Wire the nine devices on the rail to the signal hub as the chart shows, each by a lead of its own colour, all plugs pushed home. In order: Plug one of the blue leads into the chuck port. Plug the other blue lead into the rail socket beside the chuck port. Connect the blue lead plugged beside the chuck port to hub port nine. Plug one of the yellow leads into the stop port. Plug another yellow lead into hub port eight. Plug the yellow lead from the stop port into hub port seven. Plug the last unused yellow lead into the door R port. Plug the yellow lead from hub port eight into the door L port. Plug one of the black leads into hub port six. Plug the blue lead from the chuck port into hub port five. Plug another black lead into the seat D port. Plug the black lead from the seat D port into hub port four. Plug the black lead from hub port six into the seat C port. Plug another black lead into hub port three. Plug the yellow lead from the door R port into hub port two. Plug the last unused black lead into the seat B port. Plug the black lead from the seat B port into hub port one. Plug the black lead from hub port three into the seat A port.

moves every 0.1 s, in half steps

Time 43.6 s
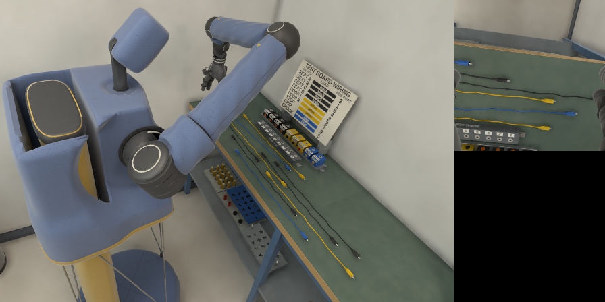C540 R509697591500600500447500585152t500408677i515590678m485590678e553585493

R498498498
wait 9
R498502500
R498514500e500520502
R498532498e500538502
R498546498e502550502
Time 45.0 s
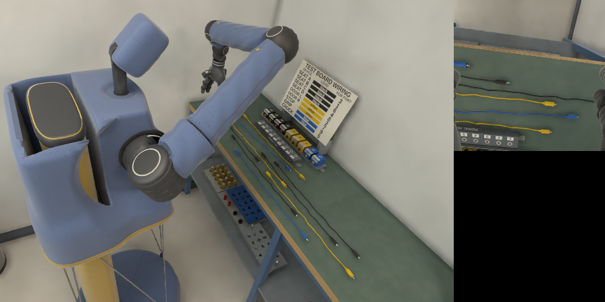C540 R509702591500600500447500585152t500408677i515590678m485590678e553588493

R498552500e505554503
R498546500e503550504
R498542498e502548502
R498538498e500544500
R498544498e500548502
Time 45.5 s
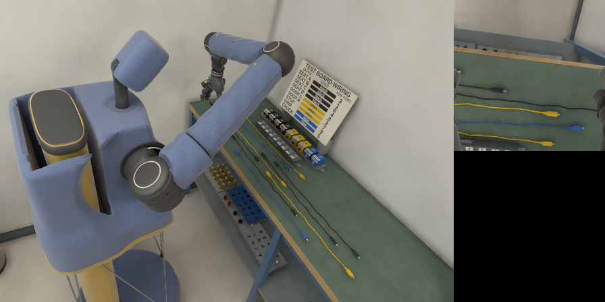C540 R509714591500600500447500585152t500408677i515590678m485590678e553600494

R498542500e500548502
R498534500e500542500
R498518498e498530498
R498504498
hold
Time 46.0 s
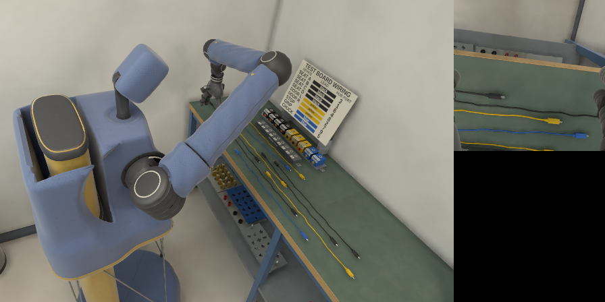C540 R509720591500600500447500585152t500408677i515590678m485590678e552609493

hold
hold
hold
B499500501
B497499506
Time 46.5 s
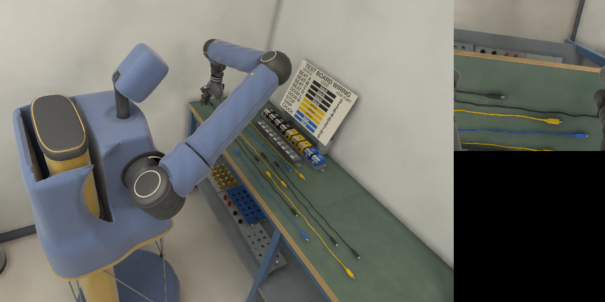C540 R509720591500600500446500584152t500408677i515590678m485590678e552609493

B495499512
B492498519
B489497525
B486497532
B483496539
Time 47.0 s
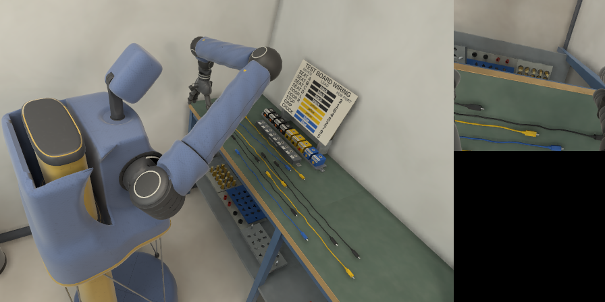C540 R491720594500600500439500579152t500408677i515590678m485590678e545609499

B481495544
B478494550
B476494555
B474493560
B471493565
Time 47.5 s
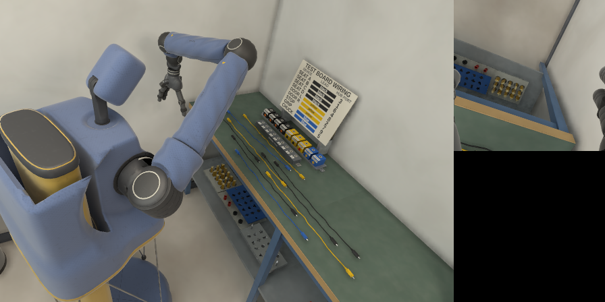C540 R452720594500600500425500566152t500408677i515590678m485590678e524609512

B469492570
B468491574
B466490578
B465490580
B464490583
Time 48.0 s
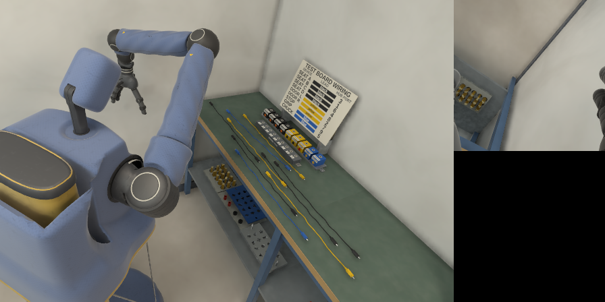C540 R397720581500600500409500542152t500408677i515590678m485590678e490609522

B463490584
B463489586
B463489587
B462489588
B462489587
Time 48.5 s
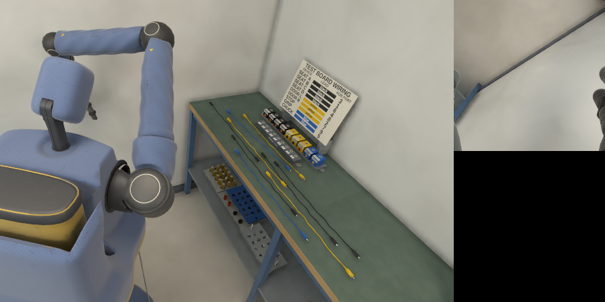C540 R342720549500600500401500512152t500408677i515590678m485590678e450609522

B462489587
B462489585
B462489586
B464489583
B466490580
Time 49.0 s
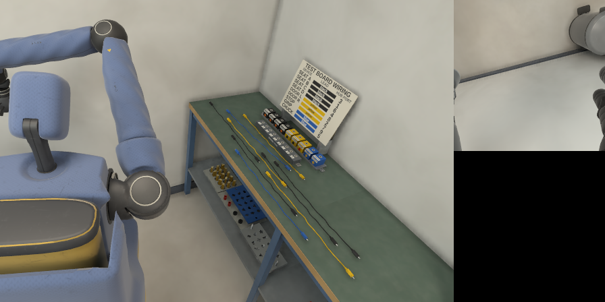C540 R301720503500600500402500481152t500408677i515590678m485590678e412609510

B467491577
B468491573
B469491569
B471492565
B473493561
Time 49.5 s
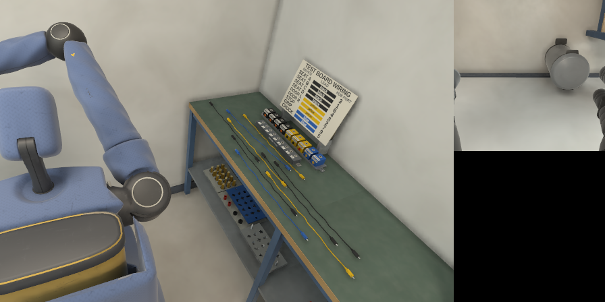C540 R280720456500600500410500456152t500408677i515590678m485590678e384609491

B476494555
B479494550
B481495544
B483496538
B486497532
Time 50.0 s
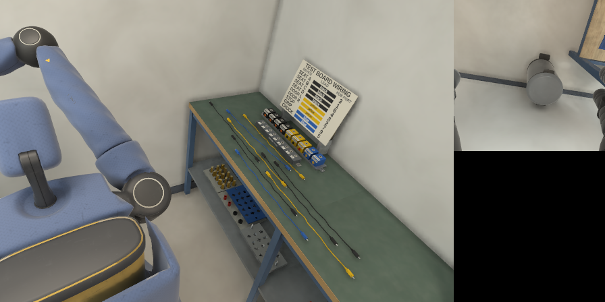C540 R272720424500600500419500442152t500408677i515590678m485590678e368609474

B489497526
B491498519
B494499513
hold
hold
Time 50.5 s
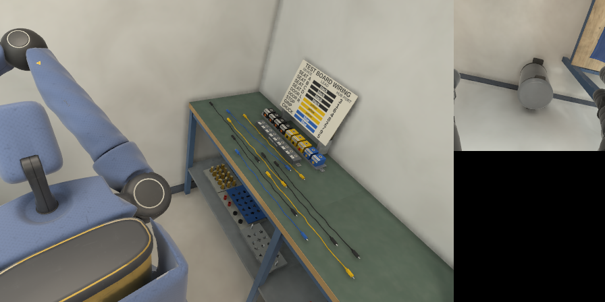C540 R271720414500600500422500438152t500408677i515590678m485590678e364609467

hold
hold
hold
R502492498t500506500i500494500m500494500
R502488498t500512500i500488500m500488500
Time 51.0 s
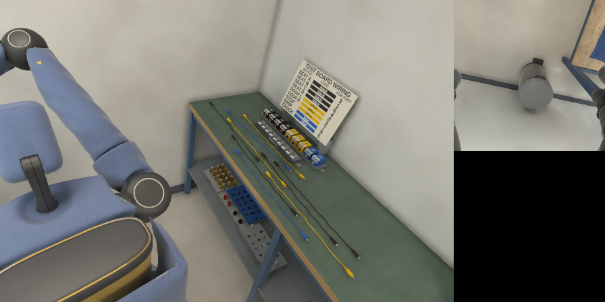C540 R271720414500600500422500438152t500412677i515587679m485587679e364608468

R500482498t500511500i500489500m500489500e505486491
R500480498t500510499i500490499m500490499e506478487
R502484498t500507499i500490499m500490499e505484491
Rt500506500i500489500m500489500
Rt500506500i500488500m500488500
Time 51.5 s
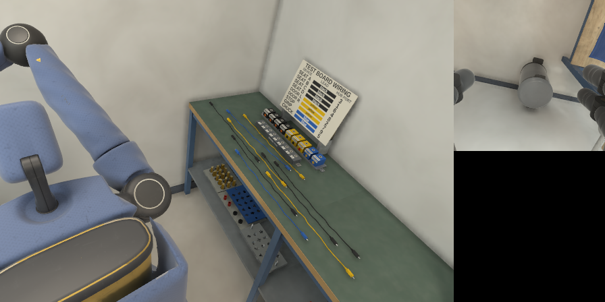C540 R271717414500600500422500438120t500426677i515569678m485569678e365605466

Rt500507500i500487500m500487500
Rt500508500i500488500m500488500
Rt500508500i500488500m500488500
R501496496t500508500i500488500m500488500
R501494496t500509500i500488496m500488496
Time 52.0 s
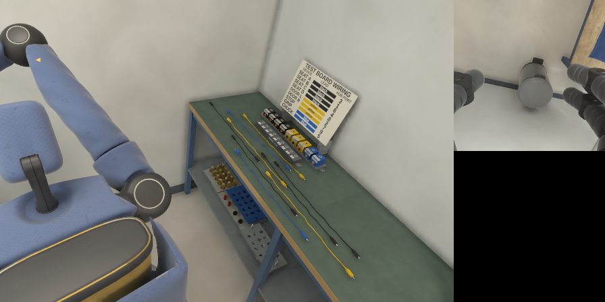C540 R271717414500600500422500438090t500438677i515550678m485550678e365605466

R501496496t500509500i500488491m500488491
Rt500510500i500487484m500487484
Rt500509500i500488486m500488486
Rt500511494i500489491m500489491
Rt500512489i500490496m500490496
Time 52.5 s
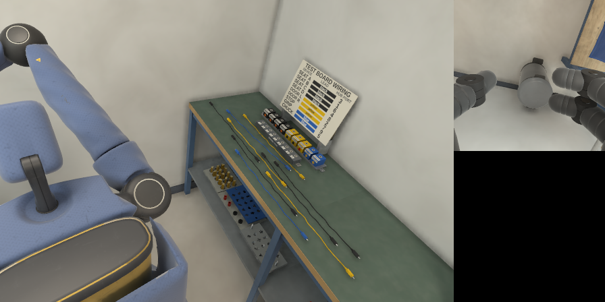C540 R271716414500600500422500438055t500453674i515531661m485531661e365604466

Rt500512485i500494499m500494499 B499500500
Rt500513487i500495500m500495500 B495502500
Rt500510492i500495500m500495500 B486505500
Rt500508497 B475509500
Rt500505499 B465513500
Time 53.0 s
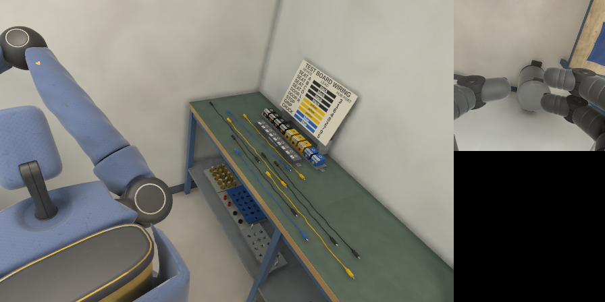C540 R274717406500600499422499438030t500470659i515523660m485523660e367604460

Rt500505500 B457517500
Rt500503500 B450520500
Rt500506499i500497499m500497499 B443522500
Rt500503500i500499500m500499500 B439523500
Rt500504498i500497499m500497499 B435525500
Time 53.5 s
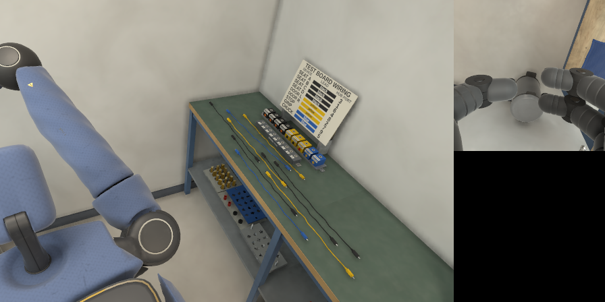C540 R283716377500600500422500438022t500476658i515521660m485521660e376604432

Rt500501500i500501500m500501500 B435525500
B436525500
B439523500
B444521500
B450519500
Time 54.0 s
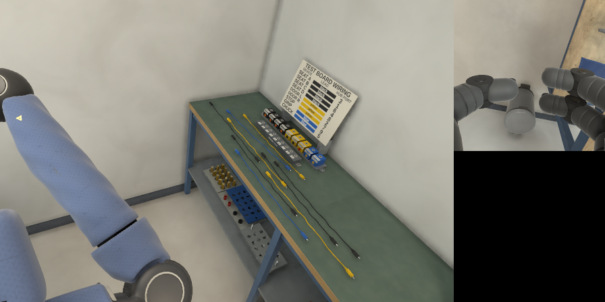C540 R293716344500600500422500438022t500477658i515522660m485522660e386605399

B458516500
B466513500
B476509500
B487505500
hold
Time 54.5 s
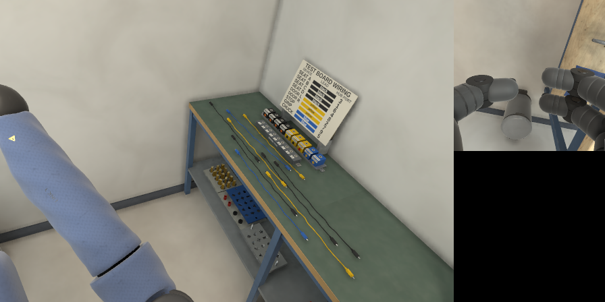C540 R298716331500600500422500438022t500477658i515522660m485522660e391605383

hold
hold
hold
hold
hold
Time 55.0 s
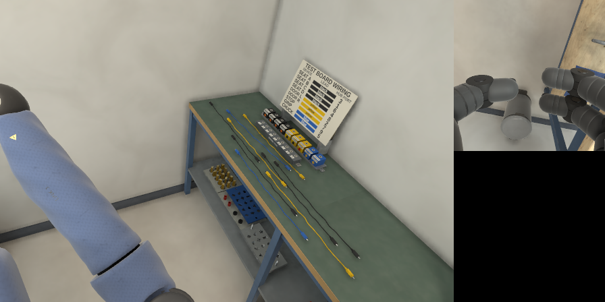C540 R298716331500600500422500438022t500477658i515522660m485522660e392604383

hold
hold
R510496500498500500500
R523492504494500503500
R540490512489502506500
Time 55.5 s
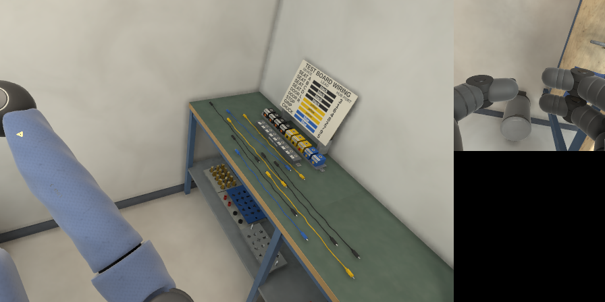C540 R300716332498600497422497438022t500477658i515522660m485522660e394605386

R556488517485502507500e565512585
R571484523481502509500e587506597
R582482527478502512500e605514610
R588480528476504512500e617530618
R590482528476504512500e623544615
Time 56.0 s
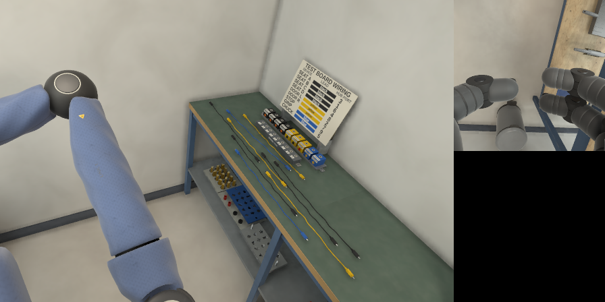C540 R320712338488597480421478442022t500477658i515522660m485522660e418608412

R590482528478502512500e627550607
R590482528478502512500e632556600
R590482528478502514500e639558590
R590482528478500514500e645560581
R589484526478500514500e648564571
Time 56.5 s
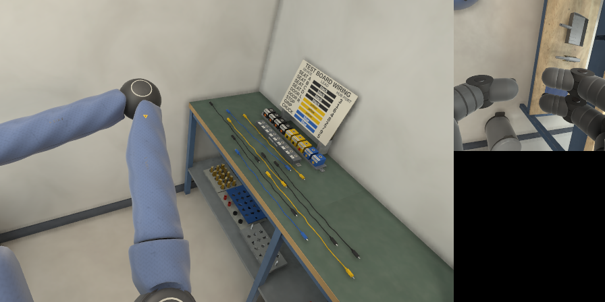C540 R344708346475589463425458450022t500477658i515522660m485522660e453620436

R589484526480502513500e650566560
R587484526482502515500e652566548
R585484524482500515500e656568539
R585484524482500515500e658568526
R585486524484502515500e659568516
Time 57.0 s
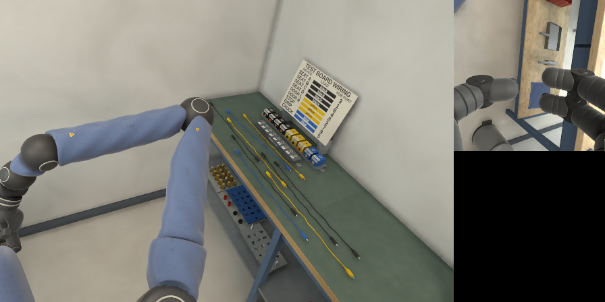C540 R366703353461578450431440459022t500477658i515522660m485522660e492636448

R585486524484502515500e661566504
R583486525485500517500e663566491
R583486525487500516500
R583486525488502516500
R583486525488502516500
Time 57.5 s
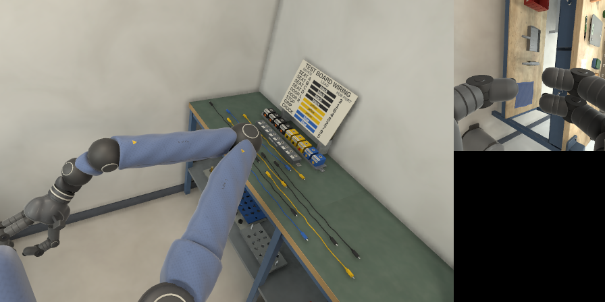C540 R389700360449565443441426468022t500477658i515522660m485522660e533652445

R583486523488502516500
R583488523490500516500
R581488523493502517500
R564490518494502513500
R542492511495500509500
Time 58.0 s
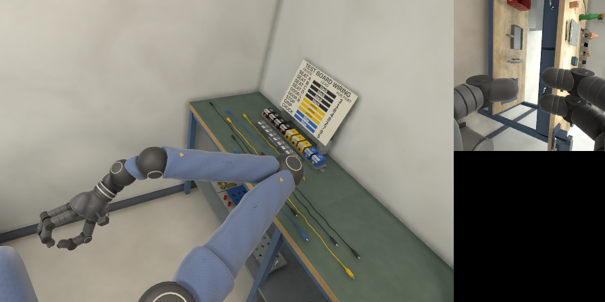C540 R408697366439553440452416475022t500477658i515522660m485522660e569667429

R526494508497498505500e553510465
R524496508497498505500e548500462
R526494508499500504500e550500461
R526492508499500506500e546508462
R517494503e530506473
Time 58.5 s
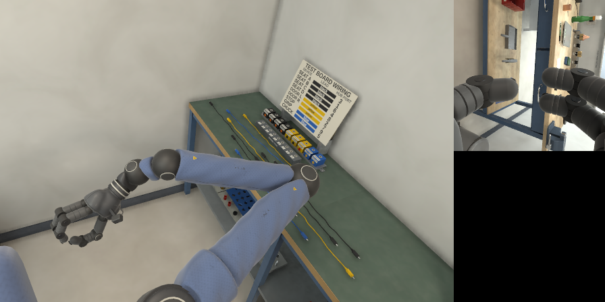C540 R415696369437548439456413477022t500477658i515522660m485522660e581668420

hold
hold
hold
hold
hold
B501500500
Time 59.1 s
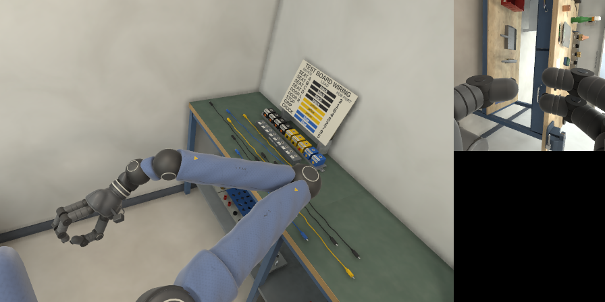C540 R415696369437548439456413476022t500477658i515522660m485522660e582667419

B506498500
B514495500
B523492500
B530490500
R498500500 B537488500
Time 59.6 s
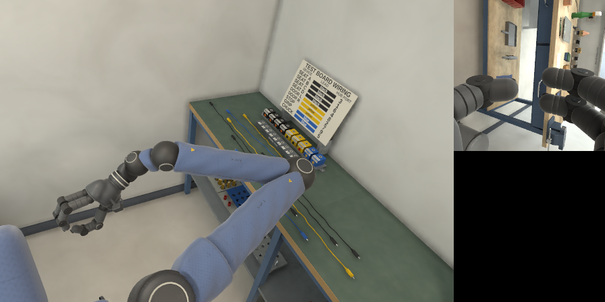C540 R411696380437548439456413476022t500477658i515522660m485522660e579667428

B543486500
B549484500
B553483500
B558481500
B561480500
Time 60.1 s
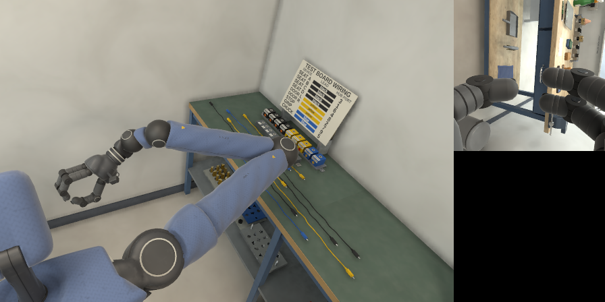C540 R401696407437548439456413476022t500477658i515522660m485522660e569667453

B563480500
B563480500
R499496494500500500500 B564479500
B563479500
B561480500
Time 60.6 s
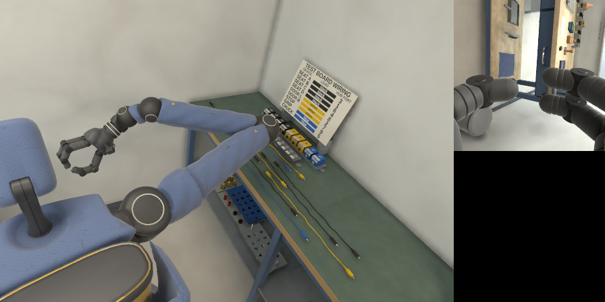C540 R389696440437548439456413477022t500477658i515522660m485522660e557667486

R501498496 B558481500
B555482500
B549484500
B543486500
B537488500
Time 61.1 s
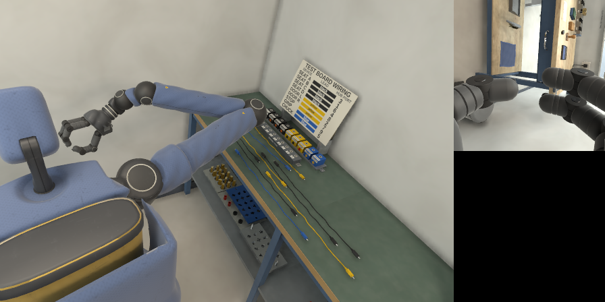C540 R379696466437548439456413477022t500477658i515522660m485522660e547667513

B530490500
B522493500
B515495500
B507498500
hold
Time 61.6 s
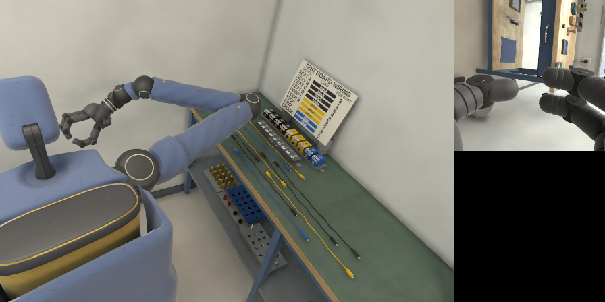C540 R376696474437548439456413477022t500477658i515522660m485522660e543667523

hold
hold
hold
hold
hold
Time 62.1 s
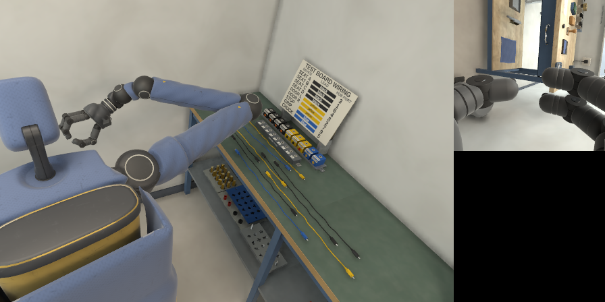C540 R376696474437548439456413477022t500477658i515522660m485522660e543667523

hold
R502498502501500504500
R508498509499500506500
R515500516498500511500
R518500523497500517500
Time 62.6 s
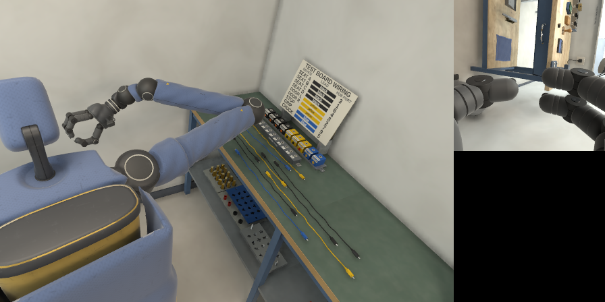C540 R378696477434544438462410478022t500477658i515522660m485522660e547670520

R528500536496500525500
R539500550495500529500
R551502564494502536500
R561502577493502542500
R573504583495504541500e564550412
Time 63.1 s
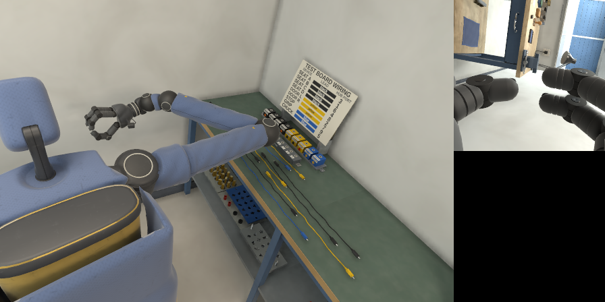C540 R391696493424518437491402483022t500477658i515522660m485522660e563682502

R580504588496504537500e553542418
R583502587497506531500e543532430
R587502585496506525500e536528435
R590500580499506518500e531526440
R592502576500506510500e526518447
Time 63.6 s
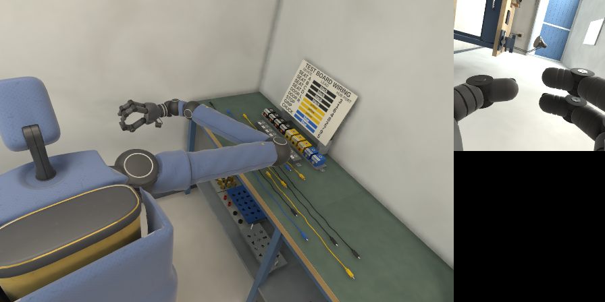C540 R414697517419498442513402484022t500477658i515522660m485522660e574691484

R593500574503508504500e523512454
R597498571504508497500
R600498566505508493500
R599498559506506487500
R585496547508506485500e512464484
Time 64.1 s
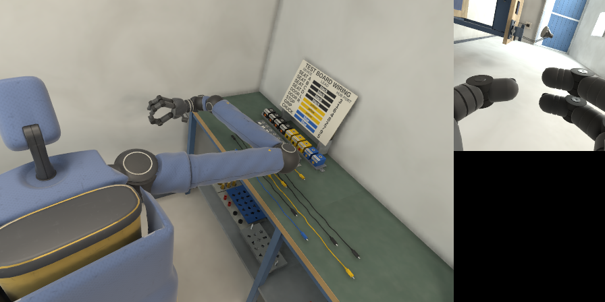C540 R441698535414504449507402479022t500477658i515522660m485522660e580689472

R569496535508504485500
R558496529506504485500
R553494526506502485500
R548496520506502485500
R543496517506502485500
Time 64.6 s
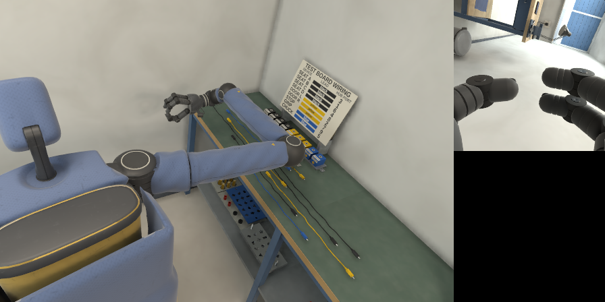C540 R457698543413517453494404474022t500477658i515522660m485522660e581677469

R541496515506502485500
R539496516506502485500
R539496514506502485500
R540498512506502485500
R538498510508502485500
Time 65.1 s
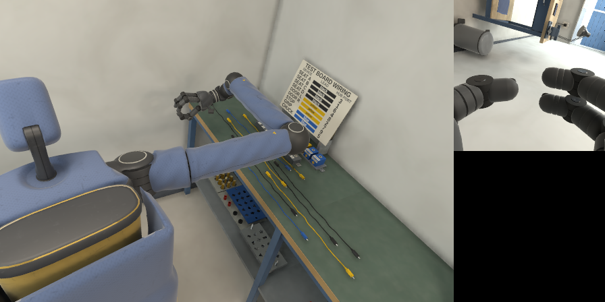C540 R468699547415530457482406470022t500477658i515522660m485522660e580662469

R538498510508502485500
R538498510506502485500e483430509
R540498510506502485500e481432509
R542498509507502483500
R546498509507502481500
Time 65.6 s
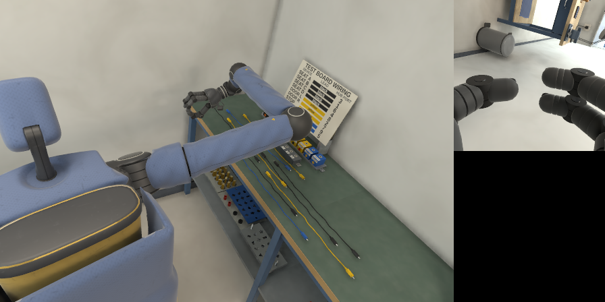C540 R480699551419545462468412465022t500477658i515522660m485522660e577645469

R548496508507502481500
R548498508509502480500
R556498509510504476500
R568498509512506472500
R581498509514506465500
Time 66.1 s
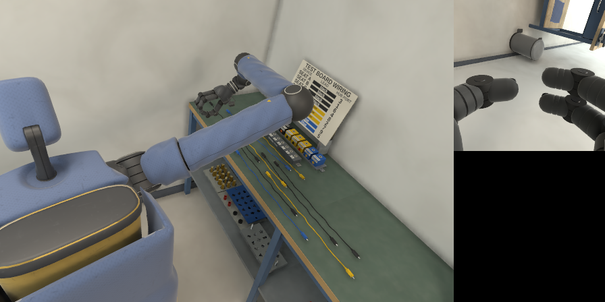C540 R496700554429564469449424460022t500477658i515522660m485522660e571623466

R589498510516506461500
R595500509517506459500
R598500506519504456500
R600500504519504454500
R599500500519506454500
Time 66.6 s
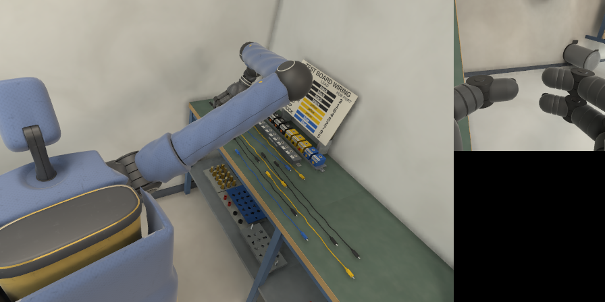C540 R522701558457589484424455453022t500477658i515522660m485522660e561601459

R597502498519506454500e483460468
R590502495517504457500e495480470
R585502496517504459500
R568504495515502467500
R552500493512502474500
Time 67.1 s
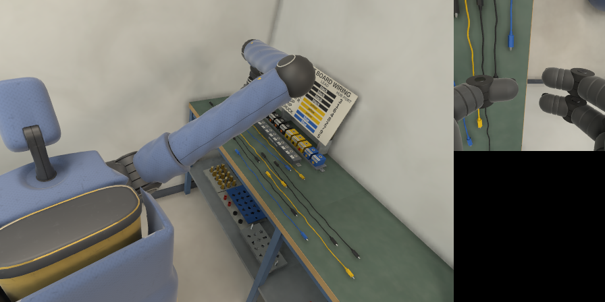C540 R544703558488599498413489451022t500477658i515522660m485522660e558593449

R537500494509502480500
R526500496506502485500
R518500497504502489500
R510500498
R504498497502500498500
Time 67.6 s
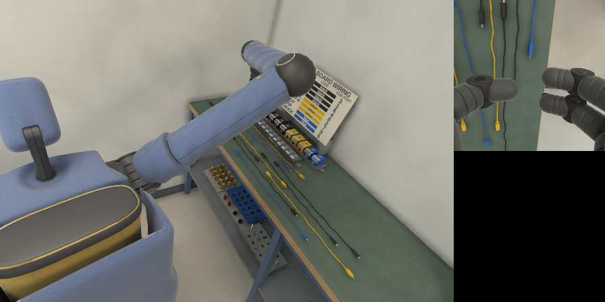C540 R550703557498600502412499453022t500477658i515522660m485522660e557591446

hold
hold
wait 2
R498498498
R496498501
hold
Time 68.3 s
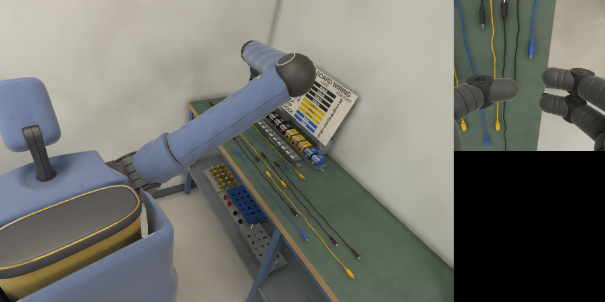C540 R550703557499600503412500452022t500477658i515522660m485522660e557591446

R496496499
hold
hold
R500502498
R498510498498500498500
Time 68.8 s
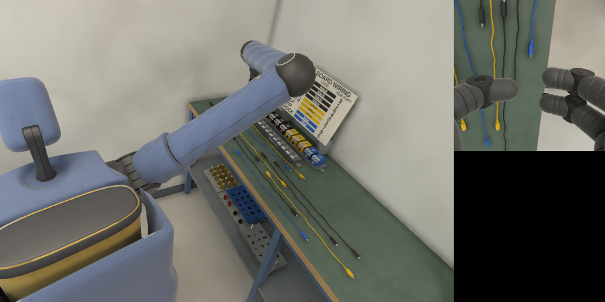C540 R550704557499600502412500452022t500477658i515522660m485522660e557591446

R496518501
R496526501497500496500
R496540501497500496500
R494554501497500496500
R492574501497500496500
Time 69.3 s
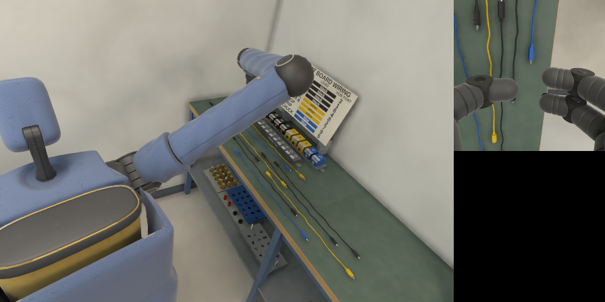C540 R549715558501600499412501452022t500477658i515522660m485522660e558594452

R490586502
R490588504502498502500
R490580504505498505500
R494564499507498505500
R496550499
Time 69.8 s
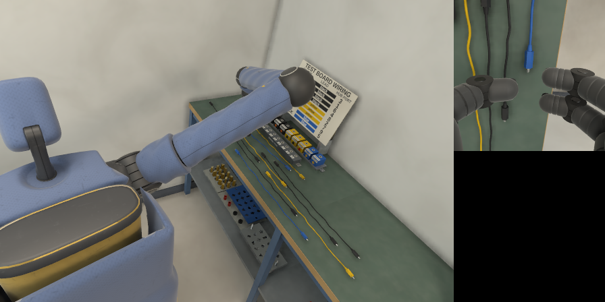C540 R547737559499600501413500451022t500477658i515522660m485522660e564605457

R498534498
R498524498
R500514498502500502500
R497508496
R499502496
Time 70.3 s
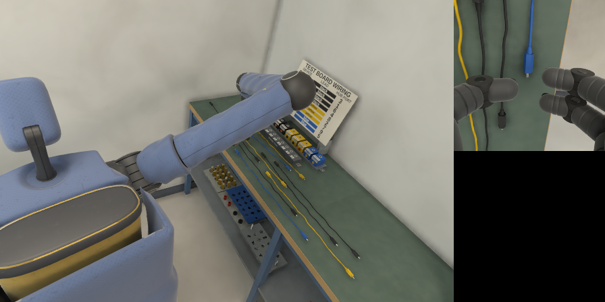C540 R547742560498600502413500451022t500477658i515522660m485522660e566609458

hold
hold
hold
R504518489500502498500
R511542480
R511552480500502500500
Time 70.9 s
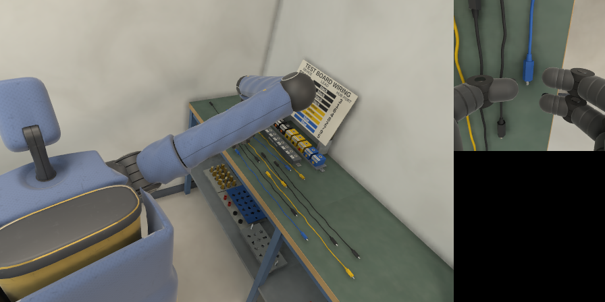C540 R548747558499600502412500452022t500477658i515522660m485522660e567610458

R506548487
R503540491
R499532496
R500520498
R500512498
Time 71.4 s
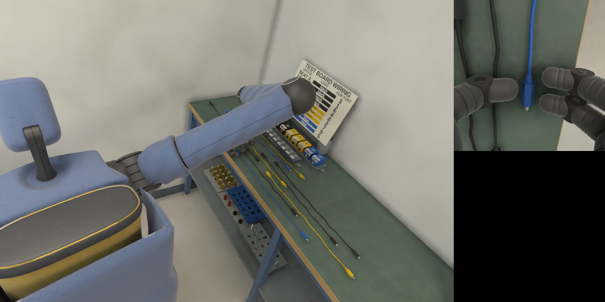C540 R549757556499600502412500452022t500477658i515522660m485522660e568614461

R500504498
R498500498
hold
hold
Rt500504500i500496500m500496500
hold
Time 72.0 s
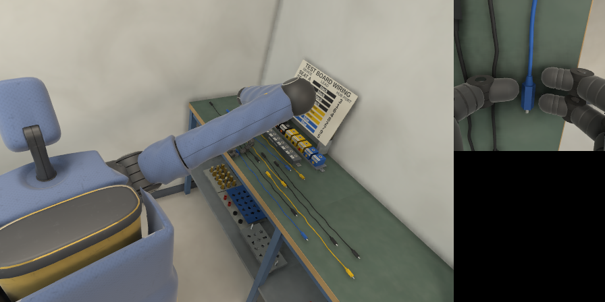C540 R549758556499600502412500452019t500479658i515520660m485520660e568615461

Rt500504500i500496500m500496500
Rt500503500i500496500m500496500
Rt500503501i500496501m500496501
Ri500496500m500496500
Rt500503500i500495500m500495500
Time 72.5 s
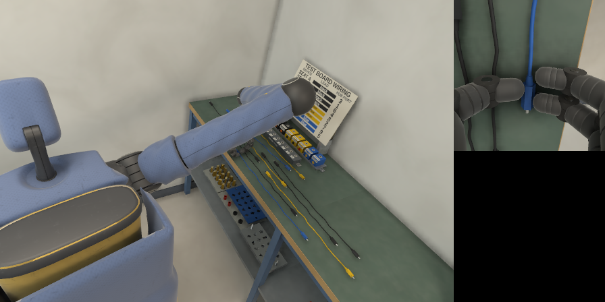C540 R549758556499600502412500452008t500483659i515514660m485514660e568615461

Rt500504500i500495500m500495500
Rt500504500i500495500m500495500
Rt500499500i500495500m500500499
Rt500501499i500500499m500498499
Rt500504497i500498498m500496498
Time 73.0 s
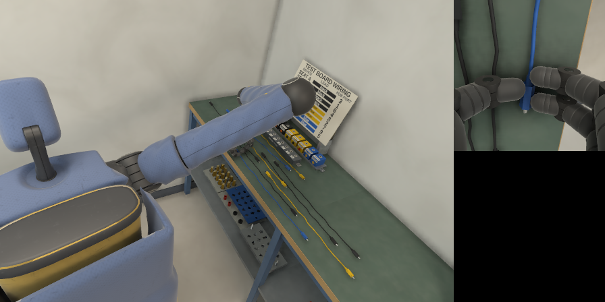C540 R549758556499600502412500452004t500484659i515510660m485513660e568615461

Rt500506497i500497498m500495498
Rt500507497i500496498m500494498
Rt500506497m500494497
R500488498
R500482498
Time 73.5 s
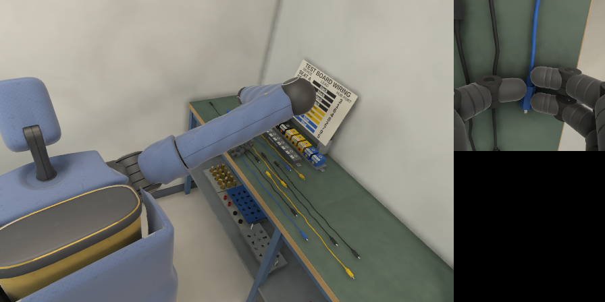C540 R549757556499600502412500452004t500485659i515510660m485512661e568615461

R498476498
R498474498
R500468498
R500464498
R500474498
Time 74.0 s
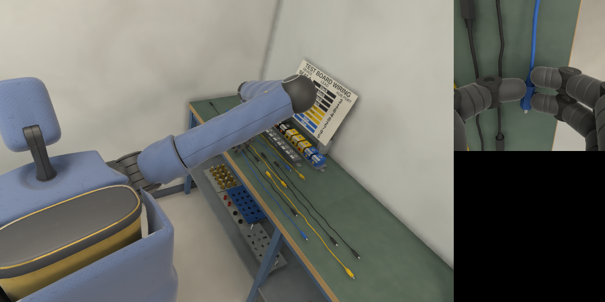C540 R549750556499600502412500452004t500485659i515510660m485512661e567611458

hold
hold
hold
R500490498500500498500t500508495i500494497m500493496
R500484498t500513492i500490495m500489494
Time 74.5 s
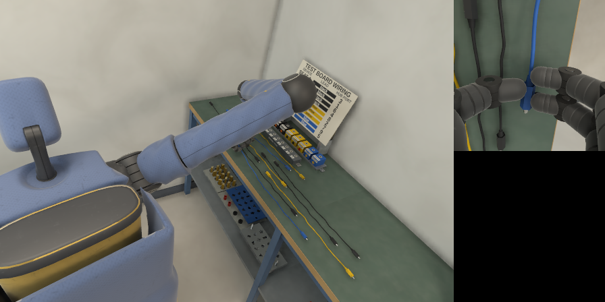C540 R549749556499600502412501452004t500485659i515510660m485512661e567610458

R500476498499498496500t500517488i500486492m500485491
R504468497499496492500t500518488m500484491
R514456498496494487500
R524446496493492481500
R541440493491488471500
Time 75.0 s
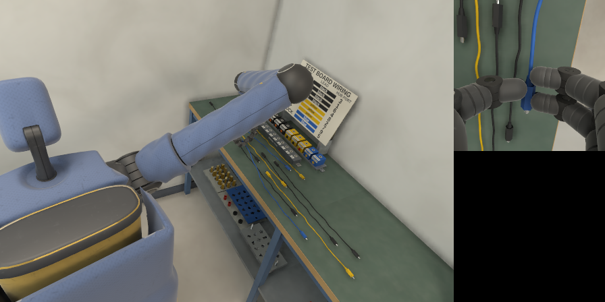C540 R554739556511599499415509448003t500486659i515510660m485513661e562603459

R558442492488486463500e451456545
R569448490485484460500
R576458491483482458500
R581466489481480457500
R583470488481480457500
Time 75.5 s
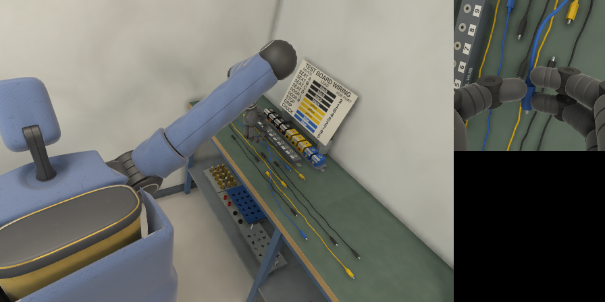C540 R574728553546588490432528432003t500486659i515510660m485513661e548591470

R585474488481480457500
R583476486481478457500
R579480487479478459500
R579484485479478459500
R579488485479476459500
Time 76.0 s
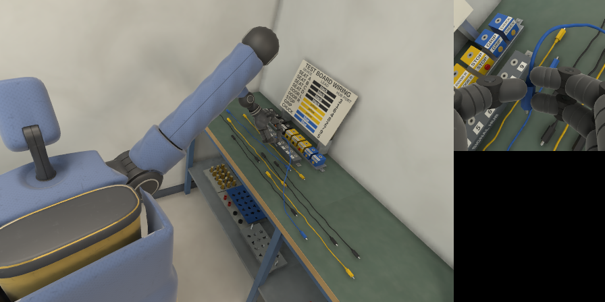C540 R596722551576564488458534416003t500486659i515510660m485513661e535588485

R579492485477474459500
R579492485477474459500
R577496485477474459500
R577498485477472461500
R579500485477470461500
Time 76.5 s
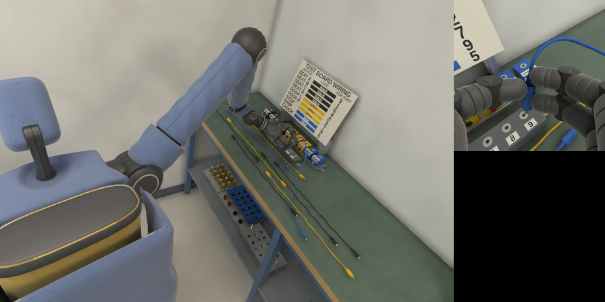C540 R617721549595532498490523403003t500486659i515510660m485513661e528594500

R585500484478468463500
R589504485476468463500
R598508490478470467500
R605512497481470471500
R596516502486478478500
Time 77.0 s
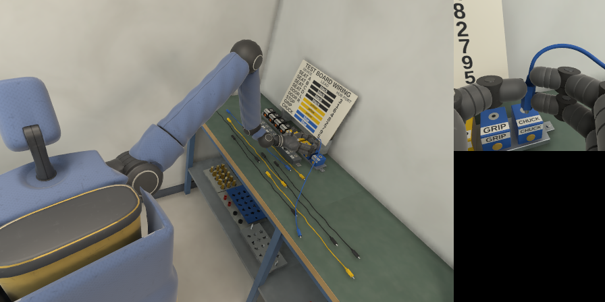C540 R642722549598505520520502402003t500486659i515510660m485513661e529609512

R582520507492486487500
R564522510497492494500
R548520506497494496500
R531520501
R520518501
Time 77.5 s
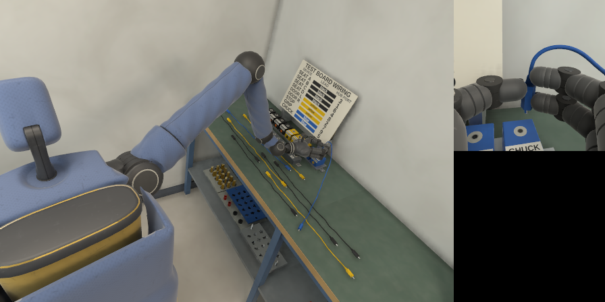C540 R656728552597501525525498403003t500486659i515510660m485513661e534620515

R510514498
R504508497
R502502498
hold
hold
hold
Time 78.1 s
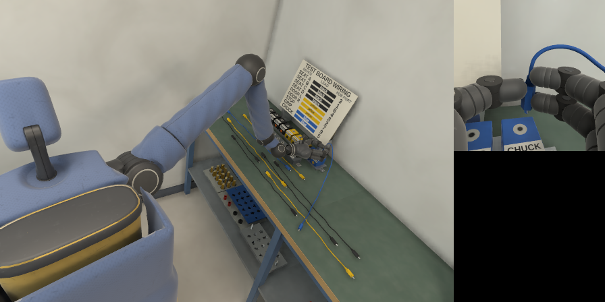C540 R657730552597501525525498403003t500486659i515510660m485513661e535622515

R498504500
R496512503
R496518503
R496516503
R498514500
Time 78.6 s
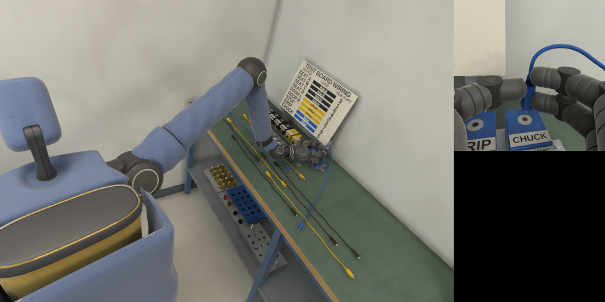C540 R656734553597501525525498403003t500486659i515510660m485513661e537625516

R498510498
R498508498
R500506498
R499506496
R499508496
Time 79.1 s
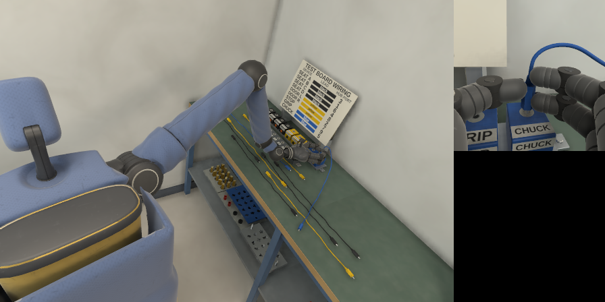C540 R656737553597501525525498403003t500486659i515510660m485513661e538628516

R499510496
R499516496
R497520496
R497520496
R497518496
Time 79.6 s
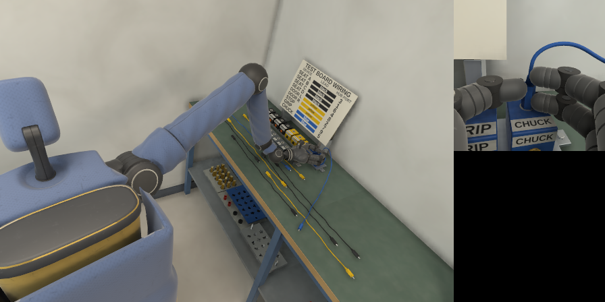C540 R656739553597501525525498403003t500486659i515510661m485513661e540631516

R497510496
R495502497
R495496497
hold
R495494495
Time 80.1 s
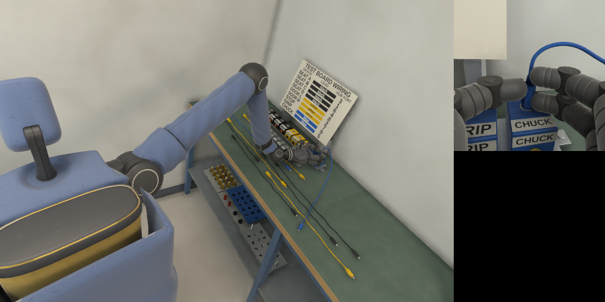C540 R656739553597501525525498403003t500486659i515510661m485513661e539631516

hold
hold
Rt500518488i500486491m500483490
Rt500512492i500492494m500489493
Rt500500498i500503498m500500497
R497496496t500492499i500511500m500508499
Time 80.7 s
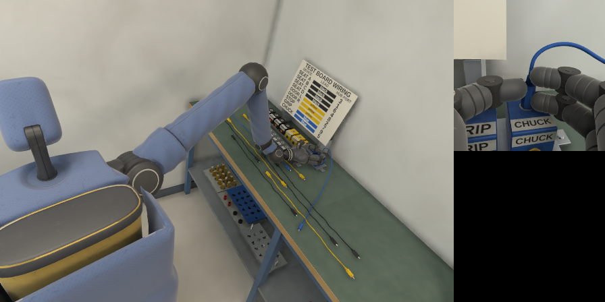C540 R656739553597501525525498403003t500486659i515510660m485513661e539630516

Rt500490499i500512500m500510499
Rt500490500i500510501m500510500
Rt500496500m500504500
Ri500501500
R497496496
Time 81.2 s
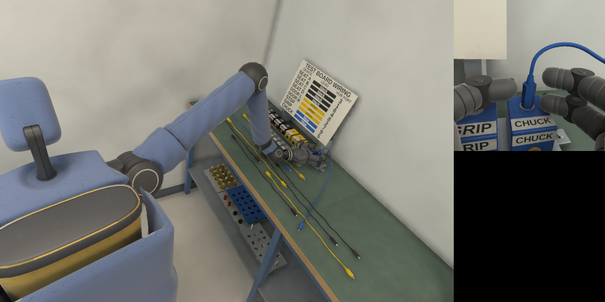C540 R656739553597501525525498403024t500476658i515522660m485522660e539630516

R493494495
R487494494
R479494493
R470490491502500502500
R457482487503498504500
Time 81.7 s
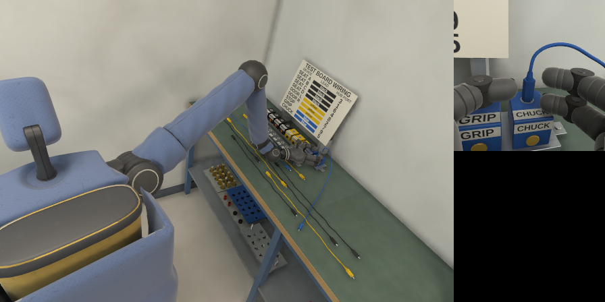C540 R651738552597502525525499403023t500476658i515522660m485522660e538628516

R442474483505496507500
R430456481509494515500
R422442485514492524500
R423442503518488534500
R425454527519486543500
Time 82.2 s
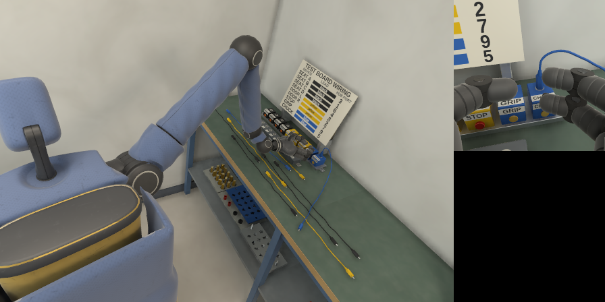C540 R632727551592517534532515406023t500476658i515522660m485522660e527604509

R429466548518486550500
R429476560514486550500
R427480571511486553500
R426484577507488554500
R423484584505490554500
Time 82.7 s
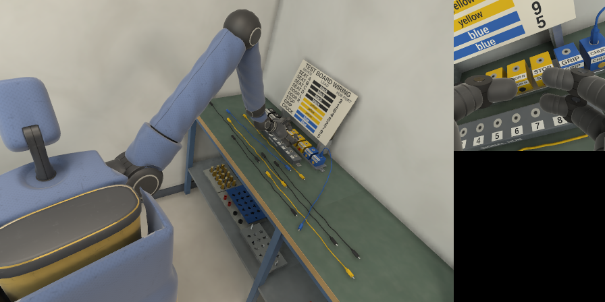C540 R612723569573550546529539413023t500476658i515522660m485522660e519579490

R421488588501492555500
R420488592499498553500
R418492595494502550500e519506491
R419496597491506546500e516520513
R418498595489508544500e517532530
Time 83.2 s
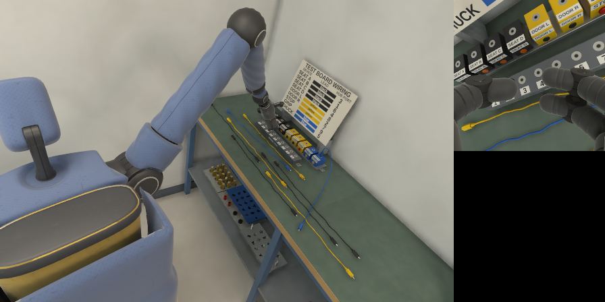C540 R591723593546578543508544411023t500476658i515522660m485522660e522576483

R418502595489512542500e515542544
R418502595488518538500
R418504595487520535500
R420506594487524533500
R422510592487526529500
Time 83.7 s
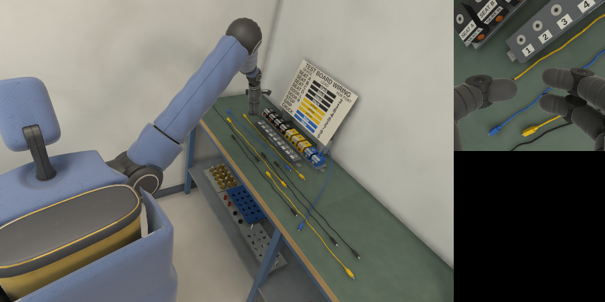C540 R568726618524593526478531408023t500476658i515522660m485522660e522587497

R422512590488528526500
R428514581489528522500
R437512571491528520500
R442512564493526517500
R447514559494526515500
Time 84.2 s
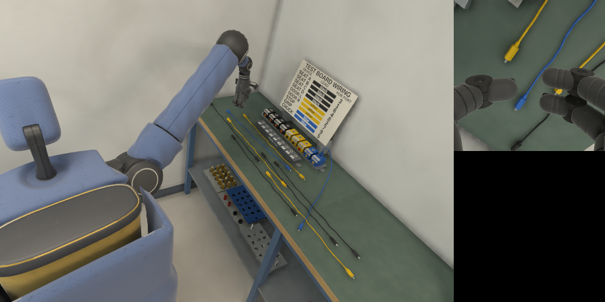C540 R551730639511599512451516414023t500476658i515522660m485522660e516604518

R450514555494526513500
R452516553494526513500
R454518552496528513500
R457520548496528511500
R462522541495528509500e457574556
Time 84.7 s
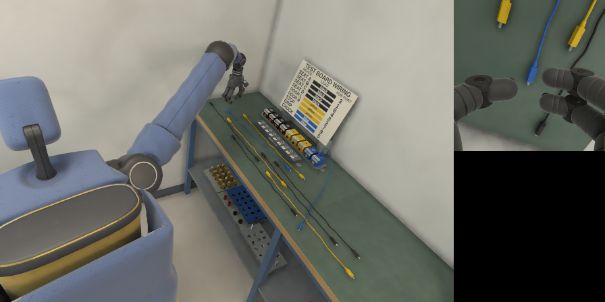C540 R538736653502600504430504429023t500476658i515522660m485522660e506621534

R469526532497524509500e463568549
R477524520499520506500
R488520510501514504500
R494512503500510502500
R496508499500506502500
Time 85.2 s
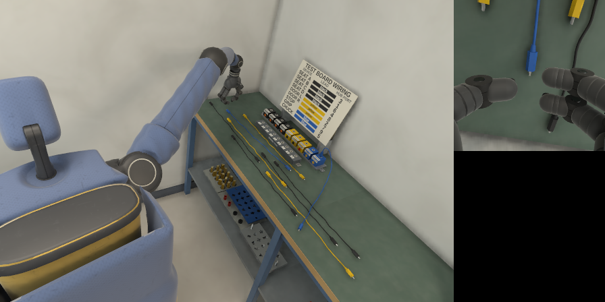C540 R534742658499600502420500440023t500476658i515522660m485522660e501631540

R498502498
R498498498
R497496496
hold
hold
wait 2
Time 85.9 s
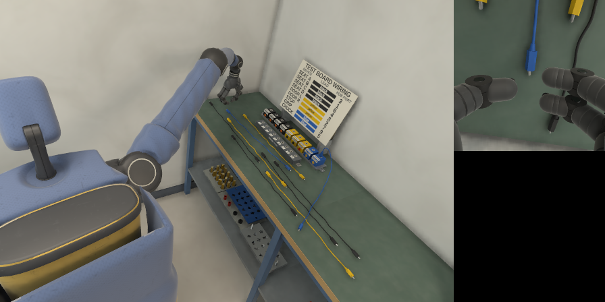C540 R534743658498600502419500441023t500476658i515522660m485522660e501631541

R499494494
hold
hold
hold
R506516485500504500500
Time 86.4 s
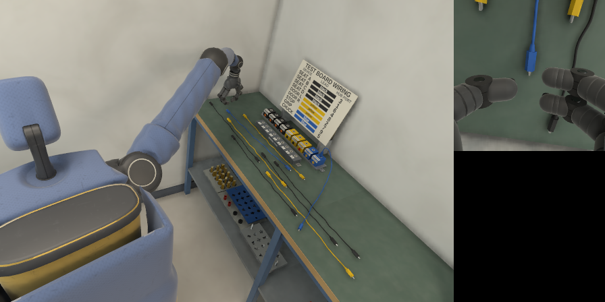C540 R534743658499600502419500441023t500476658i515522660m485522660e501631540

R514536473500506500500
R515548471500506500500
R509546478
R502540488500502500500
R501530494
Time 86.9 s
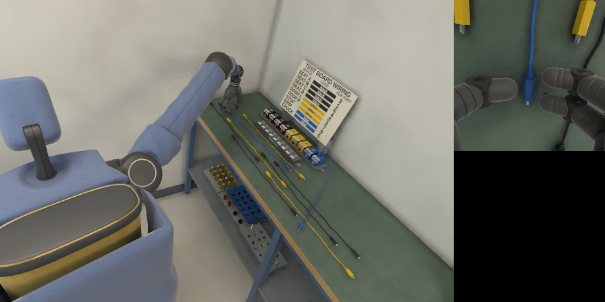C540 R536755653499600502417500444023t500476658i515522660m485522660e506634539

R499520496
R499512496
hold
hold
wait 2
Rt500505500i500496500m500496500
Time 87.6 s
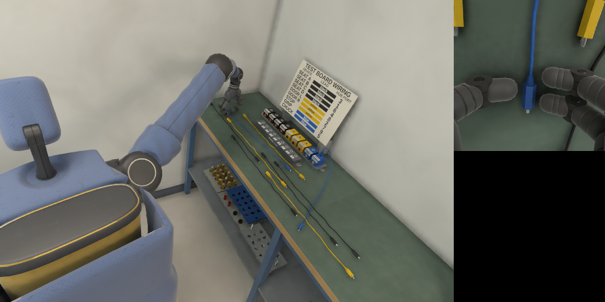C540 R536758653499600502417500444023t500476658i515522660m485522660e507636540

Rt500506500i500495500m500495500
Ri500495500m500495500
Rt500503500i500495500m500495500
Rt500503500i500495500m500495500
Ri500495500m500495500
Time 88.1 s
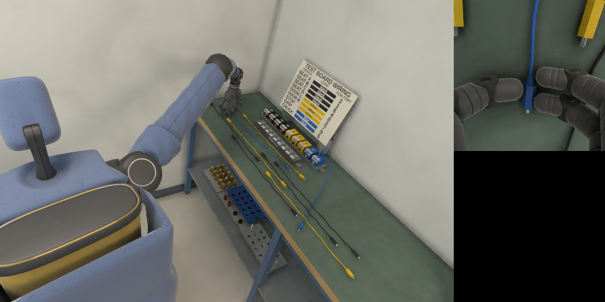C540 R537758653499600502417500444010t500483658i515515660m485515660e507636540

Rt500503500i500495500m500495500
Rt500504500i500495500m500495500
Rt500499500i500495500m500500499
Rt500501499i500500499m500499499
Rt500503497i500499498m500497498
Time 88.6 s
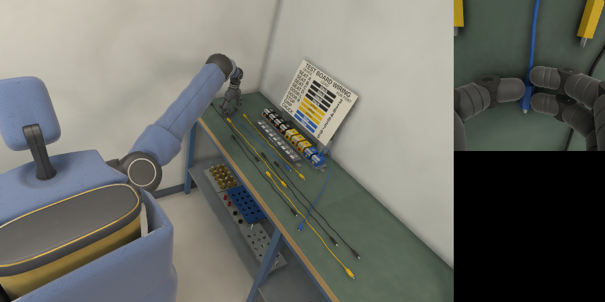C540 R536758653499600502417500444005t500484659i515509661m485512660e507636540

Rt500505497i500498498m500496498
hold
R499488496t500505498m500495498
R499480496
R497474496
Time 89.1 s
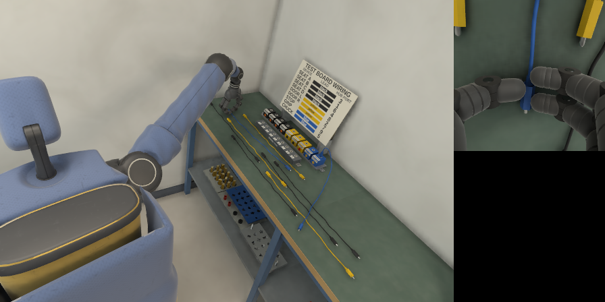C540 R537757653499600502417500444004t500485659i515510660m485513660e507635539

R497472496t500505497i500497498
R499466496
R499462496
R497472496
R497486496
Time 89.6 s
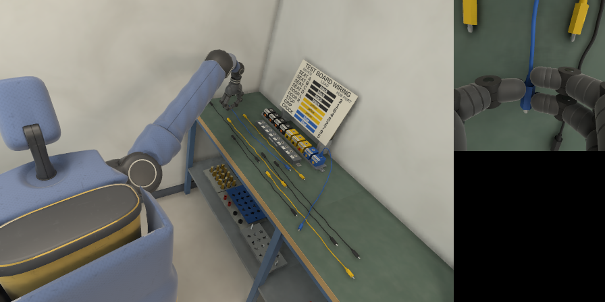C540 R536750653498600502417500444004t500485659i515510660m485513660e506631538

hold
hold
hold
R499486492500500498500t500509495i500493497m500491496
R502478488497502496500t500515491i500489494m500486493
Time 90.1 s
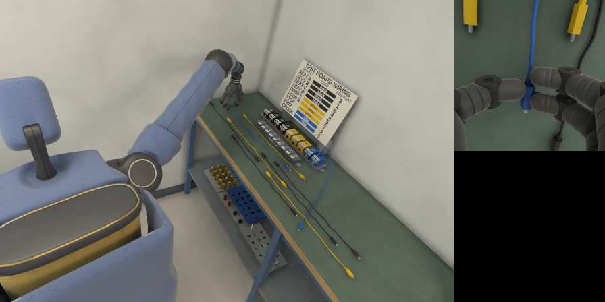C540 R537749653499600502417500444004t500485659i515510660m485512660e506631538

R508472474495502495500t500517489i500487493m500485491
R515472459492502491500m500484491
R525466431488500488500t500517489
R535462403483500485500i500486492
R545464381483500483500
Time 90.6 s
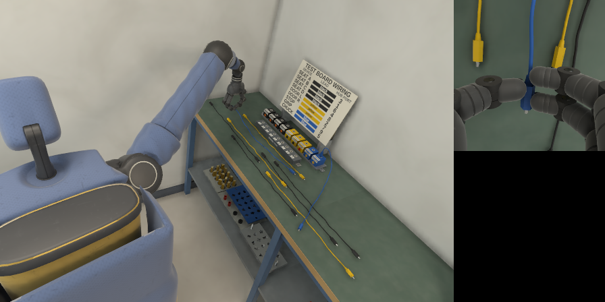C540 R542742639508599494417503445003t500485659i515509660m485512661e504619534

R549468370481500481500
R552474364481500481500
R553476366479500483500
R555480365479500485500
R555480365481500485500
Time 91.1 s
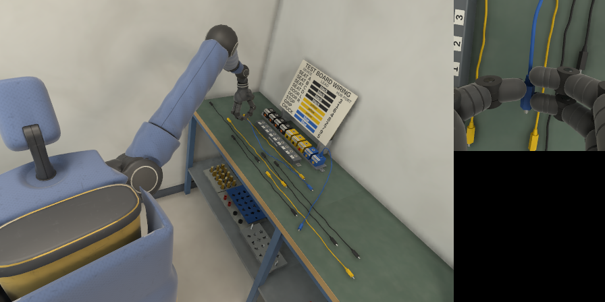C540 R557736605522595479418507444003t500485659i515509660m485512661e506601522

R552482364481498485500
R553482366481496485500
R552484364481496485500
R553484366484498487500
R555486365484498487500
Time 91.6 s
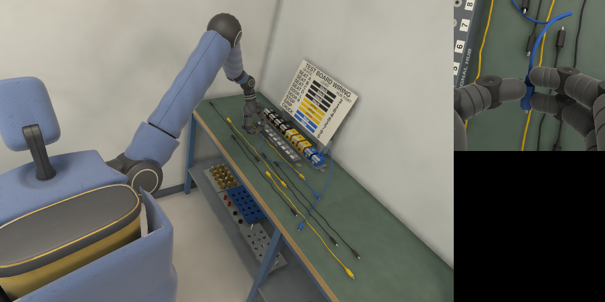C540 R571733570535588467420510441003t500485659i515509660m485512661e507589510

R555488365484496487500e491480485
R552488364484494488500e490482488
R552488364484494488500e494484487
R554488361484496488500e500488488
R554488363486496488500e502492489
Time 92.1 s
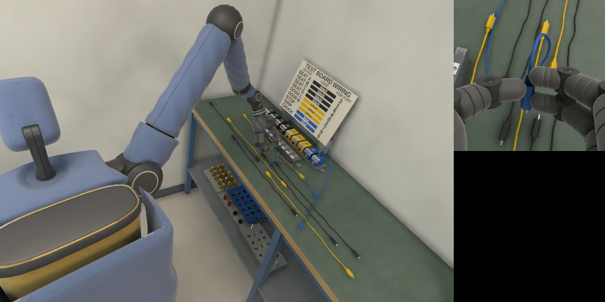C540 R586731534545579458424510436003t500485659i515509660m485512661e506580503

R553490366486494490500e504494489
R553492366486492490500e507498491
R554490363486492490500e509500494
R554490363486494490500
R554490363486492490500
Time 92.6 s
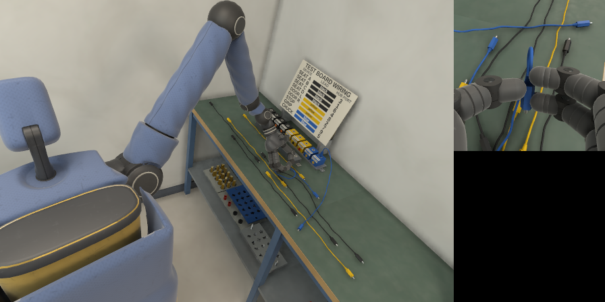C540 R601729499554569453429508430003t500485659i515509660m485512661e507577497

R555492365488492488500
R555490365488490488500
R557490365486490490500
R559490365486488490500
R559490367486488488500t500518488i500486491m500484491
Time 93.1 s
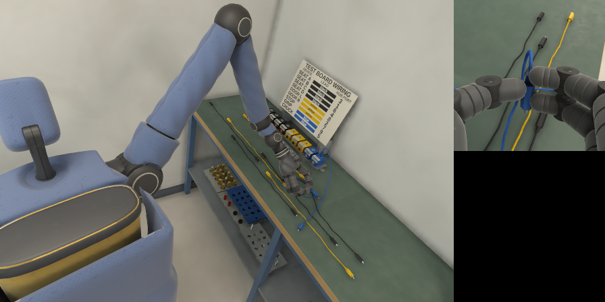C540 R616727465564559451436506423003t500485659i515509661m485512661e513578494

R561490366486486486500
R563490368486482486500
R566490371486478486500
R571488381483474485500
R576486418480464479500
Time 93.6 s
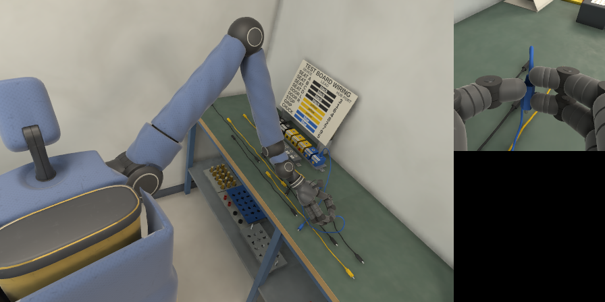C540 R634724432578544456450502413003t500485659i515509661m485512661e525587495

R574484467479456473500
R546486545484458476500
R514490607489464482500
R491490639493474485500
R483494645496480488500
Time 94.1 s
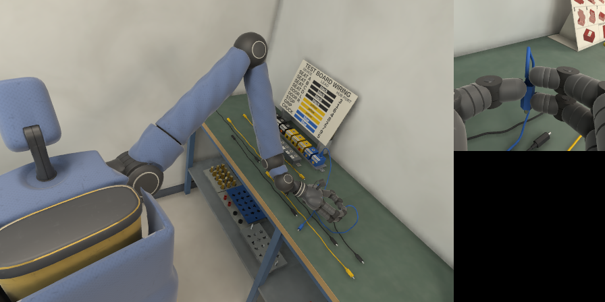C540 R644721446595525480480496402003t500485659i515509661m485512661e529599504

R484498647498482490500
R482500645501484492500e487510520
R481500643501486492500e489512518
R481498641501486492500e489514520
R481500641501484492500
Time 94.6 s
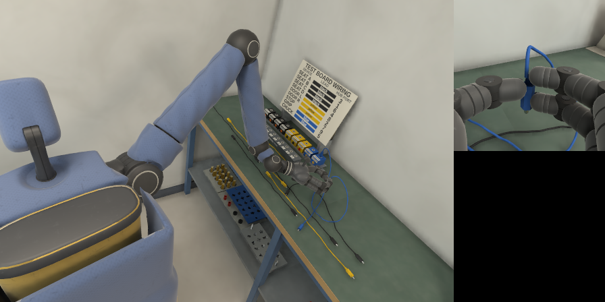C540 R639721484598518492492496400003t500485659i515509661m485512661e523599509

R482498633501486494500
R490500585499490496500
R497498529
hold
hold
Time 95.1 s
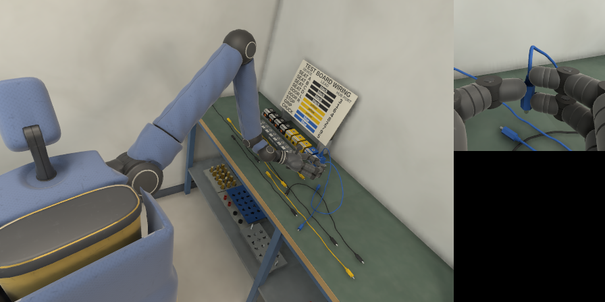C540 R637721503599515498499496400003t500485659i515509661m485512661e521601511

R499498506502498498500
R493500556501494496500
R488500609501488496500
R486500638501486494500
R489500640503484491500
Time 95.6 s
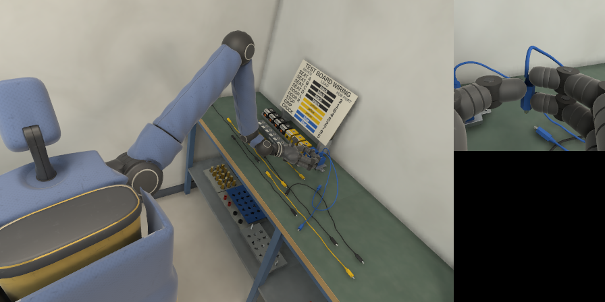C540 R635721522599512505505496400003t500485659i515509661m485512661e520604514

R493502639503484491500
R499504638503482491500
R512510634503480491500
R529518625505480491500
R553528585505482493500
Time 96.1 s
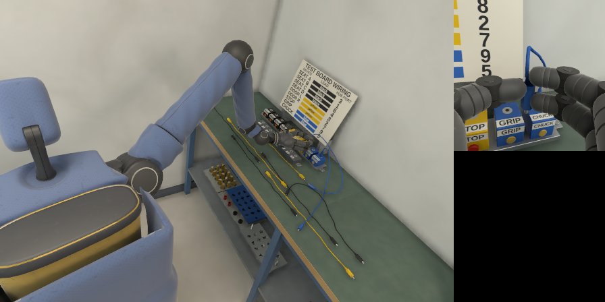C540 R637724559598504519519498402003t500485659i515509661m485512661e523615520

R567536539503486495500
R557534511501488496500
R537526504502492498500
R518516501
R508510499
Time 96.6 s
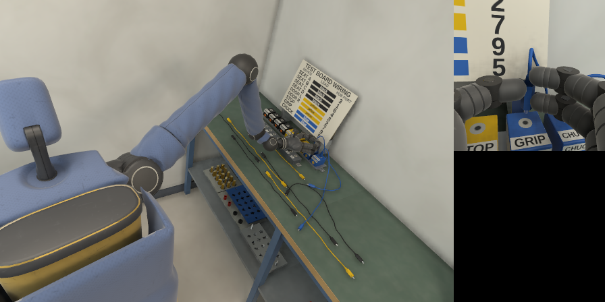C540 R649732566597501526526499403003t500485659i515509661m485512661e529626522

hold
R501500496
hold
hold
hold
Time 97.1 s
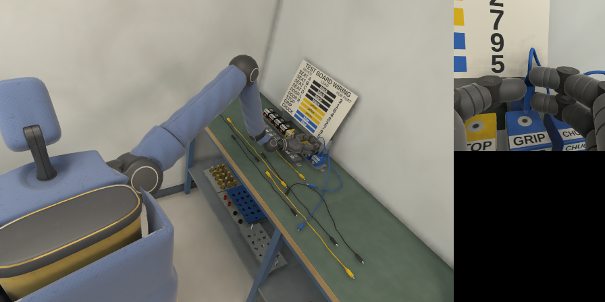C540 R649733566596501526526499404003t500485659i515509661m485512661e530627522

hold
R500498498
hold
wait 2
R502506498
R502514498
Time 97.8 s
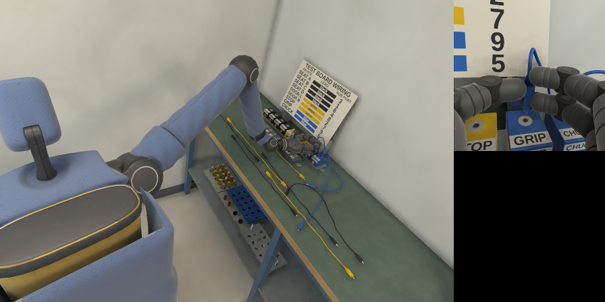C540 R649734566596501526526499404003t500485659i515509661m485512661e530628522

R502514498
R500508498
R498504498
R497506496
R499510496
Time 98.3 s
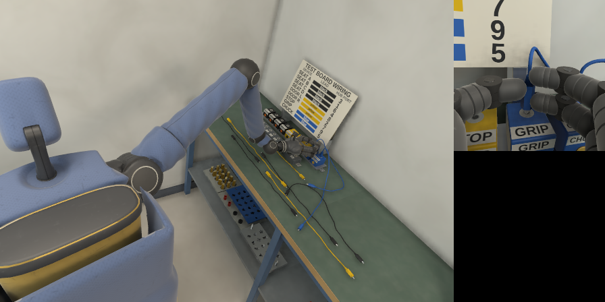C540 R650737566597501526526499403002t500485659i515509661m485512661e532630522

R499516496
R497518496
R497520496
hold
hold
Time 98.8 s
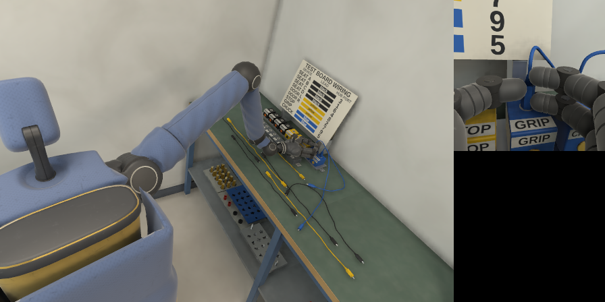C540 R650739566597501526526499403002t500485659i515509661m485512661e533633522

R497502496
R497496496
R497494496
hold
hold
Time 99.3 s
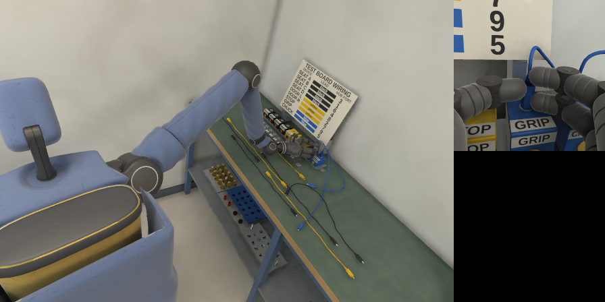C540 R650739566596501526526499404002t500485659i515509661m485512661e533632522

Rt500516489i500488492m500485491
Rt500507494i500498496m500495495
Rt500496499i500509499m500506499
Rt500491501i500513500m500510499
Rt500490502i500513501m500510500
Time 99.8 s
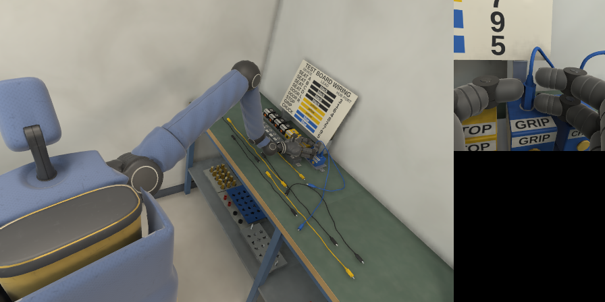C540 R649739566596501526526499404015t500480659i515518660m485518660e532632522

Rt500493500i500507500m500507500
Rt500498499i500502500m500502500
hold
R497496496
R491496495
R483494493
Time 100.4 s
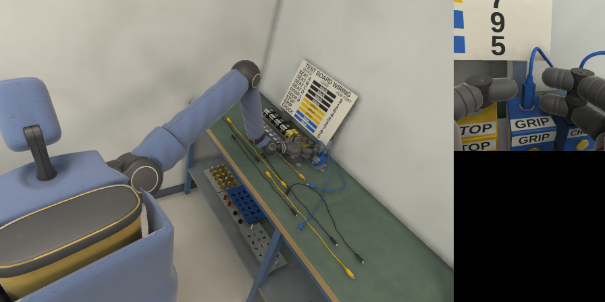C540 R649739566596501526526499404023t500476659i515522660m485522660e532632522

R474492490
R461488486500500502500
R447480485501502504500
R434464481500502510500
R425442478499504518500
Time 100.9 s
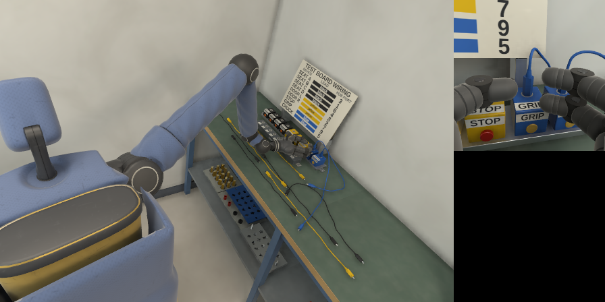C540 R637735563596505526526499403023t500476659i515522660m485522660e528623521

R434434470501508528500
R457440461500512538500
R480458453498514547500
R496472450498514551500
R504480451499514553500
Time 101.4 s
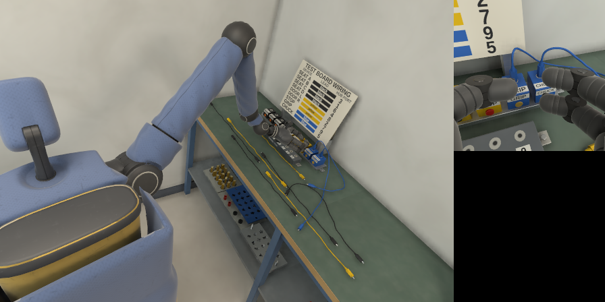C540 R628724552591537517516506401023t500476659i515522660m485522660e520590503

R508484450498516551500
R512486447498516551500
R514490447498516551500
R515494445500516551500
R517498442500518549500
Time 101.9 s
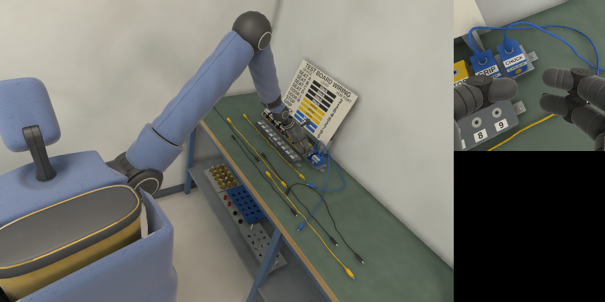C540 R630723539569573506499509400023t500476659i515522660m485522660e527576477

R516506440500518549500
R516510440502520548500
R518514438502520548500
R520520436504520548500
R520528436504520546500
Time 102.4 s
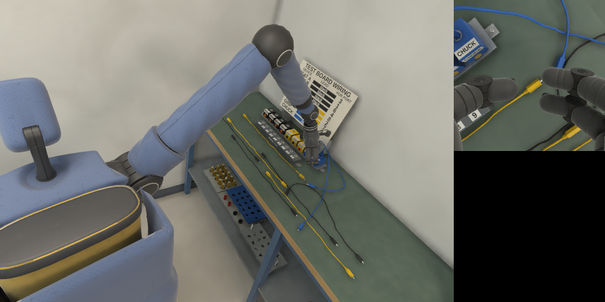C540 R634728523532595499478506403023t500476659i515522660m485522660e541579458

R520538436506522546500
R517544444505520540500
R513544457505516530500
R504538473503510520500
R500528486502506512500
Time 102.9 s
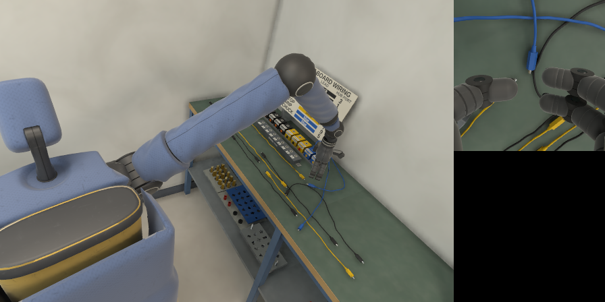C540 R637739510500600501463501407023t500476659i515522660m485522660e557592447

R499518494501504506500
R500512498
R498506498
hold
hold
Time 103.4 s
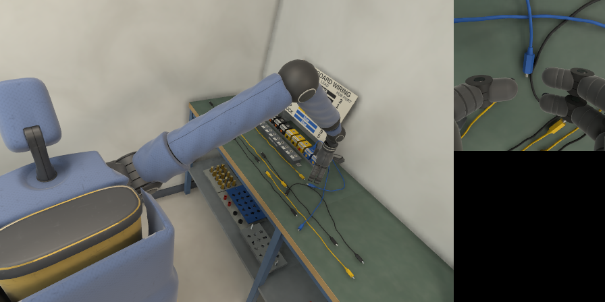C540 R638743509497600501461500408023t500476659i515522660m485522660e560594446

hold
hold
hold
R496498503
hold
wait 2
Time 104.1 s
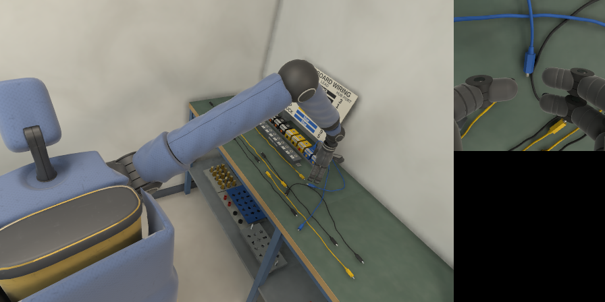C540 R637743510498600501461500408023t500476659i515522660m485522660e560594446

R506510497490502504500
R513526494481506509500
R517544495476508512500
R517552495477506510500
R510548496485504505500
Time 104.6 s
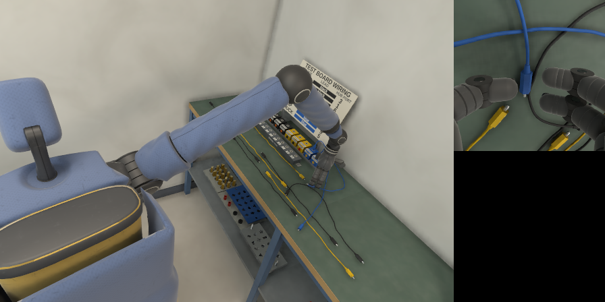C540 R641753508489598485458482411023t500476659i515522660m485522660e562605462

R501536496494502501500
R497520494
R497512496
R498506500
hold
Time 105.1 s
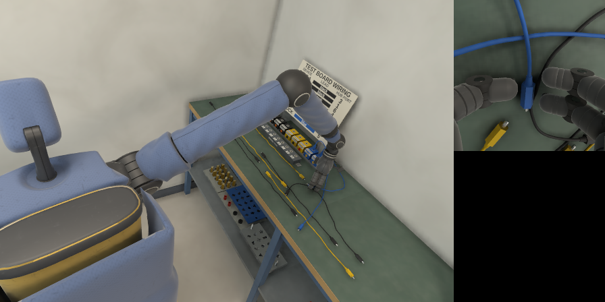C540 R641758508489598484457481412023t500476659i515522660m485522660e564610465

hold
hold
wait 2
Rt500506500i500495500m500495500
hold
Ri500495500m500495500
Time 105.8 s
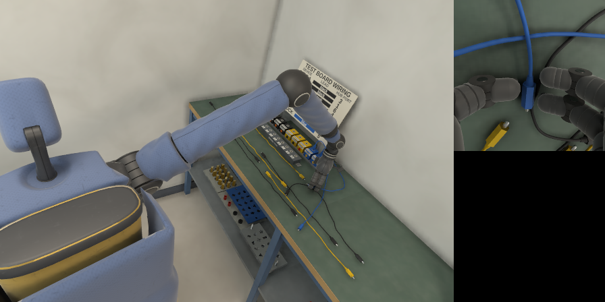C540 R641758508489598484457481412016t500480659i515519660m485519660e564610465

Rt500504500i500495500m500495500
Ri500495500m500495500
Rt500503500i500495500m500495500
Rt500503500i500495500m500495500
Rt500499500i500495500m500500499
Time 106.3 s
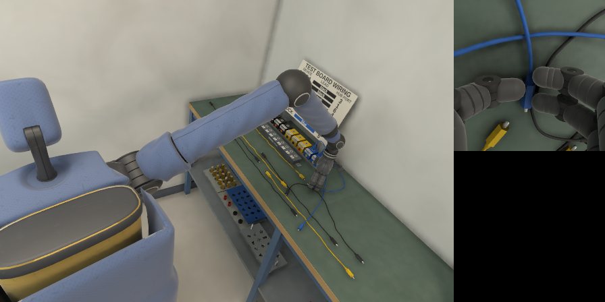C540 R641758508489598484457481412006t500484659i515512660m485513661e564610465

Ri500495500
Rt500502498i500499499m500498499
Rt500505497i500499498m500496499
Rt500506497i500499498m500495499
R498494498m500495498
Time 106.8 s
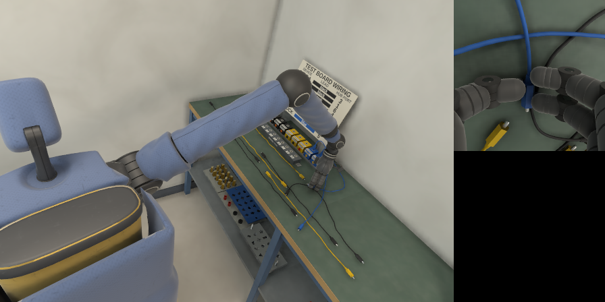C540 R641758508489598484457481412005t500484658i515510660m485513660e564610465

R498486500i500497498
R498480500m500494497
R498476498
R498470498
R498462498
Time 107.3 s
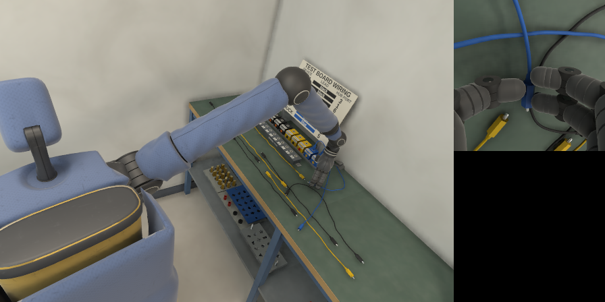C540 R641754508489598484457481412005t500484659i515510660m485513660e562607465

R498466498
hold
hold
hold
hold
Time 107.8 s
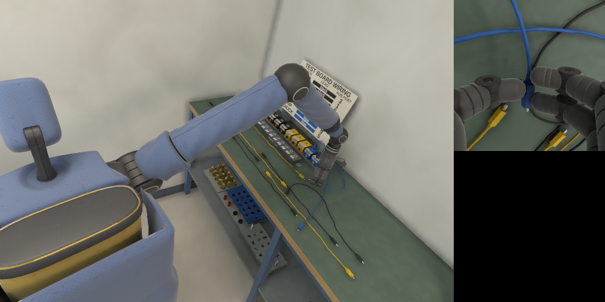C540 R641750508489598484457481412005t500484659i515510660m485513660e561605464

R498490500t500507497i500496498m500492496
R496482501501500496500t500512493i500492495m500488493
R496474501501498494500t500516490i500488493m500484491
R492466501502496489500t500517490
R485454509503496481500t500517489i500487492
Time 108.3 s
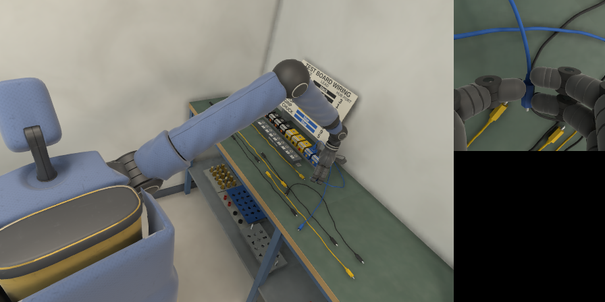C540 R641746508494599485458484411004t500485659i515510660m485513660e558601463

R480444515503494471500m500484490e464446490
R472442525504492463500
R465446532505490457500
R461456535505488455500
R460462537503488455500
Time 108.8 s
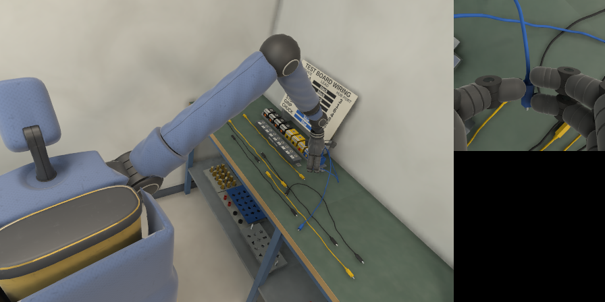C540 R635732515528595490462501407004t500485660i515509660m485512659e544582460

R460468539503490455500
R460474539501490455500
R458478541501488455500
R458480539498488454500
R458484539498488454500
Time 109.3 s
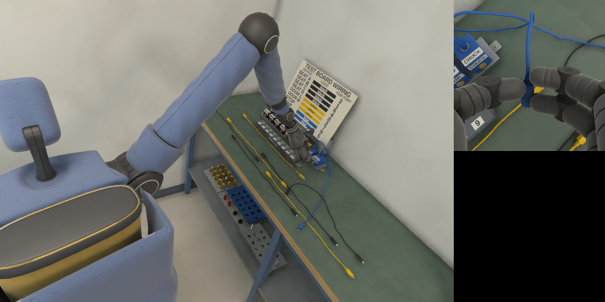C540 R625726526564576495475515404004t500485660i515509660m485512659e528574473

R458490541496488454500
R459496543494488454500
R458500541494486454500e473560608
R462504539493486457500t500518487i500488493m500485493e485570602
R463506535493486461500
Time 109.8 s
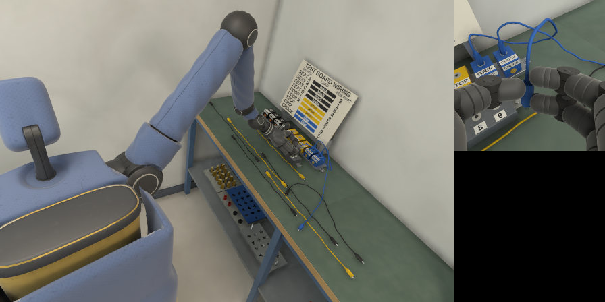C540 R615724538589545502494517402003t500484660i515509660m485512659e517583498

R469508534492486463500
R473510533492486465500
R477514534490486465500
R492520538490484465500
R509526539490482467500
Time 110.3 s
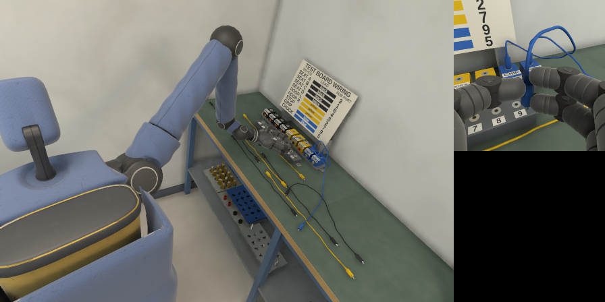C540 R608727549598517513512508401003t500484660i515509660m485512659e510605522

R528530534491484471500
R551532524495488481500
R565530514498494490500e526576524
R560526506499496494500e514560522
R543524503e513550516
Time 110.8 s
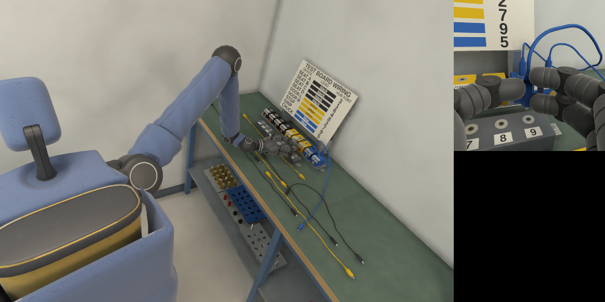C540 R620735557598503521521501402003t500484660i515509660m485512659e512625532

R529520501
R518516499500500500500
R510510496
R506504497
hold
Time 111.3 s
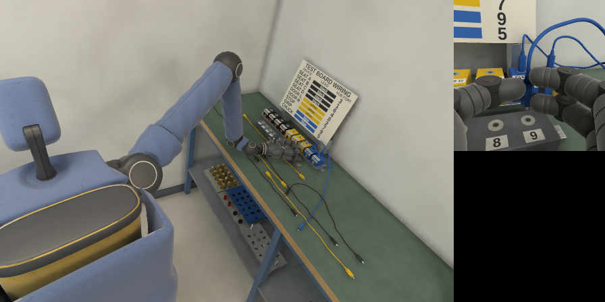C540 R624740557598502522522500402003t500484660i515509660m485512659e515630533

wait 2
R499498496
hold
R501498494
Rt500519486i500489493m500486493
hold
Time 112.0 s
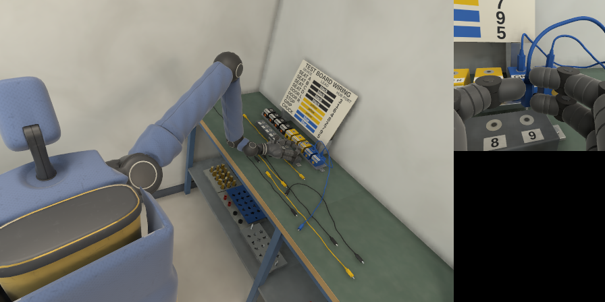C540 R625740557598503522522500402003t500484660i515509660m485512659e515630533

R499496496
hold
hold
R501500496500500510500
R501502496500500522500
R499502494500500522500
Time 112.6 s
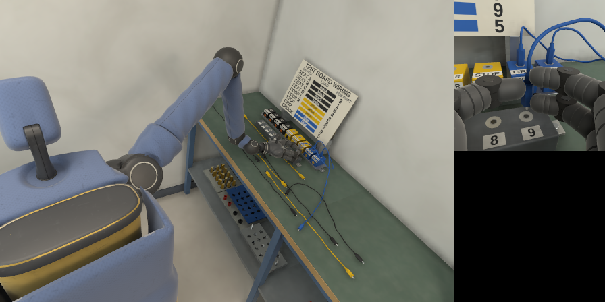C540 R625741557597511522522502402003t500484660i515509660m485512659e515625531

R497506494
R500510498
R500508500
R500506498500500502500
R497508496
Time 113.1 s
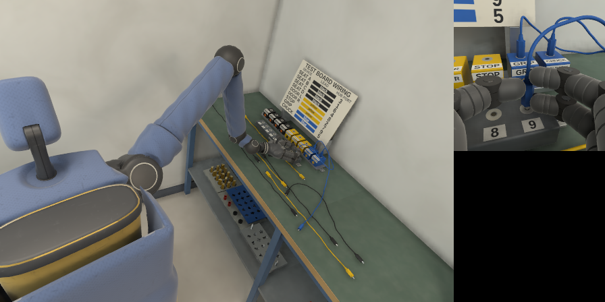C540 R625744557596515522522502402003t500484660i515509660m485512659e515623530

R499510496
R499514496
R499518496
R499520496
R499518496
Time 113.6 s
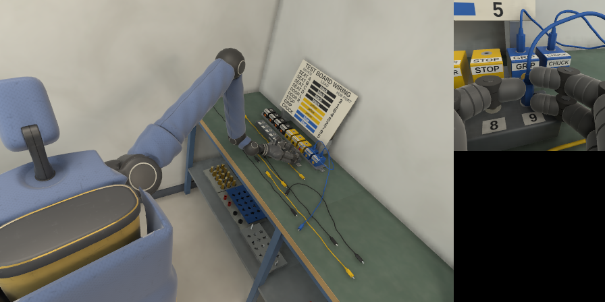C540 R625746557597515522522503402003t500485660i515509660m485512659e517625530

Rt500518487i500487492
R499506496
R499498496
R499496496
hold
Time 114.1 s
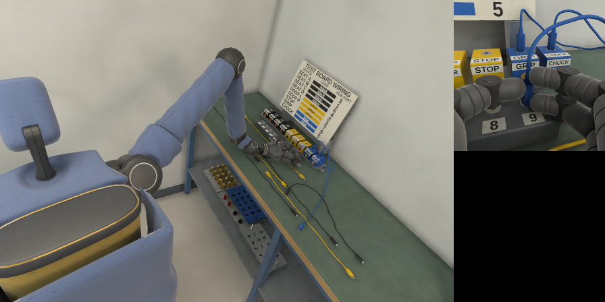C540 R625746557596515522522503402003t500484660i515509660m485512659e517625530

hold
Rt500512492i500492495m500490496
Rt500503498i500498499m500498499
Rt500499500i500501500m500501500
Rt500497500i500503500m500503500
Rt500496500i500504500m500504500
Rt500494500i500508500m500506500
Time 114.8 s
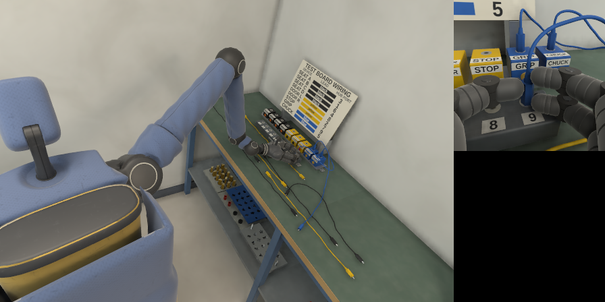C540 R625746556596515522522503402008t500482660i515511660m485514659e517625530

Rt500493499i500511500m500508500
Rt500496499i500509500
Rm500504501
hold
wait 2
R499496496
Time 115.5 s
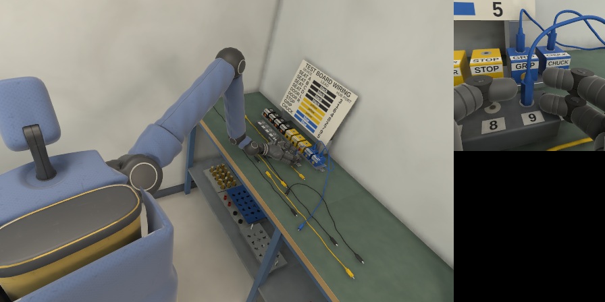C540 R625746556596515522522502402023t500476659i515522660m485522660e517625530

R493496495
R485494494
R477492494
R466488489
R451482486498498500500
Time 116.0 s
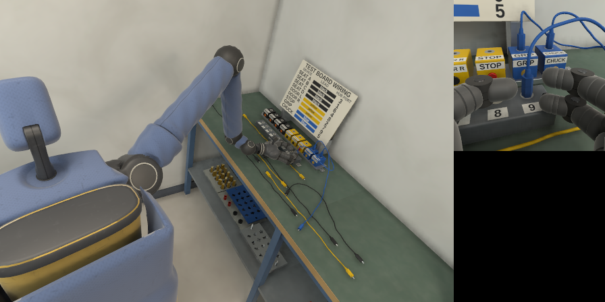C540 R619745555596515522522502402023t500476659i515522660m485522660e515623530

R436470482494494503500
R427446478490486504500
R433434475487480506500
R463442472483476509500e459406460
R493456469480474511500e475408447
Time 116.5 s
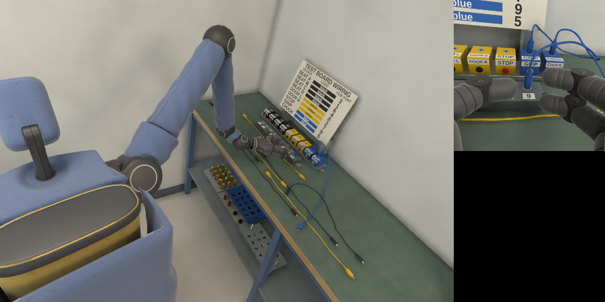C540 R605732549591524535538493408023t500476659i515522660m485522660e504604525

R507464470480474511500e490410437
R512470474481474509500e510420427
R514478473481476509500e515434431
R518482475481478509500
R518480475481478509500
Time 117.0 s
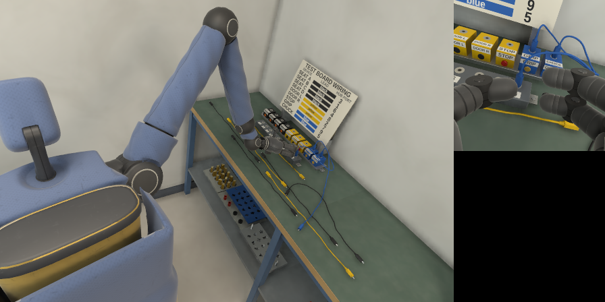C540 R608727544580537548557481420023t500476659i515522660m485522660e503585509

R518482477479476510500
R520486476480474511500
R522486476478474512500
R528490473473468511500
R532492470465460512500
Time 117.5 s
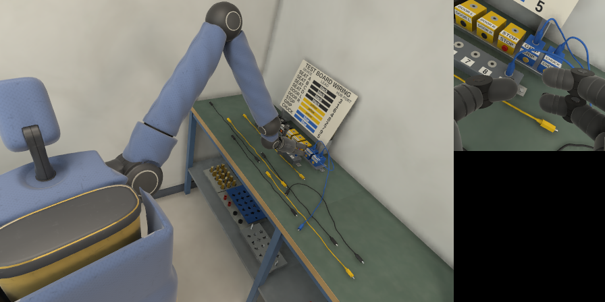C540 R613725538566551555574472438023t500476659i515522660m485522660e505579501

R533498468462458514500
R531500468460458515500
R530504471460458515500
R528508473458460515500
R528512475458462515500
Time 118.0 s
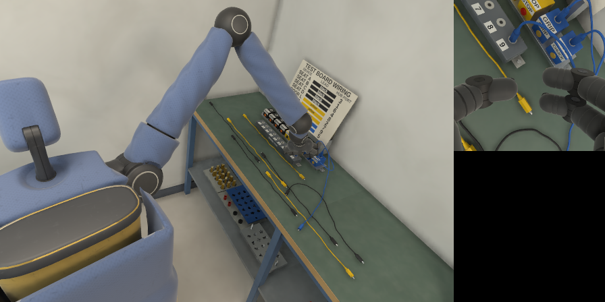C540 R621727531535579550594468486023t500476659i515522660m485522660e512581498

R527512479458462513500
R525516480458462513500
R525516480458464513500
R523520480458466513500
R521524482458466515500
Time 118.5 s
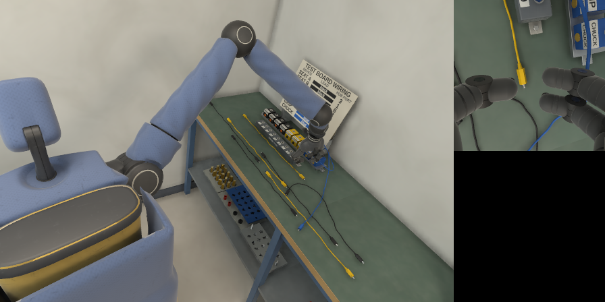C540 R627733525512597523594481528023t500476659i515522660m485522660e519592506

R520530485460470515500
R516536487463474512500
R511534492473480509500
R505526495483488505500
R501516496490494504500
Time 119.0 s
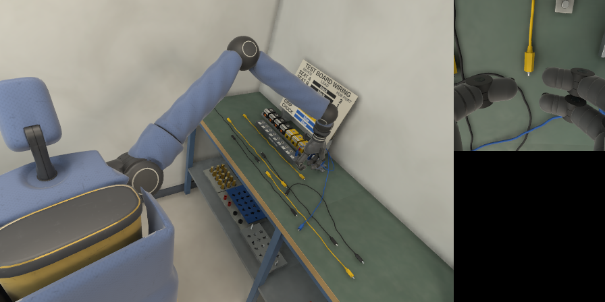C540 R630742523501600499588499548023t500476659i515522660m485522660e525606513

R499510496496496501500
hold
R500500498500500500500
hold
hold
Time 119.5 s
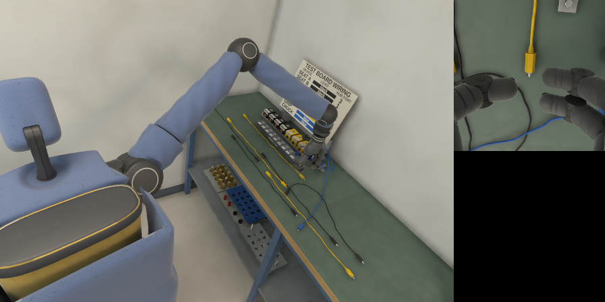C540 R630743523501600498587500549023t500476659i515522660m485522660e526608514

R493518507
R487540516
R487552516
R492550512
R495540505
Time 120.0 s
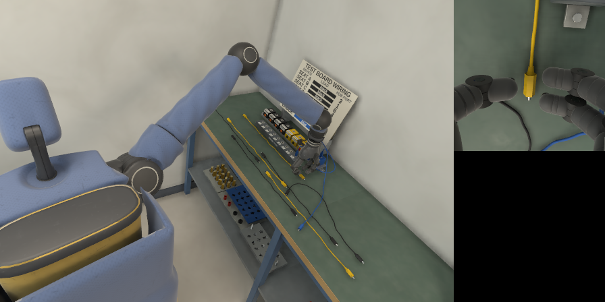C540 R628754526501600498587500549023t500476659i515522660m485522660e527613516

R498530498
R498520498
R500512498
hold
hold
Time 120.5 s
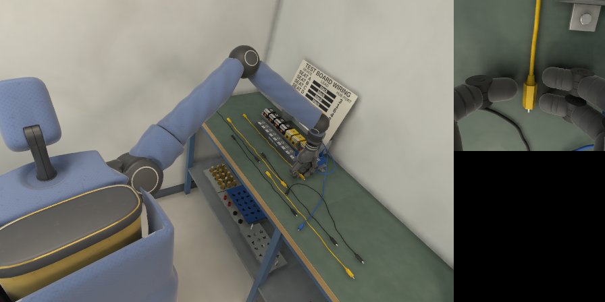C540 R628759526501600498587500549023t500476659i515522660m485522660e528616517

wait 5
Rt500507500i500495500m500495500
hold
Ri500495500m500495500
Rt500504500i500495500m500495500
Ri500495500m500495500
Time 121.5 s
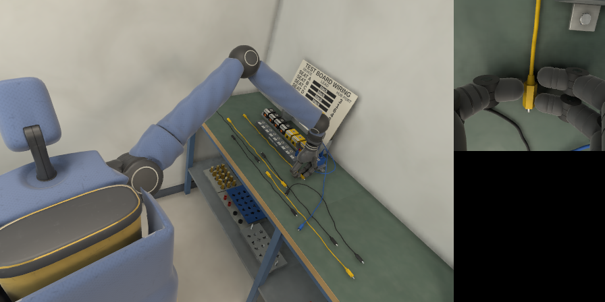C540 R628759526501600498587500549011t500483659i515517660m485516660e528616517

Rt500503500i500495500m500495500
Rt500504500i500495500m500495500
Rt500499500i500495500m500499500
Rt500499499i500495500
Rt500502498i500499499m500498498
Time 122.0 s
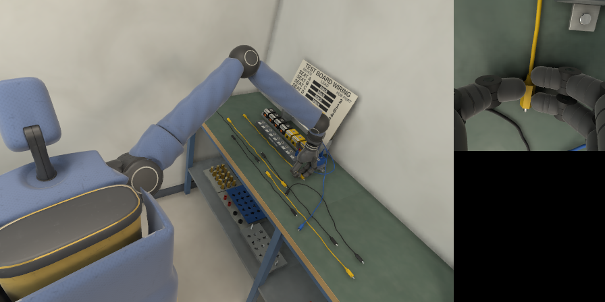C540 R628758526501600498587500549005t500484660i515510661m485513661e528616517

Rt500505497i500499498m500496498
Rt500507497i500498498m500495498
R498492498i500496498
R498484498i500496498m500494497
R500478498
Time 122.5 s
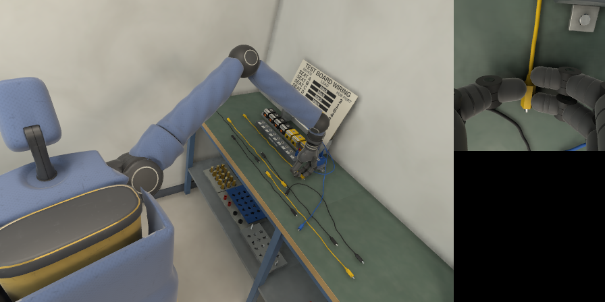C540 R628758527501600498587500549004t500485659i515510660m485513661e527615517

R500476498
R500472498
R500464498
R500468498
R499482496
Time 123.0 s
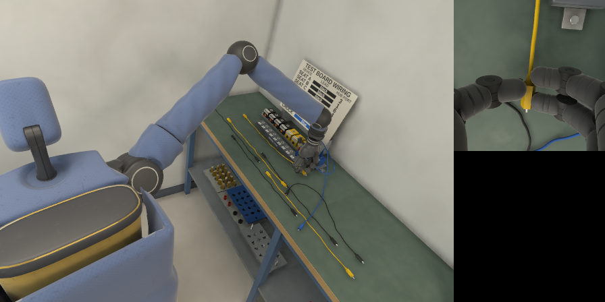C540 R628750527501600498587500549004t500485659i515510660m485513661e526612516

hold
hold
R500496498
R500490498500502498500t500510494i500493496m500490495
R499484494499506496500t500516490i500488493m500486492
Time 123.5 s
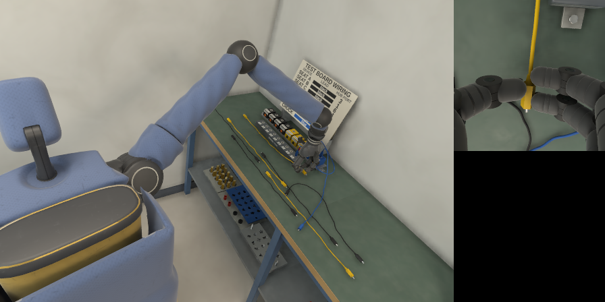C540 R628750527501600498588500548004t500485659i515510660m485513661e525611516

R497474484501514492500t500518488i500487492m500484491
R497466470502524488500
R497460444503534481500i500486492e462478512
R497456411504546473500
R495456383502554465500
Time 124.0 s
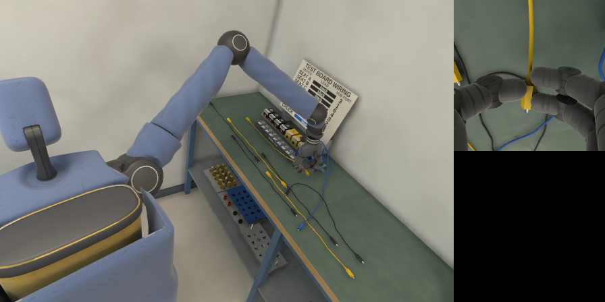C540 R628742515515599498596486524003t500486659i515510660m485513661e514603518

R494460367502554463500
R494468357502552461500
R496474353504550461500
R498478354502546461500
R498480352502542461500e485528529
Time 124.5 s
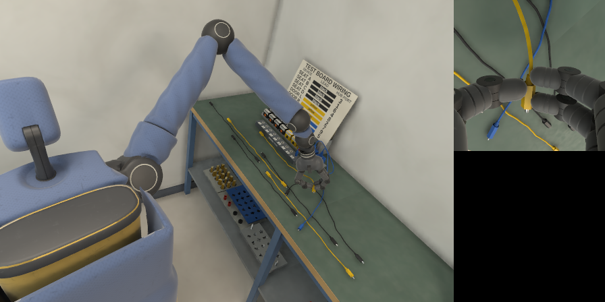C540 R628734479544589488586454479003t500486659i515510660m485513661e501599522

R496482353500538462500e496536527
R496484353500534462500e512540522
R497486350500532462500e527546518
R500488352502530463500e541554515
R497488350502530461500
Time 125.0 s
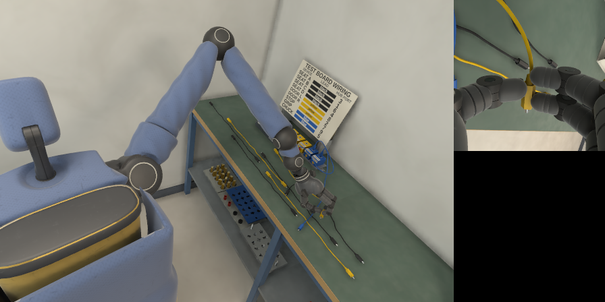C540 R628729441565571473556431455003t500486659i515510660m485513661e505607527

R498488352501528459500
R497488361502526453500
R497488375504526449500
R495488397505524446500
R494488450508518448500
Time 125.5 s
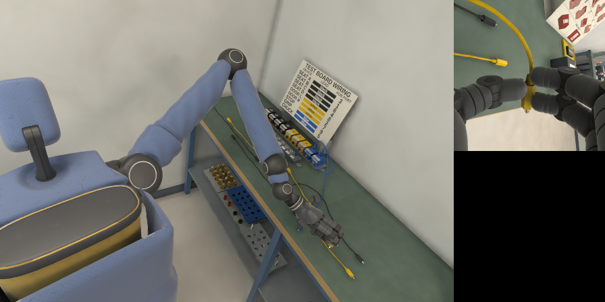C540 R628725407580542458512419443003t500486659i515510661m485513661e520627529

R492488503508510450500
R492488536510506450500
R492492576513502455500
R496496620514498461500
R493494643513494467500
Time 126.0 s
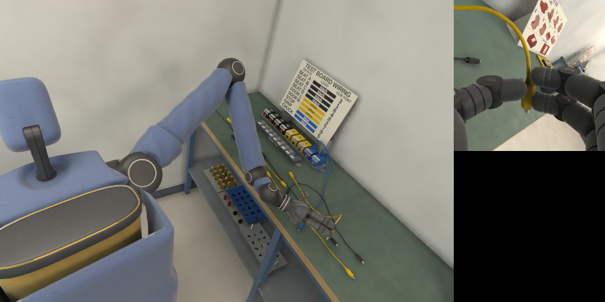C540 R626722421589514457479428434003t500486659i515510661m485513661e517636534

R494496647514492473500
R496498649514492477500
R496500647513492482500
R496500647512492486500e452488518
R496500647512490488500e454490518
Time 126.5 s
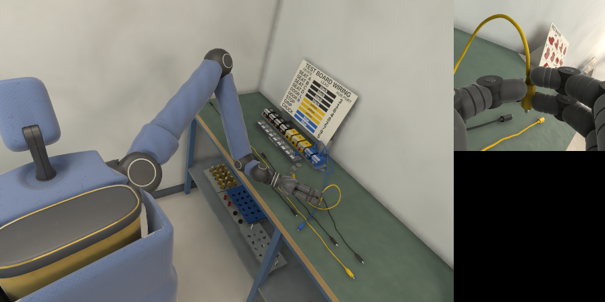C540 R625721459593502463471441425003t500486659i515510661m485513661e504630539

R496498647512490488500e460492515
R497500642514490489500e467496511
R497500642515490491500e467500511
R498498644515488491500
R498498644515488491500
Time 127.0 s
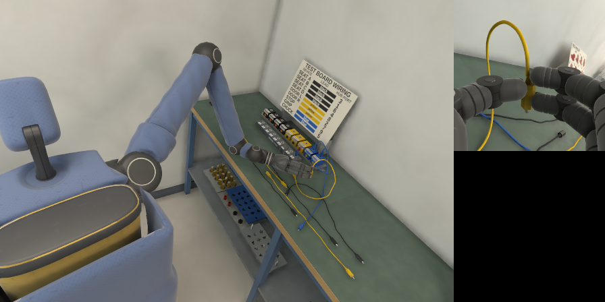C540 R623721498595498470473453416003t500486659i515510661m485513661e493627542

R499498642517488493500
R499498642517488495500e482514511
R501498642517486495500
R501500642519484495500e503518506
R506502643520484497500e535510492
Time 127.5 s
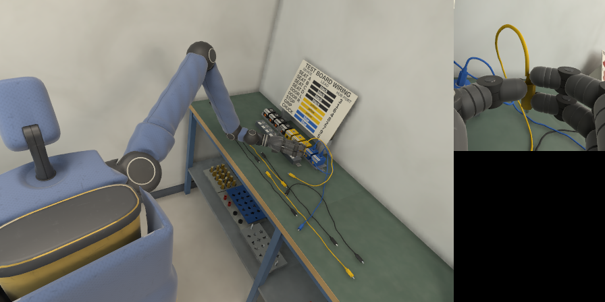C540 R623722537598497480480469407003t500486659i515510661m485513661e488628544

R509502638522484498500e537514494
R515502639522484498500
R525506636524482500500
R539514627526480500500e546542498
R559524577523482502500e578538483
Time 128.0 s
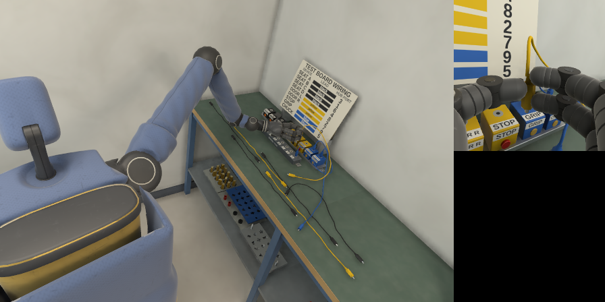C540 R628724574600499492492490401003t500486659i515510661m485513661e496633543

R575534526516484501500e585542478
R566534497510488500500e577538477
R541528493506492501500e567530477
R519514495e548524484
hold
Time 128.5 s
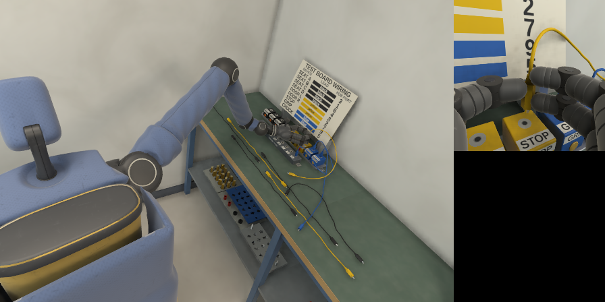C540 R641732579600501499499499400003t500486659i515510661m485513661e513638537

hold
R499498496500498500500
hold
hold
R501502496
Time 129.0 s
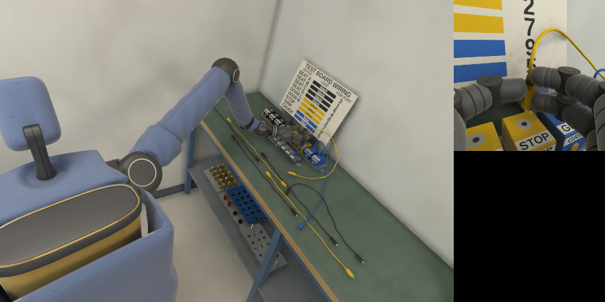C540 R642732578600501500500499400003t500486659i515510661m485513661e513638537

R503506495
hold
R502500498
hold
R499496496
hold
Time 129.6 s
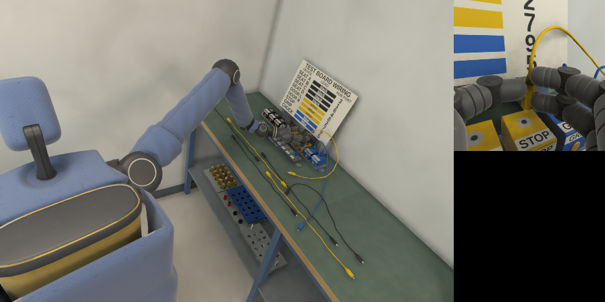C540 R642733578600501500500498400003t500486659i515510661m485513661e514640537

hold
R500506500
R498516500
R498516498
R498508498
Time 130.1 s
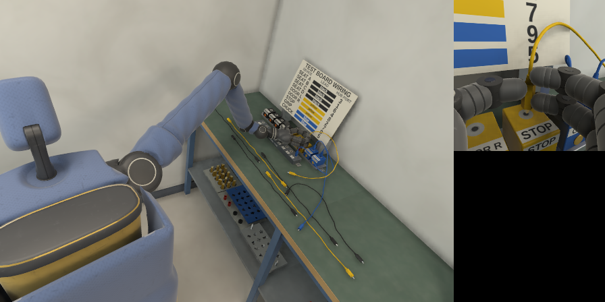C540 R642737579600501500500498400003t500486659i515510661m485513661e515642537

R500504498
R500506498
R499510496
R497514496
R497516496
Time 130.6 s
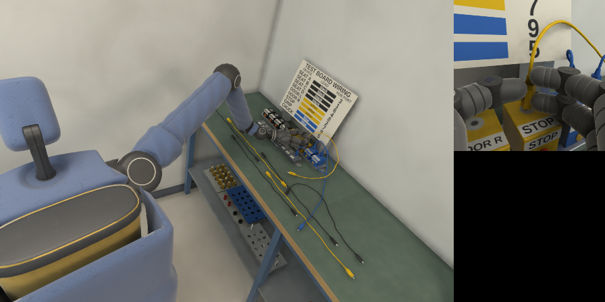C540 R642739579600500500500499400003t500486659i515510661m485513661e516645538

R499518496
R499518496
R497510496
R497502496
R497496496
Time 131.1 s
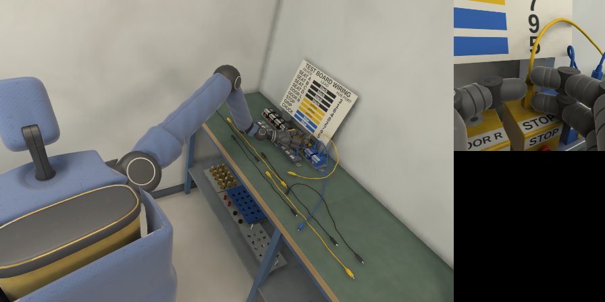C540 R642740579600500500500499400003t500486659i515510661m485513661e517646538

R497494496
hold
hold
Rt500516489i500488492m500485492
Rt500506495i500498496m500495496
Rt500495500i500508499m500505499
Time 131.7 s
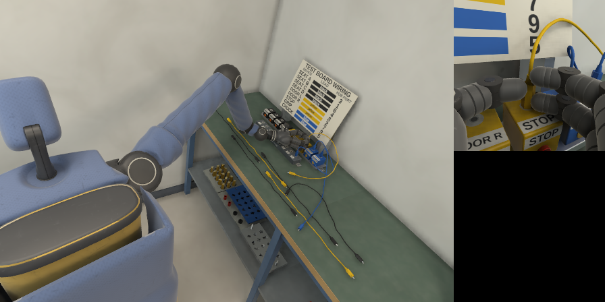C540 R642740579600501500500499400003t500486659i515510660m485513661e516645538

Rt500490501i500512499m500509499
Rt500489501i500513500m500510499
Rt500493500i500507501m500507500
Rt500498499m500503500
Rt500501499
R495496497m500499500
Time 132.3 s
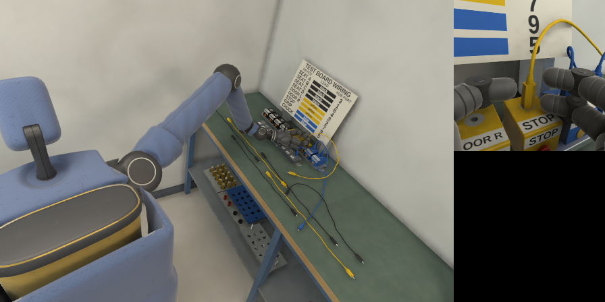C540 R642739579600501500500498400024t500476659i515522660m485522660e516645538

R491496497
R483494497
R475492498
R461488498500500502500
R449482498503502504500
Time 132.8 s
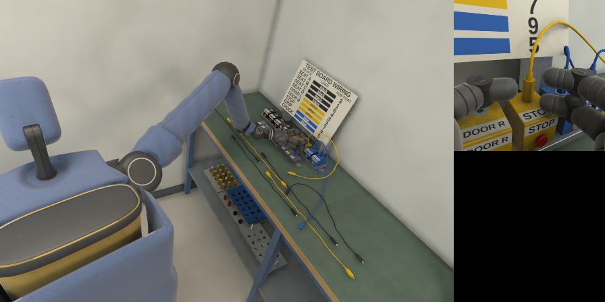C540 R637739579600501500500498400023t500477659i515522660m485522660e514642538

R437466498505502507500
R427450498506504511500
R428444492509506517500e463418486
R442452481512508522500e472414476
R455460473512510526500e492416463
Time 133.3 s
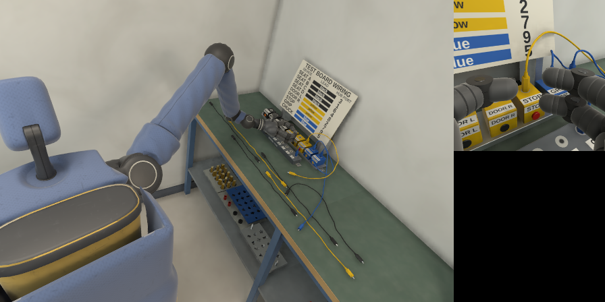C540 R620728577599513498497505400022t500477659i515522660m485521660e505621534

R460468466513510528500
R463474460513512530500
R466480453513514532500
R467484451514514534500
R467488447514514534500
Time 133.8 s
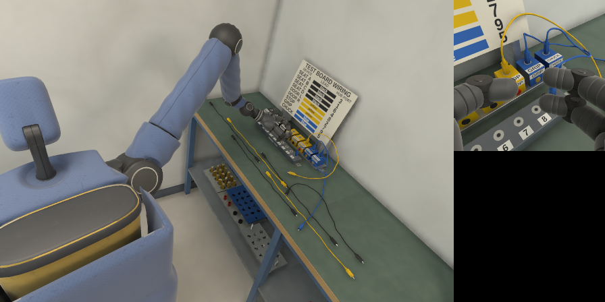C540 R610724567591540492485515402022t500477659i515522660m485521660e510598517

R466490445516516536500
R468494442516518538500
R470494442514520538500
R470500442515522540500
R470502442517524542500
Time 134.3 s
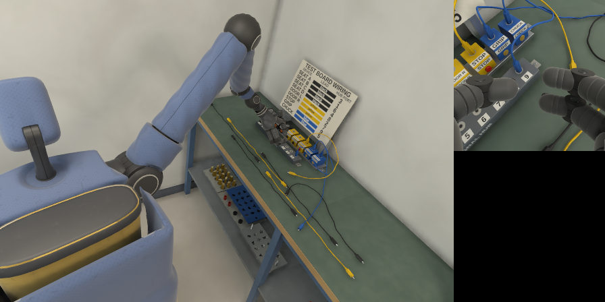C540 R601723552572568487464520409022t500477659i515522660m485521660e522582492

R470506442517524542500
R472510444517526542500
R473512446517528542500
R473516448517528542500
R473518448519530539500
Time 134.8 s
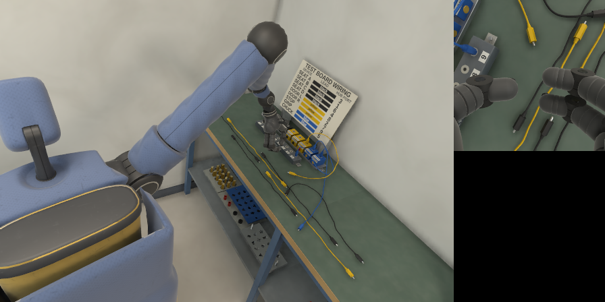C540 R593727538540591487438516423022t500477659i515522660m485521660e539579465

R475520447518530537500
R475524449518530537500
R478530453518530536500e561536413
R481534461517528530500e551536427
R484536466516524524500e548540437
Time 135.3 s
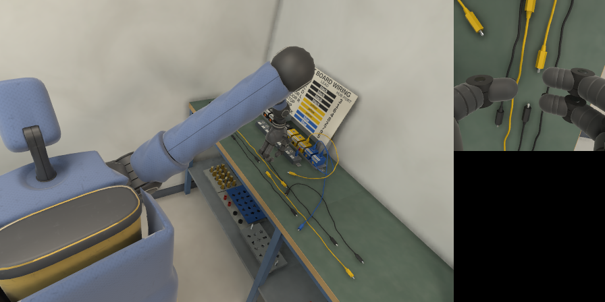C540 R587735526508600496417505444022t500477659i515522660m485521660e554585440

R488532478511518516500e547546452
R494526489506510511500e543546468
R495518495503506506500e532538487
R498510498
hold
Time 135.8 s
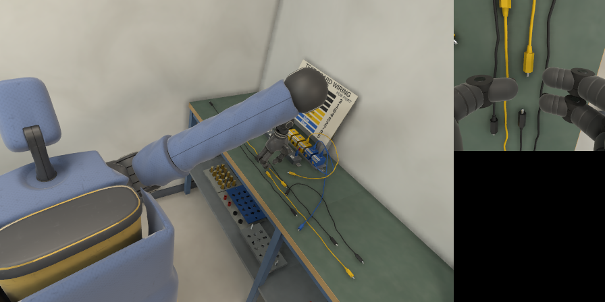C540 R585742523499600502412500453022t500477659i515522660m485521660e562593430

R496498501500500500500
hold
R498498498
hold
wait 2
R496498503
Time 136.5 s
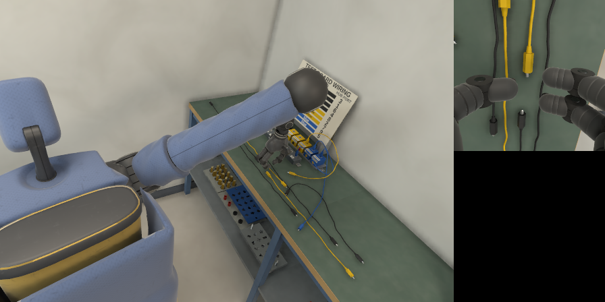C540 R585743523499600502412500453022t500477659i515522660m485521660e562593430

hold
hold
hold
R506518487
R512538476502502500500
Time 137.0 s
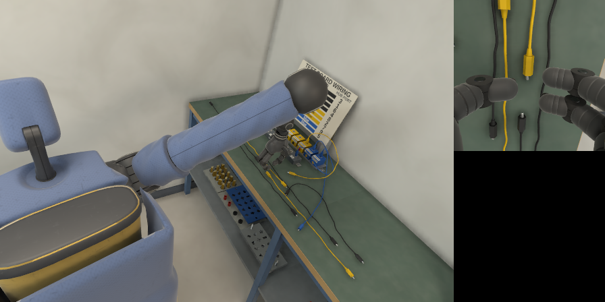C540 R586746521499600502412500453022t500477659i515522660m485521660e562594430

R512550476
R507548483
R503542491
R500532498
R498520498
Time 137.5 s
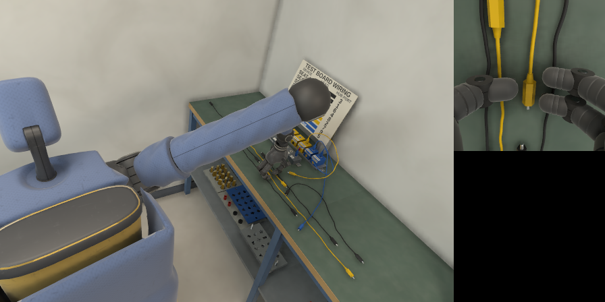C540 R588757519498600503411500453022t500477659i515522660m485521660e567600431

R496512499
hold
R498500500
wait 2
Rt500504500i500496500m500496500
Rt500505500i500495500
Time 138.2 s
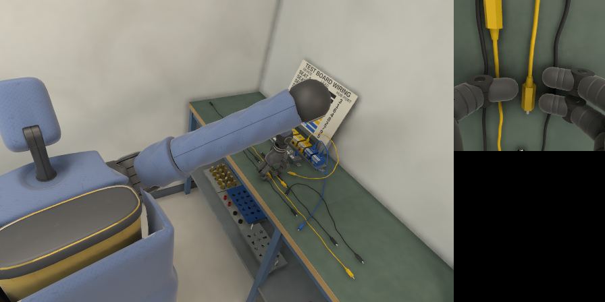C540 R588758519499600503411500453021t500477659i515522660m485521660e567601432

Ri500495500m500495500
Rt500504500i500495500m500495500
Rt500503500i500495500m500495500
Rt500503500i500495500m500495500
Rt500504500i500495500m500495500
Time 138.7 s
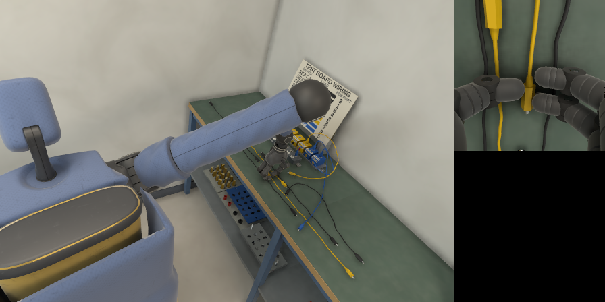C540 R588758519499600503411500453008t500484659i515514660m485514660e567601432

Rt500504500i500495500m500495500
Rt500499500i500495500m500501500
Rt500501499i500499500m500498499
Rt500504497i500498498m500496498
Rt500506497i500497498m500494498
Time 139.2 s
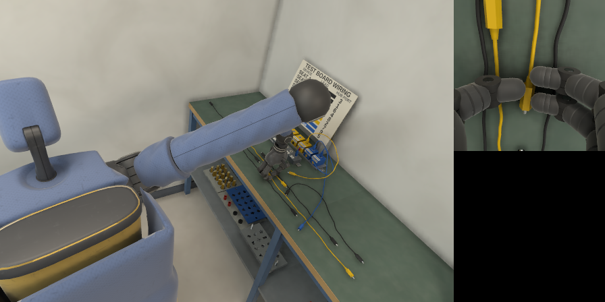C540 R588758519499600503411500453004t500484659i515510661m485513661e567601432

R498496500t500507496i500496497m500494497
R498490500t500506497
R498482500
R498476498
R496474499
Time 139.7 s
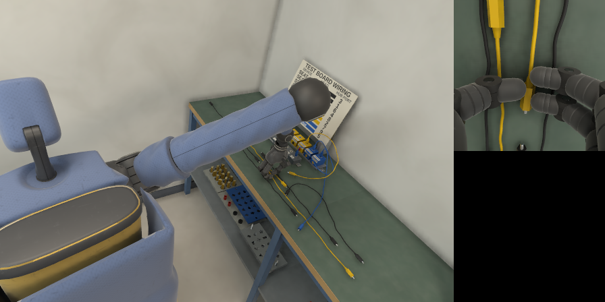C540 R588756519499600503411500453004t500485659i515510660m485512661e566600431

R498468500
R498464500
R498474498
hold
R498498500
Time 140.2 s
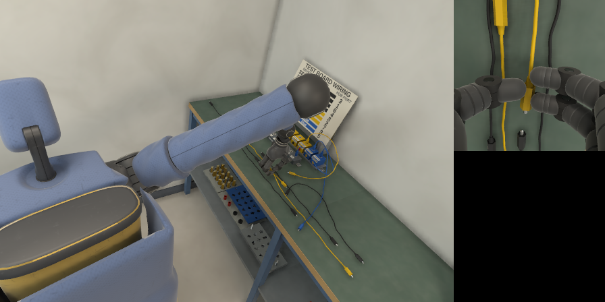C540 R588750519499600503411500453004t500485659i515510660m485512661e564596429

hold
R498496500t500508495i500495497m500493496
R498490498t500513492i500491495m500489494
R496484501498498498500t500518489i500487492m500485491
R494476501497496496500m500484491
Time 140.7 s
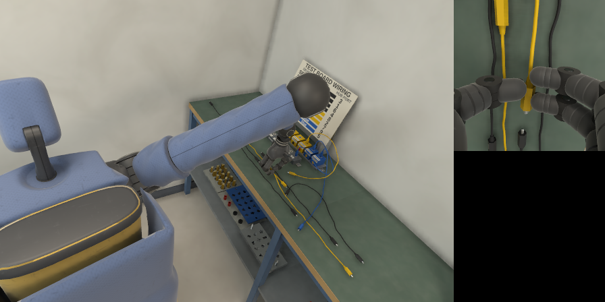C540 R588749519499600502412500453003t500486659i515509660m485513661e564595429

R492470503495496495500i500487492
R485456509490492489500t500518488i500486492
R474446516485486484500e465466559
R462444527482480479500e463470571
R453446532480478475500e452470591
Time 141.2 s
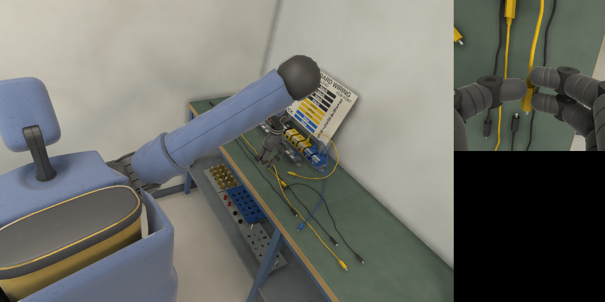C540 R583738522510599494417505444002t500486659i515509661m485513661e556587438

R445454537477476471500
R441462538477474471500
R443470538477472471500
R447474537479472469500
R454476538481472469500
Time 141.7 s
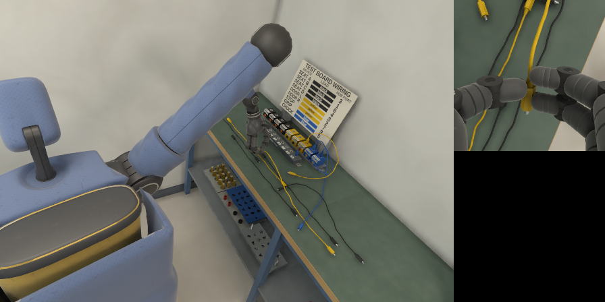C540 R570728532539590481435512425002t500486659i515509661m485513661e537578465

R466480538482470466500
R480482536482470466500
R494486536482468464500
R506490536484468464500
R520494535486468464500
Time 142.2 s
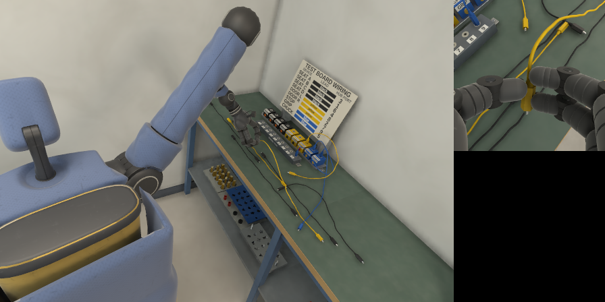C540 R566724542569570483463514408002t500486659i515509661m485513661e517577490

R534498535488468463500
R550500532489470461500
R560504531489470461500
R570508531489470461500e466566589
R578510530491470461500e472578588
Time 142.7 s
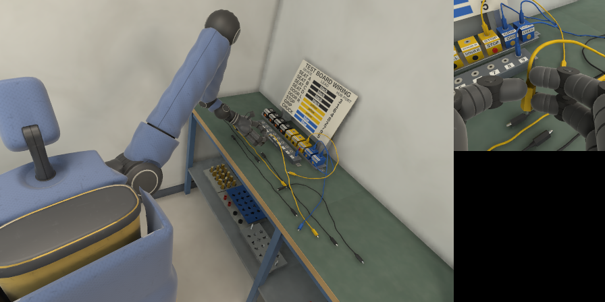C540 R580724552591541498494510401002t500486659i515509661m485513661e504588512

R582512529493472461500e482592586
R588514530493472461500e494606584
R596520531494474463500e505620580
R600524528494476464500
R595528521498484474500
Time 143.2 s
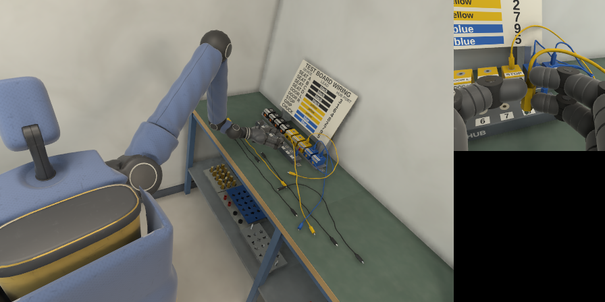C540 R603729562598510518518500402002t500486659i515509661m485513661e502614532

R582528515500490486500
R562526508501494492500
R543524503501496496500
R529522501502496498500
R518516501
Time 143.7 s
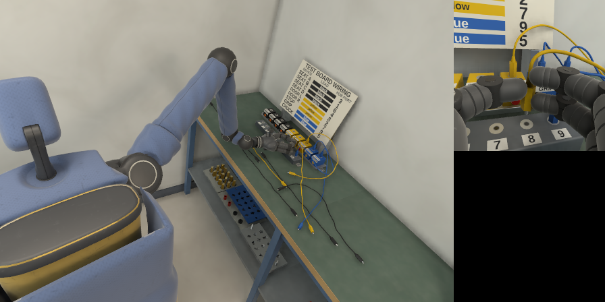C540 R618737566597502523523498403002t500486659i515509661m485513661e510628535

R510510500
R506506499500500500500
hold
R499498496
hold
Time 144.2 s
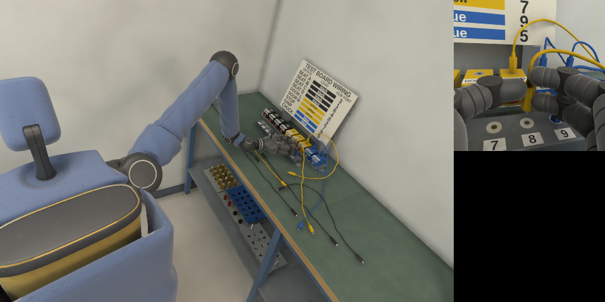C540 R620739566597502523523498403002t500486659i515509661m485513661e511631535

hold
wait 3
R501496496
hold
hold
R499498496
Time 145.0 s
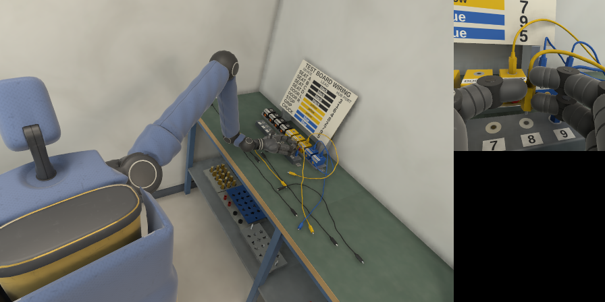C540 R620739566597502523523498403002t500486659i515509661m485513661e511631535

R499506494
R499516494
R499514496
R498510498
R499506496
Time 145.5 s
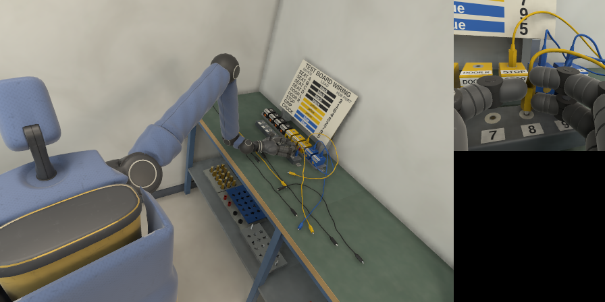C540 R620743566597502523523498403002t500486659i515509661m485513661e513634536

R499508496
R499510496
R499514496
R498516498
R497518496
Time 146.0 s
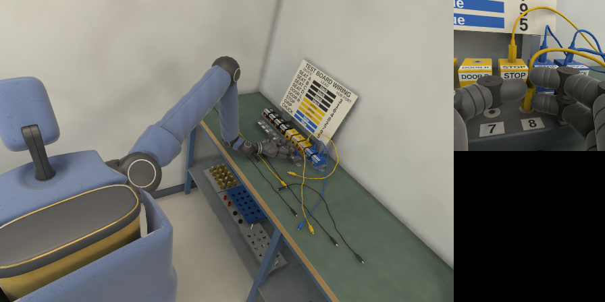C540 R620745566597501523523498403002t500486659i515509660m485513661e514637536

R499516496
Rt500518488i500486491m500483490
R497504496
R497496496
hold
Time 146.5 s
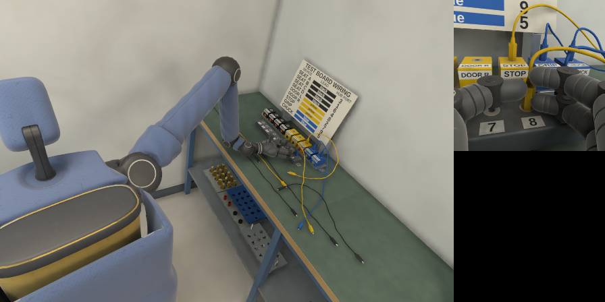C540 R620745566597502523523498403002t500486659i515509661m485513661e514637536

hold
hold
Rt500512492i500492494m500489493
Rt500500498i500504498m500500497
R497496496t500492499i500512499m500508499
Rt500490500i500513500m500510499
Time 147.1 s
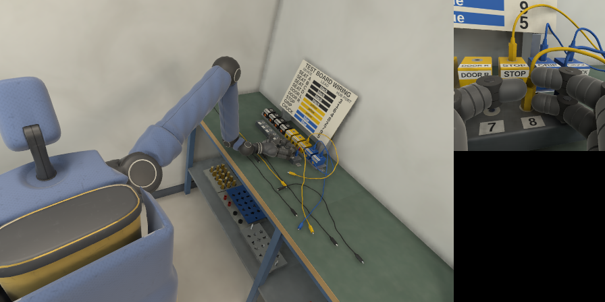C540 R620745566597502523523498403006t500485659i515512659m485514660e514636536

Rt500490500m500510500
Rt500496500m500504500
Ri500501500
R499496496
R493496495
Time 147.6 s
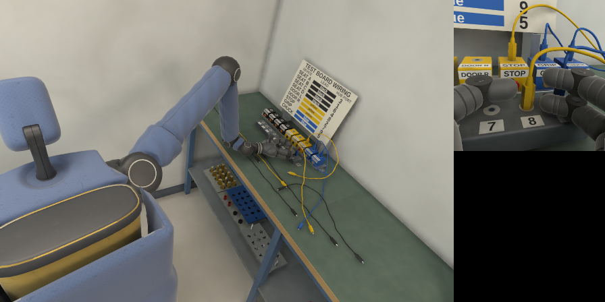C540 R620745565597502523523498403023t500476659i515522660m485522660e514636536

R487494494
R479492493e489504508
R470490491e468500517
R453482487501500504500e465486512
R440474484499502508500e468466501
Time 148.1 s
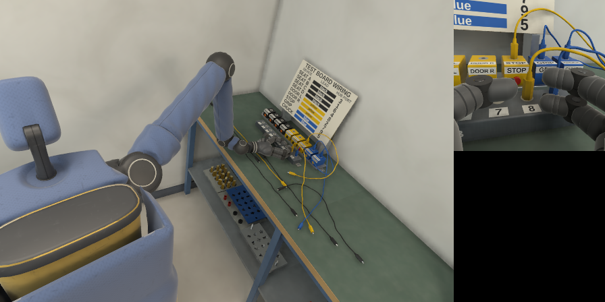C540 R611743564597504524524499403023t500476659i515522660m485522660e508634538

R436460482500504514500e473430484
R440448482499506520500
R450448482500506524500
R469458483498508527500
R487468482499508529500
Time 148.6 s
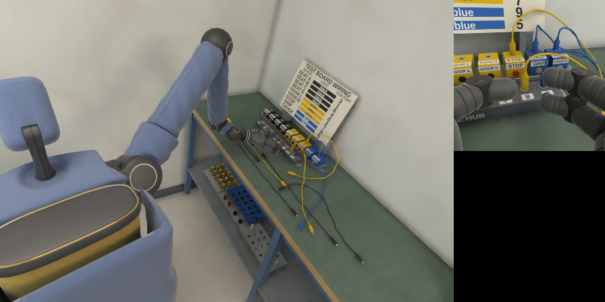C540 R599733559596522519519502402023t500476659i515522660m485522660e502608528

R493472483499508531500
R497474482499508533500
R501474482499508533500
R505476479498508535500
R508476476498510539500
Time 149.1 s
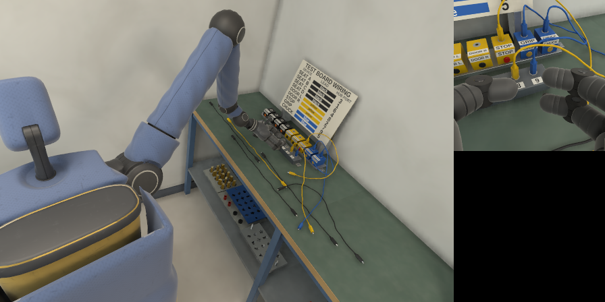C540 R599728555586549512511505401023t500476659i515522660m485522660e508585506

R512478476499512543500
R516478473499514545500
R519480470500514547500
R523484468498516549500
R527486465500516549500
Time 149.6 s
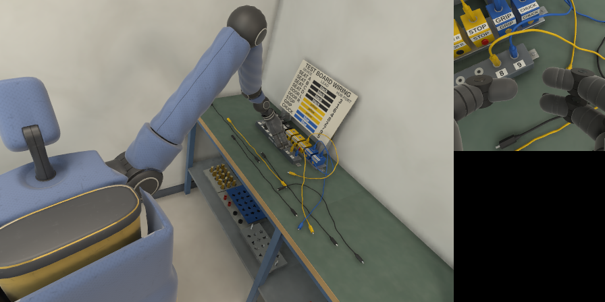C540 R604725547560580502496506400023t500476659i515522660m485522660e521573479

R526492463500518549500
R528500459500518549500
R531510456502520548500
R535518454504522548500
R534532450506522546500
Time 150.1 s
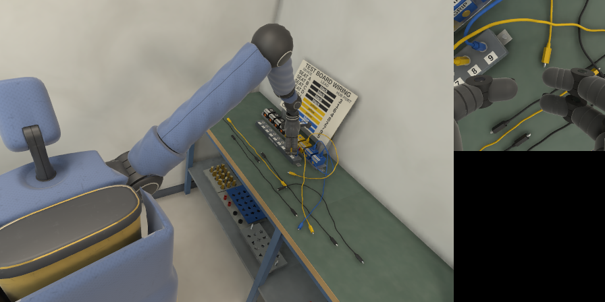C540 R611728536521598497477502403023t500476659i515522660m485522660e539578461

R534544448507522541500
R527550457508520533500
R519546470506514523500
R507538483504508513500
R501528492501504506500
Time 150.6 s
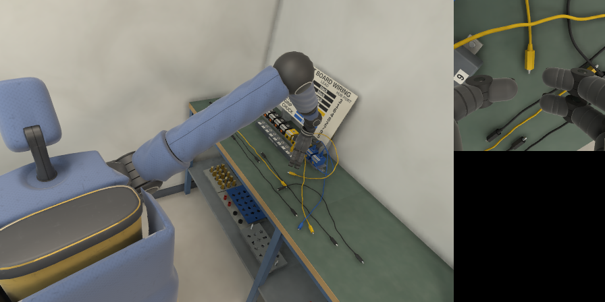C540 R616740528498600501464500407023t500476659i515522660m485522660e556591450

R499516496500504502500
R500510498
hold
hold
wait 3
R496498501
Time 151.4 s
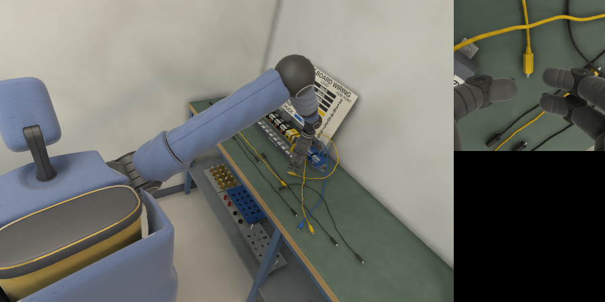C540 R616743528497600501463500407023t500476659i515522660m485522660e558593450

hold
hold
hold
R510518496500496500500
R521540492502492500500
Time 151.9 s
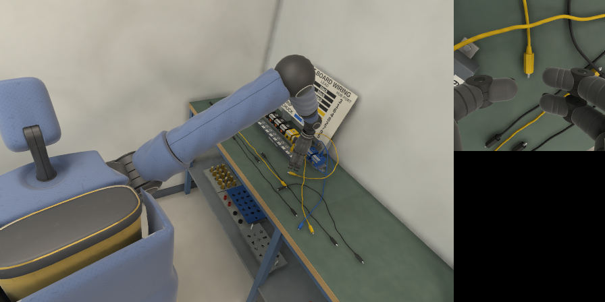C540 R617744528497600501464500407023t500476659i515522660m485522660e558594450

R521552492
R513548496500496500500
R506540497500498498500
R500530498
R496520499
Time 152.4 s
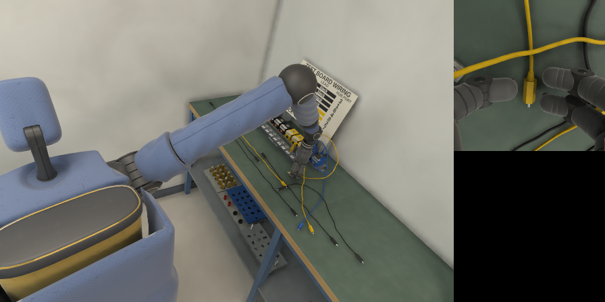C540 R620756527497600501467500406023t500476659i515522660m485522660e562601453

R498512498
hold
hold
hold
Rt500505500i500496500m500496500
Rt500506500i500495500m500495500
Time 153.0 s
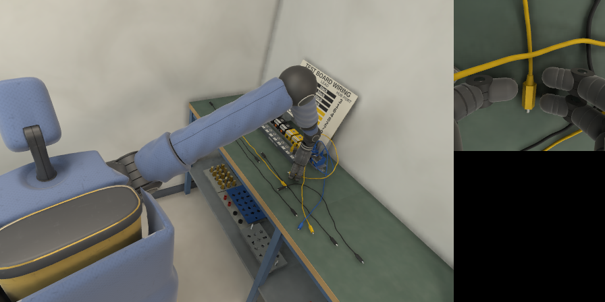C540 R620758527497600501467500406022t500477659i515521660m485522660e563602454

Ri500495500
Rt500503500i500495500m500495500
Rt500503500i500495500m500495500
Ri500495500m500495500
Rt500503500i500495500m500495500
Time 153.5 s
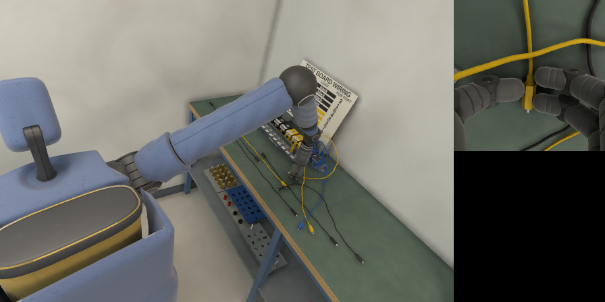C540 R620758527497600501467500406008t500484659i515514660m485514660e563602454

Rt500504500i500495500m500495500
Rt500499500i500495500m500501500
Rt500500499i500499499m500499499
Rt500504497i500497498m500496498
Rt500506497i500497498m500494498
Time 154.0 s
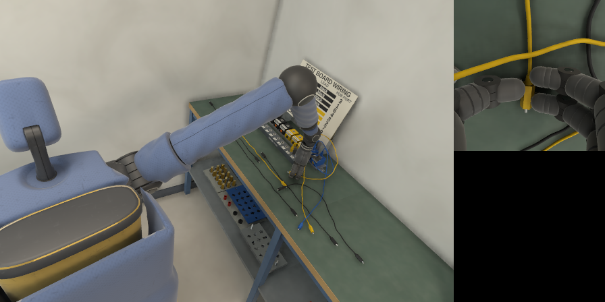C540 R620758527497600501467500406005t500484659i515510660m485513660e563602454

Rt500507497i500496498
R498490498t500506497
R498482498m500494497
R498476500
R498474500
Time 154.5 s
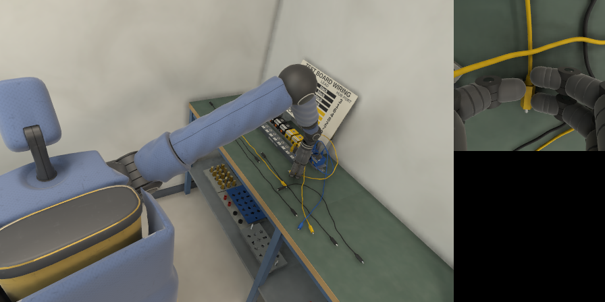C540 R620756527498600501467500406004t500485659i515510660m485513661e562600453

R500468500
R498464498
R498474498
hold
hold
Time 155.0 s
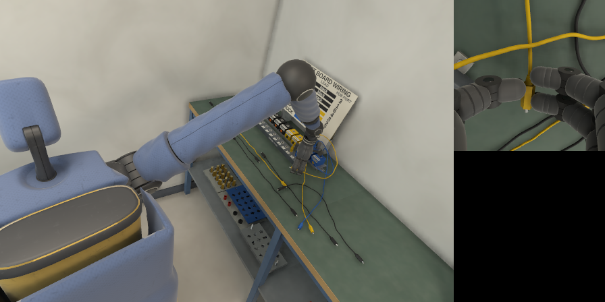C540 R620750526498600501467500406004t500485659i515510660m485513661e560597452

hold
R498496500
R498494500t500508496i500494497m500492496
R498488498t500513492i500490494m500488493
R498482498500498498500t500517489i500487492m500485491
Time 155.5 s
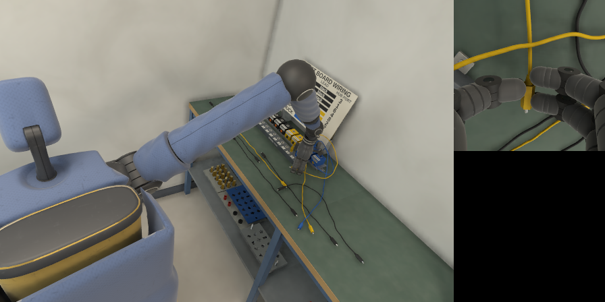C540 R620749527497600501467500406003t500485659i515510660m485512661e560597452

R496474501499498496500
R493464505499500492500t500518489i500486492m500484491
R488450512495498485500
R481436521494496477500t500518488
R472430537492492467500
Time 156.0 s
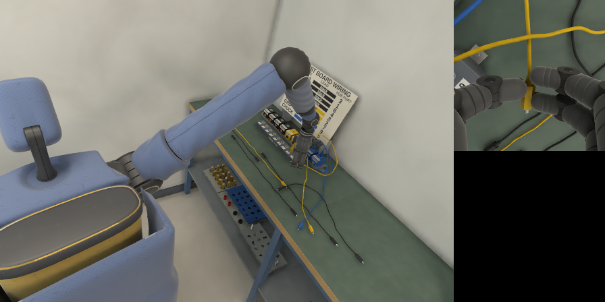C540 R619739529509600499469502405003t500486659i515509661m485513661e552588454

R463436547491490457500e426454569
R459446556490488453500
R457460558490488453500
R461470555492486453500
R462478551494484450500
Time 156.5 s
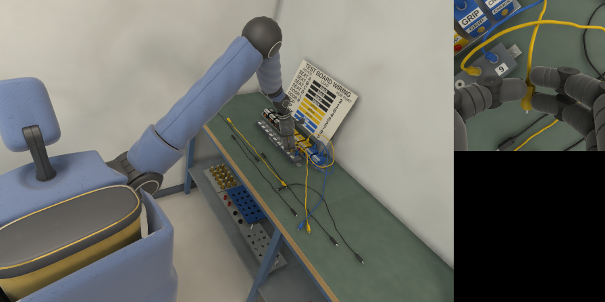C540 R610726543548588494481504402003t500486659i515509661m485513661e530576473

R463484547494484452500
R465490544494484452500
R468498542496484454500e450536600
R472502537496484454500e463550595
R475506533499484456500e462558600
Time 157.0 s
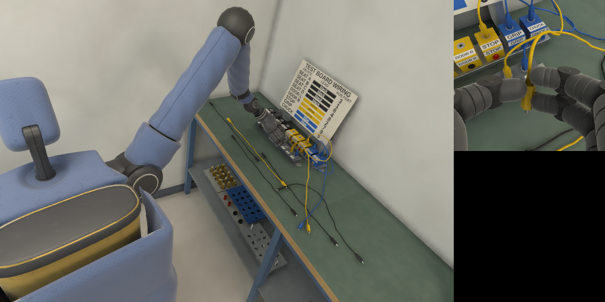C540 R602724556580560500497504400003t500486659i515509661m485513661e514580497

R477506532499484458500
R481508530500484462500
R487510529500486464500
R492512524500486464500
R500514524502486463500
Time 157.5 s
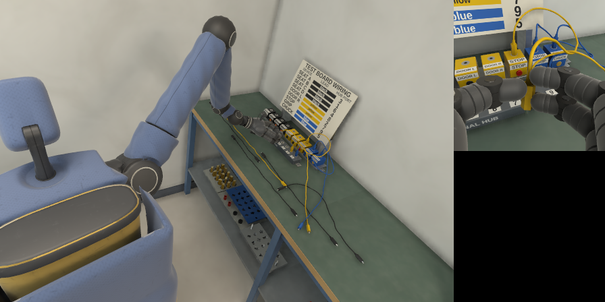C540 R597726565595530512512502401003t500486659i515509661m485513661e502596520

R511516527502486465500e504610574
R525520526503488467500e532616558
R550528522504490473500e542614546
R570534519503492479500e535606539
R567532513502496488500e512586537
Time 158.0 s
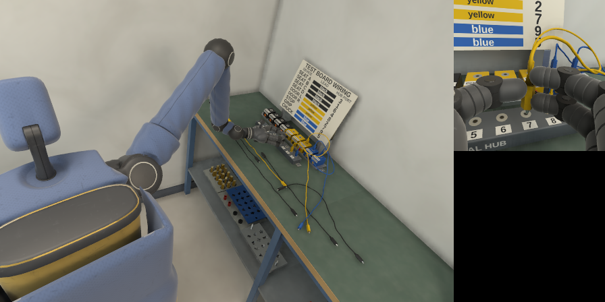C540 R606733573597506522522499402003t500486659i515509661m485513661e506621534

R552528506501498492500e492570536
R533520503501498496500e494554525
R520516499
R512510498
R508506497
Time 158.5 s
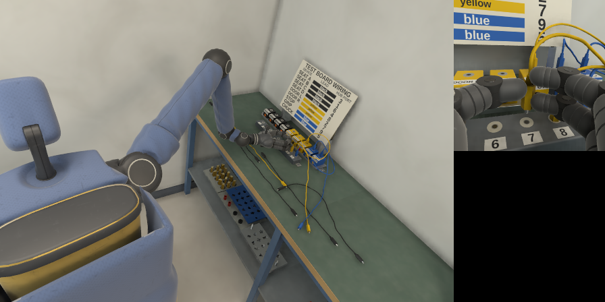C540 R615739574597502523523499403003t500486659i515509661m485513661e505631539

hold
R500498498
hold
hold
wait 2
R501496496
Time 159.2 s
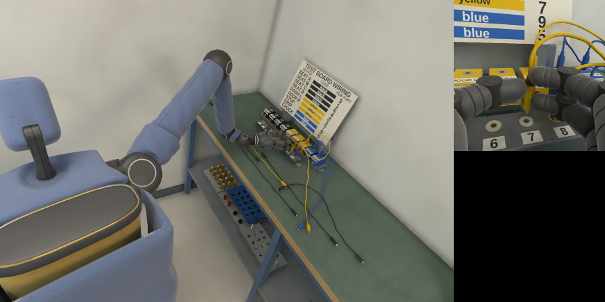C540 R615740574597502523523499403003t500486659i515509661m485513661e505632539

hold
hold
R499498496
R497508496501500496500
R497516496501500494500
R500514498499500494500
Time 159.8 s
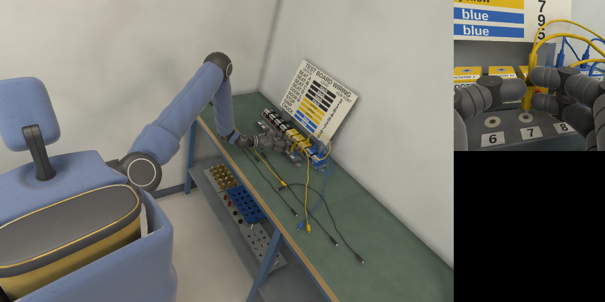C540 R615742574597500523523499403003t500486659i515509661m485513661e506636540

R502508498
R501506496
R499508496
R497510496
R497514496
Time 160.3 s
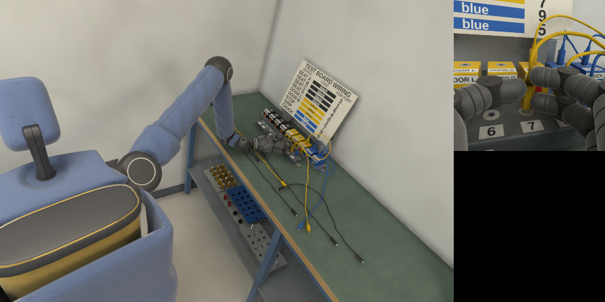C540 R615744574597498523523498403002t500486659i515509661m485512661e507640541

R497516496
R499518496
R499516496
hold
R497502496t500518488i500485491m500483491
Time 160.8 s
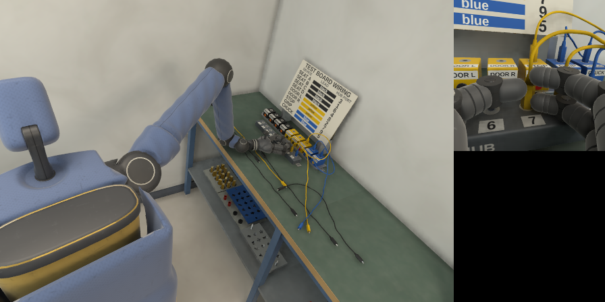C540 R615746574597498523523498403002t500486659i515509661m485512661e508642541

R497496496
hold
hold
hold
R497496496t500512491i500492493m500489493
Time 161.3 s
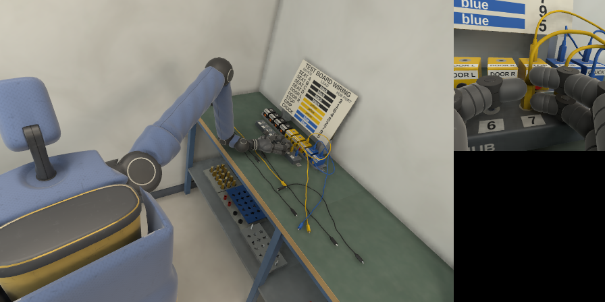C540 R615746574597499523523498403002t500486660i515509661m485512661e508641541

Rt500501496i500504497m500501497
Rt500492500i500512499m500509499
Rt500490501i500513500m500510499
Rt500490501m500509500
Rt500496499i500504500m500504500
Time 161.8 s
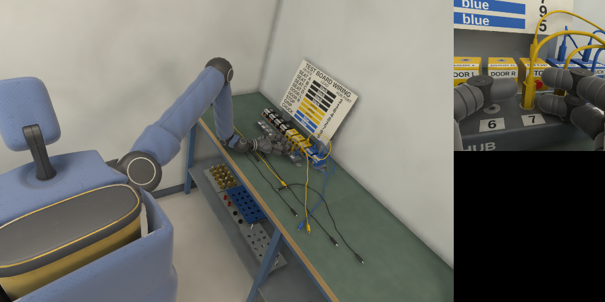C540 R615746574597499523523498403023t500476659i515522660m485522660e507641541

Rt500500499i500501500
R499496496
R495494495
R487494494
R479492493
R470490491500498502500
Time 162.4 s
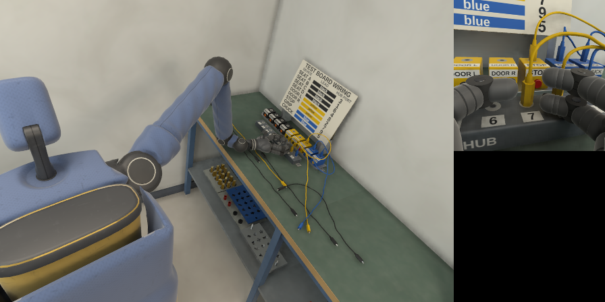C540 R613745574597499523523498403023t500477659i515522660m485522660e506640541

R455484487499498504500e471480507
R445476485497496509500e449462509
R440464484494494515500e426432504
R444456483491492520500e429404487
R450452482490488524500e450386466
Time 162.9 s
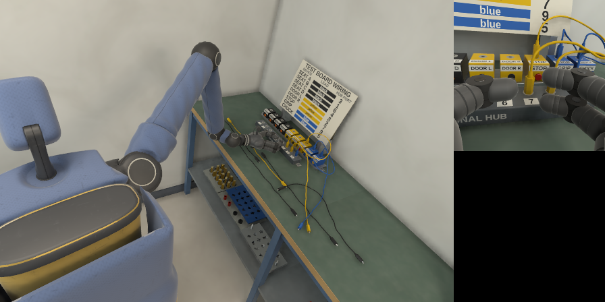C540 R599739571595509528529496404023t500477659i515522660m485522660e491624541

R466458477489486530500e457378450
R479462473487484533500e450380445
R487468472487482533500e452392445
R493472471487482533500e472404440
R497474470487480533500e508406424
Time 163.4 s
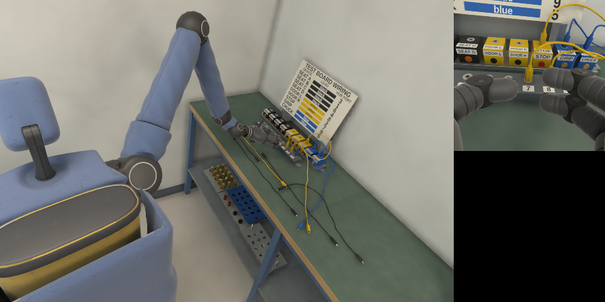C540 R594731565584536540544496410023t500477659i515522660m485522660e478595528

R499478468489478532500e543408408
R502480465489476532500
R504480465489474532500
R506482461487472533500
R509482458487468535500
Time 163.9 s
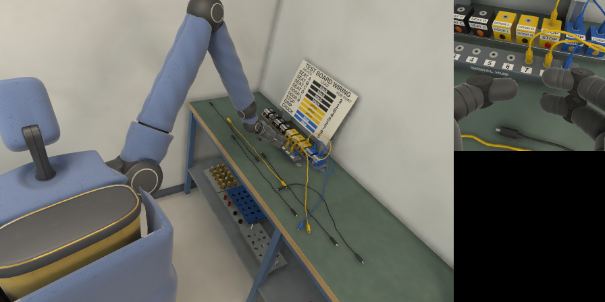C540 R594727556562561550563501422023t500477659i515522660m485522660e491573502

R511482456489464534500
R512486451489462534500
R516488451489460532500
R516490449490458528500
R515494447490456526500e590522446
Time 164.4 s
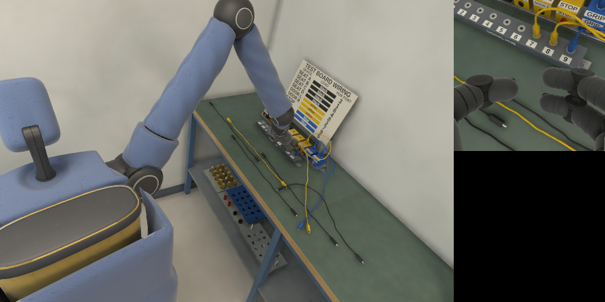C540 R596724544524578558583514446023t500477659i515522660m485522660e513567478

R515498445490452524500e588534459
R517502444489450520500
R516506440486448514500
R516510439486444511500
R516514439482444503500
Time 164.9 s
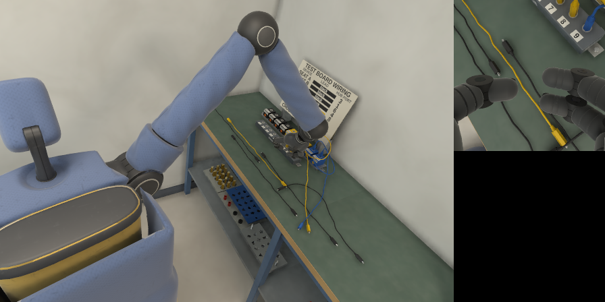C540 R600725529487585552596523486023t500477659i515522660m485522660e530575470

R516520439479444495500
R513522443476446488500
R510524450473452484500
R509524454472458480500
R506524461474466478500
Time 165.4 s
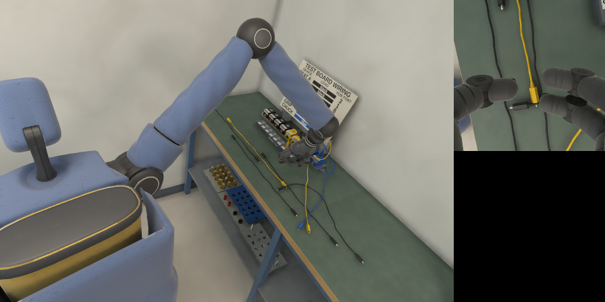C540 R603731514479595525595514527023t500477659i515522660m485522660e528583486

R504524465476472476500
R501528471476476476500
R502530473476480476500
R501530480478486479500
R500526488486490486500
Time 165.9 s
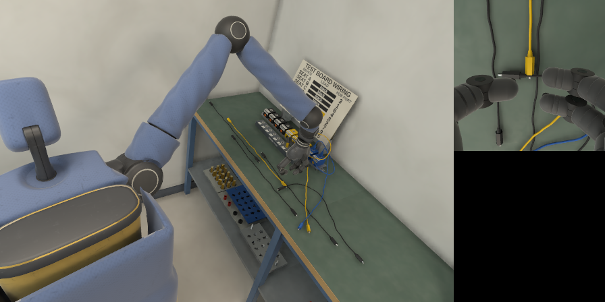C540 R604739507497600502589502545023t500477659i515522660m485522660e512591509

R501518492492494491500
R501512494495498495500
R499506496
hold
hold
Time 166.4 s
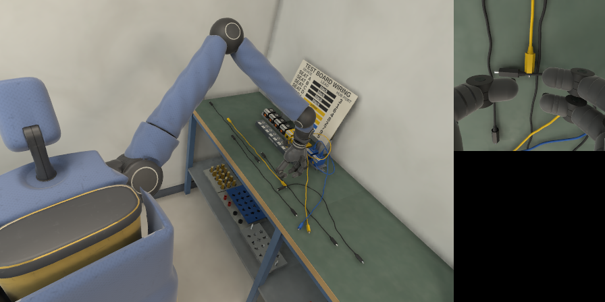C540 R604743506501600497588501547023t500477659i515522660m485522660e509594514

hold
R495512505507498491500
R489528510511498480500
R484544513512498476500
R486550512513496478500
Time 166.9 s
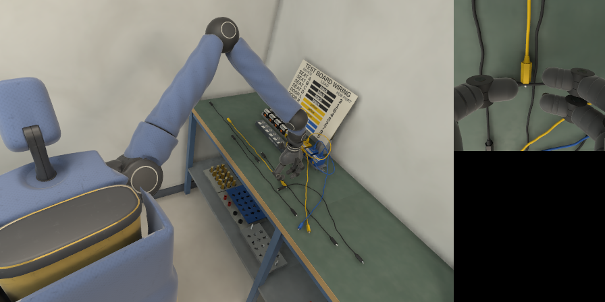C540 R603748509512599503587488548023t500477659i515522660m485522660e505595518

R491550506508498485500
R498540500e513532520
R500526498e518528513
R500516498e517520505
R497506496e512514502
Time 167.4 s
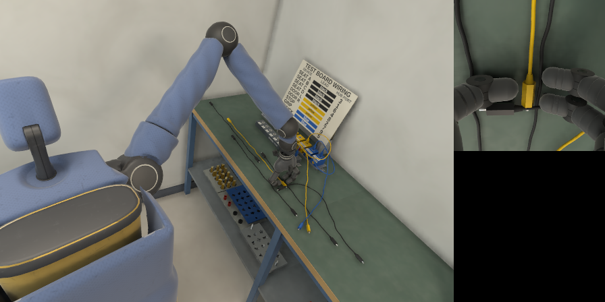C540 R602758510518598507586481548023t500477659i515522660m485522660e505600521

hold
hold
R500498498
hold
hold
Rt500505500i500495500m500495500
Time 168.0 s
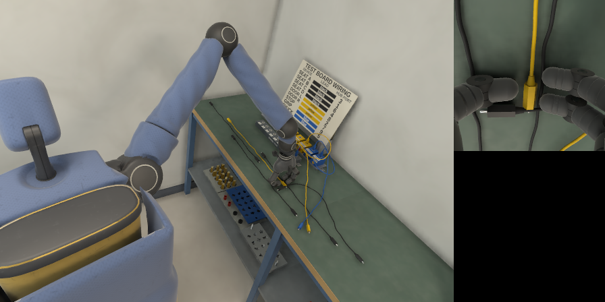C540 R602759510518598507586481548022t500477658i515522660m485522660e505600521

hold
Ri500495500m500495500
Rt500503500i500495500m500495500
Rt500503500i500495500m500495500
Ri500495500m500495500
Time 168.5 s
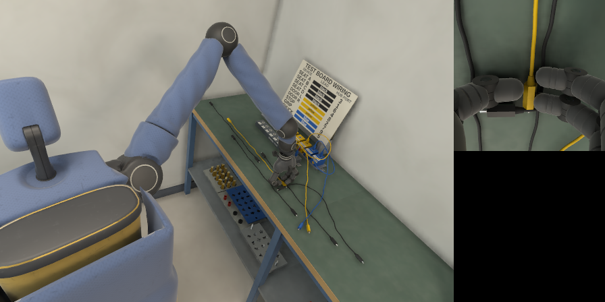C540 R602759510518598507586481548009t500483659i515515660m485515660e505600521

Rt500503500i500495500m500495500
Rt500499500i500495500m500499500
Ri500495500
Rt500501499i500500499m500498499
Rt500504498i500500498m500497498
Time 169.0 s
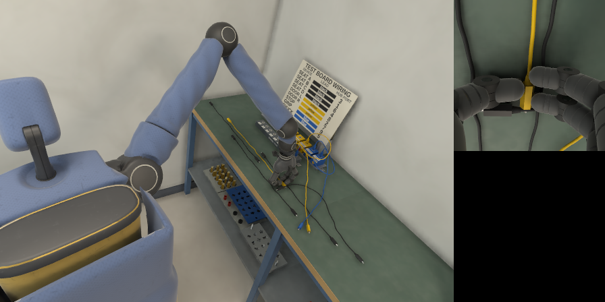C540 R602759510518598507586481548005t500483658i515509660m485513660e505600521

Rt500506498i500499498m500496498
R500494498m500495498
R500486498i500497499
R500478498i500496498m500494497
R500476498
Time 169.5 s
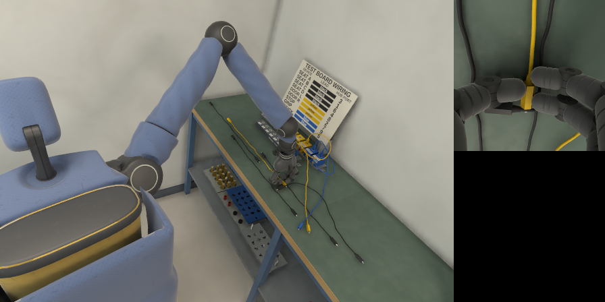C540 R602757510518598507586481548005t500485659i515510660m485513661e504599521

R499472496
R501464496
R502466498
hold
hold
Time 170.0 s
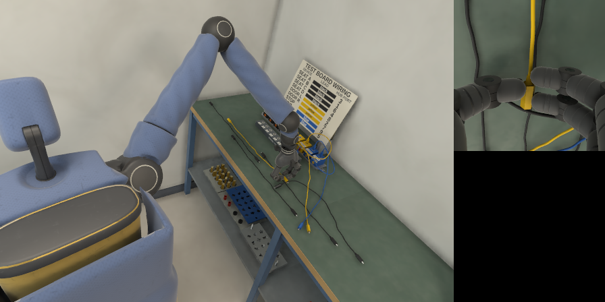C540 R602750510518598507586481548005t500485659i515510660m485513661e502595519

hold
hold
hold
R498498498511498506500
R496500501522496513500
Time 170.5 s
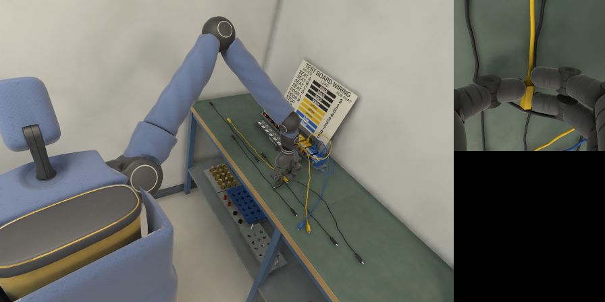C540 R602750510517598509586481548005t500485659i515510660m485513661e504595518

R498502500529494515500
R497500505531492517500
R491500510534492519500
R490500514534492519500
R490500514534492519500
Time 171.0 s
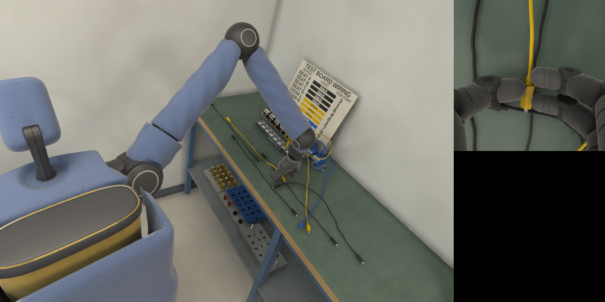C540 R600751514500593536586481548005t500485659i515510660m485513661e524593502

R490498516534494519500
R492496512529494515500
R491494510522496511500
R495494505511498506500
hold
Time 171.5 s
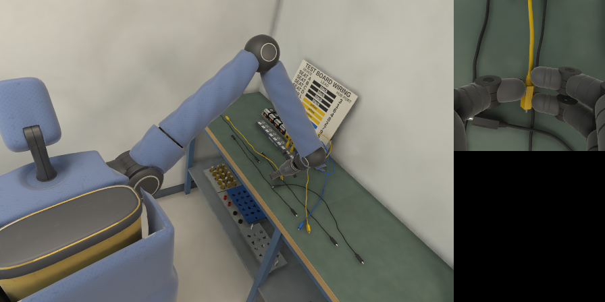C540 R598750517488583554586481548005t500485659i515510660m485513661e538596491

R498496498502500500500
R498498498
hold
Ri500497499m500493496
hold
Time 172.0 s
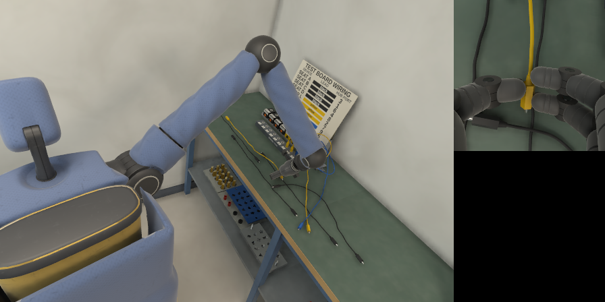C540 R598750517488583555586481548005t500485659i515510660m485513661e539596490

R498498500
hold
R498498500
hold
hold
hold
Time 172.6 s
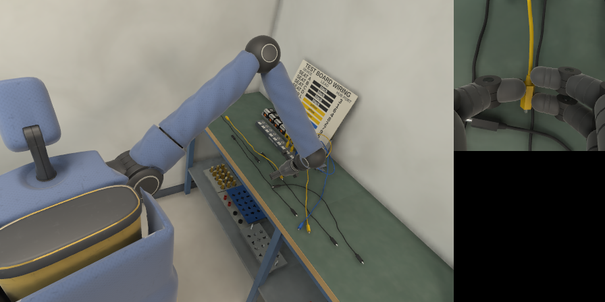C540 R598751518488583555586481548005t500485659i515510660m485513661e539596491

R500490498498504500500t500509495i500494497m500490494e497506509
R499482496498508498500t500514491i500489494m500485491
R498472490495514497500t500516490i500488493m500484490
R501466482491520495500t500517489i500487492m500483489
R506458464487530492500
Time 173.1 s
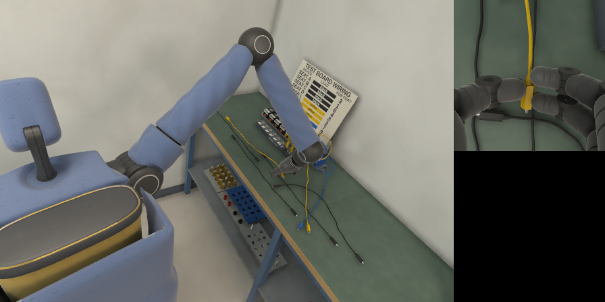C540 R599745515497586552591481538004t500485659i515510660m485513661e532591492

R514454447482542489500
R519454430481550485500
R523458417479552481500
R527464404478552479500
R530468398478550477500e427508563
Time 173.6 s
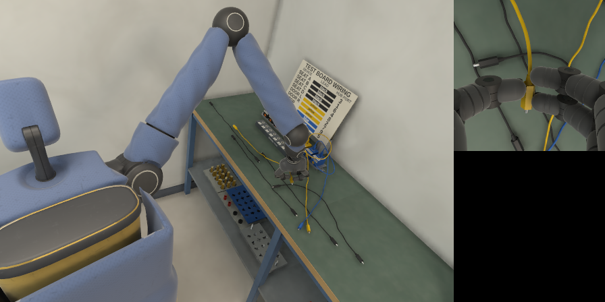C540 R606735494529591531595470499004t500485659i515510660m485513661e511581500

R532472389478550475500e437524569
R534474387477548473500e447536570
R539476378479548471500e461548569
R540478374479546469500
R540480376480542467500
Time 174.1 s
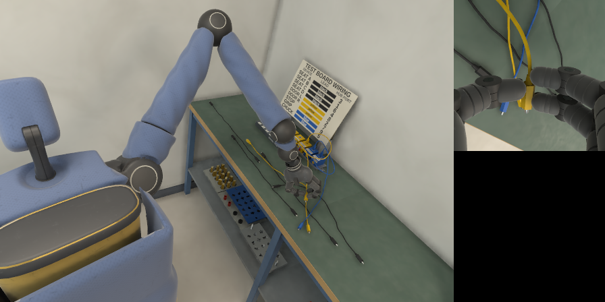C540 R616729463557582497578445469004t500485659i515510660m485513661e498589516

R540482386480540463500
R537484405479540461500
R533484432481538459500
R527484467484534454500
R522486500486530452500
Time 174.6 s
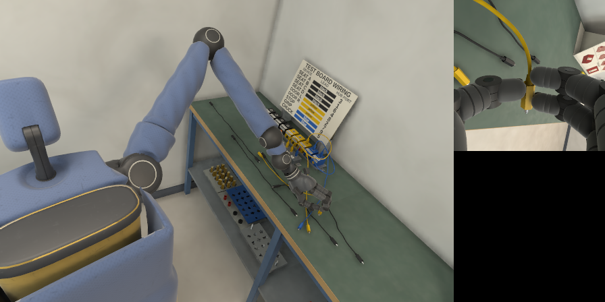C540 R625725445576556466541419459004t500485659i515510660m485513661e494610533

R516488546489524447500
R510490587495520446500
R501494615502512451500e468544530
R495498629505506457500e511488492
R492498633508502464500e547458466
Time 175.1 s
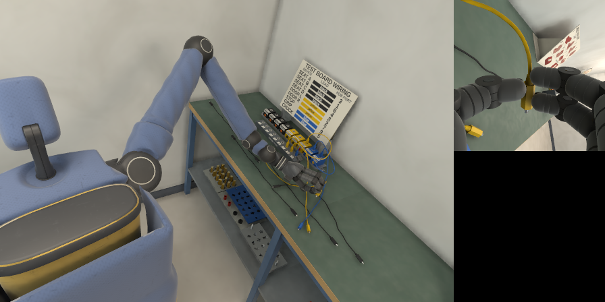C540 R627722471586522455500410455004t500485659i515510661m485513661e485622542

R490498637511500468500e566464461
R488498638513498469500e557490476
R487502640516498473500e545514490
R485500640516496475500e520534509
R485500640518494477500e500548524
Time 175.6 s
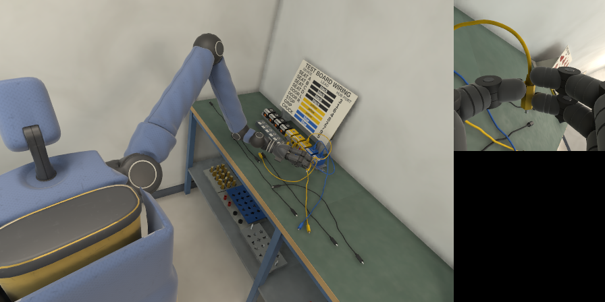C540 R623721508590508458481420443004t500485659i515510661m485513661e494617536

R486500636520494476500
R486500636523492478500
R490500635523492480500
R490500635525490482500
R490500637530490483500e485562529
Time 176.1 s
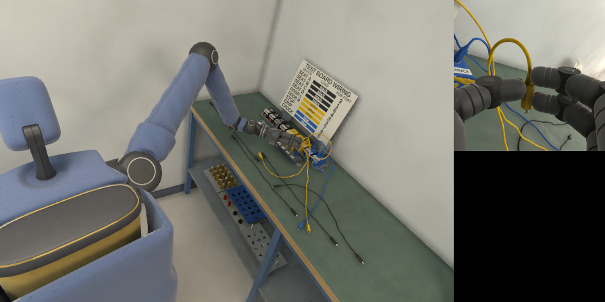C540 R620721544593500464471438427004t500485659i515510661m485513661e490628543

R492500637534488482500
R493500639536488484500
R498502636538486486500
R504502633542486487500
R513506626545484489500
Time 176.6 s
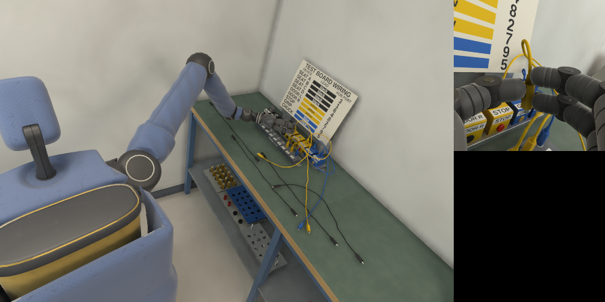C540 R619722581596498472473472408004t500485659i515510661m485513661e488641548

R534516596543484493500
R558524555538486496500
R566528519528488497500
R559528498516492499500
R541524489508494499500
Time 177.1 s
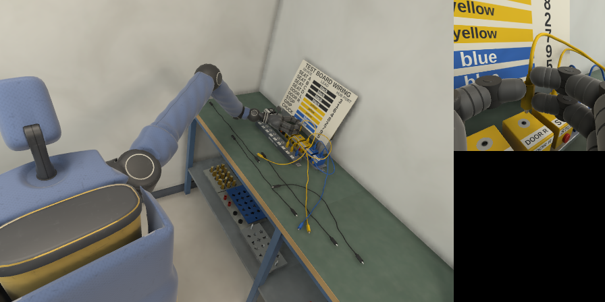C540 R632730592598501479479497402004t500485659i515510661m485513661e497652548

R525522490504496499500e531534493
R511514494e529528493
R507508495502498502500e524524496
R505502495e512522500
Re508520501
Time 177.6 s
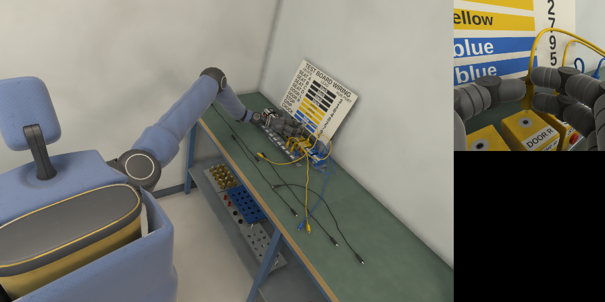C540 R635733592598501481481498402004t500485659i515510661m485513661e502655546

Rt500516491i500486492m500482489
hold
hold
hold
hold
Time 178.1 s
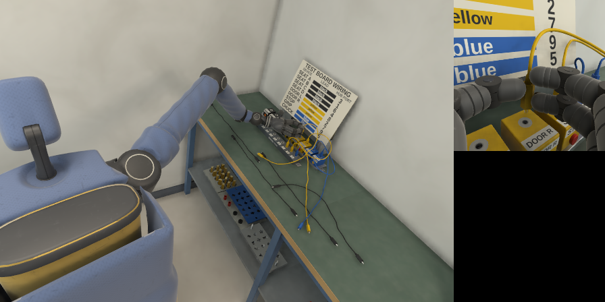C540 R635733591598501481481498402004t500485659i515509661m485513661e503654546

R499496494
hold
hold
hold
R498508498e516532499
R498516500e532540495
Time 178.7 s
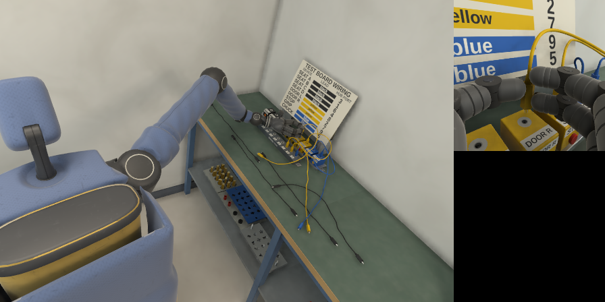C540 R635734591598501481481498402004t500485659i515509661m485513661e504655546

R502516498e529536493
R502506498e518532499
R499504494e516530499
R497506496e518530497
R497510496e522534496
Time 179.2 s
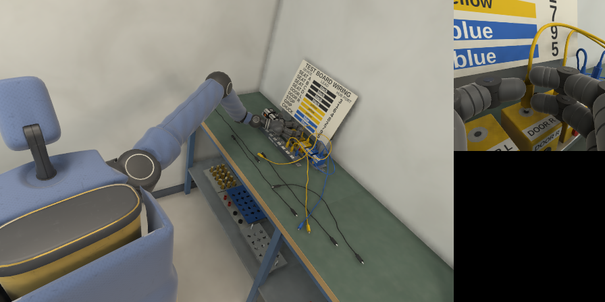C540 R635737592598501481481498402003t500485660i515509661m485512660e509658544

R499516496t500517489i500487491e527534491
R501522496e531538491
R503524495t500518487m500485492e529538491
Re519532495
hold
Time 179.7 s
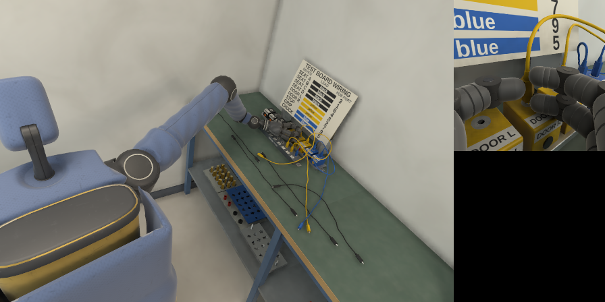C540 R634740592598501481481498402003t500484660i515509661m485512659e515661541

R507502493
R507496493
hold
R505496493
hold
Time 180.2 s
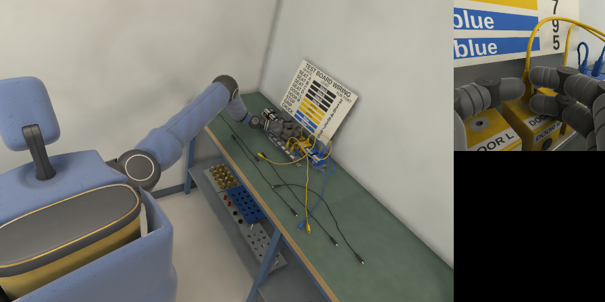C540 R634740592598502481481498402003t500484660i515509661m485511658e516659541

hold
Rm500487495
Rt500510494i500493496m500493498
Rt500500499i500499500m500499500
Rt500498500i500502500m500501500
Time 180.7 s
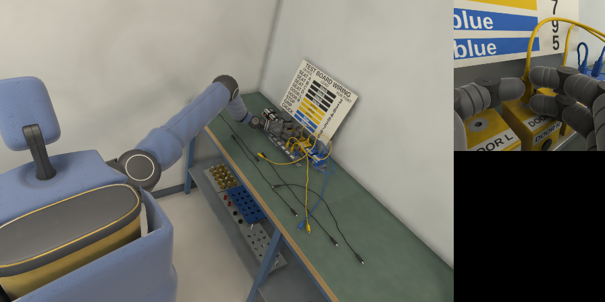C540 R635739591598502481481498402004t500483660i515509661m485511658e516659540

R503496495t500497500i500503500m500503501
Rt500496500i500505499m500504500
Ri500504500m500504500
Ri500504500m500501500
Rt500499500i500502500m500499500
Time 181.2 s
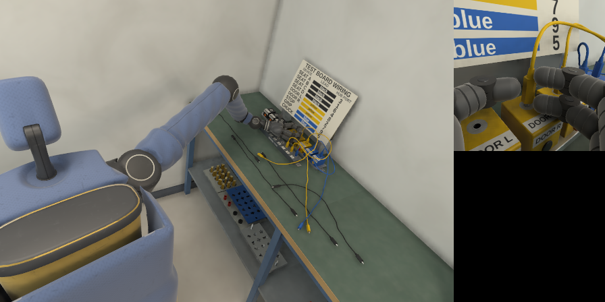C540 R635740591598501481481498402013t500479660i515514661m485515658e516659541

R499492496t500501500i500503500m500500501
R502490498t500502499m500501501
R504488497m500502502
R504486497i500501499
R501488496
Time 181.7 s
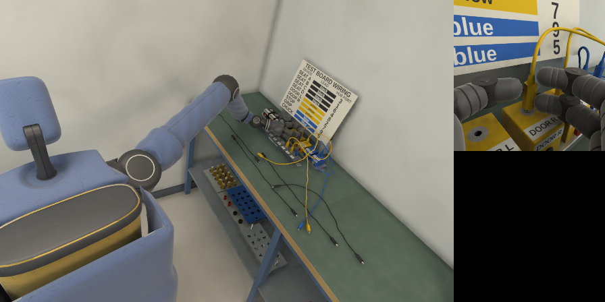C540 R636738592598501481481498402013t500481659i515517660m485516660e517658540

R499492496
R499494496
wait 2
Rt500506499i500495500m500495500
hold
Rm500495500
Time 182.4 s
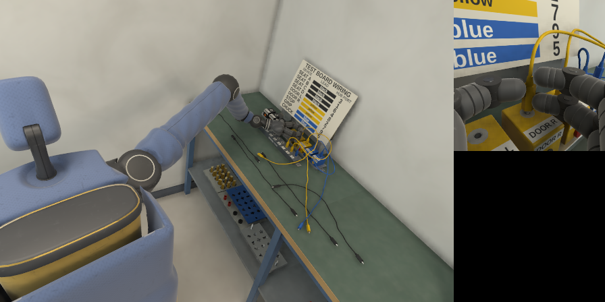C540 R636738592598501481481498402006t500485659i515513660m485514661e517658540

Rt500499500i500495500m500499500
Ri500495500
Ri500495500
Rt500504498i500499499m500496498
Rt500511494i500495496m500491495
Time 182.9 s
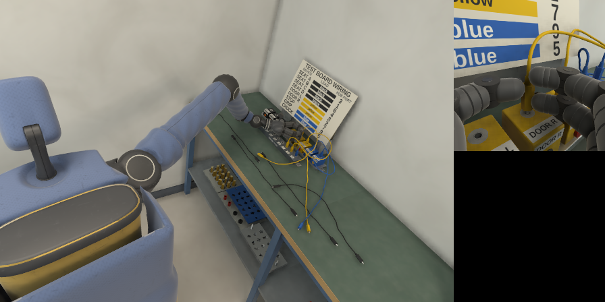C540 R636738592598501481481498402005t500484659i515509660m485513661e517658540

Rt500517490i500491493m500487493
Rt500518489i500488493m500486492
Rt500518488i500487493m500485492
hold
hold
Rt500518487
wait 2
R499500496
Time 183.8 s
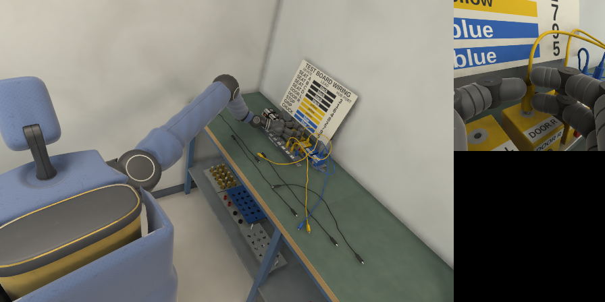C540 R636738592598501481481498402003t500485660i515510660m485513661e517658540

R499504496
R499510496
R500514498
R500516498
R499518496
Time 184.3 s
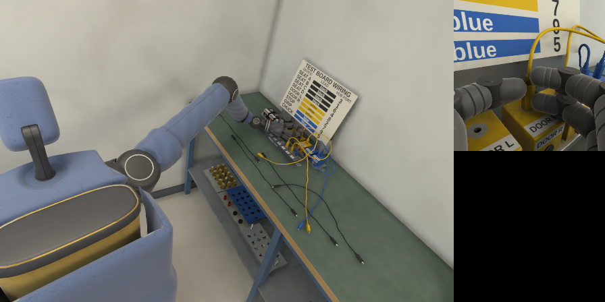C540 R636739592598501481481498402003t500485660i515510660m485513661e516660541

R499512496
hold
R501502496t500518488i500485491m500483491
R501496496
R499494496
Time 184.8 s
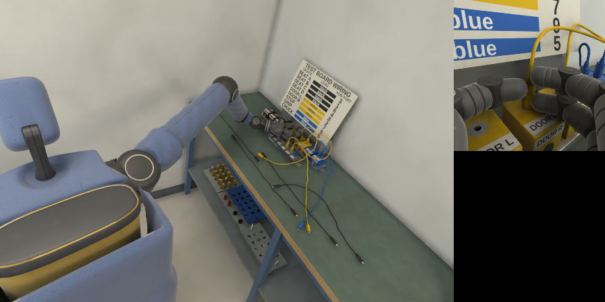C540 R636740592598501481481498402003t500486659i515510661m485513661e516660541

R499494496
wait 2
Rt500516489i500487492m500485491
Rt500506494i500497496m500495495
Rt500495499i500508499m500505499
Rt500490500i500512499m500509499
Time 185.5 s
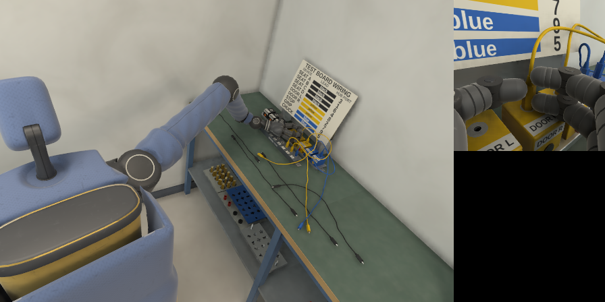C540 R636739592598501481481498402004t500486658i515511660m485514660e517659540

Rt500489502i500513500m500509500
Rt500493501i500507501
Rt500498500
Rm500500501
R497494496m500499500
R491494497
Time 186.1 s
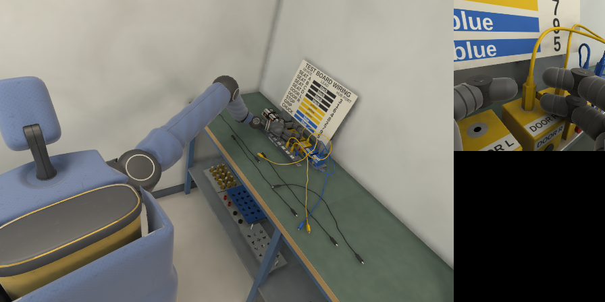C540 R636739592598501481481498402023t500476659i515522660m485522660e516659541

R482492501
R472492503
R460486505498498500500e464496516
R448480507496494501500e455482520
R435466509492488503500e444452517
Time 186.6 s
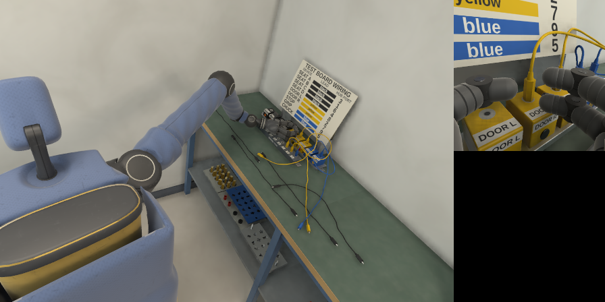C540 R627737594599501484484497401023t500476659i515522660m485522660e510654543

R430454506487482508500e419418515
R436444494484478511500e404398510
R457452471480476511500e426402496
R475464449478474514500e465402475
R489474433476472516500
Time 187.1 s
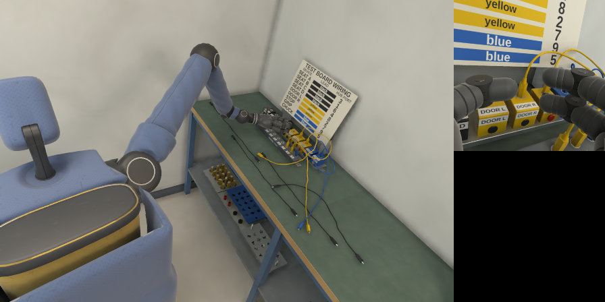C540 R614727590600508504506480402023t500476659i515522660m485522660e492626542

R492478418472470517500
R494480406470470517500
R498482391467468520500
R502486378465468522500e508396426
R506488367465468522500e511402421
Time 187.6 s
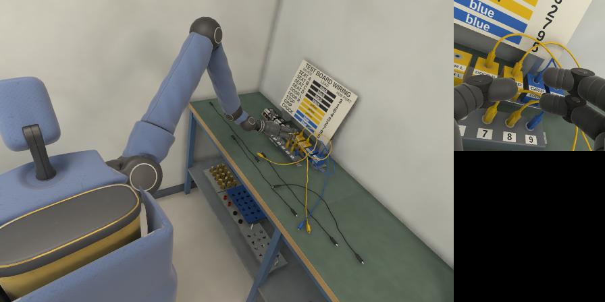C540 R613723565592528527537458418023t500476659i515522660m485522660e491597525

R508490367465470522500e518410416
R509492371463472524500e528420412
R509494373463474524500e532430414
R510496375464474526500e539442417
R510500375464476526500
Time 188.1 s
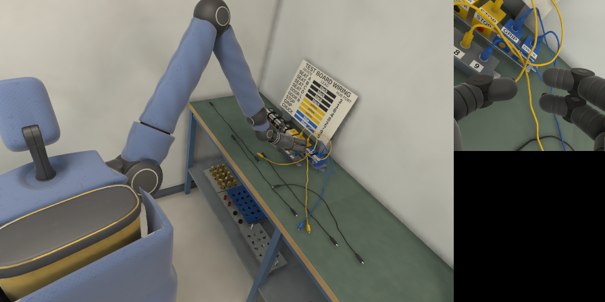C540 R615723531576555535564445447023t500476659i515522660m485522660e496576503

R510500375466478526500e534474448
R510504377466480528500e531488465
R512506374464482528500e522512500
R512508376466484530500e523530527
R512512376468486530500e525564565
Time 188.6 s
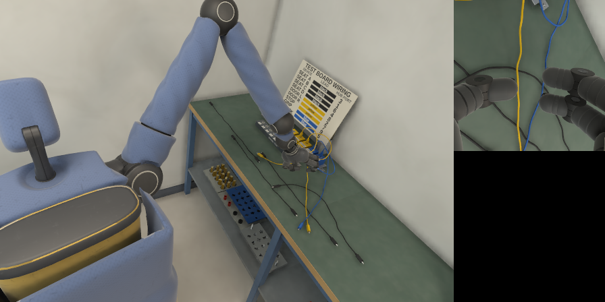C540 R617725499555579526583450476023t500476659i515522660m485522660e501573497

R512512376469488532500e536600595
R512516376471492533500e555600574
R514518376473494533500e579572523
R514522376475494535500e593552487
R514524378480496536500e599548473
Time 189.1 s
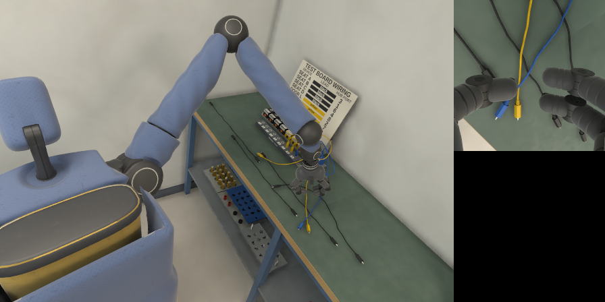C540 R620730467528595509596472494023t500476659i515522660m485522660e515591508

R511530393483498533500
R510532413487500531500
R508530436488502524500
R505528455491502520500
R501524469494500513500
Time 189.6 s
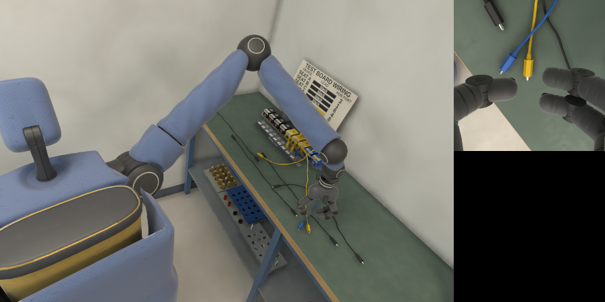C540 R621739446504600498600496496023t500476659i515522660m485522660e534601500

R501518482497500509500
R498512490
R499508496
R498504500500500500500
hold
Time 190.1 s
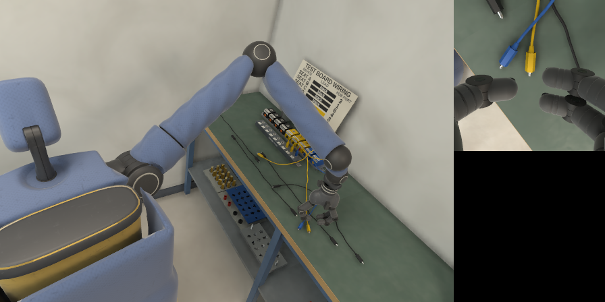C540 R622743443500600497600500496023t500476659i515522660m485522660e538604499

hold
R498496498
hold
hold
R498498500
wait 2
R498498500500500502500
R498510500500500510500
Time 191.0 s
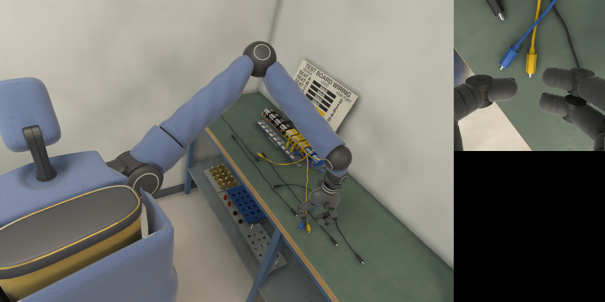C540 R621743444498600497600501496023t500476659i515522660m485522660e538604499

R500526500501502518500
R502546500502502524500
R502554502502500524500
R500552500501500516500
R496542503
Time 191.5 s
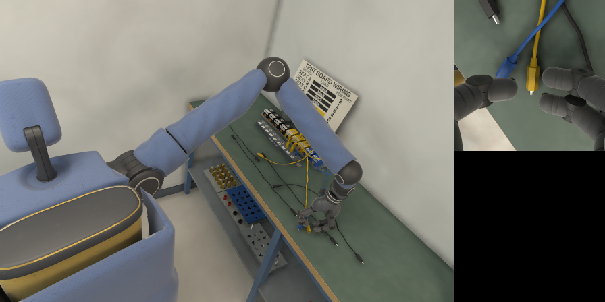C540 R622755444481598498598519495023t500476659i515522660m485522660e551613491

R495524509
R497510519500500500500
R499504518
R498504512
hold
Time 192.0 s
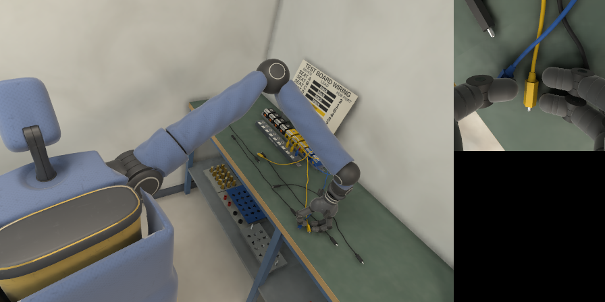C540 R622758447481598498598519495022t500477658i515522660m485522660e552615492

hold
R498502502
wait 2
Rt500499502
hold
R496496501
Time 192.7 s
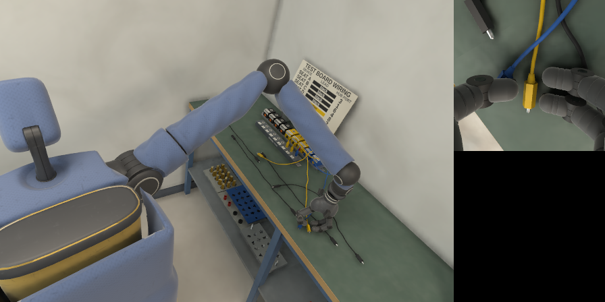C540 R622758448480598498598520495022t500477658i515522660m485522660e552615492

R496492503500502498500
R496496503
R496502501t500499501
R498506500
R498508500t500499500
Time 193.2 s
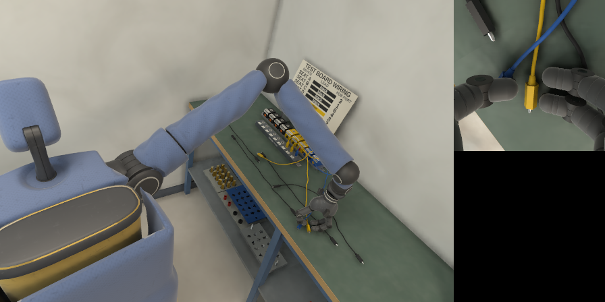C540 R622758448481598498598519494023t500477659i515522660m485522660e551614492

R498508500
R498508500
Rt500500502
hold
hold
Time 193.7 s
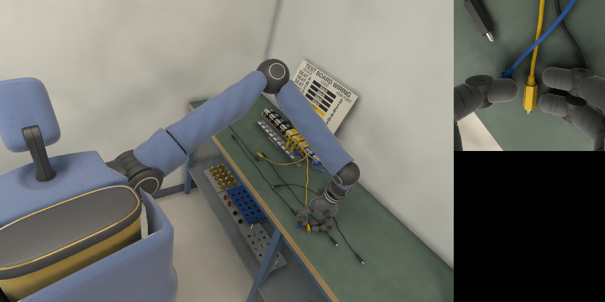C540 R622758448481598498598519494022t500477657i515522660m485522660e552615492

Rt500499503
Ri500499500m500499500
Rt500503502i500495500m500495500
hold
Ri500495500m500495500
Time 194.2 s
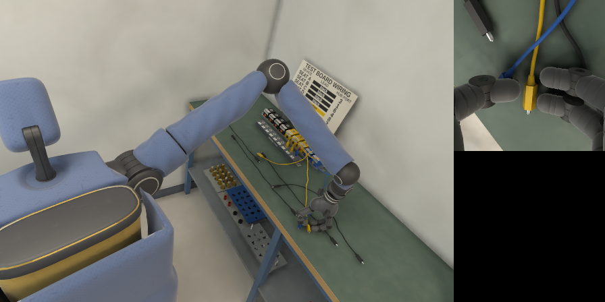C540 R622758448481598498598519494015t500481657i515519660m485518660e552615492

Rt500501502i500495500m500495500
Rt500501502i500495500m500495500
Rt500501502i500495500m500495500
Rt500502502i500495500m500495500
Rt500498502i500495500m500499500
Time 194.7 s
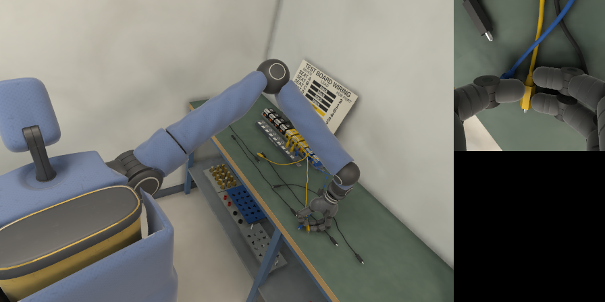C540 R622759448481598498598519494006t500484657i515512660m485513661e552615492

Ri500495499m500500499
Rt500500501i500499499m500498498
Rt500502500i500499498m500496498
Rt500504499i500498498m500495498
R496498501
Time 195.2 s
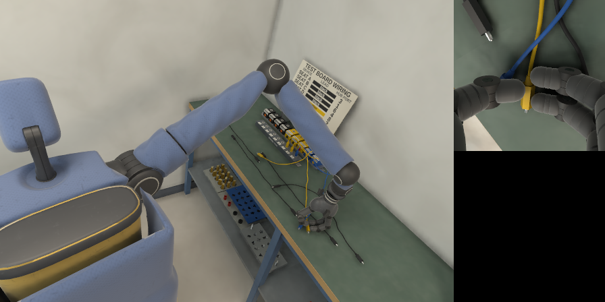C540 R622759448481598498598519494005t500484657i515510660m485513660e552615492

R496490501i500497498m500494498
R496482501
R496476501i500497499
R498470498i500498500m500496498
R498462498
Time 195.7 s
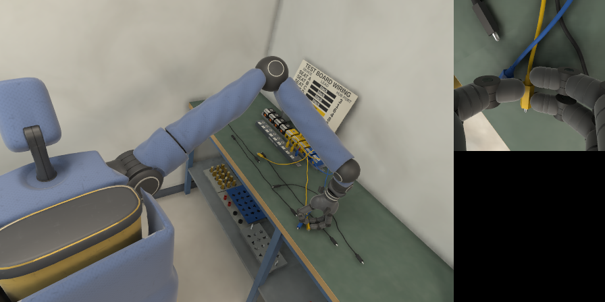C540 R622755448481598498598519494004t500484658i515509660m485512661e550612492

R498468498
R498484500
hold
hold
hold
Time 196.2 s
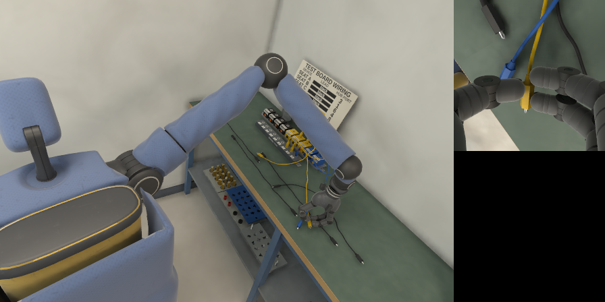C540 R622751449481598498598519494004t500484658i515509660m485512661e549610492

R498496498
R498494498t500505497i500498498m500494497
R498490498500500498500t500509495i500495497m500491495
R498484500499502496500t500512493i500492495m500489494
R500474500499504492500
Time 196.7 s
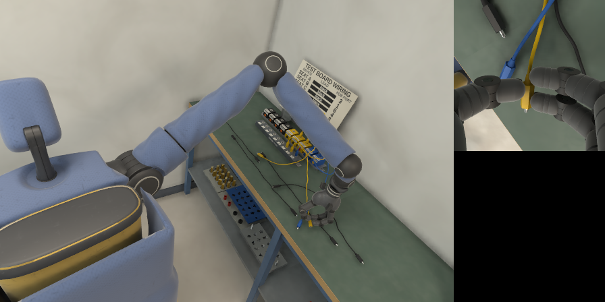C540 R622750448482598498598518494004t500484658i515509660m485512661e548609492

R502464502498504488500t500513493i500491496m500488494
R511450504497506480500t500513492
R521440505495510470500
R534434507496512462500i500491495
R544434509497512456500t500513491m500487492
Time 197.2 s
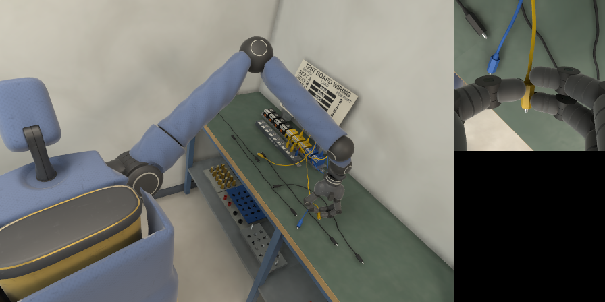C540 R629735450507600496599492485004t500485659i515509661m485512662e535601499

R553440512498512452500t500515490i500489493m500485491
R557446511502510451500t500516489i500488493m500484491
R561452512504508451500t500517488i500487492m500483490
R563454516508506450500
R558460529514504451500
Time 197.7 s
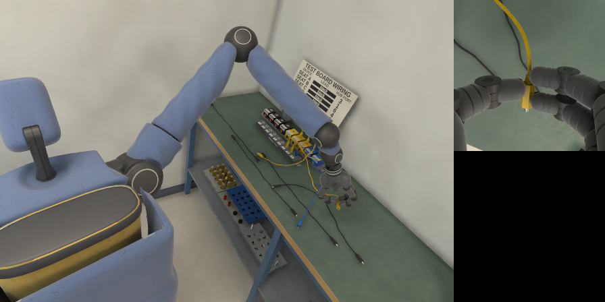C540 R646722454548588497585453476004t500485659i515509661m485512662e522597508

R546466545518502452500
R530470572523500454500
R511476593525500455500
R496482610528500461500
R483488618531498466500
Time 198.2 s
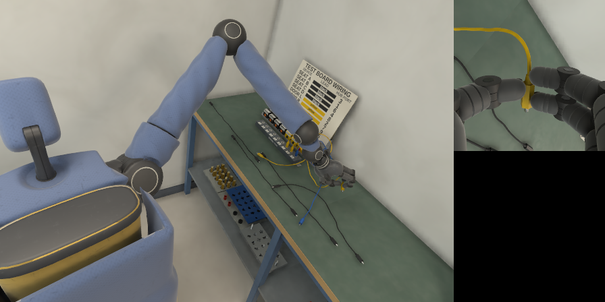C540 R651715477576564513563432462004t500485659i515509661m485512662e511594513

R474494622532498470500
R467498621530500475500
R463502620529500479500t500514491i500493496m500479486
R459502620528498483500t500509496i500493497m500488493
R457504617528500485500t500509497i500492497m500492496
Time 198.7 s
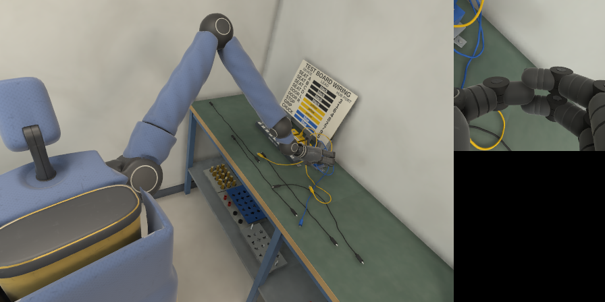C540 R642715510586543527550434445000t500493653i515502656m485502657e500593518

R457504608526500488500m500492496
R472502565517500493500t500510495m500491495
R491500520t500511494
hold
Rt500509496i500493497m500493495
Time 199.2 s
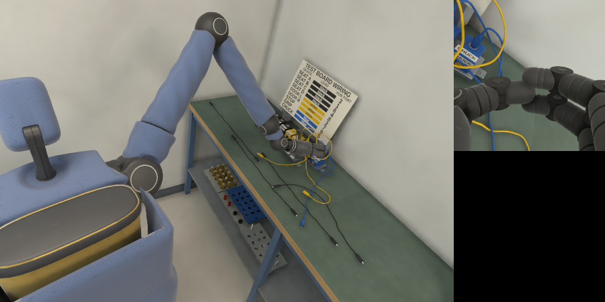C540 R637716522588536531547438438000t500494655i515502657m485503658e496593520

Rt500504498i500497499m500497497
Rt500501500i500500501m500499499
Rt500498501i500502501m500501500
Rt500495502i500504502m500503501
hold
Rm500502500
R497500496503506504500t500497501i500504501m500503500
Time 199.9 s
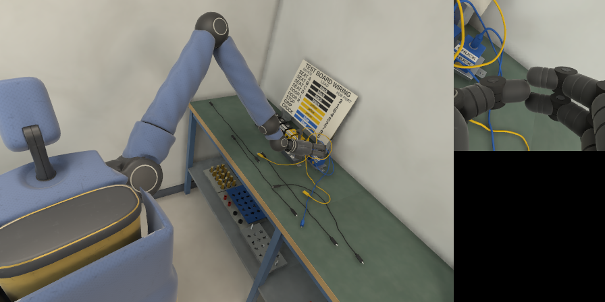C540 R637716522588536531547438438000t500489657i515507659m485507660e496593520

R497502492507514507500t500492501i500510501m500510500
R496506488510522511500t500488501i500515500m500515500
R494508487512530514500t500489501i500513500
R491512485517538517500
R491514481522544521500
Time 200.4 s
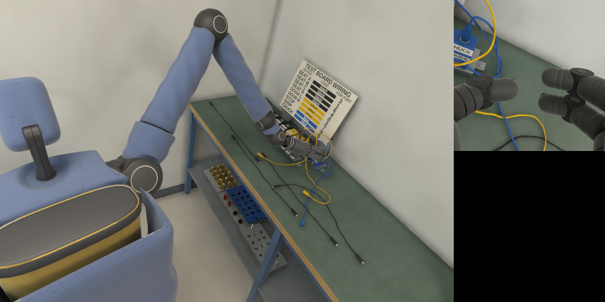C540 R636719519589545513536452420022t500477658i515522660m485521660e495590518

R492518479524548524500t500499500i500501500
R492518477525550528500
R492516477525548530500t500501500i500499500
R492514475525548530500
R494514475527548530500
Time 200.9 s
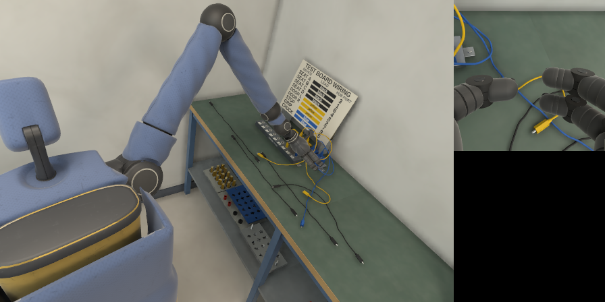C540 R634725512575565490506478403022t500477658i515522660m485522660e500582508

R494514475527548530500
R494514475526546532500
R494514475526544532500
R493512473528544532500
R493512471528544534500
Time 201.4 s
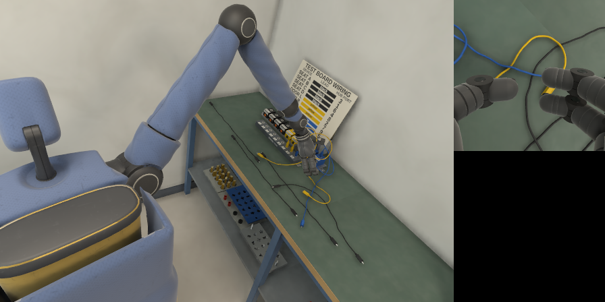C540 R631730506547586483468499405022t500477658i515522660m485522660e515576490

R493510471526542534500
R493510471526540534500e573508427
R495512468526540534500e561516451
R495516468524540535500e556526468
R493524473522536533500e562534469
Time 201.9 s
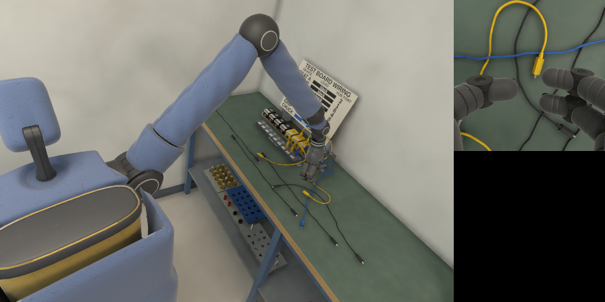C540 R629734499514599493435504424022t500477658i515522660m485522660e530576472

R494534477519532529500e570540460
R497532482516524522500e562538469
R498528490511514514500e546536486
R497518496505508507500e532528499
R496512499503504504500
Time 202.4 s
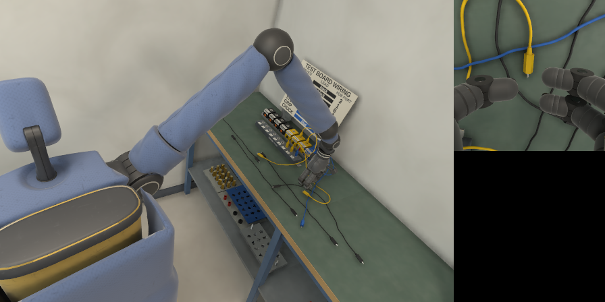C540 R628742496499600502423500436022t500477658i515522660m485522660e541582466

hold
R498498498
hold
hold
R507518491
R515540483
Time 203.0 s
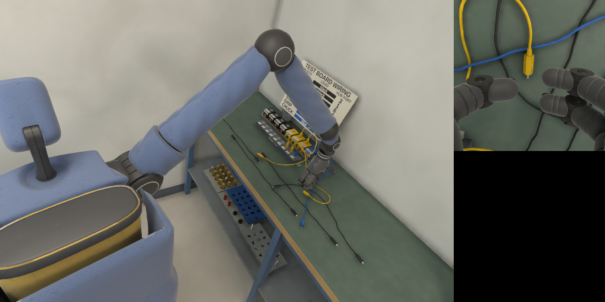C540 R629744495499600502423500436022t500477658i515522660m485522660e543583465

R515552483
R510548488
R503538493
R497528496
R496518499
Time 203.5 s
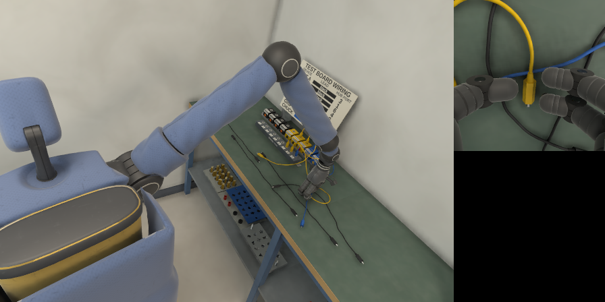C540 R632756493498600502423500436022t500477658i515522660m485522660e549591466

R496512501
R498506500
hold
hold
R498496498
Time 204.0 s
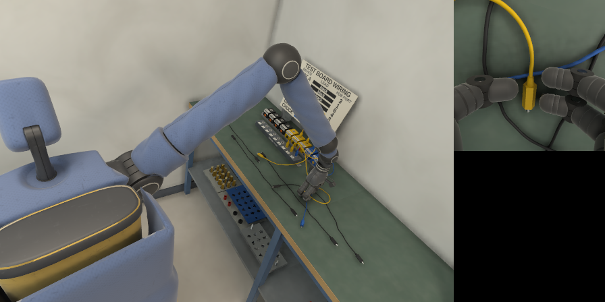C540 R631758493498600502423500436022t500477658i515522660m485522660e550592467

hold
hold
Rt500504500i500496500m500496500
Rt500505500i500495500
Rm500495500
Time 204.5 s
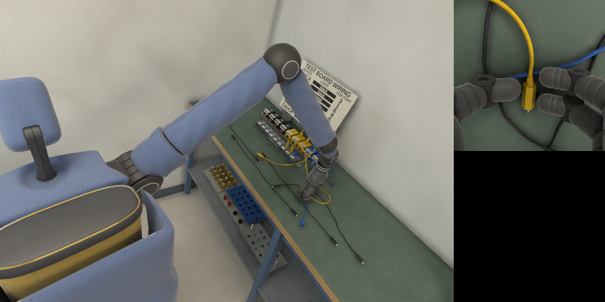C540 R631758493498600502423500436015t500481658i515518660m485519660e550592467

Rt500503500i500495500m500495500
Rt500503500i500495500m500495500
Rt500503500i500495500m500495500
Rt500504500i500495500m500495500
Rt500504500i500495500m500495500
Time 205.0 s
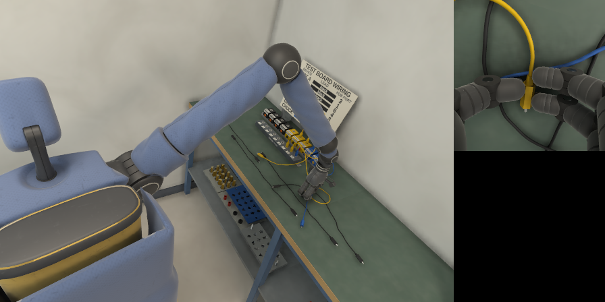C540 R631758493498600502423500436006t500484659i515511660m485513661e550592467

Rt500499500i500495500m500500499
Rt500500499i500499500m500499499
Rt500503498i500499499m500497498
Rt500505497i500498498m500496498
Rt500506497i500497498m500495498
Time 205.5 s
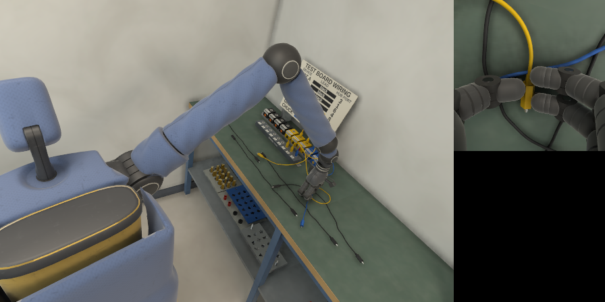C540 R631758493498600502423500436005t500484659i515510660m485513660e550592467

R498490500
R498482500
R498476498
R498474498m500494497
R498468498
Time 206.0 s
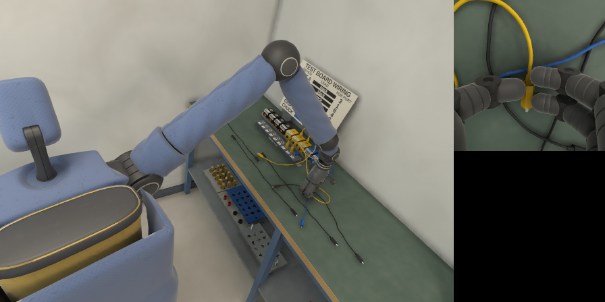C540 R631754493498600502423500436004t500484659i515510660m485513660e549590466

R498464500
R498472500
hold
hold
hold
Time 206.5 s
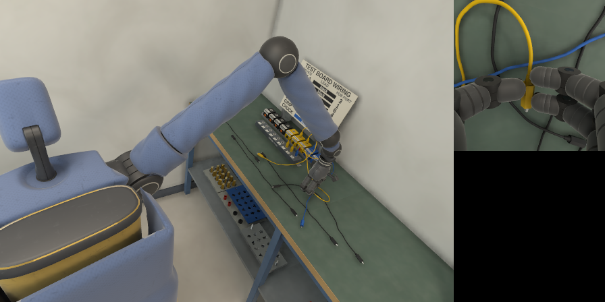C540 R631750493498600502423500436004t500484659i515510660m485513660e547587465

hold
R498490498500498500500t500507496i500495497m500493496
R498484500498496498500t500512493i500491495m500488494
R496474503497494494500t500517489i500487492m500485491
R495468509494490491500m500484491
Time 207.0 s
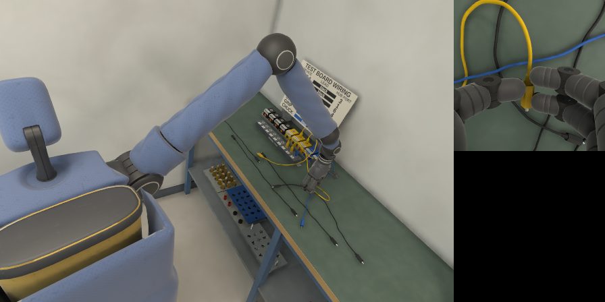C540 R631746493501600501426501433004t500484659i515509660m485513660e544585467

R491454520491482483500t500518488i500487492e456482542
R489444530488472478500e438476557
R483440545485466472500e432470552
R481440556482460466500e434468539
R480446562484458464500e425476551
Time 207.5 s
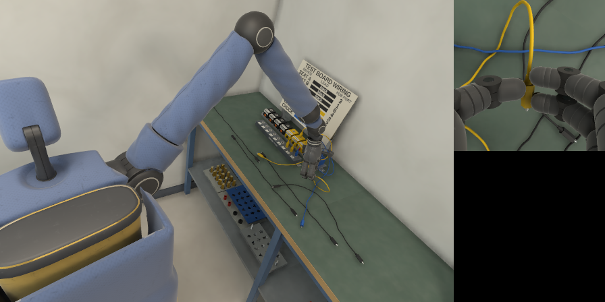C540 R629732504526596492449507414004t500485660i515509660m485513660e527576476

R480450564486458464500e413486573
R479454568488460462500e410494582
R478456573489460461500e413498577
R476458577491460461500e428500557
R478462577494462463500e441506548
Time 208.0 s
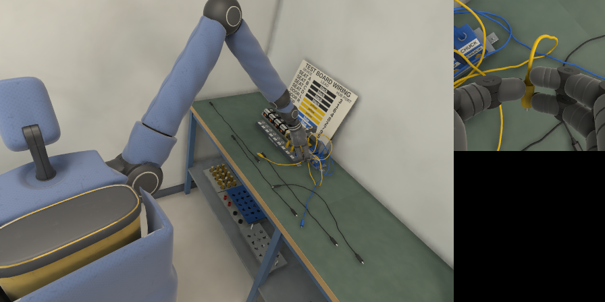C540 R624721524559581499487508401004t500485660i515509660m485513660e503571493

R479464581498464462500
R476468587499466460500
R474474598499468458500
R472480602501470457500
R473488608503474459500
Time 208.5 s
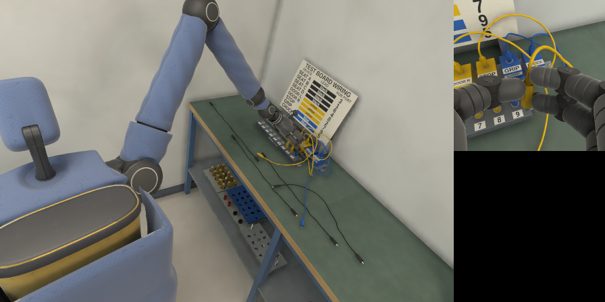C540 R618714550581555518518506402004t500485660i515509660m485513660e486576508

R474498612505476459500e501562565
R475510618507482458500e563562536
R477520615508488462500e609572522
R481524607509492466500e621588522
R484524600509496466500e620606529
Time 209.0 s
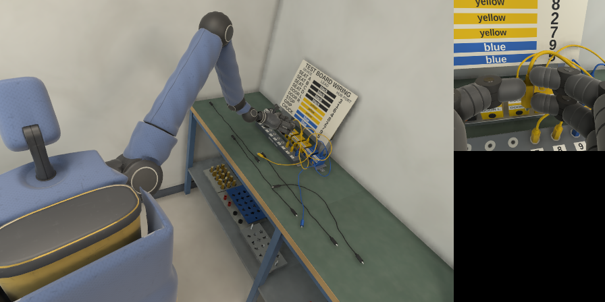C540 R612717580592526531532502405004t500485660i515509660m485512660e499591517

R493526592509500468500e598624542
R508526584508502472500e557628560
R521528578506504475500e528632568
R540530558505504479500
R563534538506504485500
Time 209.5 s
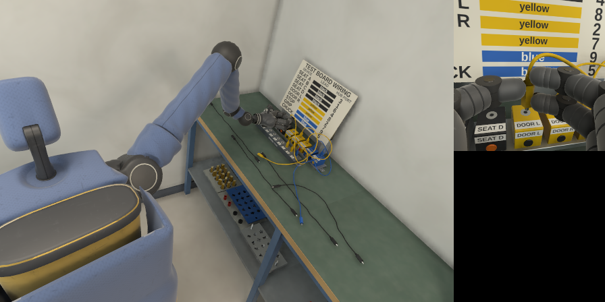C540 R617725601596505528528499404004t500485660i515509660m485512660e512619529

R568532519
R556530509503500495500
R535524504
R522518500
R514512500
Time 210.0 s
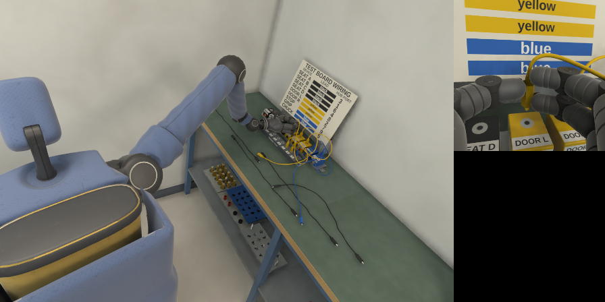C540 R628732604596501528528499404004t500485660i515509660m485513660e519633532

R508508499500500500500
R504504497
hold
hold
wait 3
R499498496
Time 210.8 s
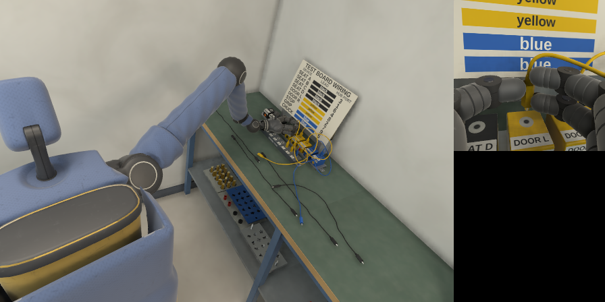C540 R629733604596501528528499404004t500485660i515509660m485513660e520635532

hold
R501496496
hold
R499496496
hold
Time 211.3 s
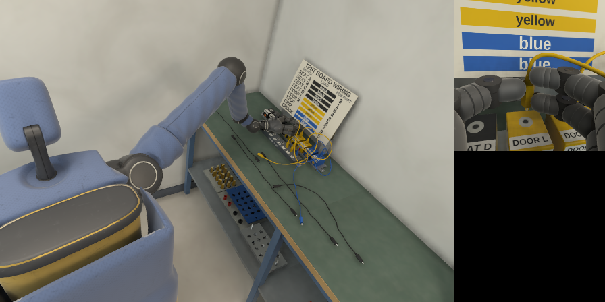C540 R629734604596501528528499404004t500485660i515509660m485513660e520635532

R495498497499500506500
R493502495498500514500
R495502495500500512500
R497506496
R500510498
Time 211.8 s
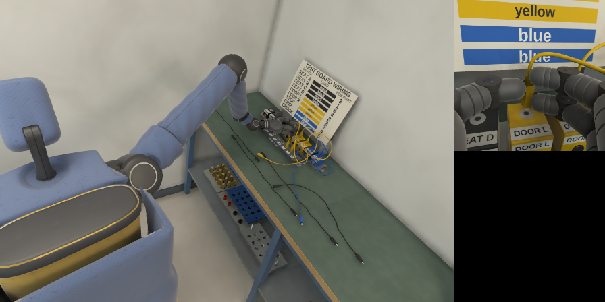C540 R628736604596508527528501404004t500485660i515509660m485513660e520631531

R500508498
R500504498
R499504496
R499508496
R499514496
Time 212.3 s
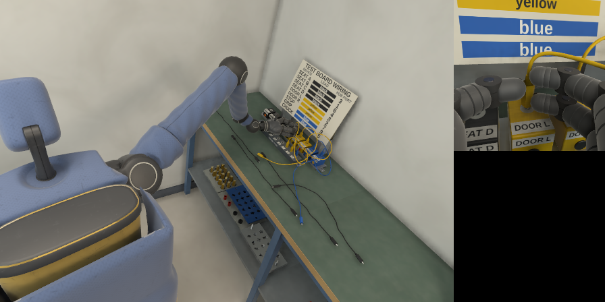C540 R628738604596508528528501404004t500485660i515509660m485513660e521633531

R499518496i500488493m500484491
R501520496
R501520496
hold
R499504496
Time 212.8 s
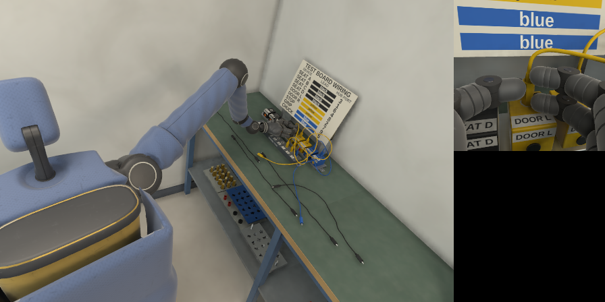C540 R628740604596508527528501404004t500485660i515510661m485513660e522636531

R499496496
R499492496
hold
R499492496500500500500
hold
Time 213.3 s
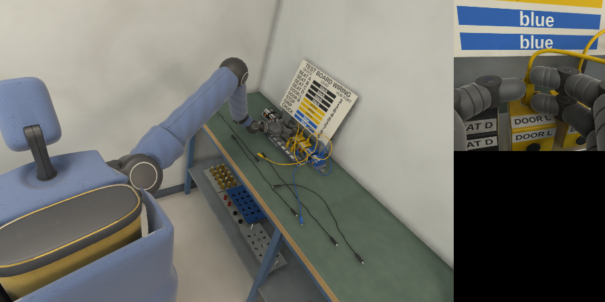C540 R628740604596509528528501404004t500485660i515509661m485512660e521634531

Rt500517489i500488493m500485492
Rt500508496i500495497m500493497
Rt500499500i500501500m500501500
Rt500498500i500502500m500502500
Rt500496500i500504500m500504500
Rt500495500i500507500m500505500
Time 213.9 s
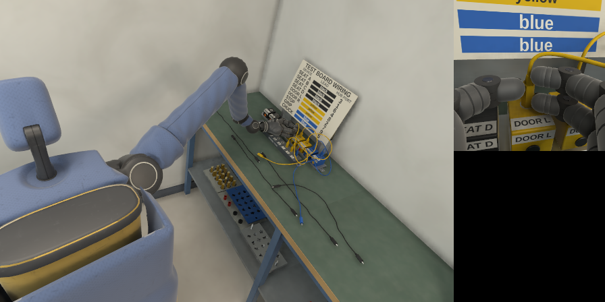C540 R628739604596508528528501404007t500483660i515511661m485514660e521634531

R500500498t500493499i500511499m500508500
hold
Rt500497499
hold
hold
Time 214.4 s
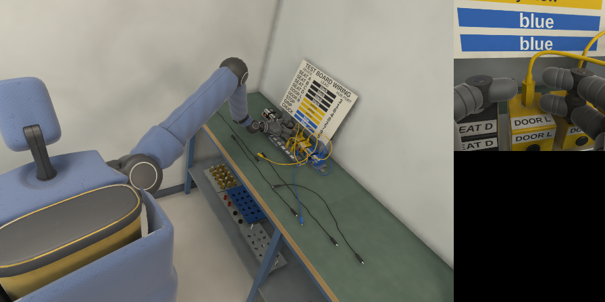C540 R628739604596508527528501404023t500476659i515522660m485522660e521634531

R495496495
R489496494
R483494493
R474490492
R461486486498500502500
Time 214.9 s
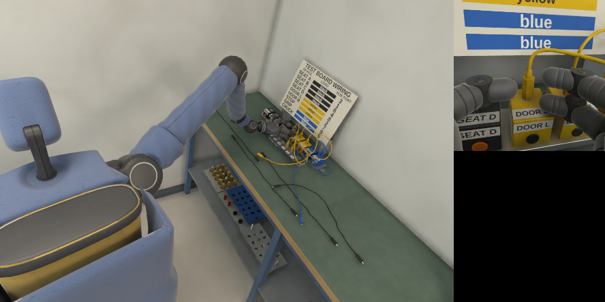C540 R624739603596509528528501404023t500476659i515522660m485522660e520633531

R448478482496498503500
R436462480493498507500
R429448477488498512500
R438442466481496517500e466398465
R454450453474496525500
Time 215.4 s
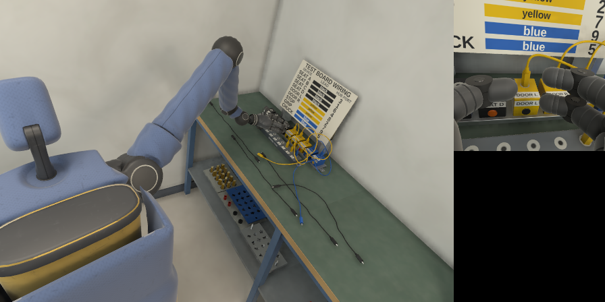C540 R608729596593521529532492405023t500476659i515522660m485522660e512613526

R466458443470496529500
R474466429467498534500
R480474418465498536500
R485480411466500538500
R489484407466502538500
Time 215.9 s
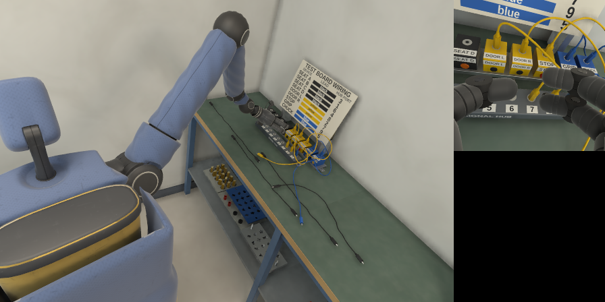C540 R602723576581555520539476411023t500476659i515522660m485522660e512585504

R490488402468506540500
R490490400472508541500
R491494394475510543500
R490500390477512542500
R491504386481516542500
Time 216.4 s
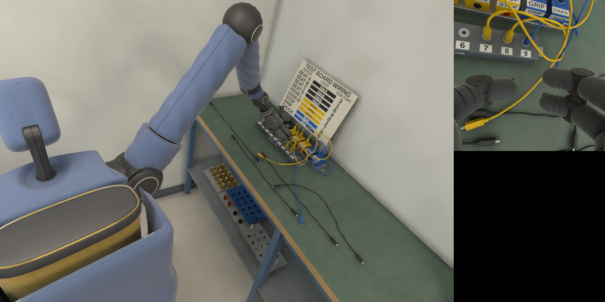C540 R599724549557582500542470414023t500476659i515522660m485522660e518572481

R491510384485518543500
R490516380491518544500
R490520380495518543500
R491526382501518542500
R492530390507518539500
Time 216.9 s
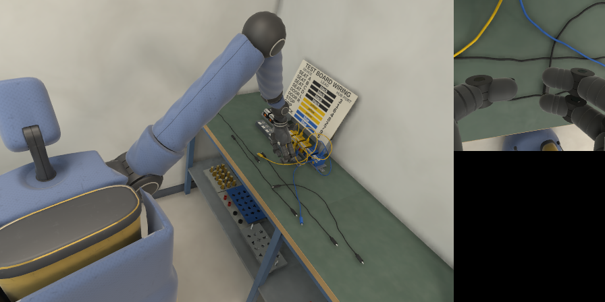C540 R595730518523597490538482409023t500476659i515522660m485522660e531570457

R494534406510516537500
R495536422509512531500
R497534444510508523500
R496530462509506517500
R496524476506506511500
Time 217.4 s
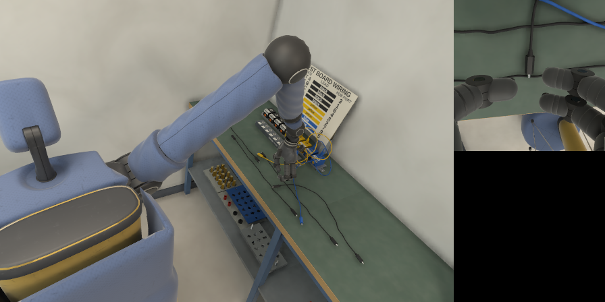C540 R594740502500600498532498405023t500476659i515522660m485522660e545576434

R496520488503504508500
R497514496
R500508498
R498500498500500500500
hold
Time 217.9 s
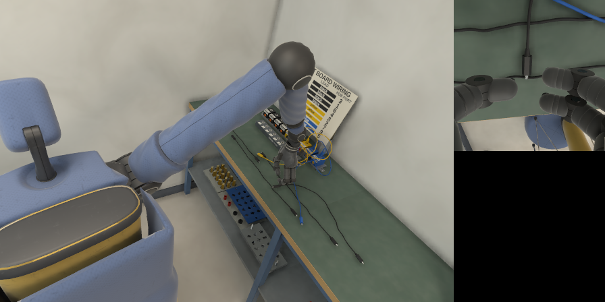C540 R594743501498600499531500405023t500476659i515522660m485522660e548578432

hold
R498498500
hold
hold
R498498502
R496498503
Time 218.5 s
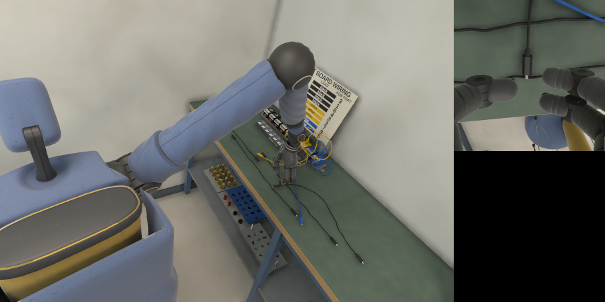C540 R594743501498600499531500405023t500476659i515522660m485522660e549578432

hold
hold
R504512501511498504500
R511530504519498507500
R517546503526498508500
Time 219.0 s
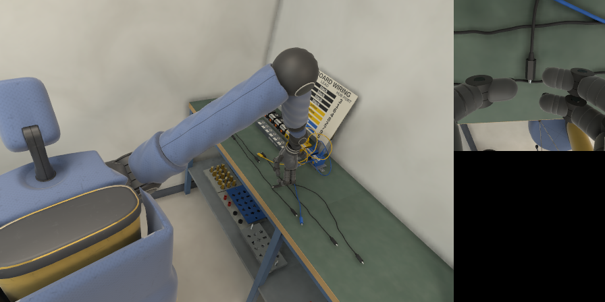C540 R595746502495600506531507405023t500476659i515522660m485522660e553582427

R515552504524498508500
R507548503515498504500
R500540502506500501500
R496526503
R496514501
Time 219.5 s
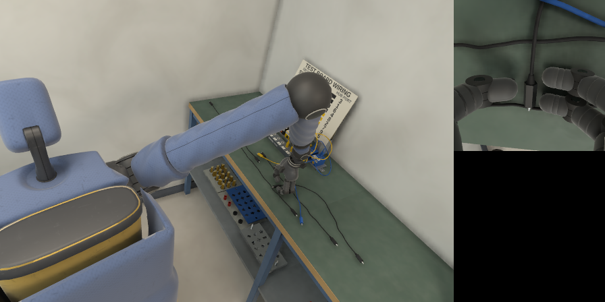C540 R597758503491598517532519407023t500476659i515522660m485522660e561592421

R498504498
R498500498
hold
hold
Rt500506500i500496501m500495500
hold
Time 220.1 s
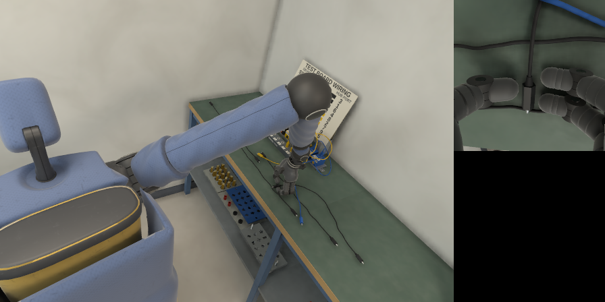C540 R597759503491598517532519407018t500479659i515519660m485520660e562592421

Ri500496501m500495500
Rt500504500i500496500m500495500
Ri500496500m500495500
Rt500503500i500496500m500495500
Rt500500499i500496501m500495500
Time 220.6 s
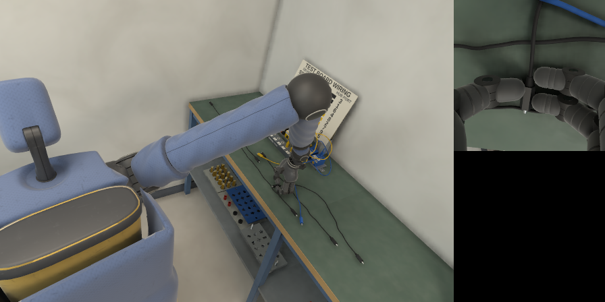C540 R597759503491598517532519407007t500484659i515513660m485513660e562593421

Rt500498500i500496501m500501500
Ri500495501
Rt500499500i500495500
Ri500494500m500501500
Ri500494500
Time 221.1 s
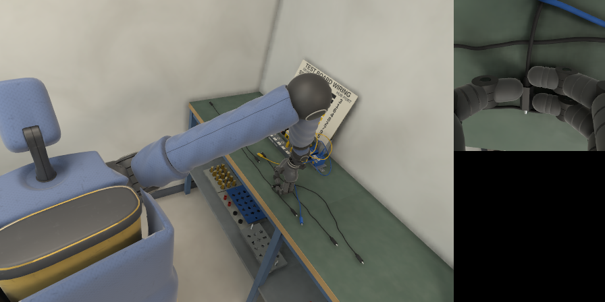C540 R597759503491598517532519407006t500482659i515507661m485514660e562593421

Rt500503499i500499499m500498499
Rt500505498i500498497m500496498
R498494500
R498486500i500498498m500497499
R498480500t500504498
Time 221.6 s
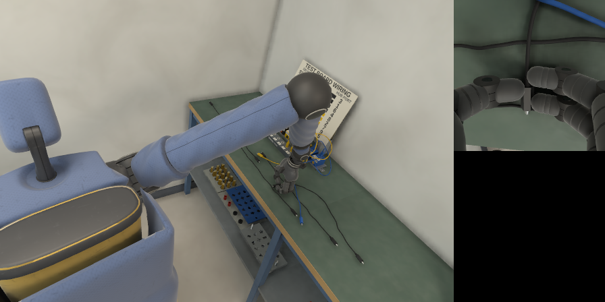C540 R597758503491598517532519407004t500484658i515507660m485513660e561592421

R498476500i500497498m500497499
R498470500t500505498i500496498
R498464500e495492493
R496468501t500506497m500496498
R496482501
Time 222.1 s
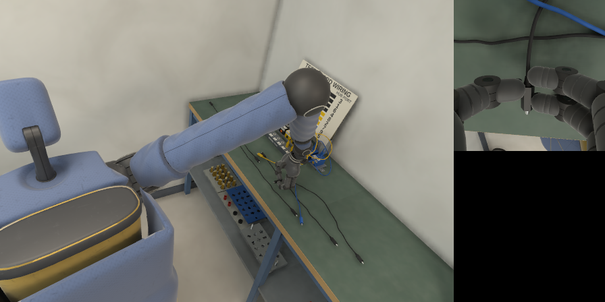C540 R597750503491598517532519407003t500484658i515507660m485513660e559588418

hold
hold
R498492500500500498500t500507496i500493496m500494497
R498484500497500496500t500508496
R496474503495500495500t500509496i500492496m500493497
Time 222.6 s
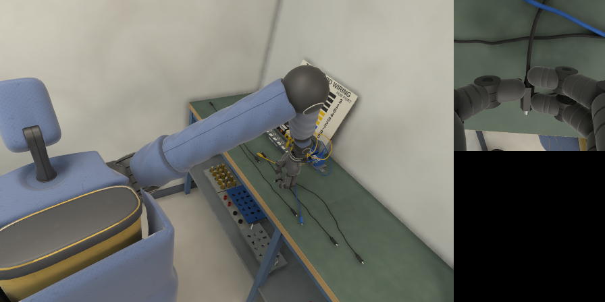C540 R597749503493598516532517407003t500484659i515507660m485512660e557587419

R495466507493498493500t500509495
R495454517486498486500t500510494i500491495
R492446528478498479500i500490495m500492496e452460591
R489444544473496472500e456470603
R487446555470492468500t500511493i500490494m500491495e470488602
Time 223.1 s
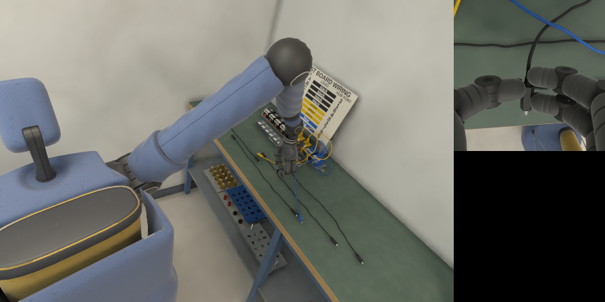C540 R596736510510600499536496407003t500484659i515507661m485512660e547577433

R489456559472490466500e482504598
R490464560476490465500t500513492i500489493m500490495e479508605
R488468563480488465500e461502618
R487470567482486463500e444498629
R484474574485484460500t500514492i500488493m500489495
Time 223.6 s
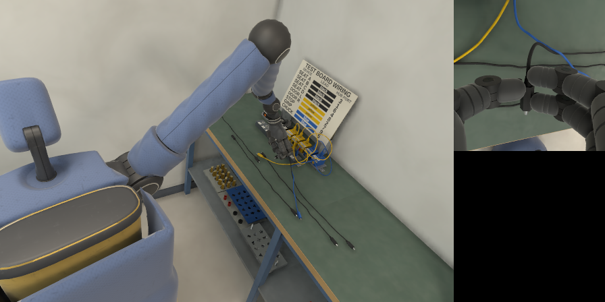C540 R595727527541590483539466414002t500484659i515507661m485512660e536575459

R485478578491482459500
R486480577499480458500t500515491i500487492m500488494
R488484577505480457500
R488490573513482457500t500516490i500486491m500487493
R489496571519482458500
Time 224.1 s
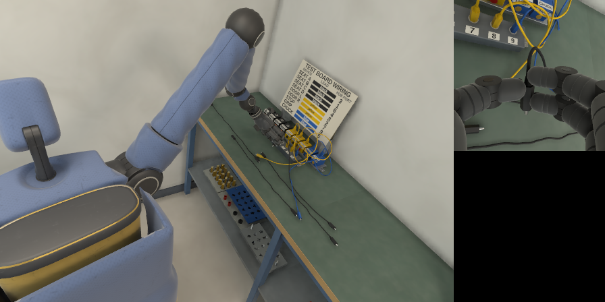C540 R592724548573568495537454419002t500485659i515507661m485512660e521577485

R491500566526484461500
R492504562530486463500t500517489i500485490m500486492
R491506558535490464500
R495508558537492464500t500518488i500484490
R501510555539494465500
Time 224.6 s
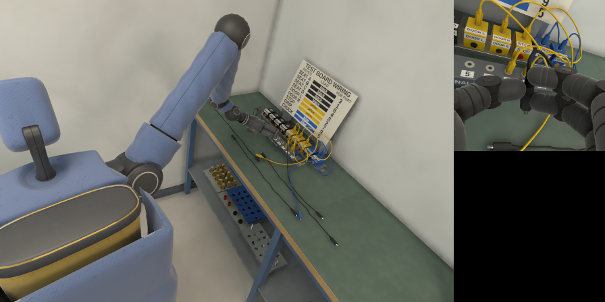C540 R590725566590539517531466411002t500485659i515507661m485512660e513588505

R506512548539496469500
R509512543538498471500
R519514541536502474500
R527516540536504474500
R540520536535504476500
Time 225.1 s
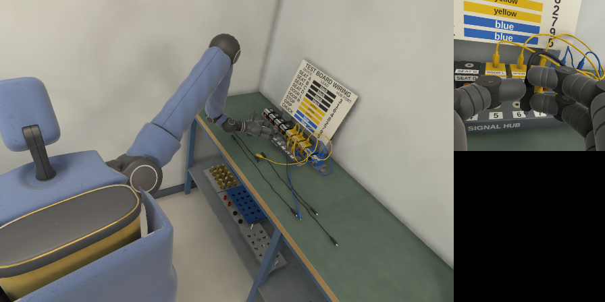C540 R595728578597511524525490404002t500485659i515507661m485512660e510611526

R555526525526502484500
R565528515518502489500e519582531
R558524509513500492500e497568533
R543522505507500495500e483558533
R529520503504500497500e480544528
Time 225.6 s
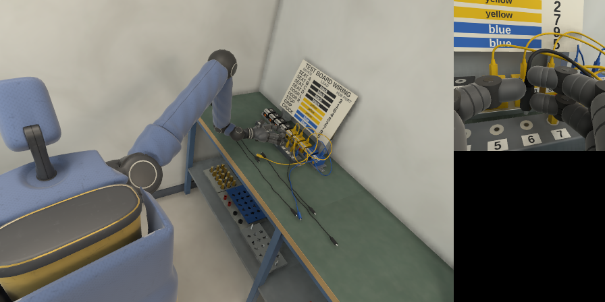C540 R608736583597500522522500403002t500485659i515507661m485512660e509630536

R518516501e485534521
R510510498e485526517
R506506497e484520515
Re491516510
hold
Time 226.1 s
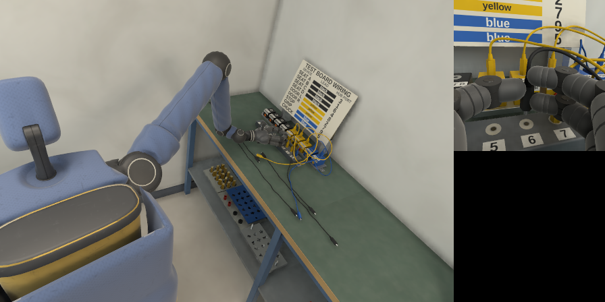C540 R611739583597500523523501403002t500485659i515507661m485512660e504634540

hold
hold
hold
R499496496
R501494494502500500500
hold
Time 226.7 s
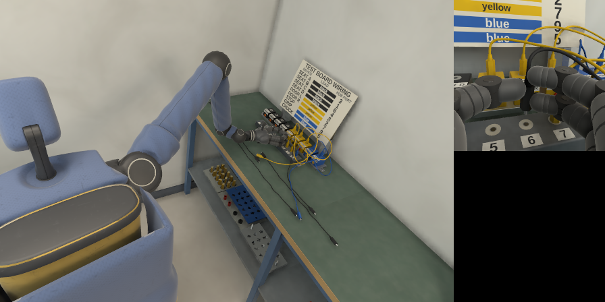C540 R611739583597500523523501403002t500485659i515507661m485512660e504634540

hold
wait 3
R499508496
R497520496
R499518496
R500508498
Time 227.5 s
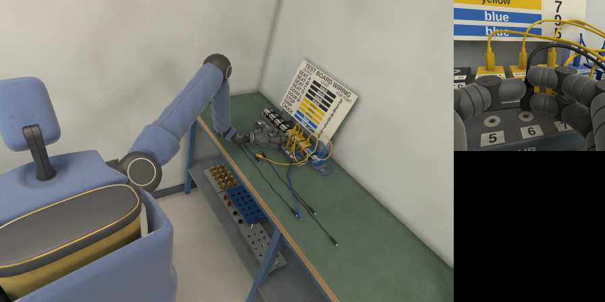C540 R610742583597500523523501403002t500485659i515507661m485512660e505637541

R499506496
R499508496
R499510496
R500514498
R497516496
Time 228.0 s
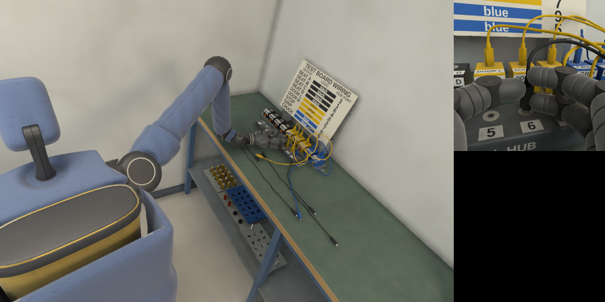C540 R611744583597499523523501403002t500485659i515507661m485512660e506640541

R497518496
R499516496
hold
R497502496
R497496496
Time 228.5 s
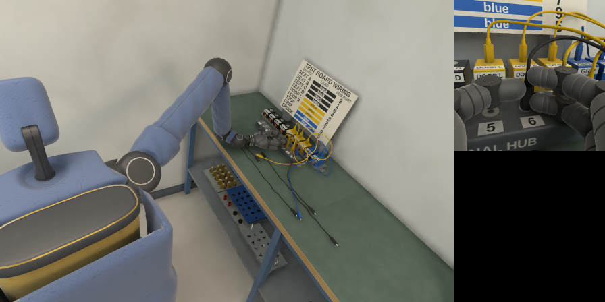C540 R611746583597499523523501403002t500485660i515507661m485512661e507641541

R497494496
hold
hold
Rt500517489i500486491m500487492
Rt500507495i500497495m500496496
Rt500496500i500510498m500506499
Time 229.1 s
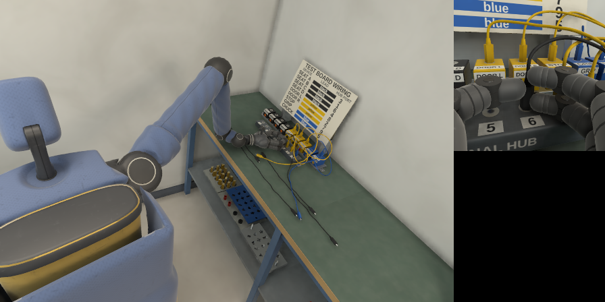C540 R611745583597500523523501403002t500485659i515507661m485512661e507640541

Rt500492499i500512498m500510499
Rt500491500i500515500m500511500
Ri500509501m500507501
Rt500498500
Rm500500501
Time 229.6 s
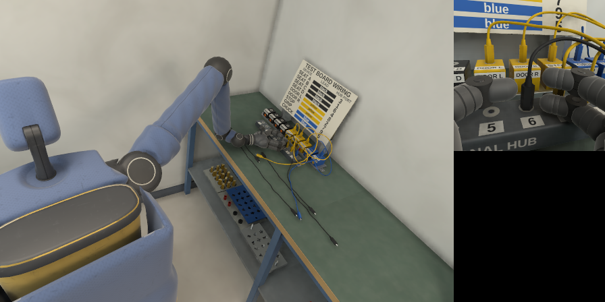C540 R611745583597500523523501403024t500476659i515522660m485522660e506640541

R497496496m500499500
R491494495
R481494493
R472492490500500502500e479500510
R462486488499500506500e448482517
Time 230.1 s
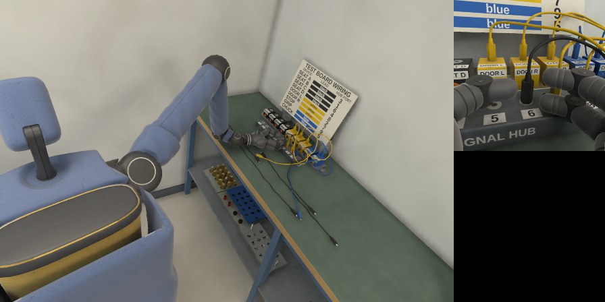C540 R606745582597501523523502403023t500476659i515522660m485522660e504639542

R447476486496498511500e444456507
R439466486493498519500e451420488
R440456484493498530500e448384470
R448450482492498536500e442364455
R462452476489496542500e445356438
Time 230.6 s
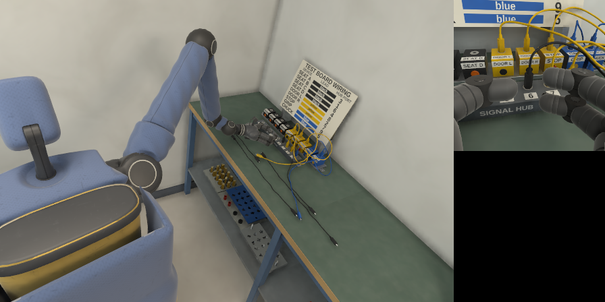C540 R592736578594524525526501403023t500476659i515522660m485522660e487614537

R479462471487494547500e459362424
R490468465488492551500e474374417
R496472462490492550500e492392416
R500476464491490546500e528408410
R503480467493490542500e561424405
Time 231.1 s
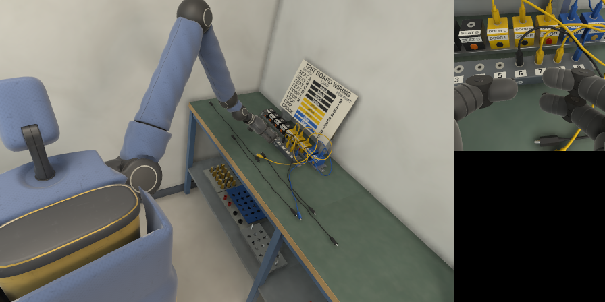C540 R590730569575560529533504406023t500476659i515522660m485522660e481583517

R504484465493490542500e579436402
R506484463493488542500e585446399
R507482458495486543500e590458396
R509484454495486543500
R512484451497484543500
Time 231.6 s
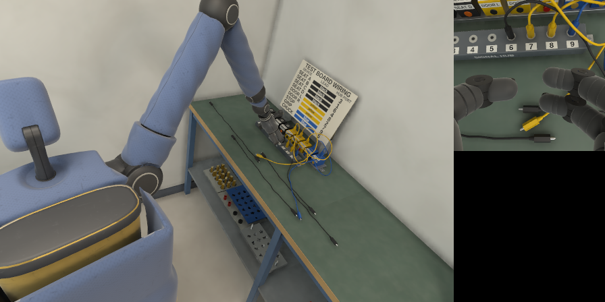C540 R591727559544584532541512410023t500476659i515522660m485522660e500567489

R516486449497482545500
R519488442500480547500
R520488436500478547500
R521490430502476546500e607528413
R522490427503474544500e593538440
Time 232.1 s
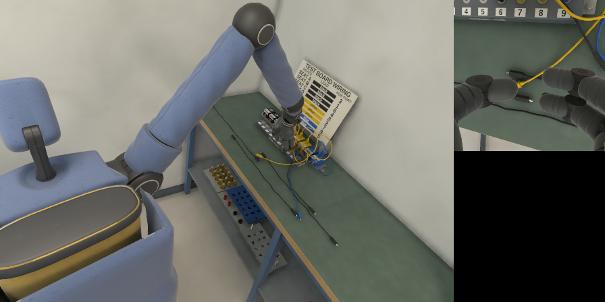C540 R595725543501593537550531419023t500476659i515522660m485522660e524567462

R525492421505472542500e586548466
R527496408507466539500e585560484
R531498395508462535500e591572487
R533502383509458529500e596576466
R534504377510454521500
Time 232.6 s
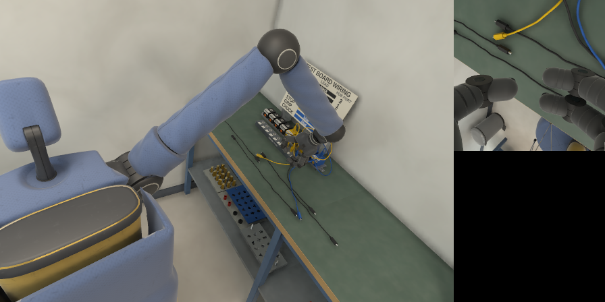C540 R602724517463585536562552441023t500476659i515522660m485522660e543579454

R532510373508452509500
R530514375504452497500
R526518378500450486500
R525522384498450478500
R520522399495458472500e479508579
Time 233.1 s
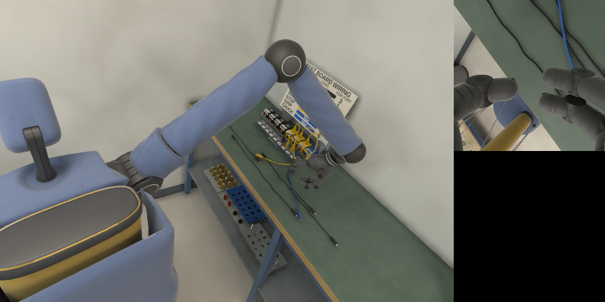C540 R609729485458588521585546475023t500476659i515522660m485522660e549585455

R518522414491464471500e467504583
R514520425489468469500e462510600
R512522437489474469500e460522612
R509520446489478469500
R508524450489478469500
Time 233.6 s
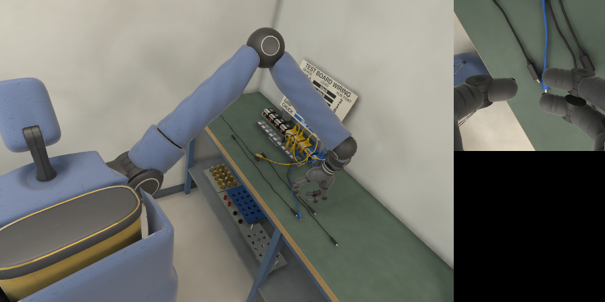C540 R614735467479598507598521496023t500476659i515522660m485522660e538586478

R507526456489480469500
R502528463489482471500
R500524476490488477500
R500518486493492485500
R499514494496496490500
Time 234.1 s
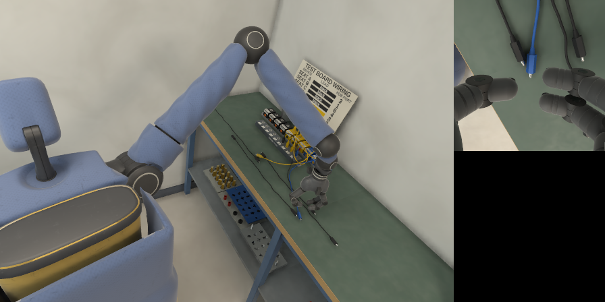C540 R615742460498600498600502508023t500476659i515522660m485522660e529592496

R499506496
hold
hold
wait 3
R498500500
hold
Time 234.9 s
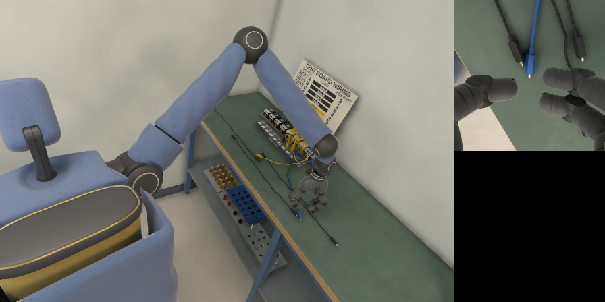C540 R615743460500600498600501508023t500476659i515522660m485522660e529593498

hold
hold
R498510527500500498500
R495524556
R494536574
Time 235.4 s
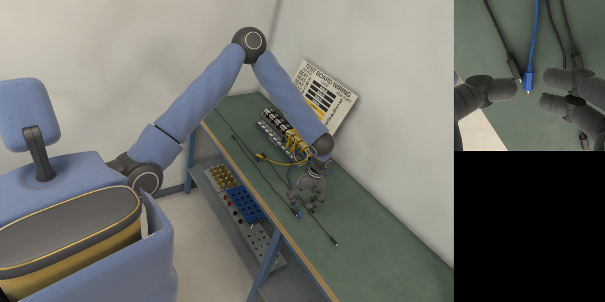C540 R614747468500600497600500508023t500476659i515522660m485522660e528594500

R494544574
R494550550
R495548521
R500532490
R501514471
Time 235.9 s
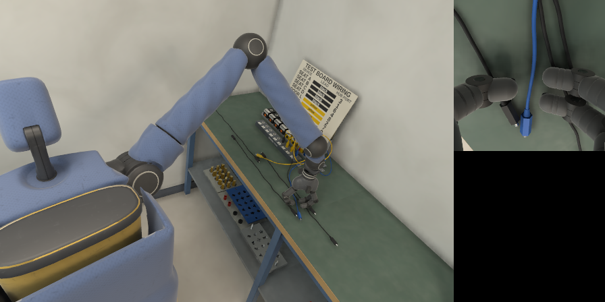C540 R614758475500600497600500508023t500476659i515522660m485522660e530600504

R500502462
R501498459500502500500
R501500459
R502500463
R499500472
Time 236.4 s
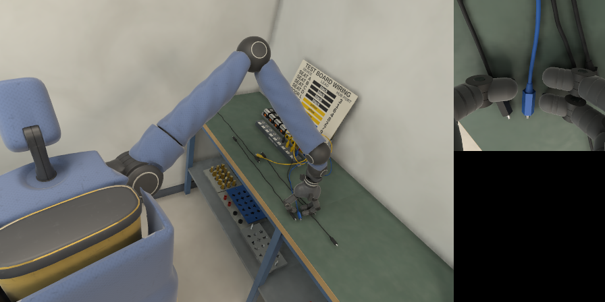C540 R615758466500600497600500507023t500476659i515522660m485522660e533602502

R499500480
R498500490
hold
hold
Rt500505500i500495500m500495500
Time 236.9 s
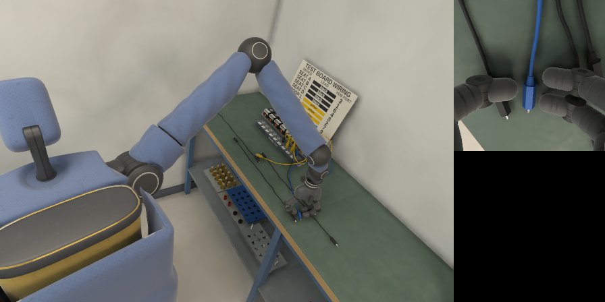C540 R615759464500600497600500507023t500477658i515522660m485522660e534602502

hold
Ri500495500m500495500
Rt500503500i500495500m500495500
Rt500503500i500495500m500495500
R500498498i500495500m500495500
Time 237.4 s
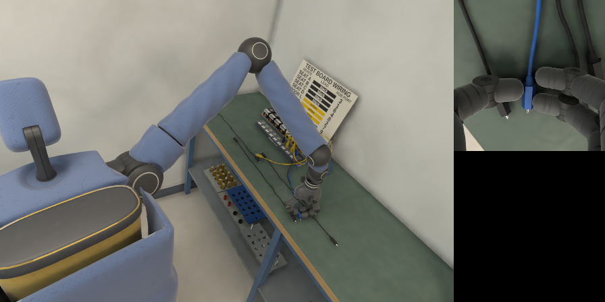C540 R615759464500600497600500507008t500483658i515514660m485514660e534602502

Rt500503500i500495500m500495500
Rt500501500i500495500m500495500
Rt500499500i500495500m500500499
Rt500501499i500500499m500499499
Rt500503498i500500499m500498498
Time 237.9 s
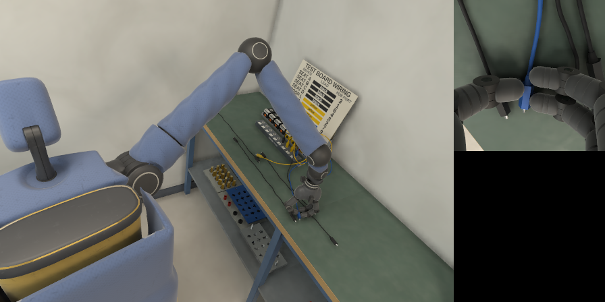C540 R615759464500600497600500507005t500483659i515510660m485512660e534602502

Rt500505497i500499498m500496498
Rt500506497i500497498m500495498
hold
R498492498
R498486498
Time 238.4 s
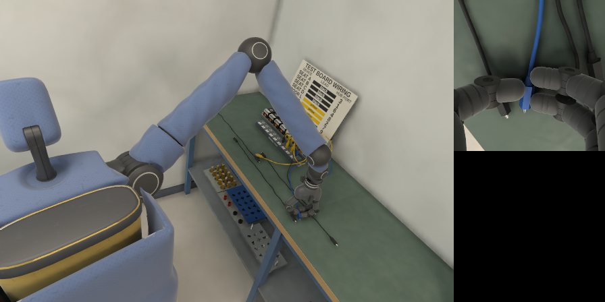C540 R615758464500600497600500507004t500484658i515510659m485512660e534602502

R500478498
R500476498
R500470498
R498464500
R498468500
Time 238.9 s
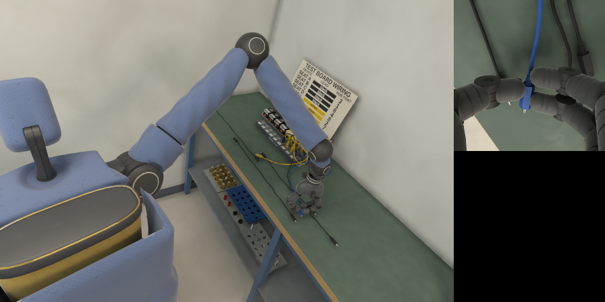C540 R615751464500600497600500507004t500484658i515510659m485512660e531598501

hold
R500494498
hold
hold
hold
R498492500500500498500t500509495i500494497m500491496
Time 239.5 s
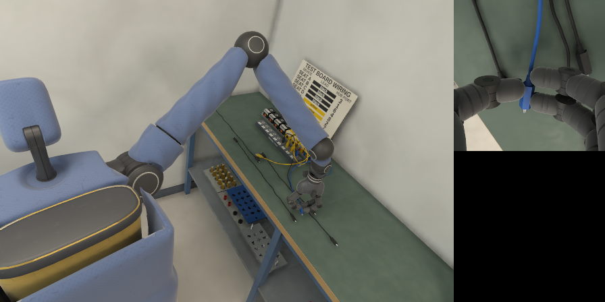C540 R615750464500600497600500507004t500484658i515510659m485512660e530598501

R496484501499500494500t500515492i500489494m500487493
R494476503500498490500t500517490i500488493m500485492
R493468507499498484500t500517489i500487492m500484491
R491458518498498474500t500517489
R487452531498498464500
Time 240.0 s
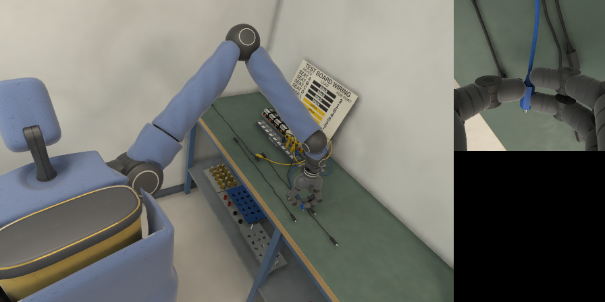C540 R614744466512599497599488508003t500485659i515510659m485512661e520593505

R483452541499496458500
R480456550503494455500
R479462556504492453500
R479466558507492454500
R479470566509490454500
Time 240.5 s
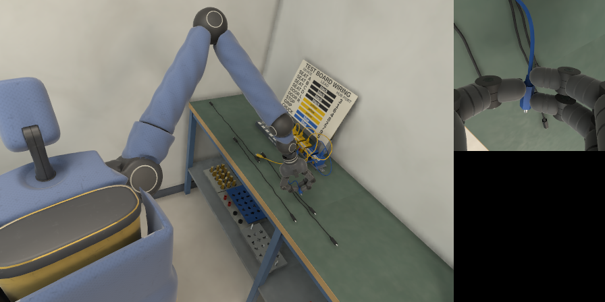C540 R611733480550586501586450512003t500485659i515509659m485512661e492588518

R477472571513490455500
R476474575515488457500e425532549
R475476581519486458500e433540550
R476478587524484460500e443546548
R475480591529484465500e451554549
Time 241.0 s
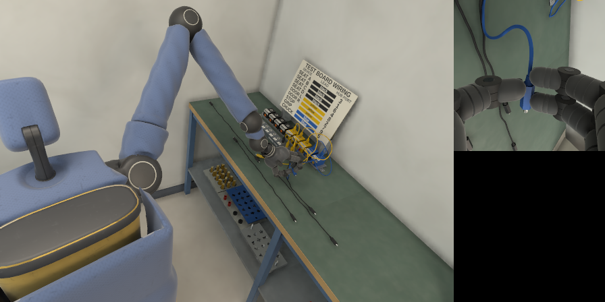C540 R605726502578560519559420510003t500485659i515509659m485512661e471595529

R475484595533484468500e475540533
R474484602538484471500e492530524
R477488595539486479500e493542530
R478492589538488486500e485564543
R480496586539492489500e487574545
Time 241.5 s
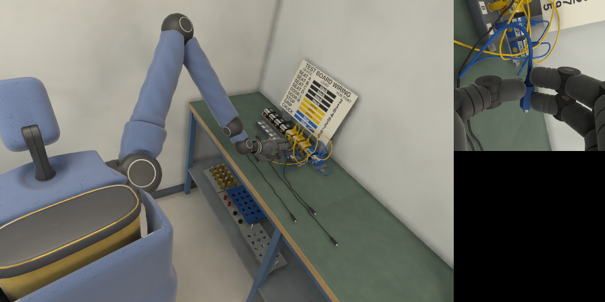C540 R598722528584533543541409489003t500485659i515509659m485512661e464604537

R482498584541494493500e501570540
R483500580542496497500e516568534
R483502580545498501500e525568530
R482504584549502502500e529566530
R482506588553506503500
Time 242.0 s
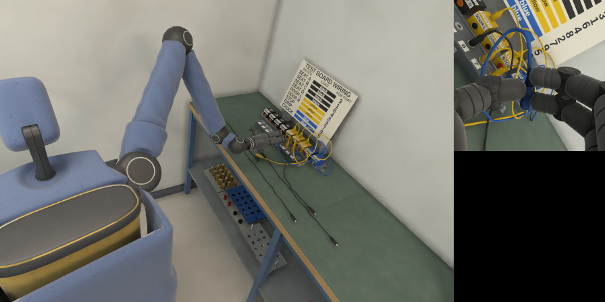C540 R592723551583514554541420457003t500485659i515509660m485512661e465618544

R483508592558510509500e572536504
R484510600563514512500e600516490
R490510597565520515500e586518492
R495512592564524518500e555530501
R506516586560526520500
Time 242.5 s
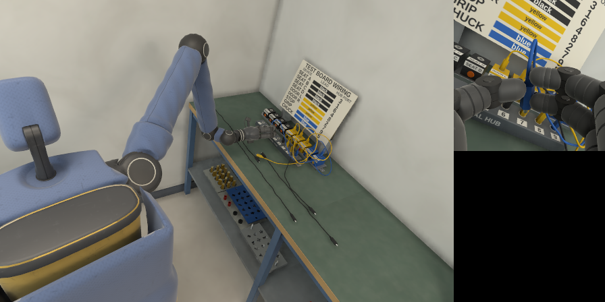C540 R589726577590498543539460417003t500485659i515509660m485512661e481622543

R521520578554526521500
R544524558541522517500
R563528536527516514500
R562530520516508510500
R550526510509504505500
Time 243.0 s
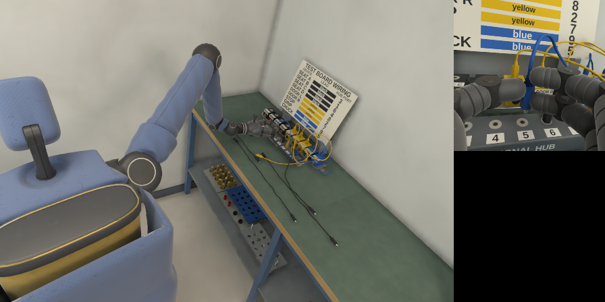C540 R600734591597500525525495403003t500485659i515509660m485512661e495629542

R533522503505502503500
R520518501
R512512498502500502500
R506508497
R502502500
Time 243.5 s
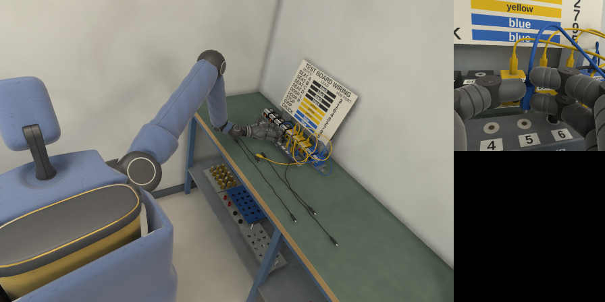C540 R606739592597501524524498403003t500485659i515509659m485512661e499635542

hold
hold
R499496496
hold
hold
R499496496
hold
R499496496
R499496496
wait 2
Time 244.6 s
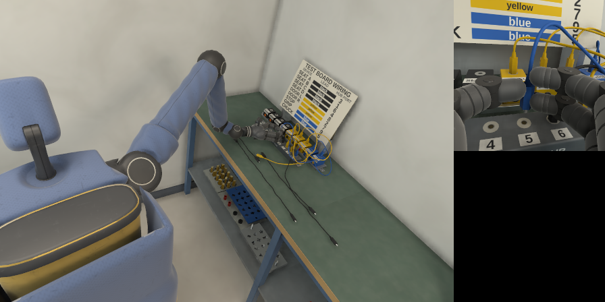C540 R606739592597501524524498403003t500485659i515509659m485512661e499635542

R498506498498500502500e499518506
R498516498496500503500
R498516498
R499508496
R499506496
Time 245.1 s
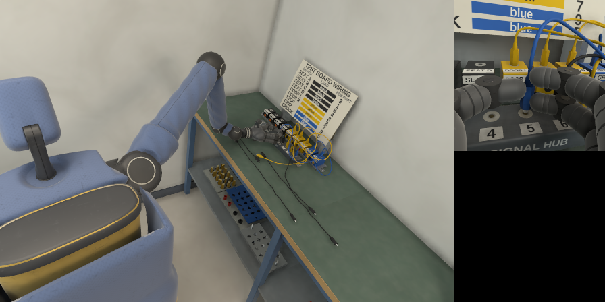C540 R606743592597502524524496403003t500485659i515509659m485512661e499637543

R499508496
R502510498
R499514496
R499518496
R499518496
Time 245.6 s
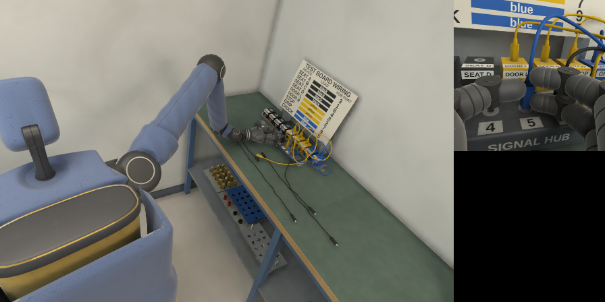C540 R606745592597502524524496403003t500485659i515509659m485511661e500640544

R499516496
R497508496
R497500496
R497494496
hold
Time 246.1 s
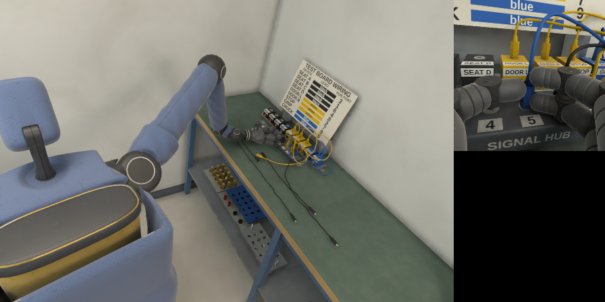C540 R606746592597503524524496403003t500485659i515509660m485512661e500640544

R497494496
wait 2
Rt500516490i500489494m500485492
Rt500507494i500498497m500495495
Rt500496499i500509500m500506498
Rt500492500i500512500m500510499
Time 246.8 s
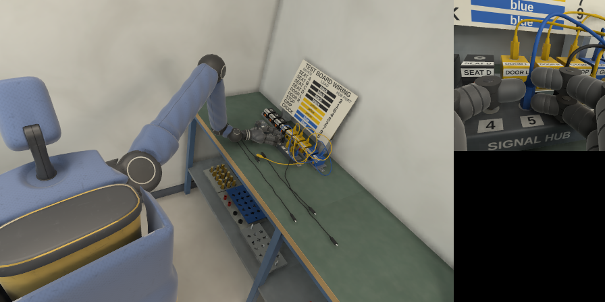C540 R606746592597502524524496403007t500484658i515513659m485514659e500639544

Rt500490500i500513501m500511499
R499496496t500493501i500507501m500507501
Rt500498500
hold
R497496496
R491496495m500499500
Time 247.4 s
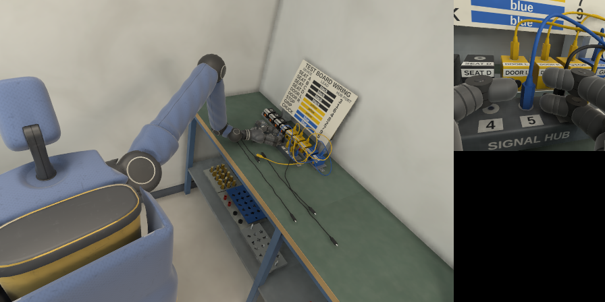C540 R606745592597503524524496403023t500476659i515522660m485523660e500639544

R483494493
R474492490
R462486488500502502500
R449478486501502504500
R437466484502504510500e457454499
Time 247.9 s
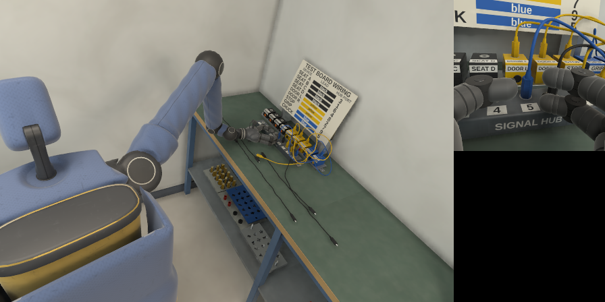C540 R597743590597504523524497403023t500476659i515522660m485522660e496635543

R430450483503508516500e440424492
R431440485504512522500e448408478
R443446487505516528500e477404461
R456456491506518534500e508410450
R463464496506520536500
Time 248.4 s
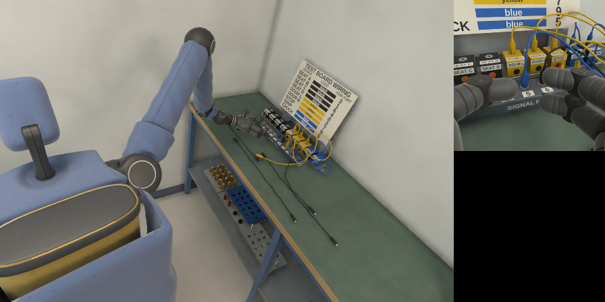C540 R582732586596524514514504401023t500477659i515522660m485522660e487610535

R463466498507524539500
R464470500507526541500
R464472500509528543500
R465476500509528541500
R468478501509530541500
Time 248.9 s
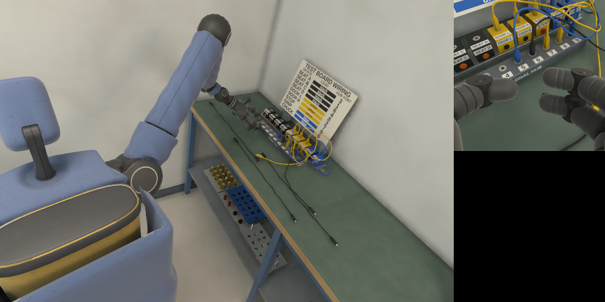C540 R572726586583556497489512401023t500477659i515522660m485522660e500593518

R468482501511532543500
R465486500511532543500
R465492498511534541500
R465496500512536538500e555518479
R467502499514536538500e551518479
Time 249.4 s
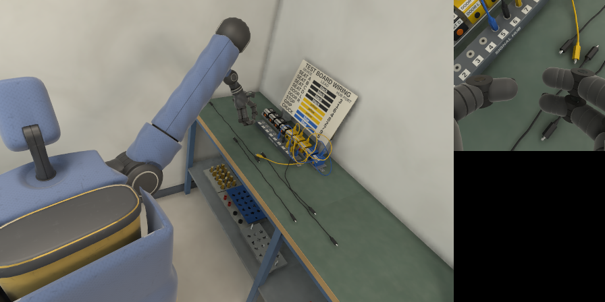C540 R562724586555582484456512411023t500477659i515522660m485522660e515591507

R465508498516536538500
R465514496518538537500
R465520496520538535500e575532465
R465528496522538535500e562522461
R463534494524538535500e561518451
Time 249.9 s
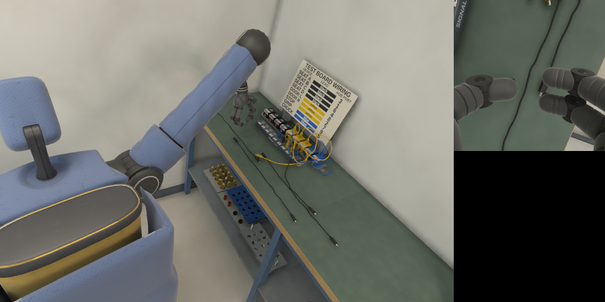C540 R552730585520597487427506432023t500477659i515522660m485522660e533595496

R466540493525536530500e572530447
R473542494522528525500
R481540497517520517500
R489534498512512510500
R495522497507506505500
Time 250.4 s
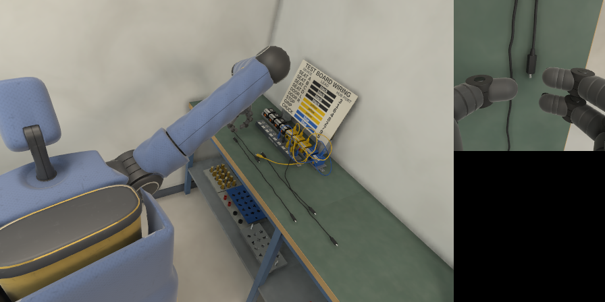C540 R546740585500600501413500451023t500477659i515522660m485522660e548602484

R497512496503504504500
R497504496502502502500
hold
hold
R502496498
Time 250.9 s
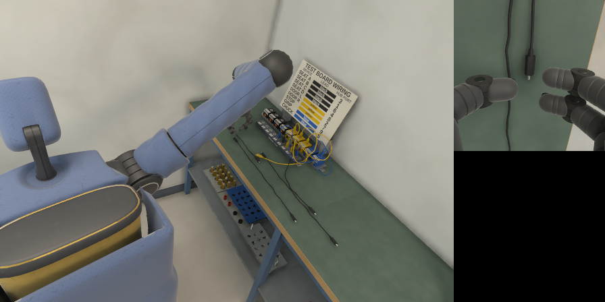C540 R545743585499600502412500453023t500477659i515522660m485522660e551604483

hold
hold
R504518487
R507538479500502500500
R507550481
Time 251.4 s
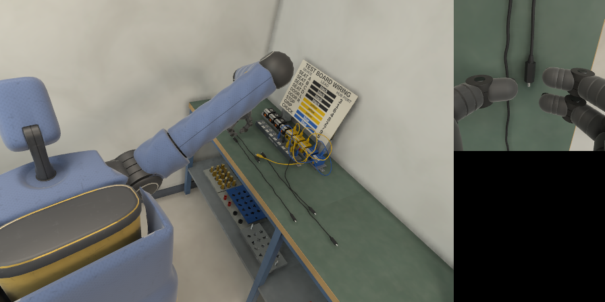C540 R546747583499600502412500453023t500477659i515522660m485522660e552606483

R504548485
R501540492
R501528494
R499518496
R499512496
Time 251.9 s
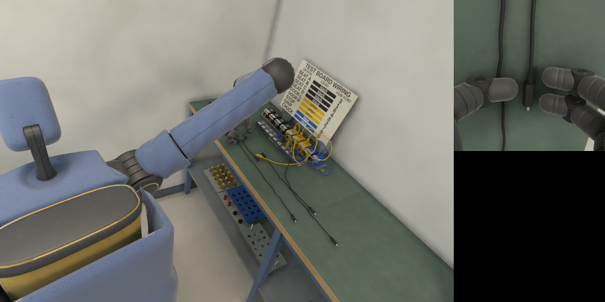C540 R547757582499600502412500453023t500477659i515522660m485522660e554611485

R500504498
hold
hold
hold
Rt500505500i500495500m500495500
hold
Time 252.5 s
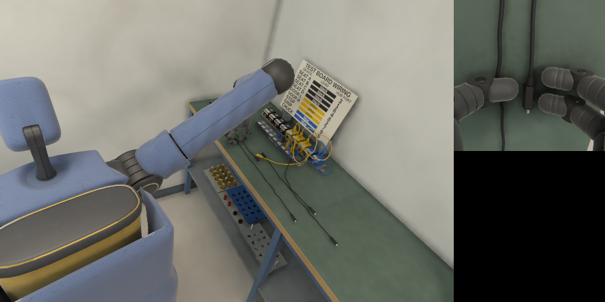C540 R547758582499600502412500453019t500479659i515520660m485520660e554611485

Ri500495500m500495500
Rt500503500i500495500m500495500
Rt500503500i500495500m500495500
Rt500503500i500495500m500495500
Rt500504500i500495500m500495500
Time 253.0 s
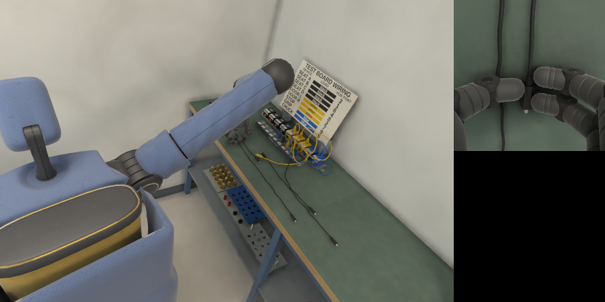C540 R547758582499600502412500453007t500484659i515513660m485513660e554611485

Rt500504500i500495500m500495500
Rt500499500i500495500m500500499
Rt500501499i500500499m500498499
Rt500503497i500499498m500497497
Rt500506497i500499498m500495498
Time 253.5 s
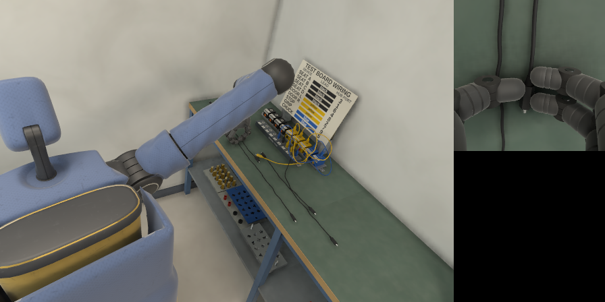C540 R547758582499600502412500453004t500484659i515510660m485512660e554611485

R499494496t500506497i500497499
R499486496i500497499
R500478498m500494497
R500474498
R500470498
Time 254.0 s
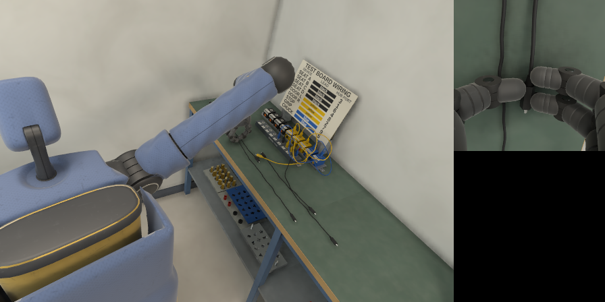C540 R547754582499600502412500453004t500485659i515510660m485512661e554609484

R500464498
R500466498
hold
hold
hold
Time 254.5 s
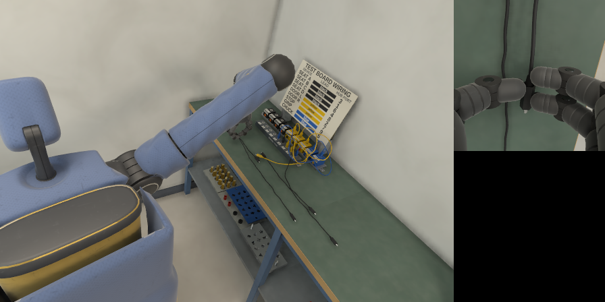C540 R547750582499600502412500453004t500485659i515510660m485512661e553607482

hold
R499490496t500509494i500493496m500491495
R499482496500500498500t500515490i500489493m500486492
R501474496497498496500t500517489i500487492m500484491
R503468493497496494500
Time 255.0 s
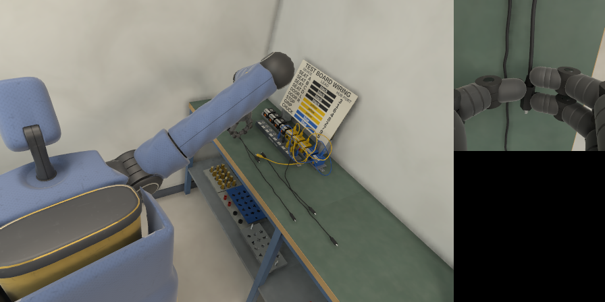C540 R547747582500600501412501452003t500485659i515509660m485512661e552605482

R512456490494494491500t500518489i500487492
R521444482493492485500
R534434472488488478500
R546428462485482472500
R563428451482480466500e417432524
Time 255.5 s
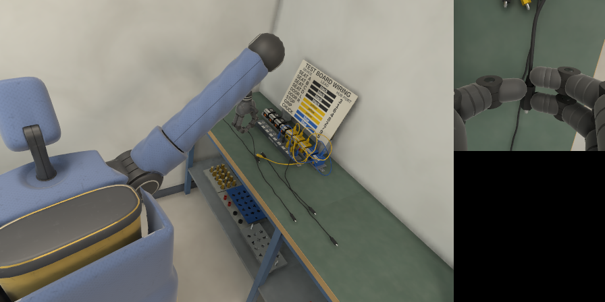C540 R557731575519598493419512442003t500486659i515510660m485512661e540592483

R572430443482478463500
R574436443479476461500
R575444449479476459500e436472531
R571454464477476459500e469502534
R567464479477476459500e473514545
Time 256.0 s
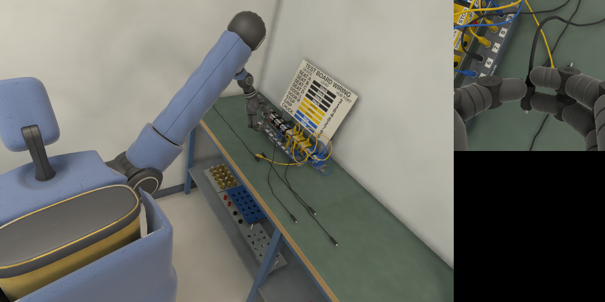C540 R576717563553583485441524423003t500486659i515510660m485512661e523579486

R561474500477476459500
R551480516479476459500
R542486536479474459500
R538494548479474461500
R534504557482476464500e473572594
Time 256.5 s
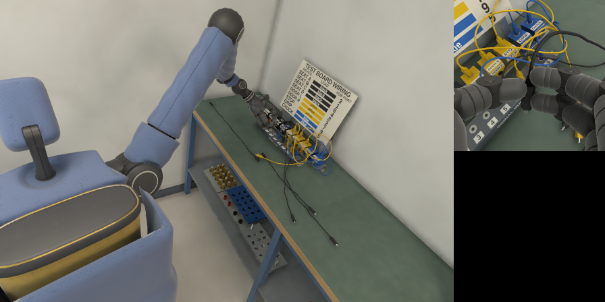C540 R589713572581557486468524408003t500486659i515510660m485512661e508584505

R527510564484478466500e490582585
R525512567485480468500
R520512570487480470500
R516514572487480472500
R521518580485478470500e479600579
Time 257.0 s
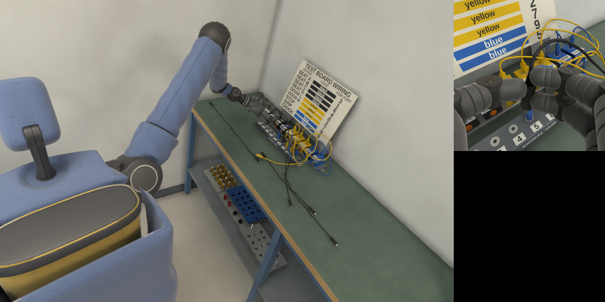C540 R595716592595532495490516402003t500486659i515510660m485512661e499602525

R530524592482476466500e525626567
R545534598482474464500e561642551
R562538591484472464500e575646536
R572536567487476470500e554628530
R575532536492484479500e526598524
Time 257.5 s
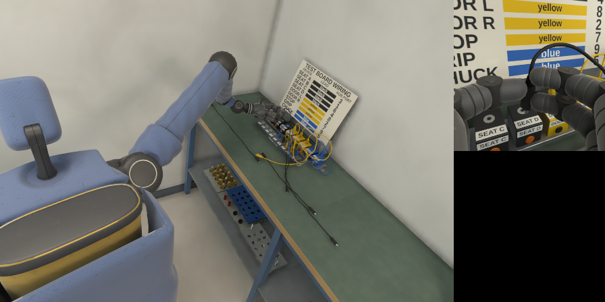C540 R609725615599506511511500401002t500486659i515510660m485512661e510632537

R570528517496488487500
R556526505
R543526501499494496500
R528522499e524546500
R516518497e524538498
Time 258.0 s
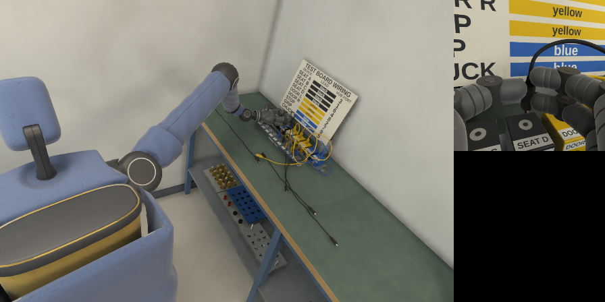C540 R621732617599501515515498401003t500486659i515510660m485512661e514644539

R508510497e516530499
R504504497
hold
hold
hold
R497506494
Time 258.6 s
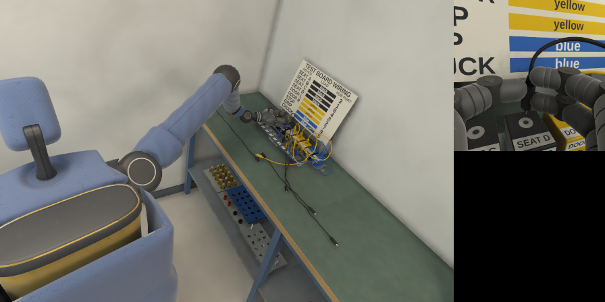C540 R622733617599501515515498401003t500486659i515510660m485512661e516646538

R497514494
R497512494
R499506496
R499506496
R499508496
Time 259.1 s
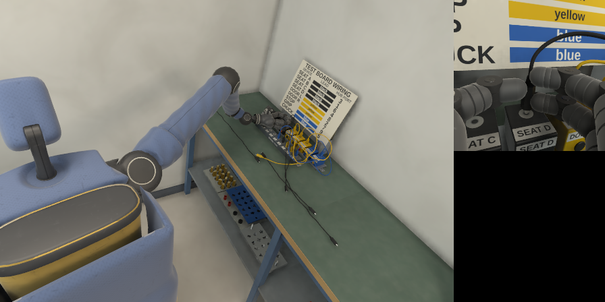C540 R621737617599501515515498401003t500486659i515510660m485512661e516649539

R499510496
R499514496
R499516496
R499518496
hold
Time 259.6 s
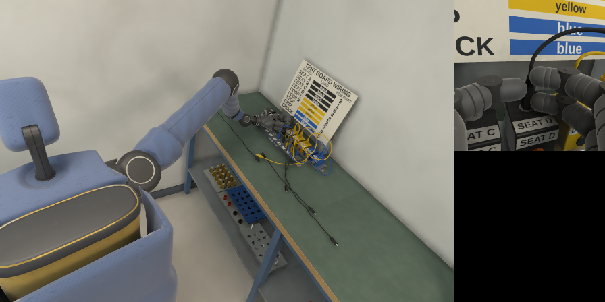C540 R621739617599500515515498401003t500486659i515510660m485512661e516652540

hold
R497502494
R497496494
R497494496t500518488i500486492m500483491
hold
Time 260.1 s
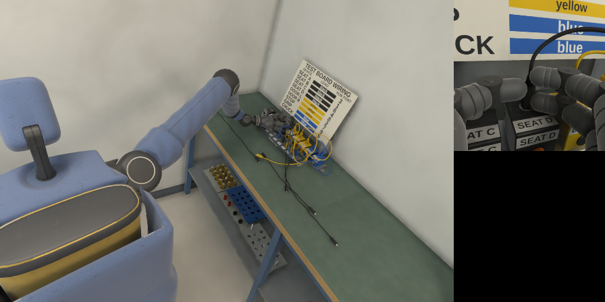C540 R622739617599501515515498401002t500486659i515510660m485512661e516651539

hold
Rt500516489i500488492m500485491
Rt500506494i500498496m500495495
Rt500495498i500509499m500506498
Rt500491501i500512500m500510499
Rt500490502i500513501m500510500
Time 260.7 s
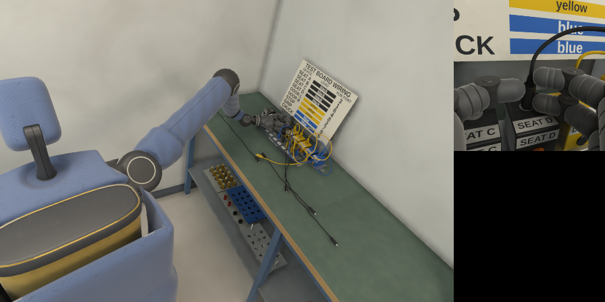C540 R621739617599501515515498401011t500482658i515515659m485516660e516651539

Rt500494501i500507501
Rt500498499m500502500
hold
hold
hold
R495494495
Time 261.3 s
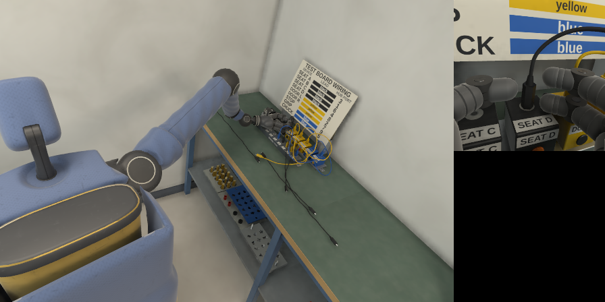C540 R621739617599501515515498401023t500476659i515522660m485522660e516651539

R491494493
R483492495
R474490492
R460486490496498501500
R445478489494496503500
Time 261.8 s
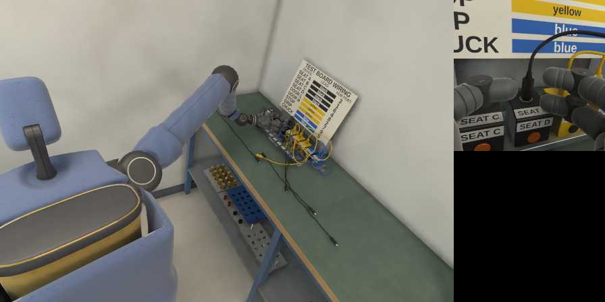C540 R614738616599502517517496401023t500476659i515522660m485522660e514647539

R433466487489494506500e466444502
R432452483481490509500e438412502
R436442478474486514500e413386498
R456450465468484517500e413380486
R476462451465484520500e429388473
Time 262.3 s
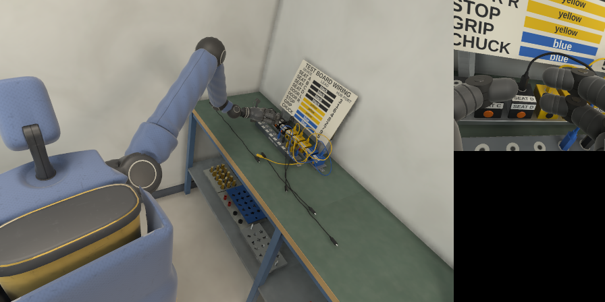C540 R600727610595516527530478407023t500476659i515522660m485522660e497620537

R490472443463484522500e466396455
R493476436463484524500
R497480432462482525500
R499482423460482527500
R502482416458482529500
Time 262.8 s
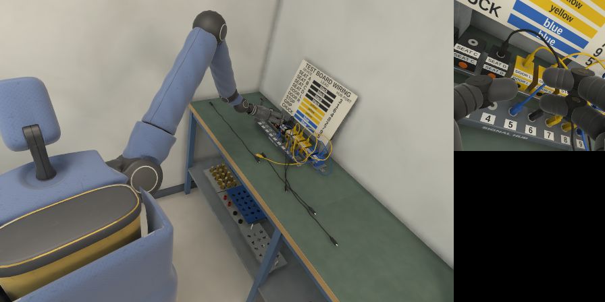C540 R598723593584545531551457425023t500476659i515522660m485522660e494592520

R505486408459482531500e514424423
R508488403457480532500e507434430
R509490397457482534500e519446430
R513492392457484535500
R514498386460486537500
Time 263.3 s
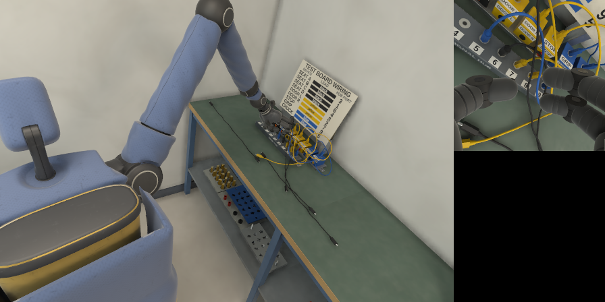C540 R600723566562576520574451454023t500476659i515522660m485522660e497573499

R513500384462486537500
R514506378463486536500
R516508374468488538500
R515514372472490537500
R516518374478492536500
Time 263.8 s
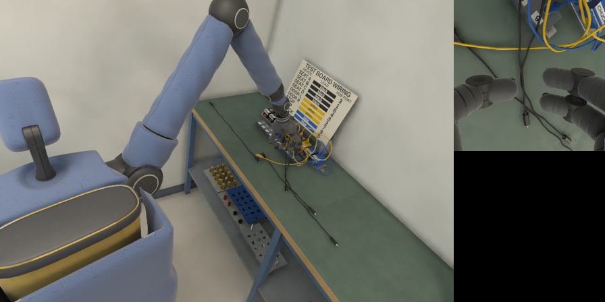C540 R603727533533594502592469477023t500476659i515522660m485522660e507567483

R514524376484494535500
R514528376487494533500
R512532389493494530500
R511534405496494527500
R508534428499496520500
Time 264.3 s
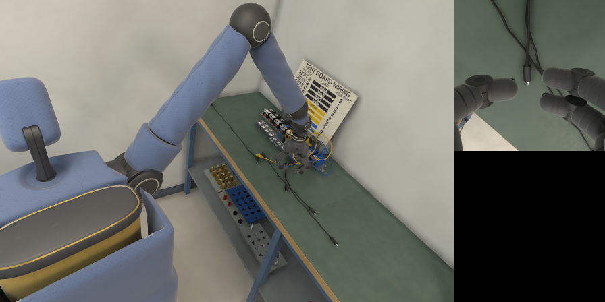C540 R606735505507600496599493485023t500476659i515522660m485522660e522569470

R506534448500498514500
R503528467502498510500
R501522482501498506500
R501514492
R499510496500500502500
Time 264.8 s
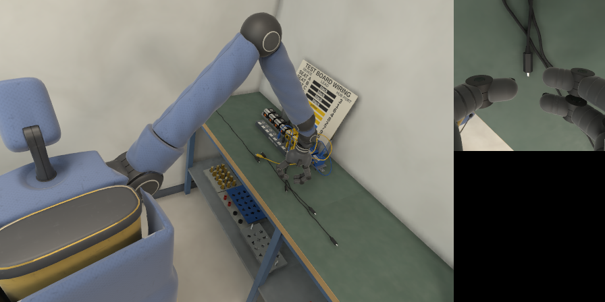C540 R606742499500600498599500486023t500476659i515522660m485522660e531573467

R500504498
hold
hold
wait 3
R498498500
hold
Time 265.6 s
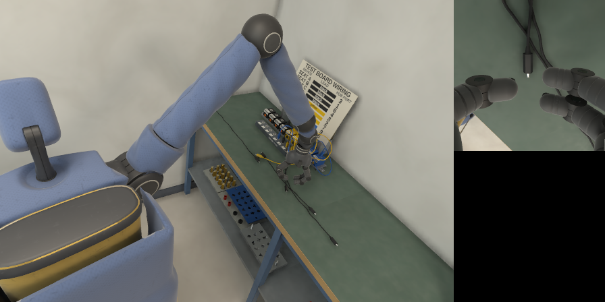C540 R606743499499600498599500486023t500476659i515522660m485522660e532574467

hold
hold
R497512507498496490500
R496528515498492478500
R493544519498490474500
R493552519498492474500
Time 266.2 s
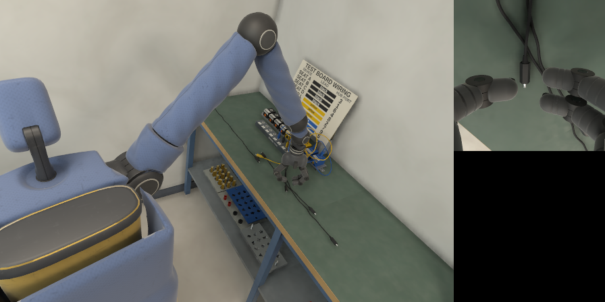C540 R606748502511599497599489491023t500476659i515522660m485522660e528576474

R496550511497494482500
R496540503
R497526496
R497516496
R498506498
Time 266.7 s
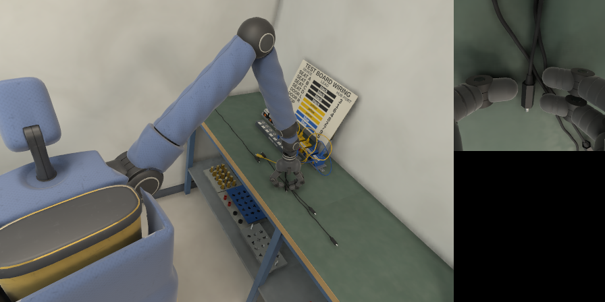C540 R606758503519598496598481494023t500476659i515522660m485522660e530581482

hold
hold
hold
Rt500505501i500495500m500495500
hold
Ri500495500m500495500
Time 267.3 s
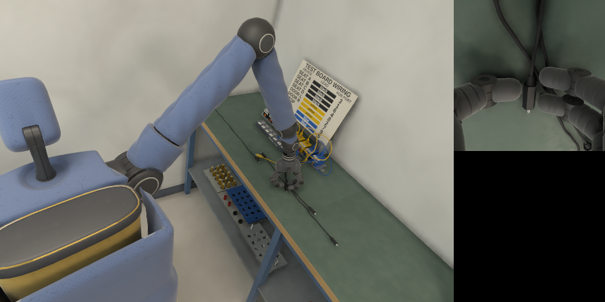C540 R606759504519598496598481494014t500481659i515518660m485518660e530581482

Rt500503500i500495500m500495500
Rt500503500i500495500m500495500
Rt500503500i500495500m500495500
R500498498t500503500i500495500m500495500
Rt500498500i500495500m500500499
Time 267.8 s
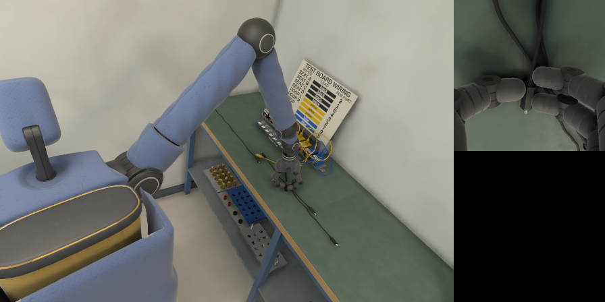C540 R606759504519598496598481494006t500484659i515512661m485513661e530581482

Rt500498500i500495500m500501500
Rt500501499i500499499m500498499
Rt500504498i500499498m500496499
hold
R500494498
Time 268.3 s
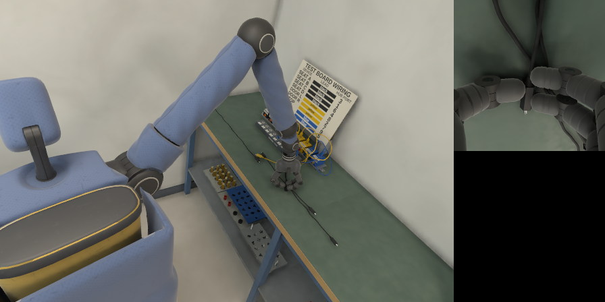C540 R606759504519598496598481494005t500484658i515510660m485513660e530581482

R500486498i500498499
R500480498t500503499
R498476498t500504499i500497499m500496498
R500470498
R500464498t500505498m500495498
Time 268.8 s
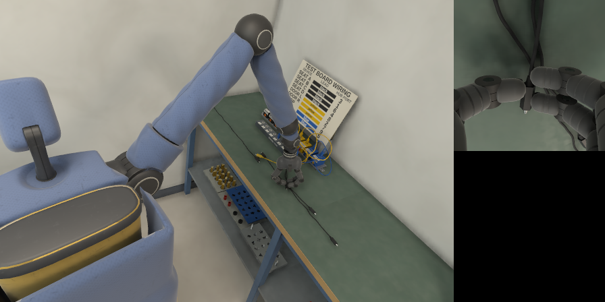C540 R606753504519598496598481494004t500485658i515510660m485513660e527579481

R500468498
R498480498i500496498
hold
Rm500494497
Rt500505497
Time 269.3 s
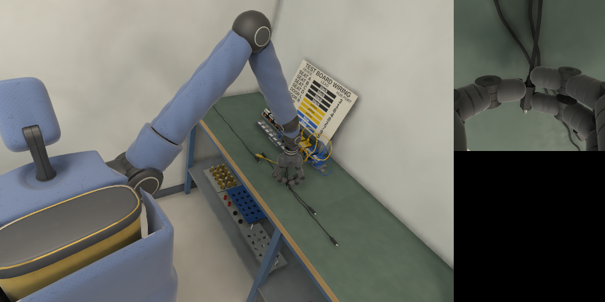C540 R606750504519598496598481494004t500485659i515510660m485513661e525576479

R500498498
R500496498t500507496i500494497m500493496
R500492498t500509495i500493496m500491495
R498484500500502498500t500510495i500492496
R496476501501506496500m500490495
R495468505501508494500t500510494
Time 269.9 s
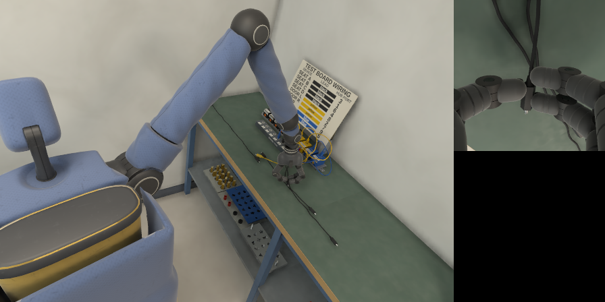C540 R606748504520598496598480492003t500485659i515510660m485513661e523575479

R494454515500512488500t500511494i500491495m500489495
R491442530501516480500
R482436550501522471500t500512493i500490495m500488494
R475434567504526465500
R472444578506526461500t500513492i500489494m500487493e443494538
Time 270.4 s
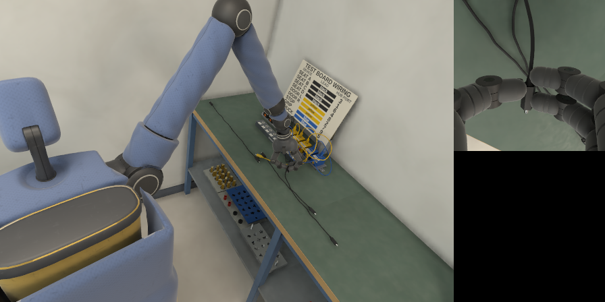C540 R603734514538592493589461475003t500485659i515510661m485512661e507568485

R471454580508524460500e481502517
R471460584512522460500t500514491i500488493m500486492e494510523
R471462592515518457500e504524536
R468470599519516454500e525538540
R466476599523512456500t500516490i500487492e536552549
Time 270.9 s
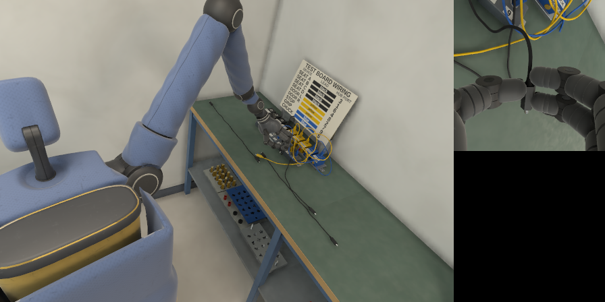C540 R596723538568573492562437454003t500485659i515510661m485512661e504570489

R467484595527510457500m500485491e509560576
R471490592531506456500e472566602
R470496590534504458500
R472504586537502464500t500517489i500486491m500484491
R475510581539500467500
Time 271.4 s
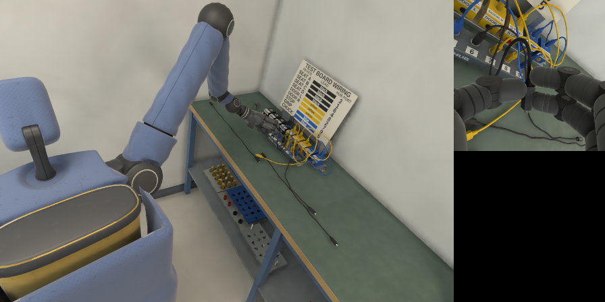C540 R588720563589545504536436432003t500485659i515510661m485512661e498584510

R478514577543498468500
R482516572544498470500
R486518573546498474500
R490522573549496478500e471606584
R502524571554496481500e478612577
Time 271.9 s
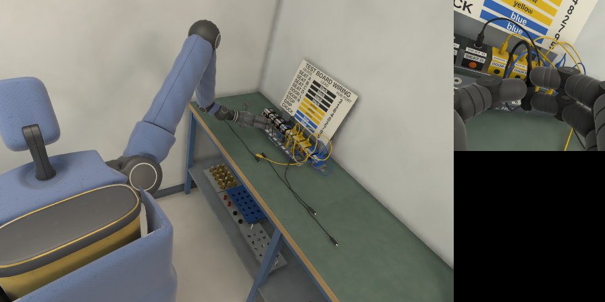C540 R583724584597519517524461411003t500486659i515510661m485512661e489605532

R516530570556496483500
R537534563551496488500
R560536545537496492500
R569532523523498494500
R560530510512498498500
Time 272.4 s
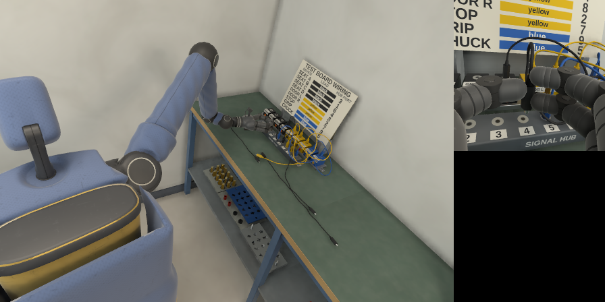C540 R593733599598502522522495403003t500486659i515510661m485512661e491630543

R543524505506498499500
R529520501
R518516499502498500500
R510510498
R506504497
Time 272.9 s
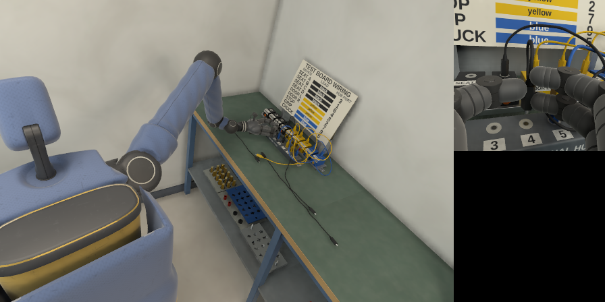C540 R600738601597500523523498403003t500486659i515510661m485512661e495637544

hold
R501498496
hold
hold
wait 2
R499494496
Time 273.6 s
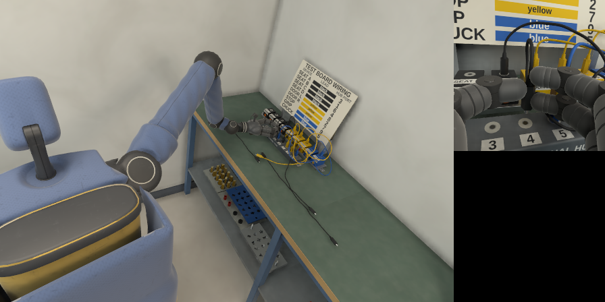C540 R601739601597500523523498403003t500486659i515510661m485512661e496637544

hold
hold
hold
R499508496
R499520496
R500518498
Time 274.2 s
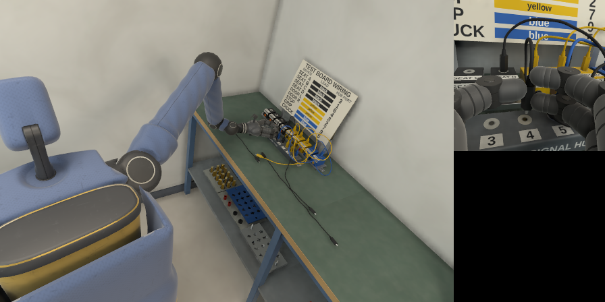C540 R601741600597500523523498403003t500486659i515510661m485512661e496639545

R500510498
R499506496
R499506496
R500508498
R499514496
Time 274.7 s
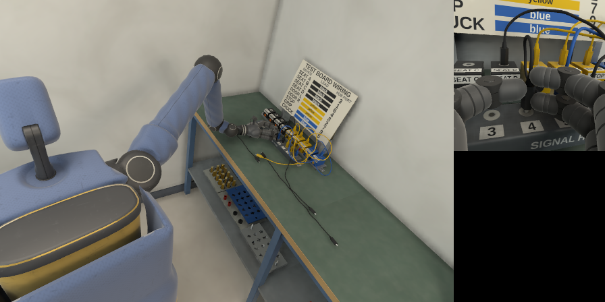C540 R601744601597500523523498403003t500486659i515510661m485512662e496642546

R497516496
R499518496
R499516496t500518488i500485491m500483490
hold
R499502494
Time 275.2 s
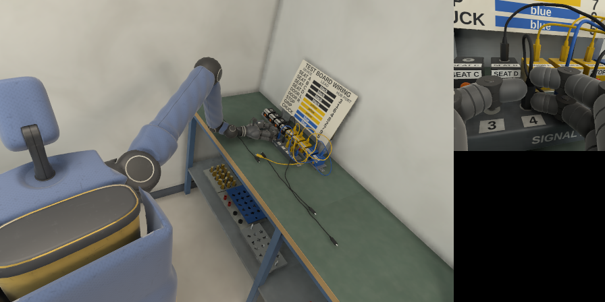C540 R601746601597500523523498403003t500486659i515510661m485512662e497644546

R499496494
R497494494
hold
hold
Rt500516490i500487492m500485491
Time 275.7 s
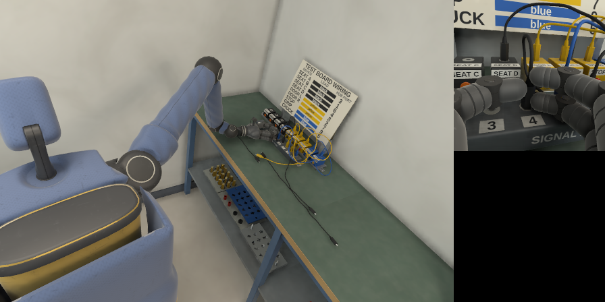C540 R601746601597500523523498403003t500486659i515509661m485512662e497643546

Rt500506495i500497495m500495494
Rt500495500i500508499m500506498
Rt500491499i500512499m500510498
Rt500490500i500513500m500510499
R500496498t500494500i500508500m500506500
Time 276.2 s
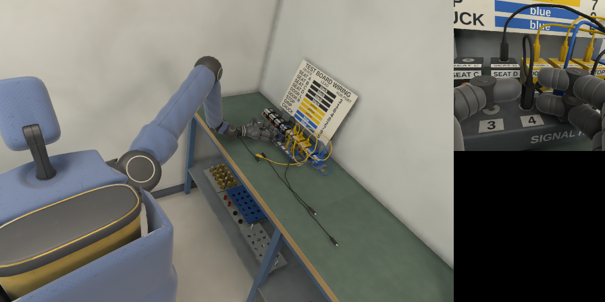C540 R600745600597500523523498403019t500478658i515519660m485520660e497643546

Ri500503500
hold
R497496496
R491496495
R483494493t500501500
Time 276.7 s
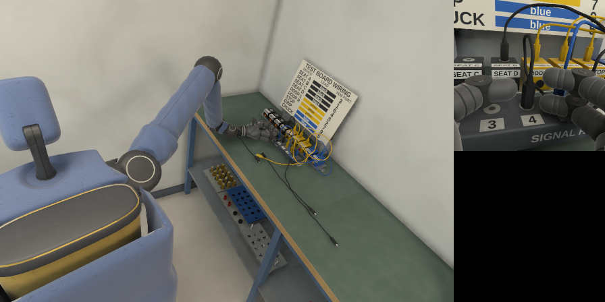C540 R600745600597500523523498403024t500476658i515522660m485522660e496643546

R474490490e485504507
R462486488498498500500
R449480486496496503500
R440468482493494505500e465452496
R438454480488488510500e457420485
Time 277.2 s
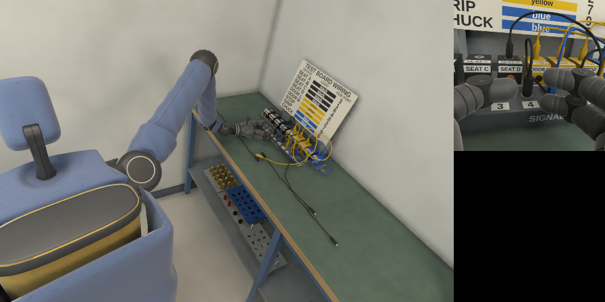C540 R589742598596503526527495404023t500477658i515522660m485522660e490635546

R441446475484484513500e467404471
R465450459482482513500e468398465
R492460442480482515500e475404460
R507464434478480516500e499400445
R514468427478480516500e527400429
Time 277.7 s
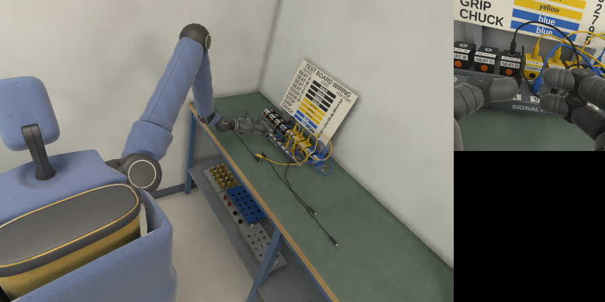C540 R582731587589520541544484412023t500477658i515522660m485522660e482607535

R523474417478480516500e541404420
R528476414480480515500e543408416
R530478414480480515500e544414412
R534480413478478516500e545422407
R536482411478478516500
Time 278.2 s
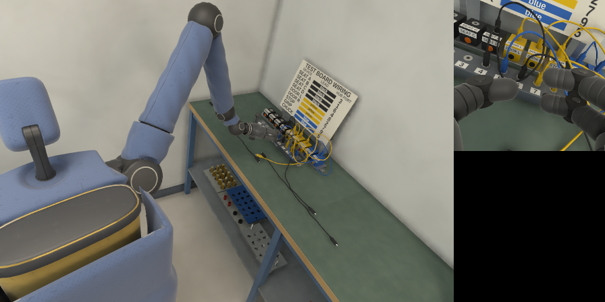C540 R589727566577539551562475426023t500477658i515522660m485522660e491583513

R536484413480478515500
R536488413480478515500
R540488410476474516500
R543488404472470517500
R547490395471466519500e561484427
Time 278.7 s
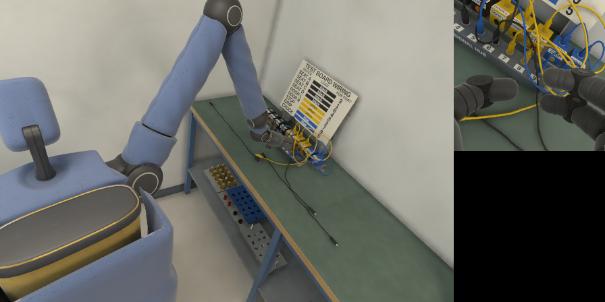C540 R599724542559558556579470447023t500477658i515522660m485522660e505569488

R549496393469462519500e553500453
R549500393467460520500e541522501
R549504394465460520500e530552556
R550504396463460518500e531580590
R548508399462458516500e550582569
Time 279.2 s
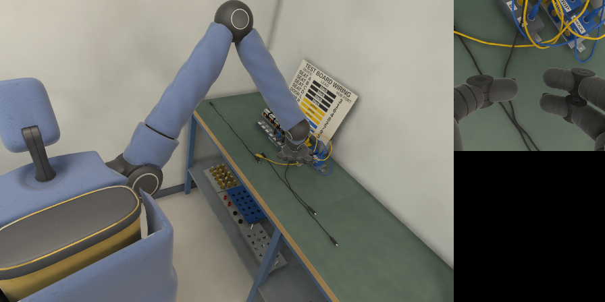C540 R611725515530581550596474486023t500477658i515522660m485522660e512576492

R548512399462460514500e566568532
R549516394462460512500e571562514
R549518394461460511500e569568515
R548524397459462511500e564576522
R545528403461466509500e558580529
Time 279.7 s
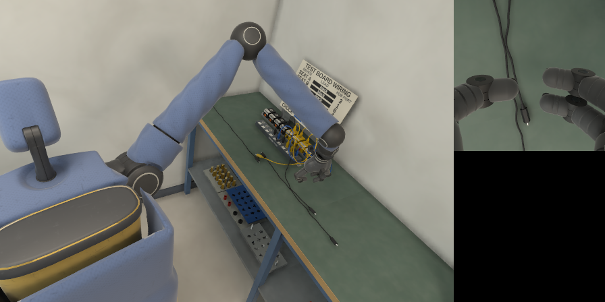C540 R623730487506597525595487528023t500477658i515522660m485522660e527591497

R540530414464472504500
R533532428470476501500
R523532443476482500500
R516528463482488499500
R509524478488494500500
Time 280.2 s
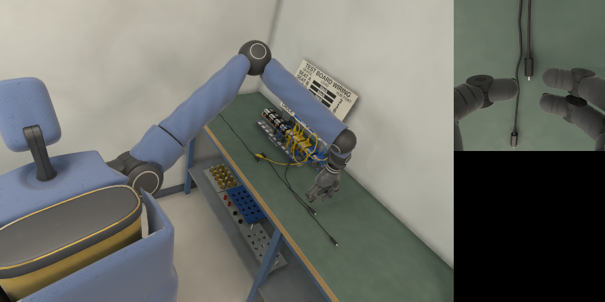C540 R631739470501600502587498549023t500477658i515522660m485522660e535606504

R504518487492496499500
R501512494
R499506496498500498500
hold
hold
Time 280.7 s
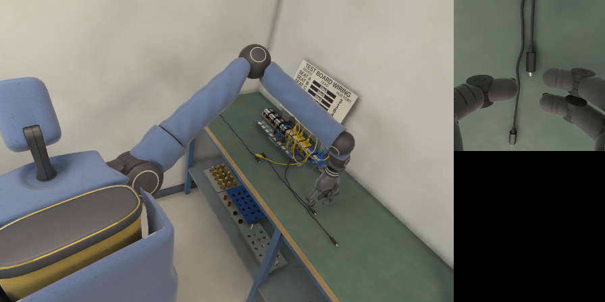C540 R632743468501600498587500550023t500477658i515522660m485522660e536610506

hold
hold
R498498500
hold
R498498500
R498498500
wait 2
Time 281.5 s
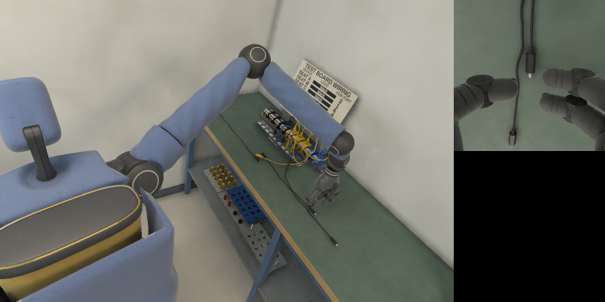C540 R632743469501600498587500550023t500477658i515522660m485522660e536610506

R495512505493498509500
R492530513489496518500
R491548520486496523500
R491554518487496520500
R493550509492496512500
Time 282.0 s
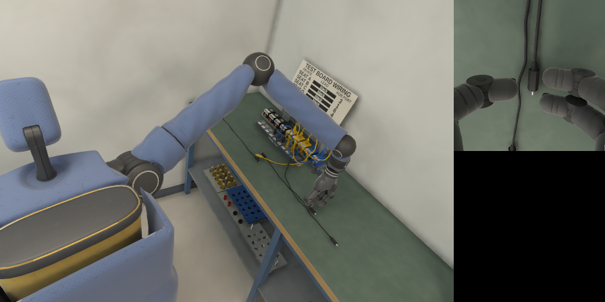C540 R630752472487599489584517552023t500477658i515522660m485522660e541618506

R496538501497498505500
R498524498
R498514498
R498506498
R498502498
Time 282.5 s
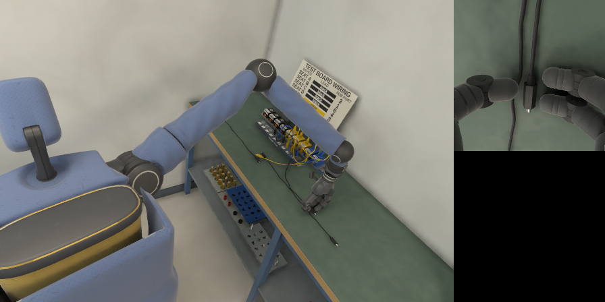C540 R630759472485598487583519552022t500477658i515522659m485522660e544622507

Ri500500501
hold
Rt500504500i500497501m500496500
Ri500496501
Rt500504500m500496500
Rt500503500i500496500m500496500
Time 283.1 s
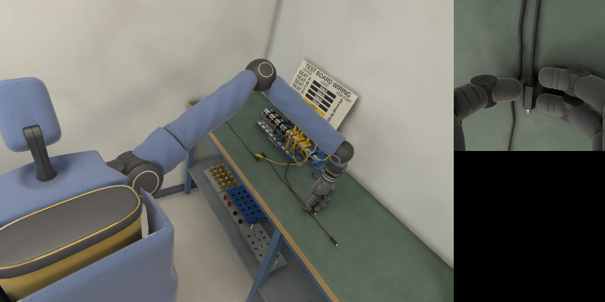C540 R630759472485598487583519552014t500481658i515518660m485518660e544622507

Rt500503500i500496500m500496500
Rt500503500i500496500m500496500
Rt500503500i500496500m500495500
Rt500504500i500496500
Rt500499500i500496501m500500501
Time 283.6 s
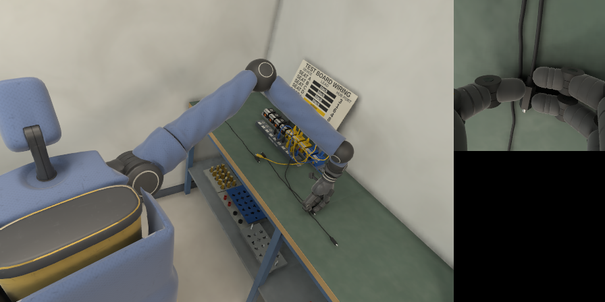C540 R630759472485598487583519552006t500485659i515512660m485514660e544622507

Ri500496501m500501500
Rt500501499i500501500m500499500
Rt500504499i500500499m500497499
R498496498t500505498i500500498
R498490498
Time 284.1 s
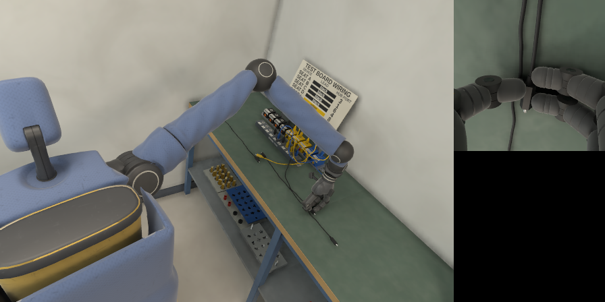C540 R630759472485598487583519552005t500485659i515511659m485513660e544622507

R498482498t500504498i500498499m500496498
R498476500
R498474500
R500468498i500497499
R500464498
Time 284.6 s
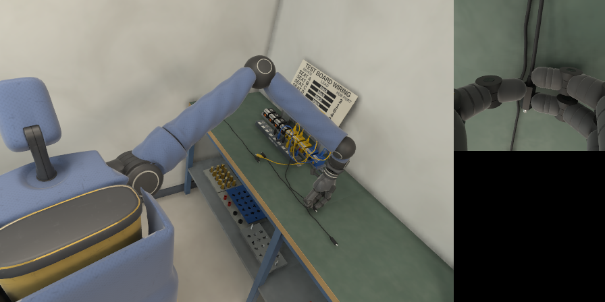C540 R630753472486598487583519552004t500485659i515511659m485513660e542619507

R500472498t500504497
R498488498
Rt500505497
Rm500496498
hold
R498496498t500507497i500496498m500494498
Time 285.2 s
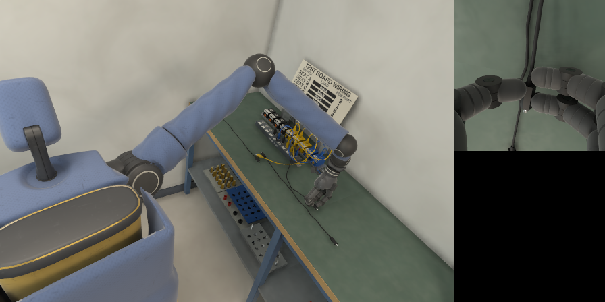C540 R630751472485598487583519552004t500485659i515511660m485513660e541618506

R498490498502500500500t500509495i500493497m500492497
R498484500502500498500t500510494m500492496
R497476505503502495500i500492496m500491495
R496468511507502493500t500511493m500490495
R492456524512504488500t500512493i500492496
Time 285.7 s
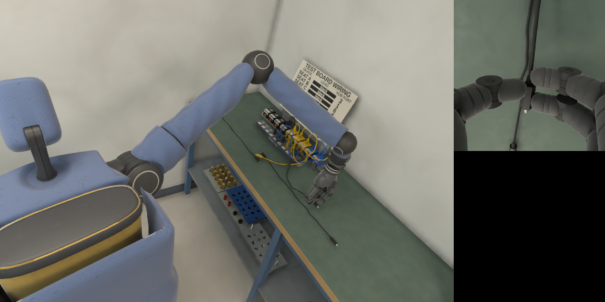C540 R630747474488599490584515552003t500485659i515510660m485513660e539614506

R488448536515506483500i500492495
R485440557521508478500
R483438578528508473500t500513492i500491495m500489495
R477440595534510472500
R477442603538512473500t500514491i500490494m500488494
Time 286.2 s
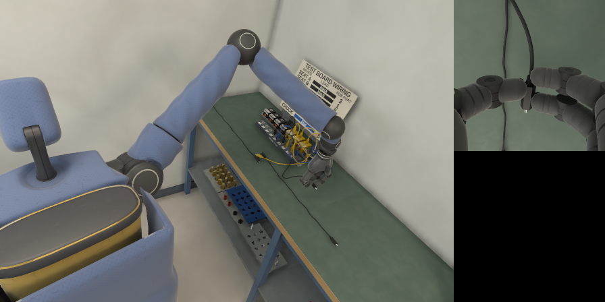C540 R626732491508599512588487546003t500486659i515510660m485513660e522597507

R476446609538512475500
R478452609541514477500t500515490i500489493m500487493
R476456613541514479500
R476458613543514481500
R476462613544516483500t500516489i500488493m500486492
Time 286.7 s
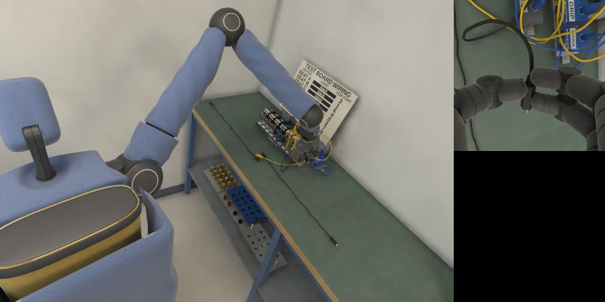C540 R621720522531585542587457525003t500486659i515510660m485513660e507582504

R475466616544518485500e473484496
R475470616544518487500e478492504
R473472618547520488500t500518488i500487492m500485492e483496507
R471476618547522490500e486502512
R469482617547524492500e485510519
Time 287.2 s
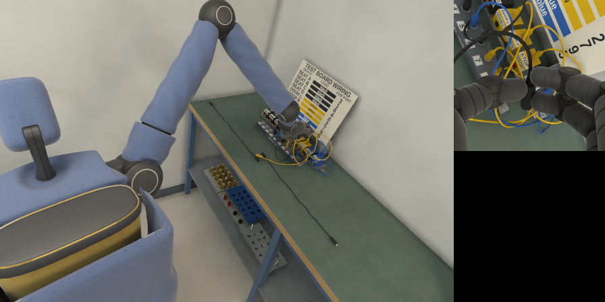C540 R614712554548559564583445489003t500486659i515510660m485513660e498578504

R469488617547526492500
R470494612546528494500
R472500600540526495500
R474504585534522496500
R476506573530522497500e510536535
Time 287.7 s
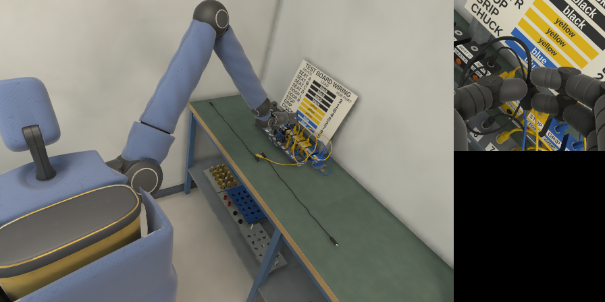C540 R607710582565532569574452452003t500486659i515510660m485513660e495581509

R477508571528522497500e524544533
R477514569526522498500e549550524
R479518566526522500500e552562532
R479518568528524499500e522580561
R478522575528528499500e515602577
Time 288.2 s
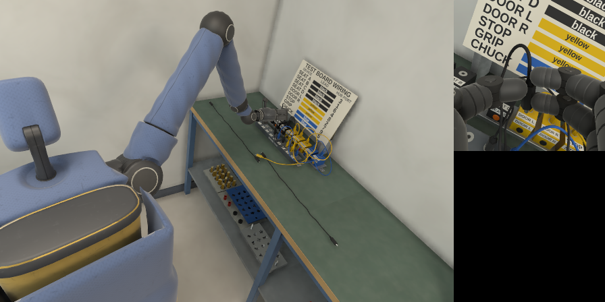C540 R601714601577517561563467430003t500486659i515510660m485513660e500592518

R477526583530532499500e536622573
R487528581532534499500e551630562
R502530575530532499500
R512532571528532499500e548646555
R534532555522528498500e548638543
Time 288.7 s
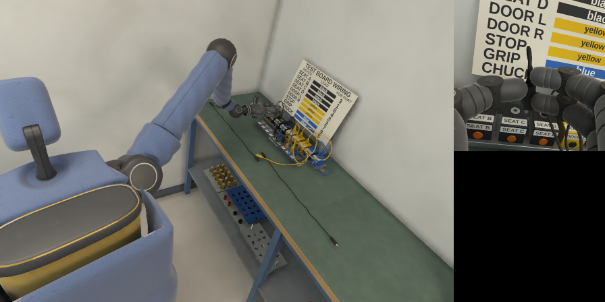C540 R599721622592505540540488409002t500486659i515510660m485513660e509621532

R559534537518522499500
R566534521512512498500
R557530513508506499500
R539524506504504499500
R524518500
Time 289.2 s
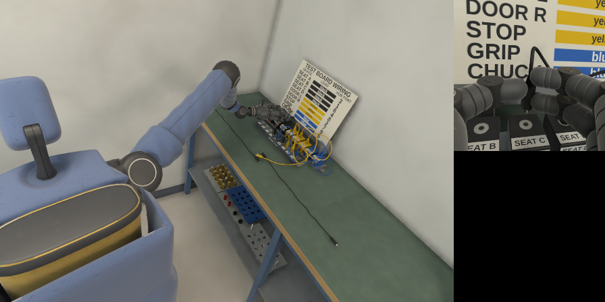C540 R612730629596501527527497404003t500486659i515510660m485513660e515642537

R514514498
R508508499
R504504497
hold
hold
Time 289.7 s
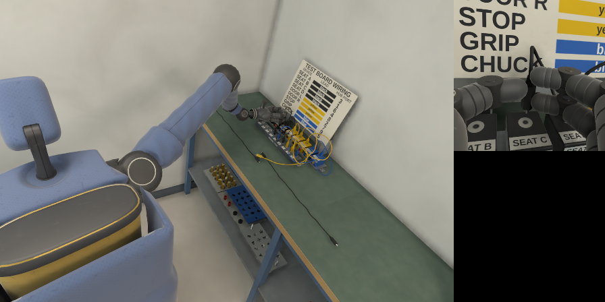C540 R615733630596501528528497404003t500486659i515510660m485513660e516645538

hold
hold
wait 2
R499494494
hold
hold
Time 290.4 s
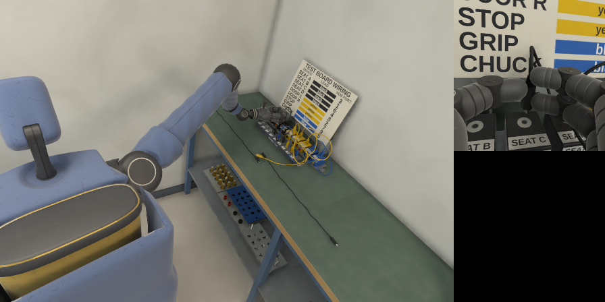C540 R615733629596501528528497404003t500486659i515510660m485513660e516645538

hold
R498506498
R498516498
R499516496
R499508496
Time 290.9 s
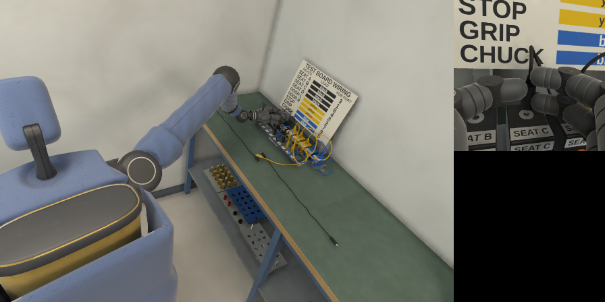C540 R614736630596501528528497404003t500486659i515510660m485513660e516648539

R499504496
R499504496
R499508496
R497514496
R497516496
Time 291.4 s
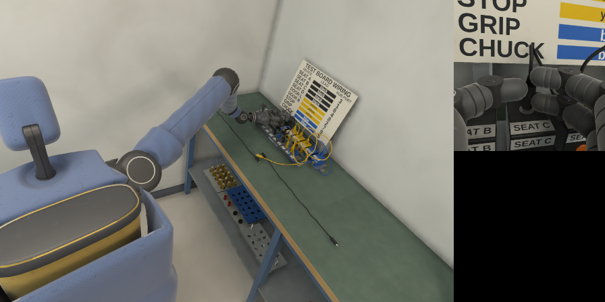C540 R614738630596500528528497404002t500486659i515510660m485513661e516650539

R499518496500500502500
R499516496
hold
R497502496i500486491m500483491
R497494496
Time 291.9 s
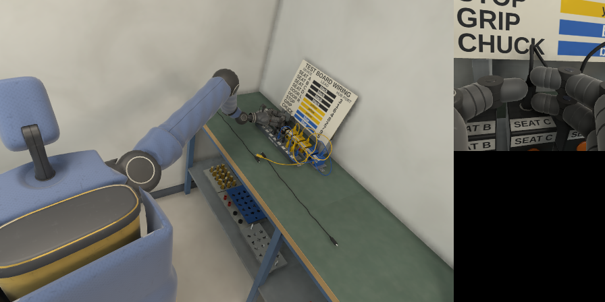C540 R615739630596501528528497404002t500487659i515510660m485513661e516651539

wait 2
Ri500486492m500484492
Rt500512492i500492495m500489494
Rt500499498i500503498m500500498
Rt500491499i500511500m500508499
Rt500490499i500512500m500509499
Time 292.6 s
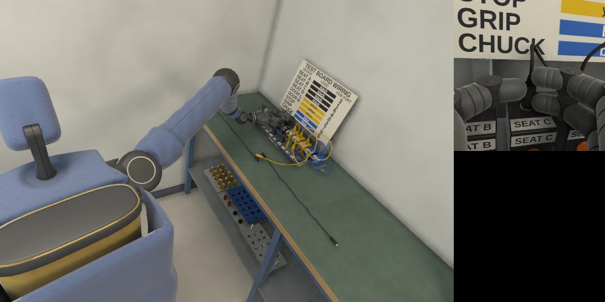C540 R614739630596501528528497404006t500485658i515513659m485514660e516650539

Rt500490500i500511501m500509500
Rt500496500i500505500m500504500
Ri500501500
R499494496t500501500
R493494493
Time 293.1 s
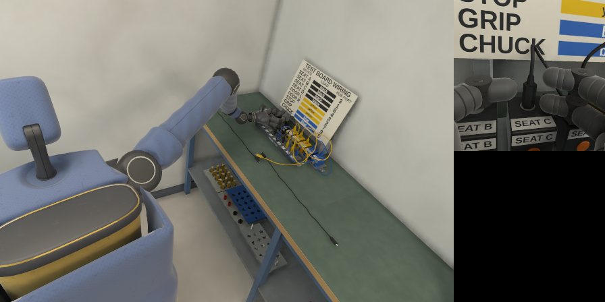C540 R614739630596501528528497404024t500476658i515522660m485522660e516650539

R485492492
R472490488502500500500
R459486487504500501500
R438478480507502503500
R419464475509504507500
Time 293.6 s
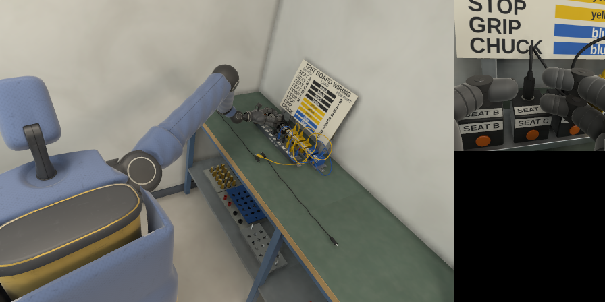C540 R605737627596502528528500404023t500477658i515522660m485522660e514645539

R402448472518506511500
R393434467525510516500e475444494
R402430447538512520500e445420497
R418428420553516524500e426398492
R452442392563518526500e426394484
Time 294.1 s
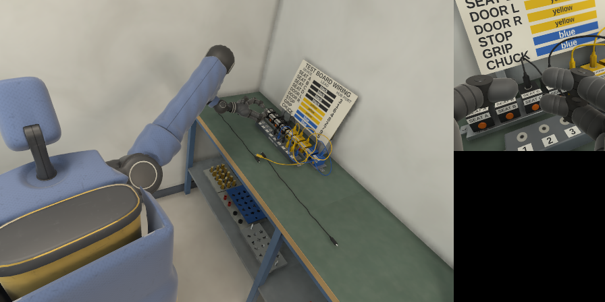C540 R581722615597510523519531407023t500477658i515522660m485522660e505622535

R488460376565520528500e436406478
R514478366567522525500e438418478
R526486364569524525500e442432479
R533490359569524523500e488442465
R537492356569524523500e540452449
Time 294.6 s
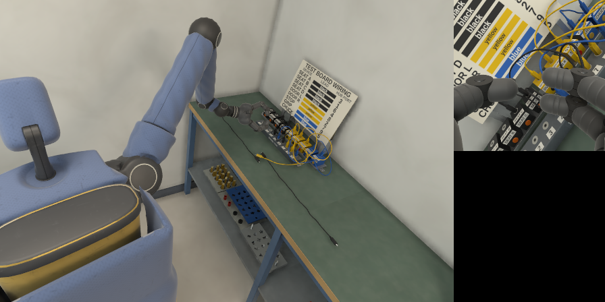C540 R583717581597519517494581442023t500477658i515522660m485522660e491599526

R545498355568524521500e571462440
R547502356568524519500e573470439
R548504360566524517500e569474440
R548504360566526517500e567476438
R550504360564526518500e566476432
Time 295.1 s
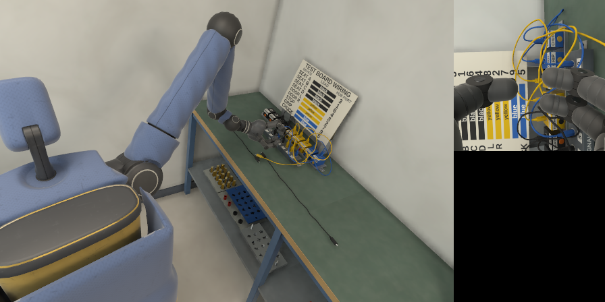C540 R596718544595527513472596503023t500477658i515522660m485522660e508588509

R550506362564528518500e563476429
R550506362562530518500e562474421
R550506364562532520500e560470409
R552506364562536520500
R553506366560540522500e542466402
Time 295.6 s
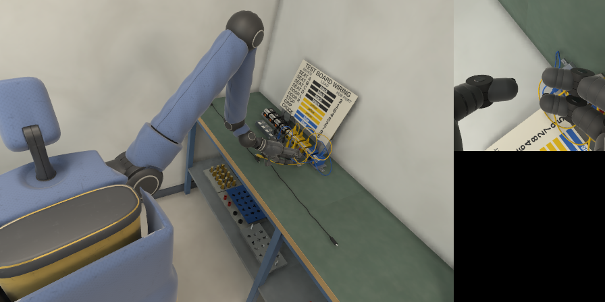C540 R610721508592538506467571562023t500477658i515522660m485522660e523578486

R551508368559542525500e499462435
R551508368557546527500e465460471
R552508372556550529500e461466484
R551508380554554532500e476474480
R551510390548554535500e486488490
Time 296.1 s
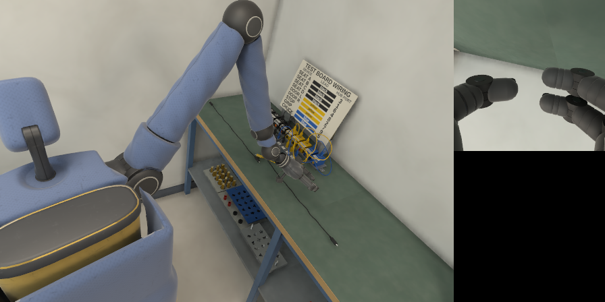C540 R624725474581558494492522597023t500477658i515522660m485522660e517569476

R548510401543554538500e497500507
R544510412539554538500e509514517
R541508420537554538500e532518497
R539510427533552539500e559514452
R537512429529550538500
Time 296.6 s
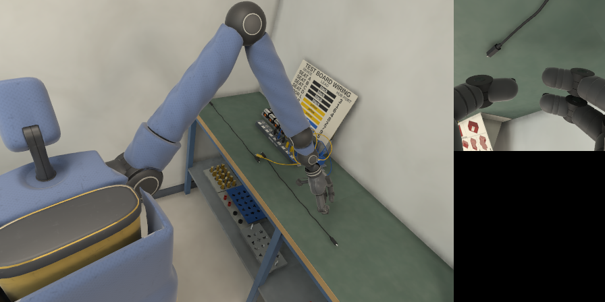C540 R635729452552584486538492592023t500477658i515522660m485522660e521570472

R533516432526550536500
R532518438524548535500
R530520446521546531500
R526524451519546529500
R525528455519546529500
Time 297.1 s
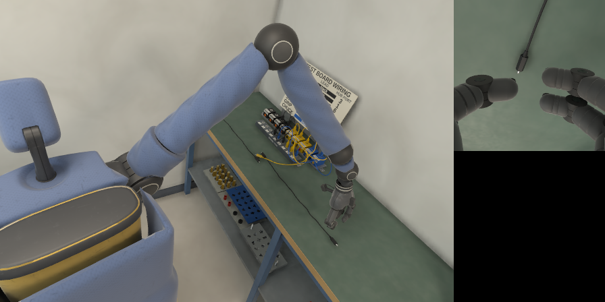C540 R643735436518598491576492565023t500477658i515522660m485522660e541574445

R518528464516540526500
R512526476511530518500e555546442
R504520487506520511500
R499514496503512506500
R498506500
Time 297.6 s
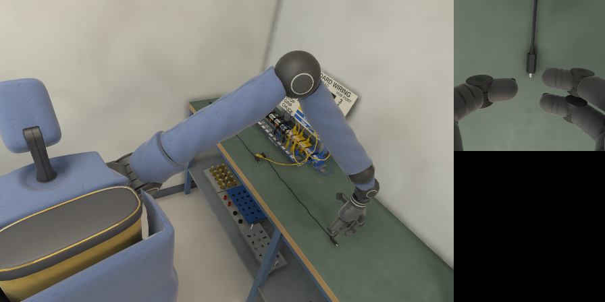C540 R646742430501600498590500543023t500477658i515522660m485522660e553582429

hold
hold
hold
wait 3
R496498503
hold
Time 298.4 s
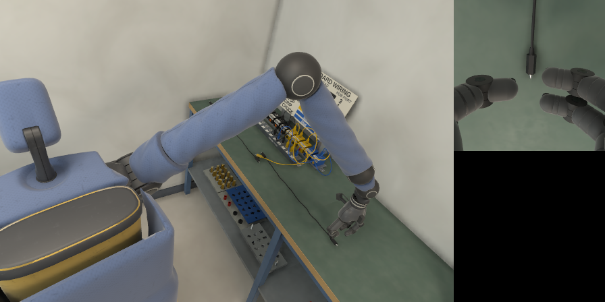C540 R646743430501600498590500543023t500477658i515522660m485522660e553583429

R496496503
hold
hold
R493520509
R491542518500498500500
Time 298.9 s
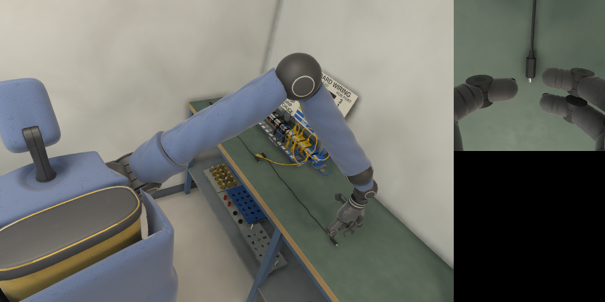C540 R646746432501600498590500543023t500477658i515522660m485522660e554584429

R491552518
R494548513e530536519
R495540505500498498500e525532518
R494530503e522528511
R496518499
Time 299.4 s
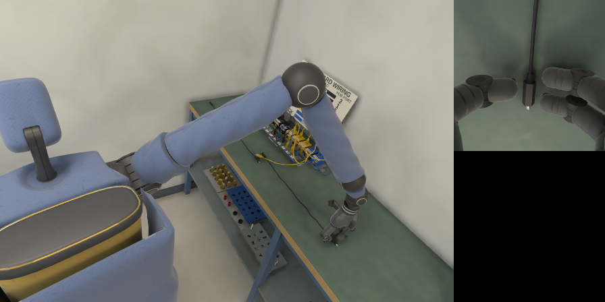C540 R645758434501600498590500545023t500477658i515522660m485522660e559590431

R498510498
R498504500
hold
R496498501
hold
hold
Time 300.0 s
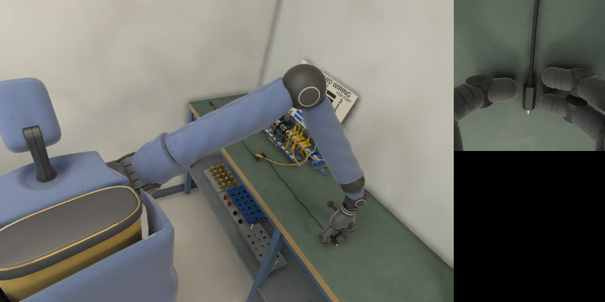C540 R645759434501600498590500545023t500477658i515522660m485522660e560591431

hold
Rt500505500i500495500m500496500
hold
Ri500495500m500496500
Rt500503500i500495500m500496500
Rt500503500i500495500m500496500
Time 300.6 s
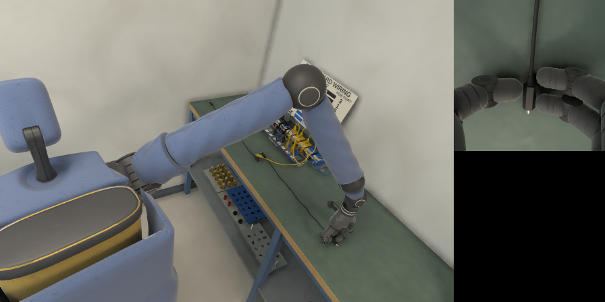C540 R645759434501600498590500545012t500482658i515516660m485517660e560591431

Ri500495500m500496500
Rt500503500i500495500m500496500
Rt500504500i500495500m500496500
Rt500504500i500495500m500496500
Rt500500499i500499499m500499500
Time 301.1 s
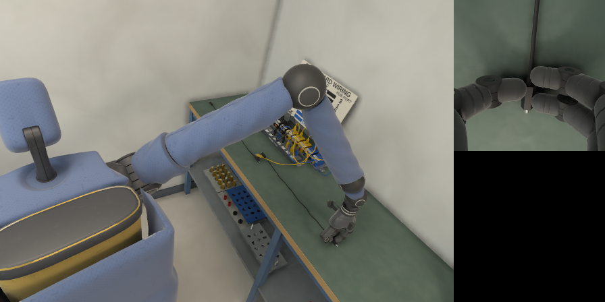C540 R645759434501600498590500545004t500485659i515510661m485513660e560591431

Rt500503498i500497498m500497499
Rt500504497i500496497m500496498
R498492500t500504498i500497498
R498484500i500496498
R498478500t500505497
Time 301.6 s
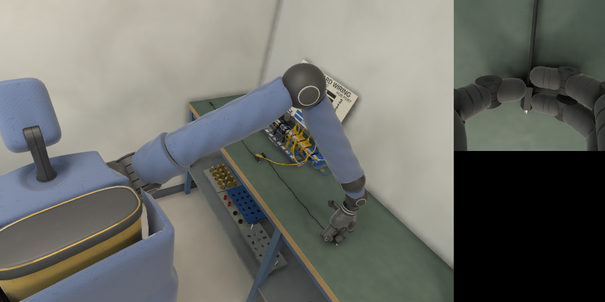C540 R645757434501600498590500545004t500485659i515510660m485513660e559590431

R498476498m500496498
R498470498
R498464500
R498466500
hold
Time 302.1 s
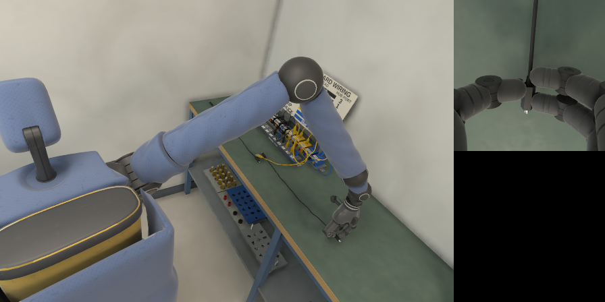C540 R645750434502600498590500545004t500485659i515510660m485513660e556586430

hold
R498498500
hold
hold
hold
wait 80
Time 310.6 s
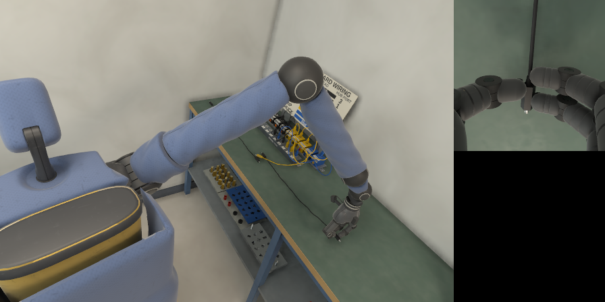C540 R645750434501600498590500545004t500485659i515510660m485513660e556586430

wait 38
R499490496500498500500t500510495i500492496m500492496
R502482489500492500500t500515491i500488493m500487493
R507474481500486500500t500517489i500486492m500486492
R511464470500478498500t500517489m500485492e498498512
R522450448497464494500
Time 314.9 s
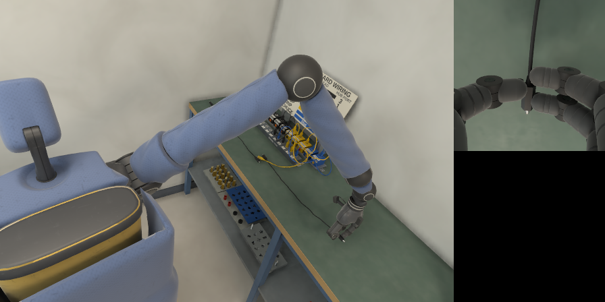C540 R647746430502600498585500553003t500486659i515509660m485513660e554584431

R532440426494452491500i500485491
R541438404492442487500t500517489
R545442391489436482500e496500515
R539450404484430476500e491496522
R524456437479428471500e481482507
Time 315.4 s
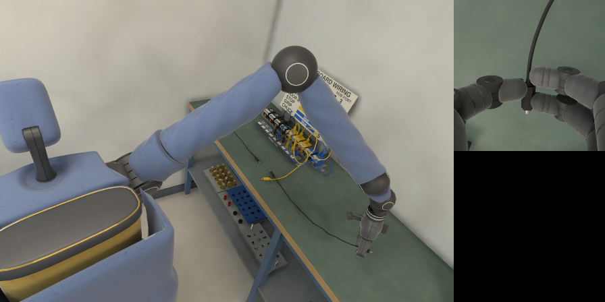C540 R658732406518598494545497589003t500486659i515509661m485513660e550581434

R500460488474428468500e462468527
R476466536472432466500e453470573
R459472570470438466500
R453476585471446470500
R451482593473448472500
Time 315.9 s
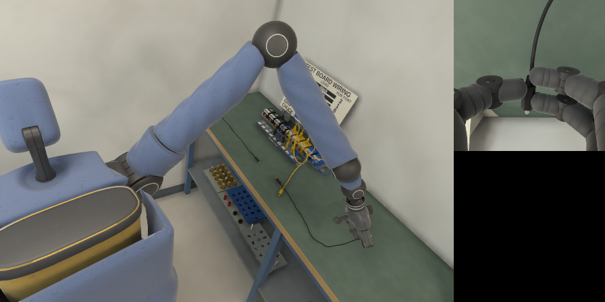C540 R654724415549587491489517598002t500486659i515509661m485513660e536572452

R449482598473452472500
R446482602473454470500
R441482611471456470500e438510614
R438482618469456471500e434518616
R437484622467458471500
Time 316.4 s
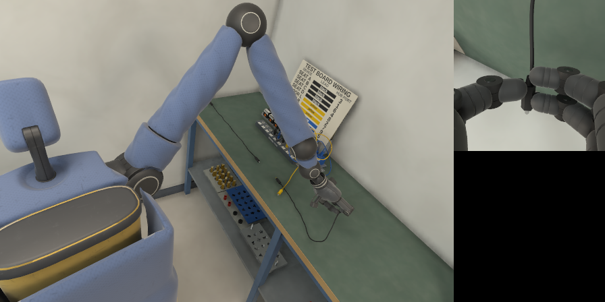C540 R640719443573568496459548577002t500486659i515509661m485513660e518571480

R439486622466458469500
R440488617466462469500
R442490615465464471500
R442492617463464474500e444536576
R443492619461466472500e474512529
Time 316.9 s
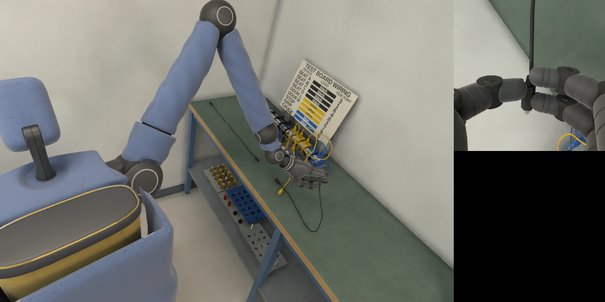C540 R625716475588547505455580540002t500486659i515509661m485513660e498578505

R445492619461468472500e508502497
R446492616461470472500e531508493
R446496616459472472500e547524500
R447498620459474472500e560538506
R447496622457476473500e545552529
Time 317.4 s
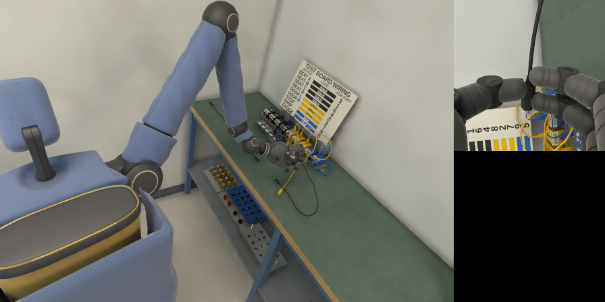C540 R610715507594530515471596495002t500486659i515509661m485513660e504579503

R446496625455478471500e501566569
R444498625451480472500e463574593
R440502628449482472500
R442504627447484472500
R444508625445486477500e451562569
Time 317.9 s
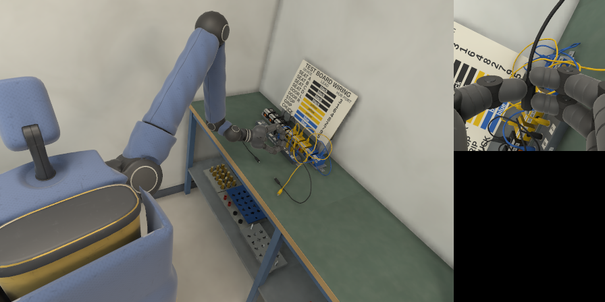C540 R595715541596515521498586449002t500486659i515509661m485513660e495593521

R444510627444488479500e445554562
R444512627442490479500e447554558
R446514627442490481500e448554553
R451516632440490482500e448556551
R457518631440492482500e467562546
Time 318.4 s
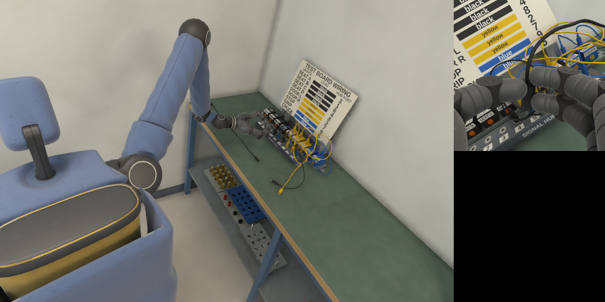C540 R580719576597509523516546412002t500486659i515509661m485513660e479606535

R469524633440492482500e475574547
R489530628444492481500
R532538604459494483500
R572546577473496486500
R586546542488496492500e568588519
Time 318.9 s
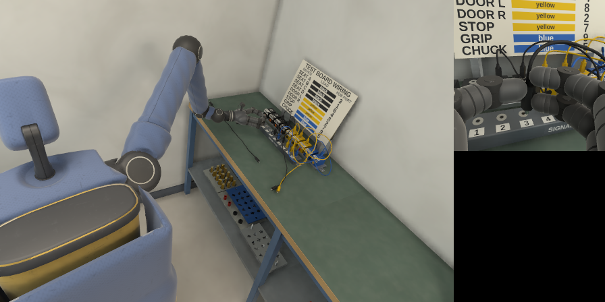C540 R583729606597503522522501402002t500486659i515509661m485513660e475627547

R575538522497496494500e578568505
R554528505
R533520503
R514514502
R508510499
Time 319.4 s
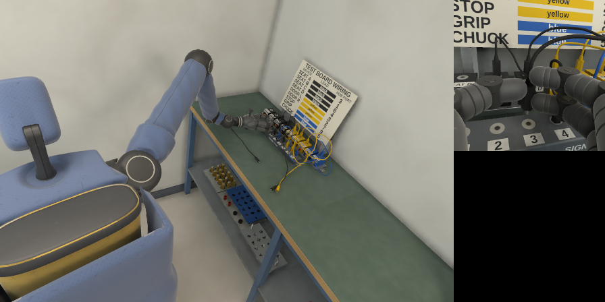C540 R595738610597501523523499403002t500486659i515509661m485513660e486639548

R506502497500498500500
hold
R499496496
hold
hold
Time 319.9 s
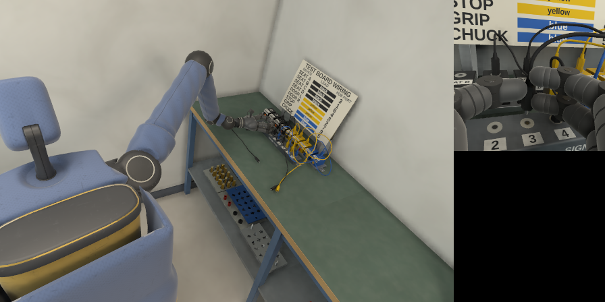C540 R596739610597501524524499403002t500486659i515509661m485513660e487639548

hold
R501496496
R501496494
hold
hold
hold
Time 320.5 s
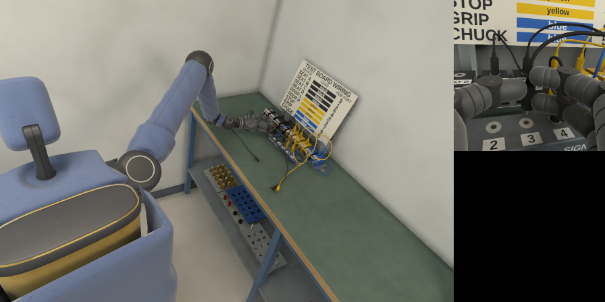C540 R596739610597501524524499403002t500486659i515509661m485513660e487639548

R500506498502500498500
R501518496501500496500
R501518496501500496500
R501508496
R499504496
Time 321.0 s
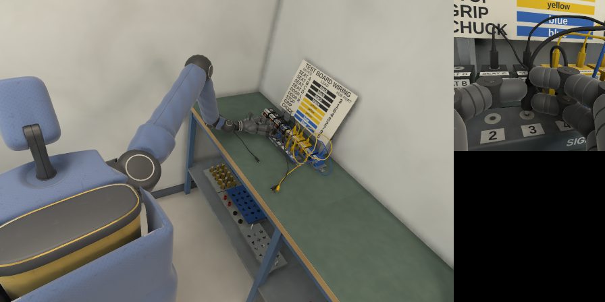C540 R596743610597499524524499403002t500486659i515509661m485513660e486644550

R499506496
R500510498
R500512498
R499516496
R499518496
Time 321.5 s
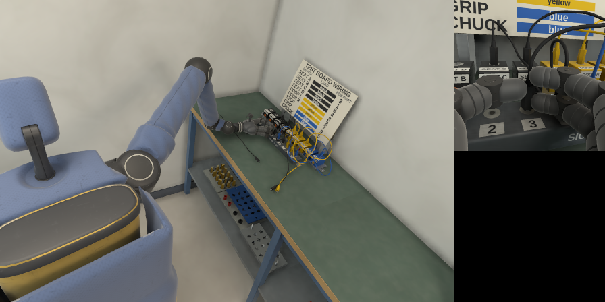C540 R596745609597498524524499403002t500486659i515509661m485513661e486647550

hold
hold
R497500496
R497494496
hold
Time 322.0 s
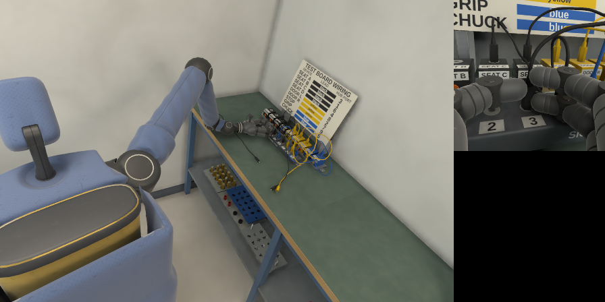C540 R596746610597499524524499403002t500486659i515509661m485513661e487648550

R497492496
hold
hold
Rt500516489i500487492m500486492
Rt500506494i500497496m500495496
Rt500495499i500508499m500505499
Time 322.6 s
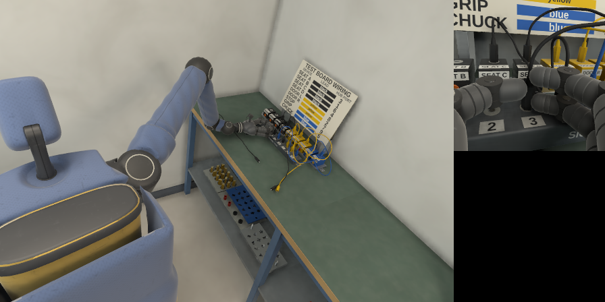C540 R596746610597499524524499403003t500486659i515510660m485513660e487647550

Rt500490501i500513500m500509500
Rt500489502i500514501m500510500
Rt500493500i500508500m500506500
Rt500498499i500502500
Rt500501499
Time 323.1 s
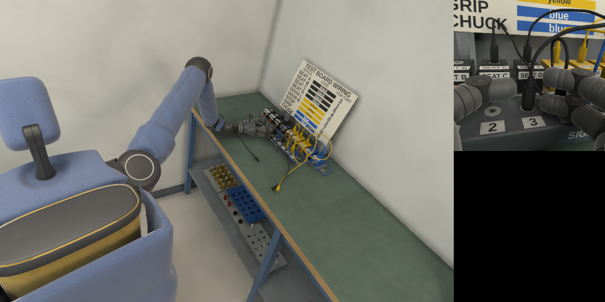C540 R596745610597499524524499403024t500476658i515522660m485522660e487647550

R497496496
R491496493
R483494493
R474492490
R462486488496498503500
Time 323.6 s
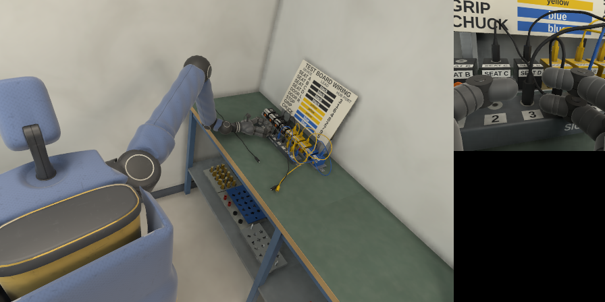C540 R592745608597499524524499403023t500477659i515522660m485522660e485646550

R447478485493498505500
R438466482489496510500e466442491
R444458481484496513500e466420481
R448452480480494515500e483404468
R460454476479494520500e507400456
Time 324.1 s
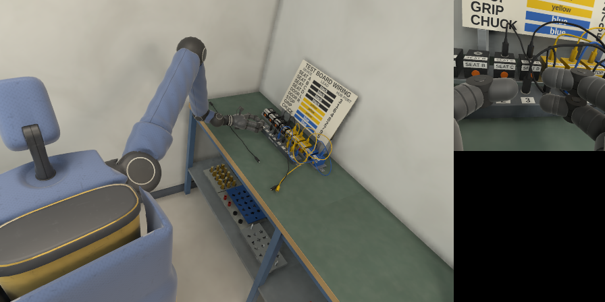C540 R577736604595513529530489405023t500477659i515522660m485522660e478625545

R477462469479494520500
R490470465477494520500
R494474463477492522500
R495474456475492522500
R500476449476492524500
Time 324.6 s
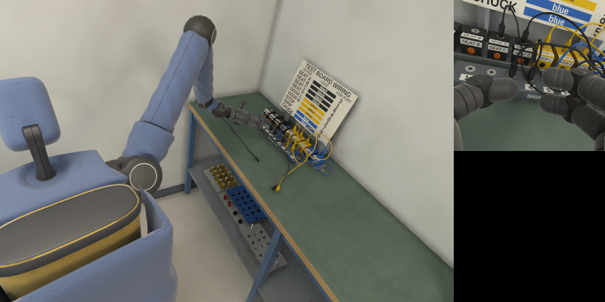C540 R575730595588536530540476412023t500477659i515522660m485522660e486599529

R503478447476492524500
R507478442474492525500
R510480438474492527500
R511480433472492529500
R516480424470490529500e550442409
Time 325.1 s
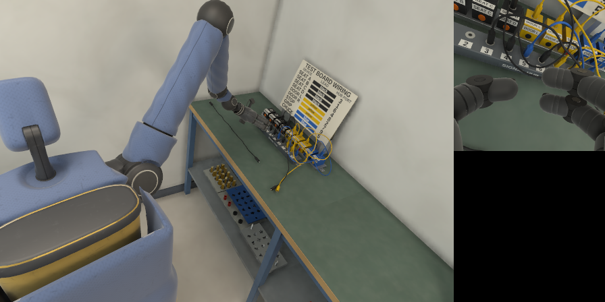C540 R577726579575562525554466423023t500477659i515522660m485522660e498579505

R519480418469490532500
R520482412467490536500
R523484405466490538500
R526488400466490540500
R526494400466490540500
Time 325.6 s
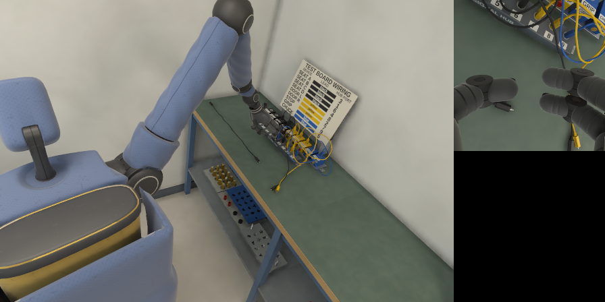C540 R582724554549587510572466440023t500477659i515522660m485522660e510567479

R525500396466490540500
R526504390468490542500
R531508381472490541500
R532514377476490540500
R530522375484490537500
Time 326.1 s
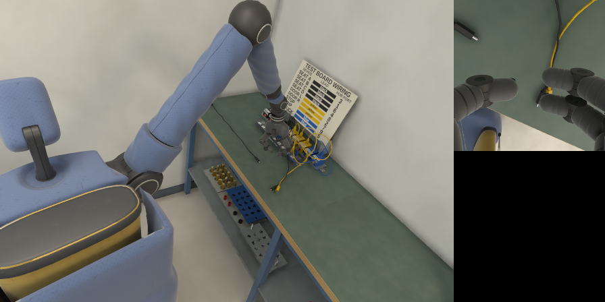C540 R589728524515598491588482455023t500477659i515522660m485522660e522566465

R528528378493492532500
R524532391502492522500e544518462
R521534407507492515500e536516470
R513534431508494509500e536518472
R508532452507496505500e540520471
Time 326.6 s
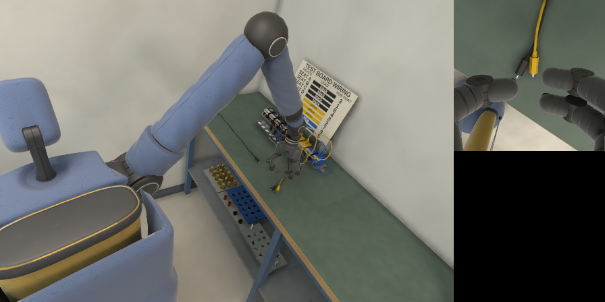C540 R594737501499600494592498462023t500477659i515522660m485522660e532569452

R505528469506498501500e534520482
R503522481504498499500
R501516492502498500500
R498510498502500500500
hold
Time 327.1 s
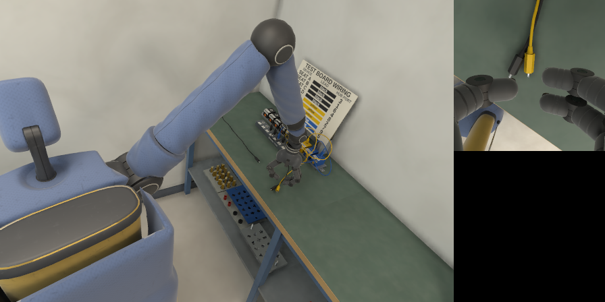C540 R595743497499600498593500463023t500477659i515522660m485522660e537571448

R498498498
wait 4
R498498500
hold
R498498500
hold
hold
R490518477
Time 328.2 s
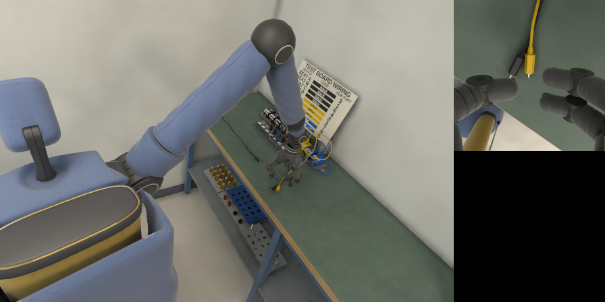C540 R595743497499600498593500463023t500477659i515522660m485522660e537571448

R481540457500498500500
R481558457
R489558473
R497546496
R505528517
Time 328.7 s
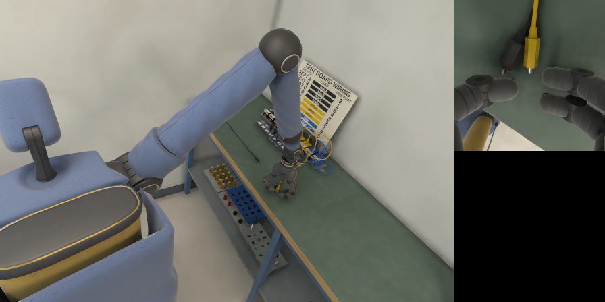C540 R592757491499600498593500463023t500477659i515522660m485522660e543577449

R509508531
R510500533
R512496535
R513498532
R510500525
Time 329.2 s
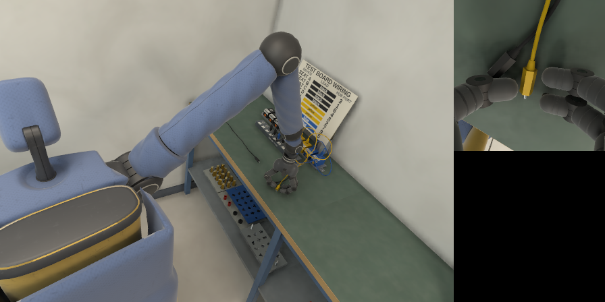C540 R596758499499600497593500463023t500477659i515522660m485522660e545580454

R505502517
hold
hold
hold
R500498500
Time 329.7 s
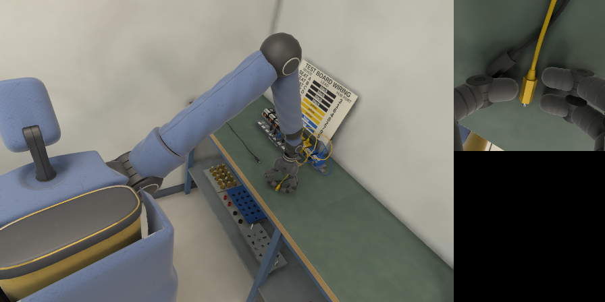C540 R596758501499600498593500463022t500477658i515522660m485522660e545581455

hold
R497486496
R495466493
R494450489e485480482
R494444487
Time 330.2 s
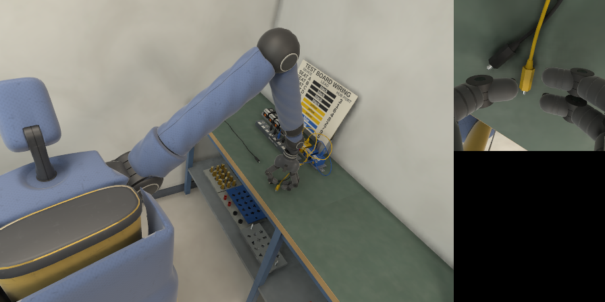C540 R596751500499600498593500463022t500477658i515522660m485522660e542578453

R494444487
R494446489
R495460493
R497478496
hold
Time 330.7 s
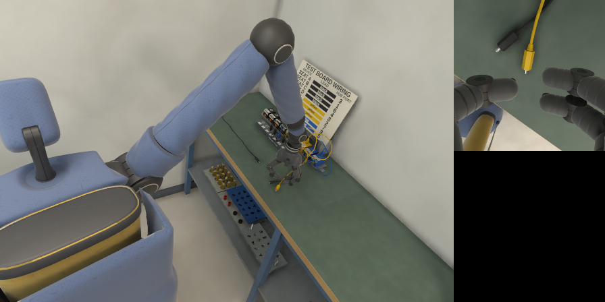C540 R595742498499600498593500463022t500477658i515522660m485522660e536571448

hold
hold
R501514508503508508500
R505534519507514515500
R510552523509516519500
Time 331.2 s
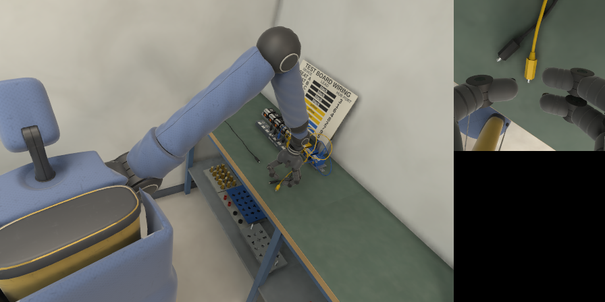C540 R596747500492600501590508458022t500477658i515522660m485522660e542575447

R509554519509514517500
R502546510506510509500
R496534503
R496522499
R498514498
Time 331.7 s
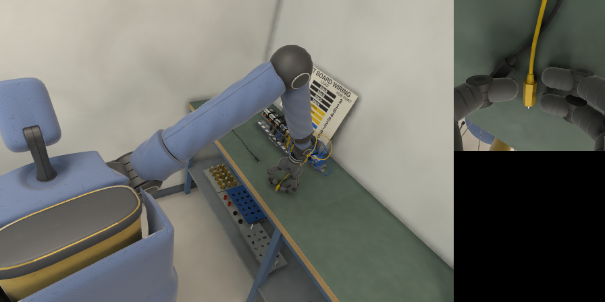C540 R597758503486599504587515453022t500477658i515522660m485522660e552585445

R498506500
hold
R498498500
hold
Rt500504500i500496500m500496500
Ri500495500m500495500
Rt500504500i500495500
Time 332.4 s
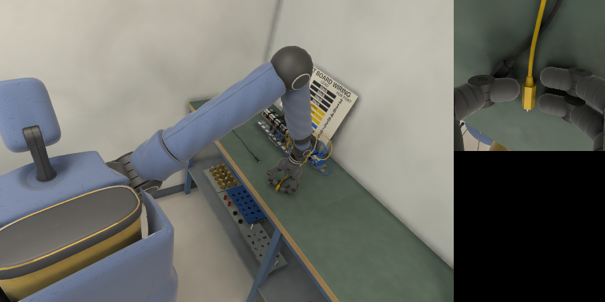C540 R597758503486599505587514453019t500479658i515520660m485521660e553586446

Rt500503500i500495500m500495500
Rt500503500i500495500m500495500
Rt500503500i500495500m500495500
Rt500504500i500495500m500495500
Rt500504500i500495500m500495500
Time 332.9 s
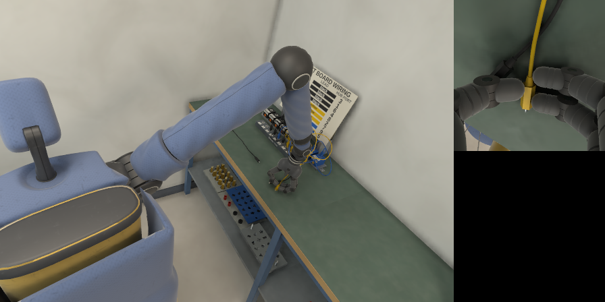C540 R597758503486599505587514453006t500484659i515512660m485513660e553586446

Rt500504500i500495500m500500501
Rt500499500i500495500
Rt500502499i500498499m500497499
Rt500504497i500497498m500495498
R498496498
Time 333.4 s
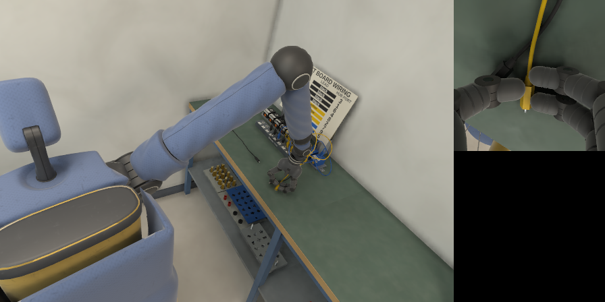C540 R597758503486599505587514453004t500484659i515509661m485512661e553586446

R498490498t500505497i500497498
R498482500t500506497m500495498e504502499
R498478500e502500498
R498474498t500507496i500496497m500494497e498498500
R498468498e494494499
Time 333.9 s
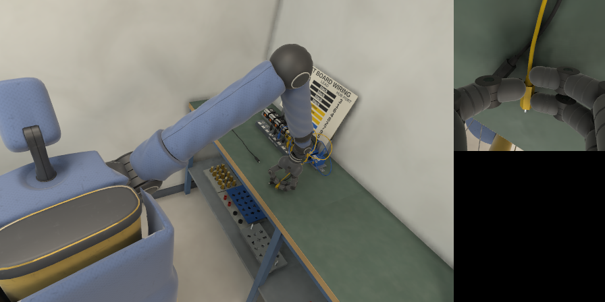C540 R597755502486599505587514453003t500485659i515509661m485512661e551583444

R498464500
R498474500
hold
hold
hold
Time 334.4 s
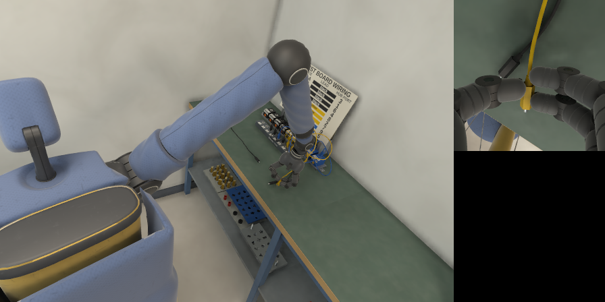C540 R597750503486599505587514453003t500485659i515509660m485512661e549581442

R498490500t500510494i500493496m500491495
R498484500500502498500
R496474503497504496500t500511494i500492496
R495466507495506495500i500492495m500490495
R493454517492508491500t500512493i500491495
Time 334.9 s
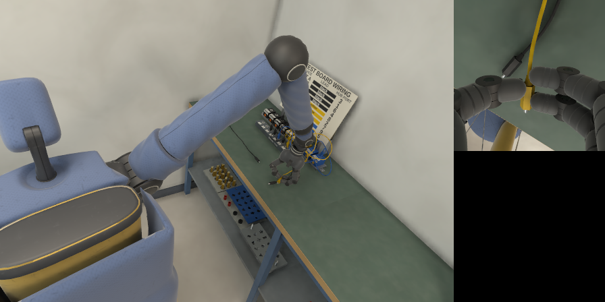C540 R597746503488599503586512450003t500485659i515509661m485512661e546578443

R489444530491512485500
R486432549488518478500t500513492m500489494
R483424566487522472500i500490494m500488494
R476422585488524465500e428470577
R473424594489522461500t500514491i500489493m500487493e444484568
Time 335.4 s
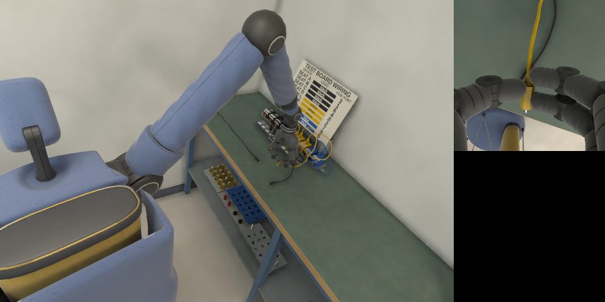C540 R593728517510599494576489436003t500485659i515509661m485512661e528567455

R472428602493518457500e454494566
R473434604498514454500e458502574
R471446606502510453500t500516490i500488493m500486492e485518565
R471454608506508452500e520538558
R473468606513504453500e542554558
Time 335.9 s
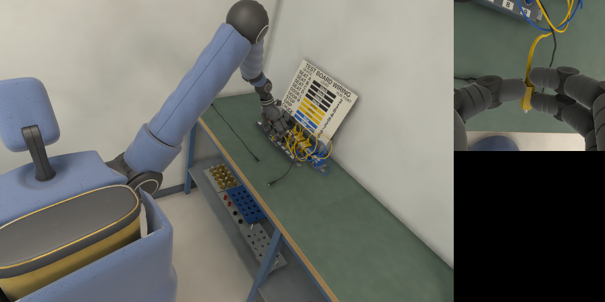C540 R587712545547588490557462427003t500485660i515509661m485512661e521568469

R473478604516502453500t500517489i500487492m500485492e540562570
R474490600521502454500e507556592
R474500598523500456500t500518488i500486491m500484491e471548608
R474508589524498460500e456546611
R479516581523498466500
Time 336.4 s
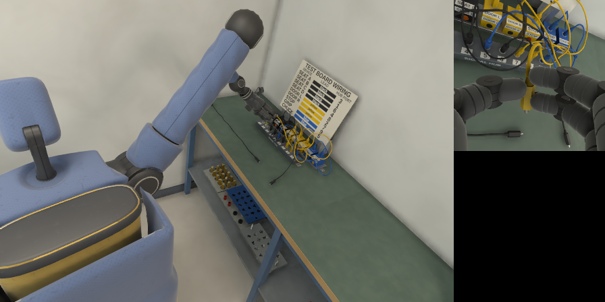C540 R581709572576564503539457419002t500486660i515509661m485512661e519579490

R486518563520498472500
R491518546517498479500
R494510525512498488500
R497502507505498495500
hold
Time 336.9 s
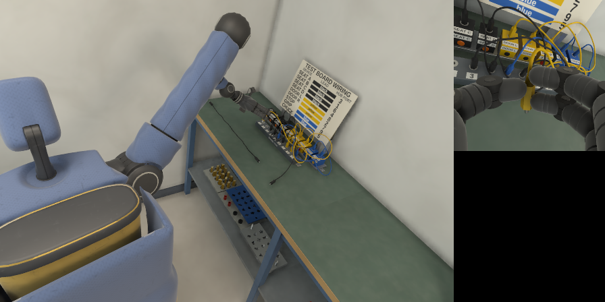C540 R578713584585552510533461414002t500486660i515509661m485512661e513586504

R501496496
hold
hold
hold
R501496496
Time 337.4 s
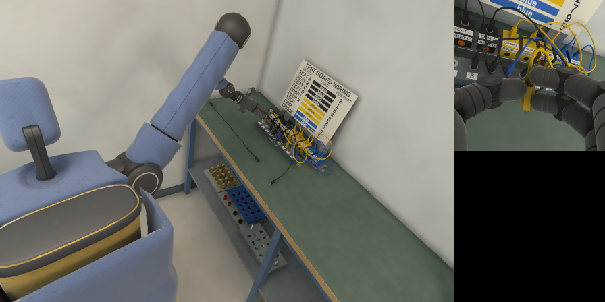C540 R578713584585551510534461414002t500486660i515509661m485512661e513586504

hold
hold
hold
R496504515507500493500
R491514534514500486500
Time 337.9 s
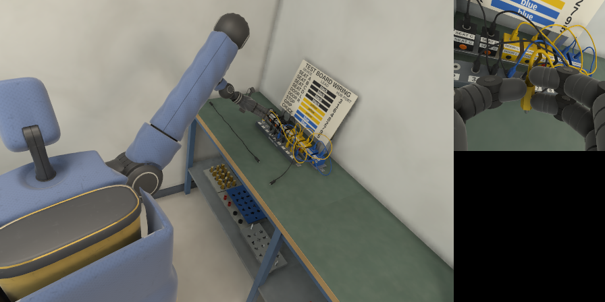C540 R578714586587548512533463413002t500486660i515509661m485512661e512587505

R488524549519498481500e482562572
R489528555521498478500e488576577
R491528554523498478500
R494526552525500480500
R496524549525498480500
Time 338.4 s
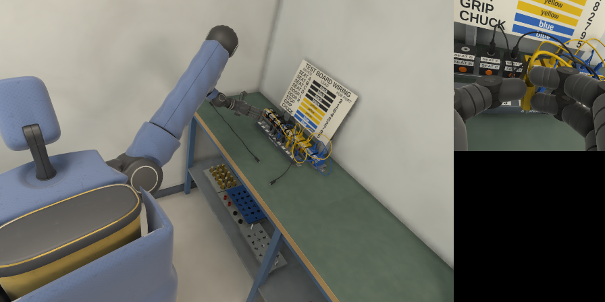C540 R576721601594529519527475407002t500486660i515509661m485512661e506603523

R500524549525498480500
R506526546525498480500
R511528543523498482500
R515528542524498484500e486596551
R532528535522500486500e480592548
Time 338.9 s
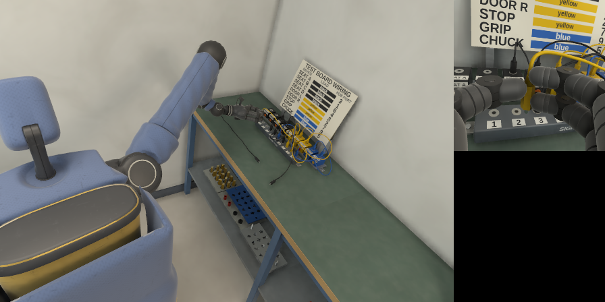C540 R579729614597509523524492403002t500486660i515509661m485512661e499624538

R553532524518500487500e471588545
R555532515512498490500e468574538
R546530509509498494500e467562532
R529522505e475546522
R518516501502498500500e492536513
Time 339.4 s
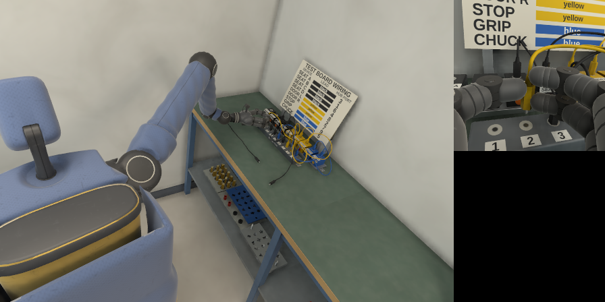C540 R590737618597501524524499403002t500486660i515509661m485512661e491639547

R510510498
R506508497
hold
hold
R500496498
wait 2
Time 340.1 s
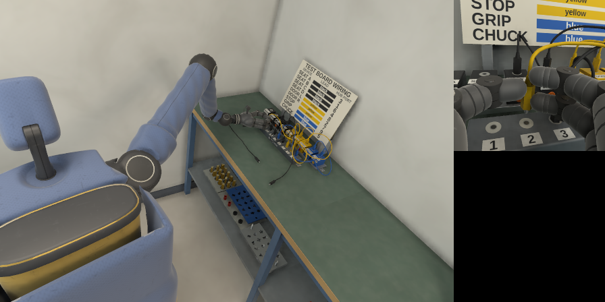C540 R591739618597501524524499403002t500486660i515509661m485512661e491642548

R501504496
R501514494
R501518494
R499510496
R498506498
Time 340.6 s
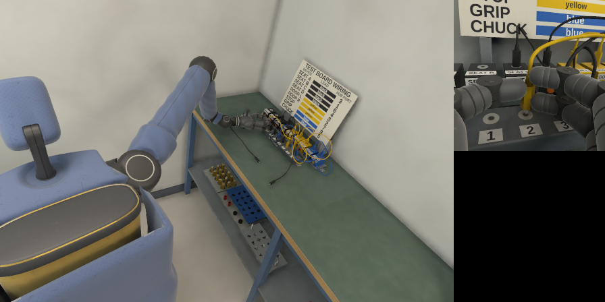C540 R592743618597501524524499403002t500486660i515509661m485512661e491645548

R499506496
R499510496
R499512496
R499516496
R499518496
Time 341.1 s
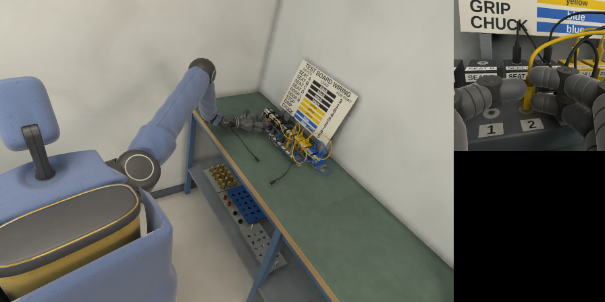C540 R591745618597500524524499403002t500486660i515509661m485512661e491648549

R499518496
hold
R499504496
R499498496
R499496496
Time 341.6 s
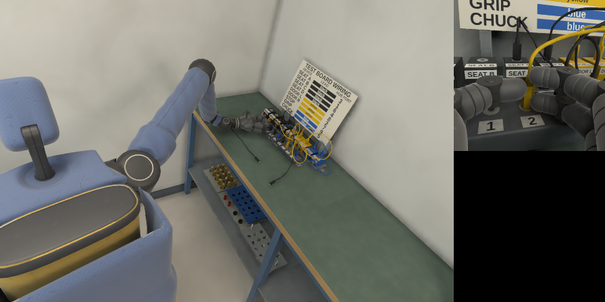C540 R592746618597501524524499403002t500486660i515509661m485512661e491648549

hold
hold
hold
Rt500510492i500494494m500491494
Rt500498499i500506498m500503498
Rt500492499i500512499m500509499
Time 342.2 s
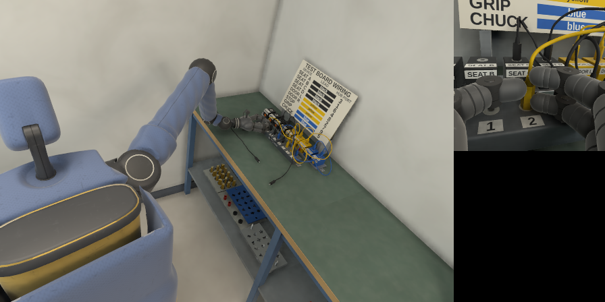C540 R592746618597501524524499403003t500485659i515510660m485512661e491647549

Rt500490500i500514500m500511500
Rt500491500i500510501
Rt500497500i500504501m500504500
hold
R497494496m500499500
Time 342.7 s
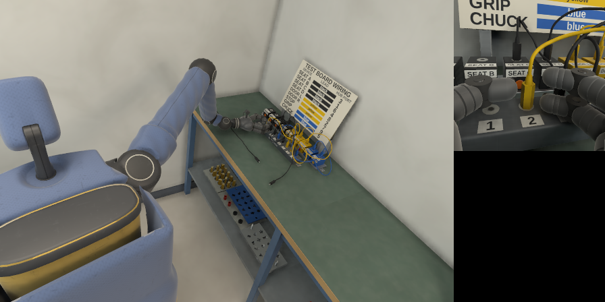C540 R592746618597501524524499403024t500476659i515522660m485523660e491647549

R493494495
R487494494
R479492493
R470490491
R457484487
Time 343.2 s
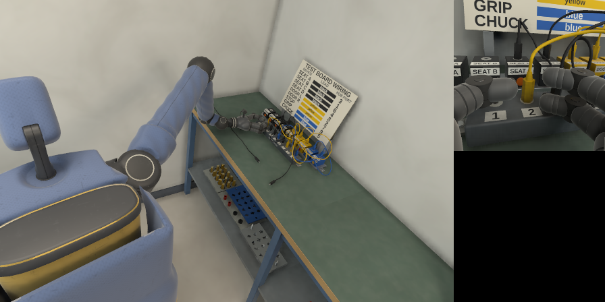C540 R586745617597501525525499403023t500476659i515522660m485522660e489646549

R444478483e461492509
R432464481e427482514
R428450480e430466508
R428432482
R440422482
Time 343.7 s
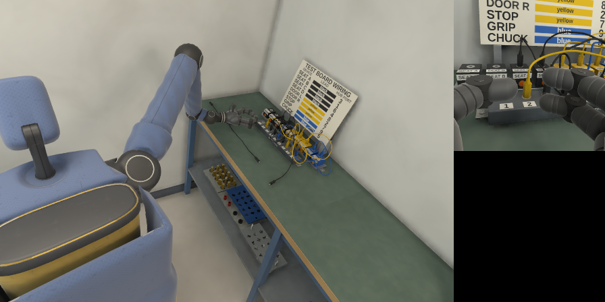C540 R569733612597501525525499403023t500476659i515522660m485522660e476634549

R451420484
R460426488e452454490
R468436491e436464494
R475450494e455478495
R489472494
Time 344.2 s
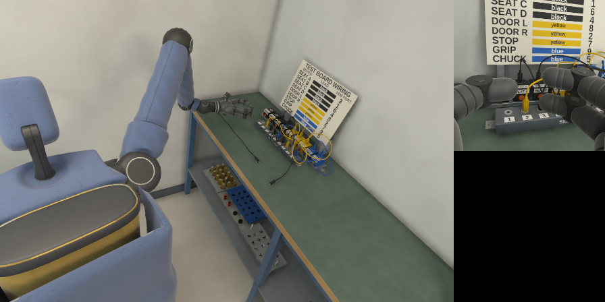C540 R560717610597501525525499403023t500476659i515522660m485522660e465619544

hold
hold
hold
hold
hold
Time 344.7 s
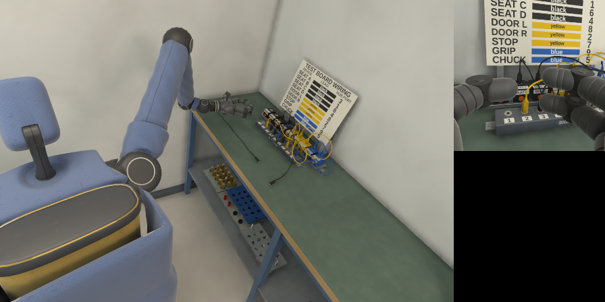C540 R560717610597501525525499403023t500476659i515522660m485522660e465618544

R497494496
hold
hold
R499496496
B505501500
B515502500
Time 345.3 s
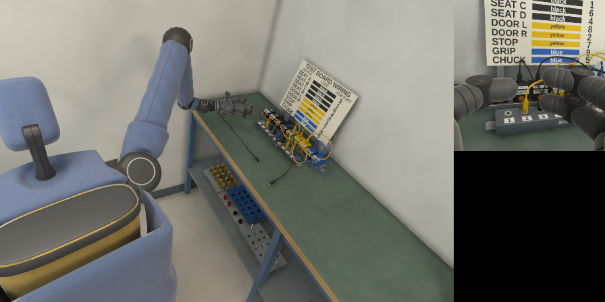C540 R559717610597501525525499403023t500476659i515522660m485522660e464618544

B527503500
B537505500
B543506500
B543506500
B539505500
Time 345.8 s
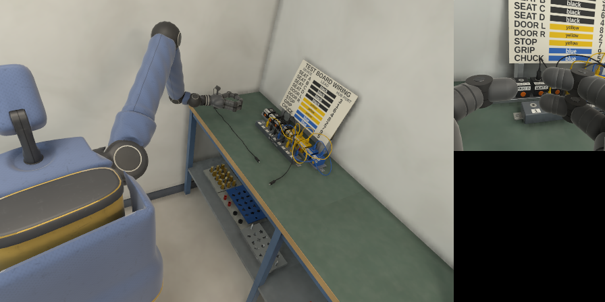C540 R545717624597501525525499403023t500476659i515522660m485522660e450618558

B531504500
B519503501
hold
B502500501
B502500500
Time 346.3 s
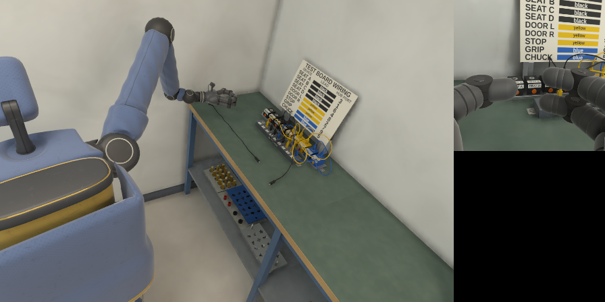C540 R539717629597501525525499403023t500476659i515522660m485522660e444617563

B503500500
B503500500
B504501500
B505501499
B506501499
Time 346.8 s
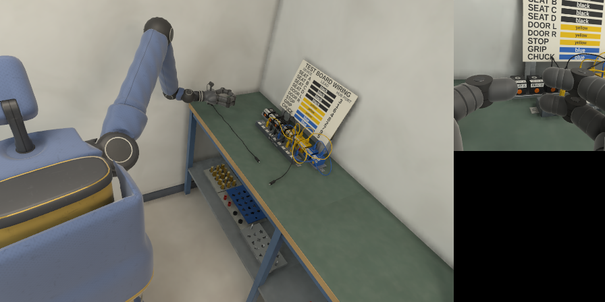C540 R537717631597501525525499403023t500476659i515522660m485522660e442618565

B507501500
B507501500
B508501500
B509501500
B510501500
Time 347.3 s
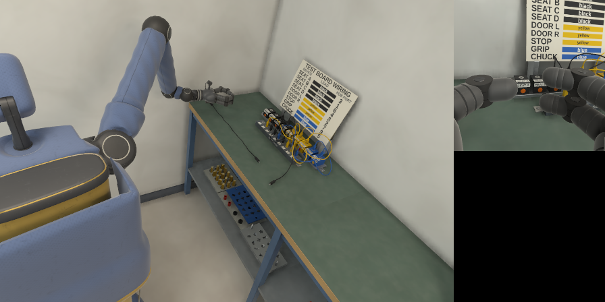C540 R534717634597501525525499403023t500476659i515522660m485522660e439618568

B510501500
B510502500
B511502500
B511501500
B511501500
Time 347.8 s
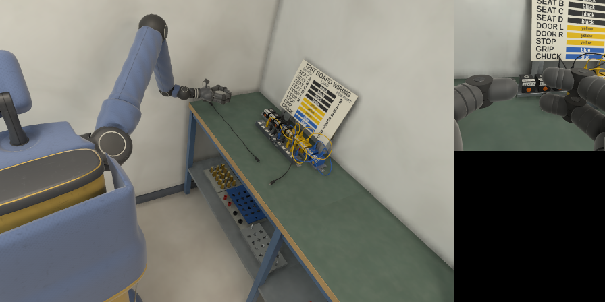C540 R530717638597501525525499403023t500476659i515522660m485522660e435618572

B511502500
B511502500
B511501500
B510501500
B510502500
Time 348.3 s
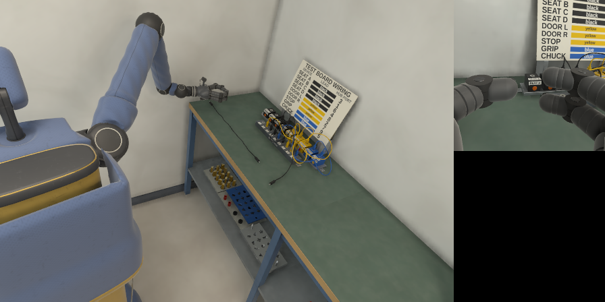C540 R526717642597501525525499403023t500476659i515522660m485522660e431618576

B510502500
B510501500
B509501501
B508501501
B508501500
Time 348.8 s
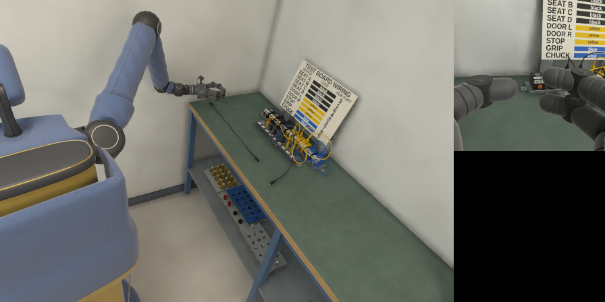C540 R522717646597501525525499403023t500476659i515522660m485522660e427618579

B508501500
B506501500
B505501500
B505501500
B504500500
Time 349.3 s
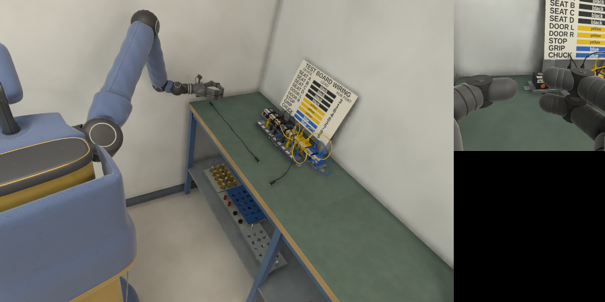C540 R520717648597501525525499403023t500476659i515522660m485522660e425618581

B503500500
hold
hold
hold
hold
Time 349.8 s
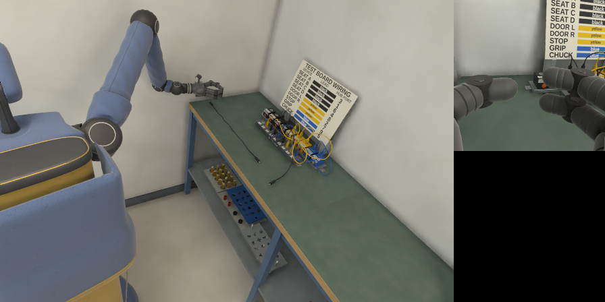C540 R519717648597501525525499403023t500476659i515522660m485522660e424618582

hold
hold
hold
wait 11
R500498498509496505500
R498500500518494509500
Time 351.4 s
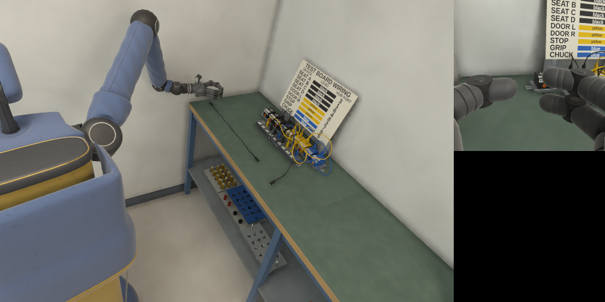C540 R519717648597502526526501403023t500476659i515522660m485522660e425617582

R496502503525490514500
R494504503532486519500
R495506505539482526500
R495508507542480534500
R495510509541478538500
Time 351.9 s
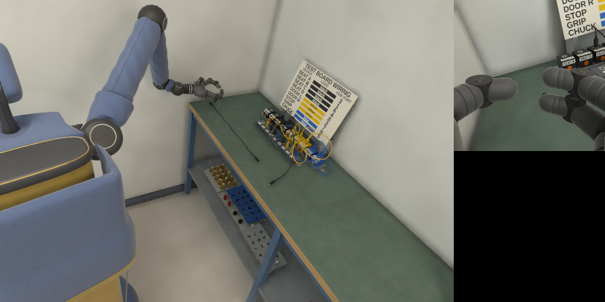C540 R518720651591511540534536413023t500476659i515522660m485522660e436609576

R493510509539478540500e583458452
R493512509533478541500e582458446
R492512512527478542500e572454443
R492510512521478541500e577454437
R492508512517480542500e586458429
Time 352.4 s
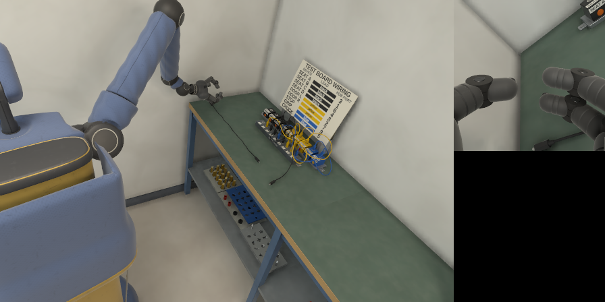C540 R516724655575527561528570434023t500476659i515522660m485522660e454596561

R494510511511482543500e591464424
R494510515506484546500e588468422
R493510517500486549500e583474423
R491510520494488552500e578484430
R489508522488494553500
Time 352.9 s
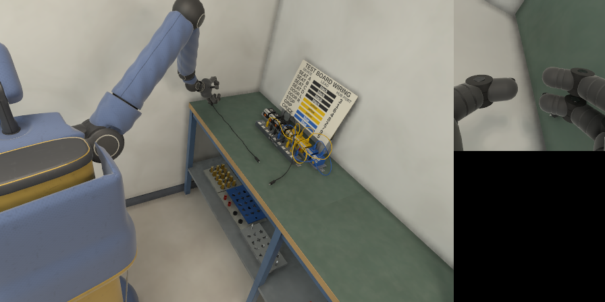C540 R514728660552550570504580440023t500476659i515522660m485522660e474588542

R490506524482500552500
R491506522478504548500
R491502522475510545500
R493500521472516541500e524532512
R491500522470522539500e515540528
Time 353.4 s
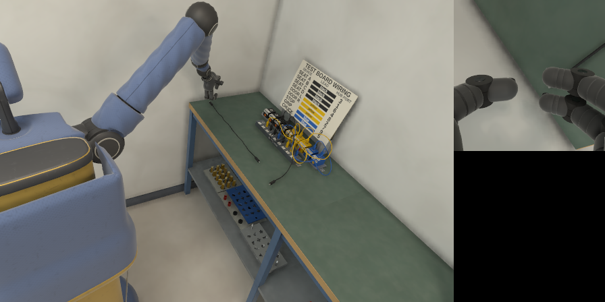C540 R511732666529579554468561428023t500476659i515522660m485522660e486590536

R493502519470526537500e511548541
R495504519471530535500e505556552
R497506517471534533500e498564561
R495510517469536532500
R494514515470538527500
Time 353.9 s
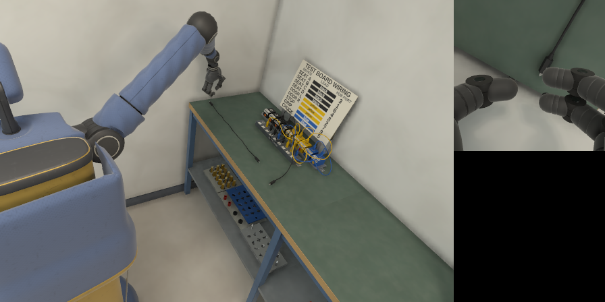C540 R509734671511596524433525430023t500476659i515522660m485522660e486602547

R496522513471538523500
R497526509477534520500e482586574
R499524506484526513500e487574557
R500518500489518508500
R498510498495510505500
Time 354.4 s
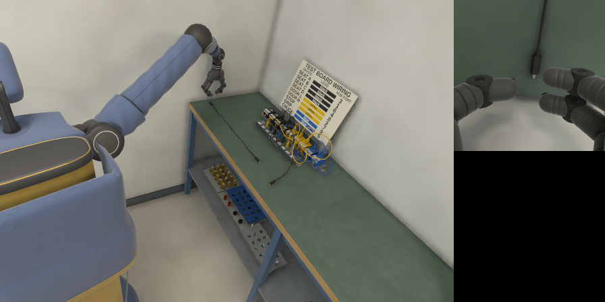C540 R509741673500600504414502448023t500476659i515522660m485522660e482617561

R499506496498504502500
hold
hold
R498496498
hold
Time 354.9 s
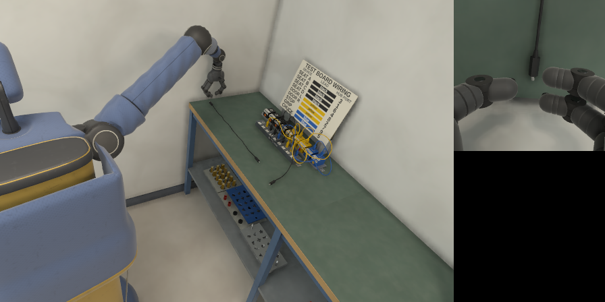C540 R509743673499600503413500450023t500476659i515522660m485522660e482619562

R499504494
R499524484500504500500
R498542476498506500500
R498548478
R500544486500502500500
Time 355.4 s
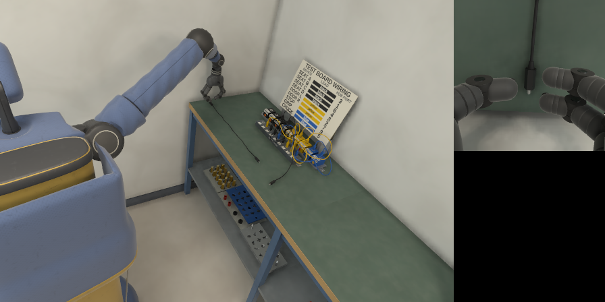C540 R508750670499600502412500452023t500476659i515522660m485522660e485622561

R498536490
R499526494
R499516496
R500508498
hold
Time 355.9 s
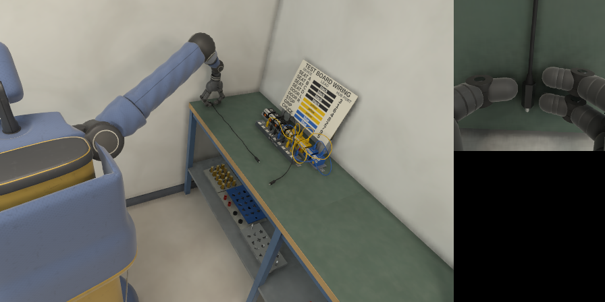C540 R508758670499600502412500453023t500476659i515522660m485522660e487626562

R499498496
hold
hold
Rt500505500i500494500m500495500
hold
Rm500495500
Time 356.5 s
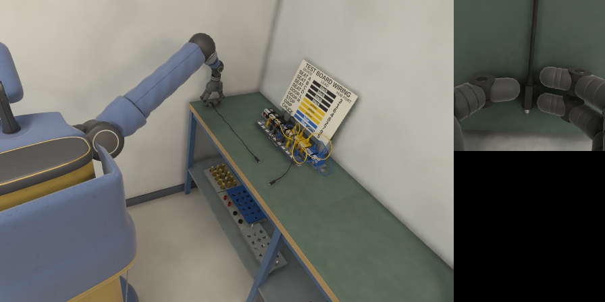C540 R508758670499600502412500453016t500480659i515518661m485519660e487626562

Rt500503500i500494500m500495500
Rt500503500i500494500m500495500
Rt500503500i500494500m500495500
Rt500504500i500494500m500495500
Rt500504500i500495500m500494500
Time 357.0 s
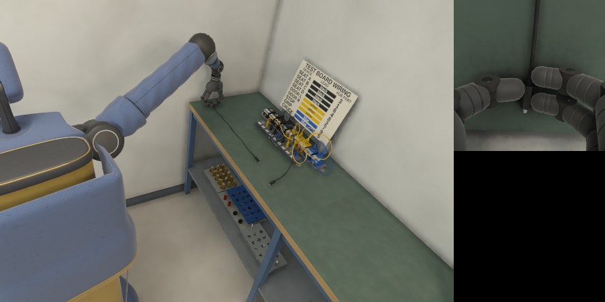C540 R508758670499600502412500453005t500484659i515511661m485512661e487626562

Rt500501499i500499499m500499499
Rt500504498i500496498m500496498
R499494496t500505497m500496497
R499486496i500496498
R499478496i500496498m500495498
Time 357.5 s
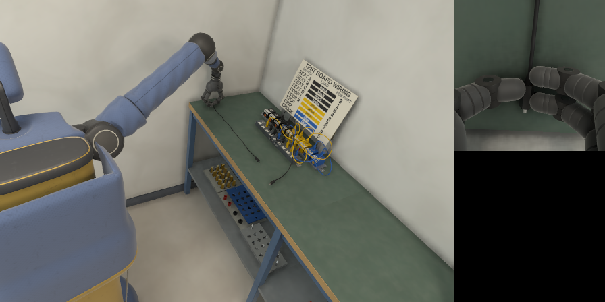C540 R508758670499600502412500453004t500484659i515509661m485512661e487626562

R499474496
R499470496t500506496i500495497m500494497
R500464498
R498466498
R497478496
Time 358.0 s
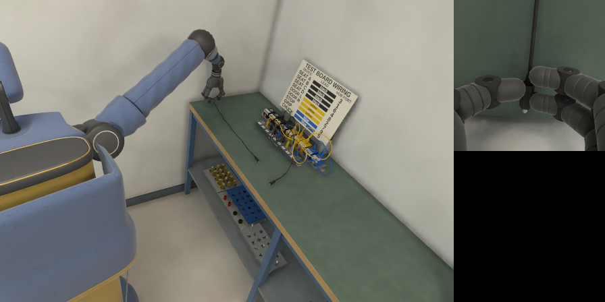C540 R508750670498600502412500453003t500484659i515509661m485511661e486622560

R499490496
hold
hold
hold
R499488496502500498500
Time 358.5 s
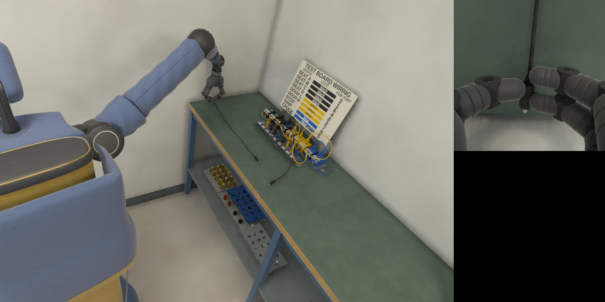C540 R509750670499600502412500453003t500484659i515509661m485511661e486621560

R499482494503498495500t500510494i500492495m500491495
R503474491505494493500t500511494i500491495
R508470485507490491500m500490495
R516460475510486486500t500512493i500491495
R524452464513480480500i500490495
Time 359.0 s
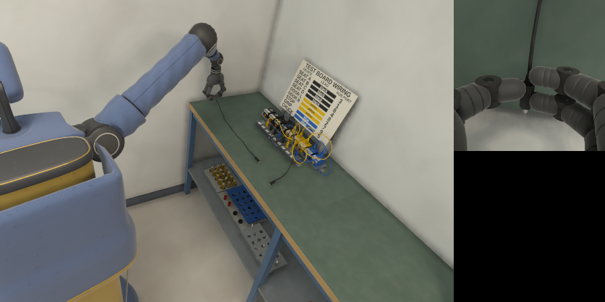C540 R512743667508599509417511446003t500485659i515509661m485511661e487613554

R537446451516476475500t500513492i500490494m500489494e501428445
R549446439519474468500e497420436
R561446425520474464500e502420427
R569448416520476462500t500514491i500489493m500487493e505426422
R575452413520478460500e500434427
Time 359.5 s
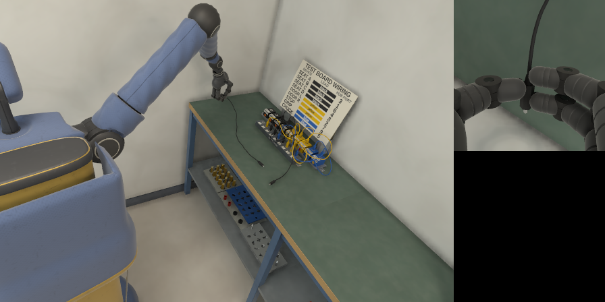C540 R527729650532590530439544434003t500485659i515509661m485511661e488590534

R577458412518480461500e497446434
R576460410516482461500t500515490i500488492m500486492e494454442
R576462410516486463500e496462450
R578462410514490463500t500516490i500487492e495470460
R580464410512492464500e497480468
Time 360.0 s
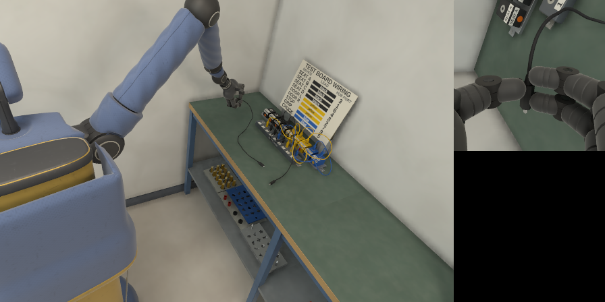C540 R549719627555569548469570436003t500485659i515509661m485511661e486576516

R583466413510496462500t500517489i500486492m500485492
R586468417508498460500
R587470423505502455500t500518488i500485491m500484491
R590472430502504451500
R583480452496510450500
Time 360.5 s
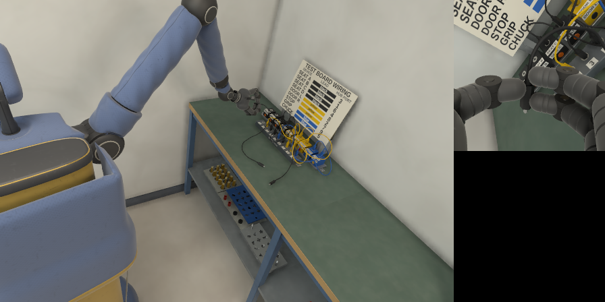C540 R573711607576541551499579439002t500485660i515508661m485511661e484574515

R577486473488514451500
R560498508480518451500
R544508535474520454500
R524518559471522460500e529622611
R512520571468520467500e539628591
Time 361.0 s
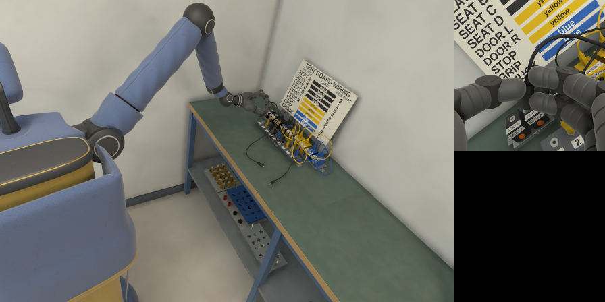C540 R585712614593517532516560422002t500485659i515508661m485511661e483592541

R508522572469520471500e527628589
R507522568467518475500
R507522566466516477500
R512524561464514480500
R522526557463514484500
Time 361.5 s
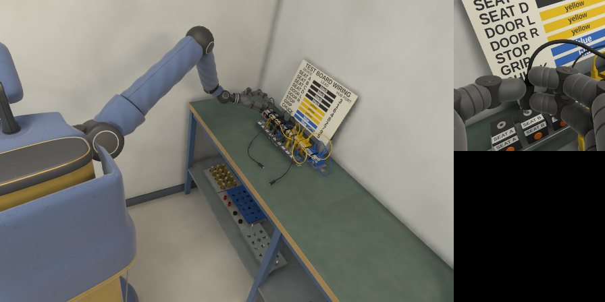C540 R588718631598506517514532406002t500485660i515508661m485511661e484619560

R531526554461512486500e518616546
R540526546464510488500e533616527
R559528527472508490500e535608516
R571530511479504495500
R561528502487500496500
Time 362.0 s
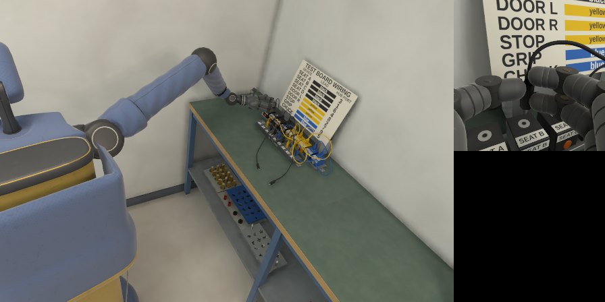C540 R603727641600501505505501400002t500485660i515508661m485511661e490642567

R544522499491500497500
R528520499
R516516499
R508512497
R504504497
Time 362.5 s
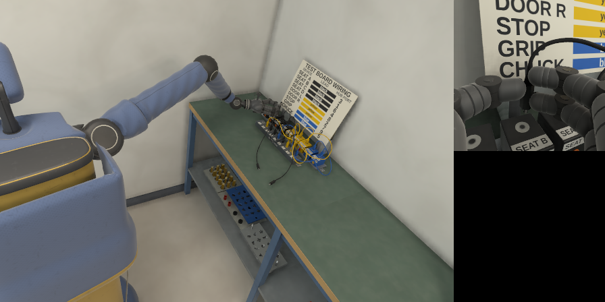C540 R608732641600500505505498400002t500485660i515508661m485511661e492651567

hold
hold
R494510499
R492524499
R493522497
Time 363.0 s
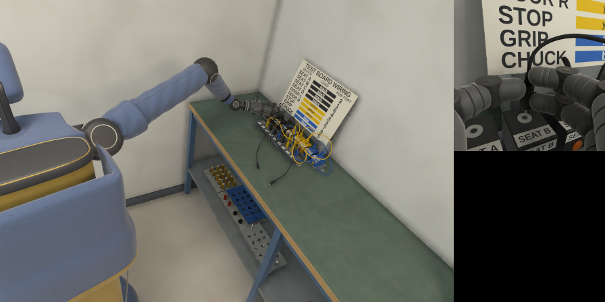C540 R608736642600500505505498400002t500485660i515508661m485511661e493654567

R497510496
R498504498
R497506496
R497510496
R497514496
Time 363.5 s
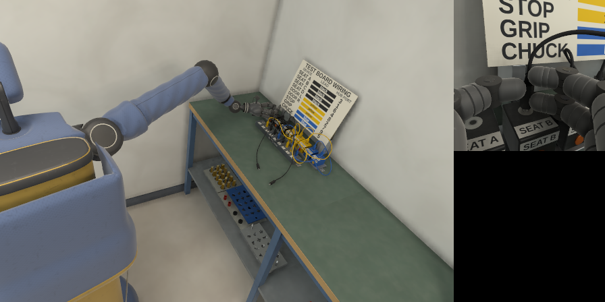C540 R608738642600499505505499400002t500485660i515508661m485511661e493657567

R497516496
R497518494
R499518494t500519487m500483490
R497508496
R497502496
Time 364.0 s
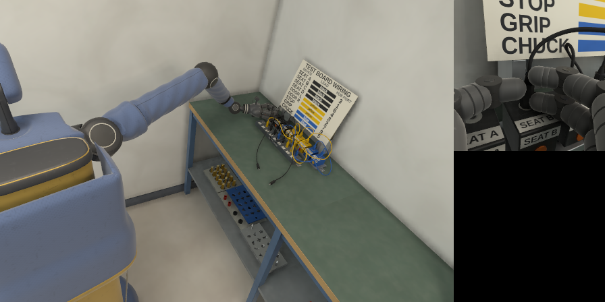C540 R608739642600499505505499400002t500485660i515508661m485511661e494659568

R497496496
R497494496
hold
hold
Rt500517489i500487491m500485491
Rt500507494i500498495m500495495
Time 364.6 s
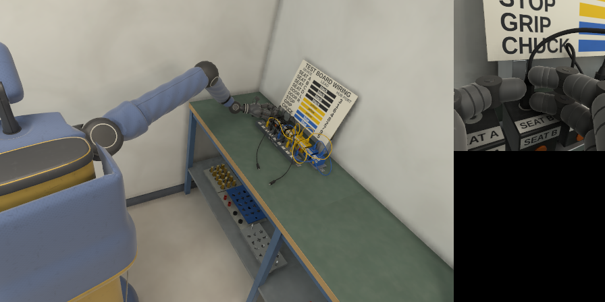C540 R608739642600500505505498400002t500485660i515508661m485511661e494658567

Rt500495499i500509498m500506498
Rt500492499i500512499m500510499
Rt500490500i500514500m500511499
R497496494t500494500i500508501m500507500
Rt500498500m500503500
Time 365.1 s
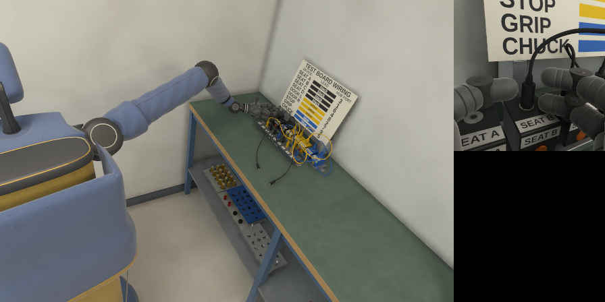C540 R608739642600500505505499400023t500476659i515522660m485522660e494658567

hold
R495494497
R489494496
R481492495
R473490494
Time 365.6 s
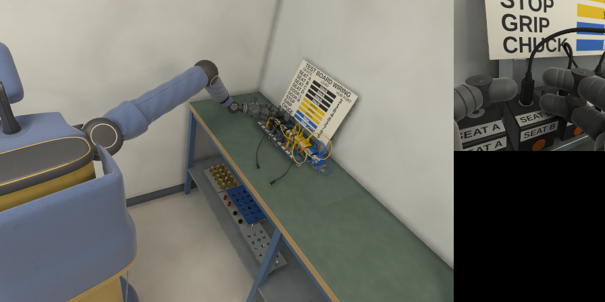C540 R605739642600500505505499400023t500476659i515522660m485522660e493657568

R461486496498498502500
R446480495497494505500
R438468494497490507500e471440507
R440458492493486509500e451414508
R441452489492482512500e451400498
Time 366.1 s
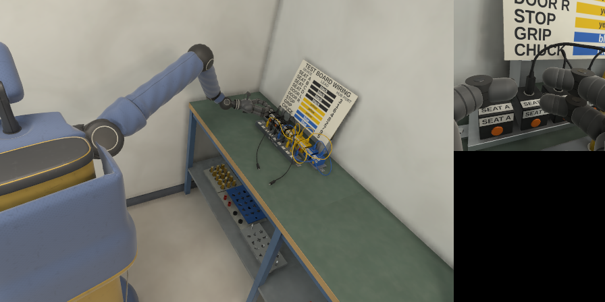C540 R591733641599506515515495401023t500476659i515522660m485522660e486640568

R452456480490478514500e451388486
R466462467487472518500e444380479
R476466455483468521500e450378466
R482472442482466523500
R487476435482464523500
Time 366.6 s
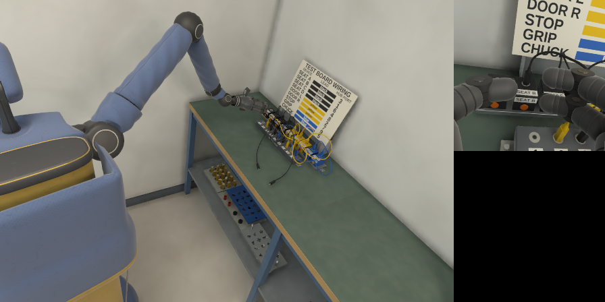C540 R583725632589524540543487411023t500476659i515522660m485522660e472607560

R491482433481466521500
R491484435481466519500
R493488436479466520500
R495488432479466520500
R496488428477464520500
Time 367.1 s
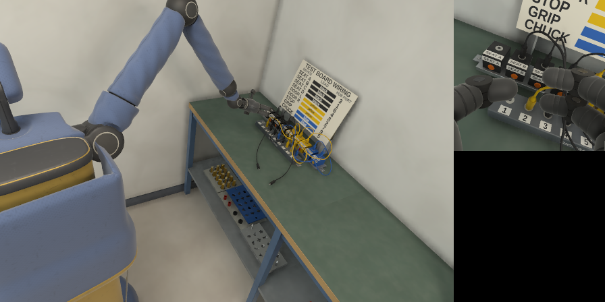C540 R581723615569545557570482431023t500476659i515522660m485522660e466587547

R497488419475460518500
R498492415473460519500
R497494409471458519500
R496496403468458517500
R495500399466460516500
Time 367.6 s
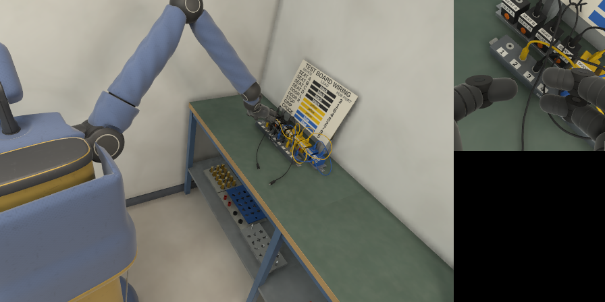C540 R578723592539569561591479465023t500476659i515522660m485522660e471580537

R497504397464462516500
R496510391460464515500
R495514387458466515500e524528512
R493518388456470513500
R495522385454476514500
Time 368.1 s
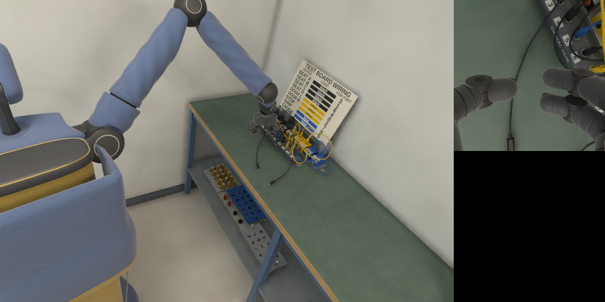C540 R576727563515590540599484499023t500476659i515522660m485522660e474582536

R495528385454484514500
R494532391454488514500
R494536406457494511500
R495536424463498510500
R499536443471500509500
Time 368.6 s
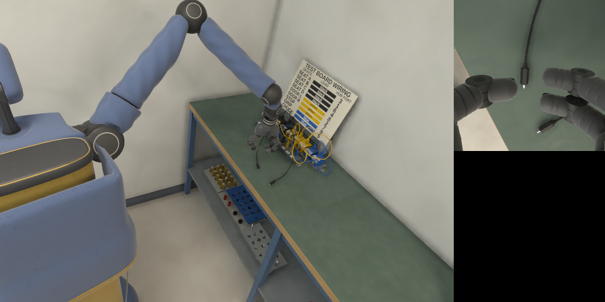C540 R574736538503600508599496510023t500476659i515522660m485522660e475591546

R500534462479502506500
R500528476486502502500
R500520486490502502500
R501514494
R501508496
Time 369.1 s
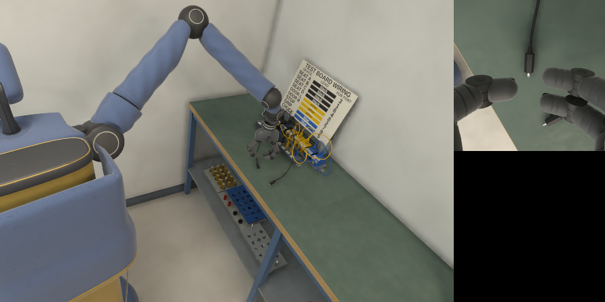C540 R574742534501600498600500509023t500476659i515522660m485522660e477598550

R499504496498500500500
hold
hold
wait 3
R500498500
R500500500
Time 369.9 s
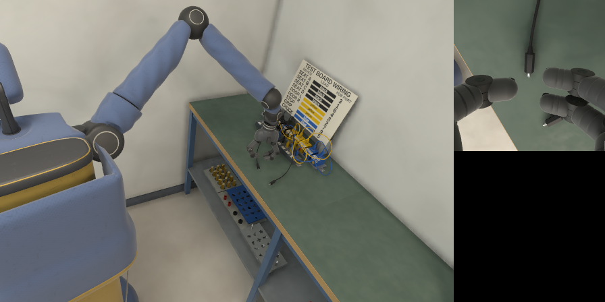C540 R574743534500600497600500509023t500476659i515522660m485522660e477598550

hold
hold
hold
R499518506
R497540517
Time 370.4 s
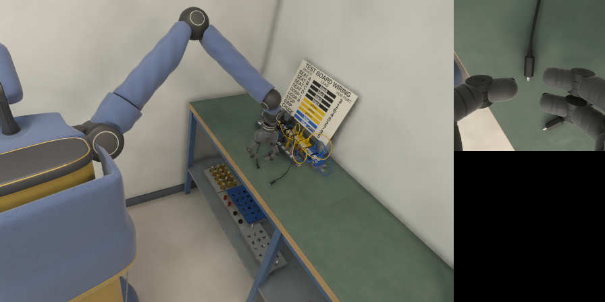C540 R574746535500600497600500509023t500476659i515522660m485522660e478599551

R497552517
R498550512502498500500
R499540504
R498530500
R499520496500500500500
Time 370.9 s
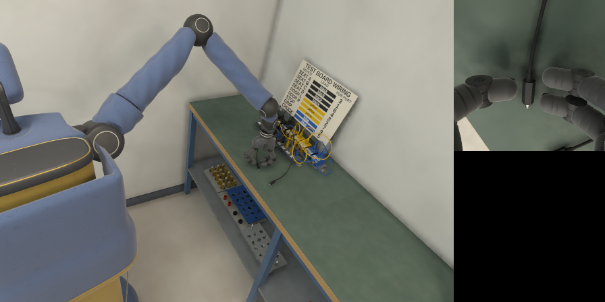C540 R574757538500600498600500510023t500476659i515522660m485522660e482605553

R499514496
hold
hold
hold
Rt500506500i500496500m500496500
Rt500507500i500495500m500495500
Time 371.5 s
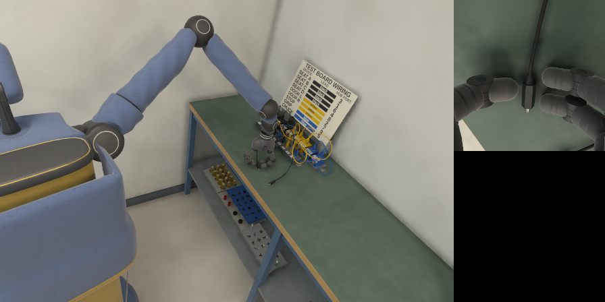C540 R574759538500600498600500510019t500479659i515521660m485521660e483607553

hold
Rt500504500i500495500m500495500
Ri500495500m500495500
Rt500503500i500495500m500495500
Rt500503500i500495500m500495500
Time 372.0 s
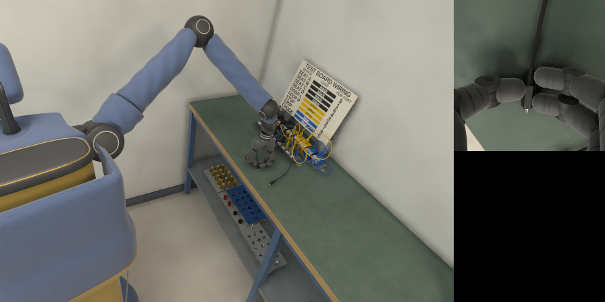C540 R574759538500600498600500510006t500485659i515513660m485514660e483607553

Rt500504500i500495500m500495500
Rt500499500i500495500m500501500
R500498498t500500499i500500499m500499499
Rt500503497i500498498m500497498
Rt500506497i500497498m500495498
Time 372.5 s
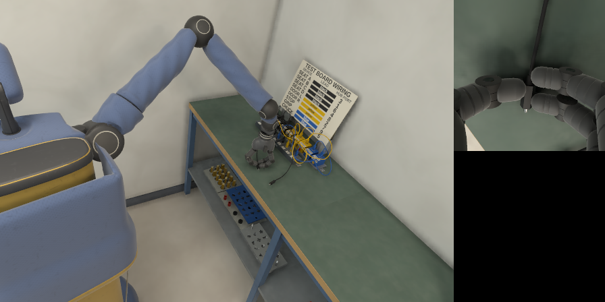C540 R574759538500600498600500510004t500485659i515511660m485513660e483607553

R500496498t500507497i500496498m500494498
R500490498
R500482498t500506497
R500476498m500494497
R497474496
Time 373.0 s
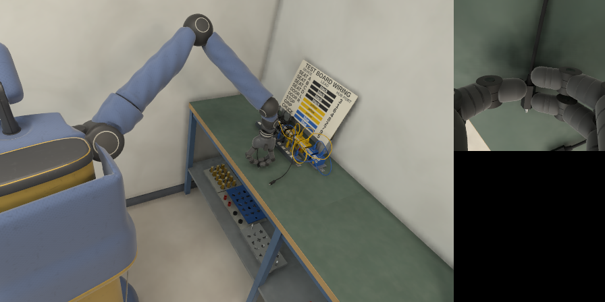C540 R574756538500600498600500510004t500486659i515511660m485513661e482605553

R499468496e496498503
R500464498
R500474500
hold
hold
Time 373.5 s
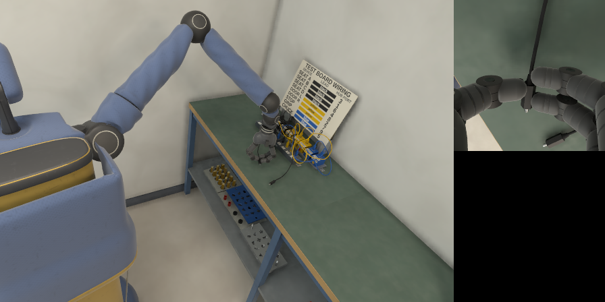C540 R574750538500600498600500510004t500486659i515511660m485513661e479603553

R499498496
R499496496t500507495i500494497m500493496
R498490498t500512492i500490495m500488494
R498484498502500498500t500517489i500486492m500485491
R498476500505502495500m500484491
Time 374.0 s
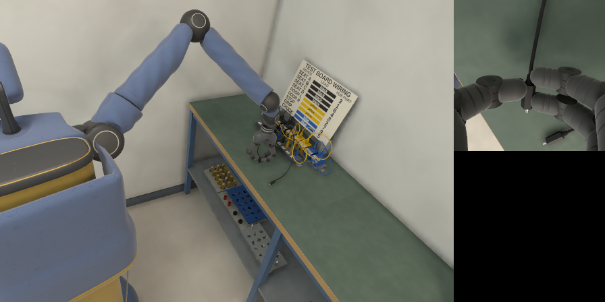C540 R574749538501600498600499510003t500486659i515510660m485513661e479602552

R498468502507502493500t500518488
R498454511512504490500
R495444521520506485500
R491440534529510477500
R491442542534512472500
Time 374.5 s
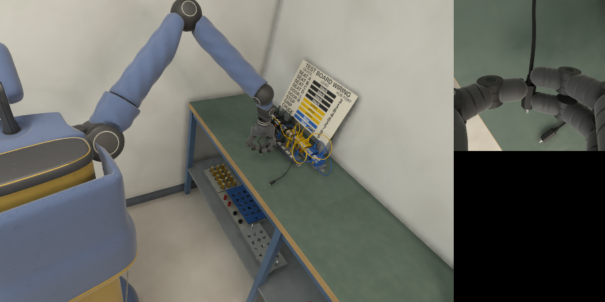C540 R573736544516598515599484502003t500486659i515510660m485513661e470591549

R490450550536514474500
R491458554538516475500
R491464558540516475500
R491468558540518475500e478482491
R490472560540520475500
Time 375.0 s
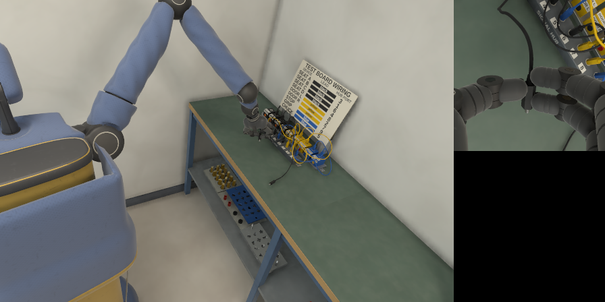C540 R571726560541581542591466478003t500486659i515510660m485513661e460580544

R490474562541520477500
R489476567543522479500
R489480569543524479500
R490486573541526479500
R488494575539526481500
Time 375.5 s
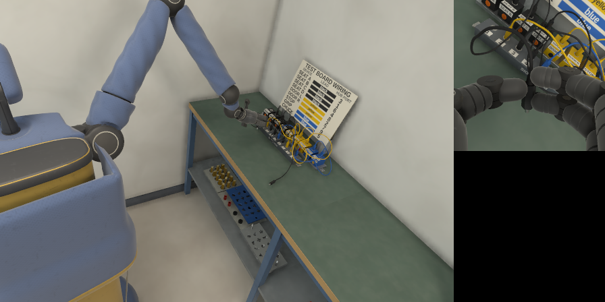C540 R569720580564553556576464446003t500486659i515510660m485513661e454579546

R489498571536524484500
R490502562530522485500
R493502556528520487500e476552561
R493506554524520488500e485556557
R492510552522520488500e508554545
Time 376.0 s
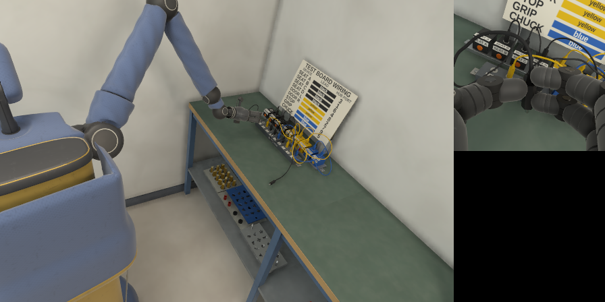C540 R568721596579531553561473426003t500486659i515510660m485513661e447588558

R494510552523520490500
R497510553521520490500
R500512559522522488500
R501516565524526488500
R508522572526528488500
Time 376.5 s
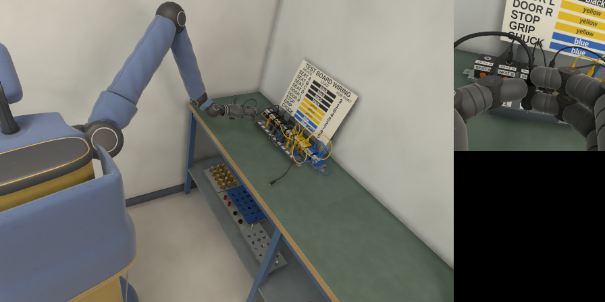C540 R567724612590515542544485411003t500486659i515510660m485513661e454602566

R527530579528532485500e549634561
R549538573528532485500e552644556
R565538548518522489500
R569534523511512494500
R558528507508506497500
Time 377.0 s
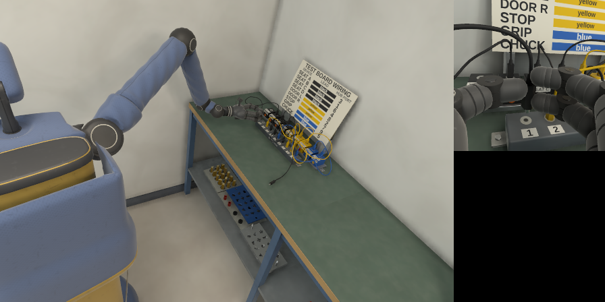C540 R581734626597502524524498403003t500486659i515510660m485513661e465628575

R543524503504504497500
R529522501
R518518499
R508510499502500500500
R504504497
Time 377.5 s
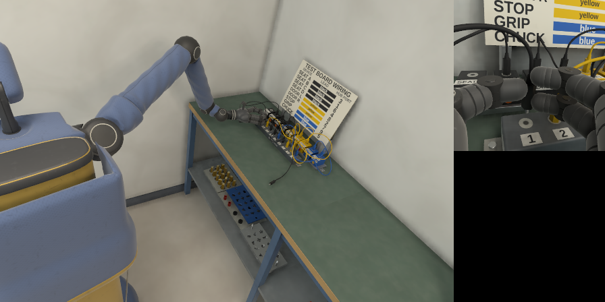C540 R586739627597501523523499403003t500486659i515510660m485513661e470636576

hold
hold
hold
hold
R500498498
R500502498
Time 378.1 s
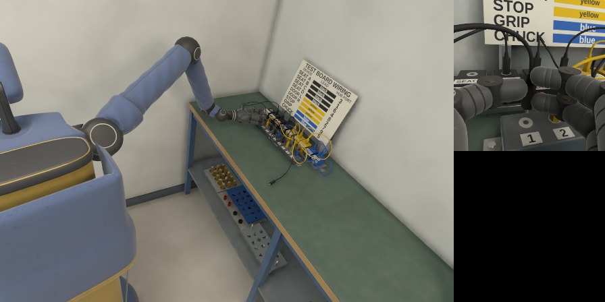C540 R587739627597501523523499403003t500486659i515510660m485513661e471637576

R499512496
R499516496
R498514498
R498508498
R499506496
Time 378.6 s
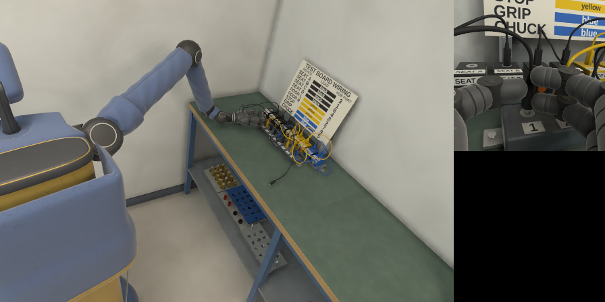C540 R586743627597501523523499403003t500486659i515510660m485513661e472640576

R499508496
R500512498
R499516496
R497518496
R497518496
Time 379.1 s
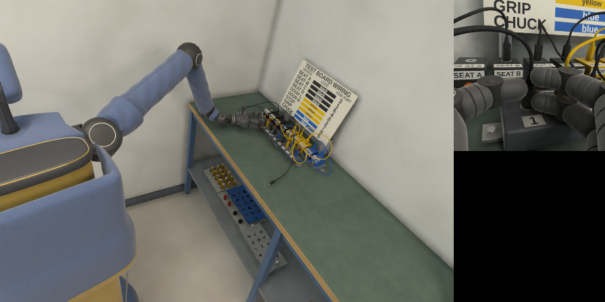C540 R587746627597500523523499403003t500486659i515510660m485513661e474644577

hold
R497508496
R497500496
R497496496
hold
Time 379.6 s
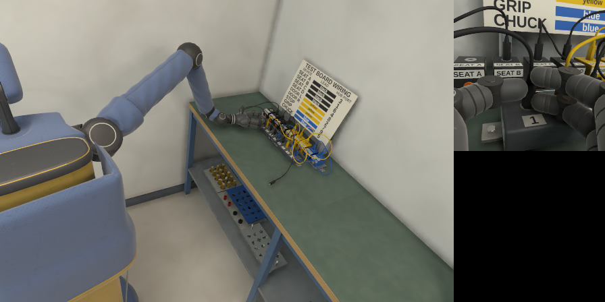C540 R587746627597501523523498403003t500486659i515510661m485513661e474643577

hold
Rt500517489m500484491
Rt500508493i500495495m500492494
Rt500496499i500506499m500503498
Rt500491499i500511500m500509499
Rt500489500i500512500m500509499
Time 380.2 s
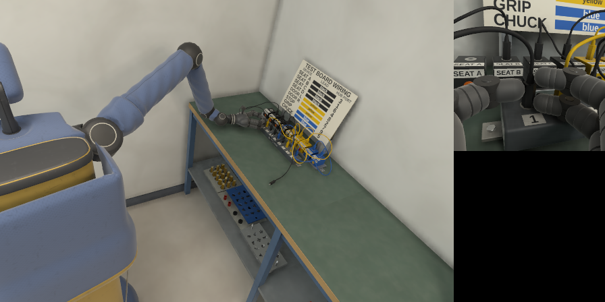C540 R587746627597501523523499403013t500481658i515517660m485518660e473643577

Ri500508501
Rt500497500m500503500
R499494496
R497494496t500501500
R491494497
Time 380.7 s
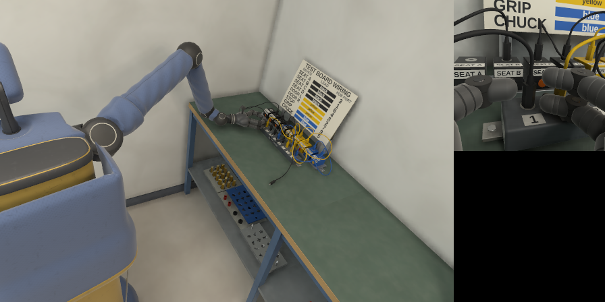C540 R586746627597501523523499403023t500476658i515522660m485522660e473643577

R485494494
R478494491
R468490489498498502500e487496506
R453484487
R440470484499494504500
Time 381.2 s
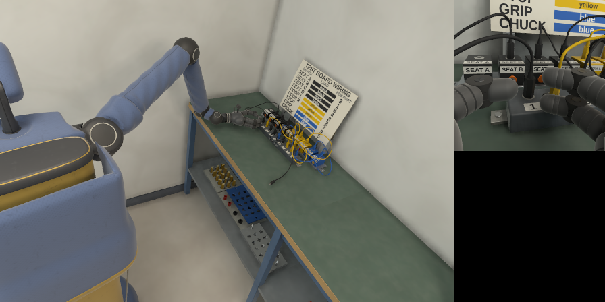C540 R577744625597502524525498403023t500477659i515522660m485522660e469638577

R432454479498488511500
R434442470494484515500e452396480
R455444451491480520500e450386468
R477450435489478522500e465384451
R494460426489478522500e484392442
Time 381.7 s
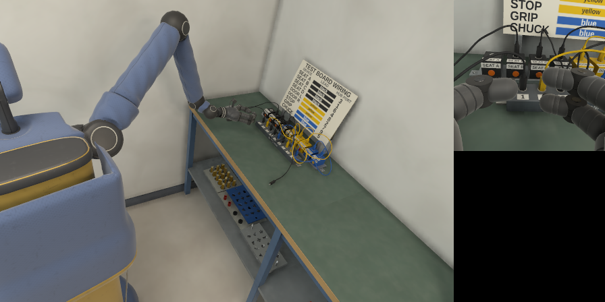C540 R566731614590518540542497409023t500477659i515522660m485522660e458611570

R504468424491482520500
R510476423489482520500
R513480421489482518500
R515478420489484518500
R515480420489486518500
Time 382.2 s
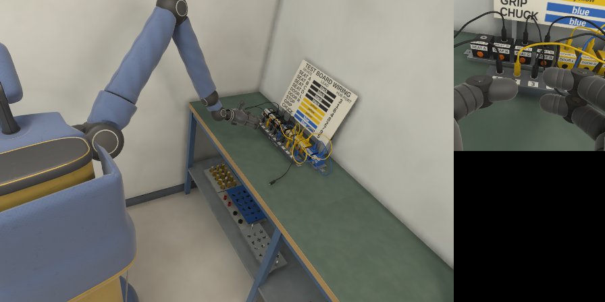C540 R569727595578535551556496417023t500477659i515522660m485522660e456590555

R517482420487484518500
R519486418485484519500
R521486419485484521500
R521490409484482523500e549484453
R527492394478480526500
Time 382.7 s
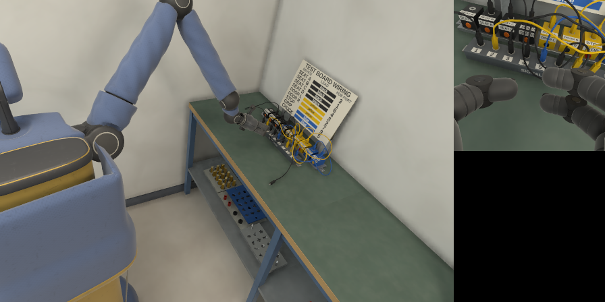C540 R573725573564555555567496426023t500477659i515522660m485522660e461580543

R529496384472478529500e555502466
R531498383469480532500e550512482
R530504386467484534500e547518488
R529510392465488532500e547522492
R529514394465494532500e545530501
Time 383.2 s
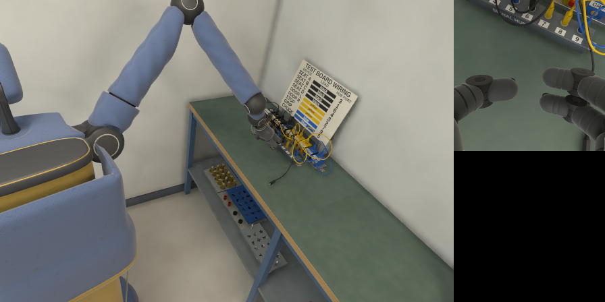C540 R580726543538582543578496438023t500477659i515522660m485522660e472581537

R528516398465500532500
R526520402463506533500
R525522407463510533500
R524528411465514532500
R523532419468518530500
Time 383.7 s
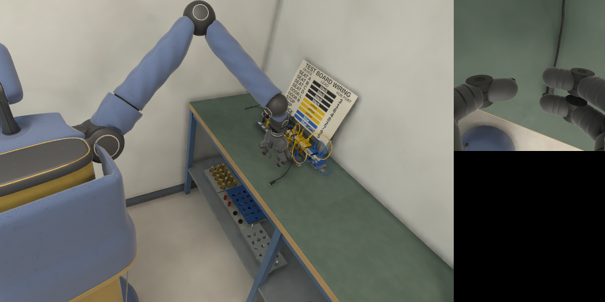C540 R586733519513598514574499433023t500477659i515522660m485522660e483589537

R521532432474520527500e562542486
R516532449479518522500e558536482
R510530464484514515500
R505526479489510510500
R500520490493506505500
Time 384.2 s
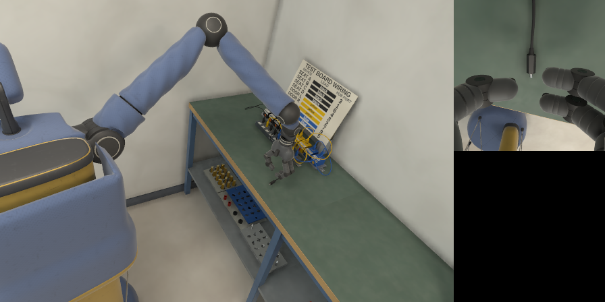C540 R589741508499600500565501424023t500477659i515522660m485522660e495597534

R501510496
R500506498498502500500
hold
hold
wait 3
R496498499
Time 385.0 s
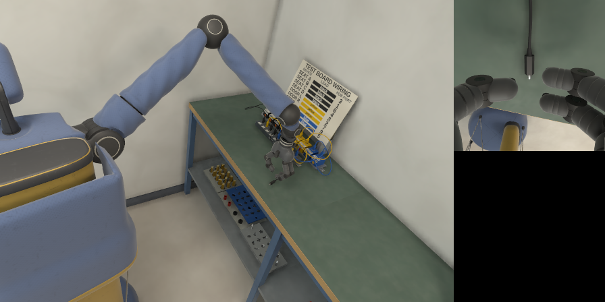C540 R589743508498600498564500424023t500477659i515522660m485522660e496599534

hold
R498496500
hold
hold
R505520505500494500500
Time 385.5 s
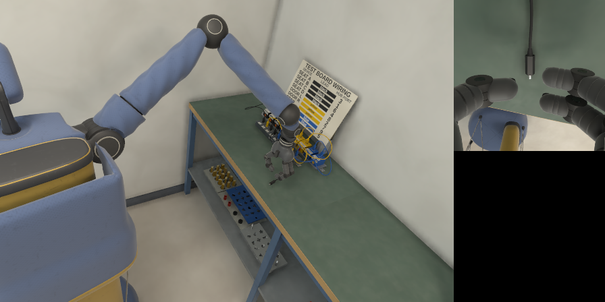C540 R589743508498600498565500424023t500477658i515522660m485522660e496599534

R514542510500490500500
R514554512500490500500
R510550509500494500500
R503540504
R500528498
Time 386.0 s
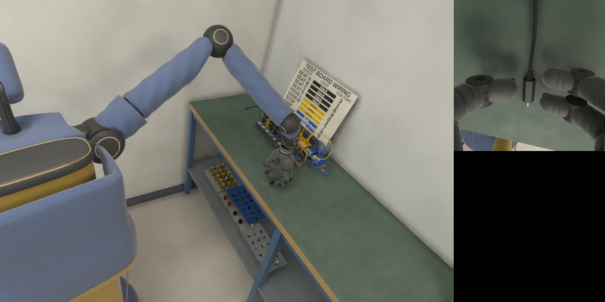C540 R592756511497600498569500428023t500477659i515522660m485522660e502607536

R498518498
R498512498
R500506498
hold
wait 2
Rt500505500i500495500m500496500
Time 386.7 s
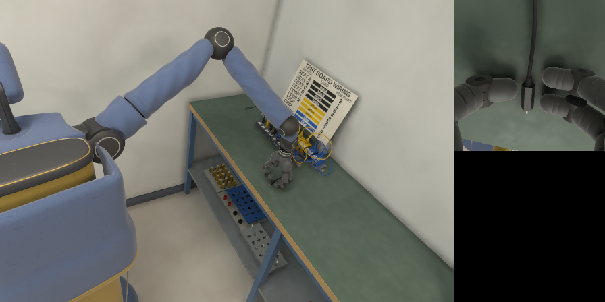C540 R592759510498600498569500428023t500477659i515522660m485522660e503609537

hold
Ri500495500m500495500
Rt500503500i500495500m500495500
Rt500503500i500495500m500496500
Rt500503500i500495500m500495500
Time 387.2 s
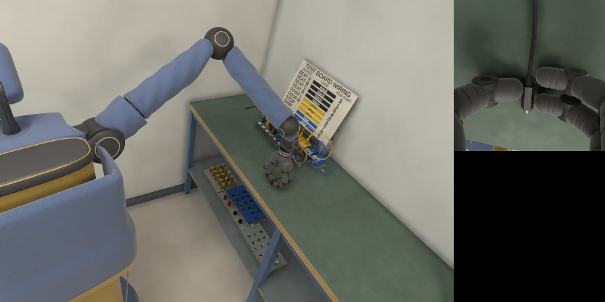C540 R592759510498600498569500428010t500482659i515515660m485516660e503609537

Rt500503500i500495500m500495500
Rt500504500i500495500
Rt500499500i500495500m500500501
Rt500501499i500498499m500498499
Rt500503498i500497498m500496499
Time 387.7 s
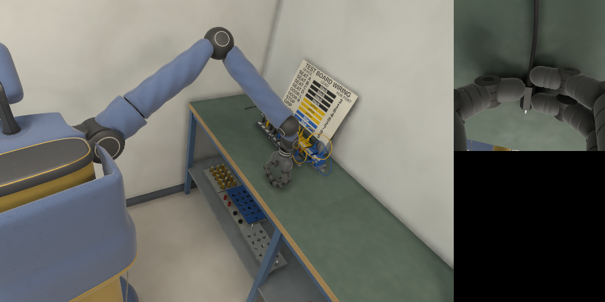C540 R592759510498600498569500428005t500484659i515510661m485513660e503609537

hold
R498494500t500504498
R498486498t500505498i500497498m500496498
R498478498
R498476498t500506497i500496498m500495497
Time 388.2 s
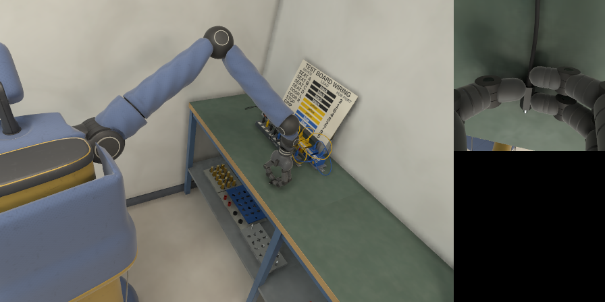C540 R592757510498600498569500428004t500485659i515509660m485512661e502608536

R498472500
R498464500
R500466498
R498480498
hold
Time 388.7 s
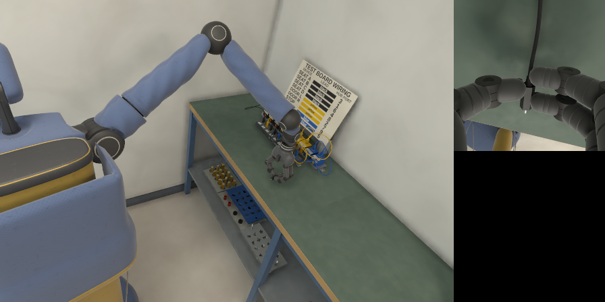C540 R592750510498600498569500428003t500485659i515509660m485512661e500604536

hold
hold
R496492501502498500500t500510495i500493496m500492496
R495486505502498498500
R489478510503498495500t500510494i500492496m500491495
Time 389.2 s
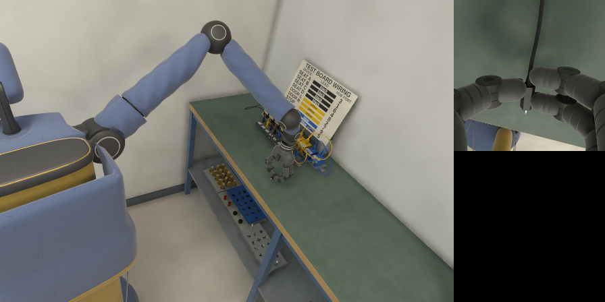C540 R592749511499600499570500428003t500485659i515509660m485512661e499603536

R487472516505500493500t500511494m500490495
R480462526510498488500t500511493i500491495
R476454538515496481500
R472450549518496477500t500512492i500490494m500489494
R469452556522496472500
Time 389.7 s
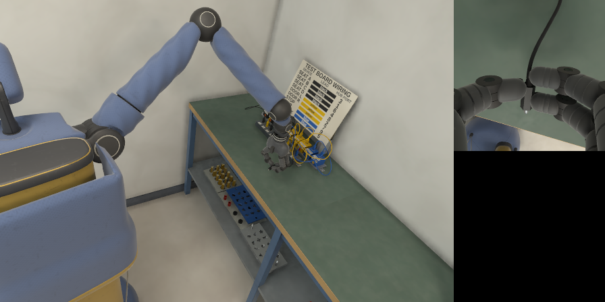C540 R587740520512599509571498430003t500485659i515509660m485512661e487593538

R469460560526494471500t500513492m500488494
R471466559526496471500
R476470561528496471500t500514491i500489493m500487493
R476474561528496471500
R474478561528498471500e474486502
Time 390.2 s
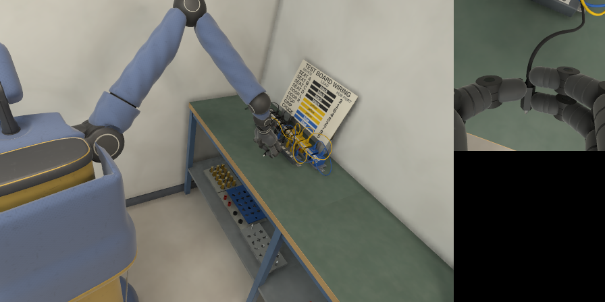C540 R581731537536588532573495432003t500485659i515509660m485512661e473582537

R474480563528500471500t500516490i500488492m500486492
R474482565528500471500
R477484567528500473500
R475486571530502473500t500517489i500487492m500485492
R476484577530502473500
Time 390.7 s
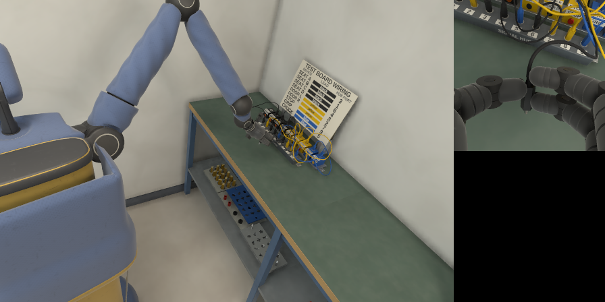C540 R575727556555566551571494430002t500486659i515509660m485512661e467579537

R478482585530504473500t500518488i500486491m500484491
R479482591528506473500e486524539
R482482596526508475500
R484482598525510478500
R489482593521510480500
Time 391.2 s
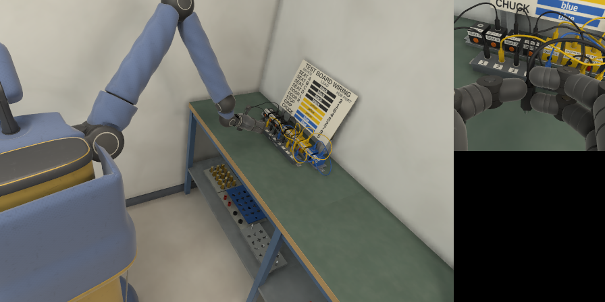C540 R570722580571539559566496425002t500486659i515509660m485512661e462582545

R494482588517508483500
R500484573514508488500
R504486558511508490500
R502490534
R500494512
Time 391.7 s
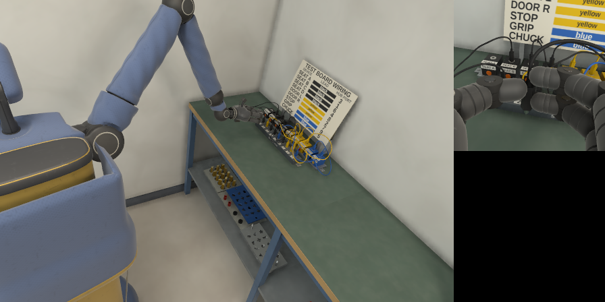C540 R570718599577525558561498421002t500486659i515509661m485512661e463584547

hold
R501498496502500500500
hold
hold
hold
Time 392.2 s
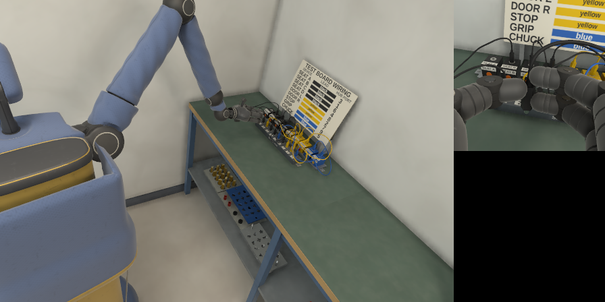C540 R570718599577524559561498421002t500486659i515509660m485512661e463585547

hold
R499494496
hold
hold
R499496496
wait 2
R503494518502502498500
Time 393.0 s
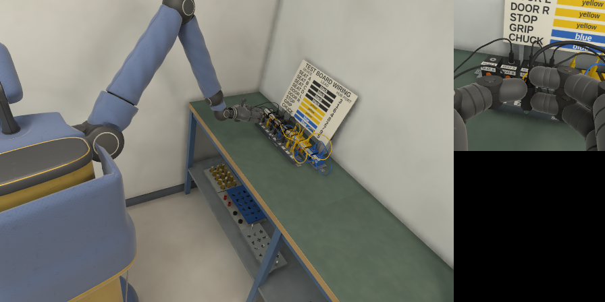C540 R570718599578524558561498420002t500486659i515509660m485512661e463584547

R507490541505504495500
R510488563507508493500
R512486575507508493500
R515484589509510490500
R516484597510514488500
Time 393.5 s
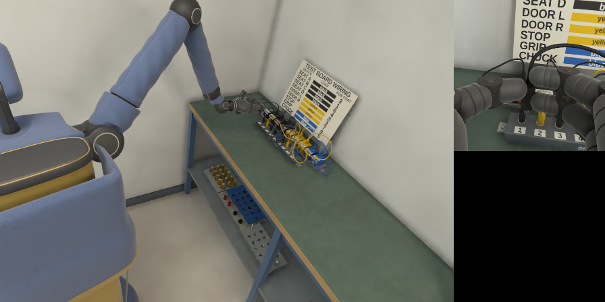C540 R574715619583516554555499416002t500486659i515509660m485512661e470590548

R513488603510518486500
R511492606510522486500
R511502602508526485500
R513518593506528485500e534640571
R523544567502524488500
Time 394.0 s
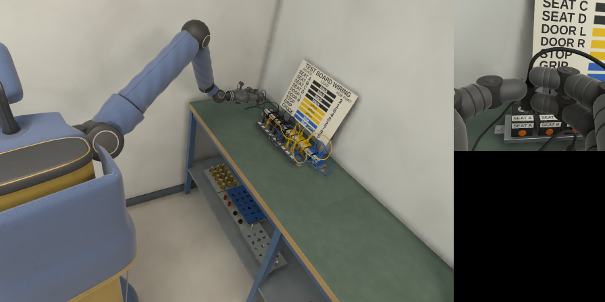C540 R577716645594503535535499406002t500486659i515509660m485512661e480613560

R535566543501514492500
R548568522
R555556515
R557534513
R555518515500498500500
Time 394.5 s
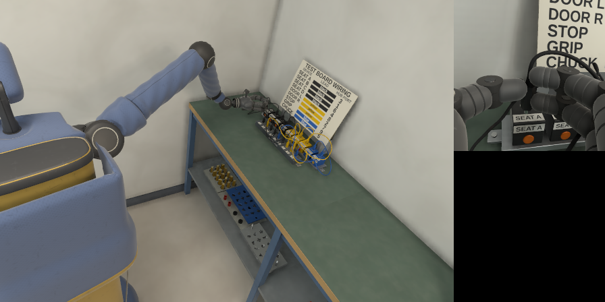C540 R591731652595501530530499405002t500486659i515509660m485512661e487636566

R549508512
R540504510
R532504507
R523500506
R514498502
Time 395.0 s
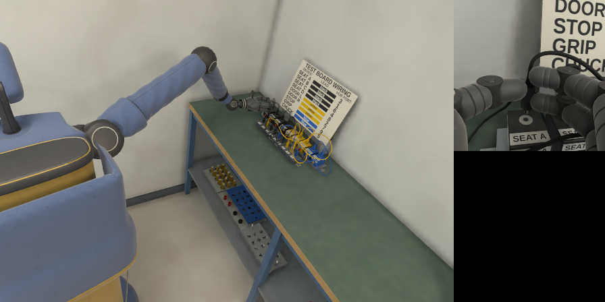C540 R600733655595501531531498405002t500486659i515509660m485512661e489641566

R508496501
hold
hold
hold
R501496496
R501498496
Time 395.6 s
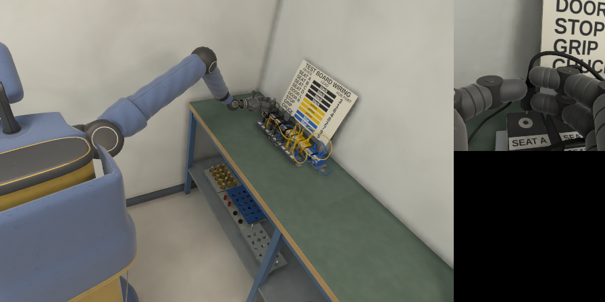C540 R601733655595501531531498405002t500486659i515509660m485512661e490642566

R499506494
R497514494
R497512496
R499508496
R499506496
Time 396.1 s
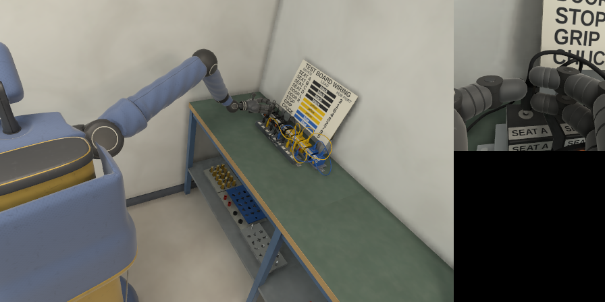C540 R601736655595501531531498405002t500486659i515509660m485512661e491644566

R499508496
R500508498
R499512496
R497516496
R497520496
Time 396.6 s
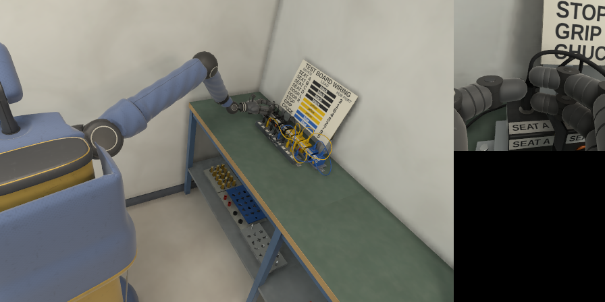C540 R601738655595500531531498405002t500486659i515509660m485512661e492647566

hold
hold
R497502494
R499496494
R497494494
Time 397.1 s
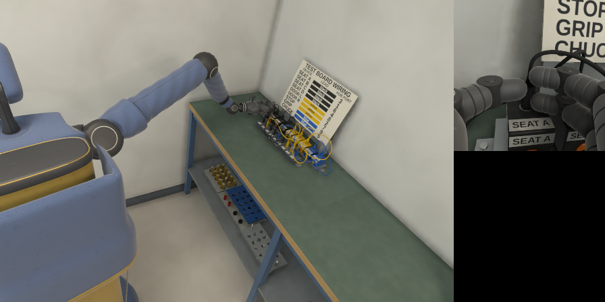C540 R601739655595501531531498405002t500486660i515509660m485512661e492647566

R497494494
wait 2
Rt500516489i500488492m500486491
Rt500506495i500497496m500495495
Rt500495500i500509499m500506498
Rt500491499i500513500m500510499
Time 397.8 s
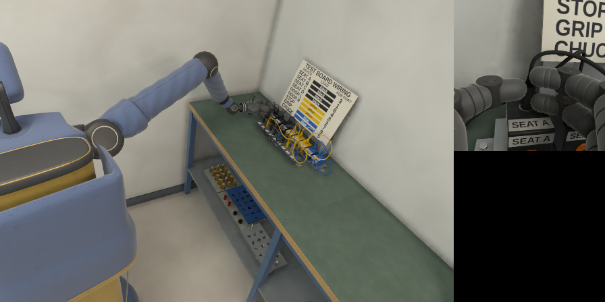C540 R601739655595501531531498405004t500485659i515510659m485513660e492647566

Rt500490500i500514501m500510500
Ri500508501m500508501
Rt500498500i500503500m500505500
Rm500503500
R495496497
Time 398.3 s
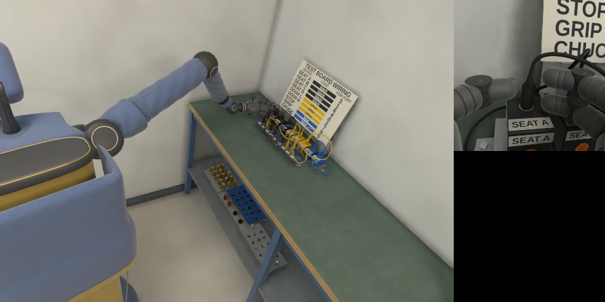C540 R601739655595501531531498405024t500476659i515522660m485524660e492647566

R491494495
R485492492m500499500
R476490490
R465488486
R450484482m500499500
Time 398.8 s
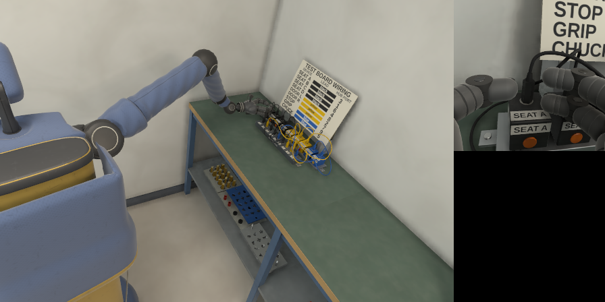C540 R596738653595501531531499405024t500476659i515522660m485523660e491644566

R440474478498502502500m500499500
R429460475499502506500
R425452462499502508500m500499500
R429456439497502509500
R436464421498502511500
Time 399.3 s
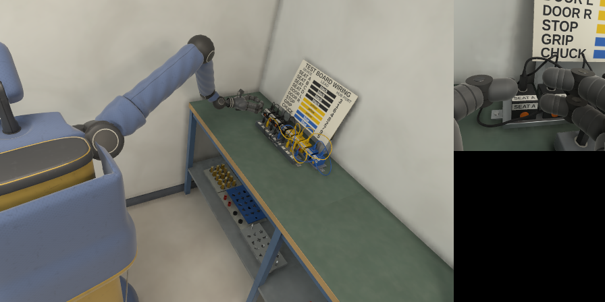C540 R578729644595506531531499405023t500476659i515522660m485522660e485626563

R443470412498504511500
R446476410498504511500
R446480408498504511500e486442474
R448482407498504511500
R450482405496504511500e484448474
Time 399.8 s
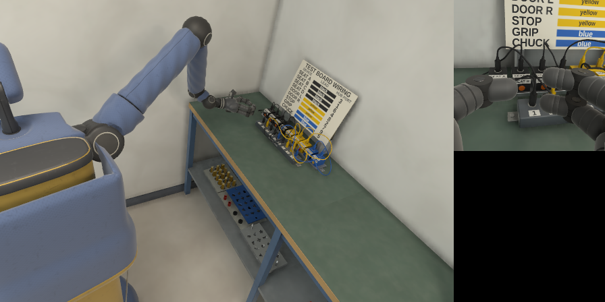C540 R564724621594516530531500405023t500476659i515522660m485522660e481607555

R450482405496504511500e454444489
R450482405498504511500e450446490
R450484407498504511500e468454481
R455488412498504511500
R463490421497504509500
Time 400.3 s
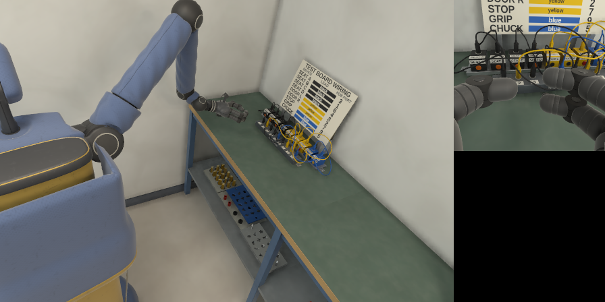C540 R551721597592525529530500405023t500476659i515522660m485522660e471591548

R469490434497504509500
R475492449
R482494464499502504500
R490496477
hold
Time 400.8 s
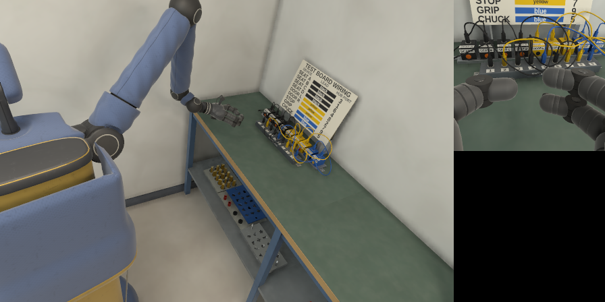C540 R545720585591530528529500404023t500476659i515522660m485522660e470586543

hold
hold
hold
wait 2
R497498496
hold
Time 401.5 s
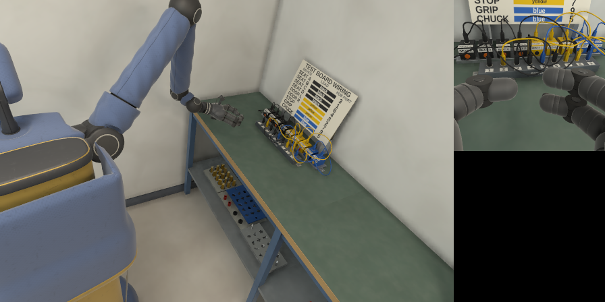C540 R545720585591530527528500404023t500476659i515522660m485522660e470585544

hold
hold
hold
hold
hold
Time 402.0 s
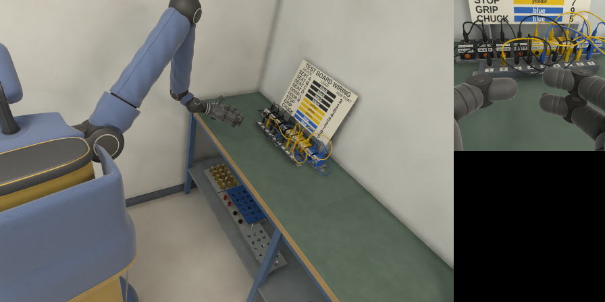C540 R545720585591530527528500404023t500476659i515522660m485522660e470586544

hold
hold
hold
hold
hold
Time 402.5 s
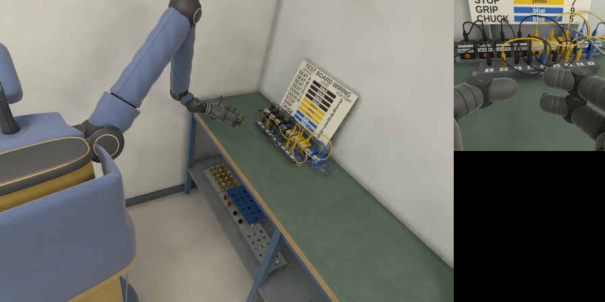C540 R545720585591530527528500404023t500476659i515522660m485522660e470586544

done
